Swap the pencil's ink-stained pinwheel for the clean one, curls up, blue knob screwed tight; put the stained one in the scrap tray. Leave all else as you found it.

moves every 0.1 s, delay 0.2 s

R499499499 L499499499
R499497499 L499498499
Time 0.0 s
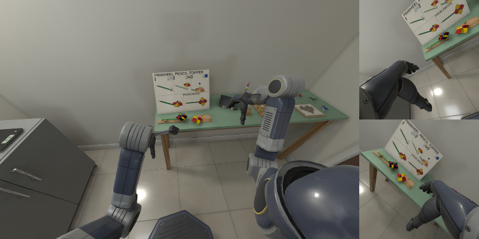C545 R567598357500600500473500596096t515488623i521606624m504606625r487607622l472604602e578614298 L469614324500600500527500404096t515512623i521394624m504394625r487393622l472396602e453627262

R499492499e500493500 L500493499e500493500
R499486498e500487499 L500486499e500486499
R500480498e500481499 L499480498e500481500
R500475498e500478502 L499476498e500478502
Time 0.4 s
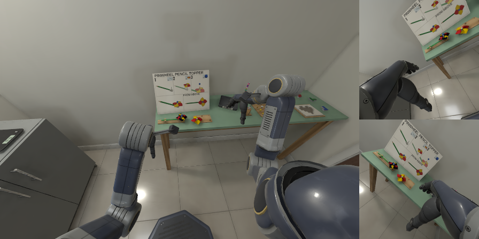C545 R566598357500600500473500596096t515488623i521606624m504606625r487607622l472604602e578615298 L469613324500600500527500404096t515512623i521394624m504394625r487393622l472396602e453627263

R499472499e501475504 L499473499e503476504
R499476499e500477502 L499476499e501478502
R499478499e500479501 L500478499e502479500
R499478499e500479500 L499479499e502480500
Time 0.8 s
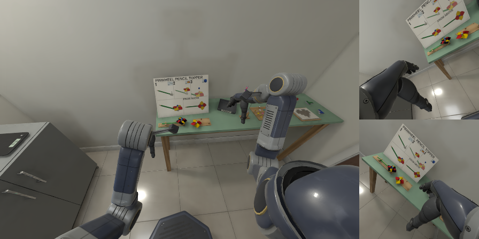C545 R566596357500600500473500596096t515488623i521606624m504606625r487607622l472604602e578614299 L469612324500600500527500404096t515512623i521394624m504394625r487393622l472396602e453627264

R499479498e500480500 L499479498e500480500
R500480498e500480499 L499480498e497480500
R500479499e500480500 L499479499e499479500
R499478499e500479500 L499479499e500479500
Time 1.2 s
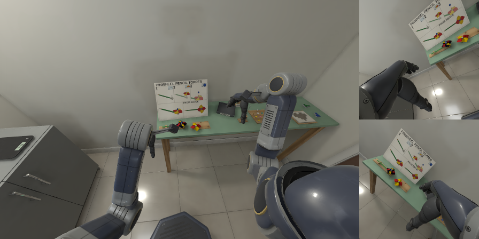C545 R566596357500600500473500596096t515488623i521606624m504606625r487607622l472604602e578614299 L469612323500600500527500404096t515512623i521394624m504394625r487393622l472396602e454627264

R499478499e500479500 L500479499e499479500
R499479498e499480500 L500480499e498479500
R499481498e499481499 L499481498e498481499
R499485498e498484496 L499485498e498483495
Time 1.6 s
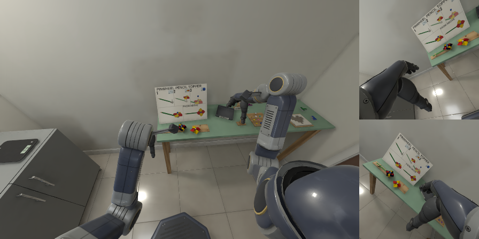C545 R566597357500600500473500596096t515488623i521606624m504606625r487607622l472604602e578614299 L469612324500600500527500404096t515512623i521394624m504394625r487393622l472396602e453627264

R499491499e498491497 L499492499e499490496
R499497499
hold
L500498499
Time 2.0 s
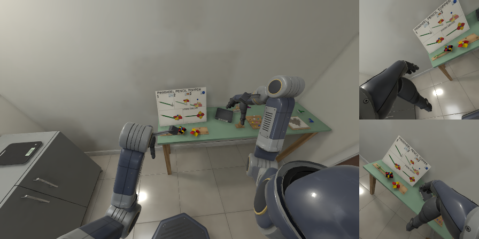C545 R566598357500600500473500596096t515488623i521606624m504606625r487607622l472604602e578614298 L469614324500600500527500404096t515512623i521394624m504394625r487393622l472396602e453627262

hold
hold
B502500499
B508499497
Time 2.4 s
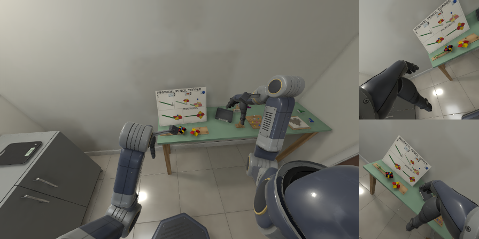C545 R566598357500600500473500596096t515488623i521606624m504606625r487607622l472604602e578614298 L469614324500600500527500404096t515512623i521394624m504394625r487393622l472396602e453627262

B517498495
B526497492
R499501503 B534496489
B541495487
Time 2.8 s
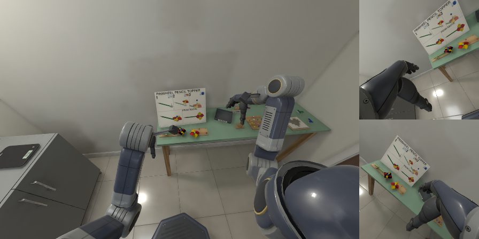C545 R566598358500600500473500596096t515488623i521606624m504606625r487607622l472604602e577614298 L469613324500600500527500404096t515512623i521394624m504394625r487393622l472396602e453627263

B546494485
B550494483
B553494483
B555493482
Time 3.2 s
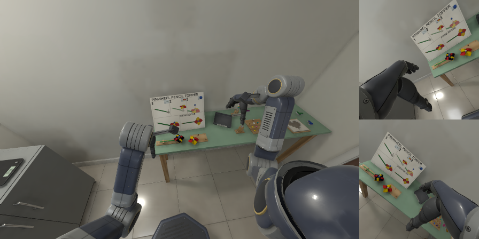C545 R567598357500600500473500596096t515488623i521606624m504606625r487607622l472604602e578614296 L469614324500600500527500404096t515512623i521394624m504394625r487393622l472396602e453627260

B555493482
B554494483
B551494484
B546494485
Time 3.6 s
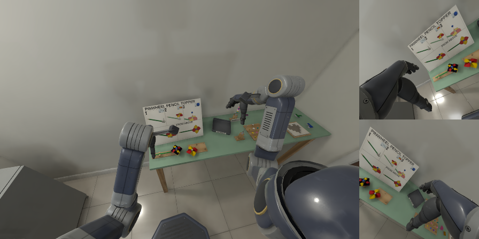C545 R567598357500600500473500596096t515488623i521606624m504606625r487607622l472604602e578614295 L469614324500600500527500404096t515512623i521394624m504394625r487393622l472396602e453626259

B541495486
B534496489
B526497492
B517498494
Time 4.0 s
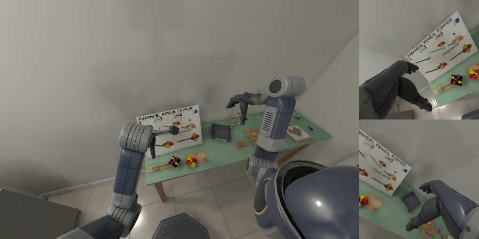C545 R567598356500600500473500596096t515488623i521606624m504606625r487607622l472604602e578614295 L469613323500600500527500404096t515512623i521394624m504394625r487393622l472396602e453626259

B509499497
hold
hold
hold
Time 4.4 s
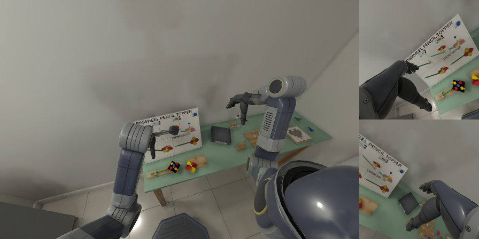C545 R567598356500600500473500596096t515488623i521606624m504606625r487607622l472604602e578614296 L469613323500600500527500404096t515512623i521394624m504394625r487393622l472396602e453627261

hold
hold
hold
hold
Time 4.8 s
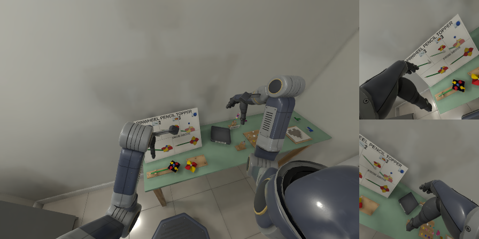C545 R567598357500600500473500596096t515488623i521606624m504606625r487607622l472604602e578614298 L469613324500600500527500404096t515512623i521394624m504394625r487393622l472396602e453627263

hold
hold
Rr500498500
Ri501500500m501500500r500475500l501490505
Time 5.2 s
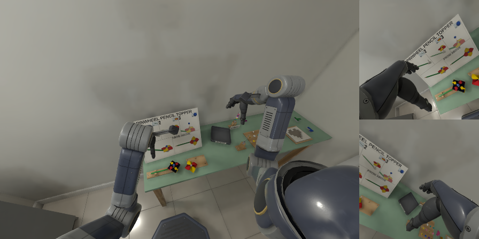C545 R566598357500600500473500596096t515488623i521606624m504606625r487607622l472604602e578614298 L469613324500600500527500404096t515512623i521394624m504394625r487393622l472396602e453627263

Ri502500500m502500500r501445484l504460505
Ri502500500r502443458l507439483
Rr502465448l506451456
Rr501489468l503479458
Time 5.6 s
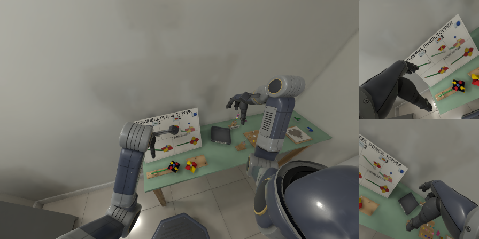C545 R567598357500600500473500596096t515488623i523605624m505606625r488561613l475574609e578614298 L469613324500600500527500404096t515512623i521394624m504394625r487393622l472396602e453627262

Rl500497478
Rr501500498l500501492
Rr501500498 Lt501500500i500499500
Rr500500498l500501497 Lt520488503i501493497m500496500r500499500
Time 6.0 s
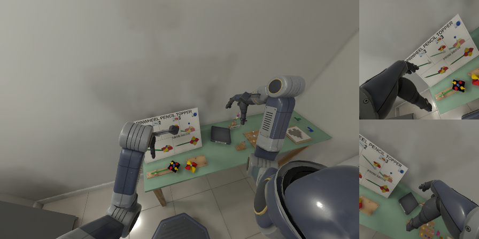C545 R567598357500600500473500596096t515488623i523606624m506606625r490539570l478538563e578614298 L469613324500600500527500404096t515512623i521394624m504394625r487393622l472396602e453627263

Rr500501497 Lt550458495i502483492m500486497r499491497l499498499
Rr500500498 Lt557429477i504469479m500466488r498484494l495492495
Rr500500499 Lt531414458i504471478m500467485r496471483l491486489
Lt491425457i503482484m500474483l491486487
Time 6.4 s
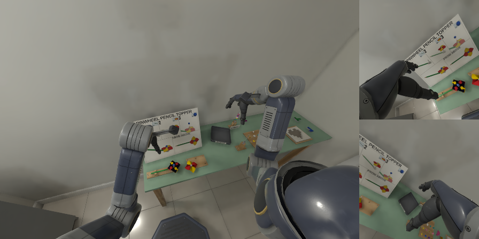C545 R567598357500600500473500596096t515488623i523606624m506606625r490540567l478539559e578614298 L469613324500600500527500404088t554486623i523383619m504383624r487387620l471394601e453627263

Lm500486488r498486489
Lt483483491i501496496m500492493r499495495l497496495
Lt494500503i497509508m500507506r499500500l499500499
Lt496515511i491540523m500546523r501528516l500509506
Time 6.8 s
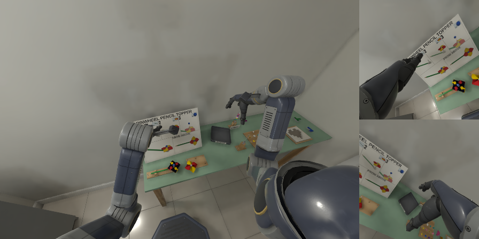C545 R567598357500600500473500596096t515488623i523606624m506606625r490540567l478539559e578614298 L469613324500600500527500404029t562399576i526362604m504348604r483360603l462381590e453627263

Lt488529513i492572524m501591505r504577511l506544514
Lt477540505i495569511m502591465r507592472l514573492
Lt470540495i500548498m502554450r506562446l514563465
Lt479528493l518528461
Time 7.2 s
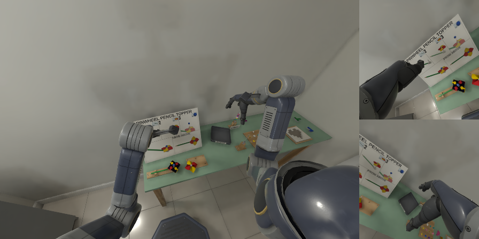C545 R567598357500600500473500596096t515488623i523606624m506606625r490540567l478539559e578614298 L469613324500600500527500404000t549419589i517418629m504425620r486420619l463414604e453627263

Lt489514495l505504478
Lt496504498m500500497r500500496l501501493
R496501498t500505501i500492501m500495500 L498502499501502500500t497503498i500504499l500500496
R486508494t500512501i500485501m500488500e501506491 L496510498503510501500i500504499m500500499
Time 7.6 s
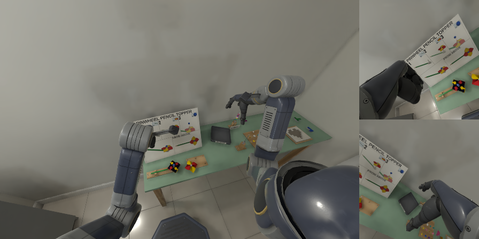C545 R567598357500600500473500596096t515488623i523606624m506606625r490540567l478539559e578614298 L469613324500600500527500404000t524453581i517450625m506457576r490460567l478461563e453627263

R473516490t500513501i500487500m500488500e503511483 L494520496506520501500i500502499
R461524485t500513500i501489500m500488500e494517479 L490530493510529500500t499501500i500499500
R452530481t500512500i501488500m500488500e481523477 L488537492512536499500
R448532481t500512500i500487500m501488500 L487539493512538497500
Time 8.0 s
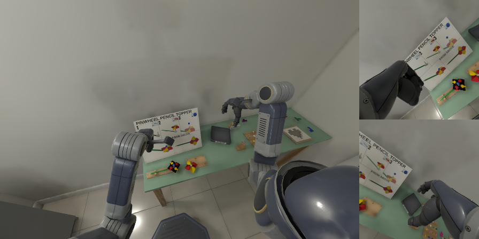C545 R558604354500600500473500596076t515501624i523590625m506594625r490540567l478539559e578617294 L467620323499600506505506400000t521455580i518454624m506456575r490460566l478462560e449630254

R450532482t500512500i500488500m501488500 L487538494512538495500
R451532483t500511500i500488500m500488500 L486538495512537493500
R451532483t500510500i500489500m500488500 L486540496511537492500
R450532482t500509500i500495500m500489500 L488544498510537491500
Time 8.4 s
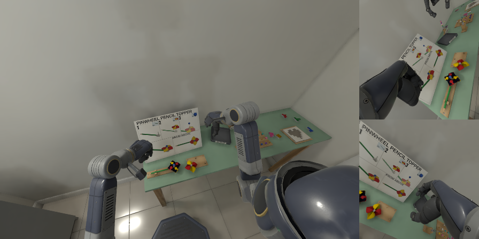C545 R537618347500600500473500596046t515516624i524574625m507578625r490540567l478539559e568627284 L463637322512597520451523416000t521456580i517452624m506456574r490460566l478462560e446636229

R450532482500500500500t500508500i500497500m500495500 L492548500508536490500
R450533482t500503500m500497500 L499549502506530491500
R451535482i500498500m500498500 L506549505505523493500
R456538483t500506498i499496499m500495498r500501498l501500499 L512548506503515496500
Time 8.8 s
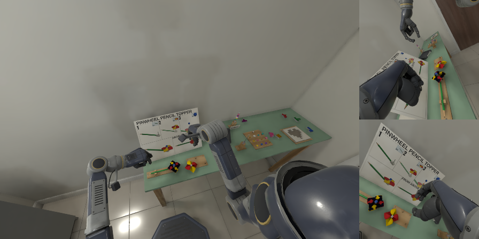C545 R515632339500600500473500596025t515527625i524566625m506567625r490540567l478539559e558633271 L459657321537591519421542456000t521456580i517452624m506456574r490460566l478462560e445636232

R464540485t500502500i499500500m500499500r500500499l501500500 L516544507501508498500
R473542488i500501500m500501500 L515536506
R480544491t500498501m500502501r500500501l500500501 L512527504
R487544494 L508515502
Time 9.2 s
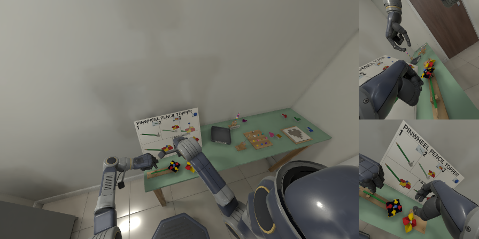C545 R496650332501600500473500596019t515530624i523564625m507564625r490540566l479539559e553635260 L465677324546588514416548474000t521456580i517452624m506456574r490460566l478462560e442634242

R492542497
R497535498
R500527499
R501516499
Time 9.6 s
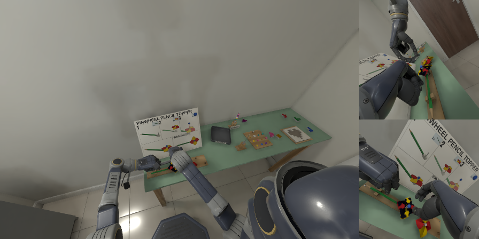C545 R491669331501600500473500596022t515528625i524565625m507565625r490540566l479539560e550636250 L468683325546588514416548474000t521456580i517452624m506456574r490460566l478462560e442634244

hold
hold
hold
hold
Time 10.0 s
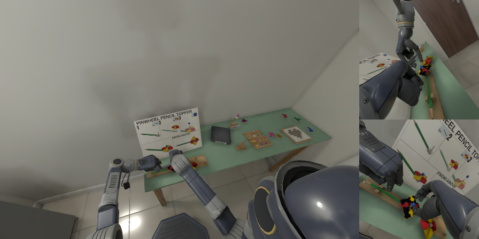C545 R491675330500600500473500596022t515528625i524565625m507565625r490540566l479539560e550635247 L468683325546588514416548473000t521456580i517452624m506456574r490460566l478462560e442634244

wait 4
R501499499500509500500t500501500i500499500m500499500 L501503498
R501499499500518500500 L501506498
R500500499500527500500 L501508498
R500501499500534500500 L501507499
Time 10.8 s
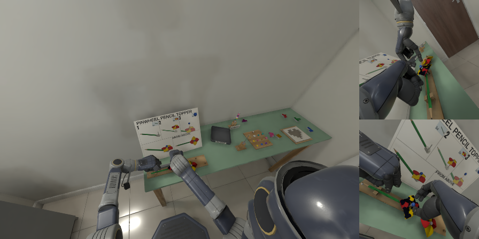C545 R491675330500600500483500598021t515529625i524565625m506565625r490540566l479539560e550635248 L468684325546588514416548474000t521456580i517452624m506456574r490460566l478462560e442634244

R500501500500537499500
R501500500500538499500
R500499500500539500500
R500500499500539500500
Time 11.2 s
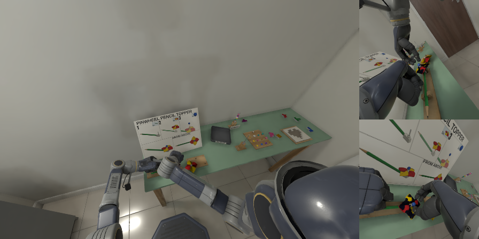C545 R491675330500600500533500594020t515529625i524564625m506564625r490540566l479539560e552635265 L468686325546588514416548473000t521456580i517452624m506456574r490460566l478462560e442634244

R500500499500538500500
R500500499499538500500
R500502499499536500500
R500504499500534500500
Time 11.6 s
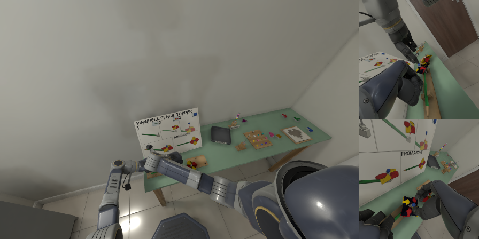C545 R491675330500600501580499560020t515529625i524564625m506564625r490540566l479539560e542631281 L468686325546588514416548473000t521456580i517452624m506456574r490460566l478462560e442634244

R500505500500528500500e474495499
R500504500500522500500e473498488
R501505498500518500500e476498488
R501504499500517500500e480496493
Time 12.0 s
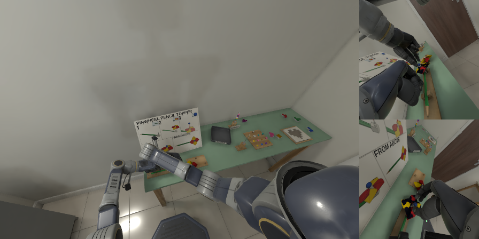C545 R491677330500600500599500517020t515529625i524564625m506564625r490540566l479539560e531627285 L468686325546588514416548473000t521456580i517452624m506456574r490460566l478462560e442634244

R501504500500517500500e484495499
R500504499500516500500e487494502
R500502499500510500500
R501500499500504501500
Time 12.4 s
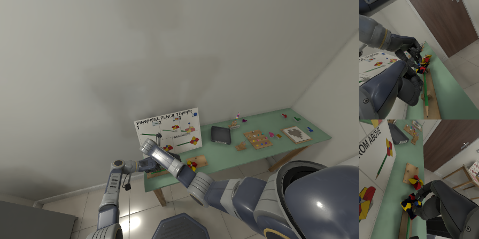C545 R491679330501600500599499490020t515529625i524564625m506564625r490540566l479539560e522626282 L468686325546588514416548473000t521456580i517452624m506456574r490460566l478462560e442634244

hold
hold
hold
hold
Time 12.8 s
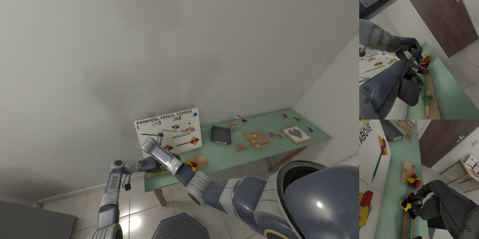C545 R491680330500600500599500483020t515529625i524564625m506564625r490540566l479539560e520625282 L468686325546588514416548473000t521456580i517452624m506456574r490460566l478462560e442634244

R500500500t500502500i500499500m500498500 L500503499500501500500
Rt500505500i500496500m500495500 L500505498
R500500499t500505500i500495500m500495500 L501505498
Rt500505500i500495500m500495500 L501504499
Rt500505500i500495500m500495500 L501502499
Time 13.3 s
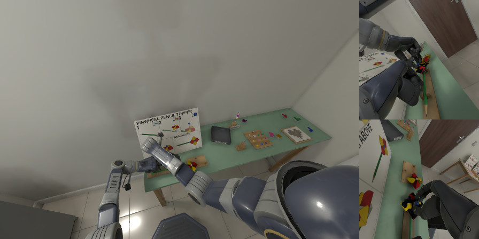C545 R491680330500600500599500484016t515531625i524563625m506562625r490540566l479539560e520625282 L468688324546588514416548474000t521456580i517452624m506456574r490460566l478462560e442634245

R501500500500498500500t500505500i500495500m500494500 L500502499i499496502
R501500500500488500500t500501499i500499499m500499499
R500500499500475500500t500507498i499497499m499497498r500500499l500500499 L501502499i499498501
R501500499500460500500t501513495i499495498m499495497r500500497l500500497
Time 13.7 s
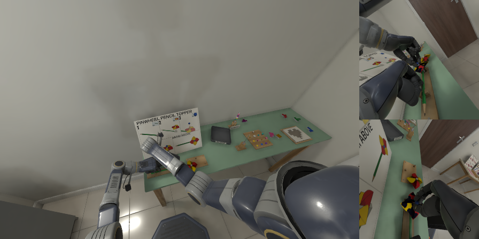C545 R491680330500600500599500485006t515536625i524557626m507557626r490540566l479539560e520625283 L468689325546588514416548474000t521456580i517452624m506456574r490460566l478462560e442634245

R501500499500449500500t500511496l501500497 Li500503499
R502501498500444500500t500511496i499494498r500500497 Li501504499
R502501498500443501500t499512496i498493498m500496498r500500497l501501498 Li501504498
R502501499500443501500t498513495i498492497r500500497l500500498 Li501505498
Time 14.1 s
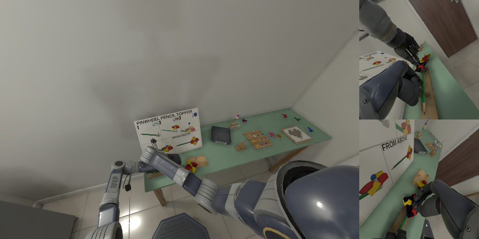C545 R491680330500600499591500540003t517538624i524557625m506555625r490540564l479539557e530631276 L468689325546588514416548474000t521456580i517449625m506456574r490460566l478462560e442634245

R501501499501444500500t497513495r500500497l500500498
R501501499501448500500t497513495i498491496r500500497l500500498 Li499500500
R501501499500453501500t497513495i498492497l500501498 Li500501500
R501501500500457501500t497513495r500501497l500501498
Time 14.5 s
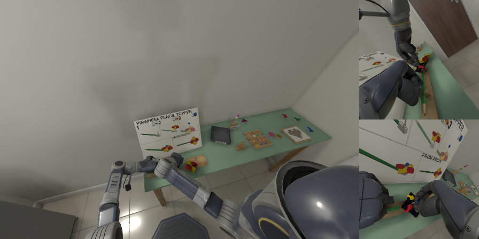C545 R490680330500600499528501596000t518539624i524556625m505552623r490540561l479540555e547636259 L468689325546588514416548474000t521456580i517451625m506456574r490460566l478462560e441633246

R501501500501460501500 Li501504499
R501501500501462501500 Li501505498
R501501500500462501500t496512495m501498500r499501499l500501499 Li501505498
R501501500499461501500
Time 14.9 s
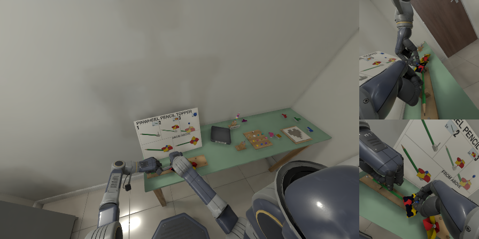C545 R491680330501600500462500593000t517540624i523556625m505553623r490541557l479541552e552635247 L468689325546588514416548474000t521456580i517451625m506456574r490460566l478462560e441633246

R501501500499461500500 Li501506498
R500502500500457500500r500502499
R500502500499451500500
R500502499499446500500 Li500504498
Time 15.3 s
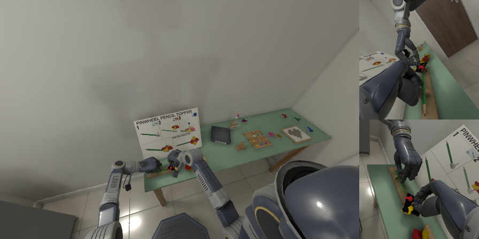C545 R491680331501600500417500556000t517540623i523557625m506553624r490542556l478542551e550636250 L468689325546588514416548474000t521456580i517452625m506456574r490460566l478462560e441633246

R500502499499443500500
R500501499498443500500
R500501499498443500500
R500501499499442499500t495513495m500499500 Li500499500
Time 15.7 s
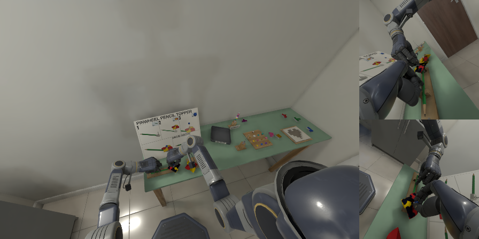C545 R491680331500600502402501480000t517539624i523556625m506553624r490543556l478542551e544635269 L468689325546588514416548474000t521456580i518455624m506456574r490460566l478462560e441633246

R500501499499442499500
R501501499499450499500
R501501499499467499500 Li500501499
R501501499500482499500
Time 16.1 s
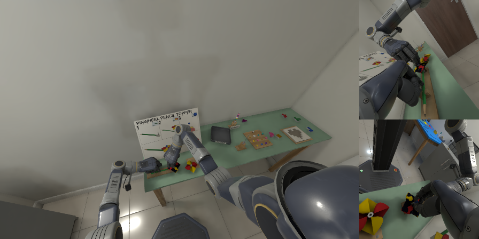C545 R491680331499600501453500412000t516539623i523556625m506553624r490543556l478542551e538626291 L468689325546588514416548474000t521456580i518455624m506456574r490460566l478462560e441634245

R501501499500492499500t501513495i499493497m500495497
Li500501500
hold
hold
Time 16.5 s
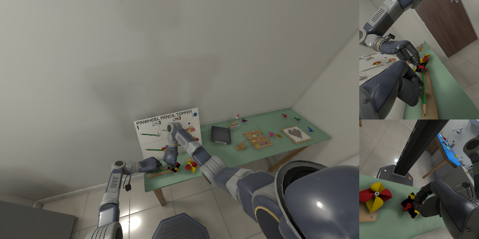C545 R491680331499600500485500401000t515540623i524556625m506554624r490543556l478542551e535622297 L468689325546588514416548474000t521456580i518455624m506456574r490460566l478462560e442634245

R501500499500502499500t500512496i498495498m500496498r500500501 Li499500500
R501499499500503499500t500504498i499499499m500501499r500498504l500499501 Li499499500
R501499499500505499500t499495501i500505501m500507501r500497508l501498505
R501499499500509499500t499490501i500506500m500509501r500499505l501497506
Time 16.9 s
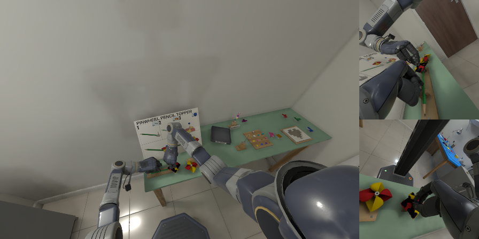C545 R491680331499600500484500401000t516540623i524556625m506554624r490543556l478542551e535622297 L468689325546588514416548474000t521456580i517454624m506456574r490460566l478462560e442634245

R501499499500518500500t499490501i500506500m501509502r500500502l501499506
R501499499500528500500r500500502 Li499498501
R501500499500540500500t500498500i500501500m500501500l500500502
R501500499500550500500r500500502l500500501
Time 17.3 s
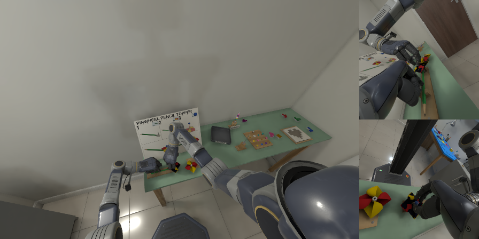C545 R491680331500600500469500405016t515532624i524562625m506562625r490541562l479539557e537624295 L468689325546588514416548474000t521456580i517454624m506456574r490460566l478462560e442634245

R502500499500555500500t500501500r500500502
R501500498500555500500
R501500498500555499500
R500500498500555499500 Li499498501
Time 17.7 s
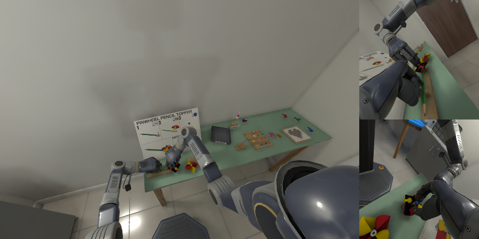C545 R491680331500600500420500440019t515529624i524564625m506564625r490541565l479539559e542632278 L468689324546588514416548474000t521456580i517453624m506456574r490460566l478462560e442634245

R500500499501552500500
R500500499501549500500
R499500498501545500500 Li499500500
R498500498501541500500 Li499499500
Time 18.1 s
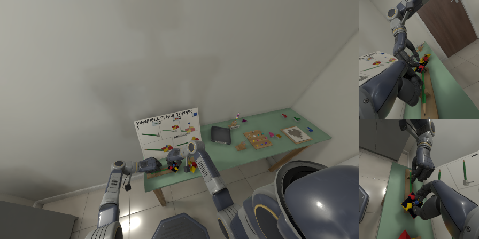C545 R492680331500600499404501529018t515530624i524564625m506564625r490541566l479539559e547636256 L468689325546588514416548474000t521456580i517452625m506456574r490460566l478462560e442634245

R498500499500538499500 Li499500500
R498500499500538499500
R498500499501538500500
R499500499501539500500 Li499499500
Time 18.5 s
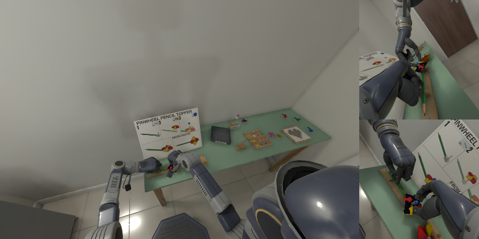C545 R491680330500600499441501581018t515530624i524564625m506564625r490541566l479539559e552635247 L468689325546588514416548474000t521456580i517453624m506456574r490460566l478462560e441633246

R499500499500542499500
R499500500500546499500
R499500500500551500500 Li499497501
R500500500500554500500
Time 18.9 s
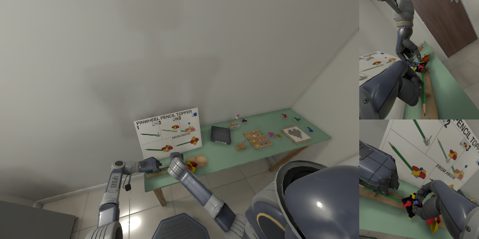C545 R491680330500600500498500600018t515530624i524564625m506564625r490541566l479539559e551636252 L468689325546588514416548474000t521456580i517453624m506456574r490460566l478462560e441633246

R500499500500555499500
R500500500499556499500
R500500500499556500500
R500500500499556500500
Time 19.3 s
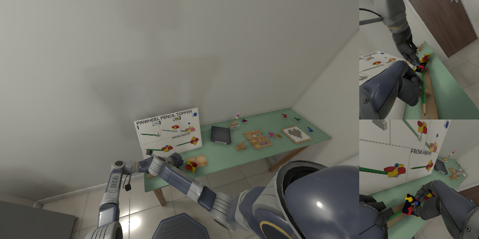C545 R491680330499600501570500571018t515530624i524564625m506564625r490541566l479539559e539634269 L468689325546588514416548474000t521456580i517451625m506456574r490460566l478462560e442633245

R499499499498546500500 Li499500500
R499499498498531500500
R500499498499517500500
Li500501500
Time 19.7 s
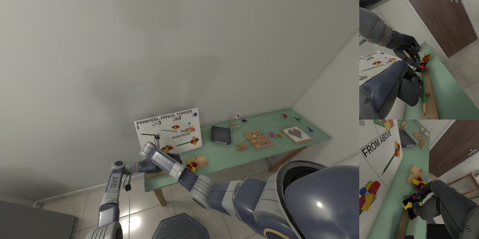C545 R491680331500600501600500499018t515530624i524564625m506564625r490541566l479539559e523627281 L468689325546588514416548474000t521456580i517451625m506456574r490460566l478462560e442633245

R501500500500501500500
R501500500
Ri500501500m500499500
Rt500504500i500497500m500495500 Li500501500
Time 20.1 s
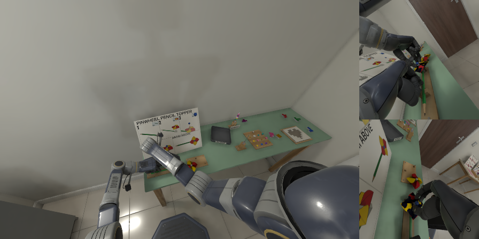C545 R491680330501600500599499484018t515530624i524564625m506564625r490541566l479539559e520625283 L468689325546588514416548474000t521456580i517451625m506456574r490460566l478462560e442634245

hold
R501500500500493501500t500504500i500496500m500495500 Li500502499
R501500500500481501500t500504500i500496500m500495500
R501500499500466500500t500504500i500496500m500495500 Li499500500
R501500498500452500500t500499500i500496500m500501500 Li499500500
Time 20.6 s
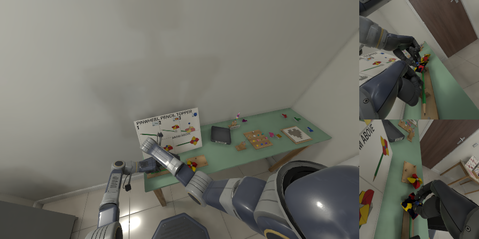C545 R491680331500600500599500488010t515534624i524561625m506559625r490541566l479539559e521625282 L468689325546588514416548474000t521456580i517452624m506456574r490460566l478462560e442634245

R501500498500445500500i500496500 Li500499500
R501500498500443500500i500496500
R501500499500443500500t499504499i499500500m500498499 Li500501500
R501501498500443501500t500509498i499499499m500495498r500500499l500500499
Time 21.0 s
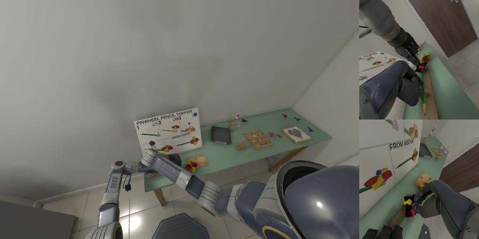C545 R491680330500600500585500552008t516534625i524556625m506558626r490541566l479539559e533632274 L468689325546588514416548474000t521456580i517452625m506456574r490460566l478462560e442634245

R501500498501446501500t500512496i499497498m500493497r500500497l501500497 Li499499500
R501500499501452501500i499494498 Li500502499
R502500500501456501500t500509497i499494498r500500497l501501497
R502500500501459501500r500500497 Li500503499
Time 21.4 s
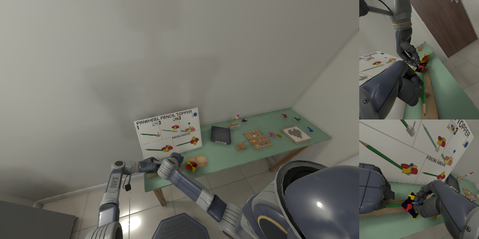C545 R491680330500600499516501599004t516537624i524556625m506556625r490541564l479539558e549636256 L468689325546588514416548474000t521456580i517452625m506456574r490460566l478462560e442634245

R502500500500461501500l500500498
R502501501500462501500r500500497l500500498 Li500503499
R502501501500462501500
R502500500500461500500r500501497l500501498
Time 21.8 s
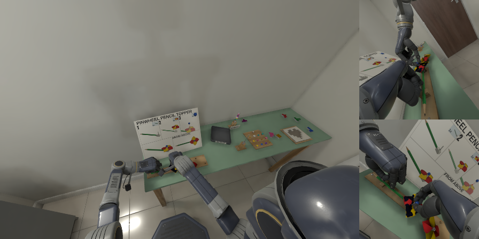C545 R491680330501600500454501589003t516537624i524555625m507556625r490541561l479540555e552635247 L468689325546588514416548474000t521456580i517452625m506456574r490460566l478462560e442633246

R501500500500459500500
R501501501499454501500
R501501501499448501500r499501498l500501499
R501500501499445501500
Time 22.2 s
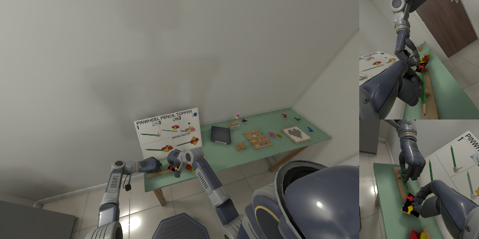C545 R491680330501600501412501547003t516538624i524555625m507556625r490541558l479541553e549636252 L468689325546588514416548474000t521456580i517452625m506456574r490460566l478462560e442633246

R501500501499443500500 Li500503499
R501500501499443500500
R500500501498443500500
R500500500498443500500
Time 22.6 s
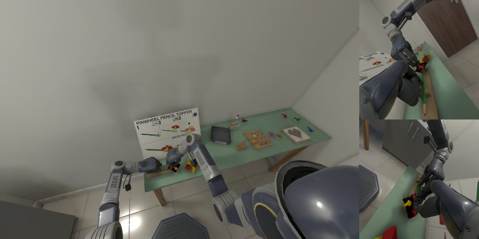C545 R491680331500600501403501478003t516538624i524555625m507555624r490542556l478541552e544634273 L468689325546588514416548474000t521456580i517452625m506456574r490460566l478462560e441633246

R500500500499446500500
R501500500499460499500
R501500500499476499500
R501500500499489500500t498509497m499496499r500501500l500500499 Li500503498
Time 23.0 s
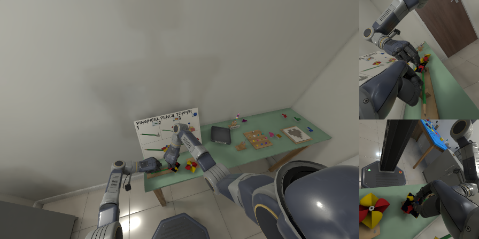C545 R491680331499600501463500407002t516537624i524555625m506555624r490542556l478541551e537625294 L468689325546588514416548474000t521456580i517452624m506456574r490460566l478462560e442634245

R501500500500497500500 Li501504498
Li500503499
Rt499507498i499496498 Li501505498
R500500499t500505499i499497499m500497499 Li500503499
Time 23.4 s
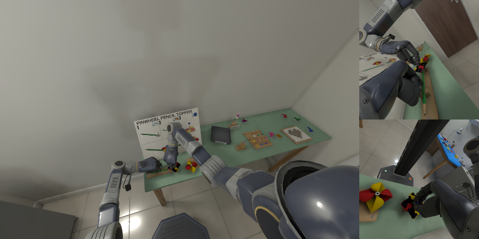C545 R491680331500600500485500401002t515538623i524555625m506555625r490543556l478542551e535622298 L468689325546588514416548474000t521456580i517451624m506456574r490460566l478462560e442634245

R500499499500502499500t500502500i500499500m500499500 Li501504498
R500499499499503500500t500499500i500501500m500501500
R500499500499505500500t500498500i500502500m500502500 Li501505498
R500499500500509500500t500497500i500503500m500503500 Li500504498
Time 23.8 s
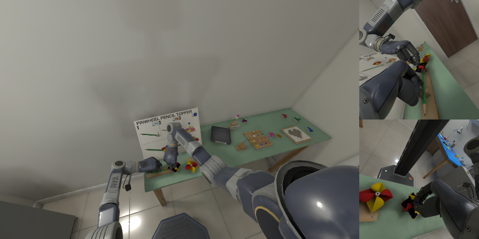C545 R491680331500600501484501401003t515537624i524555625m506556625r490543556l478541551e535622297 L468689325546588514416548474000t521456580i517452624m506456574r490460566l478462560e442633245

R500499499500518500500t500496500i500504500m500504500 Li502510496
R501499499500528500500t500496500i500506500m500505500r500498503l501498502 Li501506498
R501500498500540500500t500497500i500505500r500497504l501498505 Li502511495
R501500498500550500500t500498500m501502500r500498506 Li501509496
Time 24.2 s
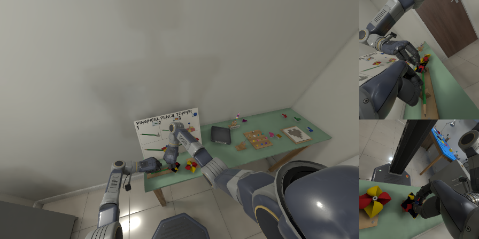C545 R491680331500600500469500405010t515534624i524558625m506559625r490543556l478541551e536623295 L468688325546588514416548474000t521456580i518453624m506456574r490460566l478462560e442634245

R501500498500555499500 Li501510495
R501500499500555499500l500501503 Li501510495
R500500499500555500500r500500502l500500503 Li502511495
R499500498501555500500t500499500r500500502l500500502
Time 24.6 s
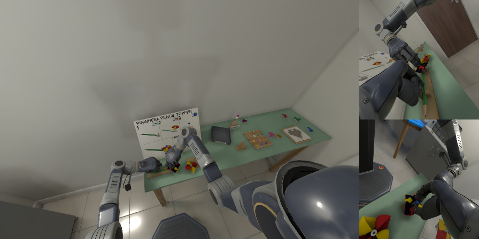C545 R491680331500600500414500449017t515531624i524563625m506563625r490540562l478539555e542632278 L468688325546588514416548474000t521456580i519457622m506456574r490460566l478462560e441634245

R499500498501552499500r500500502l500500501
R499499498500549500500r500500502l501500501
R499500499500545500500
R499500499501541500500 Li502507496
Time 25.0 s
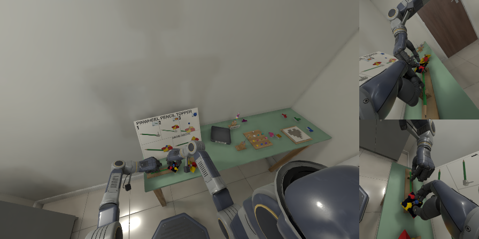C545 R491680331501600500404501529018t515530624i524563625m507563625r490540565l478540558e547636256 L468688325546588514416548474000t521456580i519460621m506456574r490460566l478462560e441634246

R498500498501539499500 Li501506497
R498500498500538499500 Li501505497
R498500499500538500500
R498500500501538500500 Li501504498
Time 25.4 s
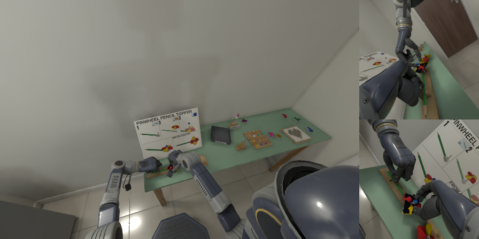C545 R491679330500600500442500581018t515530624i524563625m507563625r490540566l479540559e552635247 L468688325546588514416548474000t521456580i519461621m506456574r490460566l478462560e441634246

R498500499500542499500 Li500502499
R499500499500547499500
R499500501500550499500
R499500501500553499500 Li500501500
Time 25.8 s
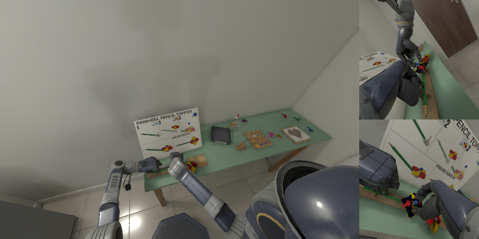C545 R491680330500600499498501600018t515530624i524563625m507563625r490540566l479540559e551636252 L468688325546588514416548474000t521456580i519461621m506456574r490460566l478462560e441634246

R500500500500556499500
R500500500499556500500
R499500500499556500500 Li500501499
R500500500499556500500 Li500501499
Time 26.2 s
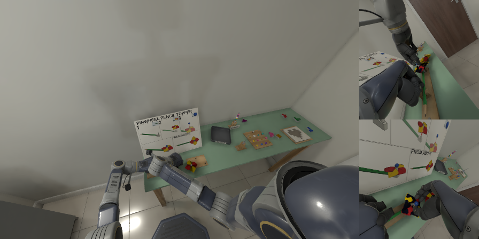C545 R491680331500600501562500578018t515530624i524563625m507563625r490540566l479540559e539634270 L468688325546588514416548474000t521456580i519460622m506456574r490460566l478462560e441634246

R500499499499546500500 Li500500499
R500499498498531500500 Li499499500
R500500498499517500500 Li499498500
Li499497500
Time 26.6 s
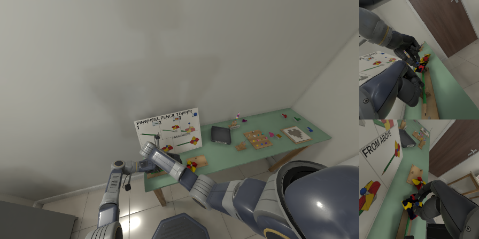C545 R491680331500600501600500499018t515530624i524563625m507563625r490540566l479540559e523627281 L468688325546588514416548474000t521457581i518458622m506456574r490460566l478462560e442633245

R501499500 Li498497501
R501499500 Li498496501
hold
Rt500504500i500496500m500495500 Li498496501
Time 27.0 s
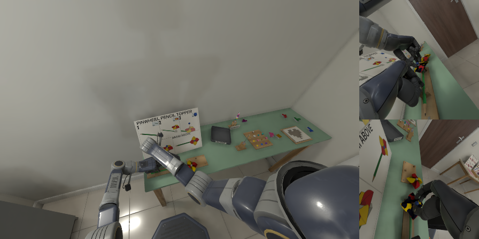C545 R491680330500600500599500484018t515530624i524563625m507563625r490540566l479540559e520625283 L468688325546588514416548474000t521457581i518457623m506456574r490460566l478462560e442634245

Li498495501
R500500500500493501500t500504500i500496500m500495500
R501500500500481501500t500503500i500496500m500495500 Li498494501
R502500499500466500500t500503500i500496500m499500500 Li498494502
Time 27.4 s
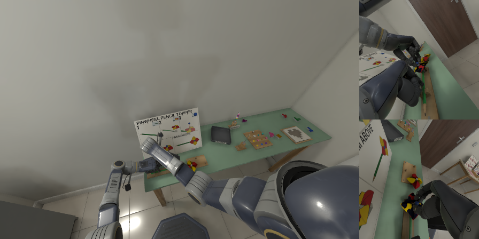C545 R490680331500600500599500486011t515534624i524560625m507559625r490540566l479540559e520625283 L468689325546588514416548474000t521457580i518456623m506456574r490460566l478462560e442634245

R501500499500453500500t500499500i500496500m500501500 Li497493502
R501500499500446500500i500496500 Li497493502
R501500498500443500500i500495500
R501500498500443500500t500503499i499499499m500498499
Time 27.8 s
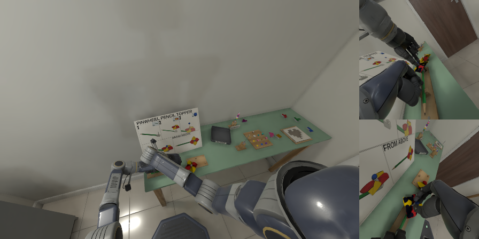C545 R491680331500600500591500542007t515535624i524556625m506558625r490540566l479540559e529630277 L468689325546588514416548474000t521456580i517451625m506456574r490460566l478462560e442634245

R501501498500443501500t500508498i499498498m500496498r500500498l500500499
R501500498501446501500t501512497i498497498m499494498r500500497l500500497
R502500499501452501500i499496498r500500497
R502500500501456500500t500509497i499495498r500500497l501500498 Li499500500
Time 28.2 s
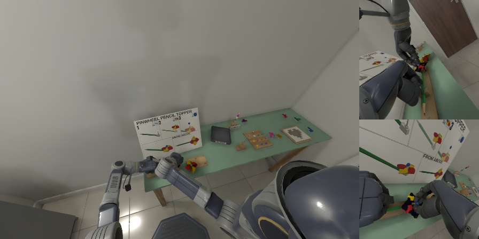C545 R490680330500600499526501597004t516536624i524554625m507557625r490540565l479540558e546636261 L468689325546588514416548474000t521456580i516447626m506456574r490460566l478462560e442634245

R502500500501459501500m500495498r500500497l501501498 Li499501499
R502501500500461501500t499507498i499496499l501501498 Li499502499
R502501500500462501500r500500497l500500498 Li500505498
R502500501500462501500t498508497l500500498
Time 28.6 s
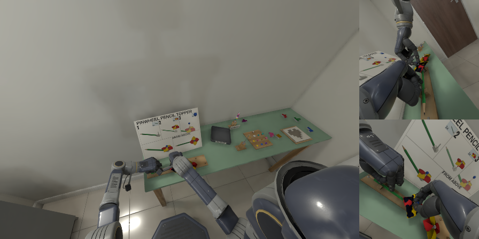C545 R491680330500600500461500592001t517538623i524552624m506556625r490540561l479540555e552635248 L468689325546588514416548474000t521456580i516447626m506456574r490460566l478462560e442634246

R502501501500461501500m500494497r500501497l500500498
R501501501499459500500 Li500505498
R501501501499454500500l500501498 Li500506498
R501501501499449501500t498506498i499498499m500496498r500501499l500501499
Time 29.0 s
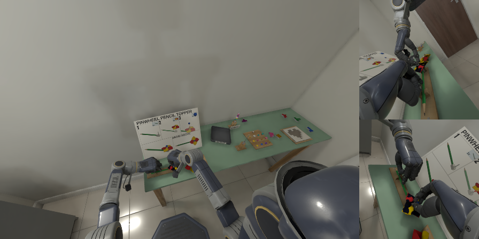C545 R491680330500600501416500554001t516538623i523552624m506556625r490540558l479540552e550635249 L468689325546588514416548474000t521456580i517448625m506456574r490460566l478462560e442633246

R501501501499445501500t497504499i500499500m500497499r500502500l500501500 Li500506498
R501501501499443500500 Li500507497
R500500501498443500500r500500502l500499502 Li501507497
R500500500498443500500 Li501508497
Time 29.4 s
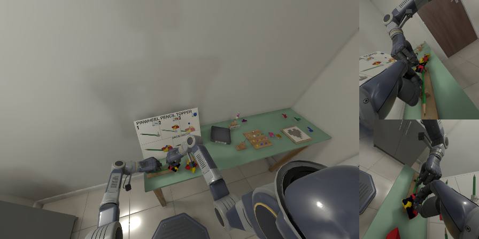C545 R491680331500600502402501478002t516537624i523552624m506556625r490542557l478542552e545635267 L468689325546588514416548474000t521456580i517449625m506456574r490460566l478462560e441633246

R500501500499442500500 Li500503499
R500500500499445500500 Li501509497
R499500500499460500500 Li500506498
R499500500499477499500 Li501508496
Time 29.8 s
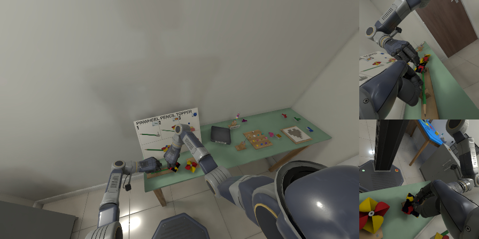C545 R491680331500600501454501411002t516537624i524552625m506556625r490542559l478540553e539627289 L468689325546588514416548474000t521456580i517451624m506456574r490460566l478462560e441634245

R500500499499489499500 Li502511495
Li502512495
Li502510496
Li502511495
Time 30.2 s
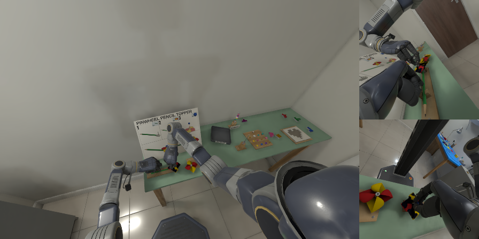C545 R491680331500600500485500401002t516537624i524552625m506556625r490542559l478540553e535622298 L468688325546588514416548474000t521456580i518455623m506456574r490460566l478462560e441634245

R499500500t498504499m500498499r500500501 Li500507496
R499500500500502500500t499501500i499500500m500499500r500500501
R499499500500503500500t500499500i500501500m500501500r500500499 Li500505497
R499499499499505500500t500498500i500502500m500502500r500500499 Li499504498
R499499499499509500500t500496500i500503500m500503500
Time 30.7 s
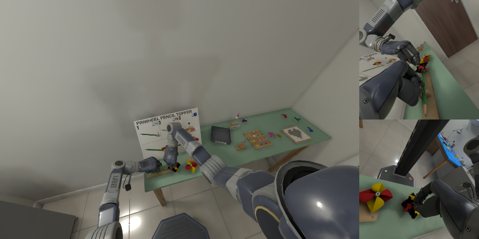C545 R491680331500600500484500401002t516537624i524552625m506556625r490542559l478540553e535622298 L468688325546588514416548474000t521456580i520459622m506456574r490460566l478462560e441633246

R500499500500518500500t500495500i500505500m500504500 Li501505498
R500500500500528500500i500509500m500505500r500500502l501499502
R500500499500541500500i500509500r500500504l501499504
R501500498500551500500t500498500 Li501504498
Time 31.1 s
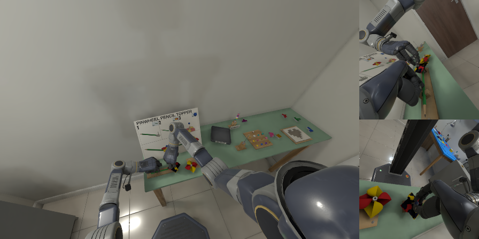C545 R491679331500600500469500405010t516533624i524556625m506560625r490542559l478540553e537624295 L468688325546588514416548474000t521456580i519460621m506456574r490460566l478462560e442634245

R501500498500555500500i500501500r499500503l500500504
R501500499500555500500l500500502 Li500503498
R501500499500555500500r500500502l500500502 Li499502499
R500500498500555500500 Li499501499
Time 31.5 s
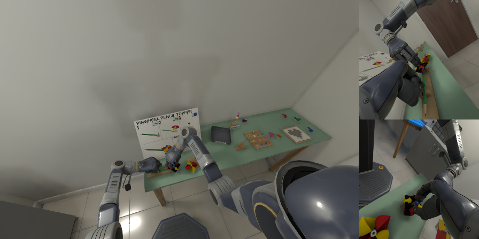C545 R491680331500600500414500449018t516531624i524565625m506563625r490541563l479539558e542632278 L468688325546588514416548474000t521456580i520460622m506456574r490460566l478462560e441634245

R499500498500552499500r500499501
R499500499500549499500r500499501
R499500499500545500500 Li499501500
R499500498501541500500i500500501
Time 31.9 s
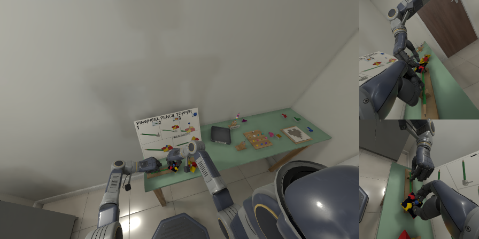C545 R491679331500600500404501530018t516530624i524563625m506563625r490541565l479539560e547636257 L468688325546588514416548474000t521456580i519460621m506456574r490460566l478462560e441634246

R498500498501538500500
R498500499500538500500 Li498497500
R499501499500538499500 Li497497500
R499500499500539499500 Li497498500
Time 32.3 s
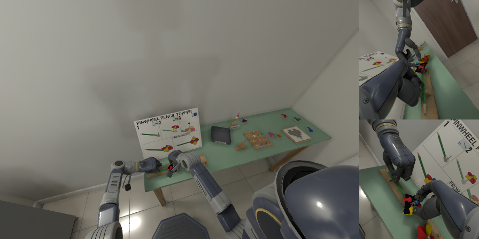C545 R491679330500600500436500577018t516530624i524564625m506563625r490540566l479539560e552635247 L468688325546588514416548474000t521456580i518459622m506456574r490460566l478462560e441634246

R499500499500542500500 Li497497500
R499500500500546500500 Li497496500
R499500501500550499500 Li496496501
R500500501500554499500 Li496495501
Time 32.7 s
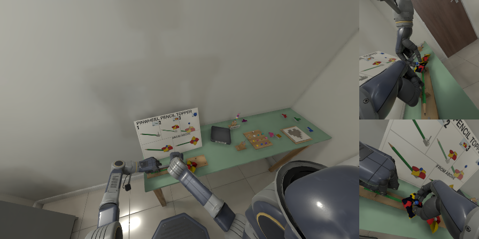C545 R491679330499600500498500600018t516530624i524564626m506563625r490540566l479539560e551636252 L468689325546588514416548474000t521457580i518457623m506456574r490460566l478462560e442634246

R500500500499556499500
R500500500499556499500 Li497498500
R500500500499556499500 Li497498500
R500500499499556500500 Li497497500
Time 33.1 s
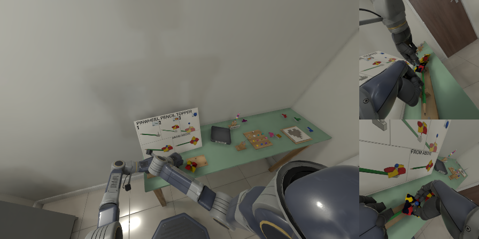C545 R491680331499600501571500571018t516530624i524564626m506563625r490540566l479539560e539634270 L468689325546588514416548474000t521456580i518455624m506456574r490460566l478462560e442633245

R499499498499546500500
R499499498498531500500
R501500499499517500500 Li496496501
hold
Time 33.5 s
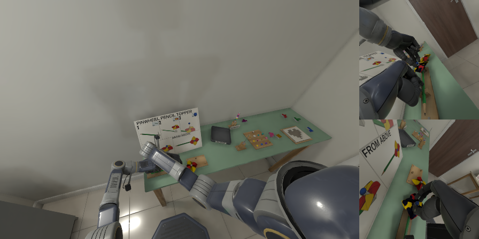C545 R491680331500600501600500499018t516530624i524564626m506563625r490540566l479539560e523627281 L468689325546588514416548474000t521456580i518455624m506456574r490460566l478462560e442634245

R501499499500501501500 Li496496501
R500499500 Li496496501
Ri500498500
Rt499504501i500494500m500496501
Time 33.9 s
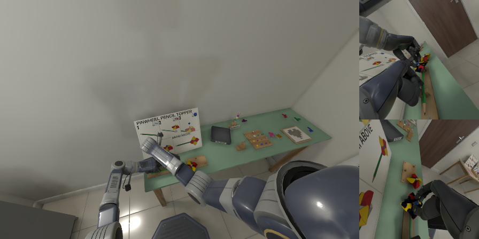C545 R491680330500600500599500484018t516530624i524564626m506563625r490540566l479539560e520625283 L468689325546588514416548474000t521456580i517453624m506456574r490460566l478462560e442634245

Rt499504500
Rt500505500i500494500m500495500
Rt500506500i500494500m500494500 Li497500499
Ri500498499m500494499
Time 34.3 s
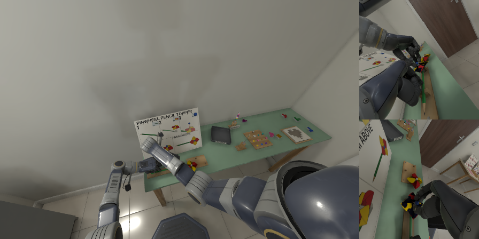C545 R490680331500600500599500484012t515533625i524559626m506560626r490540566l479539560e520625283 L468689325546588514416548474000t521456580i517450625m506456574r490460566l478462560e442634245

Rt500503500m500499499
Rt501504498i499495498m500498498 Li497501500
Rt501508497i499493499m500496498r500500497l500500497 Li497502500
R501500499500492500500m500495498l501500497
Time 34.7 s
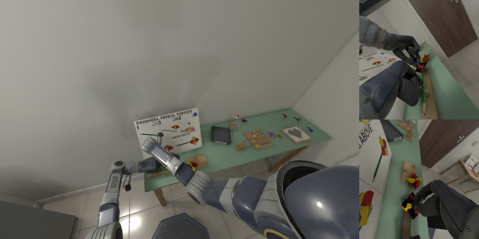C545 R490680331500600500599500484005t515536625i524557626m506557626r490540566l479539560e520625283 L468689325546588514416548474000t521456580i517449625m506456574r490460566l478462560e442634245

R501500499500481500500r500500497
R501501499500466500500t501508497i498494498m500495498r500500497l501501498 Li498502499
R501501499500452500500t501509497l501500498
R501501499500445500500t501511497i498494498m499494498r500500497l500500498
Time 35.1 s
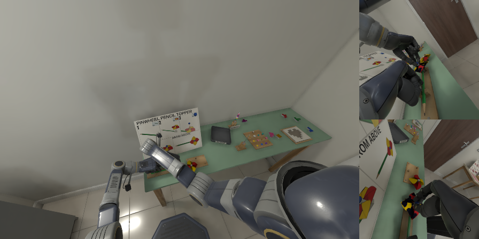C545 R491680331500600500600500498003t515537624i524554626m506556625r490540563l479539557e522626281 L468689325546588514416548474000t521456580i517450625m506456574r490460566l478462560e442634245

R501501498500443500500l500500498 Li497501499
R501501498500443501500t501511496m500495498r500501497l500500498 Li498501499
R501502498500443501500t501511496l500501498
R502502498501446500500 Li499506497
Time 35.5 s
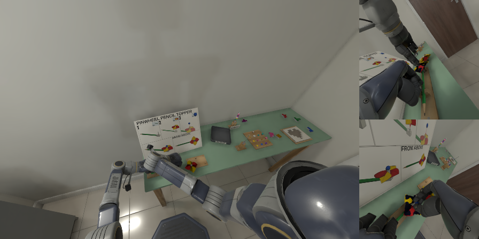C545 R490680331500600499572500569002t515538624i524554626m506555625r490540559l479540554e538634271 L468689325546588514416548474000t521456580i517450625m506456574r490460566l478462560e442634245

R502501498501451500500r499501498l500501498 Li500507497
R502501499501455500500 Li500508497
R502502500501459501500 Li501509497
R502502500500461501500 Li501509497
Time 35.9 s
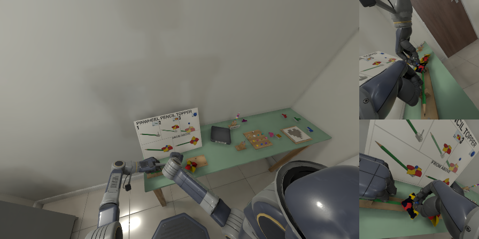C545 R490679330500600499499501600002t515538624i524554626m506555625r490541557l478541552e551636253 L468689325546588514416548474000t521456580i517451624m506456574r490460566l478462560e441633246

R502502500500462500500t500511496r500502500l500501500 Li500507497
R502502500500461500500 Li501509496
R502502500500461501500 Li502509496
R502502500499459501500
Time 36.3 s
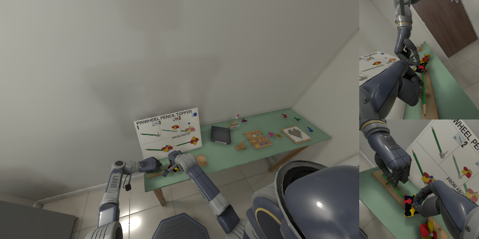C545 R491679331500600500442500581002t516538624i524554626m506555625r490542556l478541551e552635247 L468689325546588514416548474000t521456580i517454624m506456574r490460566l478462560e441633246

R502502500499454500500 Li502509496
R501502501500448500500 Li501508496
R501502501499444501500 Li501510495
R501501501499443500500 Li499506497
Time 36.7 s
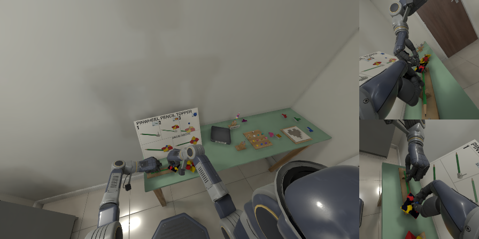C545 R491679331500600500405500530002t516538624i524554626m506555625r490543556l478542551e548636256 L468688325546588514416548474000t521456580i520457623m506456574r490460566l478462560e441633246

R501501501499443500500 Li501507497
R500502501499443500500
R500501501499442500500 Li501504498
R500501500499445500500 Li500501499
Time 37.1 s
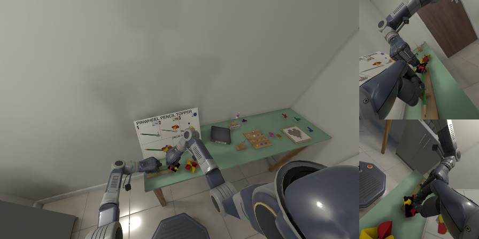C545 R491679331500600501415500448002t515538624i524554626m506555625r490543556l478542551e542632279 L468688325546588514416548474000t521456580i519461621m506456574r490460566l478462560e441634246

R500501500499460500500 Li499501499
R501501500500476500500 Li499500499
R501501500500489500500 Li500502499
Li499502499
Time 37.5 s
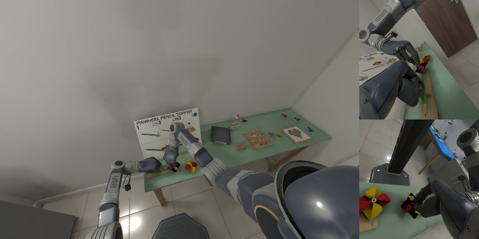C545 R491679331500600500475500403002t516538624i524554626m506555625r490543556l478542551e536623297 L468688325546588514416548474000t521457580i519460621m506456574r490460566l478462560e442634246

hold
hold
R500501500500501499500t500505498i500497499m500498499
R500500500500503499500t501500500i500499500m500499500 Li499501499
R500500500500505500500t500498500i500502500m500502500
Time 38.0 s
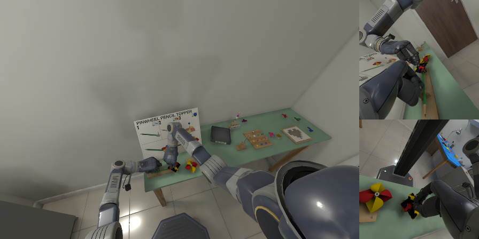C545 R491679331499600500484499401002t515538624i524554626m506555625r490543556l478542551e535621298 L468688325546588514416548474000t521456580i519460621m506456574r490460566l478462560e442634246

R501500500500509500500t500497500i500503500m500503500 Li499501500
R501500500500518500500t500497500i500504500m500504500
R500500500500528500500t500494500i501510500m500507500r500499502l500499501
R501500499500540500500t500496500i500509499m500505500r500498506l501498505 Li499501499
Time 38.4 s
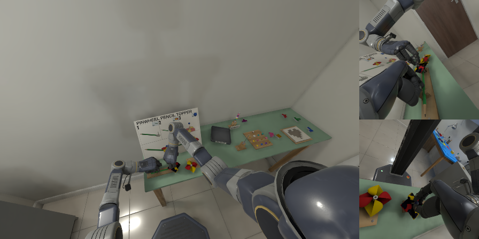C545 R491679331500600500473500404007t516535624i524556626m506558625r490543556l478542551e536622297 L468688325546588514416548474000t521456580i519460622m506456574r490460566l478462560e442634245

R501500498500550500500i499506499r500499504l500499503
R501500498500554500500t499499500i499500499r500497504l501498503 Li498500499
R501500498500555499500i500498500r500499504l501498503 Li498500500
R501500499500556499500r500499504
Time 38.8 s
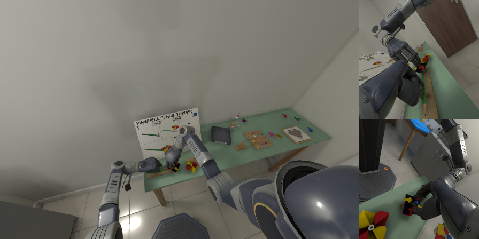C545 R491679331500600500420500440019t516531624i524565625m506563625r490542561l478540555e541630284 L468688325546588514416548474000t521456580i518458622m506456574r490460566l478462560e442634245

R500500499500555500500r500500502
R500500498500552500500r500500502l500500501
R500500498501549499500l500500501 Li498499500
R499500499501545499500 Li498498500
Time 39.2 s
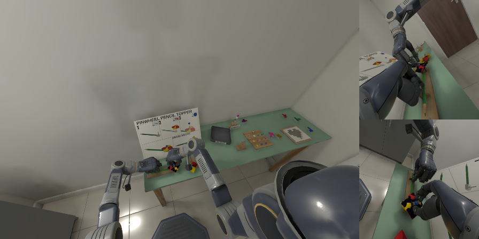C545 R491679331500600499401500510018t515530624i524563625m506563625r490540565l479538558e546636262 L468688325546588514416548474000t521456580i518458622m506456574r490460566l478462560e442634246

R498500499501541500500l500501501
R499501498500539500500
R499501498500538500500 Li498499500
R499500499500538499500
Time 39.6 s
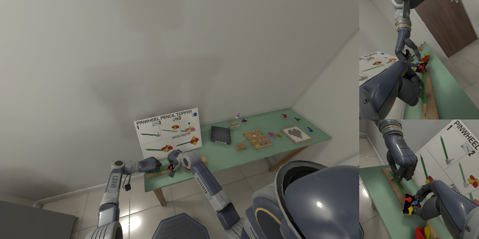C545 R491679331500600499436500577018t515530624i524563625m506563625r490540566l478539559e551635248 L468688325546588514416548474000t521456580i518457622m506456574r490460566l478462560e441634246

R499500499500538499500
R499500500500542500500
R499500500500547500500 Li498500500
R499500501500550499500
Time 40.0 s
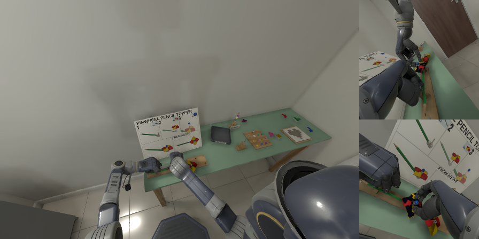C545 R491679330500600499490501599018t515530624i524563625m506563625r490540566l478539559e552635249 L468688325546588514416548474000t521456580i518457622m506456574r490460566l478462560e441633246

R499500501500553499500 Li498501500
R500500500500556499500 Li499502500
R500500500499556499500 Li500503499
R500500500499556500500
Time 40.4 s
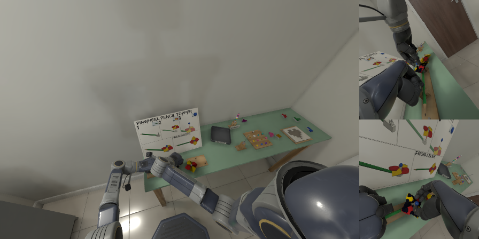C545 R490680331499600501562500578018t515530624i524563625m506563625r490540566l478539559e543635265 L468688325546588514416548474000t521456580i518458622m506456574r490460566l478462560e442633246

R500500500499556500500 Li499502499
R499499499498546500500
R499499498498531500500 Li499501499
R500500499499517500500
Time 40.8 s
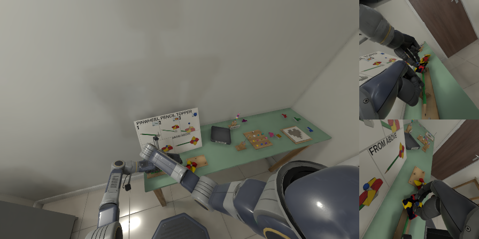C545 R491680331500600501600500506018t515530624i524563625m506563625r490540566l478539559e525628279 L468688325546588514416548474000t521456580i518459622m506456574r490460566l478462560e442634245

R501500499 Li499500500
R501499499500501500500
hold
R500500500
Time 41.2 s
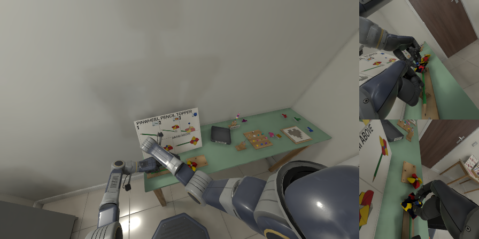C545 R490680331500600500599500484018t515530624i524563625m506563625r490540566l478539559e520625283 L468688325546588514416548474000t521456580i518458622m506456574r490460566l478462560e442634245

Rt500504500i500495500m500495500 Li498499500
hold
Ri500495500m500495500
Rt500503500i500495500m500495500
Rt500503500i500495500m500495500 Li498499500
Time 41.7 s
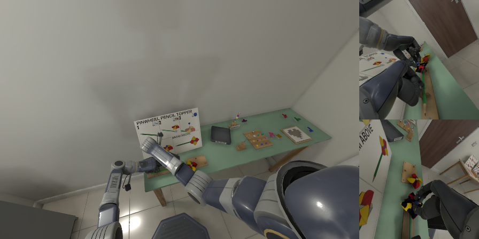C545 R490680331500600500599500484012t515533624i524559625m506560625r490540566l478539559e520625283 L468688325546588514416548474000t521456580i518458622m506456574r490460566l478462560e442634245

Rt500503501i499499500m499500500
Rt500499500i499498499m500498499
R500500500t501504498i499496498m500496498r500500499
Rt501508497i499494498m500494498r500500497l501500497 Li498500500
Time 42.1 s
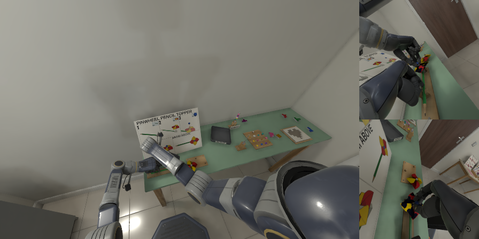C545 R490680331500600500599500484006t515535625i524556626m506557626r490540566l478539559e520625283 L468688325546588514416548474000t521456580i518457622m506456574r490460566l478462560e442634245

hold
R500500500500493501500t500508498r500500497 Li499501500
R500500500500481501500t501509497i499494498m499495497r500500497l501501498
R501500499500466500500l501501498
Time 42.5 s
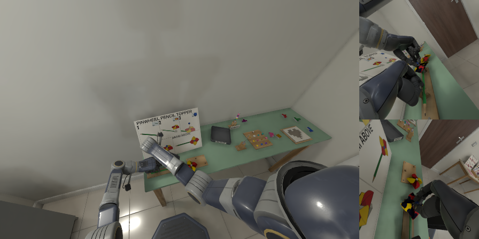C545 R490680331500600500599500484004t515537624i524555625m506556625r490540564l479539557e520625283 L468688325546588514416548474000t521456580i518458622m506456574r490460566l478462560e442634246

R501500499500452500500r500500497l500500498 Li498499500
R501501499500445500500t500509497m500495498l500500498
R501501499500444501500r500501497l500500498 Li498498500
R501501499500443501500 Li497497500
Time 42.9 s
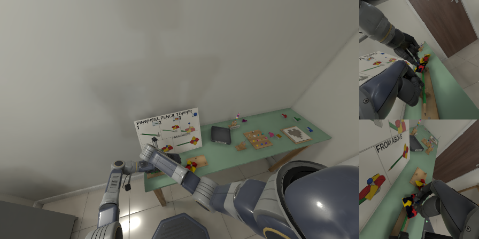C545 R491680331500600499594500533002t516538623i524554625m505555624r490540561l479540555e529630277 L468688325546588514416548474000t521456580i518457623m506456574r490460566l478462560e442634245

R501501498501443501500t501509497i498495498r500501498l500501498
R501501498501446501500 Li497497501
R501501499501452500500 Li497496502
R501501499501456500500r499501499l500501499 Li498500500
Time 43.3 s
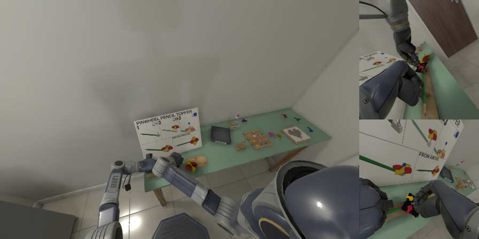C545 R490679330500600499536501593001t515538624i524554625m506554624r490541558l479540552e546636261 L468688325546588514416548474000t521456580i518456622m506456574r490460566l478462560e441633246

R501501499500459501500 Li498500500
R501501500500461501500 Li498501499
R501501500500461501500r500501499
R501501499500461500500 Li499502499
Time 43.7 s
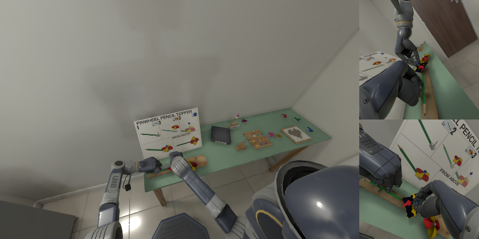C545 R491679330500600499468501595001t516538624i524554625m506554624r490542556l478542551e552635248 L468688325546588514416548474000t521456580i518454623m506456574r490460566l478462560e441633246

R501501500500461500500 Li500505498
R501501500500459501500 Li499502499
R501501500500453500500 Li500504498
R501501500500448500500 Li500505498
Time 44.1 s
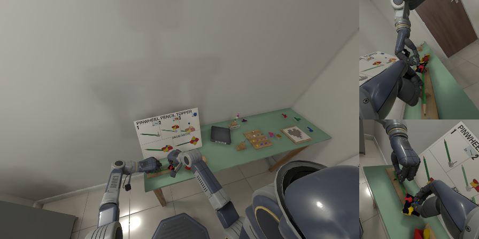C545 R491679331500600500421500561001t516538624i524554625m506553624r490543556l478542551e550636250 L468688325546588514416548474000t521456580i518454623m506456574r490460566l478462560e441634246

R501501500500445500500
R501501500500443500500 Li500506497
R501501501499442500500 Li501508496
R500501501499442499500
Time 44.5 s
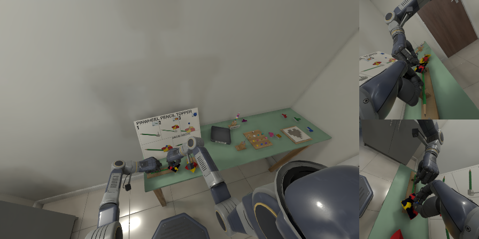C545 R491679331500600501401500489001t516538624i524554625m506553624r490543556l478542551e545635267 L468688325546588514416548474000t521456580i518455623m506456574r490460566l478462560e441634246

R500501500500442499500
R501501500500445499500 Li501508497
R501501500500460499500
R501500500500476499500 Li502508496
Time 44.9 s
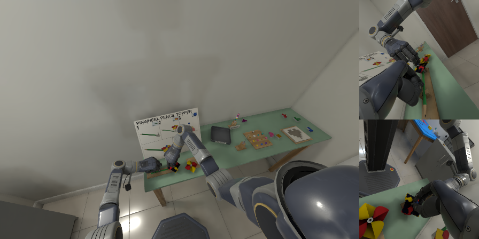C545 R490679331499600500445500416001t517538624i524554625m506553624r490543556l478542551e539627290 L468688325546588514416548474000t521456580i518457622m506456574r490460566l478462560e441634245

R501501500500489499500
Li501507496
Rt499507498 Li501506497
Rt499508497i499494498
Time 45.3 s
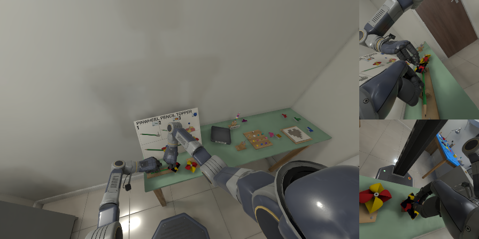C545 R491679331499600499484499401000t517538623i524554625m506553624r490543556l478542551e535621298 L468688325546588514416548474000t521456580i518459622m506456574r490460566l478462560e442634245

Rt499506498i499496499m500498499 Li500506497
R501500500t500502500i499499500m500499500 Li499503498
R501499500501502499500t500499500i500501500m500501500
R501500500501505499500t500498500i500502500m500502500 Li500501499
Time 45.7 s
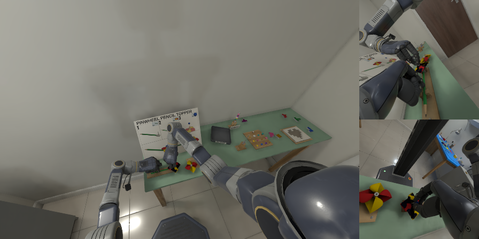C545 R491679331499600499484499401000t517538623i524554625m506553624r490543556l478542551e535621298 L468688325546588514416548474000t521456580i521461621m506456574r490460566l478462560e442634245

R501500500500509499500t500497500i500503500m500504500 Li500503499
R501500500500517500500t500496500i500504500m500505500
R501500499500528500500t499496501i500507500m500508501r500500503l500498504 Li499501499
R501500498500540500500t499497500i500507499r500499503l500499503 Li499503498
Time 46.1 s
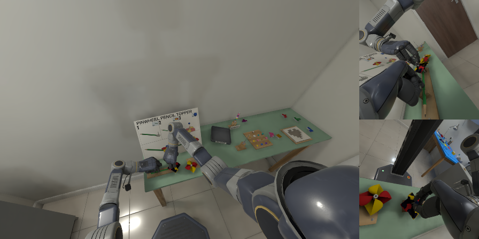C545 R491679331500600500477500403005t516536624i524557625m505555624r490543556l478542551e536622297 L468688325546588514416548474000t521456580i520461621m506456574r490460566l478462560e442634245

R501500498500550500500t499498500i500504500m501504501r500498507l501498505 Li500504498
R501500499500555500500t499498500i500501500r500499504l501499503 Li499501500
R501500499500555499500r500500504 Li499500500
R500500499500555499500i500499500r500500502l500500502 Li500501499
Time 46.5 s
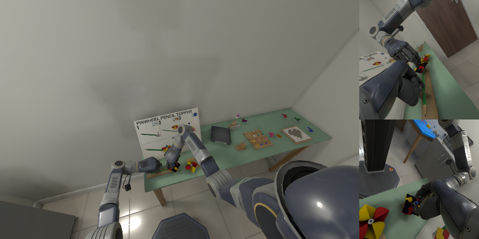C545 R491679331500600500427500432017t516532624i524564625m506563625r490541560l478540554e541630284 L468688325546588514416548474000t521456580i519461621m506456574r490460566l478462560e442634245

R500500499500555500500r500500502 Li498498500
R500500498500552500500r500500502l500500502
R499500498501549500500 Li498498501
R499500499501545500500l501500501
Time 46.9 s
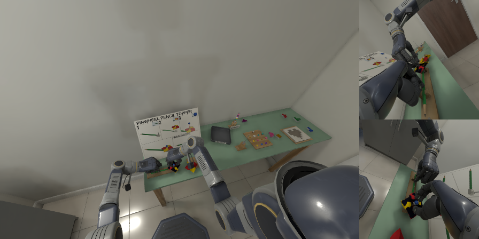C545 R491679331500600499401500510018t515530624i524564625m506563625r490541564l478539558e546636262 L468688325546588514416548474000t521456580i519460621m506456574r490460566l478462560e442634245

R499500499500541500500r500499501l501500501
R498500499500539499500
R498500499500538499500
R499500499501538500500
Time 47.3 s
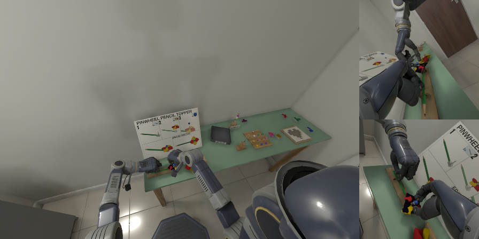C545 R492679331500600499431500572018t515530624i524563625m506563625r490541566l479539559e551635248 L468688325546588514416548474000t521456580i519460621m506456574r490460566l478462560e442634246

R499501499500539500500 Li498498501
R499501499500542499500
R499500500500546499500 Li497497501
R499499501500550499500
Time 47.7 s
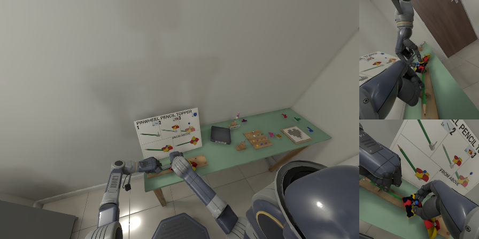C545 R491679330499600499482500598018t515530624i524563625m506563625r490540566l479539559e552635250 L468688325546588514416548474000t521456580i519460621m506456574r490460566l478462560e441634246

R500500501500554499500 Li497497501
R500500500500556499500
R500500500499556500500
R500500500499556500500
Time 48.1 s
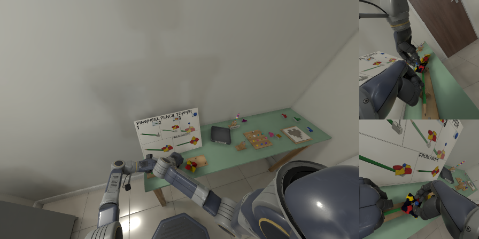C545 R491679331499600501554500584018t515530624i524563625m506563625r490540566l479539559e543635266 L468688325546588514416548474000t521456580i518458622m506456574r490460566l478462560e442633246

R500500499498556500500
R499499499498546500500
R500499499499531500500
R501499499499517500500
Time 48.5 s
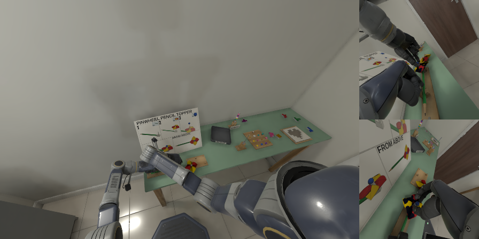C545 R491680331500600501599500514018t515530624i524563625m506563625r490540566l479539559e526628279 L468688325546588514416548474000t521456580i518456623m506456574r490460566l478462560e442634245

hold
R500500499500501500500
hold
Rm500499500
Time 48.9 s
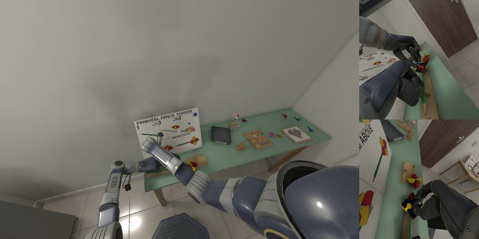C545 R491680331500600500599500484018t515530624i524563625m506563625r490540566l479539559e520625283 L468688325546588514416548474000t521456580i518456623m506456574r490460566l478462560e442634245

Rt500505500i500495500m500495500 Li498499500
hold
R501499500i500495500m500495500
Rt500504500i500495500m500495500
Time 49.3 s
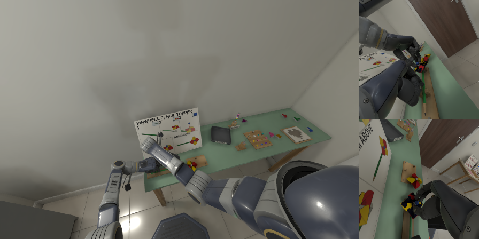C545 R490680331500600500599500484016t515531624i524562625m506562625r490540566l479539559e520625283 L468688325546588514416548474000t521456580i518456623m506456574r490460566l478462560e442634245

Rt500504500i500495500m500499500 Li498500499
Rt500504500i499494500 Li498501499
Rt500502499i499498499m500497498 Li498500500
Rt501506498i499497498m499494498r500500498l500500499 Li497499500
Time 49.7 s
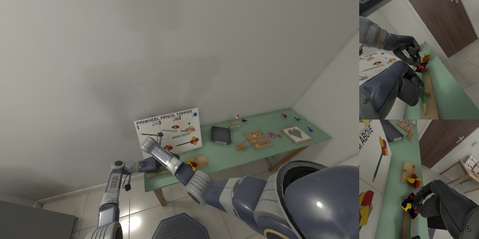C545 R490679331500600500599500484006t515536625i524556626m507558626r490540566l479539559e520625283 L468688325546588514416548474000t521456580i518456623m506456574r490460566l478462560e442634245

Rt501507497i499497498m499493498r500500497l500500497 Li498501500
Rt501507498i499496499r500500497 Li499502499
R501500499500493500500m500495498r500500497l501500497 Li499503499
R501500499500481500500r500500497 Li500503498
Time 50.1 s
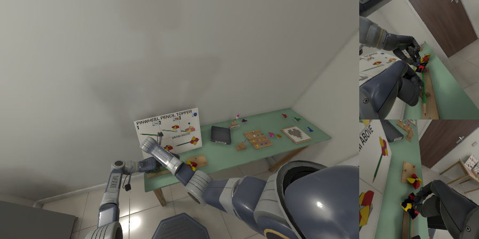C545 R490679331500600500599500484003t515538624i524555625m506556626r490540564l479539558e520625283 L468688325546588514416548474000t521456580i518456623m506456574r490460566l478462560e442634245

R501501499500466501500t500507498r500500497l501501498 Li500504498
R501501499500452501500i499496498r500500497l500501498
R501501499500445500500t500509497l500500498
R501501499500443500500t500510497m500495498r500501497l500500498 Li500505498
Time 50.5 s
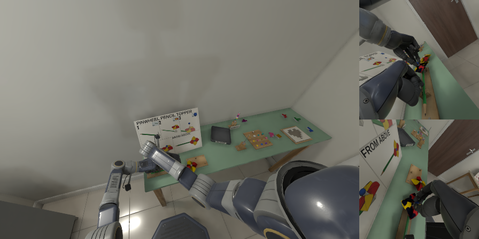C545 R490679331500600500599500513003t516538624i524555626m506556625r490540561l479540555e525628280 L468688325546588514416548474000t521456580i518457622m506456574r490460566l478462560e442634245

R501501499500443500500t500511496i499496499l500501498
R501501498501443501500
R501501499501446501500r500501499
R502501499501451500500i499495498l500501499
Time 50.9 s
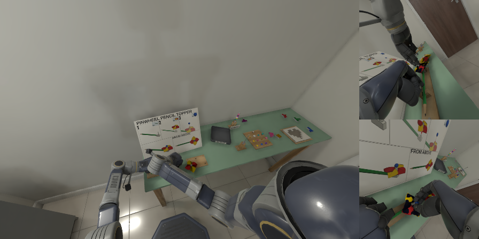C545 R490679331500600499564501577002t515538624i524554625m506555625r490540558l479540552e542635267 L468688325546588514416548474000t521456580i518457622m506456574r490460566l478462560e442633246

R502501499501455500500 Li500504498
R501501500501458501500r499501499
R501501500500461501500
R502501500500462501500
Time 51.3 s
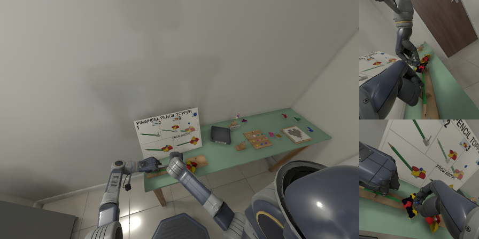C545 R491679330500600499483501598002t515538624i524554625m506555625r490541557l478542551e552636250 L468688325546588514416548474000t521456580i518458622m506456574r490460566l478462560e441633246

R502501500500462501500 Li500503498
R501501500500461501500
R501501501500459500500
R501501501500454500500 Li500504498
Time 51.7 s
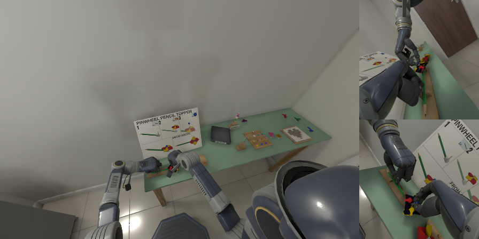C545 R491679330500600500431500572002t515538624i524554625m506555625r490542556l478542551e551635248 L468688325546588514416548474000t521456580i518458622m506456574r490460566l478462560e441633246

R501501501500448501500
R501501501499444501500 Li500505498
R500501501499443500500 Li501505498
R500501501500443500500 Li501506497
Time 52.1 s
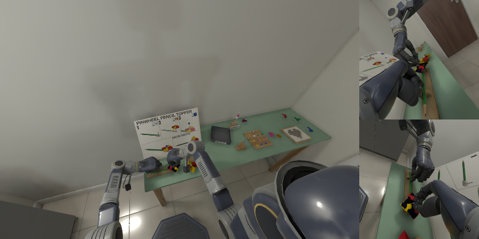C545 R491679331500600501401500510002t515538624i524554625m506555625r490542556l478542551e546636261 L468688325546588514416548474000t521456580i518457622m506456574r490460566l478462560e441633246

R500501500500443500500t499510497i499496499r500501500
R500501500499443500500
R500500500499445499500
R500500500500460499500
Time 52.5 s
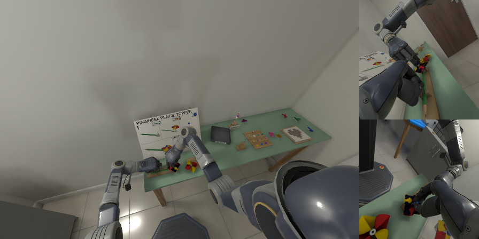C545 R491679331499600501428500430001t515538624i524554625m506555625r490542556l478542551e541630285 L468688325546588514416548474000t521456580i518458622m506456574r490460566l478462560e441633246

R500501500500476499500 Li501506497
R501501500500489499500
hold
Li500506497
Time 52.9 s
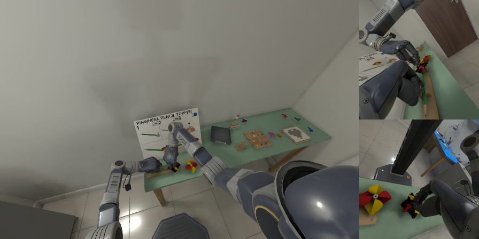C545 R491679331499600500478500402001t515539624i524554626m506555625r490543556l478542551e535622297 L468688325546588514416548474000t521456580i518458622m506456574r490460566l478462560e442634245

R501501500500500499500 Li501509496
Li500506497
Rt499507498i499496499m500496499 Li503507496
Rt500502499i500499499m500499499 Li501504497
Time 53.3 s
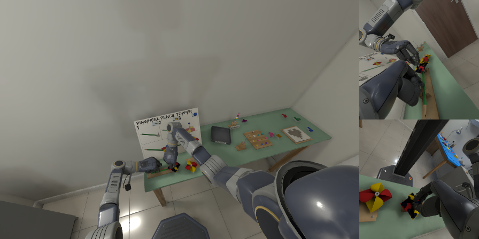C545 R491679331499600500485500401001t515539624i524554626m506555625r490543556l478542551e535621298 L468688325546588514416548474000t521456580i519461621m506456574r490460566l478462560e441634245

Rt500499500i500501500m500501500 Li502505497
Rt500498500i500502500m500502500 Li501504498
Rt500497500i500503500m500503500
Rt500496500i500505500m500504500
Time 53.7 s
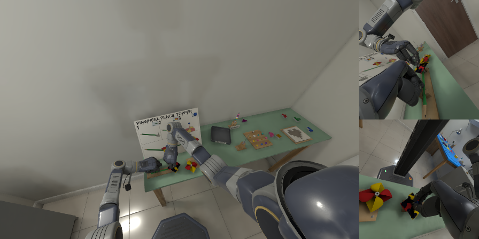C545 R491679331499600500485500401003t515538624i524555625m506556625r490543556l478542551e535621298 L468688325546588514416548474000t521456580i519461620m506456574r490460566l478462560e441634245

Rt500494500i500509500m500508500r500500503l500498504 Li501503499
R500500499500500500500t500495500i499508500m500508500r500499504l500499503
Rt500496500i499504500m500504500r500498507l501498505 Li500504498
Rl500500503 Li498503498
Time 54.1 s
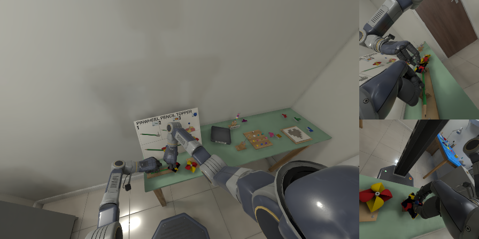C545 R491679331500600500485500401013t515533624i524561625m506561625r490543557l478541552e535621298 L468688325546588514416548474000t521456580i519461621m506456574r490460566l478462560e442634245

R501497499i500499500m500499500r500501503l500500503
R501485499500501500500r500500502l500500502 Li498501499
R503474501500504500500 Li498499500
R514474503500516500500l501500501 Li498498500
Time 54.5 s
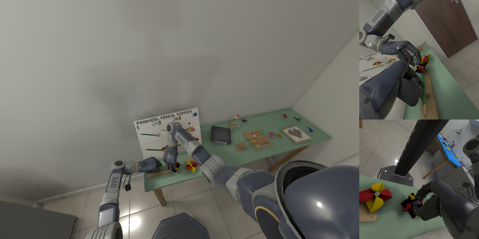C545 R491679331500600500485500401021t515530624i523565625m506565625r490541563l478540556e535621298 L468688325546588514416548474000t521456580i519461621m506456574r490460566l478462560e442634245

R525480504500529500500r500499501l501500501
R531489505499537500500 Li498499500
R532496506499540500500
R532499507500540499500l500499501
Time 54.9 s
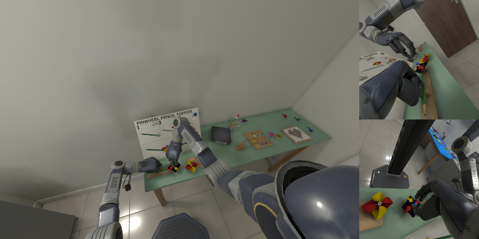C545 R497669332500600501461500408020t515530624i524564625m506565625r490541565l479540558e541625294 L468688325546588514416548474000t521456580i519459621m506456574r490460566l478462560e442634245

R532499506500540499500 Li499500500
R532499506500540500500 Li499501500
R533500506500540500500 L500501499
R532500506500540499500 L500490499i499502499
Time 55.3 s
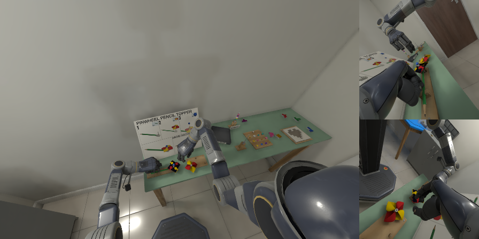C545 R511668335500600500415500447020t515530624i524564625m506565625r490540566l479539559e547631281 L468688325546588514416548474000t521456580i519460621m506456574r490460566l478462560e441634245

R532499506500540499500 L502477500500500501500i500502499
R532498506500540500500 L507466502499500506500i498496502
R532498505500539500500 L513463502496500512500i498493504
R532499505500539499500 L523471505493501521500i499493503
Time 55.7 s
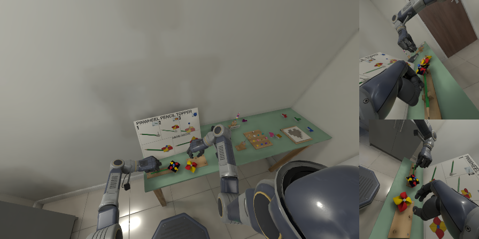C545 R525667338500600500400500507020t515530624i524564625m506565625r490540566l479539560e548635267 L468684324545588514416547474000t521456580i519461620m506456574r490460566l478462560e442634243

R530499505500537499500 L529482509491501528500i499496501
R523500504500529500500 L526489509493501525500i500498501
R515500503501520500500 L518494505496500518500i500498501
R507499501501510499500 L508497502498500509500
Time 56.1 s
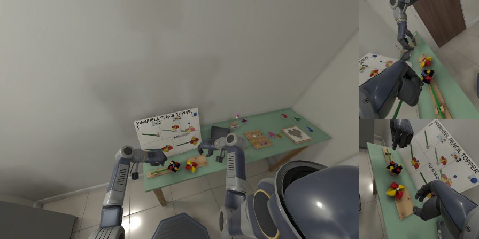C545 R539667341500600499422500562020t515530624i524564625m506565625r490540566l479539560e547636256 L476672327517599504406517472000t521456580i518455624m506456574r490460566l478462560e443634246

R502499499
hold
hold
hold
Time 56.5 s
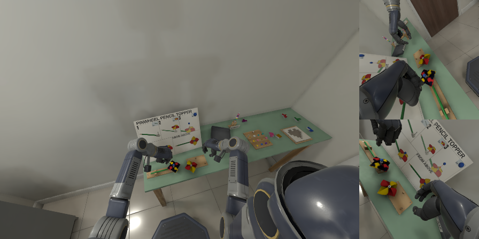C545 R543667342500600500435500576020t515530624i524564625m506565625r490540566l479539560e546636253 L480670329500600500404500472000t521456580i518453624m506456574r490460566l478462560e444632250

hold
L500500498
R499500498
hold
hold
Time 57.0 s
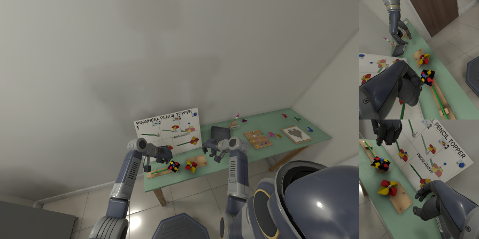C545 R543667342500600500434500575020t515530624i524564625m506565625r490540566l479539560e546636253 L480670328500600500404500472000t521456580i518453624m506456574r490460566l478462560e444632250

hold
Lt500500502i499497501
Lt500501515i498482504
Lt497517537i497462504
Lt495545540i498453499
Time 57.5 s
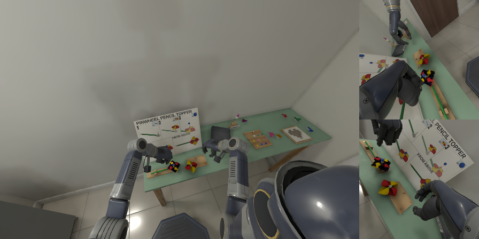C545 R543667342500600500434500575020t515530624i524564625m506565625r490540566l479539560e546636252 L480670328500600500404500472000t521456582i517450625m506456574r490460566l478462560e444632250

Lt495550525i500467497l501499500
Lt498536505i501478495
Lt499517498
Li500494498
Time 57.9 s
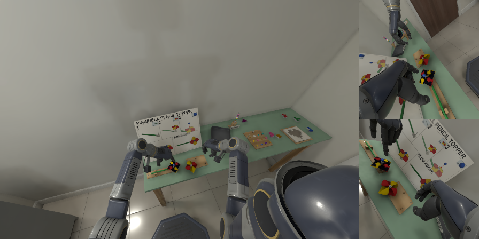C545 R543667342500600500434500575020t515530624i524564625m506565625r490540566l479539560e546636252 L480670328500600500404500472050t516495625i515405627m506456574r490460566l478461560e444632250

hold
hold
hold
Rt500499501i500502501m500499500
Rt499491502i499511502m499492494
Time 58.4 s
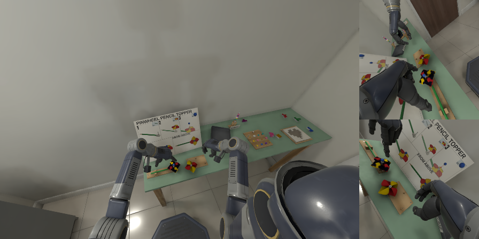C545 R543667342500600500434500575020t515530624i524564625m506565625r490540566l479539560e546636252 L480670328500600500404500472071t515512623i515396624m506456574r490460566l479461560e444632250

Rt499477502i497525502m499482479
Rt500467500i494533499m500481463
Rt501469497i493528496m501490465
Rm501498478
Rm501499490
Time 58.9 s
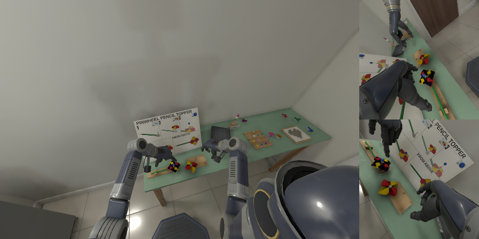C545 R543667342500600500434500575046t514507627i520591628m505546601r490540566l479539560e546636252 L480670328500600500404500472071t515512623i515396624m506456574r490460566l479461560e444632250

Rt500497499m500499494
Rm500500495
hold
hold
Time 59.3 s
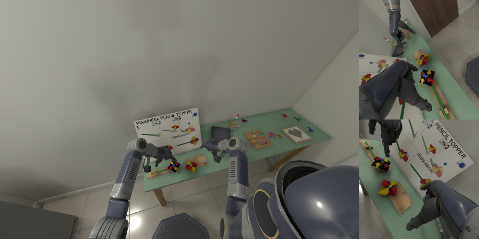C545 R543667342500600500434500575071t515488623i516605624m506543577r490540566l479539560e546636252 L480670328500600500404500472071t515512623i515396624m506456574r490460566l479461560e444632250

Rt500511502i499494502 L507504501t500488501i500507501
Rt500516501i499489502 L515507503t500484500i500512501
Rt500514498i500488501 L519509504t500485496i500511500
Rt500510493i500489496 L518510504t500488490i500506498
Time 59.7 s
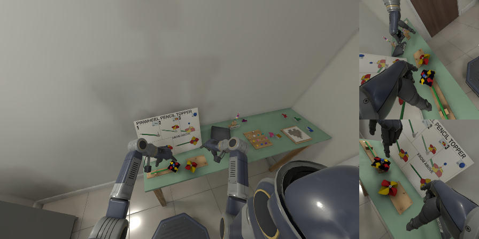C545 R543667342500600500434500575068t515491624i515604624m506543574r490540566l479539560e546636252 L481671329500600500404500472066t515509624i515399625m506456574r490460566l479461560e444632250

Rt500510487i500491491 L514510503t501488484i500509487
Rt501510485i501488483 L510511502t501489487i501512482
R499499499t501511489i501489486 L506511501t501488492i501510485
Rt501512494i501490492 L503510499t501490498i501509494
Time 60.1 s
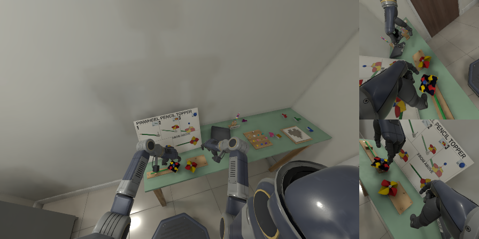C545 R543667342500600500434500575040t515510617i515586621m506543574r490540566l479539560e546636252 L489676331500600500404500472038t516488614i515414622m506456574r490460566l479461560e446631253

Rt501510498i501490498 L501509499t501489499i501510499
Rt501510500i501488500 L500509499i501511500
Ri501490500 L500508499t500496500i500505500
Ri501495500 L500507499t500501501i500501500
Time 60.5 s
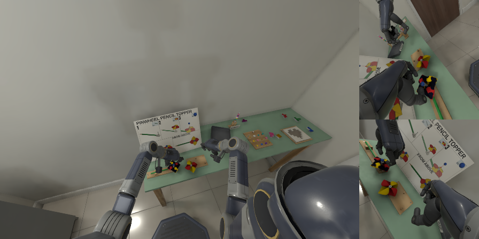C545 R543667342500600500434500575019t517524606i517572608m506543574r490540566l479539560e546636252 L491681331500600500404500472017t517474606i517429608m506456574r490460566l479461560e446631253

Ri500499500 L500504499t500502499i501507498m500500499r500499499l500500498
Rt500500498i501494497m500500499r500500499l500500499 L499501499t500502500i500503500m500499500r500499500l500500499
Rt500499500i500498500m500501500r500500501l501500500 Lt500498499i500503499m500500499
Rt500502499i500497499r500501500 Lt501489496i502508496m500500498r500500498l500500498
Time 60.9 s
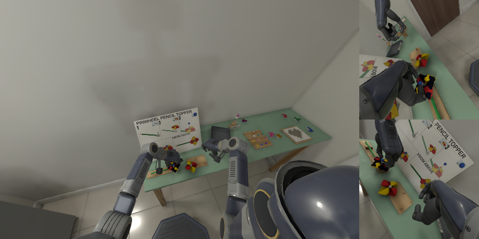C545 R543667342500600500434500575008t517531607i518563608m506543574r490540566l479539560e546636252 L491684331500600500404500472011t517471606i518435607m506457574r490460566l479461560e446631253

Rt501510496i501492496m500500498r500501498l500501498 Lt500499500i500501500m500500501r500501500l500500501
Rt500502499i500499500m500499500r500501500l500501500 Lt500502502i499496502
Rt500499501i499504502m500500501r500500501l500500501 Lr500500501
hold
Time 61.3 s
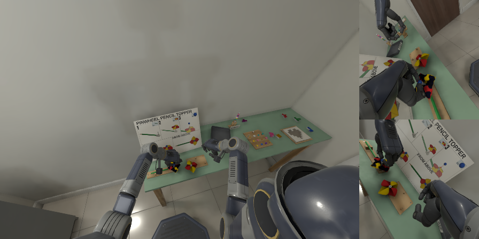C545 R543667342500600500434500575002t518534605i519557606m506544573r490541565l479539559e546636252 L491684331500600500404500472002t518466604i519442605m506457573r490460565l478461558e446631253

Lt500496500i501504500
Rt500499501 L500499498t500495500
L500499498500499500500i501505500
L500499498500496500500i500505500
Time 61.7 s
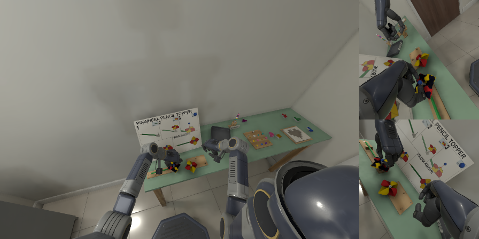C545 R543667342500600500434500575004t518533606i518561607m506544574r490541566l479539560e546636252 L491684331500600500404500472007t518469607i518437608m506456575r490460566l478461560e446631253

L499499498500492500500i500505500
L499499499500488500500t500502499i500501499m500500499
L499500499500484500500t500500498i500501498m500500497r500500498l501500498
L499500499500481500500t500498498i500502499r500500497
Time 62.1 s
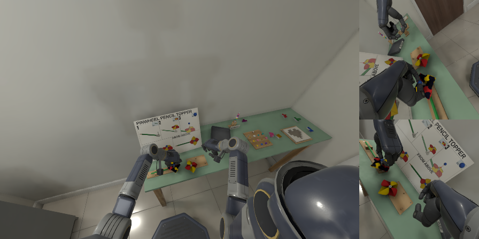C545 R543667342500600500434500575005t518533606i518561608m506544574r490541566l479539560e546636252 L491683331500600500405500468002t517466607i518442608m506456575r490460566l478461560e446632251

L499500499500479500500m500500497r500500497l500500497
L500499499501477500500i500502500m500500497r500500497
L499500499501476500500m500500497r500499498l500500498
L499500498500475500500l500499498
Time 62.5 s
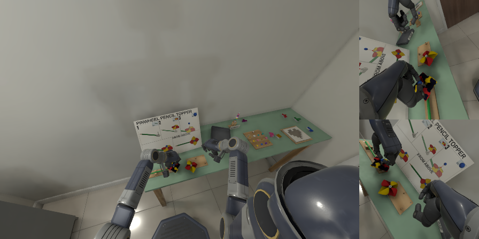C545 R543667342500600500434500575005t518533606i518561608m506544574r490541566l479539560e546636252 L490684331500600499419500441001t517466606i519443608m506456571r490460563l479461558e447634244

L500500498500474500500
L500500499500474500500
L499499499500476500500
L499498499500479500500
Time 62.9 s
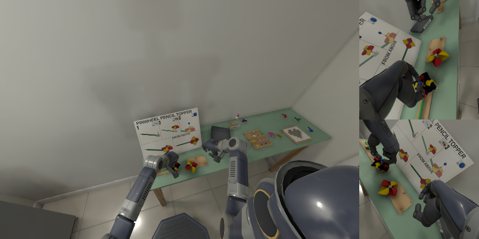C545 R543667342500600500434500575005t518533606i518561608m506544574r490541566l479539560e546636253 L490683331500600500447500415001t517466606i518443608m506456569r490459561l478460555e447635237

L500497499500483500500
L500495499500487500500i501504498r499500499
L500494499500491500500
L500494499500495500500
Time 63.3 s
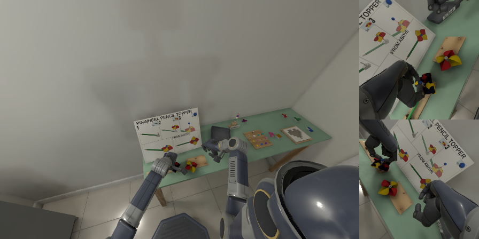C545 R543667342500600500434500575005t518533606i518561608m506544574r490541566l479539560e546636253 L490683331500600500477500403001t517466606i518443608m506456568r490459561l478460555e447635236

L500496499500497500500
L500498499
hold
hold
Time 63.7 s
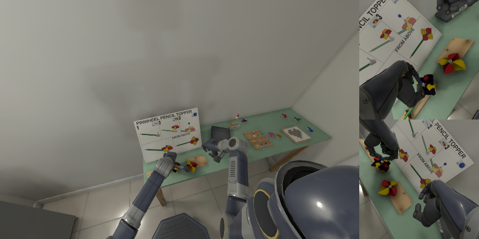C545 R543667342500600500434500575005t518533606i518561608m506544574r490541566l479539560e546636253 L490681331500600500486500401001t517466606i519443608m506456568r490459560l478460555e448635236

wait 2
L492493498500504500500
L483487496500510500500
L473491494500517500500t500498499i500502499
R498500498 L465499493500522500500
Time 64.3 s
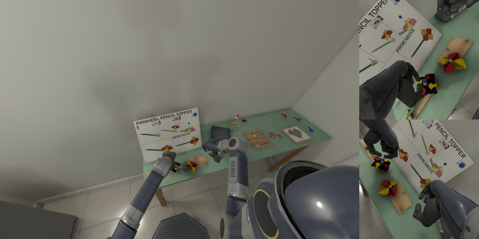C545 R543667342500600500434500575005t518533606i518561608m506544574r490541566l479539560e546636252 L487679330500600500482500402000t517465605i519446607m506456568r490459560l478460555e447635235

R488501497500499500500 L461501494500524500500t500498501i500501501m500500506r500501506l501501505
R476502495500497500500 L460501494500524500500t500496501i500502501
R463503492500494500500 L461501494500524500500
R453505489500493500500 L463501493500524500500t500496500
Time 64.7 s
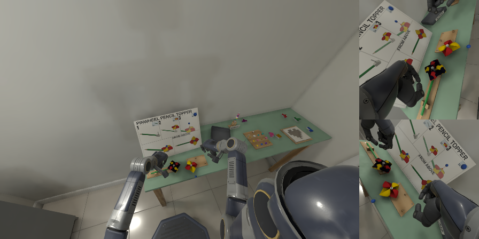C545 R540668341500600500433500575005t518533606i518561608m506544574r490541566l479539560e546636252 L472678328500600500451500413000t517463606i519447607m506457572r490460564l479460558e446636231

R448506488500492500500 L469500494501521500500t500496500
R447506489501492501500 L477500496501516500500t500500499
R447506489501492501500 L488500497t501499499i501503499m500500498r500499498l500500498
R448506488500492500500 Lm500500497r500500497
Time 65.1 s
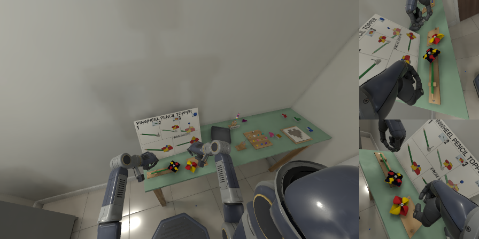C545 R519670337500600500425500566005t518533606i518561608m506544574r490541566l479539560e547635248 L458678325501600501426501433000t517459606i519447608m506456574r490460566l479461560e446636234

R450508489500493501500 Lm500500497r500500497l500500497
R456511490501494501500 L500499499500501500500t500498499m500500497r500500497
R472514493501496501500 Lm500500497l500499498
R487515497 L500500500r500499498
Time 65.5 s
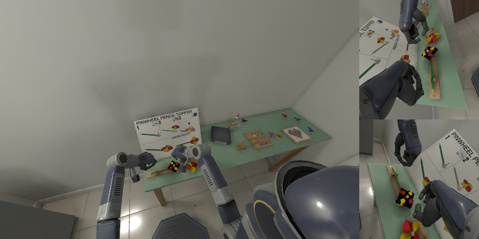C545 R496674332499600500418500558005t518533606i518561608m506544574r490541566l479539560e549636250 L456678325500600500423501436000t518460606i520449608m506456571r490460563l479461557e445635236

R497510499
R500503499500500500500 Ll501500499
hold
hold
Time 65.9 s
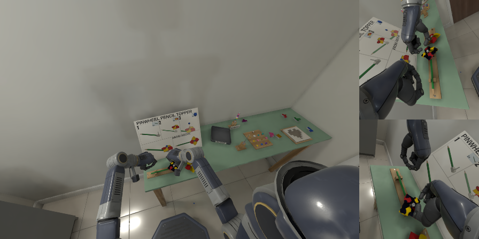C545 R491679331499600500417499556005t518533606i518561608m506544574r490541566l479539560e550636251 L456679325501600500422501437000t517460606i520449608m507456568r490459561l478460555e445635236

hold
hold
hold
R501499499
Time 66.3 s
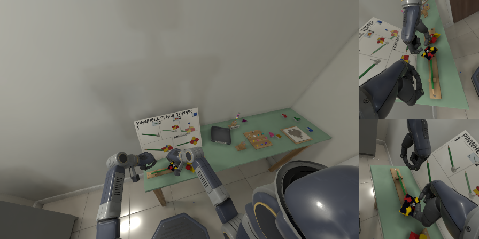C545 R491679331499600500417499556005t518533606i518561608m506544574r490541566l479539560e549636251 L456679325501600500423501437000t517460606i520449608m507456568r490459561l479460555e445635236

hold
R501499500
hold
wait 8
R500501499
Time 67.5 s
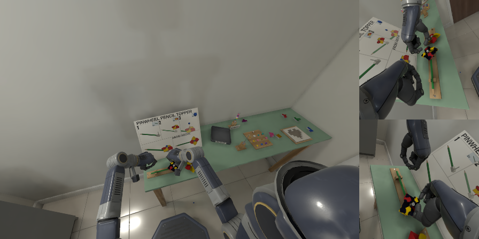C545 R491679332499600500417499556005t518533606i518561608m506544574r490541566l479539560e549636251 L456679325501600500423501437000t517460606i520449608m507456568r490459561l479460555e445635236

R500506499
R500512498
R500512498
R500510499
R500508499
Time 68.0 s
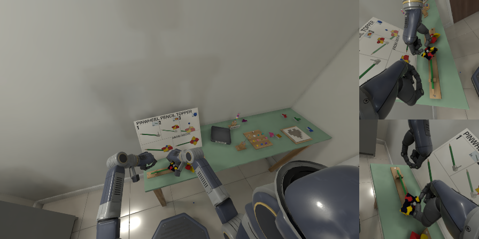C545 R491681331499600500417499556005t518533606i518561608m506544574r490541566l479539560e549636251 L456679325501600500423501437000t517460606i520449608m507456568r490459561l479460555e445635236

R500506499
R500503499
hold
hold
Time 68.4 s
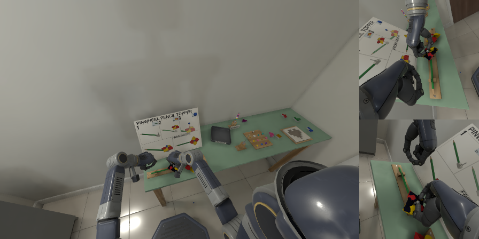C545 R491685331499600500417499556005t518533606i518561608m506544574r490541566l479539560e550636250 L456679325501600500423501437000t517460606i520449608m507456568r490459561l479460555e445635236

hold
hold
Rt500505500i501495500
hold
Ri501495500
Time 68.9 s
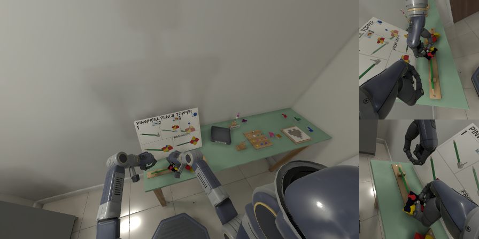C545 R491686331499600500417499556005t518533606i518561608m506544574r490541566l479539560e550636250 L456679325501600500423501437000t517460606i520449608m507456568r490459561l479460555e445635236

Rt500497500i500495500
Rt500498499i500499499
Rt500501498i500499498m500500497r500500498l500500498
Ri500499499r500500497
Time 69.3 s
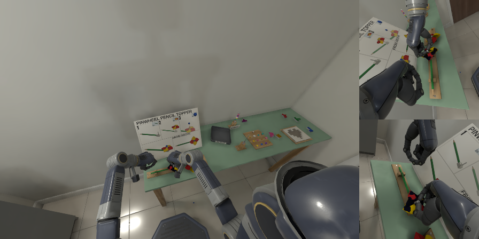C545 R491685331499600500417499556000t517535607i519556608m506544574r490541566l479539560e549636251 L456679325501600500423501437000t517460606i520449608m507456568r490459561l479460555e445635236

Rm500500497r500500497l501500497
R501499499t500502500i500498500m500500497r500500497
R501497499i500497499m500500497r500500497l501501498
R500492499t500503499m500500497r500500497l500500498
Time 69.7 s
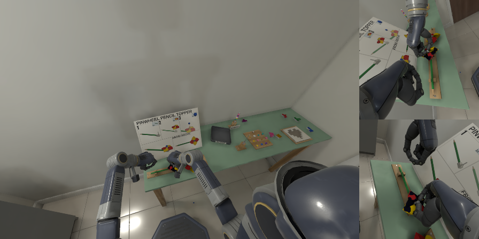C545 R491686331499600500417499556000t517535605i519555607m506544571r490541563l479539557e550636250 L456679325501600500423501437000t517460606i520449608m507456568r490459561l479460555e445635236

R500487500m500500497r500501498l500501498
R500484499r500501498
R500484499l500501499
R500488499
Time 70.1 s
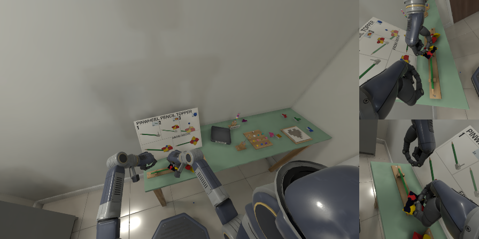C545 R491683331499600500417499555000t517535606i519555607m507544567r490541560l479540555e550636250 L456679325501600500423501437000t517460606i520449608m507456568r490459561l479460555e445635236

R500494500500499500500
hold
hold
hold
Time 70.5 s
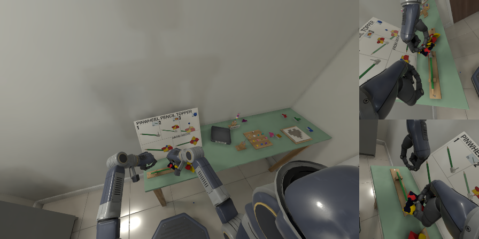C545 R491678331499600500417499555000t517535606i519555607m507544566r490541559l479541554e549636251 L456679325501600500423501437000t517460606i520449608m507456568r490459561l479460555e445635236

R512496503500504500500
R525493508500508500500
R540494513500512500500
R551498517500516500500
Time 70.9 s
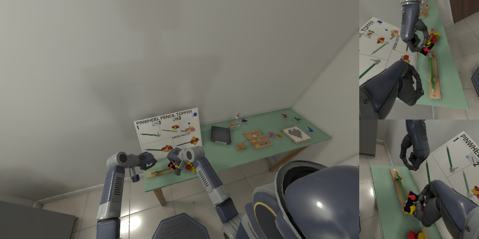C545 R491678332499600500417499555000t517535606i519555607m507544566r490541559l479541554e549636250 L456679325501600500423501437000t517460606i520449608m507456568r490459561l479460555e445635236

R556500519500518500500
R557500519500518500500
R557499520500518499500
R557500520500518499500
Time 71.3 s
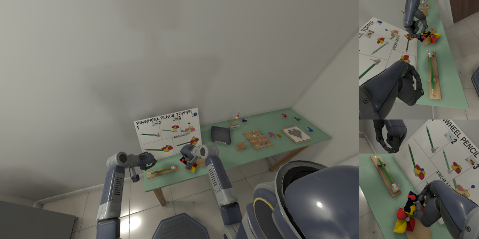C545 R513676339499600500433499574000t517535606i519555607m507544566r490541559l479541554e548635247 L456678325501600500423501437000t517460606i520449608m507456568r490459561l479460555e445635236

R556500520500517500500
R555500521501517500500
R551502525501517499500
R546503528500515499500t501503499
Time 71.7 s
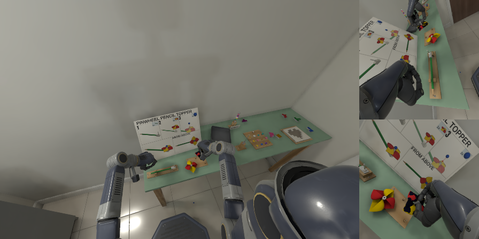C545 R539676349499600500455499589000t517535606i519555607m507544566r490541559l479541554e547636251 L456679325501600500423501437000t517460606i520449608m507456568r490459561l479460555e445635236

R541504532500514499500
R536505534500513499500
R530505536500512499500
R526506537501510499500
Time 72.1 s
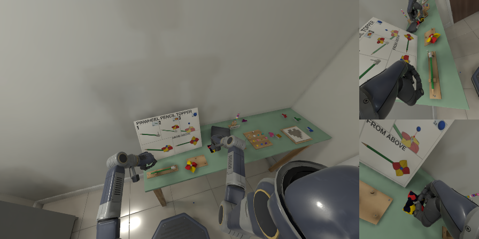C545 R560678362499600500478499597000t518535606i519555607m507544566r490541559l479541554e547635263 L456678325501600500423501437000t517460606i520449608m507456568r490459561l479460555e445635236

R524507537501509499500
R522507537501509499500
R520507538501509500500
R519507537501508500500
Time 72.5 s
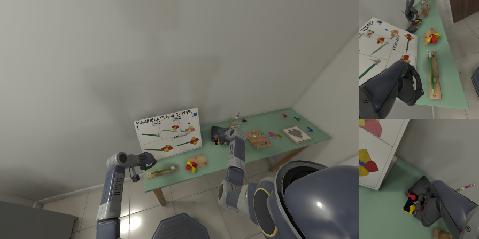C545 R572681378500600500494500600000t518535606i519555607m507544566r490541559l479541554e550632279 L456678325501600500423501437000t517460606i520449608m507456568r490459561l479460555e445635236

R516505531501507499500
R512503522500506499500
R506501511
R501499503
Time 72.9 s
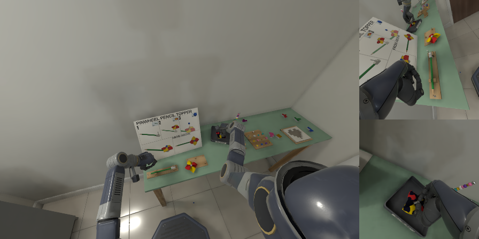C545 R581684394499600500506500600000t518535606i519555607m507544566r490541559l479541554e555624295 L456679325500600500423501437000t517460606i520449608m507456568r490459561l479460555e445635235

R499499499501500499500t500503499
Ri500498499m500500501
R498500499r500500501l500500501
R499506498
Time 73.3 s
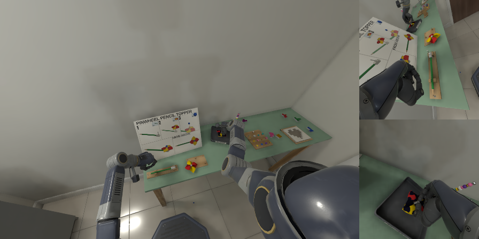C545 R583685397500600501509499600000t518535606i519555607m507544566r490541559l479541554e556621299 L456678325501600500423501437000t517460606i520449608m507456568r490459561l479460555e445635236

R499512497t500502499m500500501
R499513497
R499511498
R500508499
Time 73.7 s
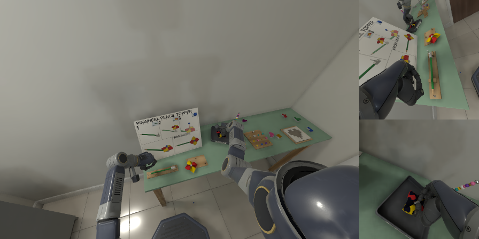C545 R582688397500600501509499600000t517535606i519555608m507544567r490541560l478541554e556621299 L456679325501600500423501437000t517460606i520449608m507456568r490459561l479460555e445635236

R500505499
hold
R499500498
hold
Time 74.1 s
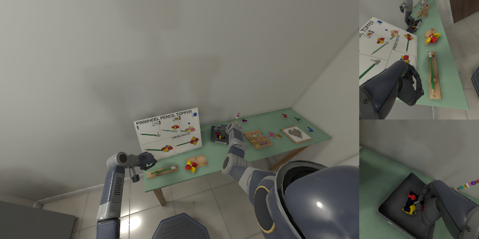C545 R582692397500600501509499600000t517535606i519555608m507544568r490541560l478541555e557620300 L456678325501600500423501437000t517460606i520449608m507456568r490459561l479460555e445635236

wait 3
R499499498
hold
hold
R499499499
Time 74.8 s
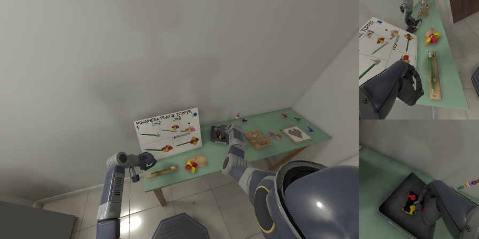C545 R582693396500600501509499600000t517535606i519555608m507544568r490541560l478541555e557620299 L456678325501600500423501437000t517460606i520449608m507456568r490459561l479460555e445635236

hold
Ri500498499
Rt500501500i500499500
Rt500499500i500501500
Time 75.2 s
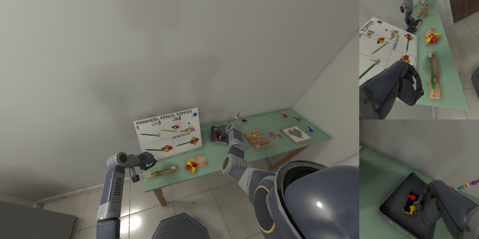C545 R582693396500600501509499600000t517535606i519555608m507544568r490541560l478541555e557621299 L456678325501600500423501437000t517460606i520449608m507456568r490459561l479460555e445635236

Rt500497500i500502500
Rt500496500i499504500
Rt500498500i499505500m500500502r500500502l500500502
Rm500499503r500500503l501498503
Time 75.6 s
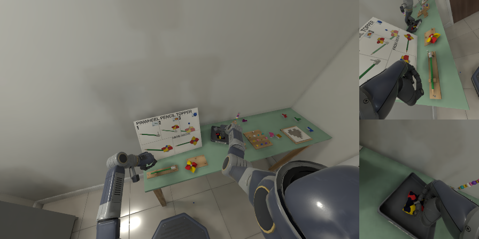C545 R582693396500600501509499600001t517534606i519556608m507544568r490541560l478541555e557621299 L456678325501600500423501437000t517460606i520449608m507456568r490459561l479460555e445635236

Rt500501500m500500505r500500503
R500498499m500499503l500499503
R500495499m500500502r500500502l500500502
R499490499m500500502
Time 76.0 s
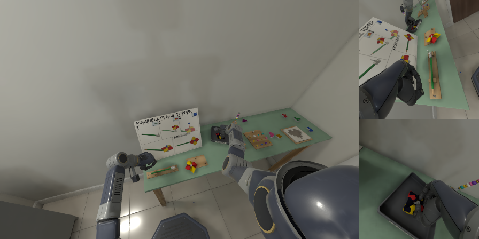C545 R582693396500600501509499600005t517532606i518561608m507543571r490541563l479539557e557621299 L456678325501600500423501437000t517460606i520449608m507456568r490459561l479460555e445635236

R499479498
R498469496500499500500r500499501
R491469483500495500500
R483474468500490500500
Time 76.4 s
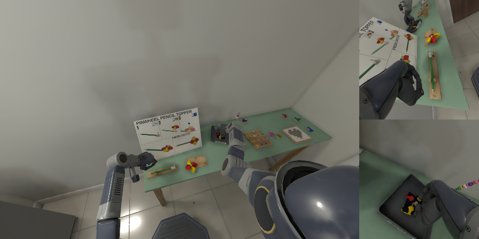C545 R582688396500600501509499600004t517533606i518561608m507543574r490541565l479539559e556622298 L456678325500600500423501437000t517460606i520449608m507456568r490459561l479460555e445635236

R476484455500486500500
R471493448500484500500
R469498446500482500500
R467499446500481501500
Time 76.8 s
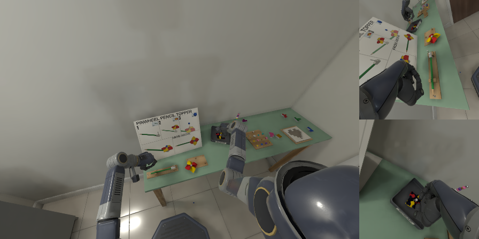C545 R576677384501600502496499600004t517533606i518561608m507543574r490540566l479539559e552629285 L456678325501600500423501437000t517460606i520449608m507456568r490459561l479460555e445635236

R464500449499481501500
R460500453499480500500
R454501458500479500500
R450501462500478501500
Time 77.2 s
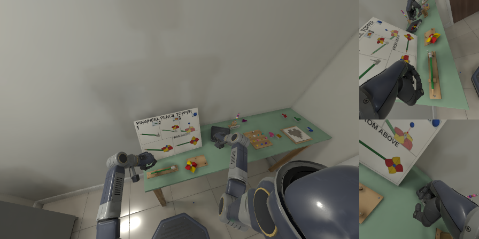C545 R563676364500600502472498596004t517533606i518561608m507543574r490540566l479539559e548635264 L456678325501600500423501437000t517460606i520449608m507456568r490459561l479460555e445635236

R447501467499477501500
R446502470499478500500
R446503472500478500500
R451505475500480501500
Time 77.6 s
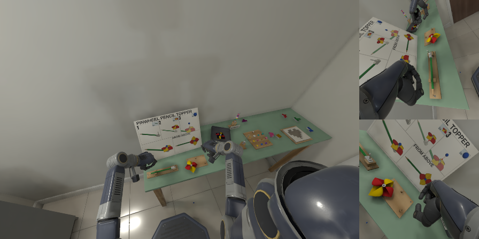C545 R540676345500600502439498579004t517533606i518561608m507543574r490540566l479539559e546636250 L456678325501600500423501437000t517460606i520449608m507456568r490459561l479460555e445635236

R466511483500486501500
R482515490500493501500
R493510496500497501500
hold
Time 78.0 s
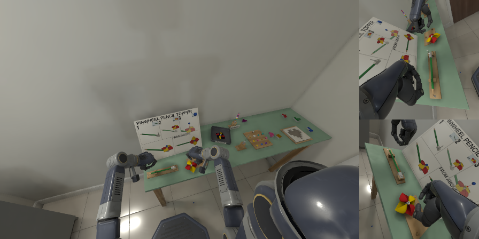C545 R520679335500600502420499559004t517533606i518561608m507543574r490540566l479539559e548635245 L456679325501600500423501437000t517460606i520449608m507456568r490459561l479460555e445635236

R501500500500500500500
hold
hold
hold
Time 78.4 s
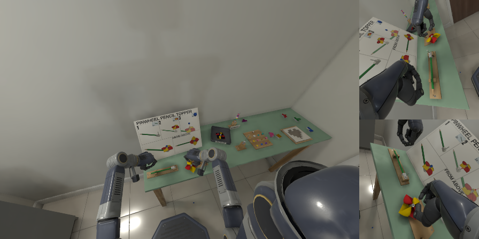C545 R518682334499600502418498557004t517533606i518561608m507543574r490540566l479539559e548635244 L456679325501600500423501437000t517460606i520449608m507456568r490459561l479460555e445635236

hold
hold
R501499500
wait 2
R500500499
hold
R500504499
R500511499
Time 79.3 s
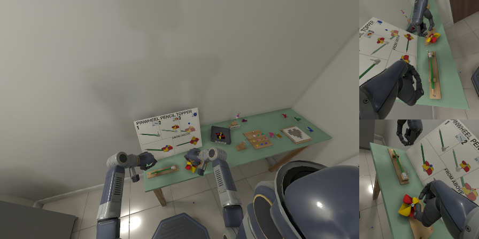C545 R518682334499600502418498557004t517533606i518561608m507543574r490540566l479539559e548635245 L456679325501600500423501437000t517460606i520449608m507456568r490459561l479460555e445635236

R501515498501500501500
R501514498
R501512499
R500509500
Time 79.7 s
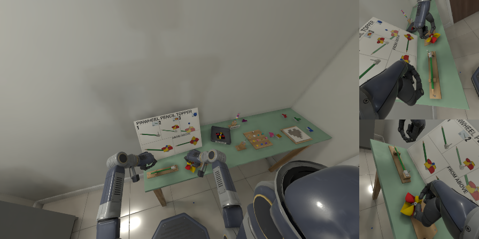C545 R518687334498600502418497557004t517533606i518561608m507543574r490540566l479539559e548635244 L456679325501600500423501437000t517460606i520449608m507456568r490459561l479460555e445635236

R500505499
R500503499
Rt500499501
hold
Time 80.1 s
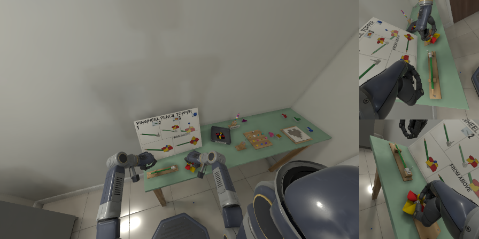C545 R518690334498600503418497557004t517533605i518561608m507543574r490540566l479539559e548635244 L456679325501600500423501437000t517460606i520449608m507456568r490459561l479460555e445635236

Rt500499502
hold
Ri500500501
Rt500499503
hold
R500502499
R499500499t500498503
R499499498
R499500498498501499500
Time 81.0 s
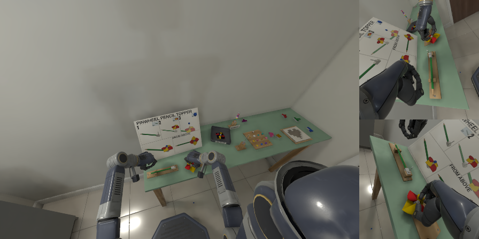C545 R519690335498600503418497557004t518533606i518561608m507543574r490540566l479539559e547635245 L456679325501600500423501437000t517460606i520449608m507456568r490459561l479460555e445635237

R500502498498502499500
Rt500499501
R500503498
Rt500499500i500500499
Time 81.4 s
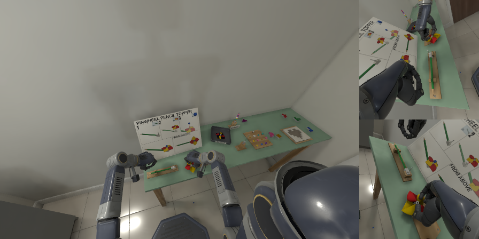C545 R518690334499600501419499558005t518532607i518561608m507543574r490540566l479539559e548635245 L456678325501600500423501437000t517460606i520449608m507456568r490459561l479460555e445635236

hold
hold
hold
hold
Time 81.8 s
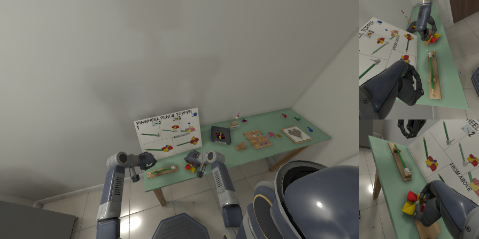C545 R518690334499600501419499559005t517533606i518561607m507543574r490540566l479539559e548635245 L456679325501600500423501437000t517460606i520449608m507456568r490459561l479460555e445635236

Rt500504501i500496501
Rt500504500
Rt500504500i500495500
R499502498t501498500i501495500
Ri501495500
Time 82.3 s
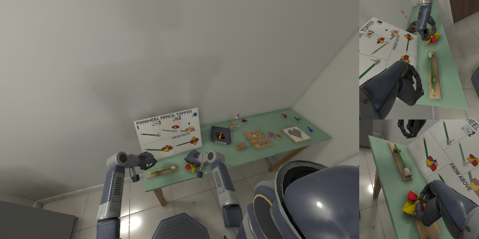C545 R518690334499600501419499559002t517534606i518559608m507543574r490540566l479539559e548635245 L456678325501600500423501437000t517460606i520449608m507456568r490459561l479460555e445635236

Rt500498500i500495500
R500500498t500501500i500500499m500500499
R501498497t500504499i500499499m500500497r500500498l500500498
R501493498r500500497
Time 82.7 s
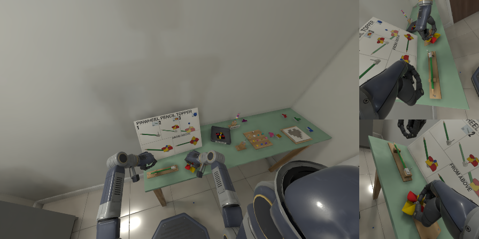C545 R518690334499600501419499559001t518532606i519553607m507543574r490540566l479539559e548635244 L456679325501600500423501437000t517460606i520449608m507456568r490459561l479460555e445635236

R500484499t500503499i500498499m500500497l501500497
R499478499t500503499i500497499m500500497r500500497
R498476499m500500497l501501498
R492479499m500500497r499501498l500501498
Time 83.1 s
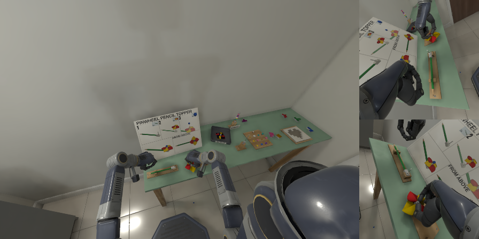C545 R518687334499600501419499559000t518534606i519554608m507543571r491540563l479539557e548635244 L456678325501600500423501437000t517460606i520449608m507456568r490459561l479460555e445635236

R481485498r499501498
R472491497
R467497497
R464500496
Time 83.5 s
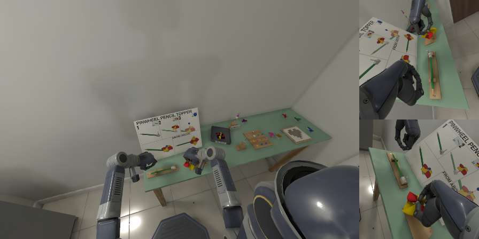C545 R514678333499600501419499559000t517534607i519554608m507543567r490541560l479540554e548635245 L456678325501600500423501437000t517460606i520449608m507456568r490459561l479460555e445635236

R464501496
R468501496
R473500497
R482500498
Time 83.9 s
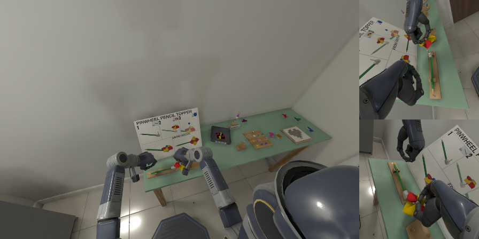C545 R499678332499600501419499559000t517534607i519554608m507543567r490541560l479540554e550635247 L456679325501600500423501437000t517460606i520449608m507456568r490459561l479460555e445635236

R492500499
Ri501497498m500501499r500501499l500501499
hold
hold
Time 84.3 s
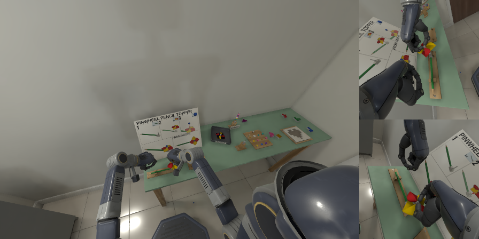C545 R491678331499600501419499559000t517534607i519554608m507543567r490541560l479540554e550636250 L456679325501600500423501437000t517460606i520449608m507456568r490459561l479460555e445635236

hold
R501501500497500502500m500500501r500500501l501499501
R501502500493500504500
R500502500493500504500
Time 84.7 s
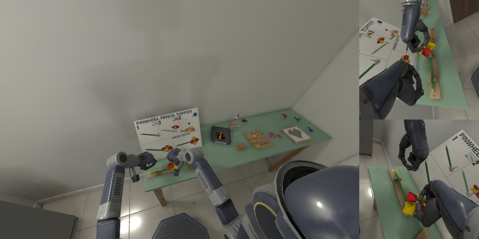C545 R490678331499600501419499559000t517534607i519554608m507544566r490542559l478541553e550636250 L456679325501600500423501437000t517460606i520449608m507456568r490459561l479460555e445635236

R500502501495500503500
R501503500
R500504499
R500506499
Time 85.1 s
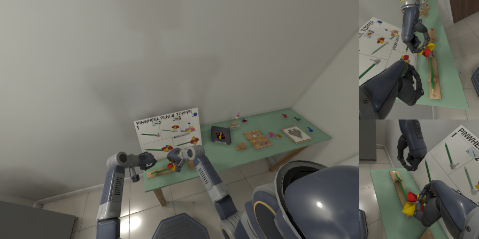C545 R490679331494599492419500559000t517534607i519554608m507544567r490541560l479540554e549636253 L456679325501600500423501437000t517460606i520449608m507456568r490459561l479460555e445635236

R500508499
R500509499
R500510499
R500508499
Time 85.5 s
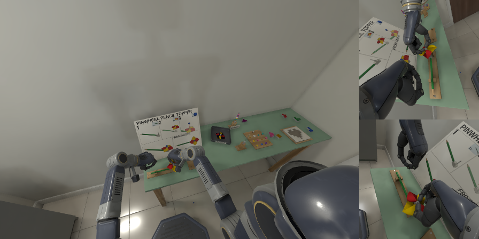C545 R490681332494599491419500559000t517534607i519554608m507544567r490541560l479540554e549636253 L456678325501600500423501437000t517460606i520449608m507456568r490459561l479460555e445635236

R501505499
R501503499
hold
Ri500497499
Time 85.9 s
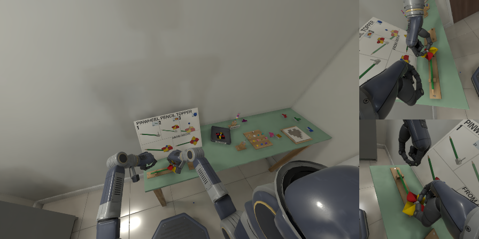C545 R490685332494599491419500558000t517534607i519554608m507544567r490541560l479540554e549636253 L456679325501600500423501437000t517460606i520449608m507456568r490459561l479460555e445635236

R500500499t501504498r500500499
Rt500503499i500498499
Rt500501500i500499500r500501500 Lt500501499i499499499m500500501r500500501l500500501
Rt500499500i501501500r500500501 Lt500505500i499493500m500500504r500500502l501501503
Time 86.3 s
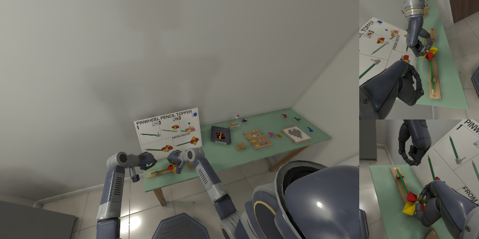C545 R490685332494599491419500559000t518534606i519554608m507544567r490541560l479540554e549636253 L456679325501600500423501437000t517460606i520449608m507456568r490459561l479460555e445635236

Rt500497500i500502500 Lt500508501i498489500m500500502l500502503
Rt500496501i500504500 Lt500507501m500500502r500500502l500501503
R500500499t500497500i500504500 Li499495500m500500502r500500502
Rt500500499i500504500 Lr500500502
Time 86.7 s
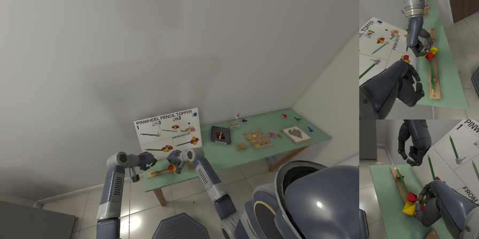C545 R490686332494599491419500559001t518533606i519555608m507544567r490541560l479540554e549636253 L456679325501600500423501437001t517465606i519442608m507456571r490459563l479461557e445635236

Rt500501500i500502500 Lm500500502r500500502
R500499499t500501500i499503500m500500501r500500501l500500501
R500497499m500499504r500500502l500499502
R500493499m499499505r500499503l500499504
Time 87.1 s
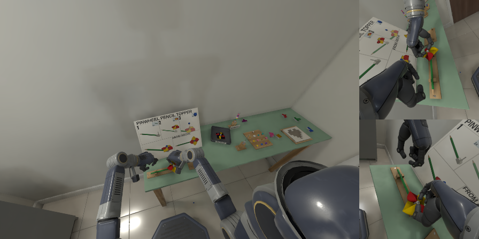C545 R490686331494599491419500559006t518531606i519559608m507544567r490541560l479540554e549636253 L456678325501600500423501437007t517469606i518437608m507457573r490459565l479461559e445635236

R500484499m499500505r500499503
R502475499r500499503 L500498498
R511470500500501500500t500501500l500500501 L497494490500499501500
R523469500501503499500r500500502 L493489481500498501500
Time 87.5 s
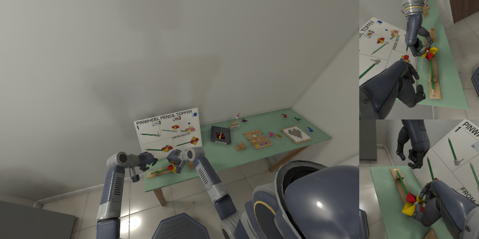C545 R490682331494599491419500559006t518532607i518562608m506543572r490540563l479539558e549636253 L456679325501600500423501437007t517469606i518437608m507457574r490459566l479461559e445635236

R539474499502505498500 L491483474500498500500
R554481499502506498500 L489480469500498500500
R560485499502507498500m500500501 L488480468499497500500
R561486500503508497500 L488480468499497500500
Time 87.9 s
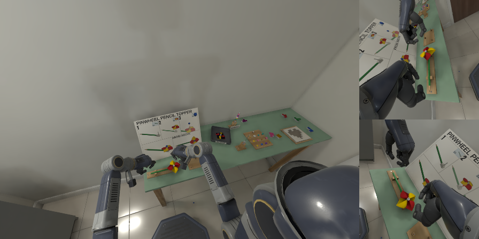C545 R501670332495600493422500562005t518532606i518562608m506544574r490540566l478539559e549636249 L453674318500600500424500435007t517469606i518437608m507457574r490459566l479461559e446636230

R560486500503508497500 L488480468499497500500
R556487500502507497500 L489481469500498500500
R544490500501505498500 L491485475500498500500
R530493500501503498500 L494489483
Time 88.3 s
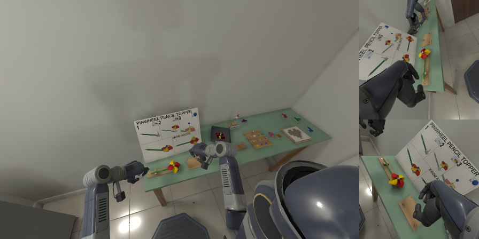C545 R527663332497600498430499571005t518533607i518562608m506544574r490540566l478539559e547635244 L448665304500600500427500432007t517469606i518437608m507457574r490459566l479461559e448635219

R515496500 L496494491
R504499500500501499500
L500500499
hold
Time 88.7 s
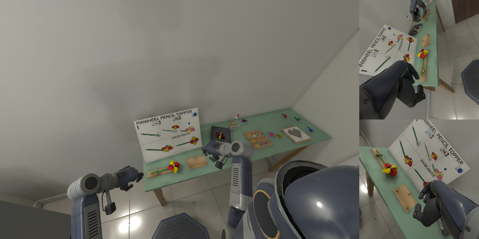C545 R541660332500600500433500575005t518533607i518562608m506544574r490540566l478539559e545635245 L445660296500600501428500430007t517469606i518437608m507457574r490459566l479461559e450635214

hold
hold
B498497497
B493490490
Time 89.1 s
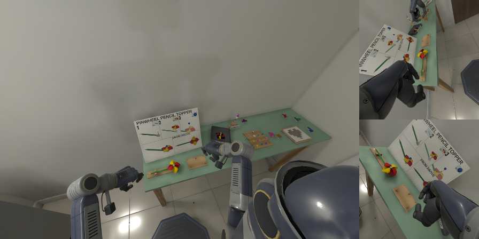C545 R541660332500600500434500575005t518533607i518562608m506544574r490540566l478539559e545635245 L445660296500600500428500430007t517469606i518437608m507457574r490459566l479461559e450635214

B486479480
B479469470
B472461462
B467455456
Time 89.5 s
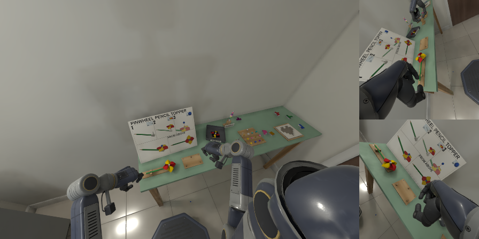C545 R542660332501600500434501575005t518533607i518562608m506544574r490540566l478539559e546635245 L446660296501600500428500430007t517469606i518437608m507457574r490459566l479461559e451634214

B465452452
B465451451
B466452452
B468456456
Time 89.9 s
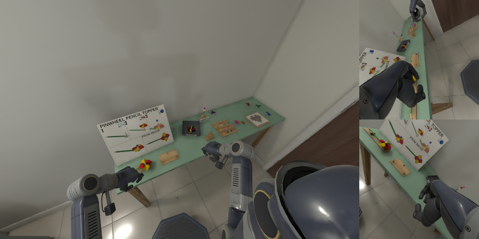C545 R541660332500600500434500575005t518533607i518562608m506544574r490540566l478539559e541635247 L445660296500600500428500430007t517469606i518437608m507457574r490459566l479461559e447634214

B473463463
B479471471
B487480480
B494491491
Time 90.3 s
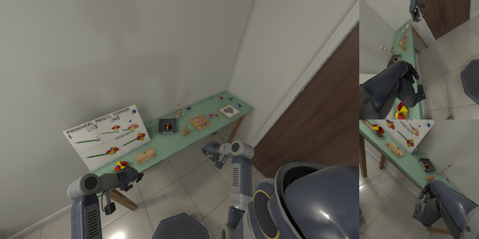C545 R540660332500600500434500575005t518533607i518562608m506544574r490540566l478539559e541635247 L444660296499600500428500430007t517469606i518437608m507457574r490459566l479461559e447635215

hold
hold
hold
L502499499500500500500
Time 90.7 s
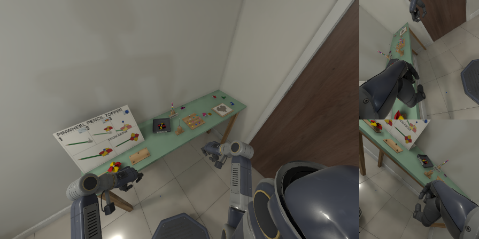C545 R541660332500600500434500575005t518533607i518562608m506544574r490540566l478539559e545635245 L444660296500600500428500430007t517469606i518437608m507457574r490459566l479461559e450635215

hold
hold
R500499499
hold
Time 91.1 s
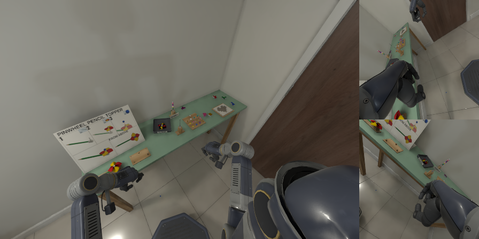C545 R541660332500600500434500575005t518533607i518562608m506544574r490540566l478539559e545635245 L445660296500600500428500430007t517469606i518437608m507457574r490459566l479461559e450635215

hold
hold
R501501499 L501501499
R501504499e500505500 L501504499e500505500
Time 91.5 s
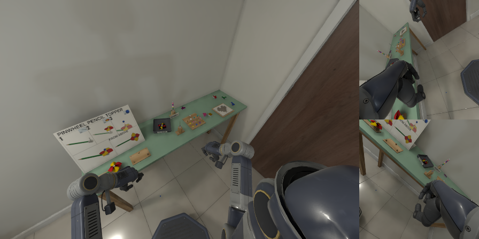C545 R541660332500600500434500575005t518533607i518562608m506544574r490540566l478539559e546635245 L445660296500600500428500430007t517469606i518437608m507457574r490459566l479461559e450635215

R500508499e500510500 L500508499e500510501
R499512499e500513500 L499512499e500513501
R500515499e500516500 L500515499e500516500
R500518499e500519500 L500518499e500519500
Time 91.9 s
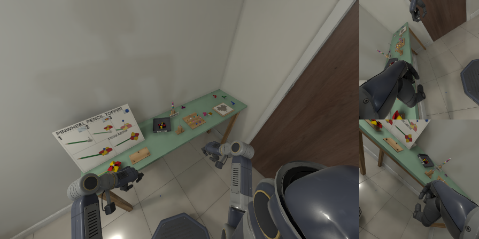C545 R541660332500600500434500575005t518533607i518562608m506544574r490540566l478539559e545634245 L445660296500600500428500430007t517469606i518437608m507457574r490459566l479461559e450634215

R500521499e500520500 L500521499e500520499
R500525499e500520498 L500525499e500520498
R500524499e500520499 L501524499e500520499
R500521499e500520500 L500521499e500520500
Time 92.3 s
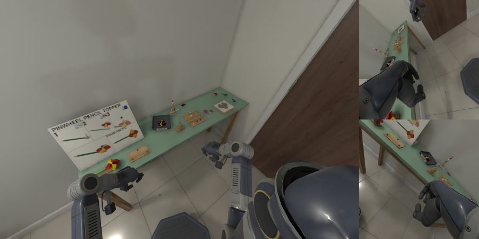C545 R541661332500600500434500575005t518533607i518562608m506544574r490540566l478539559e545634245 L445661296500600500428500430007t517469606i518437608m507457574r490459566l479461559e450633214

R501519499e500520500 L500520499e500520500
R500519499e500520500 L500520499e500520500
R500519499e500520500 L500520499e500520500
R500519499e500520501 L500518499e500520501
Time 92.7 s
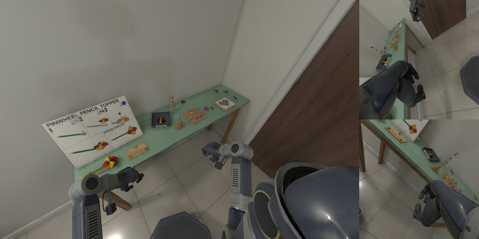C545 R541662332500600500434500575005t518533607i518562608m506544574r490540566l478539559e545634244 L445662296500600500428500430007t517469606i518437608m507457574r490459566l479461559e450633214

R500519499e500520500 L500519499e500520501
R500519500e500520501 L500519500e500520501
R500518500e500520501 L500518499e500520501
R500520499e500520500 L500519499e500520500
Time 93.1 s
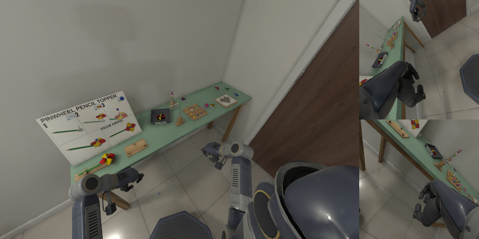C545 R541662332500600500434500575005t518533607i518562608m506544574r490540566l478539559e545634244 L445662296500600500428500430007t517469606i518437608m507457574r490459566l479461559e451633214

R500520499e500520500 L500520499e500520500
R500519499e500520500 L500519499e500520500
R500518499e500520501 L500518499e500520500
R500519499e500520500 L501520500e500520500
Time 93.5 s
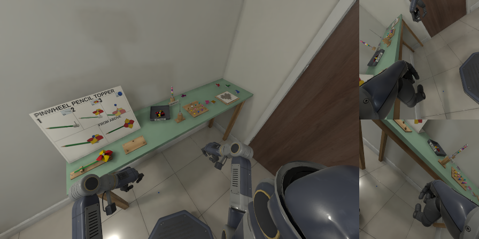C545 R541662332500600500434500575005t518533607i518562608m506544574r490540566l478539559e545635245 L445662296500600500428500430007t517469606i518437608m507457574r490459566l479461559e451634214

R500519499e500520500 L501520499e500520500
R500519499e500520501 L500519499e500520500
R500520499e500520500 L500520499e500520500
R500519500e500520501 L500519500e500520501
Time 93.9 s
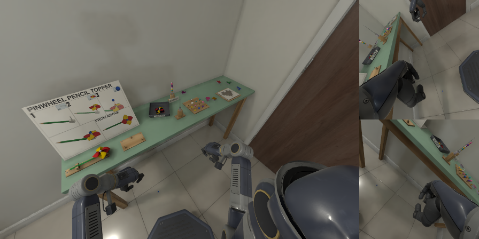C545 R541662332500600500434500575005t518533607i518562608m506544574r490540566l478539559e545634245 L445662296500600500428500430007t517469606i518437608m507457574r490459566l479461559e451633214

R500519500e500520500 L500519499e500520500
R501520499e500520500 L500520499e500520500
R500520499e500520500 L500520499e500520500
R500519499e500520500 L500519499e499520500
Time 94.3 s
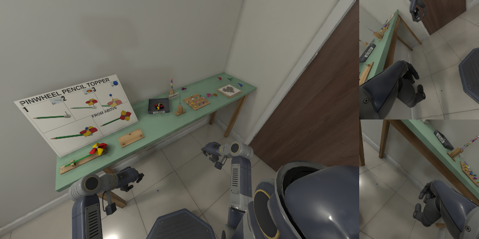C545 R541662332500600500434500575005t518533607i518562608m506544574r490540566l478539559e545635245 L445662296500600500428500430007t517469606i518437608m507457574r490459566l479461559e451634214

R500518499e500520501 L500518500e499520501
R500519499e500520500 L500519500e500520501
R500519500e501520500 L500520499e500520500
R500519500e500520500 L500520499e500520500
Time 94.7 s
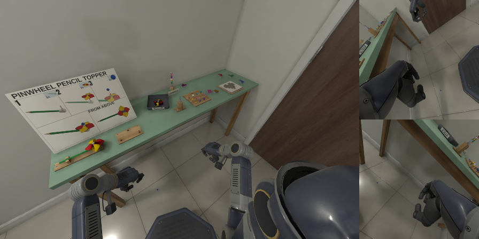C545 R541662332500600500434500575005t518533607i518562608m506544574r490540566l478539559e545634245 L445661296500600500428500430007t517469606i518437608m507457574r490459566l479461559e450633214

R500519499e500520500 L500519499e500520500
R501520499e500520500 L500519499e500520501
R500518499e500520501 L500518499e500520501
R500514500e500520502 L500515500e499520502
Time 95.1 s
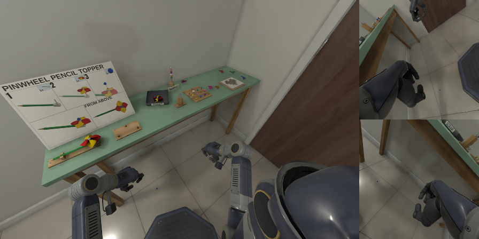C545 R541662332500600500434500575005t518533607i518562608m506544574r490540566l478539559e545634245 L445661296500600500428500430007t517469606i518437608m507457574r490459566l479461559e450633214

R500510500e500516502 L500510500e499517503
R500507499e500510501 L500506499e500510501
R500503499 L500503499
hold
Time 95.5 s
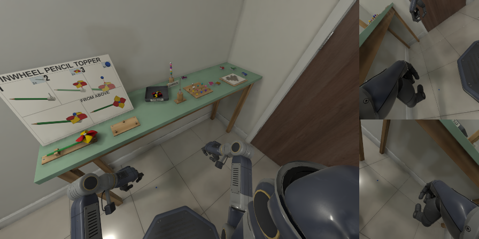C545 R541660332500600500434500575005t518533607i518562608m506544574r490540566l478539559e545635245 L445660296500600500428500430007t517469606i518437608m507457574r490459566l479461559e450634215

hold
hold
R500501500 L500501500
R500503500e500503500 L500503500e500503500
R500506499e500507500 L500506499e500507500
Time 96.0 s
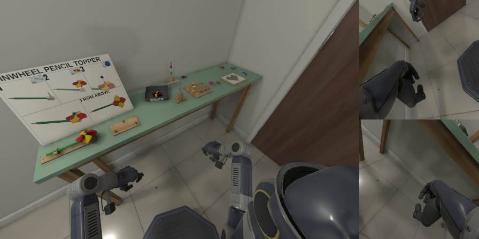C545 R541660332500600500434500575005t518533607i518562608m506544574r490540566l478539559e545635245 L445660296500600500428500430007t517469606i518437608m507457574r490459566l479461559e450635215

R500510499e500511500 L500510499e500511500
R500513499e500515500 L500514499e500515500
R500517500e500518500 L500517500e500518501
R500520500e500520500 L500520500e500520500
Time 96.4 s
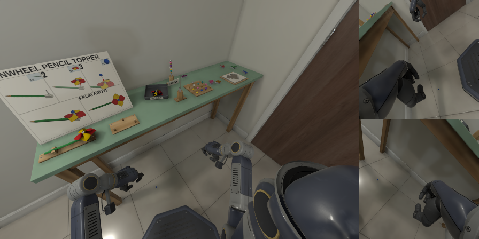C545 R541660332500600500434500575005t518533607i518562608m506544574r490540566l478539559e545634245 L445660296500600500428500430007t517469606i518437608m507457574r490459566l479461559e450634215

R500523500e500520499 L500524499e500520499
R500525499e500520498 L500526499e501520498
R500524499e500520498 L500523499e500520499
R500521499e500520500 L500520499e500520500
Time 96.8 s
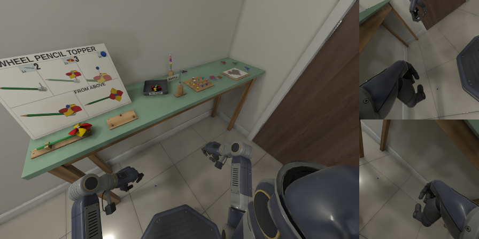C545 R541661332500600500434500575005t518533607i518562608m506544574r490540566l478539559e545634245 L445661296500600500428500430007t517469606i518437608m507457574r490459566l479461559e450633214

R500519499e500520500 L500519500e500520500
R500519500e500520500 L500519500e500520500
R500518500e500520501 L501518500e500520501
R501519500e500520500 L500519499e500520500
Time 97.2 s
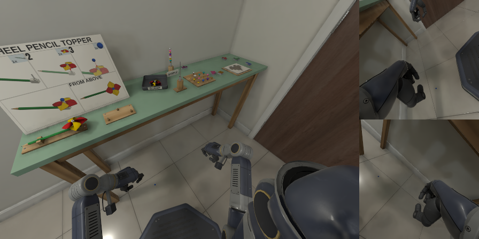C545 R541662332500600500434500575005t518533607i518562608m506544574r490540566l478539559e545634245 L445662296500600500428500430007t517469606i518437608m507457574r490459566l479461559e450633214

R500519499e500520500 L500519499e500520500
R500520499e500520500 L500520499e500520500
R500519500e500520500 L500520500e500520500
R500519500e500520500 L500519500e500520500
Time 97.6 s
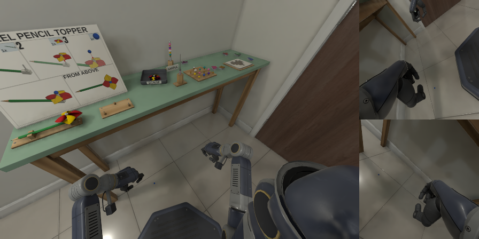C545 R541662332500600500434500575005t518533607i518562608m506544574r490540566l478539559e545634245 L445661296500600500428500430007t517469606i518437608m507457574r490459566l479461559e450633214

R500520499e500520500 L500520500e500520500
R500520499e500520500 L500520499e500520500
R500519500e500520500 L500519499e500520500
R500518500e500520501 L500518500e500520501
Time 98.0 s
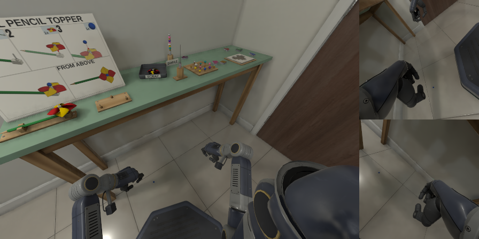C545 R541662332500600500434500575005t518533607i518562608m506544574r490540566l478539559e545634245 L445662296500600500428500430007t517469606i518437608m507457574r490459566l479461559e450633214

R500519500e500520500 L500520500e500520500
R500519499e500520500 L500520499e500520500
R500520499e500520500 L500520499e500520500
R500519500e500520500 L500519500e500520500
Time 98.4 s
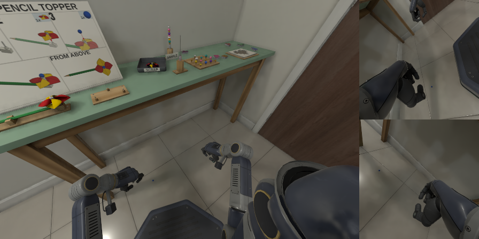C545 R541662332500600500434500575005t518533607i518562608m506544574r490540566l478539559e545634245 L445662296500600500428500430007t517469606i518437608m507457574r490459566l479461559e450633214

R500520500e500520500 L500520500e500520500
R500520500e500520500 L500520500e500520500
R500520499e500520500 L500519500e500520500
R500518499e500520500 L500519499e500520500
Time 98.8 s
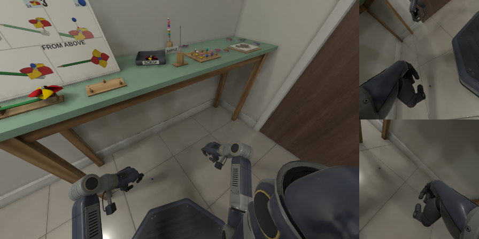C545 R541662332500600500434500575005t518533607i518562608m506544574r490540566l478539559e545634245 L445662296500600500428500430007t517469606i518437608m507457574r490459566l479461559e450633214

R500519500e500520500 L500519499e500520500
R500520500e500520500 L500520500e500520500
R500519500e500520500 L500519500e500520500
R500519499e500520500 L500519500e500520500
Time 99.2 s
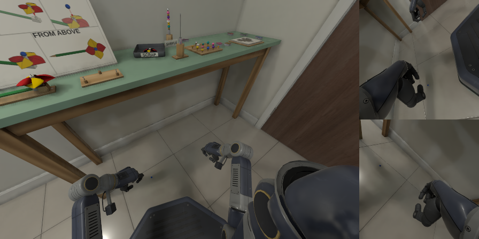C545 R541662332500600500434500575005t518533607i518562608m506544574r490540566l478539559e545634245 L445662296500600500428500430007t517469606i518437608m507457574r490459566l479461559e450633214

R500519500e500520500 L500519500e500520500
R500518500e500520501 L500519500e500520500
R500516500e500520501 L500516499e500520501
R500512499e500519502 L500512499e499519502
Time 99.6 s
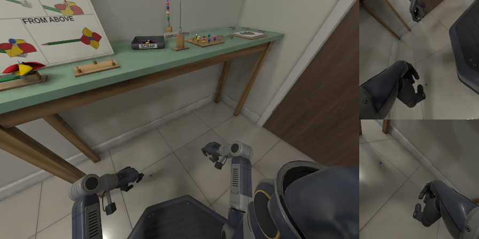C545 R541662332500600500434500575005t518533607i518562608m506544574r490540566l478539559e545634245 L445662296500600500428500430007t517469606i518437608m507457574r490459566l479461559e450633214

R500508499e500513502 L500509500e499513502
R500505500e500506501 L500505500e500506501
hold
hold
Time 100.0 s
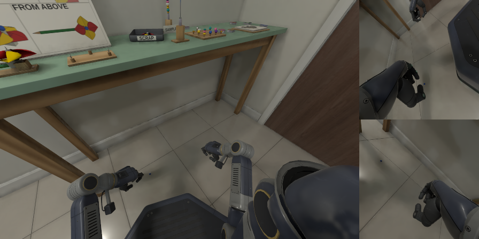C545 R541660332500600500434500575005t518533607i518562608m506544574r490540566l478539559e545635245 L445660296500600500428500430007t517469606i518437608m507457574r490459566l479461559e450634215

hold
L501510508
L501520517500501500500
L501530525500502500500
L502537531500503500500
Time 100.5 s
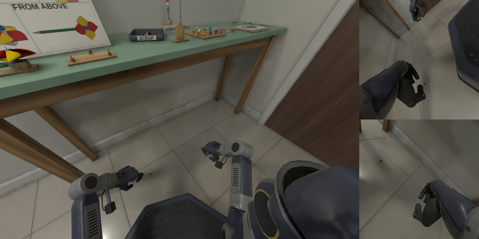C545 R541660332500600500434500575005t518533607i518562608m506544574r490540566l478539559e545635246 L445662298500600500428500430007t517469606i518437608m507457574r490459566l479461559e450635216

L502541534501503500500
L502541534501502500500
L502541535501502500500
L502541535501503500500
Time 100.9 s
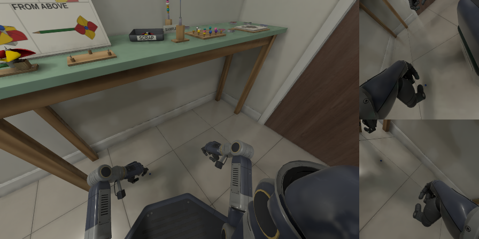C545 R541660332500600500434500575005t518533607i518562608m506544574r490540566l478539559e545635245 L445677311500600499426500433007t517469606i518437608m507457574r490459566l479461559e447636225

L502540531
L501540525501502501500
L501538518
L501535512
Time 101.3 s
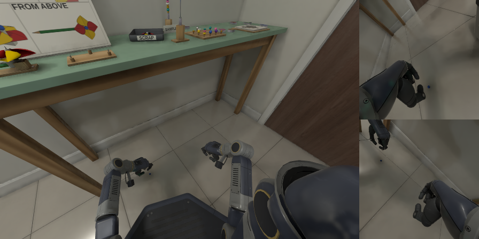C545 R541660332500600500434500575005t518533607i518562608m506544574r490540566l478539559e545635245 L446696325501600499423500436007t517469606i518437608m507457574r490459566l479461559e444635239

L500529506
L500521502
L500511500501500500500
L500503500
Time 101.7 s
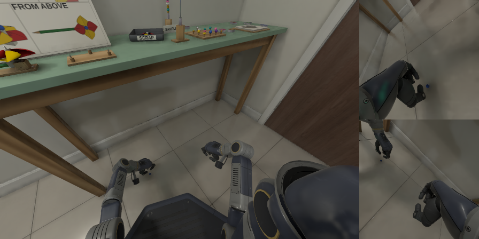C545 R541660332500600500434500575005t518533607i518562608m506544574r490540566l478539559e545635245 L446711331500600499422499437007t517469606i518437608m507457574r490459566l479461559e442633249

hold
hold
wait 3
L500500501
hold
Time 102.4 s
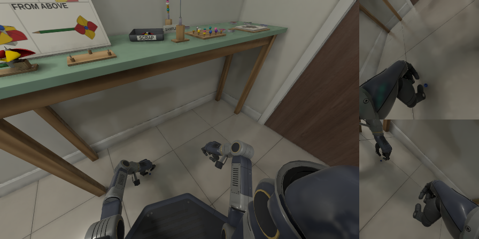C545 R541660332500600500434500575005t518533607i518562608m506544574r490540566l478539559e545635245 L446714331500600500422500437007t517469606i518437608m507457574r490459566l479461559e442632250

hold
hold
L500506501500501500500t500502500i500499500
L500513502
L499515502501501500500i500499500
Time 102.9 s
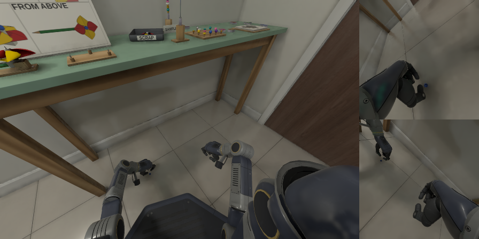C545 R541660332500600500434500575005t518533607i518562608m506544574r490540566l478539559e545635245 L446714332500600500422500437007t517469606i518437608m507457574r490459566l479461559e442632251

L499513501
L499510501
L500508500
L500506500
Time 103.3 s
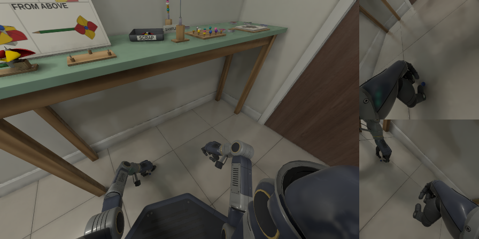C545 R541660332500600500434500575005t518533607i518562608m506544574r490540566l478539559e545635245 L446721332500600500421500438010t517471606i518436608m507456574r490459566l479461559e440630256

L500504500
L500503500
L500503500
L500501500
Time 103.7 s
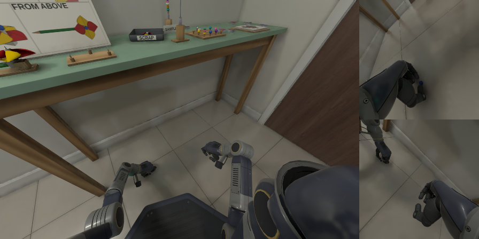C545 R541660332500600500434500575005t518533607i518562608m506544574r490540566l478539559e545635245 L446724332500600500421500438010t517471606i518436608m507456574r490459566l479461559e439629258

hold
hold
hold
hold
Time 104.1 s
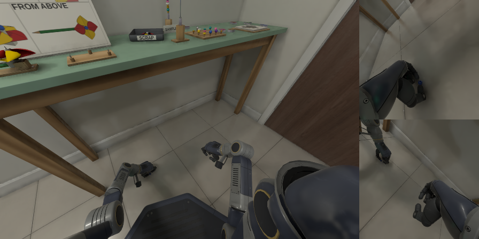C545 R541660332500600500434500575005t518533607i518562608m506544574r490540566l478539559e545635245 L446724332500600500421500438010t517471606i518436608m507456574r490459566l479461559e439628259

L500498499
L500496498
hold
L500498500
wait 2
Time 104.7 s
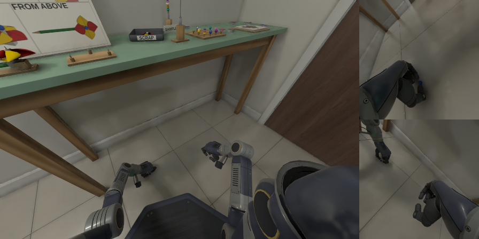C545 R541660332500600500434500575005t518533607i518562608m506544574r490540566l478539559e545635245 L446724332500600500422500438010t517471606i518436608m507456574r490459566l479461559e440629258

L500499500
hold
Lt500496500i500504500
Lt500495500i500505500
Li501505500
Li501505500
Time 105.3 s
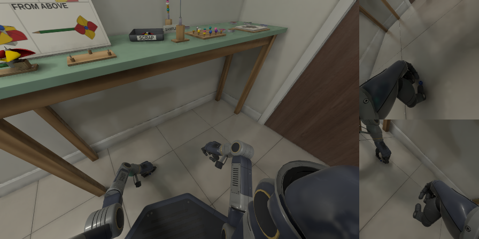C545 R541660332500600500434500575005t518533607i518562608m506544574r490540566l478539559e545635245 L446723332500600500421500438008t517470606i518437608m507457574r490459566l479461559e440629258

Lt500499500i501505500
Lt500498500i500505500
Lt500501499i500501499
Lm500500499r500500499
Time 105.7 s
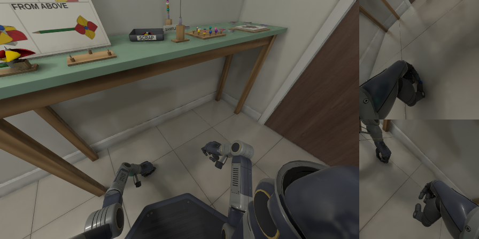C545 R541660332500600500434500575005t518533607i518562608m506544574r490540566l478539559e545635245 L446723332500600500421500438001t517466607i519443608m507456574r490459566l479461559e440629258

Lm500500498l500500499
Lt500499500i500502500r500500498
hold
Lm500500499l501500499
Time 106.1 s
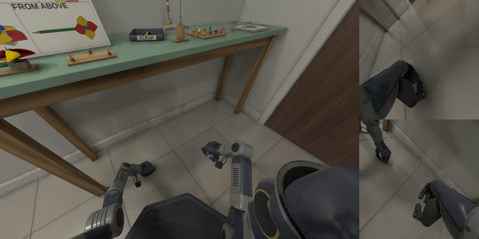C545 R541660332500600500434500575005t518533607i518562608m506544574r490540566l478539559e545635245 L446723332500600500421500438002t517467606i519444607m507456573r490459565l478461559e440629258

hold
hold
Lt500499499
hold
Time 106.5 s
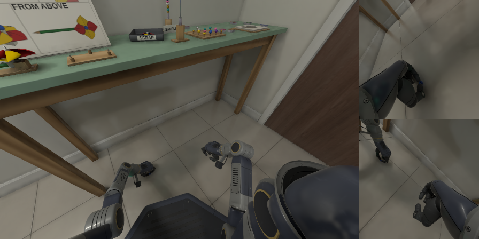C545 R541660332500600500434500575005t518533607i518562608m506544574r490540566l478539559e545635245 L446723332500600500421500438001t517467607i519444608m507456572r490459564l479461558e440629258

hold
L501500499
L502501498
L502501497
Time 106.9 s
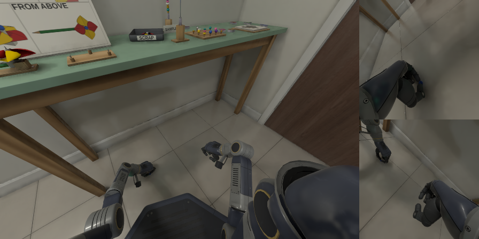C545 R541660332500600500434500575005t518533607i518562608m506544574r490540566l478539559e545635245 L446723332500600500421500438001t517466607i519444608m507456571r490459564l479461558e440629258

L502501497
L502501496
L503501496
hold
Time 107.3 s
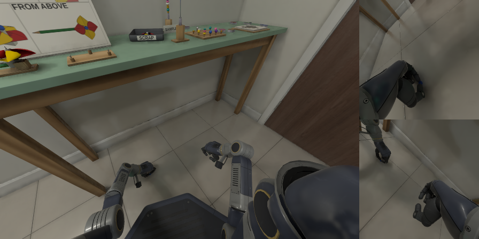C545 R541660332500600500434500575005t518533607i518562608m506544574r490540566l478539559e545635245 L447723332500600500422500438001t517466607i519444608m507456571r490459564l479461558e440630257

hold
hold
hold
hold
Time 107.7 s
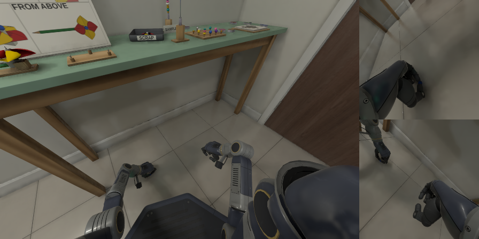C545 R541660332500600500434500575005t518533607i518562608m506544574r490540566l478539559e545635245 L447724331500600500422500438001t517466606i518444608m507456571r490459564l479461558e440630256

L501500499
L501500498
L502500497
L503500497
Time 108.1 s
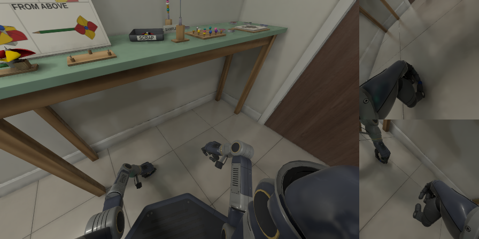C545 R541660332500600500434500575005t518533607i518562608m506544574r490540566l478539559e545635245 L447724331500600500422500438001t517466606i519444608m507456571r490459564l479461558e441630256

L503500497
L502500497
L502500497
L503501497
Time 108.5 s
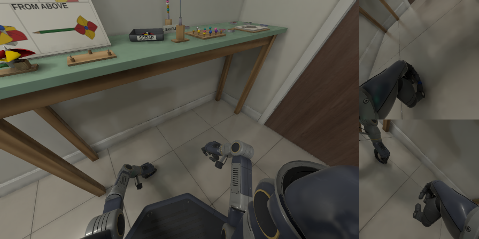C545 R541660332500600500434500575005t518533607i518562608m506544574r490540566l478539559e545635245 L448724329500600500421500438001t517466606i518444608m507456571r490459564l479461558e441631254

L503501497
L503501496
L503501496
L502501497
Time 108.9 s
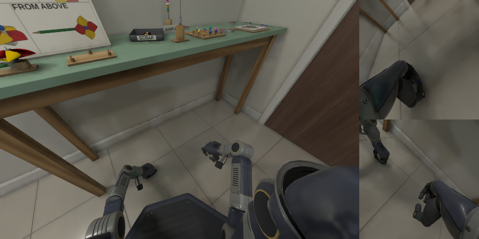C545 R541660332500600500434500575005t518533607i518562608m506544574r490540566l478539559e545635245 L449724329500600501422500438001t517466606i518444608m507456571r490459564l479461558e442632252

hold
L501501498
hold
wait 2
Li500501499
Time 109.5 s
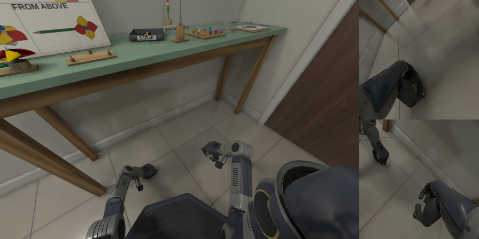C545 R541660332500600500434500575005t518533607i518562608m506544574r490540566l478539559e545635245 L450724328500600501421500438001t517466606i518444608m507456571r490459564l479461558e442632251

Lt501500500i500501500
Lt500502500i500498500
Lt500504501i500497500
Lt500505500i500495500
Lt500502500i499495501
hold
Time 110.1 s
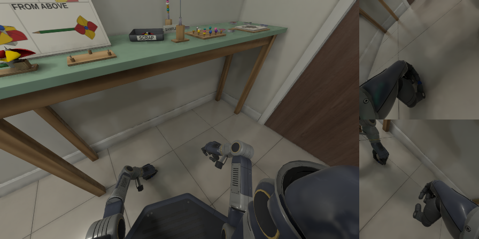C545 R541660332500600500434500575005t518533607i518562608m506544574r490540566l478539559e545635245 L450724327500600500421500438004t517468607i519443607m507456571r490459564l479461558e442632251

Lt500499500i499497501
Li499497501
hold
Li499497502
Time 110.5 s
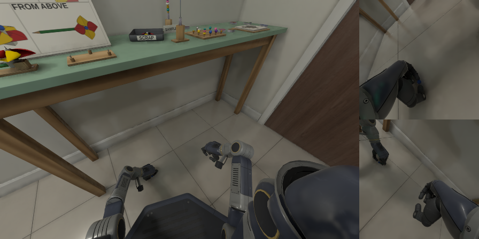C545 R541660332500600500434500575005t518533607i518562608m506544574r490540566l478539559e545635245 L450724327500600500421500438007t517470607i518440607m507456571r490459564l479461558e442632251

hold
hold
hold
hold
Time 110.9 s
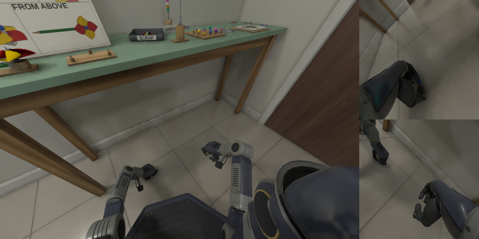C545 R541660332500600500434500575005t518533607i518562608m506544574r490540566l478539559e545635245 L450724327500600500421500438008t518470607i518438608m507456571r490459564l479461558e442632251

hold
L500499501500494500500
L500498503500488500500
L501498503500485500500
L500499503500486500500
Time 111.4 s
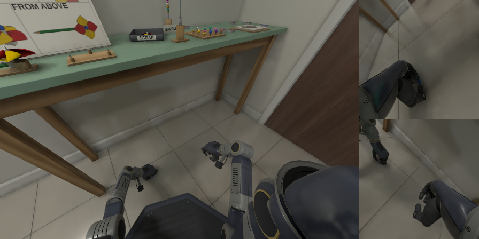C545 R541660332500600500434500575005t518533607i518562608m506544574r490540566l478539559e545635245 L450724327500600500422500437008t518470607i518438608m507456571r490459564l479461558e443632250

L500500501500492500500
Li500501500
L500499500
hold
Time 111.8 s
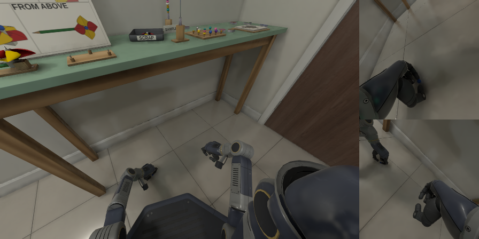C545 R541660332500600500434500575005t518533607i518562608m506544574r490540566l478539559e545635245 L450723329500600500437500422009t518470607i518437609m507456571r490459564l479461558e444634246

hold
Lt500496500i500501499m499500503r500500502l500500502
Lt500495500
Li500501499m500500502
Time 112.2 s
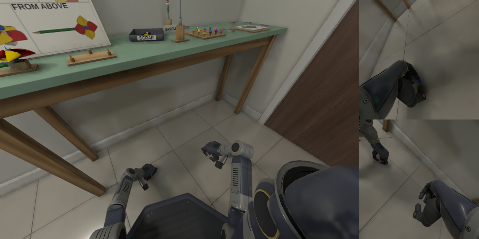C545 R541660332500600500434500575005t518533607i518562608m506544574r490540566l478539559e545635245 L450723329500600500437500422008t518470607i518438609m507456571r490459564l479461558e444634246

Lt500497500
hold
Lt500498500
Lt500502499i500501499
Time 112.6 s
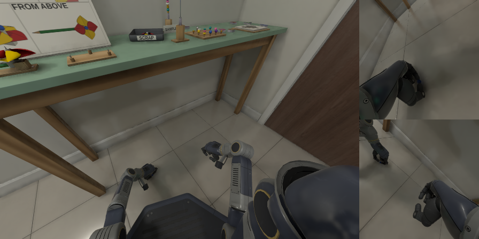C545 R541660332500600500434500575005t518533607i518562608m506544574r490540566l478539559e545635245 L450723328500600500437500422002t518465607i518438608m506457574r490459566l479461559e444634246

Lm500500499r500500499l500500499
Lm500500498
Li500501500r500500498l500499498
hold
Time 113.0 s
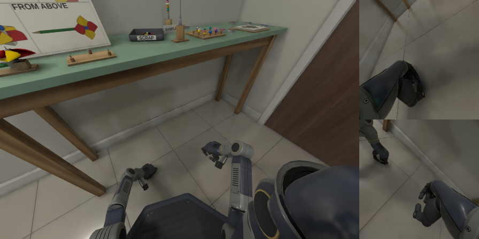C545 R541660332500600500434500575005t518533607i518562608m506544574r490540566l478539559e545635245 L450723329500600500437500422003t518466606i518439607m506457573r490459565l479461559e444634246

Lm500500499
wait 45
L501500500
L502501499
hold
L502500498
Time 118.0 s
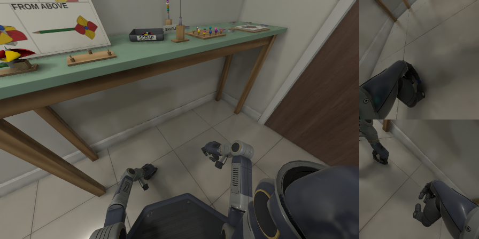C545 R541660332500600500434500575005t518533607i518562608m506544574r490540566l478539559e545635245 L450723329500600500437500422003t517466606i518440607m507457571r490459563l478460557e444634246

L502499498
L502499498
L502500498
L502500498
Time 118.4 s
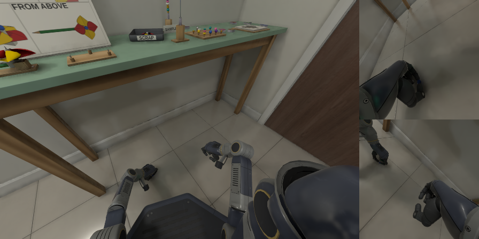C545 R541660332500600500434500575005t518533607i518562608m506544574r490540566l478539559e545635245 L451724328500600500437500422003t517466606i518440607m507457571r490459563l478460557e445634245

L502500498
L502500498
L502500498
L502499499
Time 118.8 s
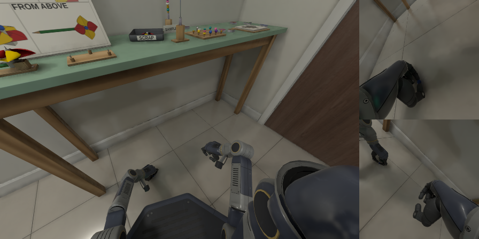C545 R541660332500600500434500575005t518533607i518562608m506544574r490540566l478539559e545635245 L452724327500600500437500422003t517466606i518440607m507457571r490459563l478460557e445634244

hold
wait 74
L500500500
L500501500
L500501500
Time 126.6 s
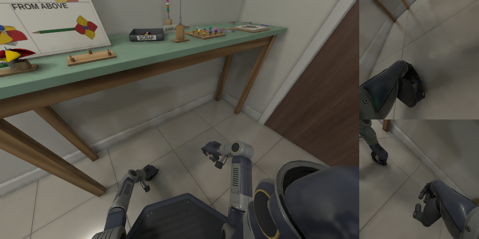C545 R541660332500600500434500575005t518533607i518562608m506544574r490540566l478539559e545635245 L453724327500600500437500422003t517466606i518440607m507457571r490459563l478460557e445634243

L500501499
hold
hold
hold
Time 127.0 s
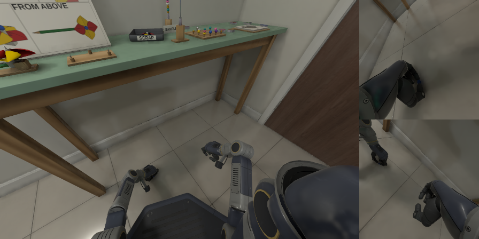C545 R541660332500600500434500575005t518533607i518562608m506544574r490540566l478539559e545635245 L453724327500600500437500422003t517466606i518440607m507457571r490459563l478460557e445634243

hold
Lt500501500
Lt500503501i500497501m500500501r500500501l501501501
Lt500506501i499494501m500500502r500500502l500500501
Lt500507502i499493501l500500502
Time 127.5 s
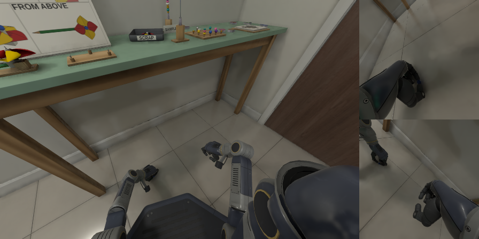C545 R541660332500600500434500575005t518533607i518562608m506544574r490540566l478539559e545635245 L453724327500600500437500422004t517467606i518440607m507457571r490459564l478460557e445634243

Lt500505500i499493501m500500502r500500502
Li499494501
hold
Li500500501
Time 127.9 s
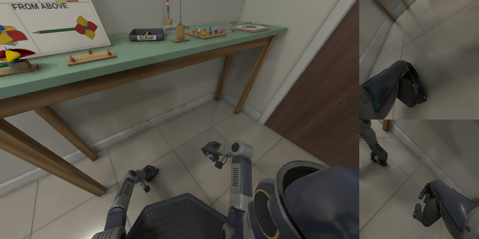C545 R541660332500600500434500575005t518533607i518562608m506544574r490540566l478539559e545635245 L453724326500600500437500422014t517474607i517432607m507457574r490459566l478460559e445634243

Li500501500
hold
hold
hold
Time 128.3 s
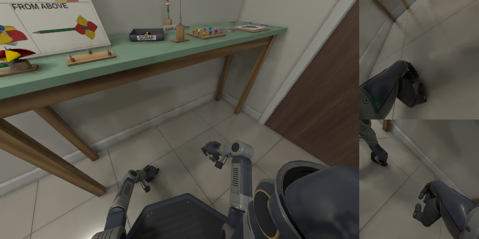C545 R541660332500600500434500575005t518533607i518562608m506544574r490540566l478539559e545635245 L453724326500600500437500422016t517474606i517431608m507457574r490459566l478460560e445634243

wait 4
L499499498500495500500
L498498497500491500500
L498497496500490500500
L498497497500491500500
L499498498501495500500
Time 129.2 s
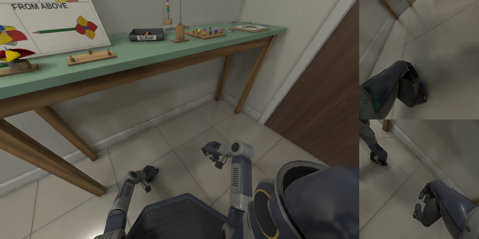C545 R541660332500600500434500575005t518533607i518562608m506544574r490540566l478539559e545635245 L452724326500600500442500418016t517475606i517431608m507457574r490459566l478460560e446635241

hold
L500500500500500500500
hold
hold
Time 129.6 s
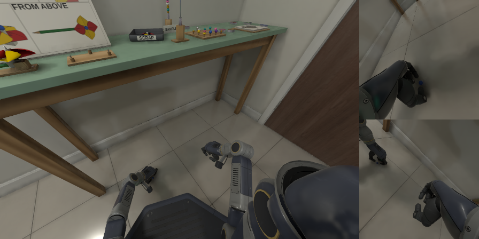C545 R541660332500600500434500575005t518533607i518562608m506544574r490540566l478539559e545635245 L452723325500600501450500414016t517475606i517431608m507457574r490459566l478460560e446635237

Lt500496500i501504500
Lt500495500i501505500
Li500505500
Li500505500
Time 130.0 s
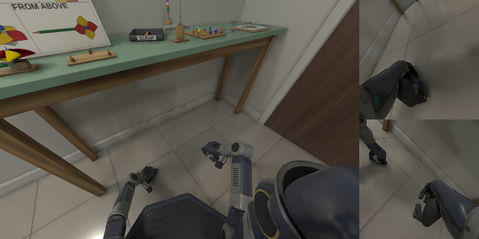C545 R541660332500600500434500575005t518533607i518562608m506544574r490540566l478539559e545635245 L452723325500600500450500414014t517474606i517433608m507457574r490459566l478460560e446635238

Lt500499500i500505500
Lt500498500i501505500
Lt500497500i501505500
Lt500496500i501505500
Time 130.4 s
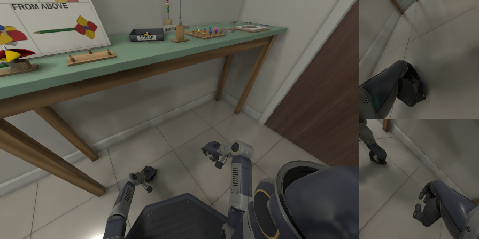C545 R541660332500600500434500575005t518533607i518562608m506544574r490540566l478539559e545635245 L452723325500600500450500414006t518469607i518440608m507457574r490459566l478460560e446635238

Lt500496500i500505500
Lt500498500i500503500
Lt500500499i500501499m500500499r500500499l501500499
L500500499m500500498r500500498
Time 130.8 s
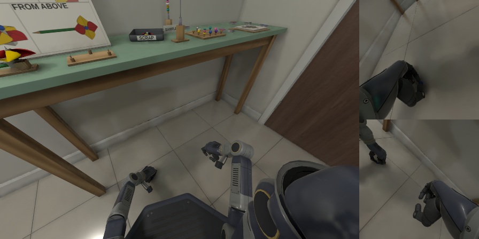C545 R541660332500600500434500575005t518533607i518562608m506544574r490540566l478539559e545635245 L452723325500600500450500414001t517466607i519444609m507457574r490459566l478460560e446635238

Ll500500498
Lr500500498
Lt500499499i500502499m500500499
hold
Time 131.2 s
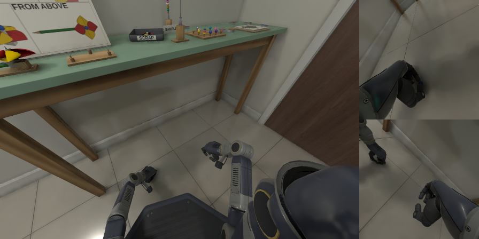C545 R541660332500600500434500575005t518533607i518562608m506544574r490540566l478539559e545635245 L452723325500600500450500414001t517467607i519444608m507457572r490459565l479460558e446635237

L501500500
hold
L502500499
L502501498
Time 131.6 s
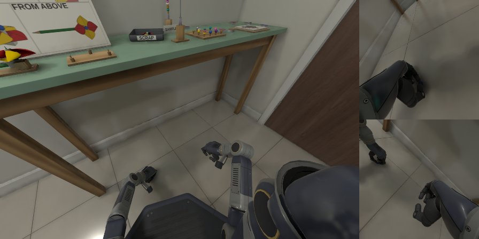C545 R541660332500600500434500575005t518533607i518562608m506544574r490540566l478539559e545635245 L452723325500600500450500414001t517467606i519444608m507457572r490459564l478460557e446635237

L503501498
L503501498
L502501498
L503501497
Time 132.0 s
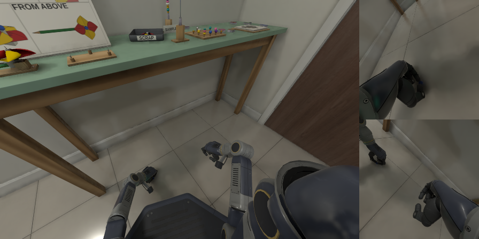C545 R541660332500600500434500575005t518533607i518562608m506544574r490540566l478539559e545635245 L453723325500600500449500414001t517467606i519444608m507457572r490459564l478460557e446635237

hold
L502500498
hold
hold
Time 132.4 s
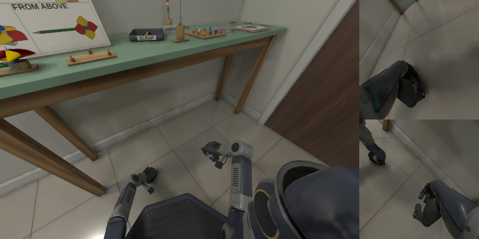C545 R541660332500600500434500575005t518533607i518562608m506544574r490540566l478539559e545635245 L454724324500600500450500414001t517467606i519444608m507457572r490459564l478460557e446635236

L500500500
hold
hold
L501500500
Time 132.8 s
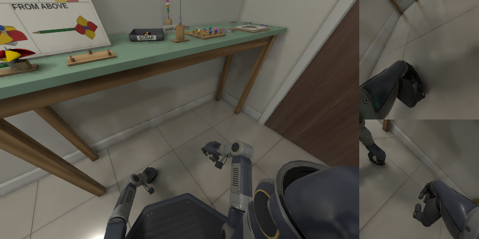C545 R541660332500600500434500575005t518533607i518562608m506544574r490540566l478539559e545635245 L454724323500600500450500414001t517466606i519444608m507457572r490459564l478460557e446635236

hold
L501500499
hold
hold
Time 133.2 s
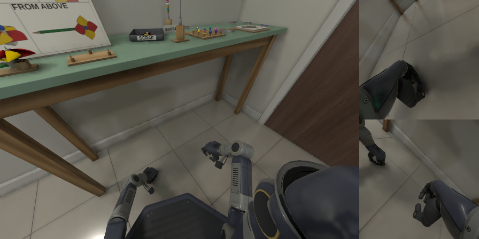C545 R541660332500600500434500575005t518533607i518562608m506544574r490540566l478539559e545635245 L454724323500600500450500414001t517466606i519444608m507457572r490459564l478460557e446635236

hold
Li500501499
Li500501500
Lt500502500i500499500
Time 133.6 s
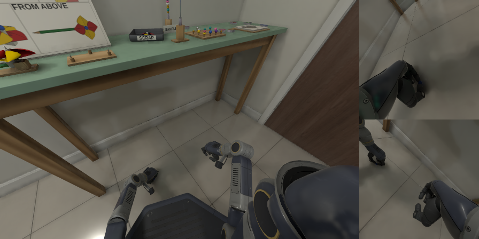C545 R541660332500600500434500575005t518533607i518562608m506544574r490540566l478539559e545635245 L454724323500600500450500414001t517466606i519444608m507457572r490459564l478460557e446635235

Lt500504501i500497500
Lt500505501i500495500
Lt500502500i499494500m500500501r500500501l500500501
Lt500499500m500500502r500500502
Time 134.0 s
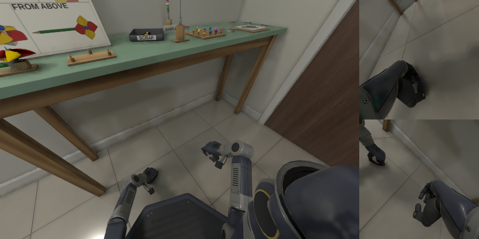C545 R541660332500600500434500575005t518533607i518562608m506544574r490540566l478539559e545635245 L454724323500600500449500414005t517469606i519442608m507457572r490459564l478460557e446635235

Ll500500501
Ll501500501
Lr500500501
Lm499500501
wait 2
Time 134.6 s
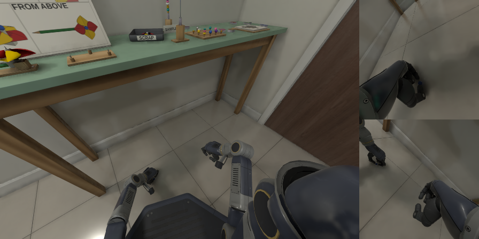C545 R541660332500600500434500575005t518533607i518562608m506544574r490540566l478539559e545635245 L454724323500600500450500414007t517469606i518437608m506457574r490460566l479461559e446635235

hold
Lt500495500i501506500
L500500499
Li500506500
Lt500498500i500506500
Lt500502499i500502498
Lt501500498i501502497m500500498r500500498l500500498
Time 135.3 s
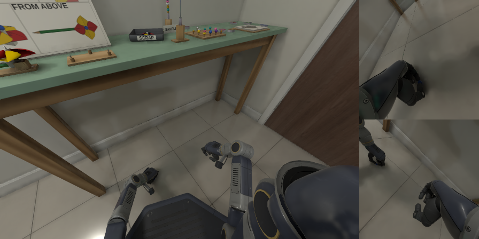C545 R541660332500600500434500575005t518533607i518562608m506544574r490540566l478539559e545635245 L454724323500600500450500414001t517465607i518442609m506457574r490460566l479461559e446635235

Lt501497498i501503498m500500497r500500497
Lt500497499m500500497r500500497l500500497
Lm500500497r500500497
hold
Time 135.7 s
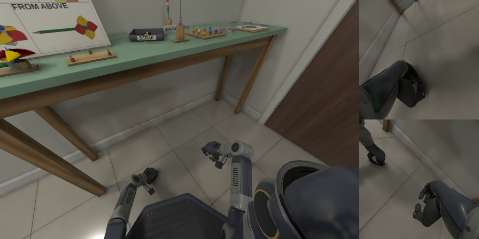C545 R541660332500600500434500575005t518533607i518562608m506544574r490540566l478539559e545635245 L454724323500600500450500414001t518466606i519443608m506457572r490460564l479460558e446635235

Lm500499498r500499498
L500499500
L500497500
L500495500
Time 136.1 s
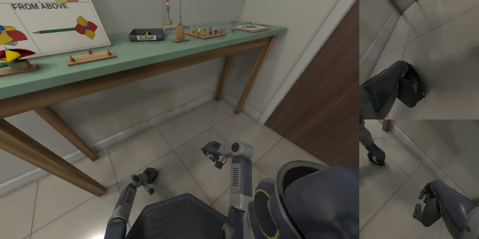C545 R541660332500600500434500575005t518533607i518562608m506544574r490540566l478539559e545635245 L454724323500600500450500414001t518466606i519444608m506457569r490460562l479460556e446635235

L500493500
L500491500
L500489500
L500488500
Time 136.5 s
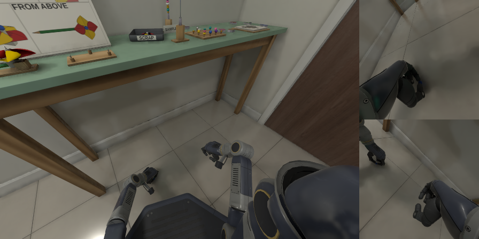C545 R541660332500600500434500575005t518533607i518562608m506544574r490540566l478539559e545635245 L454722323500600500450500414001t517466606i519444608m506456569r490459561l479460556e446636234

L500491500
hold
hold
hold
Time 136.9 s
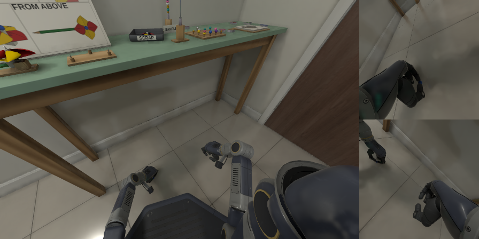C545 R541660332500600500434500575005t518533607i518562608m506544574r490540566l478539559e545635245 L454718323500600500449500414001t517466606i519444608m506456569r490459561l479460556e446636232

hold
L500488500
L500475500
L501466500
L500462498
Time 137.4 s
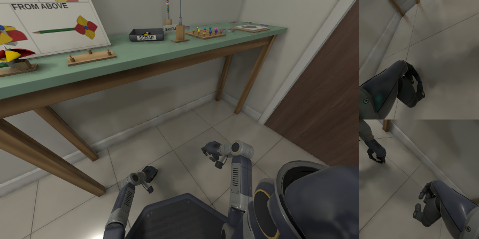C545 R541660332500600500434500575005t518533607i518562608m506544574r490540566l478539559e545635245 L454716323500600500450500414001t517466606i519444608m506456569r490459561l479460556e446636231

L498460496500501500500
L497461492499502500500
L496461489499503500500
L494462485500505500500
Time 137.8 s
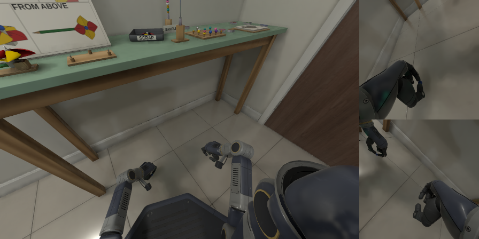C545 R541660332500600500434500575005t518533607i518562608m506544574r490540566l478539559e545635245 L454699322500600501449500414001t517466606i519444608m506456569r490459561l479460556e447636226

L493463480500506500500
L492465476499507499500
L491467474499508499500
L490468473500509500500
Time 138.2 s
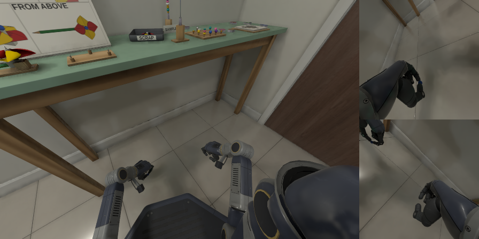C545 R541660332500600500434500575005t518533607i518562608m506544574r490540566l478539559e545635245 L452682315499600501444500417001t517466606i519444608m506456569r490459561l479460556e447635220

L490469472500509500500
L490470473499508500500
L492476478499506500500
L495483485499505500500
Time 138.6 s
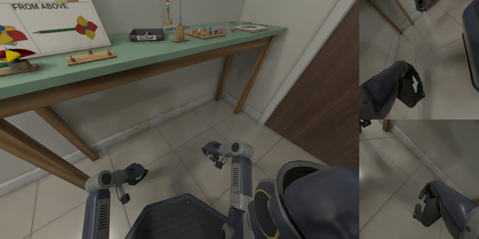C545 R541660332500600500434500575005t518533607i518562608m506544574r490540566l478539559e545635245 L448668303500600501434500425001t517466606i519444608m506456569r490459561l479460556e448635215

L497491492
hold
hold
hold
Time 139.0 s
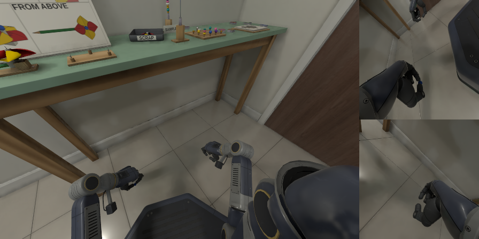C545 R541660332500600500434500575005t518533607i518562608m506544574r490540566l478539559e545635245 L445660296500600500429500430001t517466606i519444608m506456569r490459561l479460556e449635214

R501499500 L500499500
R501496500e500497500 L500496500e499497500
R500492500e500492500 L500492500e499492499
R499488500e500488499 L500489500e500488499
R500485499e500485499 L500486500e500485499
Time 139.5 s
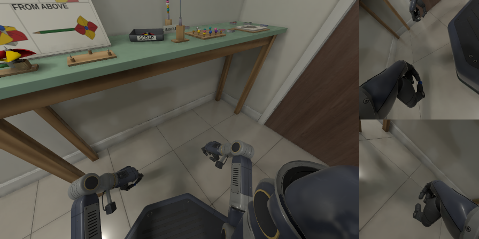C545 R541660332500600500434500575005t518533607i518562608m506544574r490540566l478539559e545635246 L445660296500600500428499430001t517466606i519444608m506456569r490459561l479460556e449635214

R500482499e500482499 L500482500e500482500
R500479500e500480501 L500478500e500480500
R500475500e500480502 L500475499e500480501
R500475500e500480502 L500475499e500480502
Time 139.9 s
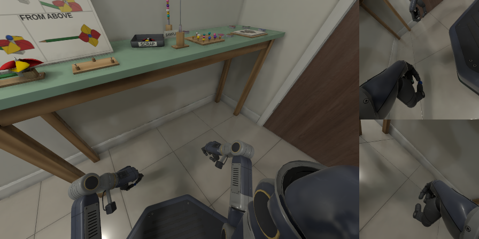C545 R541660332500600500434500575005t518533607i518562608m506544574r490540566l478539559e545635245 L445660297500600500428500430001t517466606i519444608m506456569r490459561l479460556e449635214

R500477499e500480501 L500477500e500480501
R500479499e500480500 L500479500e500480500
R500480500e500480500 L500480500e500480500
R500480500e500480500 L500480500e500480500
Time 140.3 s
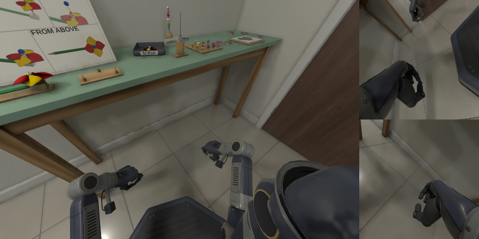C545 R541658332500600500434500575005t518533607i518562608m506544574r490540566l478539559e545635246 L445658296500600500428500430001t517466606i519444608m506456569r490459561l479460556e449635215

R500479500e500480500 L500479500e500480500
R500480499e500480500 L500480500e500480500
R500479500e500480500 L500480500e501480500
R500480500e500480500 L500480499e501480499
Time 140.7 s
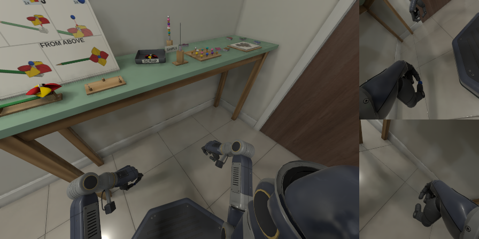C545 R541658332500600500434500575005t518533607i518562608m506544574r490540566l478539559e545635246 L445658296500600500428500430001t517466606i519444608m506456569r490459561l479460556e449635215

R500479500e500480500 L500479499e500480500
R501479499e500480500 L500479500e500480500
R501480499e500480499 L500480500e500480500
R500481499e500480499 L500481499e500480499
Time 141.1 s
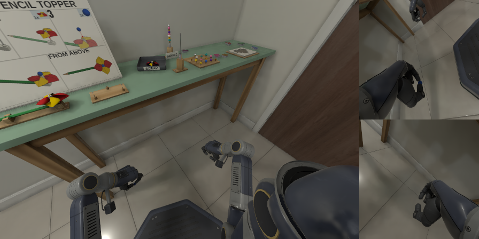C545 R541658332500600500434500575005t518533607i518562608m506544574r490540566l478539559e545635246 L445658296500600500429499430001t517466606i519444608m506456569r490459561l479460556e449635215

R499479500e500480500 L500480499e500480500
R500479500e500480500 L500479500e500480500
R500479500e500480500 L500479500e500480500
R500480499e500480500 L500480500e500480500
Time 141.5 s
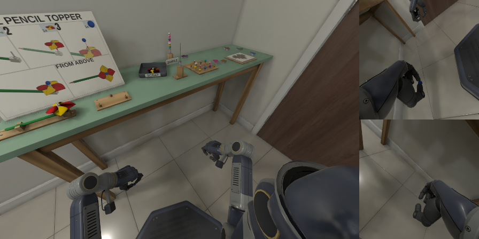C545 R541658332500600500434500575005t518533607i518562608m506544574r490540566l478539559e545635246 L445658296500600500429499430001t517466606i519444608m506456569r490459561l479460556e449635215

R500479499e500480500 L500479500e500480500
R500480499e500480500 L500480499e500480499
R500480500e500480500 L500480499e500480499
R500480500e500480500 L500480500e500480500
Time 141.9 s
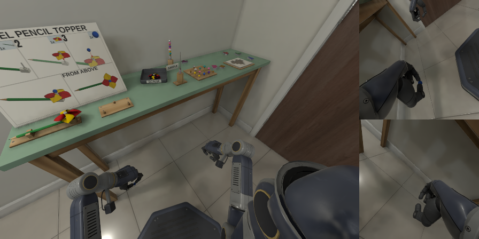C545 R541658332500600500434500575005t518533607i518562608m506544574r490540566l478539559e545635246 L445658297500600500429500430001t517466606i519444608m506456569r490459561l479460556e449635215

R500480500e500480500 L500480500e500480500
R500479499e500480500 L500479499e500480500
R500480499e500480500 L500480499e501480499
R500479499e500480500 L500480500e500480500
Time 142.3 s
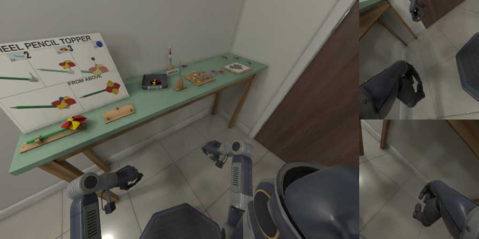C545 R541658332500600500434500575005t518533607i518562608m506544574r490540566l478539559e545635246 L445658297500600500428500430001t517466606i519444608m506456569r490459561l479460556e449635215

R500479500e500480500 L500479500e500480500
R500479500e500480500 L500479499e500480500
R500480500e500480500 L500480499e500480499
R500482499e500480499 L501482499e500480499
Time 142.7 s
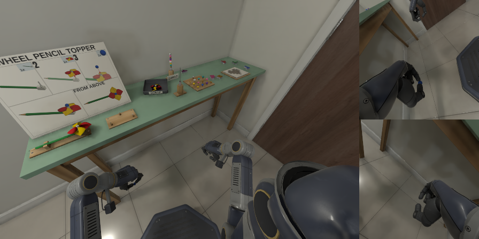C545 R541658332500600500434500575005t518533607i518562608m506544574r490540566l478539559e545634246 L445658297500600500428500430001t517466606i519444608m506456569r490459561l479460556e449634215

R500485499e500480498 L500485500e501480498
R500488499e500483498 L500489500e501483498
R500492499e500490499 L500492499e500490499
R500496500e500497500 Le500497499
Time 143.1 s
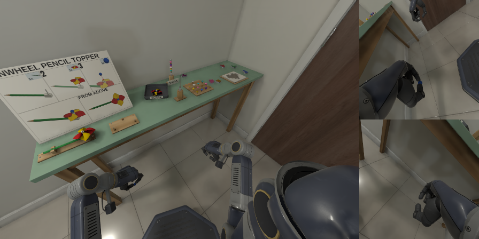C545 R541659332500600500434500575005t518533607i518562608m506544574r490540566l478539559e545635246 L445659296500600500429500430001t517466606i519444608m506456569r490459561l479460556e449635214

R500498500
hold
hold
L500498500
R500496499 L500496500
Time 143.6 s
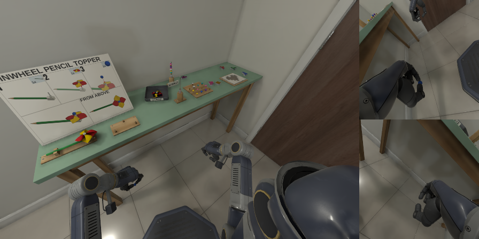C545 R541660332500600500434500575005t518533607i518562608m506544574r490540566l478539559e545635245 L445660296500600500429499430001t517466606i519444608m506456569r490459561l479460556e449635214

R500493499e500493500 L500493499e500493499
R500489500e500488500 L500489499e500488498
R500486499e500485500 L501486499e500485499
R500483499e500483500 L500483499e500483500
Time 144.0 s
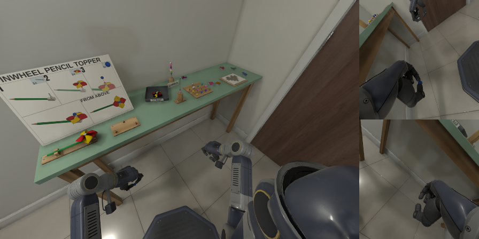C545 R541660332500600500434500575005t518533607i518562608m506544574r490540566l478539559e545636245 L445660296500600500429500430001t517466606i519444608m506456569r490459561l479460556e449635214

R500479499e500480501 L500479500e500480501
R500476500e500479502 L500476500e500479501
R501473500e501479503 L500473499e500479502
R501474499e501479502 L500474499e500479502
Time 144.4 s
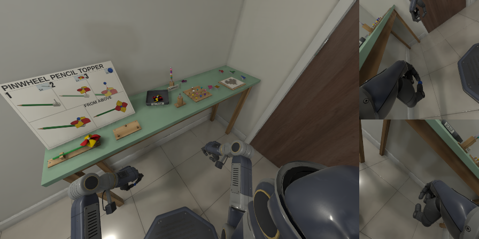C545 R541660332500600500434500575005t518533607i518562608m506544574r490540566l478539559e545636245 L445660296500600500429500430001t517466606i519444608m506456569r490459561l479460556e449636214

R500478499e500479500 L500478500e500479500
R500479499e500479500 L500479500e500479500
R500479499e500479500 L500479499e500479500
R500478499e500480500 L500478499e500479500
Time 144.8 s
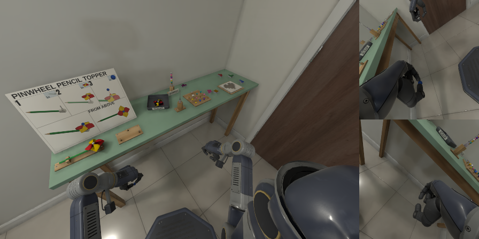C545 R541658332500600500434500575005t518533607i518562608m506544574r490540566l478539559e545635246 L445658296500600500429500430001t517466606i519444608m506456569r490459561l479460556e449635215

R500480499e500480500 L500480499t501498499l500499499e500480500
R500479500e500480501 L500480500e500480500
R500480500e500480500 L500480500e500480500
R500479499e500480500 L500478499e500480500
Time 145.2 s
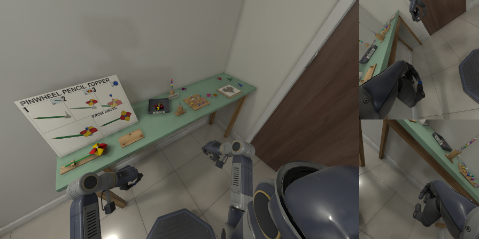C545 R541658332500600500434500575005t518533607i518562608m506544574r490540566l478539559e545635246 L445658296500600500428500430001t518466606i519444608m506456569r490459561l479460555e449635215

R500479499e500480500 L500479499e501480500
R500480499e500480500 L500480499e501480500
R500481499e500480500 L500481499e500480499
R500479499e500480500 L500479499e500480500
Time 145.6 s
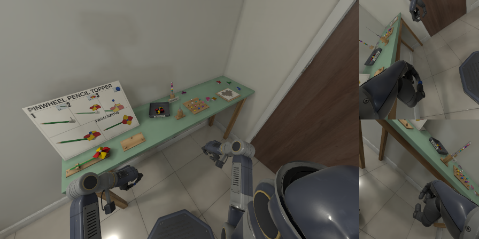C545 R541658332500600500434500575005t518533607i518562608m506544574r490540566l478539559e545636246 L445658296500600500429500430001t518466606i519444608m506456569r490459560l478460555e449636215

R500479499e500480501 L500479500e500480500
R500480500e500480500 L500481500e500480500
R500480500e500480500 L501480499e500480500
R500480499e500480500 L500480499e500480499
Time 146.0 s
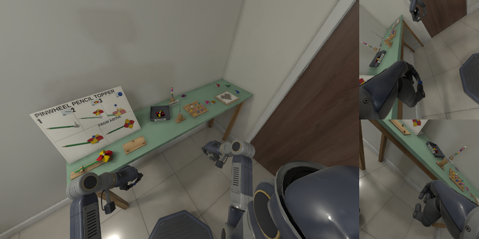C545 R541658332500600500434500575005t518533607i518562608m506544574r490540566l478539559e545636246 L445658297500600500429500430001t518466606i519444608m506456569r490459560l478460555e449636215

R501479499e500480500 L500479499e500480500
R500479499e500480500 L500479499e500480500
R500479499e500480500 L500479499e500480500
R500479499e500480500 L500480499e500480500
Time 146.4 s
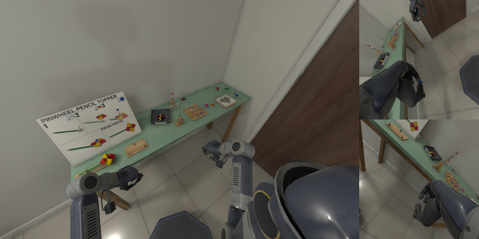C545 R541658332500600500434500575005t518533607i518562608m506544574r490540566l478539559e545636246 L445658296500600500429500430001t518466606i519444608m506456569r490459560l478460555e449636215

R500479499e500480501 L500479499e500480500
R500480499e500480500 L500480499e500480500
R500479499e500480500 L500479500e500480500
R500479499e500480500 L500479499e500480500
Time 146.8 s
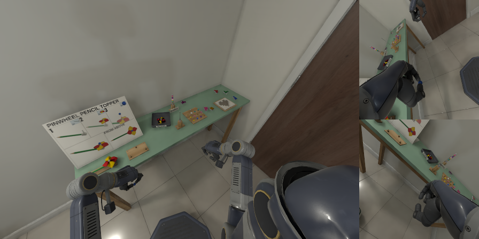C545 R541658332500600500434500575005t518533607i518562608m506544574r490540566l478539559e545636246 L445658296500600500428500430001t518466606i519444608m506456569r490459560l478460555e449636215

R500480500e500480500 L500480499e501480500
R500481499e500480500 L500481499e501480500
R500482499e500480499 L500482499e500480499
R500484499e500480498 L500484499e500480498
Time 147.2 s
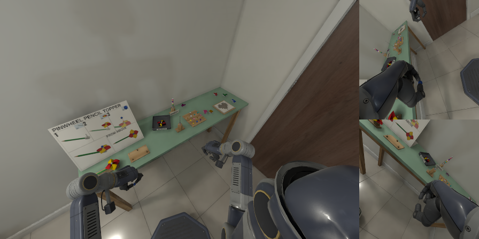C545 R541658332500600500434500575005t518533607i518562608m506544574r490540566l478539559e545636246 L445658296500600500429500430001t518466606i519444608m506456569r490459560l478460555e449636215

R500488499e500483498 L501488499e500483498
R500492499e500490499 L501492499e500490499
Re500496500 L500496499e500496500
hold
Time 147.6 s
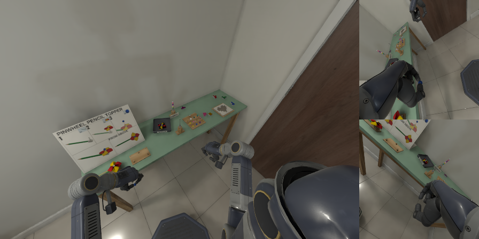C545 R541660332500600500434500575005t518533607i518562608m506544574r490540566l478539559e545636245 L445660296500600500429500430001t518466606i519444608m506456569r490459560l478460555e449635214

R501498499
hold
hold
hold
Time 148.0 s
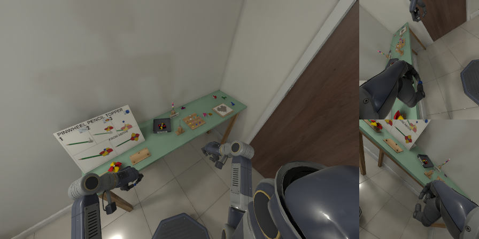C545 R541660332500600500434500575005t518533607i518562608m506544574r490540566l478539559e545635245 L445660296500600500429500430001t518466606i519444608m506456569r490459560l478460555e449635214

B503504504
B508512512
B515523522
B522534532
B528543540
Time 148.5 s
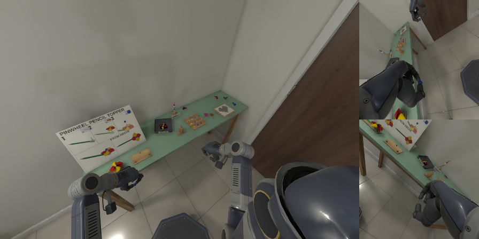C545 R540660333500600500434500575005t518533607i518562608m506544574r490540566l478539559e543635246 L444660297499600500429499430001t518466606i519444608m506456569r490459560l478460555e447635215

L496501501500500499500 B531548546
B532551549
B532551549
B530549546
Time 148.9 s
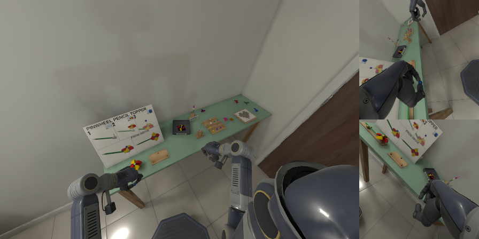C545 R541660332500600500434500575005t518533607i518562608m506544574r490540566l478539559e545635245 L445660296500600500429500430001t518466606i519444608m506456569r490459560l478460555e449635214

R501499498 B527544541
B523536535
B518526526
B511516515
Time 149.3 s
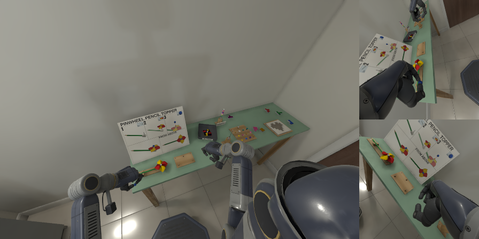C545 R542660332500600500434501575005t518533607i518562608m506544574r490540566l478539559e546635244 L446660296500600500428500430001t518466606i519444608m506456569r490459560l478460555e450634213

hold
hold
hold
hold
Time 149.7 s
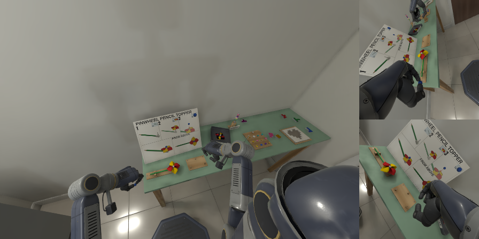C545 R542660332501600500434501575005t518533607i518562608m506544574r490540566l478539559e547635244 L446660296500600500428500430001t518466606i519444608m506456569r490459560l478460555e451634213

hold
hold
hold
hold
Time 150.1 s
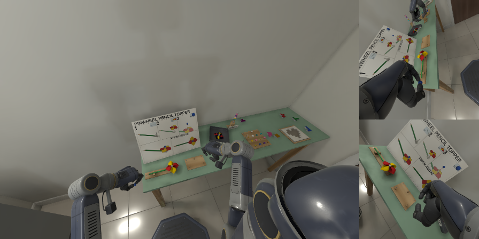C545 R541660332500600500434500575005t518533607i518562608m506544574r490540566l478539559e545635245 L445660297500600500428500430001t518466606i519444608m506456569r490459560l478460555e449635214

hold
hold
L511503508500495500500
L522506517500490500500
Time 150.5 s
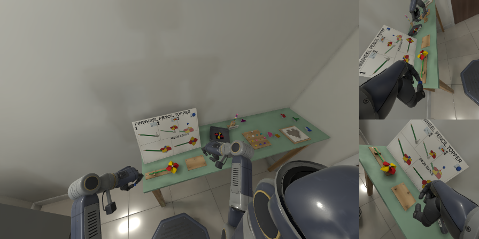C545 R541660332500600500434500575005t518533607i518562608m506544574r490540566l478539559e545635245 L445660296500600500428500430001t518466606i519444608m506456569r490459560l478460555e449635214

L531509523500486500500
L538510527501483500500
L541510530501482500500
L541510530501481500500
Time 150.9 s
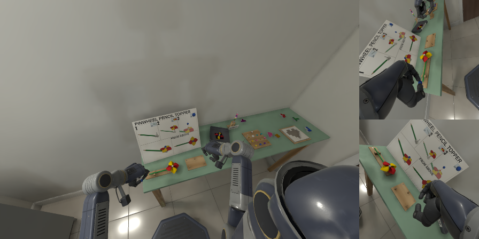C545 R541660332500600500434500575005t518533607i518562608m506544574r490540566l478539559e546635245 L452662302500600499436499423001t518466606i519444608m506456569r490459560l478460555e448634213

L540511530501481500500
L540511530501482500500
L539511530501482500500
L536512528502483500500
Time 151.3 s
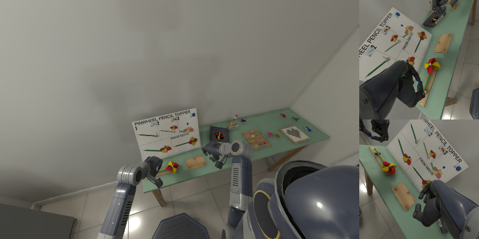C545 R541660332500600500434500575005t518533607i518562608m506544574r490540566l478539559e545635245 L471668317500600499462499407001t518466606i519444608m506456569r490459560l478460555e445636220

L526515519502488500500
L514516510501493500500
L506510504t499497498i500502499
L501503500
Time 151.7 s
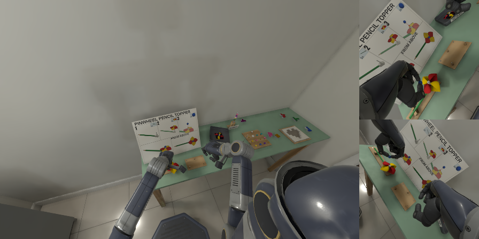C545 R541660332500600500434500575005t518533607i518562608m506544574r490540566l478539559e545635245 L485673327500600500483500401001t518466606i519444608m506456569r490459560l478460555e446636233

hold
hold
hold
hold
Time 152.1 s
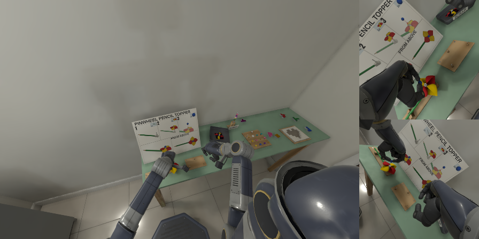C545 R541660332500600500434500575005t518533607i518562608m506544574r490540566l478539559e545635245 L488677329500600500487500401001t517466606i519443608m506456569r490459560l478460555e447635235

hold
L499500498
hold
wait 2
L499506500
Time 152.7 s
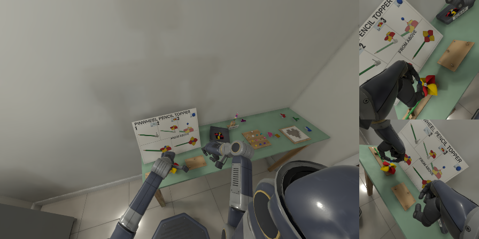C545 R541660332500600500434500575005t518533607i518562608m506544574r490540566l478539559e545635245 L487677329500600500487500401001t517466606i519443609m506456569r490459560l478460555e447635234

L499513500
L499513499
L499508499
L499505499
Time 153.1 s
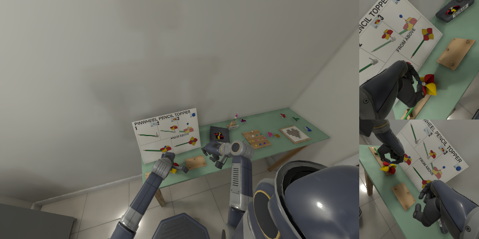C545 R541660332500600500434500575005t518533607i518562608m506544574r490540566l478539559e545635245 L487681329500600500487500401001t517466606i519443609m506456569r490459560l478460555e447636234

L500503499
L500503499
L500503499500501500500
L500501500500508500500
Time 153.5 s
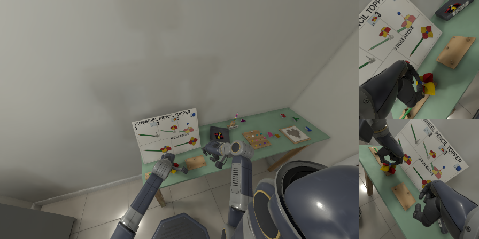C545 R541660332500600500434500575005t518533607i518562608m506544574r490540566l478539559e545635245 L487683329500600500487500401001t517466606i519443609m506456569r490459560l478460555e446636234

L500501499500517500500
L500501499500528500500
L501501500500536500500
L501500500500539500500
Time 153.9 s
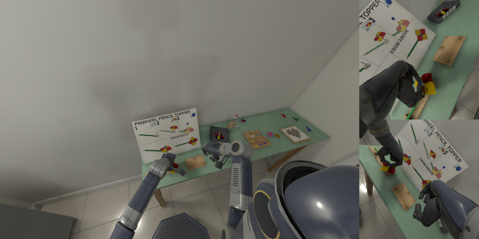C545 R541660332500600500434500575005t518533607i518562608m506544574r490540566l478539559e545635245 L487684330500600500469500405001t517466606i519443608m506456569r490459560l478460555e446636234

L501500500500540500500
L501500499500540500500
L501500499500538499500
L501500499500528499500
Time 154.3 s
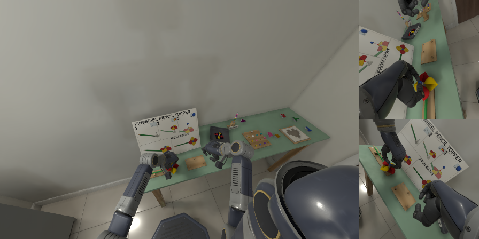C545 R541660332500600500434500575005t518533607i518562608m506544574r490540566l478539559e545635245 L488684330499600500421500438001t517466606i519443608m506456569r490459560l478460555e446635240

L501500499500517500500
hold
L499500499500502500500
hold
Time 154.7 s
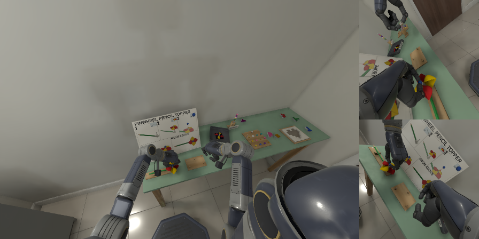C545 R541660332500600500434500575005t518533607i518562608m506544574r490540566l478539559e545635245 L489683330500600500404500470001t517466606i519443608m506456569r490459560l478460555e445632250

hold
Lt500499499
L500500499t500499500i500501500
Lt500501500i500499500
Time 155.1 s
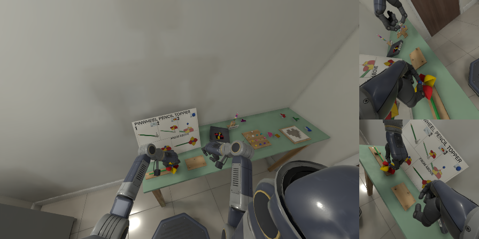C545 R541660332500600500434500575005t518533607i518562608m506544574r490540566l478539559e545635245 L488683330500600500404500471001t517466606i519443608m506456569r490459560l478460555e444632251

Lt500502500i500498500
Lt500504501i499496500
Lt500504500i499496500
Lt500502500i499496500m500500501r500500501l500500501
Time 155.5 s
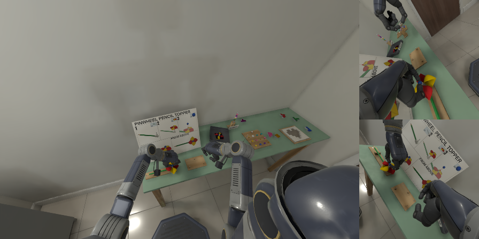C545 R541660332500600500434500575005t518533607i518562608m506544574r490540566l478539559e545635245 L488684330500600500404500471004t517467606i519442608m506456569r490459560l478460555e444632251

Lt500499500i500498500m500500502r500500502l500500502
R498500499 Lm500501503
R488502498 L500497499m500501504r500500502l500500502
R476504497500501500500 L500494499m500500502r500500502
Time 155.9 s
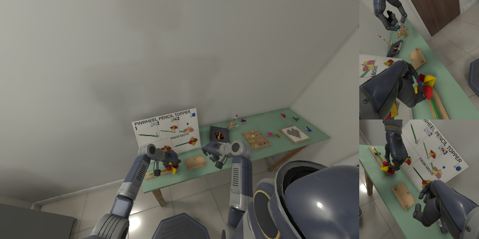C545 R541660332500600500434500575005t518533607i518562608m506544574r490540566l478539559e545635245 L488684330500600500404500471008t517469606i518437608m506456570r490459562l478460556e445632251

R464505497500502500500 L499487499m500500502
R455506496500503500500 L496482498500500498500r499500502l500501501
R452507496501503500500 L481484494502500490500
R452508496501503500500 L464490489505500481500r500501501
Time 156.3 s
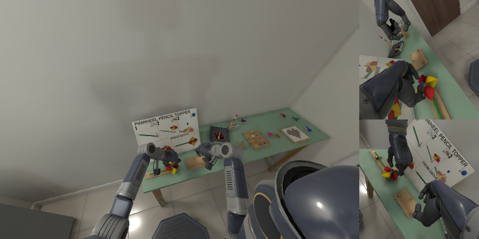C545 R529662332500600499436501576005t518533607i518562608m506544574r490540566l478539559e546635241 L488680330501600500404501471007t517469606i518437608m506457573r490459564l478460558e444632251

R452508496 L455497486507499476500r500501501l501500501
R452508496500502500500 L454503486508499475500
R453507497500503500500 L463505489507499479500l501500501
R456507497501503501500 L475503493505500486500
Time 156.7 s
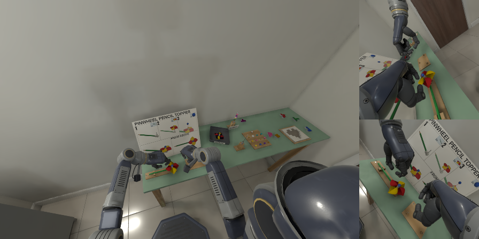C545 R508666330500600500438500579005t518533607i518562608m506544574r490540566l478539559e550634240 L474676326529595509409530471006t517468606i518437608m506457574r490460566l479461559e443634243

R466505497501502501500 L488502497502500493500
R478504497
R489502498500501500500
hold
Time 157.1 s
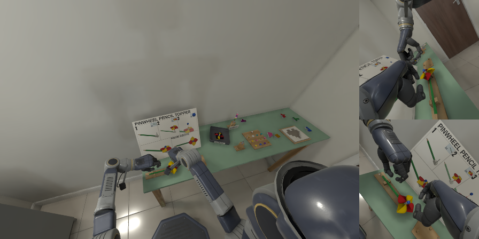C545 R491669329500600500441500581005t518533607i518562608m506544574r490540566l478539559e551635247 L465677323546587515417549473006t517468606i518437608m506457574r490460566l479461560e442634241

hold
hold
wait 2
Lt512494502i499494505m500501505r500500501
Lt534479500i499464510m499491530r500500517l500501506
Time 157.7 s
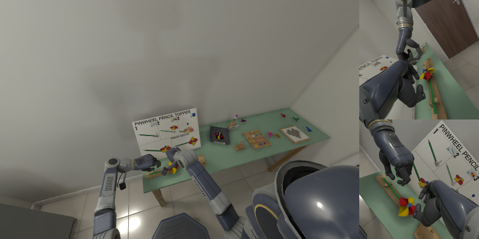C545 R489669329500600500442500581005t518533607i518562608m506544574r490540566l478539559e551635248 L465677323546588515417548473006t517468606i518437608m506457574r490460566l479461560e441634241

Lt544462489i502439501m497449551r497473548l497494528
Lt533450475i505438486m498404530r493421545l487461543
Lt507449468i508462483m500408497r493403512l477425522
Lt490463475i507484489m501449480r496428482l484430498
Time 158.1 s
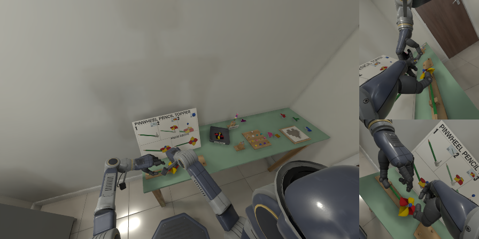C545 R489669329500600500442500581005t518533607i518562608m506544574r490540566l478539559e551635248 L465677323546588515416548473019t560441603i518386616m504426622r488447606l480458581e441634241

Lt489483488i505494494m501484489r500480489l497459482
Lt497500501i499507507m500493495r501499499l502490492
Lt497514510i491537524m499528510r502521511l502503502
Ri499501502 L502497499t490528514i491571526m500576496r504570507l506540515
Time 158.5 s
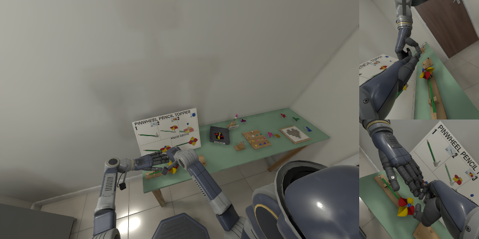C545 R489669329500600501442499582004t518533607i518561607m506544574r490540566l478539559e551635248 L465678323545588514416547472020t558397573i526360601m504363616r483364607l459382590e441634241

Ri499501501 Lt479539508i495577513m502586464r506590472l514572496
Lt469543496i500550500m503555449r505563451l515567467
Ri500500499 Lt477531494i501522496r502522459l504535459
Lt486515497i500505499r501503484l506507475
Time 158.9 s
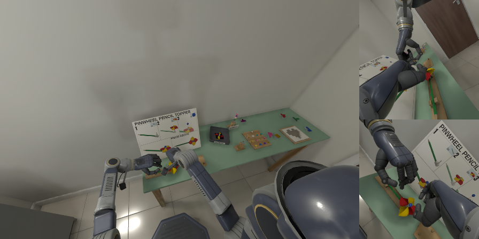C545 R489669329500600500442500581005t518533607i518562609m506544574r490540566l478539559e551635248 L465677323546588515416548473000t542431587i516438628m505450597r489452597l473443596e441634241

Lt495506499i500502500r501501493l503500492
Lt497503498i501503499m500500499r500500496l501500497
Rt500497504i500503505m500500504 Lt498502499i500503499
Rt500485514i500517516m499502520 Lt499501499i500501500
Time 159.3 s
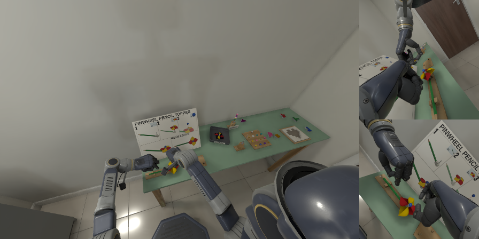C545 R489669329500600500442500581005t518533607i518562608m506544574r490540566l478539559e551635248 L465677323546588515417548473000t523455582i517449625m506457575r490460568l477462561e441634241

Rt500471518i502532517m498522542
Rt501465511i506536508m499555543
Rt499473502i505521501m501553526
Rt497485498i504509498m502537506
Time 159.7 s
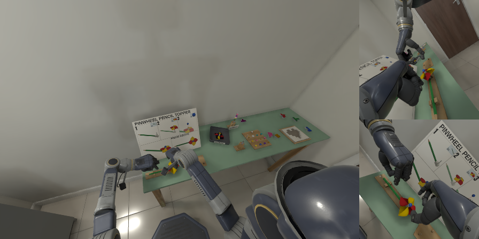C545 R489669329500600500442500581048t518510624i519589626m505556610r490540566l478539559e551635248 L465677323546588515417548473000t521456580i517452624m506456574r490460566l478462560e441634241

Rt497493498i501503499m502516499
hold
Rm500502500
Rt500499500
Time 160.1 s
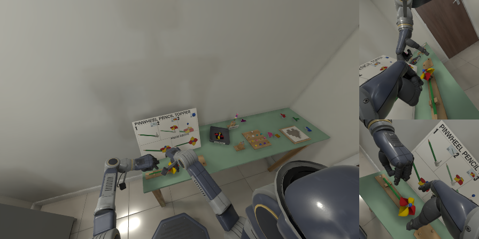C545 R489669329500600500442500581096t515489623i523602625m506605625r490540566l478539559e551635248 L465677323546588515417548473000t521456580i517452625m506456574r490460566l478462560e441634241

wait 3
R500500499500491500500t500507502i501499500m500497500 L500506499
R500502500500481500500t500517502i501491500m500489500 L500512499
R501503500500472501500t500516501i500491500m500488500 L500514500
R500504500500465501500t500511500i500493499m500488500 L501513500
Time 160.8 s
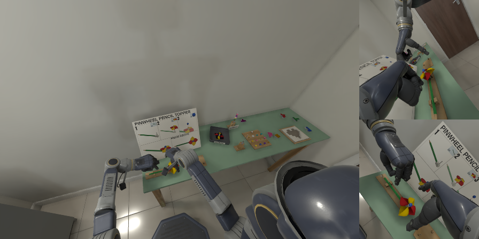C545 R489669329500600500437500578096t515489623i523601626m506605625r490540566l478539559e551635249 L465678323546588515416548473000t521456580i517452625m506456574r490460566l478462560e441634241

R500504500500461500500t500510499i500492499m500488500 L501513499
R500504500500460500500t500513500i500490500m500488500 L500512499
R500504500500461501500t500513500i500489500m500488500 L500506499
R501504500500461501500t500511500i500488500m500488500 L500501499
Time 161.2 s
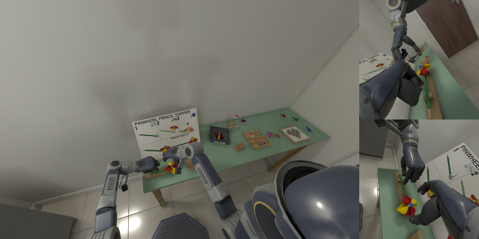C545 R489671329500600500408500538067t515507624i524589626m506589625r490540566l478539559e548636256 L465685323546588515417548473000t521456580i517452625m506456574r490460566l478462560e441634243

R501503499501461500500t500509500i500489500m500488500
R500504499501461500500t500509500i500487500m500488500
R500505500500461500500t500502499i500497499m500498499
R500505500500461500500t501516495i499491497m500492497r500500498l501500499
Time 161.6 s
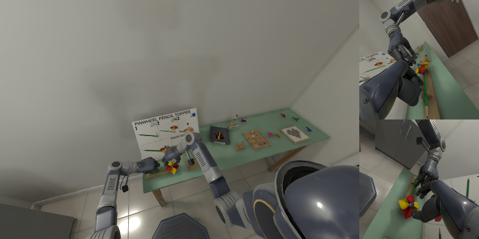C545 R489673329500600500401500486040t515521624i524576626m506575625r490540566l478539559e546634270 L465686323546588515417548473000t521456580i517452625m506456574r490460566l478462560e441634243

R500505500500461500500t500501500i500498500m500499500r499500500l501500501
R500506499500461500500t501512497i499492499m500493498r500500499l500500499
R500507499500462500500t503523491i499487496m499488495r500500497l500500498
R500507499500464500500t500498501i500501500m500500501r500500501l500500501
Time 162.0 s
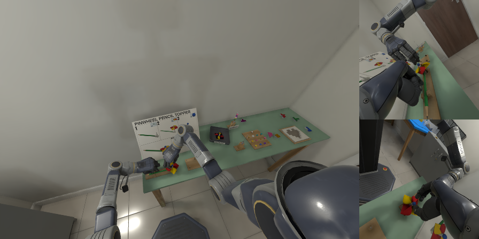C545 R489676329500600500431500427016t515533622i523565624m506565624r490540565l479539559e543629287 L465686323546588515416548473000t521456580i517452625m506456574r490460566l478462560e441634243

R500505500500472500500t500503500i500498500m500498501r500500499l501500500
R500504500500482500500t498482506i501506503m501507504r500500502l500500502
R500502499500491500500i501504502
Rt499486503
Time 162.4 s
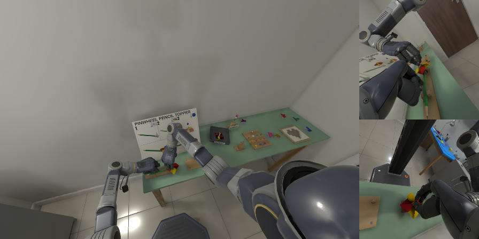C545 R488679329500600500477500403005t516540621i523560624m506560623r490540565l479539559e537622298 L465686323546588515416548473000t521456580i517452625m506456574r490460566l478462560e441634242

Rt500496501m500501500
Rt500501500
hold
hold
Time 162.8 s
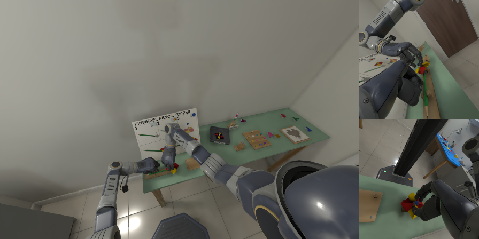C545 R488680329500600500485500401022t515528625i524564626m507564625r490540566l478539560e536620299 L465686323546588515417548473000t521456580i517452625m506456574r490460566l478462560e441634243

Rt500506500i500494500m500495500 L500502499
R501500499 L500505499
Rt500505500i500494500m500495500 L500505499
Rt500505500i500494500m500495500 L500504499
Rt500505500i500494500m500495500
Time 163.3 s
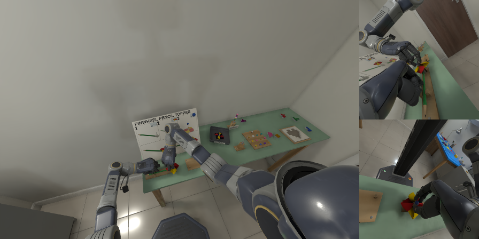C545 R488680329500600500485500401011t515534625i524559626m507560625r490540566l478539560e536620299 L465688323546588515417548473000t521456580i517452625m506456574r490460566l478462560e441634243

R500500499501502500500t500501500i500494500m500499500 L500501500
R500500499501512500500t500505498i499497499m500498499r500500499l501500499
R501500499500524500500t501510496i498496497m499496497r500500497l501500497 L501501499
R501500499500539500500t501513495i498496497m499495497
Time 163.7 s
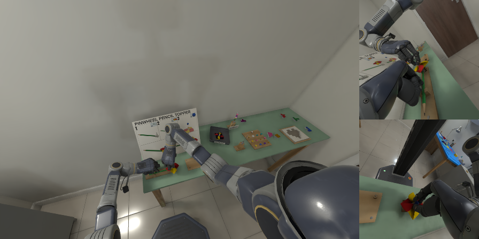C545 R488680330500600501481501402006t515535625i525554627m507557626r490540566l478539560e536621299 L465689323546588515417548473000t521456580i517452625m506456574r490460566l478462560e441634244

R501500499500551501500t502512496r500500497l501500497 Li500501500
R501500498500556501500t501509497r500500497
R500500498500557500500t501510497i499495498r500500497l500500498
R500500498500557500500r500500497l500500498 L500501499
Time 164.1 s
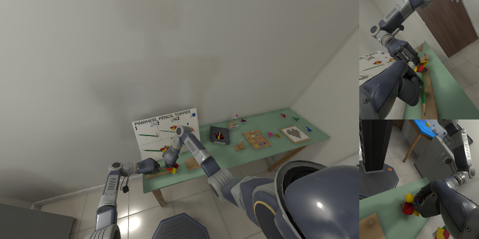C545 R489680329500600500426500433003t515538624i524555626m506556625r490540562l479539556e542628287 L465689323546588515417548473000t521456580i517452625m506456574r490460566l478462560e440634243

R500500498500557500500r500500497l500500498
R500501498500555499500l500501498
R500501499500552499500
R500501499501546500500i498494498m500495498r500501498l500501498
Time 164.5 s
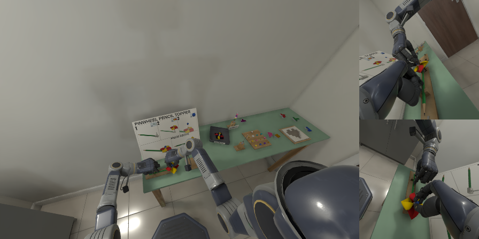C545 R489680329500600500401500514002t515538624i524555625m506557625r491540559l479539554e547635263 L465689323546588515417548473000t521456580i517452624m506456574r490460566l478462560e440634244

R500501499501541500500
R500501499500539500500
R500501499500538500500r499502499l500501499
R500501499500538499500
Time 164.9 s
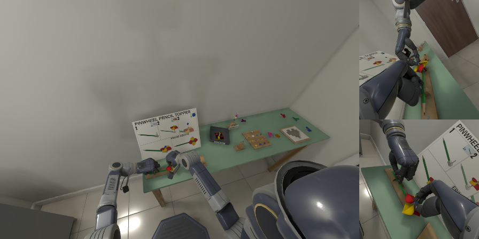C545 R489680329500600500433500574002t515538624i524555626m506557625r491540557l479540551e551635248 L465689323546588515417548473000t521456580i517452625m506456574r490460566l478462560e440634244

R500501499500538499500
R500501499500541500500
R500501499500544500500
R500502500499548499500
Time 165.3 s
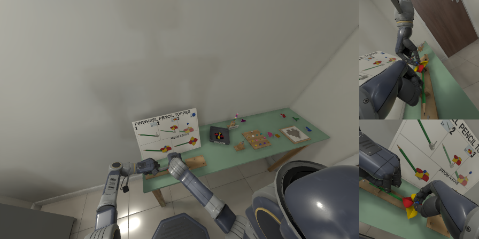C545 R488680329500600500484500599002t515538624i524554625m506557625r490542556l478541551e552635249 L465689323546588515417548473000t521456580i517452625m506456574r490460566l478462560e440634244

R500502500499553499500
R500501500499556499500
R501501500499557499500 L501501499500501500500
R501501500499558500500
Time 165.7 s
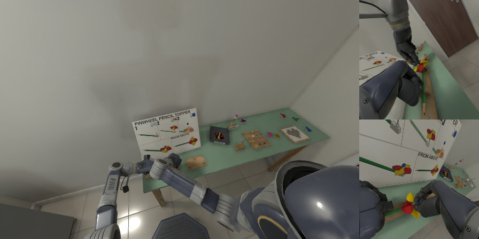C545 R488680329499600501556500583002t515538624i524554625m506556625r490542556l478541551e544635266 L465689323546588515417548473000t521456580i517452625m506456574r490460566l478462560e440634244

R500501499499558500500
R500501499498551500500
R500501499498535500500
R500501498499520501500
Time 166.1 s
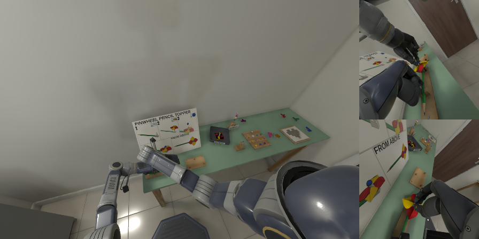C545 R488680330500600502599500511002t514538624i523553625m506556624r490542556l478541551e526628281 L465689323546588514416548474000t521456580i517452625m506456574r490460566l478462560e441634244

R500501498499509501500
hold
hold
R500500498499498501500t501506498i499497499m500498499r500501500e498500497
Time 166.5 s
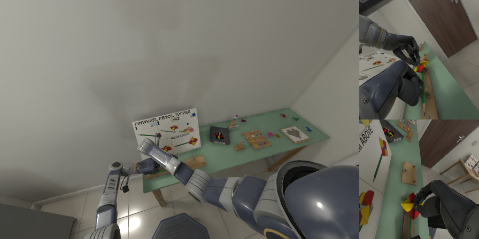C545 R488680330500600501599500484002t514538624i523553625m506556624r490542556l478541551e520624284 L465689323546588514416548474000t521456580i517452625m506456574r490460566l478462560e440634244

R500500498499497501500t500501500i500499500m500499500r500501500e497501495
R500500498499495500500t500499500i500501500m500501500r500499500
R500500499499491500500t500497500i500502500m500502500r500499500 L500501499
R500500499500482501500t500496500i500503500m500504500
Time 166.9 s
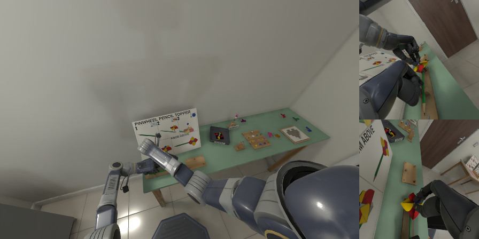C545 R488680329500600501599500487003t514537624i524554626m506557625r490543556l478541551e519625283 L465689323546588514416548474000t521456580i517452624m506456574r490460566l478462560e440634244

R501500499500472501500t500495500i500508500m500506500r500500501l500499501
R501500499500460500500i500508499m500506500r500498503l500499503
R501500499500450500500t501497500m500502500r500499506
R501500498500446500500i500502500r500499504l501499506
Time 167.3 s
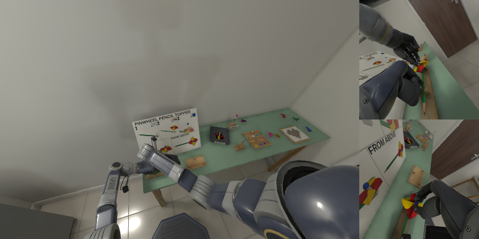C545 R488680329500600500598500521014t514532624i524560625m506562625r490541557l478541551e524628280 L465689323546587514417548474000t521456580i517452625m506456574r490460566l478462560e440634244

R501500498500445500500l501500504
R501500498500444500500r500500502l500500503
R501500499501445501500i500499500r500500502l500500502
R501499499501450501500r500500502 Li500501499
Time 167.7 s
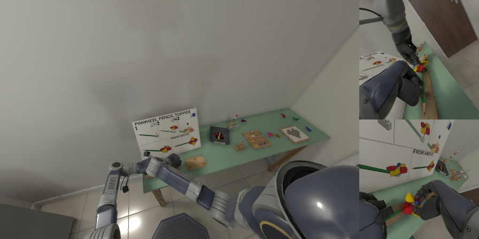C545 R488680329500600499550501586018t515531624i524564625m506563625r490540562l479540557e540634268 L465689323546588514417548474000t521456580i517452625m506456574r490460566l478462560e440634244

R501499500501455501500r500500502
R501500501501458501500r500500502l501500501 Li500500499
R501500501501460501500r500500502
R501500500500462501500l500499501
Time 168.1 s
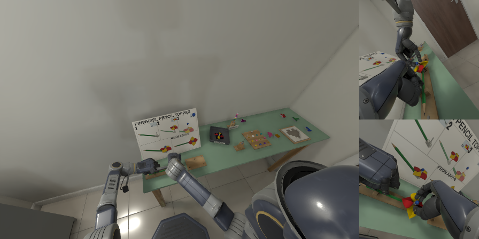C545 R488680329500600499478501598018t515530624i524563625m506563625r490540564l478540559e551636251 L465689323546588514416548474000t521456580i517453624m506456574r490460566l478462560e440634244

R502500500500462501500
R501499501500461500500
R501499501500460500500 Li500499500
R501500500500455501500 Li500498500
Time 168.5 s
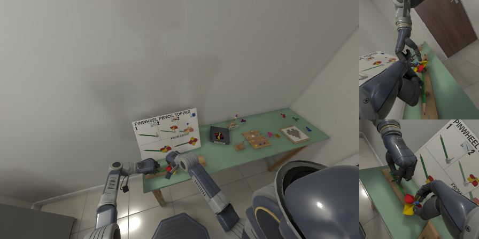C545 R489680329500600500428500569018t515530624i524563625m506563625r490540566l478539560e551635248 L465689323546588514416548474000t521456580i517453624m506456574r490460566l478462560e440634244

R500500500500449501500
R500499501500445500500 Li499497500
R500499501500444500500 Li499496501
R500500500500444500500
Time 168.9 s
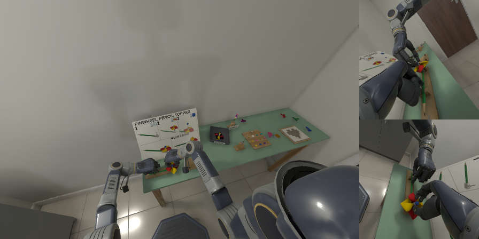C545 R488680329500600500400500504018t515530624i524563625m506563625r490540566l478539560e547636260 L465689323546588514416548474000t521456580i518453624m506456574r490460566l478462560e440634244

R500500500500444500500 Li499495501
R501500500500444500500 Li499495501
R501500500500444499500 Li499494501
R500500500500455499500 L501501499i499494501
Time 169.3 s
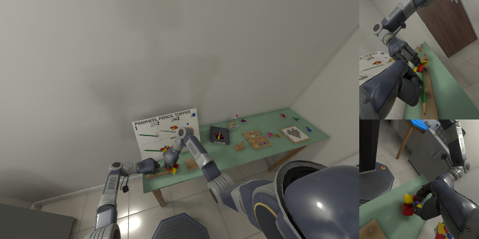C545 R488680330499600501431500427018t515530624i524563625m506563625r490540566l478539560e542630283 L465689323546588514416548474000t521456580i517452624m506456574r490460566l478462560e440634244

R500499500500471500500 Li499494501
R501499499500485500500 Li499494501
Li499493501
hold
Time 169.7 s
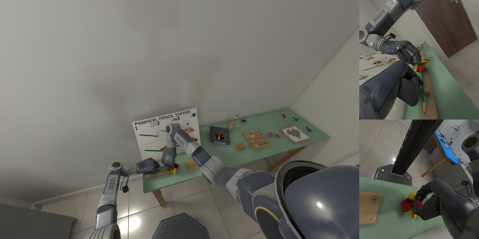C545 R488680330500600500483500401018t515530624i524563625m506563625r490540566l478539560e535622297 L465689323546588514416548474000t521456580i517451625m506456574r490460566l478462560e441634244

R501500499500500500500
Li499494501
hold
R500499499
Rt500504500i500496500m500496500
hold
R501500500500504500500t500504500i500495500m500496500
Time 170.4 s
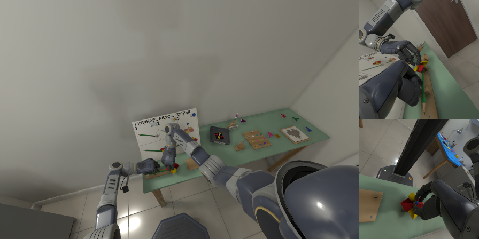C545 R488680330500600500485500401018t515530624i524563625m506563625r490540566l478539560e534621298 L465689323546588514416548474000t521456580i517449625m506456574r490460566l478462560e440634244

R501500499500515500500t500504500i500495500m500496500
R501500499500528500500i500495500m500496500
R501500499500542500500t500501500i499500500m500496500
R501500499500552500500i500499500m500501500
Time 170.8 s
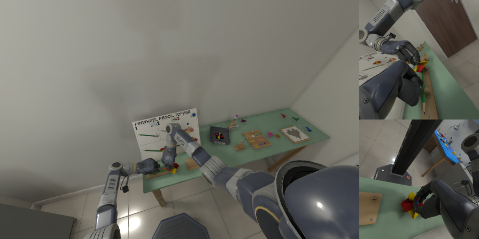C545 R489680329500600500475500403008t515535624i524558625m506558625r490540566l478539560e536623296 L465689323546588514416548474000t521456580i517449625m506456574r490460566l478462560e441634244

R501500498500556500500t501505499i499497499m500500499r500500499l501500499
R501500498500557500500t501509497i499494498m500497498r500500497l501500497 Li499496501
R501500498500557500500t501512496i499494498m500495498
R500500498500556500500r500500497l501500497 Li499495501
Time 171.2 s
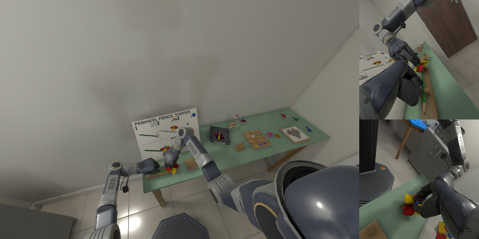C545 R488680329500600500416500445006t515535624i524556626m506557625r490540566l479539560e542632280 L465689323546588514416548474000t521456580i517449625m506456574r490460566l478462560e440634244

R500500498501553500500t502510497i499494498r500500497l501501497 Li500497500
R500501498501550499500r500500497
R499501498500545500500r500500497l500500498
R499501499500540500500i498493498r500501497l500500498
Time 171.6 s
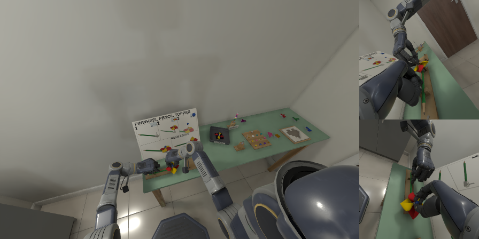C545 R489680329500600500404500527003t514538624i524556625m506555624r490540562l479539556e548636256 L465689323546588514416548474000t521456580i517449626m506456574r490460566l478462560e440634244

R499501499501538499500
R499501498501538499500
R499501498500538500500r499501498l500501499 Li499497500
R499501498500538500500
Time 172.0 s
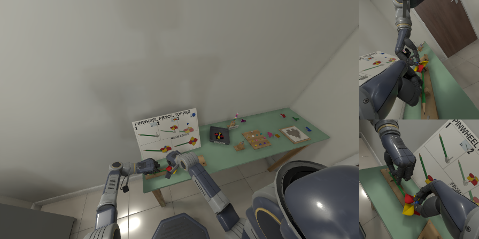C545 R489680329500600500439500580003t515538624i524555626m506555624r490540558l479540553e552635247 L465689323546588514416548474000t521456580i517449625m506456574r490460566l478462560e440634245

R499502499500541499500
R499502499499546499500r500502499l500501499
R499501499499550500500
R499501500500554500500
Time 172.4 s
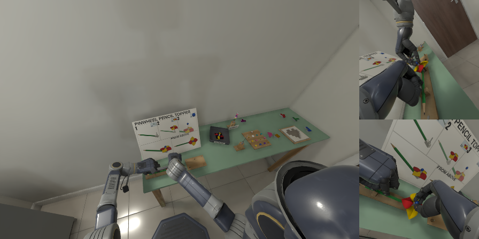C545 R488680329500600500495500600002t515538624i524555626m506555624r490541557l478541552e551636252 L465689323546588514416548474000t521456580i517449625m506456574r490460566l478462560e440634245

R499501500499557499500
R500501500498557499500
R500501499499557499500
R500501499499558500500
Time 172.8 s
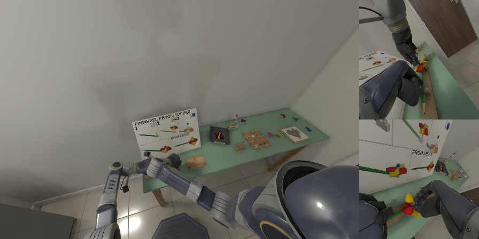C545 R488680329499600501560500580002t514538624i524555626m506555624r490543556l478542551e538634270 L465689323546588514416548474000t521456580i517449625m506456574r490460566l478462560e440634245

R500501498498549500500
R500501498498532500500
R500501498498517500500
hold
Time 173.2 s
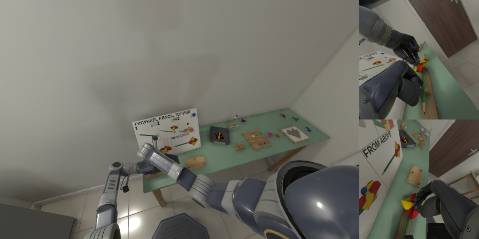C545 R488680330500600502600500500002t514538624i524555626m506554624r490543556l478542551e521626281 L465689323546588514416548474000t521456580i517449625m506456574r490460566l478462560e441634244

R500501499499501501500
Li499498500
hold
hold
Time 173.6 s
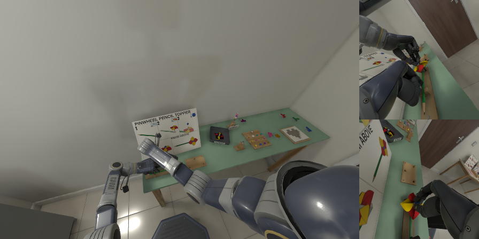C545 R488680330501600501599500484002t514538624i524555626m506555624r490543556l478542551e519624283 L465689323546588514416548474000t521456580i517449625m506456574r490460566l478462560e440634244

R500500498499499501500t501505499i499497499m500499500
R500500499499497501500t500501500i500499500m500499500
R500500499499495500500t500498500i500501500m500502500
R500500499499492500500t500497500i500503500m500503500
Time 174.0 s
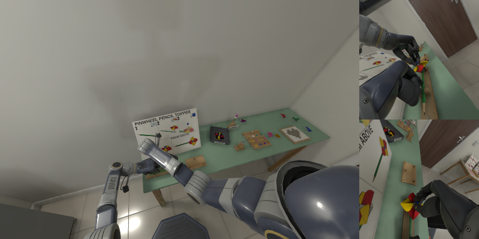C545 R488680329500600501599500485003t514537624i524555626m506555624r490543556l478542551e519625283 L465689323546588514416548474000t521456580i517450625m506456574r490460566l478462560e440634244

R500500499499482500500t500496499i500504499m500505500
R500500499500472501500t500495500i500507500m500507501r500499502l500499501
R501500498500460501500i500506500m500507501r500498504l500499504
R501500498500449500500t501498501i500503500m500503501r500499503l500499503
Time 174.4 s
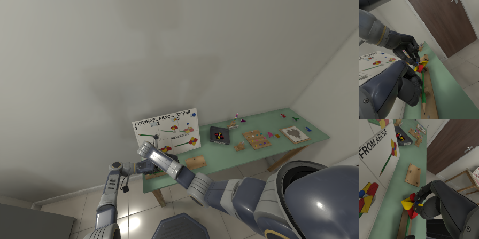C545 R488680329500600500600500506010t514534624i524559625m506558624r490543556l478542551e521626281 L465689323546588514416548474000t521456580i517450625m506456574r490460566l478462560e441634244

R501500498500445500500r500499506l501499505
R501500498500445500500
R501500498500445500500r500499505l501499504
R501500499500445501500r500500502l500500502
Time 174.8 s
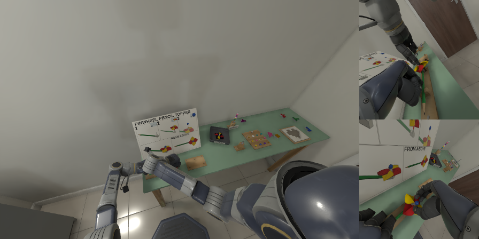C545 R488680329500600499567501574018t515530625i524563625m506563625r490541562l478540556e536633272 L465689323546588514416548474000t521456580i517450625m506456574r490460566l478462560e440634244

R501500500501450501500r500500502
R501499500501455501500m500501500r500500501l500500501
R501500500501458501500
R501500501501460501500
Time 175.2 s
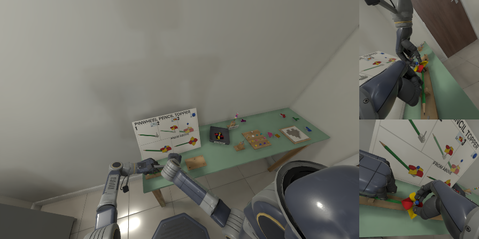C545 R488680329500600499495501600018t515531625i524563625m506563625r490540566l478539559e550636255 L465689323546588514416548474000t521456580i517450625m506456574r490460566l478462560e440634244

R501500501500461501500
R502500500500462501500
R502500500500461501500
R501499501500460500500 Li499497500
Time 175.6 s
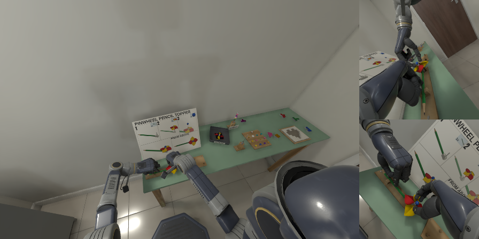C545 R488680329500600499444501583018t515531625i524563625m506564625r490540566l478539560e552635247 L465689323546588514416548474000t521456580i517450625m506456574r490460566l478462560e440634244

R500499501501455500500
R500500500500449501500
R500500500500445501500
R500499501500444500500
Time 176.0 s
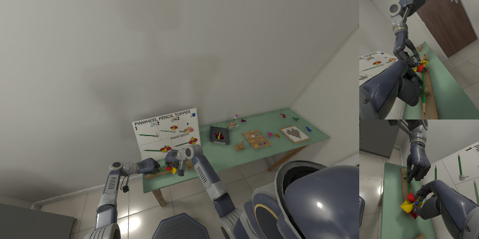C545 R489680329501600500403500525018t515531625i524563625m506564625r490540566l478539560e548636255 L465689323546588514416548474000t521456580i517450625m506456574r490460566l478462560e440634244

R501499501500444500500
R501500500499444500500 Li499496501
R500500499499444499500
R500500500500445499500 Li499497500
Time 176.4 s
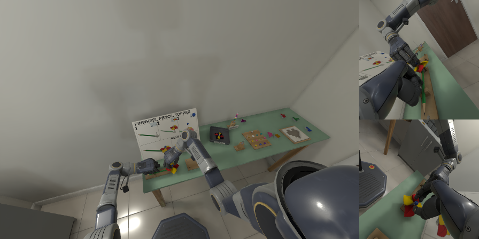C545 R488680330499600501417500444018t515531625i524563625m506564625r490540566l478539560e543633277 L465689323546588514416548474000t521456580i517450625m506456574r490460566l478462560e440634244

R501499500500455500500 Li500498500
R501499500500470500500
R500499499500485500500
R500499499500495500500
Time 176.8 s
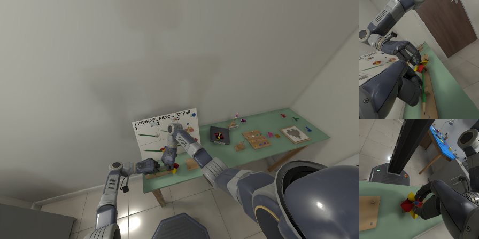C545 R489680329500600500477500403018t515531625i524563625m506564625r490540566l478539560e536623296 L465689323546588514416548474000t521456580i517450625m506456574r490460566l478462560e441634244

R501500499
hold
Rt500503500i500498500m500498500 Li499497500
Rt500506500i500495500m500495500
Rt500506500i500495500
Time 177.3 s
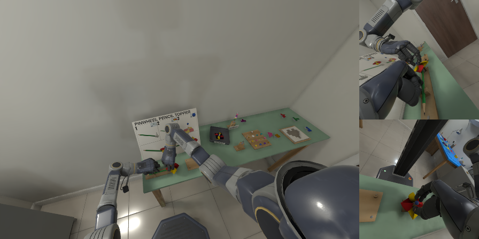C545 R488680330500600500485500401018t515531625i524563625m506564625r490540566l478539560e534621298 L465689323546588514416548474000t521456580i517450625m506456574r490460566l478462560e440634244

R501500499501509500500t500506500i500494500m500495500
R501500499501521500500t500506500i500494500m500495500
R501500498500535500500t500500499i499499500m500495500
R501500498500548500500t501505498i499498499m500499499
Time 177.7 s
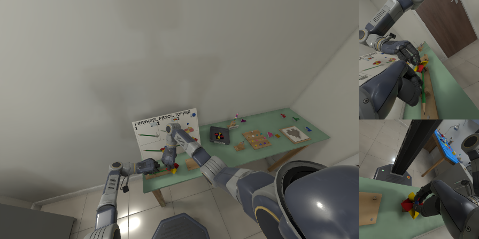C545 R489680330500600501475500403006t515536625i524558626m506558626r490540566l478539560e535622297 L465689323546588514416548474000t521456580i517450625m506456574r490460566l478462560e440634244

R501500499500556500500t502511496i499496498m500498498r500500498l500500498
R501500499500557500500t502515495i499494497m500497497r500500497l501500497
R500500498500557500500i499494498m500496498r500500497 Li499496501
R500500498500557500500t502512496m500495498r500500497l501501497
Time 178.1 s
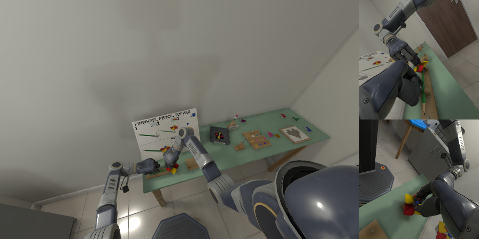C545 R489680329500600500416500445004t515538624i524556626m506557625r490540565l478539559e542631282 L465689323546588514416548474000t521456580i517450625m506456574r490460566l478462560e440634244

R500500498500555500500r500500497
R499501498501552500500r500500497l500500498 Li499498500
R499501498501547500500i498495498r500500497l500500498
R499501498501542500500
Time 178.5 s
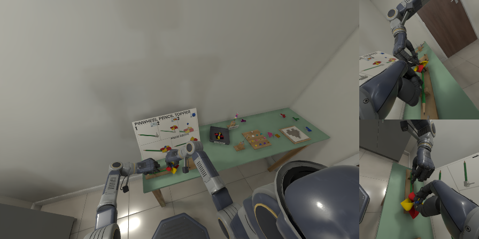C545 R489680329500600499404500527002t514539624i524556625m506556625r490540561l479540555e547636259 L465689323546588514416548474000t521456580i517449625m506456574r490460566l478462560e440634244

R499501499501539499500t503511497r500501497l500501498
R499501499500538499500
R499502499500538500500
R499502498500538500500r499501499l500501499 Li499497500
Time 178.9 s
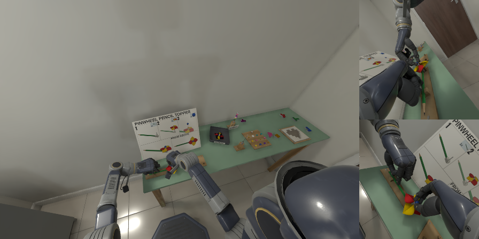C545 R489680329500600500439500580002t514539624i524556625m506556625r490541558l479541553e551635248 L465689323546588514416548474000t521456580i517450625m506456574r490460566l478462560e440634245

R499502498500539499500t502506498i499496499m500499499r499502499
R499502499500543498500r500501501l500500501
R499502500500547499500
R499502500500552499500
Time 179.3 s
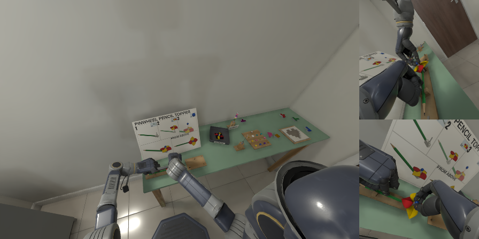C545 R488680329499600500495500600003t515539624i524556626m506556624r490542557l478542552e552636251 L465689324546588514416548474000t521456580i517450625m506456574r490460566l478462560e440634245

R500502500499556499500m500499500r500500502l501499501 Li499496501
R500502500499557499500
R500501500499557498500 Li499497500
R500501500499557499500
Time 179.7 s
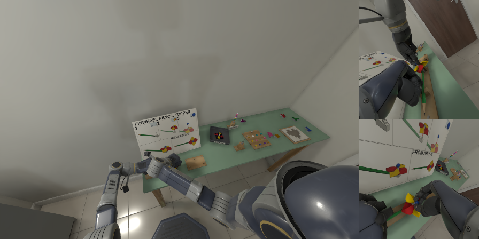C545 R488680329498600501560500580003t514538624i524556625m506556624r490542558l478541553e541635268 L465689324546588514416548474000t521456580i517450625m506456574r490460566l478462560e440634245

R500501499498555499500
R501501498498541499500 Li500499500
R501501499499524500500
R501501499499511500500
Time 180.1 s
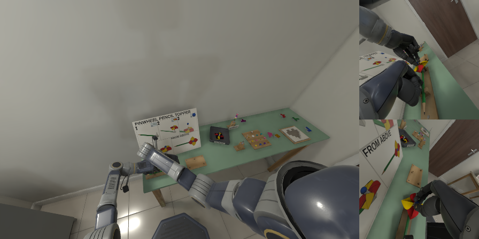C545 R488680330500600501600500499003t514538624i524555625m506556624r490542560l479540554e523627281 L465689323546588514416548474000t521456580i517449625m506456574r490460566l478462560e441634245

hold
hold
R501501499499498500500t502506498i499498499
R501500499499497500500t501502499i500499499
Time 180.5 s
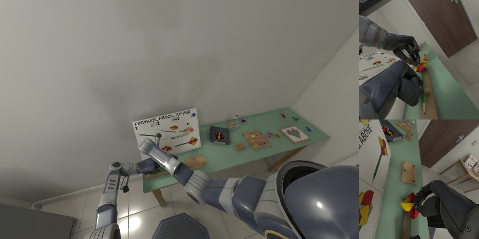C545 R488680330500600501599500484003t514538624i524555625m506556624r490542560l479540554e519624283 L465689323546588514416548474000t521456580i517450625m506456574r490460566l478462560e440634244

R501500499500495500500t500499500i500501500m500501500
R501500499500491500500t500498500i500502500m500502500
R500500499500482500500t500497500i500503500m500504500
R501500499500472500500t500496500i500504500m500505500 Li499497500
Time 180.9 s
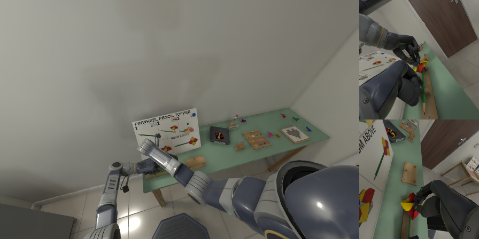C545 R488680329500600501599500490005t514536624i524556625m506556624r490542560l479540554e519625283 L465689323546588514416548474000t521456580i517450625m506456574r490460566l478462560e440634244

R501500499500459500500t501495500i500506500m500508501r500499503l500500502 Li499497500
R501500499500449500500m500504501r500498503l500498503
R501500498500446500500r500498503
R501500498500445500500r500499503l500499502
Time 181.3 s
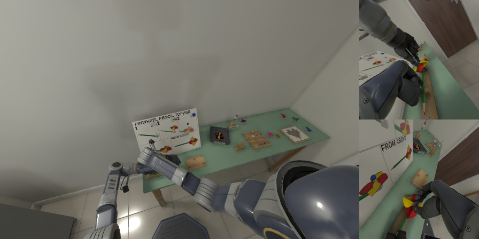C545 R488680329500600500592500540016t515532624i524562625m506563624r490541561l479540555e527629278 L465689323546588514416548474000t521456580i517450625m506456574r490460566l478462560e441634244

R500500498500444500500
R500499499500445500500r500500502l501500502 Li499497500
R501499499501450501500
R502500500501455501500
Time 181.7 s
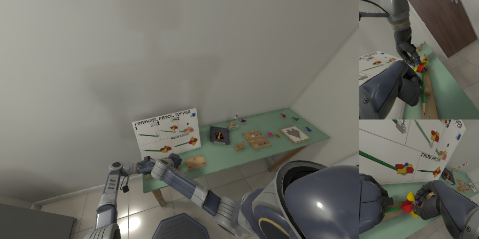C545 R488680329500600499531501595018t515531624i524564625m506563625r490540565l478538557e545635264 L465689323546588514416548474000t521456580i517450625m506456574r490460566l478462560e440634244

R501500500501458501500l500501501 Li499496500
R501500501500460501500
R502500501500462501500
R502500500500462501500
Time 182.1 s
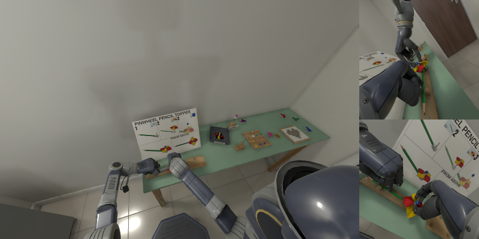C545 R488680329500600500464501593018t515531624i524564625m506563625r490540565l479539559e552635249 L465689323546588514416548474000t521456580i517450625m506456574r490460566l478462560e440634244

R501500500500461500500
R501499501501460500500
R500499501500455501500
R500500500500448501500
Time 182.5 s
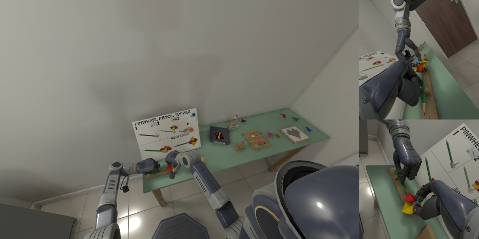C545 R489680329501600500418501557018t515531624i524564625m506563625r490540565l479539559e550635249 L465689323546588514416548474000t521456580i517450625m506456574r490460566l478462560e440634244

R500499500500445500500
R500499500500444500500
R501500500500444500500
R501500500499444500500
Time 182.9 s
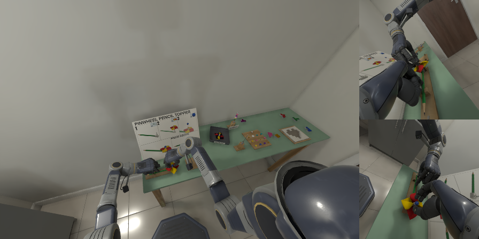C545 R488680329500600501401500483018t515531624i524564625m506563625r490540565l479539559e546635265 L465689323546588514416548474000t521456580i517450625m506456574r490460566l478462560e440634244

R500500500499444499500
R500500500500445499500
R501499500500455500500
R501499500500470500500
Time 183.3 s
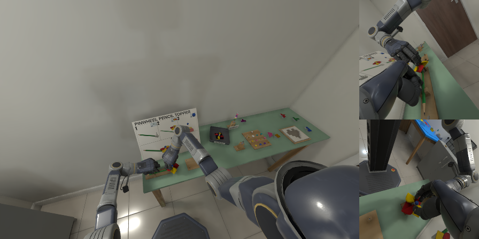C545 R488680329500600500448500414018t515531624i524564625m506563625r490540565l479539559e540628288 L465689323546588514416548474000t521456580i517450625m506456574r490460566l478462560e440634244

R500499499500485500500
R500499499500495500500 Li499496500
R501500499
hold
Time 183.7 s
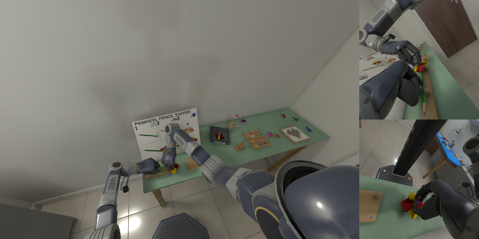C545 R488680330500600500485500401018t515531624i524564625m506563625r490540565l479539559e535621298 L465689323546588514416548474000t521456580i517450625m506456574r490460566l478462560e440634244

Rt500501500i500499500
Rt500505500i500496500m500496500
Ri500496500
R501500499500509500500t500505500i500495500m500496500
R501500499500521500500t500504500i500495500m500496500
R501500499501535500500t500504500i500495500m500496500
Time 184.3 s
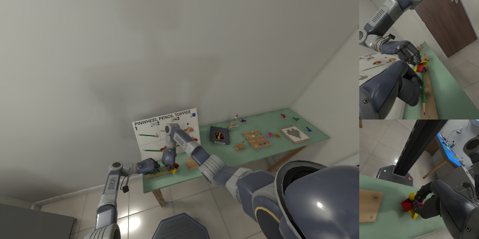C545 R489680330500600500485500401011t515534624i524561625m506560625r490540565l479539559e534621298 L465689323546588514416548474000t521456580i517450625m506456574r490460566l478462560e440634244

R501500499501548500500t500499500i499500500m500496500
R501500498500555500500t501503499i499499499m501500500
R501500498500557500500t501508498i499497499m500499499r500501499l500500499
R501500499500557500500t501512496i499494498m500497498r500500497l500500497
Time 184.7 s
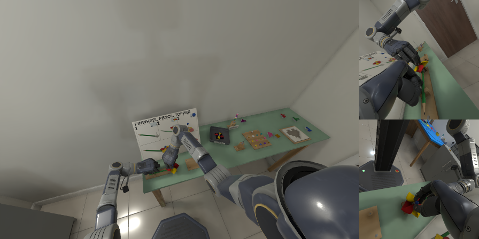C545 R489680329500600501439501421006t515536625i524557626m506557625r490540565l479539559e540628288 L465689323546588514416548474000t521456580i517450625m506456574r490460566l478462560e440634244

R500500499500557500500t502512496m499495498
R500500498500555500500i499494498r500500497l501501497
R500500498501552500500m500495498r500500497
R499501499501548500500r500500497l501501498
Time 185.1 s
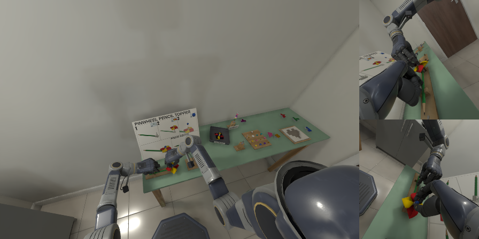C545 R489680329500600500400500497004t514538624i524557625m506557625r490540563l479539557e546635265 L465689323546588514416548474000t521456580i517450625m506456574r490460566l478462560e440634244

R499501499501542500500t501510497r500500497l500500498
R499500498501539500500
R499501498500538499500r500501498l500500498
R499501499500537499500
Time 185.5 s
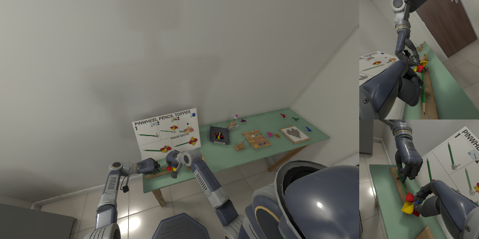C545 R489680329500600500424500565003t515538624i524557625m506556625r491540560l479540554e551635249 L465689323546588514416548474000t521456580i517449625m506456574r490460566l478462560e440634245

R499501499500538500500
R499502499500540500500r499501499l500501499
R499501499500544499500
R499501499500548499500
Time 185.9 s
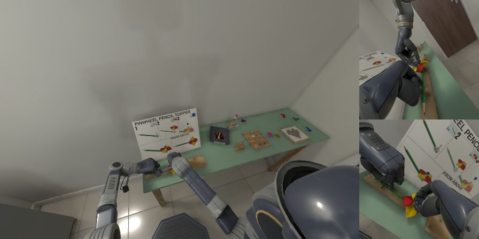C545 R489680329500600500471500596003t515538624i524556625m506556625r491541558l479540552e552635249 L465689323546588514416548474000t521456580i517449625m506456574r490460566l478462560e440634245

R499502500500552499500r500501499l500501499
R500502500499555499500
R500501500499557500500
R500501500499558500500
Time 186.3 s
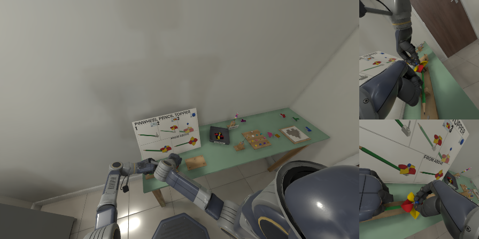C545 R488680329499600501542499591003t515538624i524556625m506556625r490542557l478542551e545635263 L465689324546588514416548474000t521456580i517449625m506456574r490460566l478462560e440634245

R501501500499558499500
R501501499498555499500
R500501498498540500500
R501501498498524500500 Li500498500
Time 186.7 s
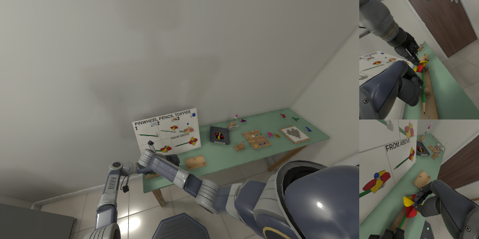C545 R488680330500600502596500527003t514538624i524555625m506556624r490542556l478542551e527629279 L465689323546588514416548474000t521456580i517449625m506456574r490460566l478462560e440634245

R501501498499511501500
hold
R501501499499501500500
hold
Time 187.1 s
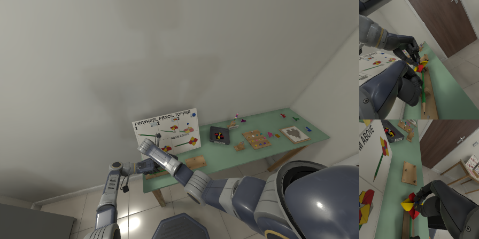C545 R488680330500600501599500485003t514538624i524555625m506556624r490542556l478542551e519625283 L465689323546588514416548474000t521456580i517449625m506456574r490460566l478462560e440634244

hold
R501500499499498500500t502508498i499497499m500497499r500501500
R501500499499497501500t501503499i500499499m500499499
R501500498499495501500t500499500i500501500m500501500r500499500
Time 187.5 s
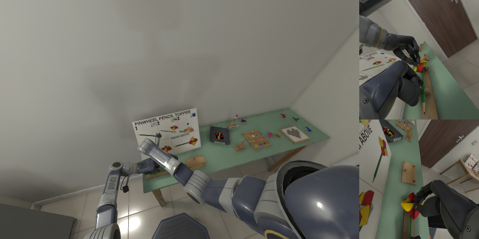C545 R488680330501600501599500484003t514538624i524555625m506556624r490542556l478542551e519624283 L465689323546588514416548474000t521456580i517450625m506456574r490460566l478462560e441634244

R501500498499491500500t500498500i500502500m500502500r500499500
R500500499499482500500t500497500i500503500m500504500e511505498 Li499497500
R500500499500472500500t500496500i500504500m500505500
R501500499500460500500t500495500i500505500m500506501r500500503l500498504
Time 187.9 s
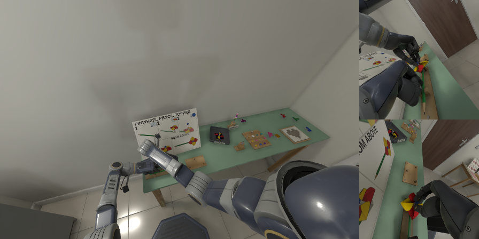C545 R488680329500600501600500490005t514536625i524557625m506556624r490542556l478542551e520625282 L465689323546588514416548474000t521456580i517450625m506456574r490460566l478462560e440634244

R501500499500450500500m500503501r500499504l500499503
R501500498500446500500r500499507l501498505
R501500498500445500500t501499500l500500503
R501500498500444500500r500499504l500500503
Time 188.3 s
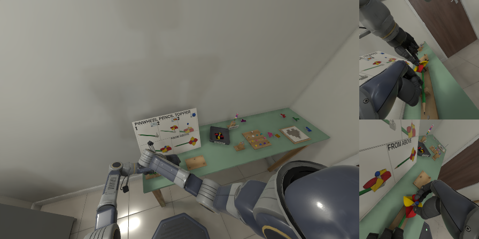C545 R488680329500600500587500549016t514531624i524562625m506563625r490541559l478541554e532631276 L465689323546588514416548474000t521456580i517450625m506456574r490460566l478462560e441634244

R501500498500445501500r500500502l500500502
R501499499501450501500r500500502
R501499500501455501500l500500501
R501500501501458501500l500500501 Li499497500
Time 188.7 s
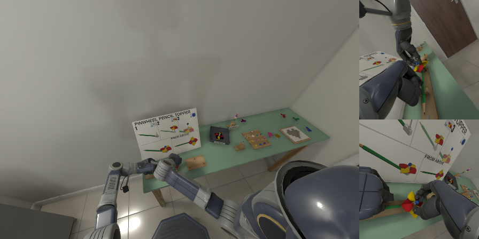C545 R488680328500600499521501598017t515530624i524563625m506563625r490540565l478540558e548636259 L465689323546588514416548474000t521456580i517450625m506456574r490460566l478462560e440634244

R501500501501460501500
R502500501500461501500l501499501
R502500501500462500500
R501500501500461500500 Li499497500
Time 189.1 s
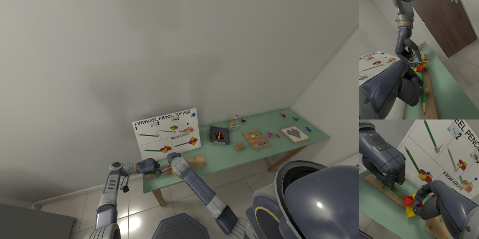C545 R488680329500600500457500590017t515530624i524563625m506563625r490540566l478540559e552635247 L465689323546588514416548474000t521456580i517450625m506456574r490460566l478462560e440634244

R501500500500460501500 Li499497500
R501499501500455501500 Li499497500
R500499501500449500500 Li499497500
R500499501500445500500 Li499497500
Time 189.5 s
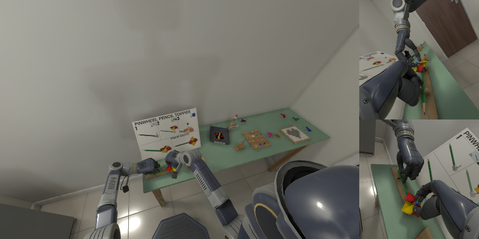C545 R489680329500600500414500551017t515530624i524563625m506563625r490540566l479539559e550636251 L465689323546588514416548474000t521456580i517450625m506456574r490460566l478462560e440634244

R501499500500444500500 Li499497500
R501500500499444500500 Li499497500
R500500500499444500500
R500500500500444500500
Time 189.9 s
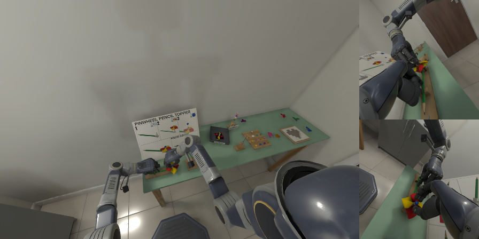C545 R489680329500600501402500483017t515530624i524563625m506563625r490540566l479539559e545634271 L465689323546588514416548474000t521456580i517450625m506456574r490460566l478462560e440634244

R500500500500445499500
R500499500500456499500
R501499500499471500500
R501499499500484500500
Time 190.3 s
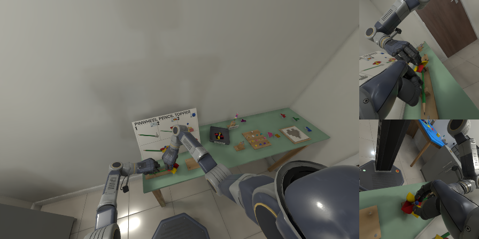C545 R488681329500600501458501409017t515530624i524563625m506563625r490540566l479539559e539625293 L465689323546588514416548474000t521456580i517450625m506456574r490460566l478462560e440634244

Li499497500
hold
hold
Rt500505500i500496500m500495500
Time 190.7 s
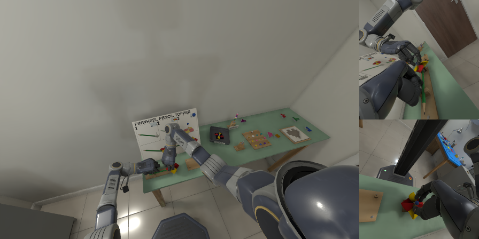C545 R489680330500600501485501401017t515530624i524563625m506563625r490540566l479539559e535621298 L465689323546588514416548474000t521456580i517450625m506456574r490460566l478462560e440634244

R500500499500502500500
R500500499500512500500t500505500i500496500m500495500 Li499496500
R501500499500525500500t500505500i500496500m500495500
R502500498500540500500t500505500i500496500m500495500
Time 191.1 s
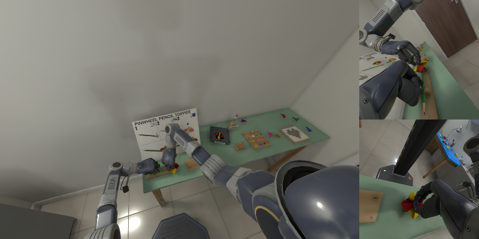C545 R488680330500600501482501402009t515535624i524559625m506558625r490540566l479539559e535621298 L465689323546588514416548474000t521456580i517450625m506456574r490460566l478462560e440634244

R501500498500551500500t500502499i499500500m500499499 Li499497500
R501500499500556500500t501506497i499499499m500498498r500500499l500500499
R501500499500557500500t502511496i499497498m500496497r500500497l500500497
R501500498500557500500t502512496i499495498
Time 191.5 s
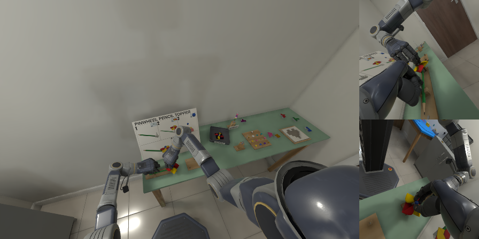C545 R489680329500600500426500433006t515536625i524558625m506556626r490540566l479539559e541629287 L465689323546588514416548474000t521456580i517450625m506456574r490460566l478462560e440634244

R500500498500557500500m499495498r500500497l501500497
R500500498501555500500t501510497r500500497
R500501498501552500500l501501498
R499501498501547500500r500500497l500500498
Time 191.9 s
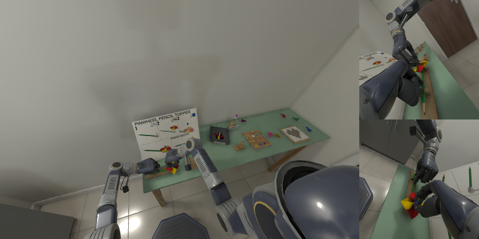C545 R489680329500600499401500514004t515538624i524557625m506555625r490540562l479539556e546635263 L465689323546588514416548474000t521456580i517450625m506456574r490460566l478462560e440634244

R499501498501541499500
R499501498500538499500r500500497l500500498
R499501498500538500500 Li499496500
R498501498501538500500
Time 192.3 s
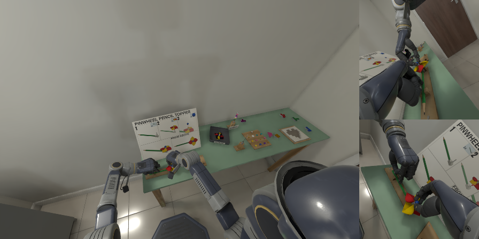C545 R489680329500600500432501574003t515538624i524557625m506555625r491540559l479539554e551635248 L465689323546588514416548474000t521456580i517450625m506456574r490460566l478462560e440634245

R499501499501538499500r499501499l500501499
R499501499500541499500
R499501499500544499500
R499501500500547499500m500497499r500501499l500501499
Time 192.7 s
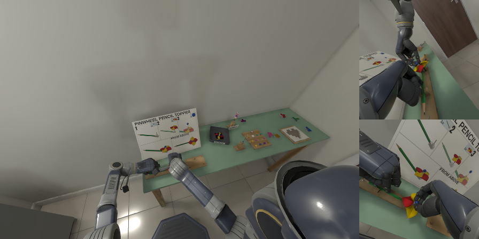C545 R489680329500600500485500599003t515538624i524557625m506555624r490541557l479540552e552635249 L465689323546588514416548474000t521456580i517450625m506456574r490460566l478462560e440634245

R499501500500552499500
R499501500499556499500
R500501500499557499500r500502499
R500501500499557499500
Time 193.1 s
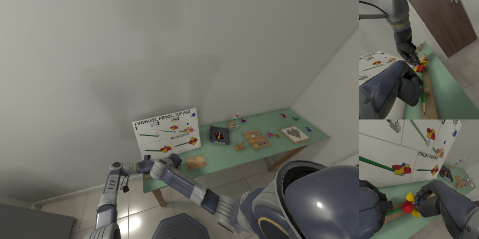C545 R488680329499600501557500582002t515538624i524557625m506554624r490541556l478541551e544635265 L465689324546588514416548474000t521456580i517450625m506456574r490460566l478462560e440634245

R501501500499558499500
R501501499499551500500 Li499497500
R501501499499535500500
R501501499498520500500
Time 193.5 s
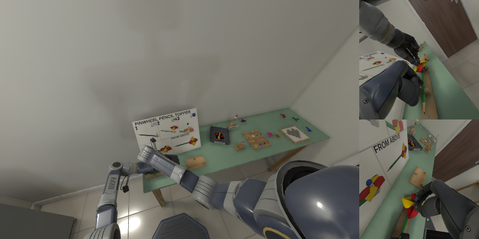C545 R488680330500600501598500520002t514538624i524557625m506554624r490543556l478541551e526628280 L465689323546588514416548474000t521456580i517449625m506456574r490460566l478462560e441634245

hold
R501501499499502500500
hold
hold
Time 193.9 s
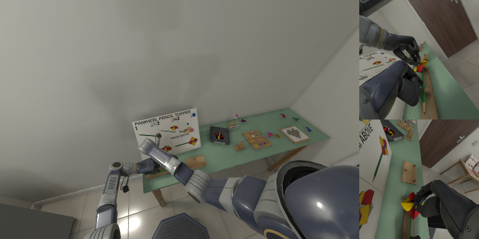C545 R488680330500600501599500484002t514538624i524557625m506554624r490543556l478541551e519624284 L465689323546588514416548474000t521456580i517449625m506456574r490460566l478462560e440634244

R501500499499498500500t501506498i499497499m500499499
R501499499499497500500t500501500i500499500m500499500
R501500499500495500500t500499500i500501500m500501500
R501500499500491500500t500498500i500503500m500503500
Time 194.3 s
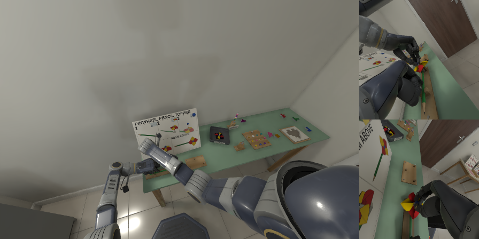C545 R488680329500600500599500485003t514538624i523557625m506554624r490543556l478541551e519624284 L465689323546588514416548474000t521456580i517449625m506456574r490460566l478462560e440634244

R500500499500483500500t500497500i500504500m500505500 Li499498500
R500500499500474500500t500495500i500505500m500507501r500499501l500499501
R501500499500463500500m500507501r500499502l501497503
R502500499500453500500t501497500i500501501r500498506l501498505
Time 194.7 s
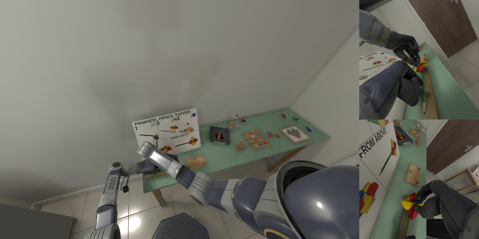C545 R488680329500600500600500505010t514535624i524561625m506558624r490543556l478541551e522626282 L465689323546588514416548474000t521456580i517450625m506456574r490460566l478462560e440634244

R501500498500449500500m501502500r500499504
R501500498500449500500r500497504l500500502
R501500498500449500500t500499500r500498503l500501503
R500500498500449501500i500501499r500499503
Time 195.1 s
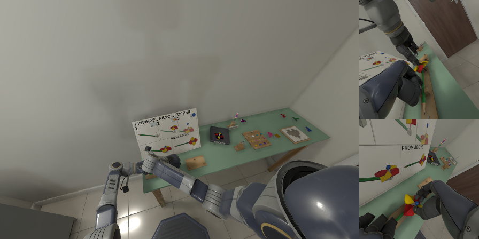C545 R488680329500600500572500569017t515531624i524563626m506563625r490541561l479539556e535633274 L465689323546588514416548474000t521456580i517450625m506456574r490460566l478462560e440634244

R500499499500451501500l500500503 Li499497500
R501499500501454500500i500501500r500501502
R502500500501457501500
R502501500500460501500
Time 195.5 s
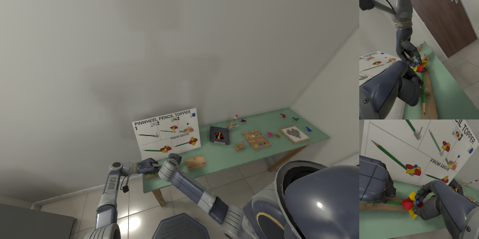C545 R488680329500600499504501600018t515530624i524563625m507563625r490539564l478539559e549636257 L465689323546588514416548474000t521456580i517450625m506456574r490460566l478462560e440634244

R501500500500462501500
R501500501501462501500
R502500501501462501500 Li499496500
R501500500500461500500
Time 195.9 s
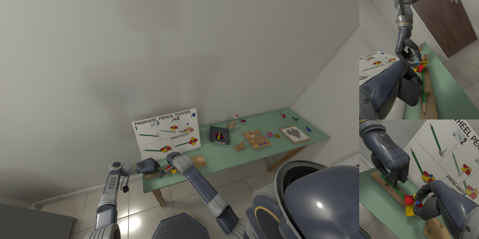C545 R488680329500600499446501584018t515530624i524564625m507563625r490540566l478539559e552635247 L465689323546588514416548474000t521456580i517450625m506456574r490460566l478462560e440634244

R500500500500457500500
R501500501500457501500
R501500500500466501500
R500499500500478500500
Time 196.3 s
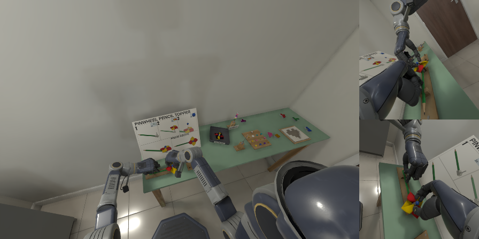C545 R489680329500600500407500537018t515530624i524564625m507563625r490540566l478539559e549636252 L465689323546588514416548474000t521456580i517450625m506456574r490460566l478462560e440634244

R500499499500489500500
hold
R501500499
hold
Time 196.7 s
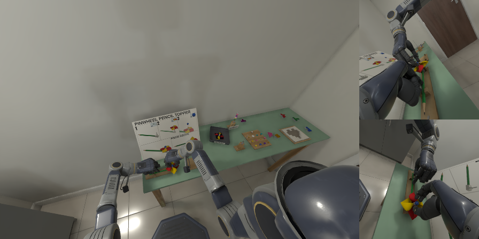C545 R489680329500600500400500509018t515530624i524564625m507563625r490540566l478539559e547636261 L465689323546588514416548474000t521456580i517450625m506456574r490460566l478462560e440634244

hold
Ri500499500
Rt500504500i500495500m500496500
hold
Rt500504500i500495500m500496500
R500500500500502500500t500504500i500495500m500496500
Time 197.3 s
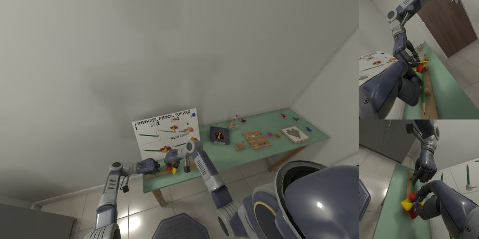C545 R489680329500600500400500510014t515532624i524561626m507561625r490540566l478539559e547636261 L465689323546588514416548474000t521456580i517450625m506456574r490460566l478462560e440634244

R500500500500512500500t500504500i500495500m500496500
R501500499500523500500t500499500i500499499m500495500
R501500498500533499500t500503499i499497499m500499499
R500501498500541499500t501509497i499495498m499497498r500500499l501500499
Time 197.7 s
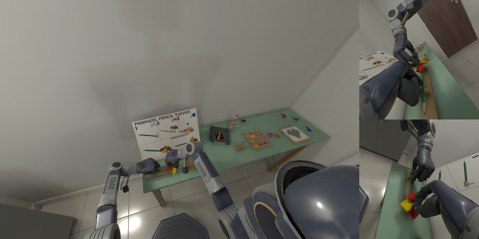C545 R489680329500600500403500522007t515535625i524556626m507557625r490540566l478539559e547636259 L465689323546588514416548474000t521456580i517450625m506456574r490460566l478462560e440634244

R500501498500542500500t502515495i498492497m499495497r500500497l501500497
R500500498500540500500t502515495i498492497m499494497
R499500498500539500500m500493497r500500497l501500497
R499501499501539500500r500500497
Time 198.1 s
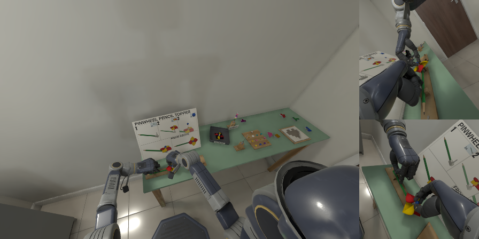C545 R489681329500600499432501573003t515538624i524555625m506557625r490540563l479539557e551635249 L465689323546588514416548474000t521456580i517449625m506456574r490460566l478462560e440634245

R500501499500539499500l500500498
R500501499500541499500r500500497l500500498
R499501499500546499500
R499501499500550500500r499501498l500501498
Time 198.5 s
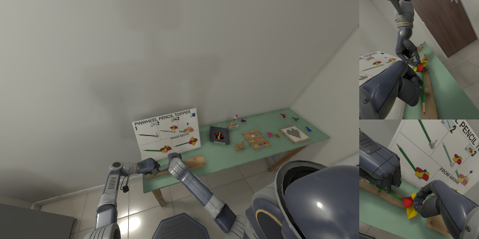C545 R488680329500600500485500599002t515538624i523555625m506556624r491540560l479539555e552635249 L465689323546588514416548474000t521456580i517449625m506456574r490460566l478462560e440634245

R500501500500552500500
R500501500499554499500
R500501500499554499500r500501499l500501499e460487544
R500501500499554499500
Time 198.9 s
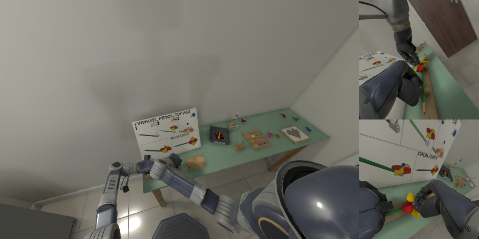C545 R488680329499600501557500582002t513538623i523554625m506556625r490540558l479540553e544635265 L465689323546588514416548474000t521456580i517449625m506456574r490460566l478462560e440634245

R501501499498555500500t506513496i499496499m499492496r500501499l500501499 Li500498500
R501501498498552500500
R500501498498538500500t510513496i500499500m499491496r500501499
R500501498498523500500
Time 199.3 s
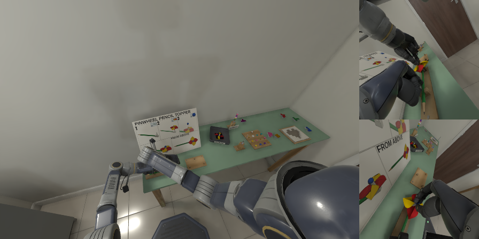C545 R488680330500600501599500515000t510539623i523550624m506558625r490541557l478542552e527629280 L465689323546588514416548474000t521456580i517449625m506456574r490460566l478462560e440634244

R501501498499511501500
hold
Rt511511496m500490495r500501499
hold
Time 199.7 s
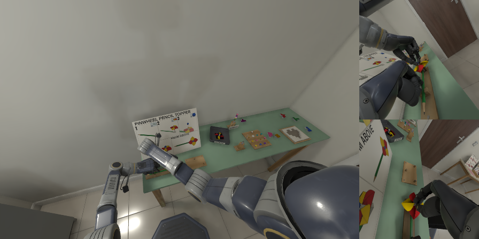C545 R488680330500600501599500485000t510540623i523550624m506558625r490542556l478542551e520624284 L465689323546588514416548474000t521456580i517450625m506456574r490460566l478462560e440634244

Rt508508498m500492497
Rt502503499m500497499r500499500
Rt498500500i500501500m500501500 Li499498500
Rt499498500i500503500m499502500
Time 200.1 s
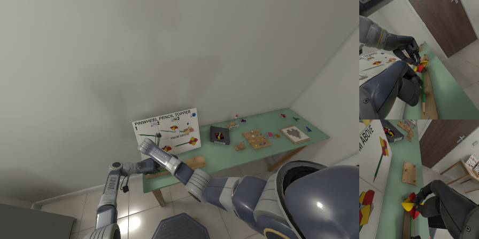C545 R488680330500600501599500485000t512540623i523550624m506558625r490543556l478542551e520624284 L465689323546588514416548474000t521456580i517450625m506456574r490460566l478462560e440634244

Rt500497500i500504501m499503500
Rt501496500i501506501m500504500 Li499497500
Rt502488501i501517502m501512500r500498503l501498502
Rt503489501i501521502m501512500r500499506l501497503
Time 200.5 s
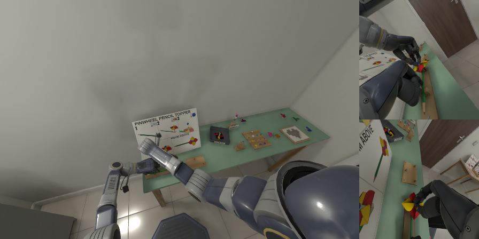C545 R488680330500600501599500484004t510537623i523551623m505561625r490542556l478542551e520624284 L465689323546588514416548474000t521456580i517450625m506456574r490460566l478462560e440634244

R501500498499500500500t503492501i501520501m501505500r500499505l500498505
Rt503497500i500506500m500499500l500500504
R499498499t502498500i500498500m500497500r500500502l500500503
R498495500500500501500r500500502e490499491
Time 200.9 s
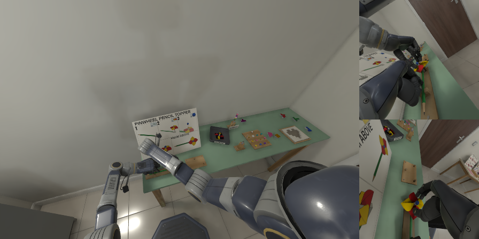C545 R488680329500600500599500484032t513526624i524573625m506572625r490540561l478539556e520624284 L465689323546588514416548474000t521456580i517450625m506456574r490460566l478462560e440634244

R500492500r500500502l500500502e482500480 L500499499
R501487499r500500502e477498474 L500494499
R501481499r500500502e473494474 L501488499i499497500
R501478498500499499500r500500502l501500501e474491477 L501484499i500499500
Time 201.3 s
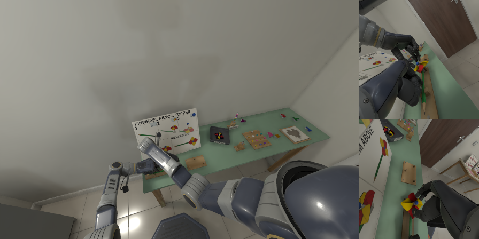C545 R488678329499600500599501484030t515524624i524570625m506569625r490540564l478539558e516624280 L465689323546588514416548474000t521456580i517450625m506456574r490460566l478462560e440634244

R506473495500491499500e482496472 L498478494i500501500
R513468492500481500500e495503465 L493471488i500499500
R520470488501471500500e511511460 L488469480i500499500
R524477486501465499500e528518461 L483471473
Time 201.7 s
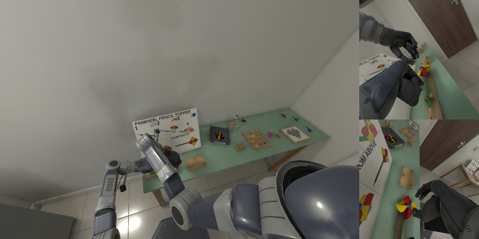C545 R490667328499600499600501494030t515524624i524569625m506569625r490540566l479539560e506622268 L465680321546588514416548474000t521456580i517453624m506456574r490460566l478462560e442634241

R526481485500462499500e545523472 L481472470i500502500
R526482486500461499500e558523484 L482473471i500502499
R524482487500462500500 L485479477i500501500
R523483487500463500500 L489485484
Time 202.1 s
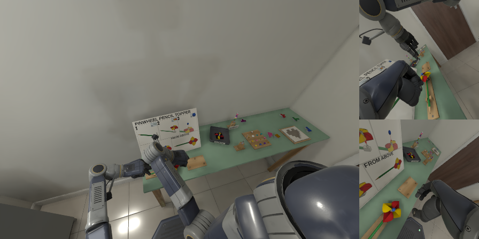C545 R500657323500600500589500546030t515524624i524569625m506569625r490540566l479539560e518630253 L457667310546588515416548474000t521456580i517453624m506456574r490460566l478462560e444636233

R519486488500470500500 L495492491i500499501
R513490491500480500500 L499497496
R506495495499489500500
R502498498
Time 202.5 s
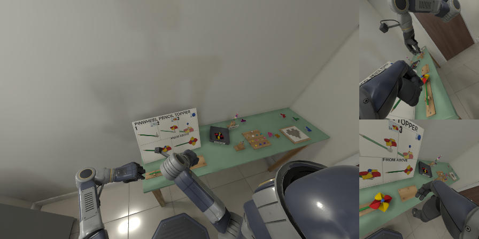C545 R508650318500600501556500583030t515524624i524569625m506569625r490540566l479539560e546636252 L452662304546588515416548474000t521456580i517453624m506456574r490460566l478462560e445636230

R501499499500500500500
hold
hold
hold
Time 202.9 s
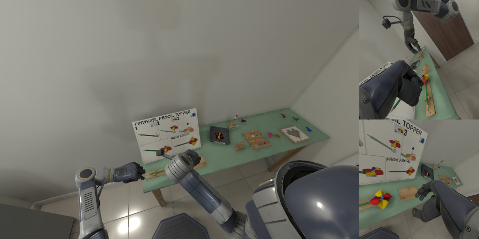C545 R510649317500600500550500586030t515524624i524569625m506569625r490540566l479539560e552636252 L452662304546588514416548474000t521456580i518454624m506456574r490460566l478462560e445636230

hold
R501501499 L501500500
hold
hold
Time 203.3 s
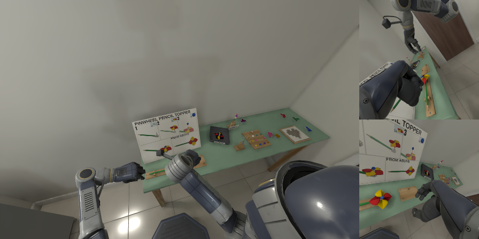C545 R510649317500600500550500586030t515524624i524569625m506569625r490540566l479539560e551636253 L452662304546588514416548474000t521456580i518454624m506456574r490460566l478462560e445636230

hold
hold
hold
hold
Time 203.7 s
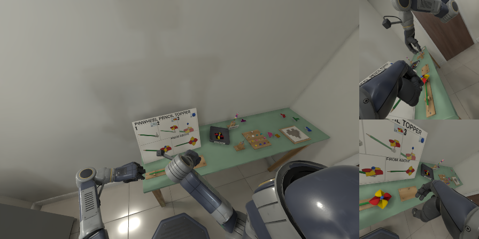C545 R510650317500600500551500586030t515524624i524569625m506569625r490540566l479539560e552636253 L453662304546588514416548474000t521456580i518454624m506456574r490460566l478462560e445636230

hold
hold
hold
hold
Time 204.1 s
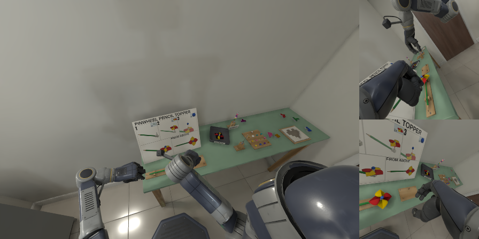C545 R510650317500600500551500586030t515524624i524569625m506569625r490540566l479539560e552636253 L453662304546588514416548474000t521456580i518454624m506456574r490460566l478462560e445636230

done
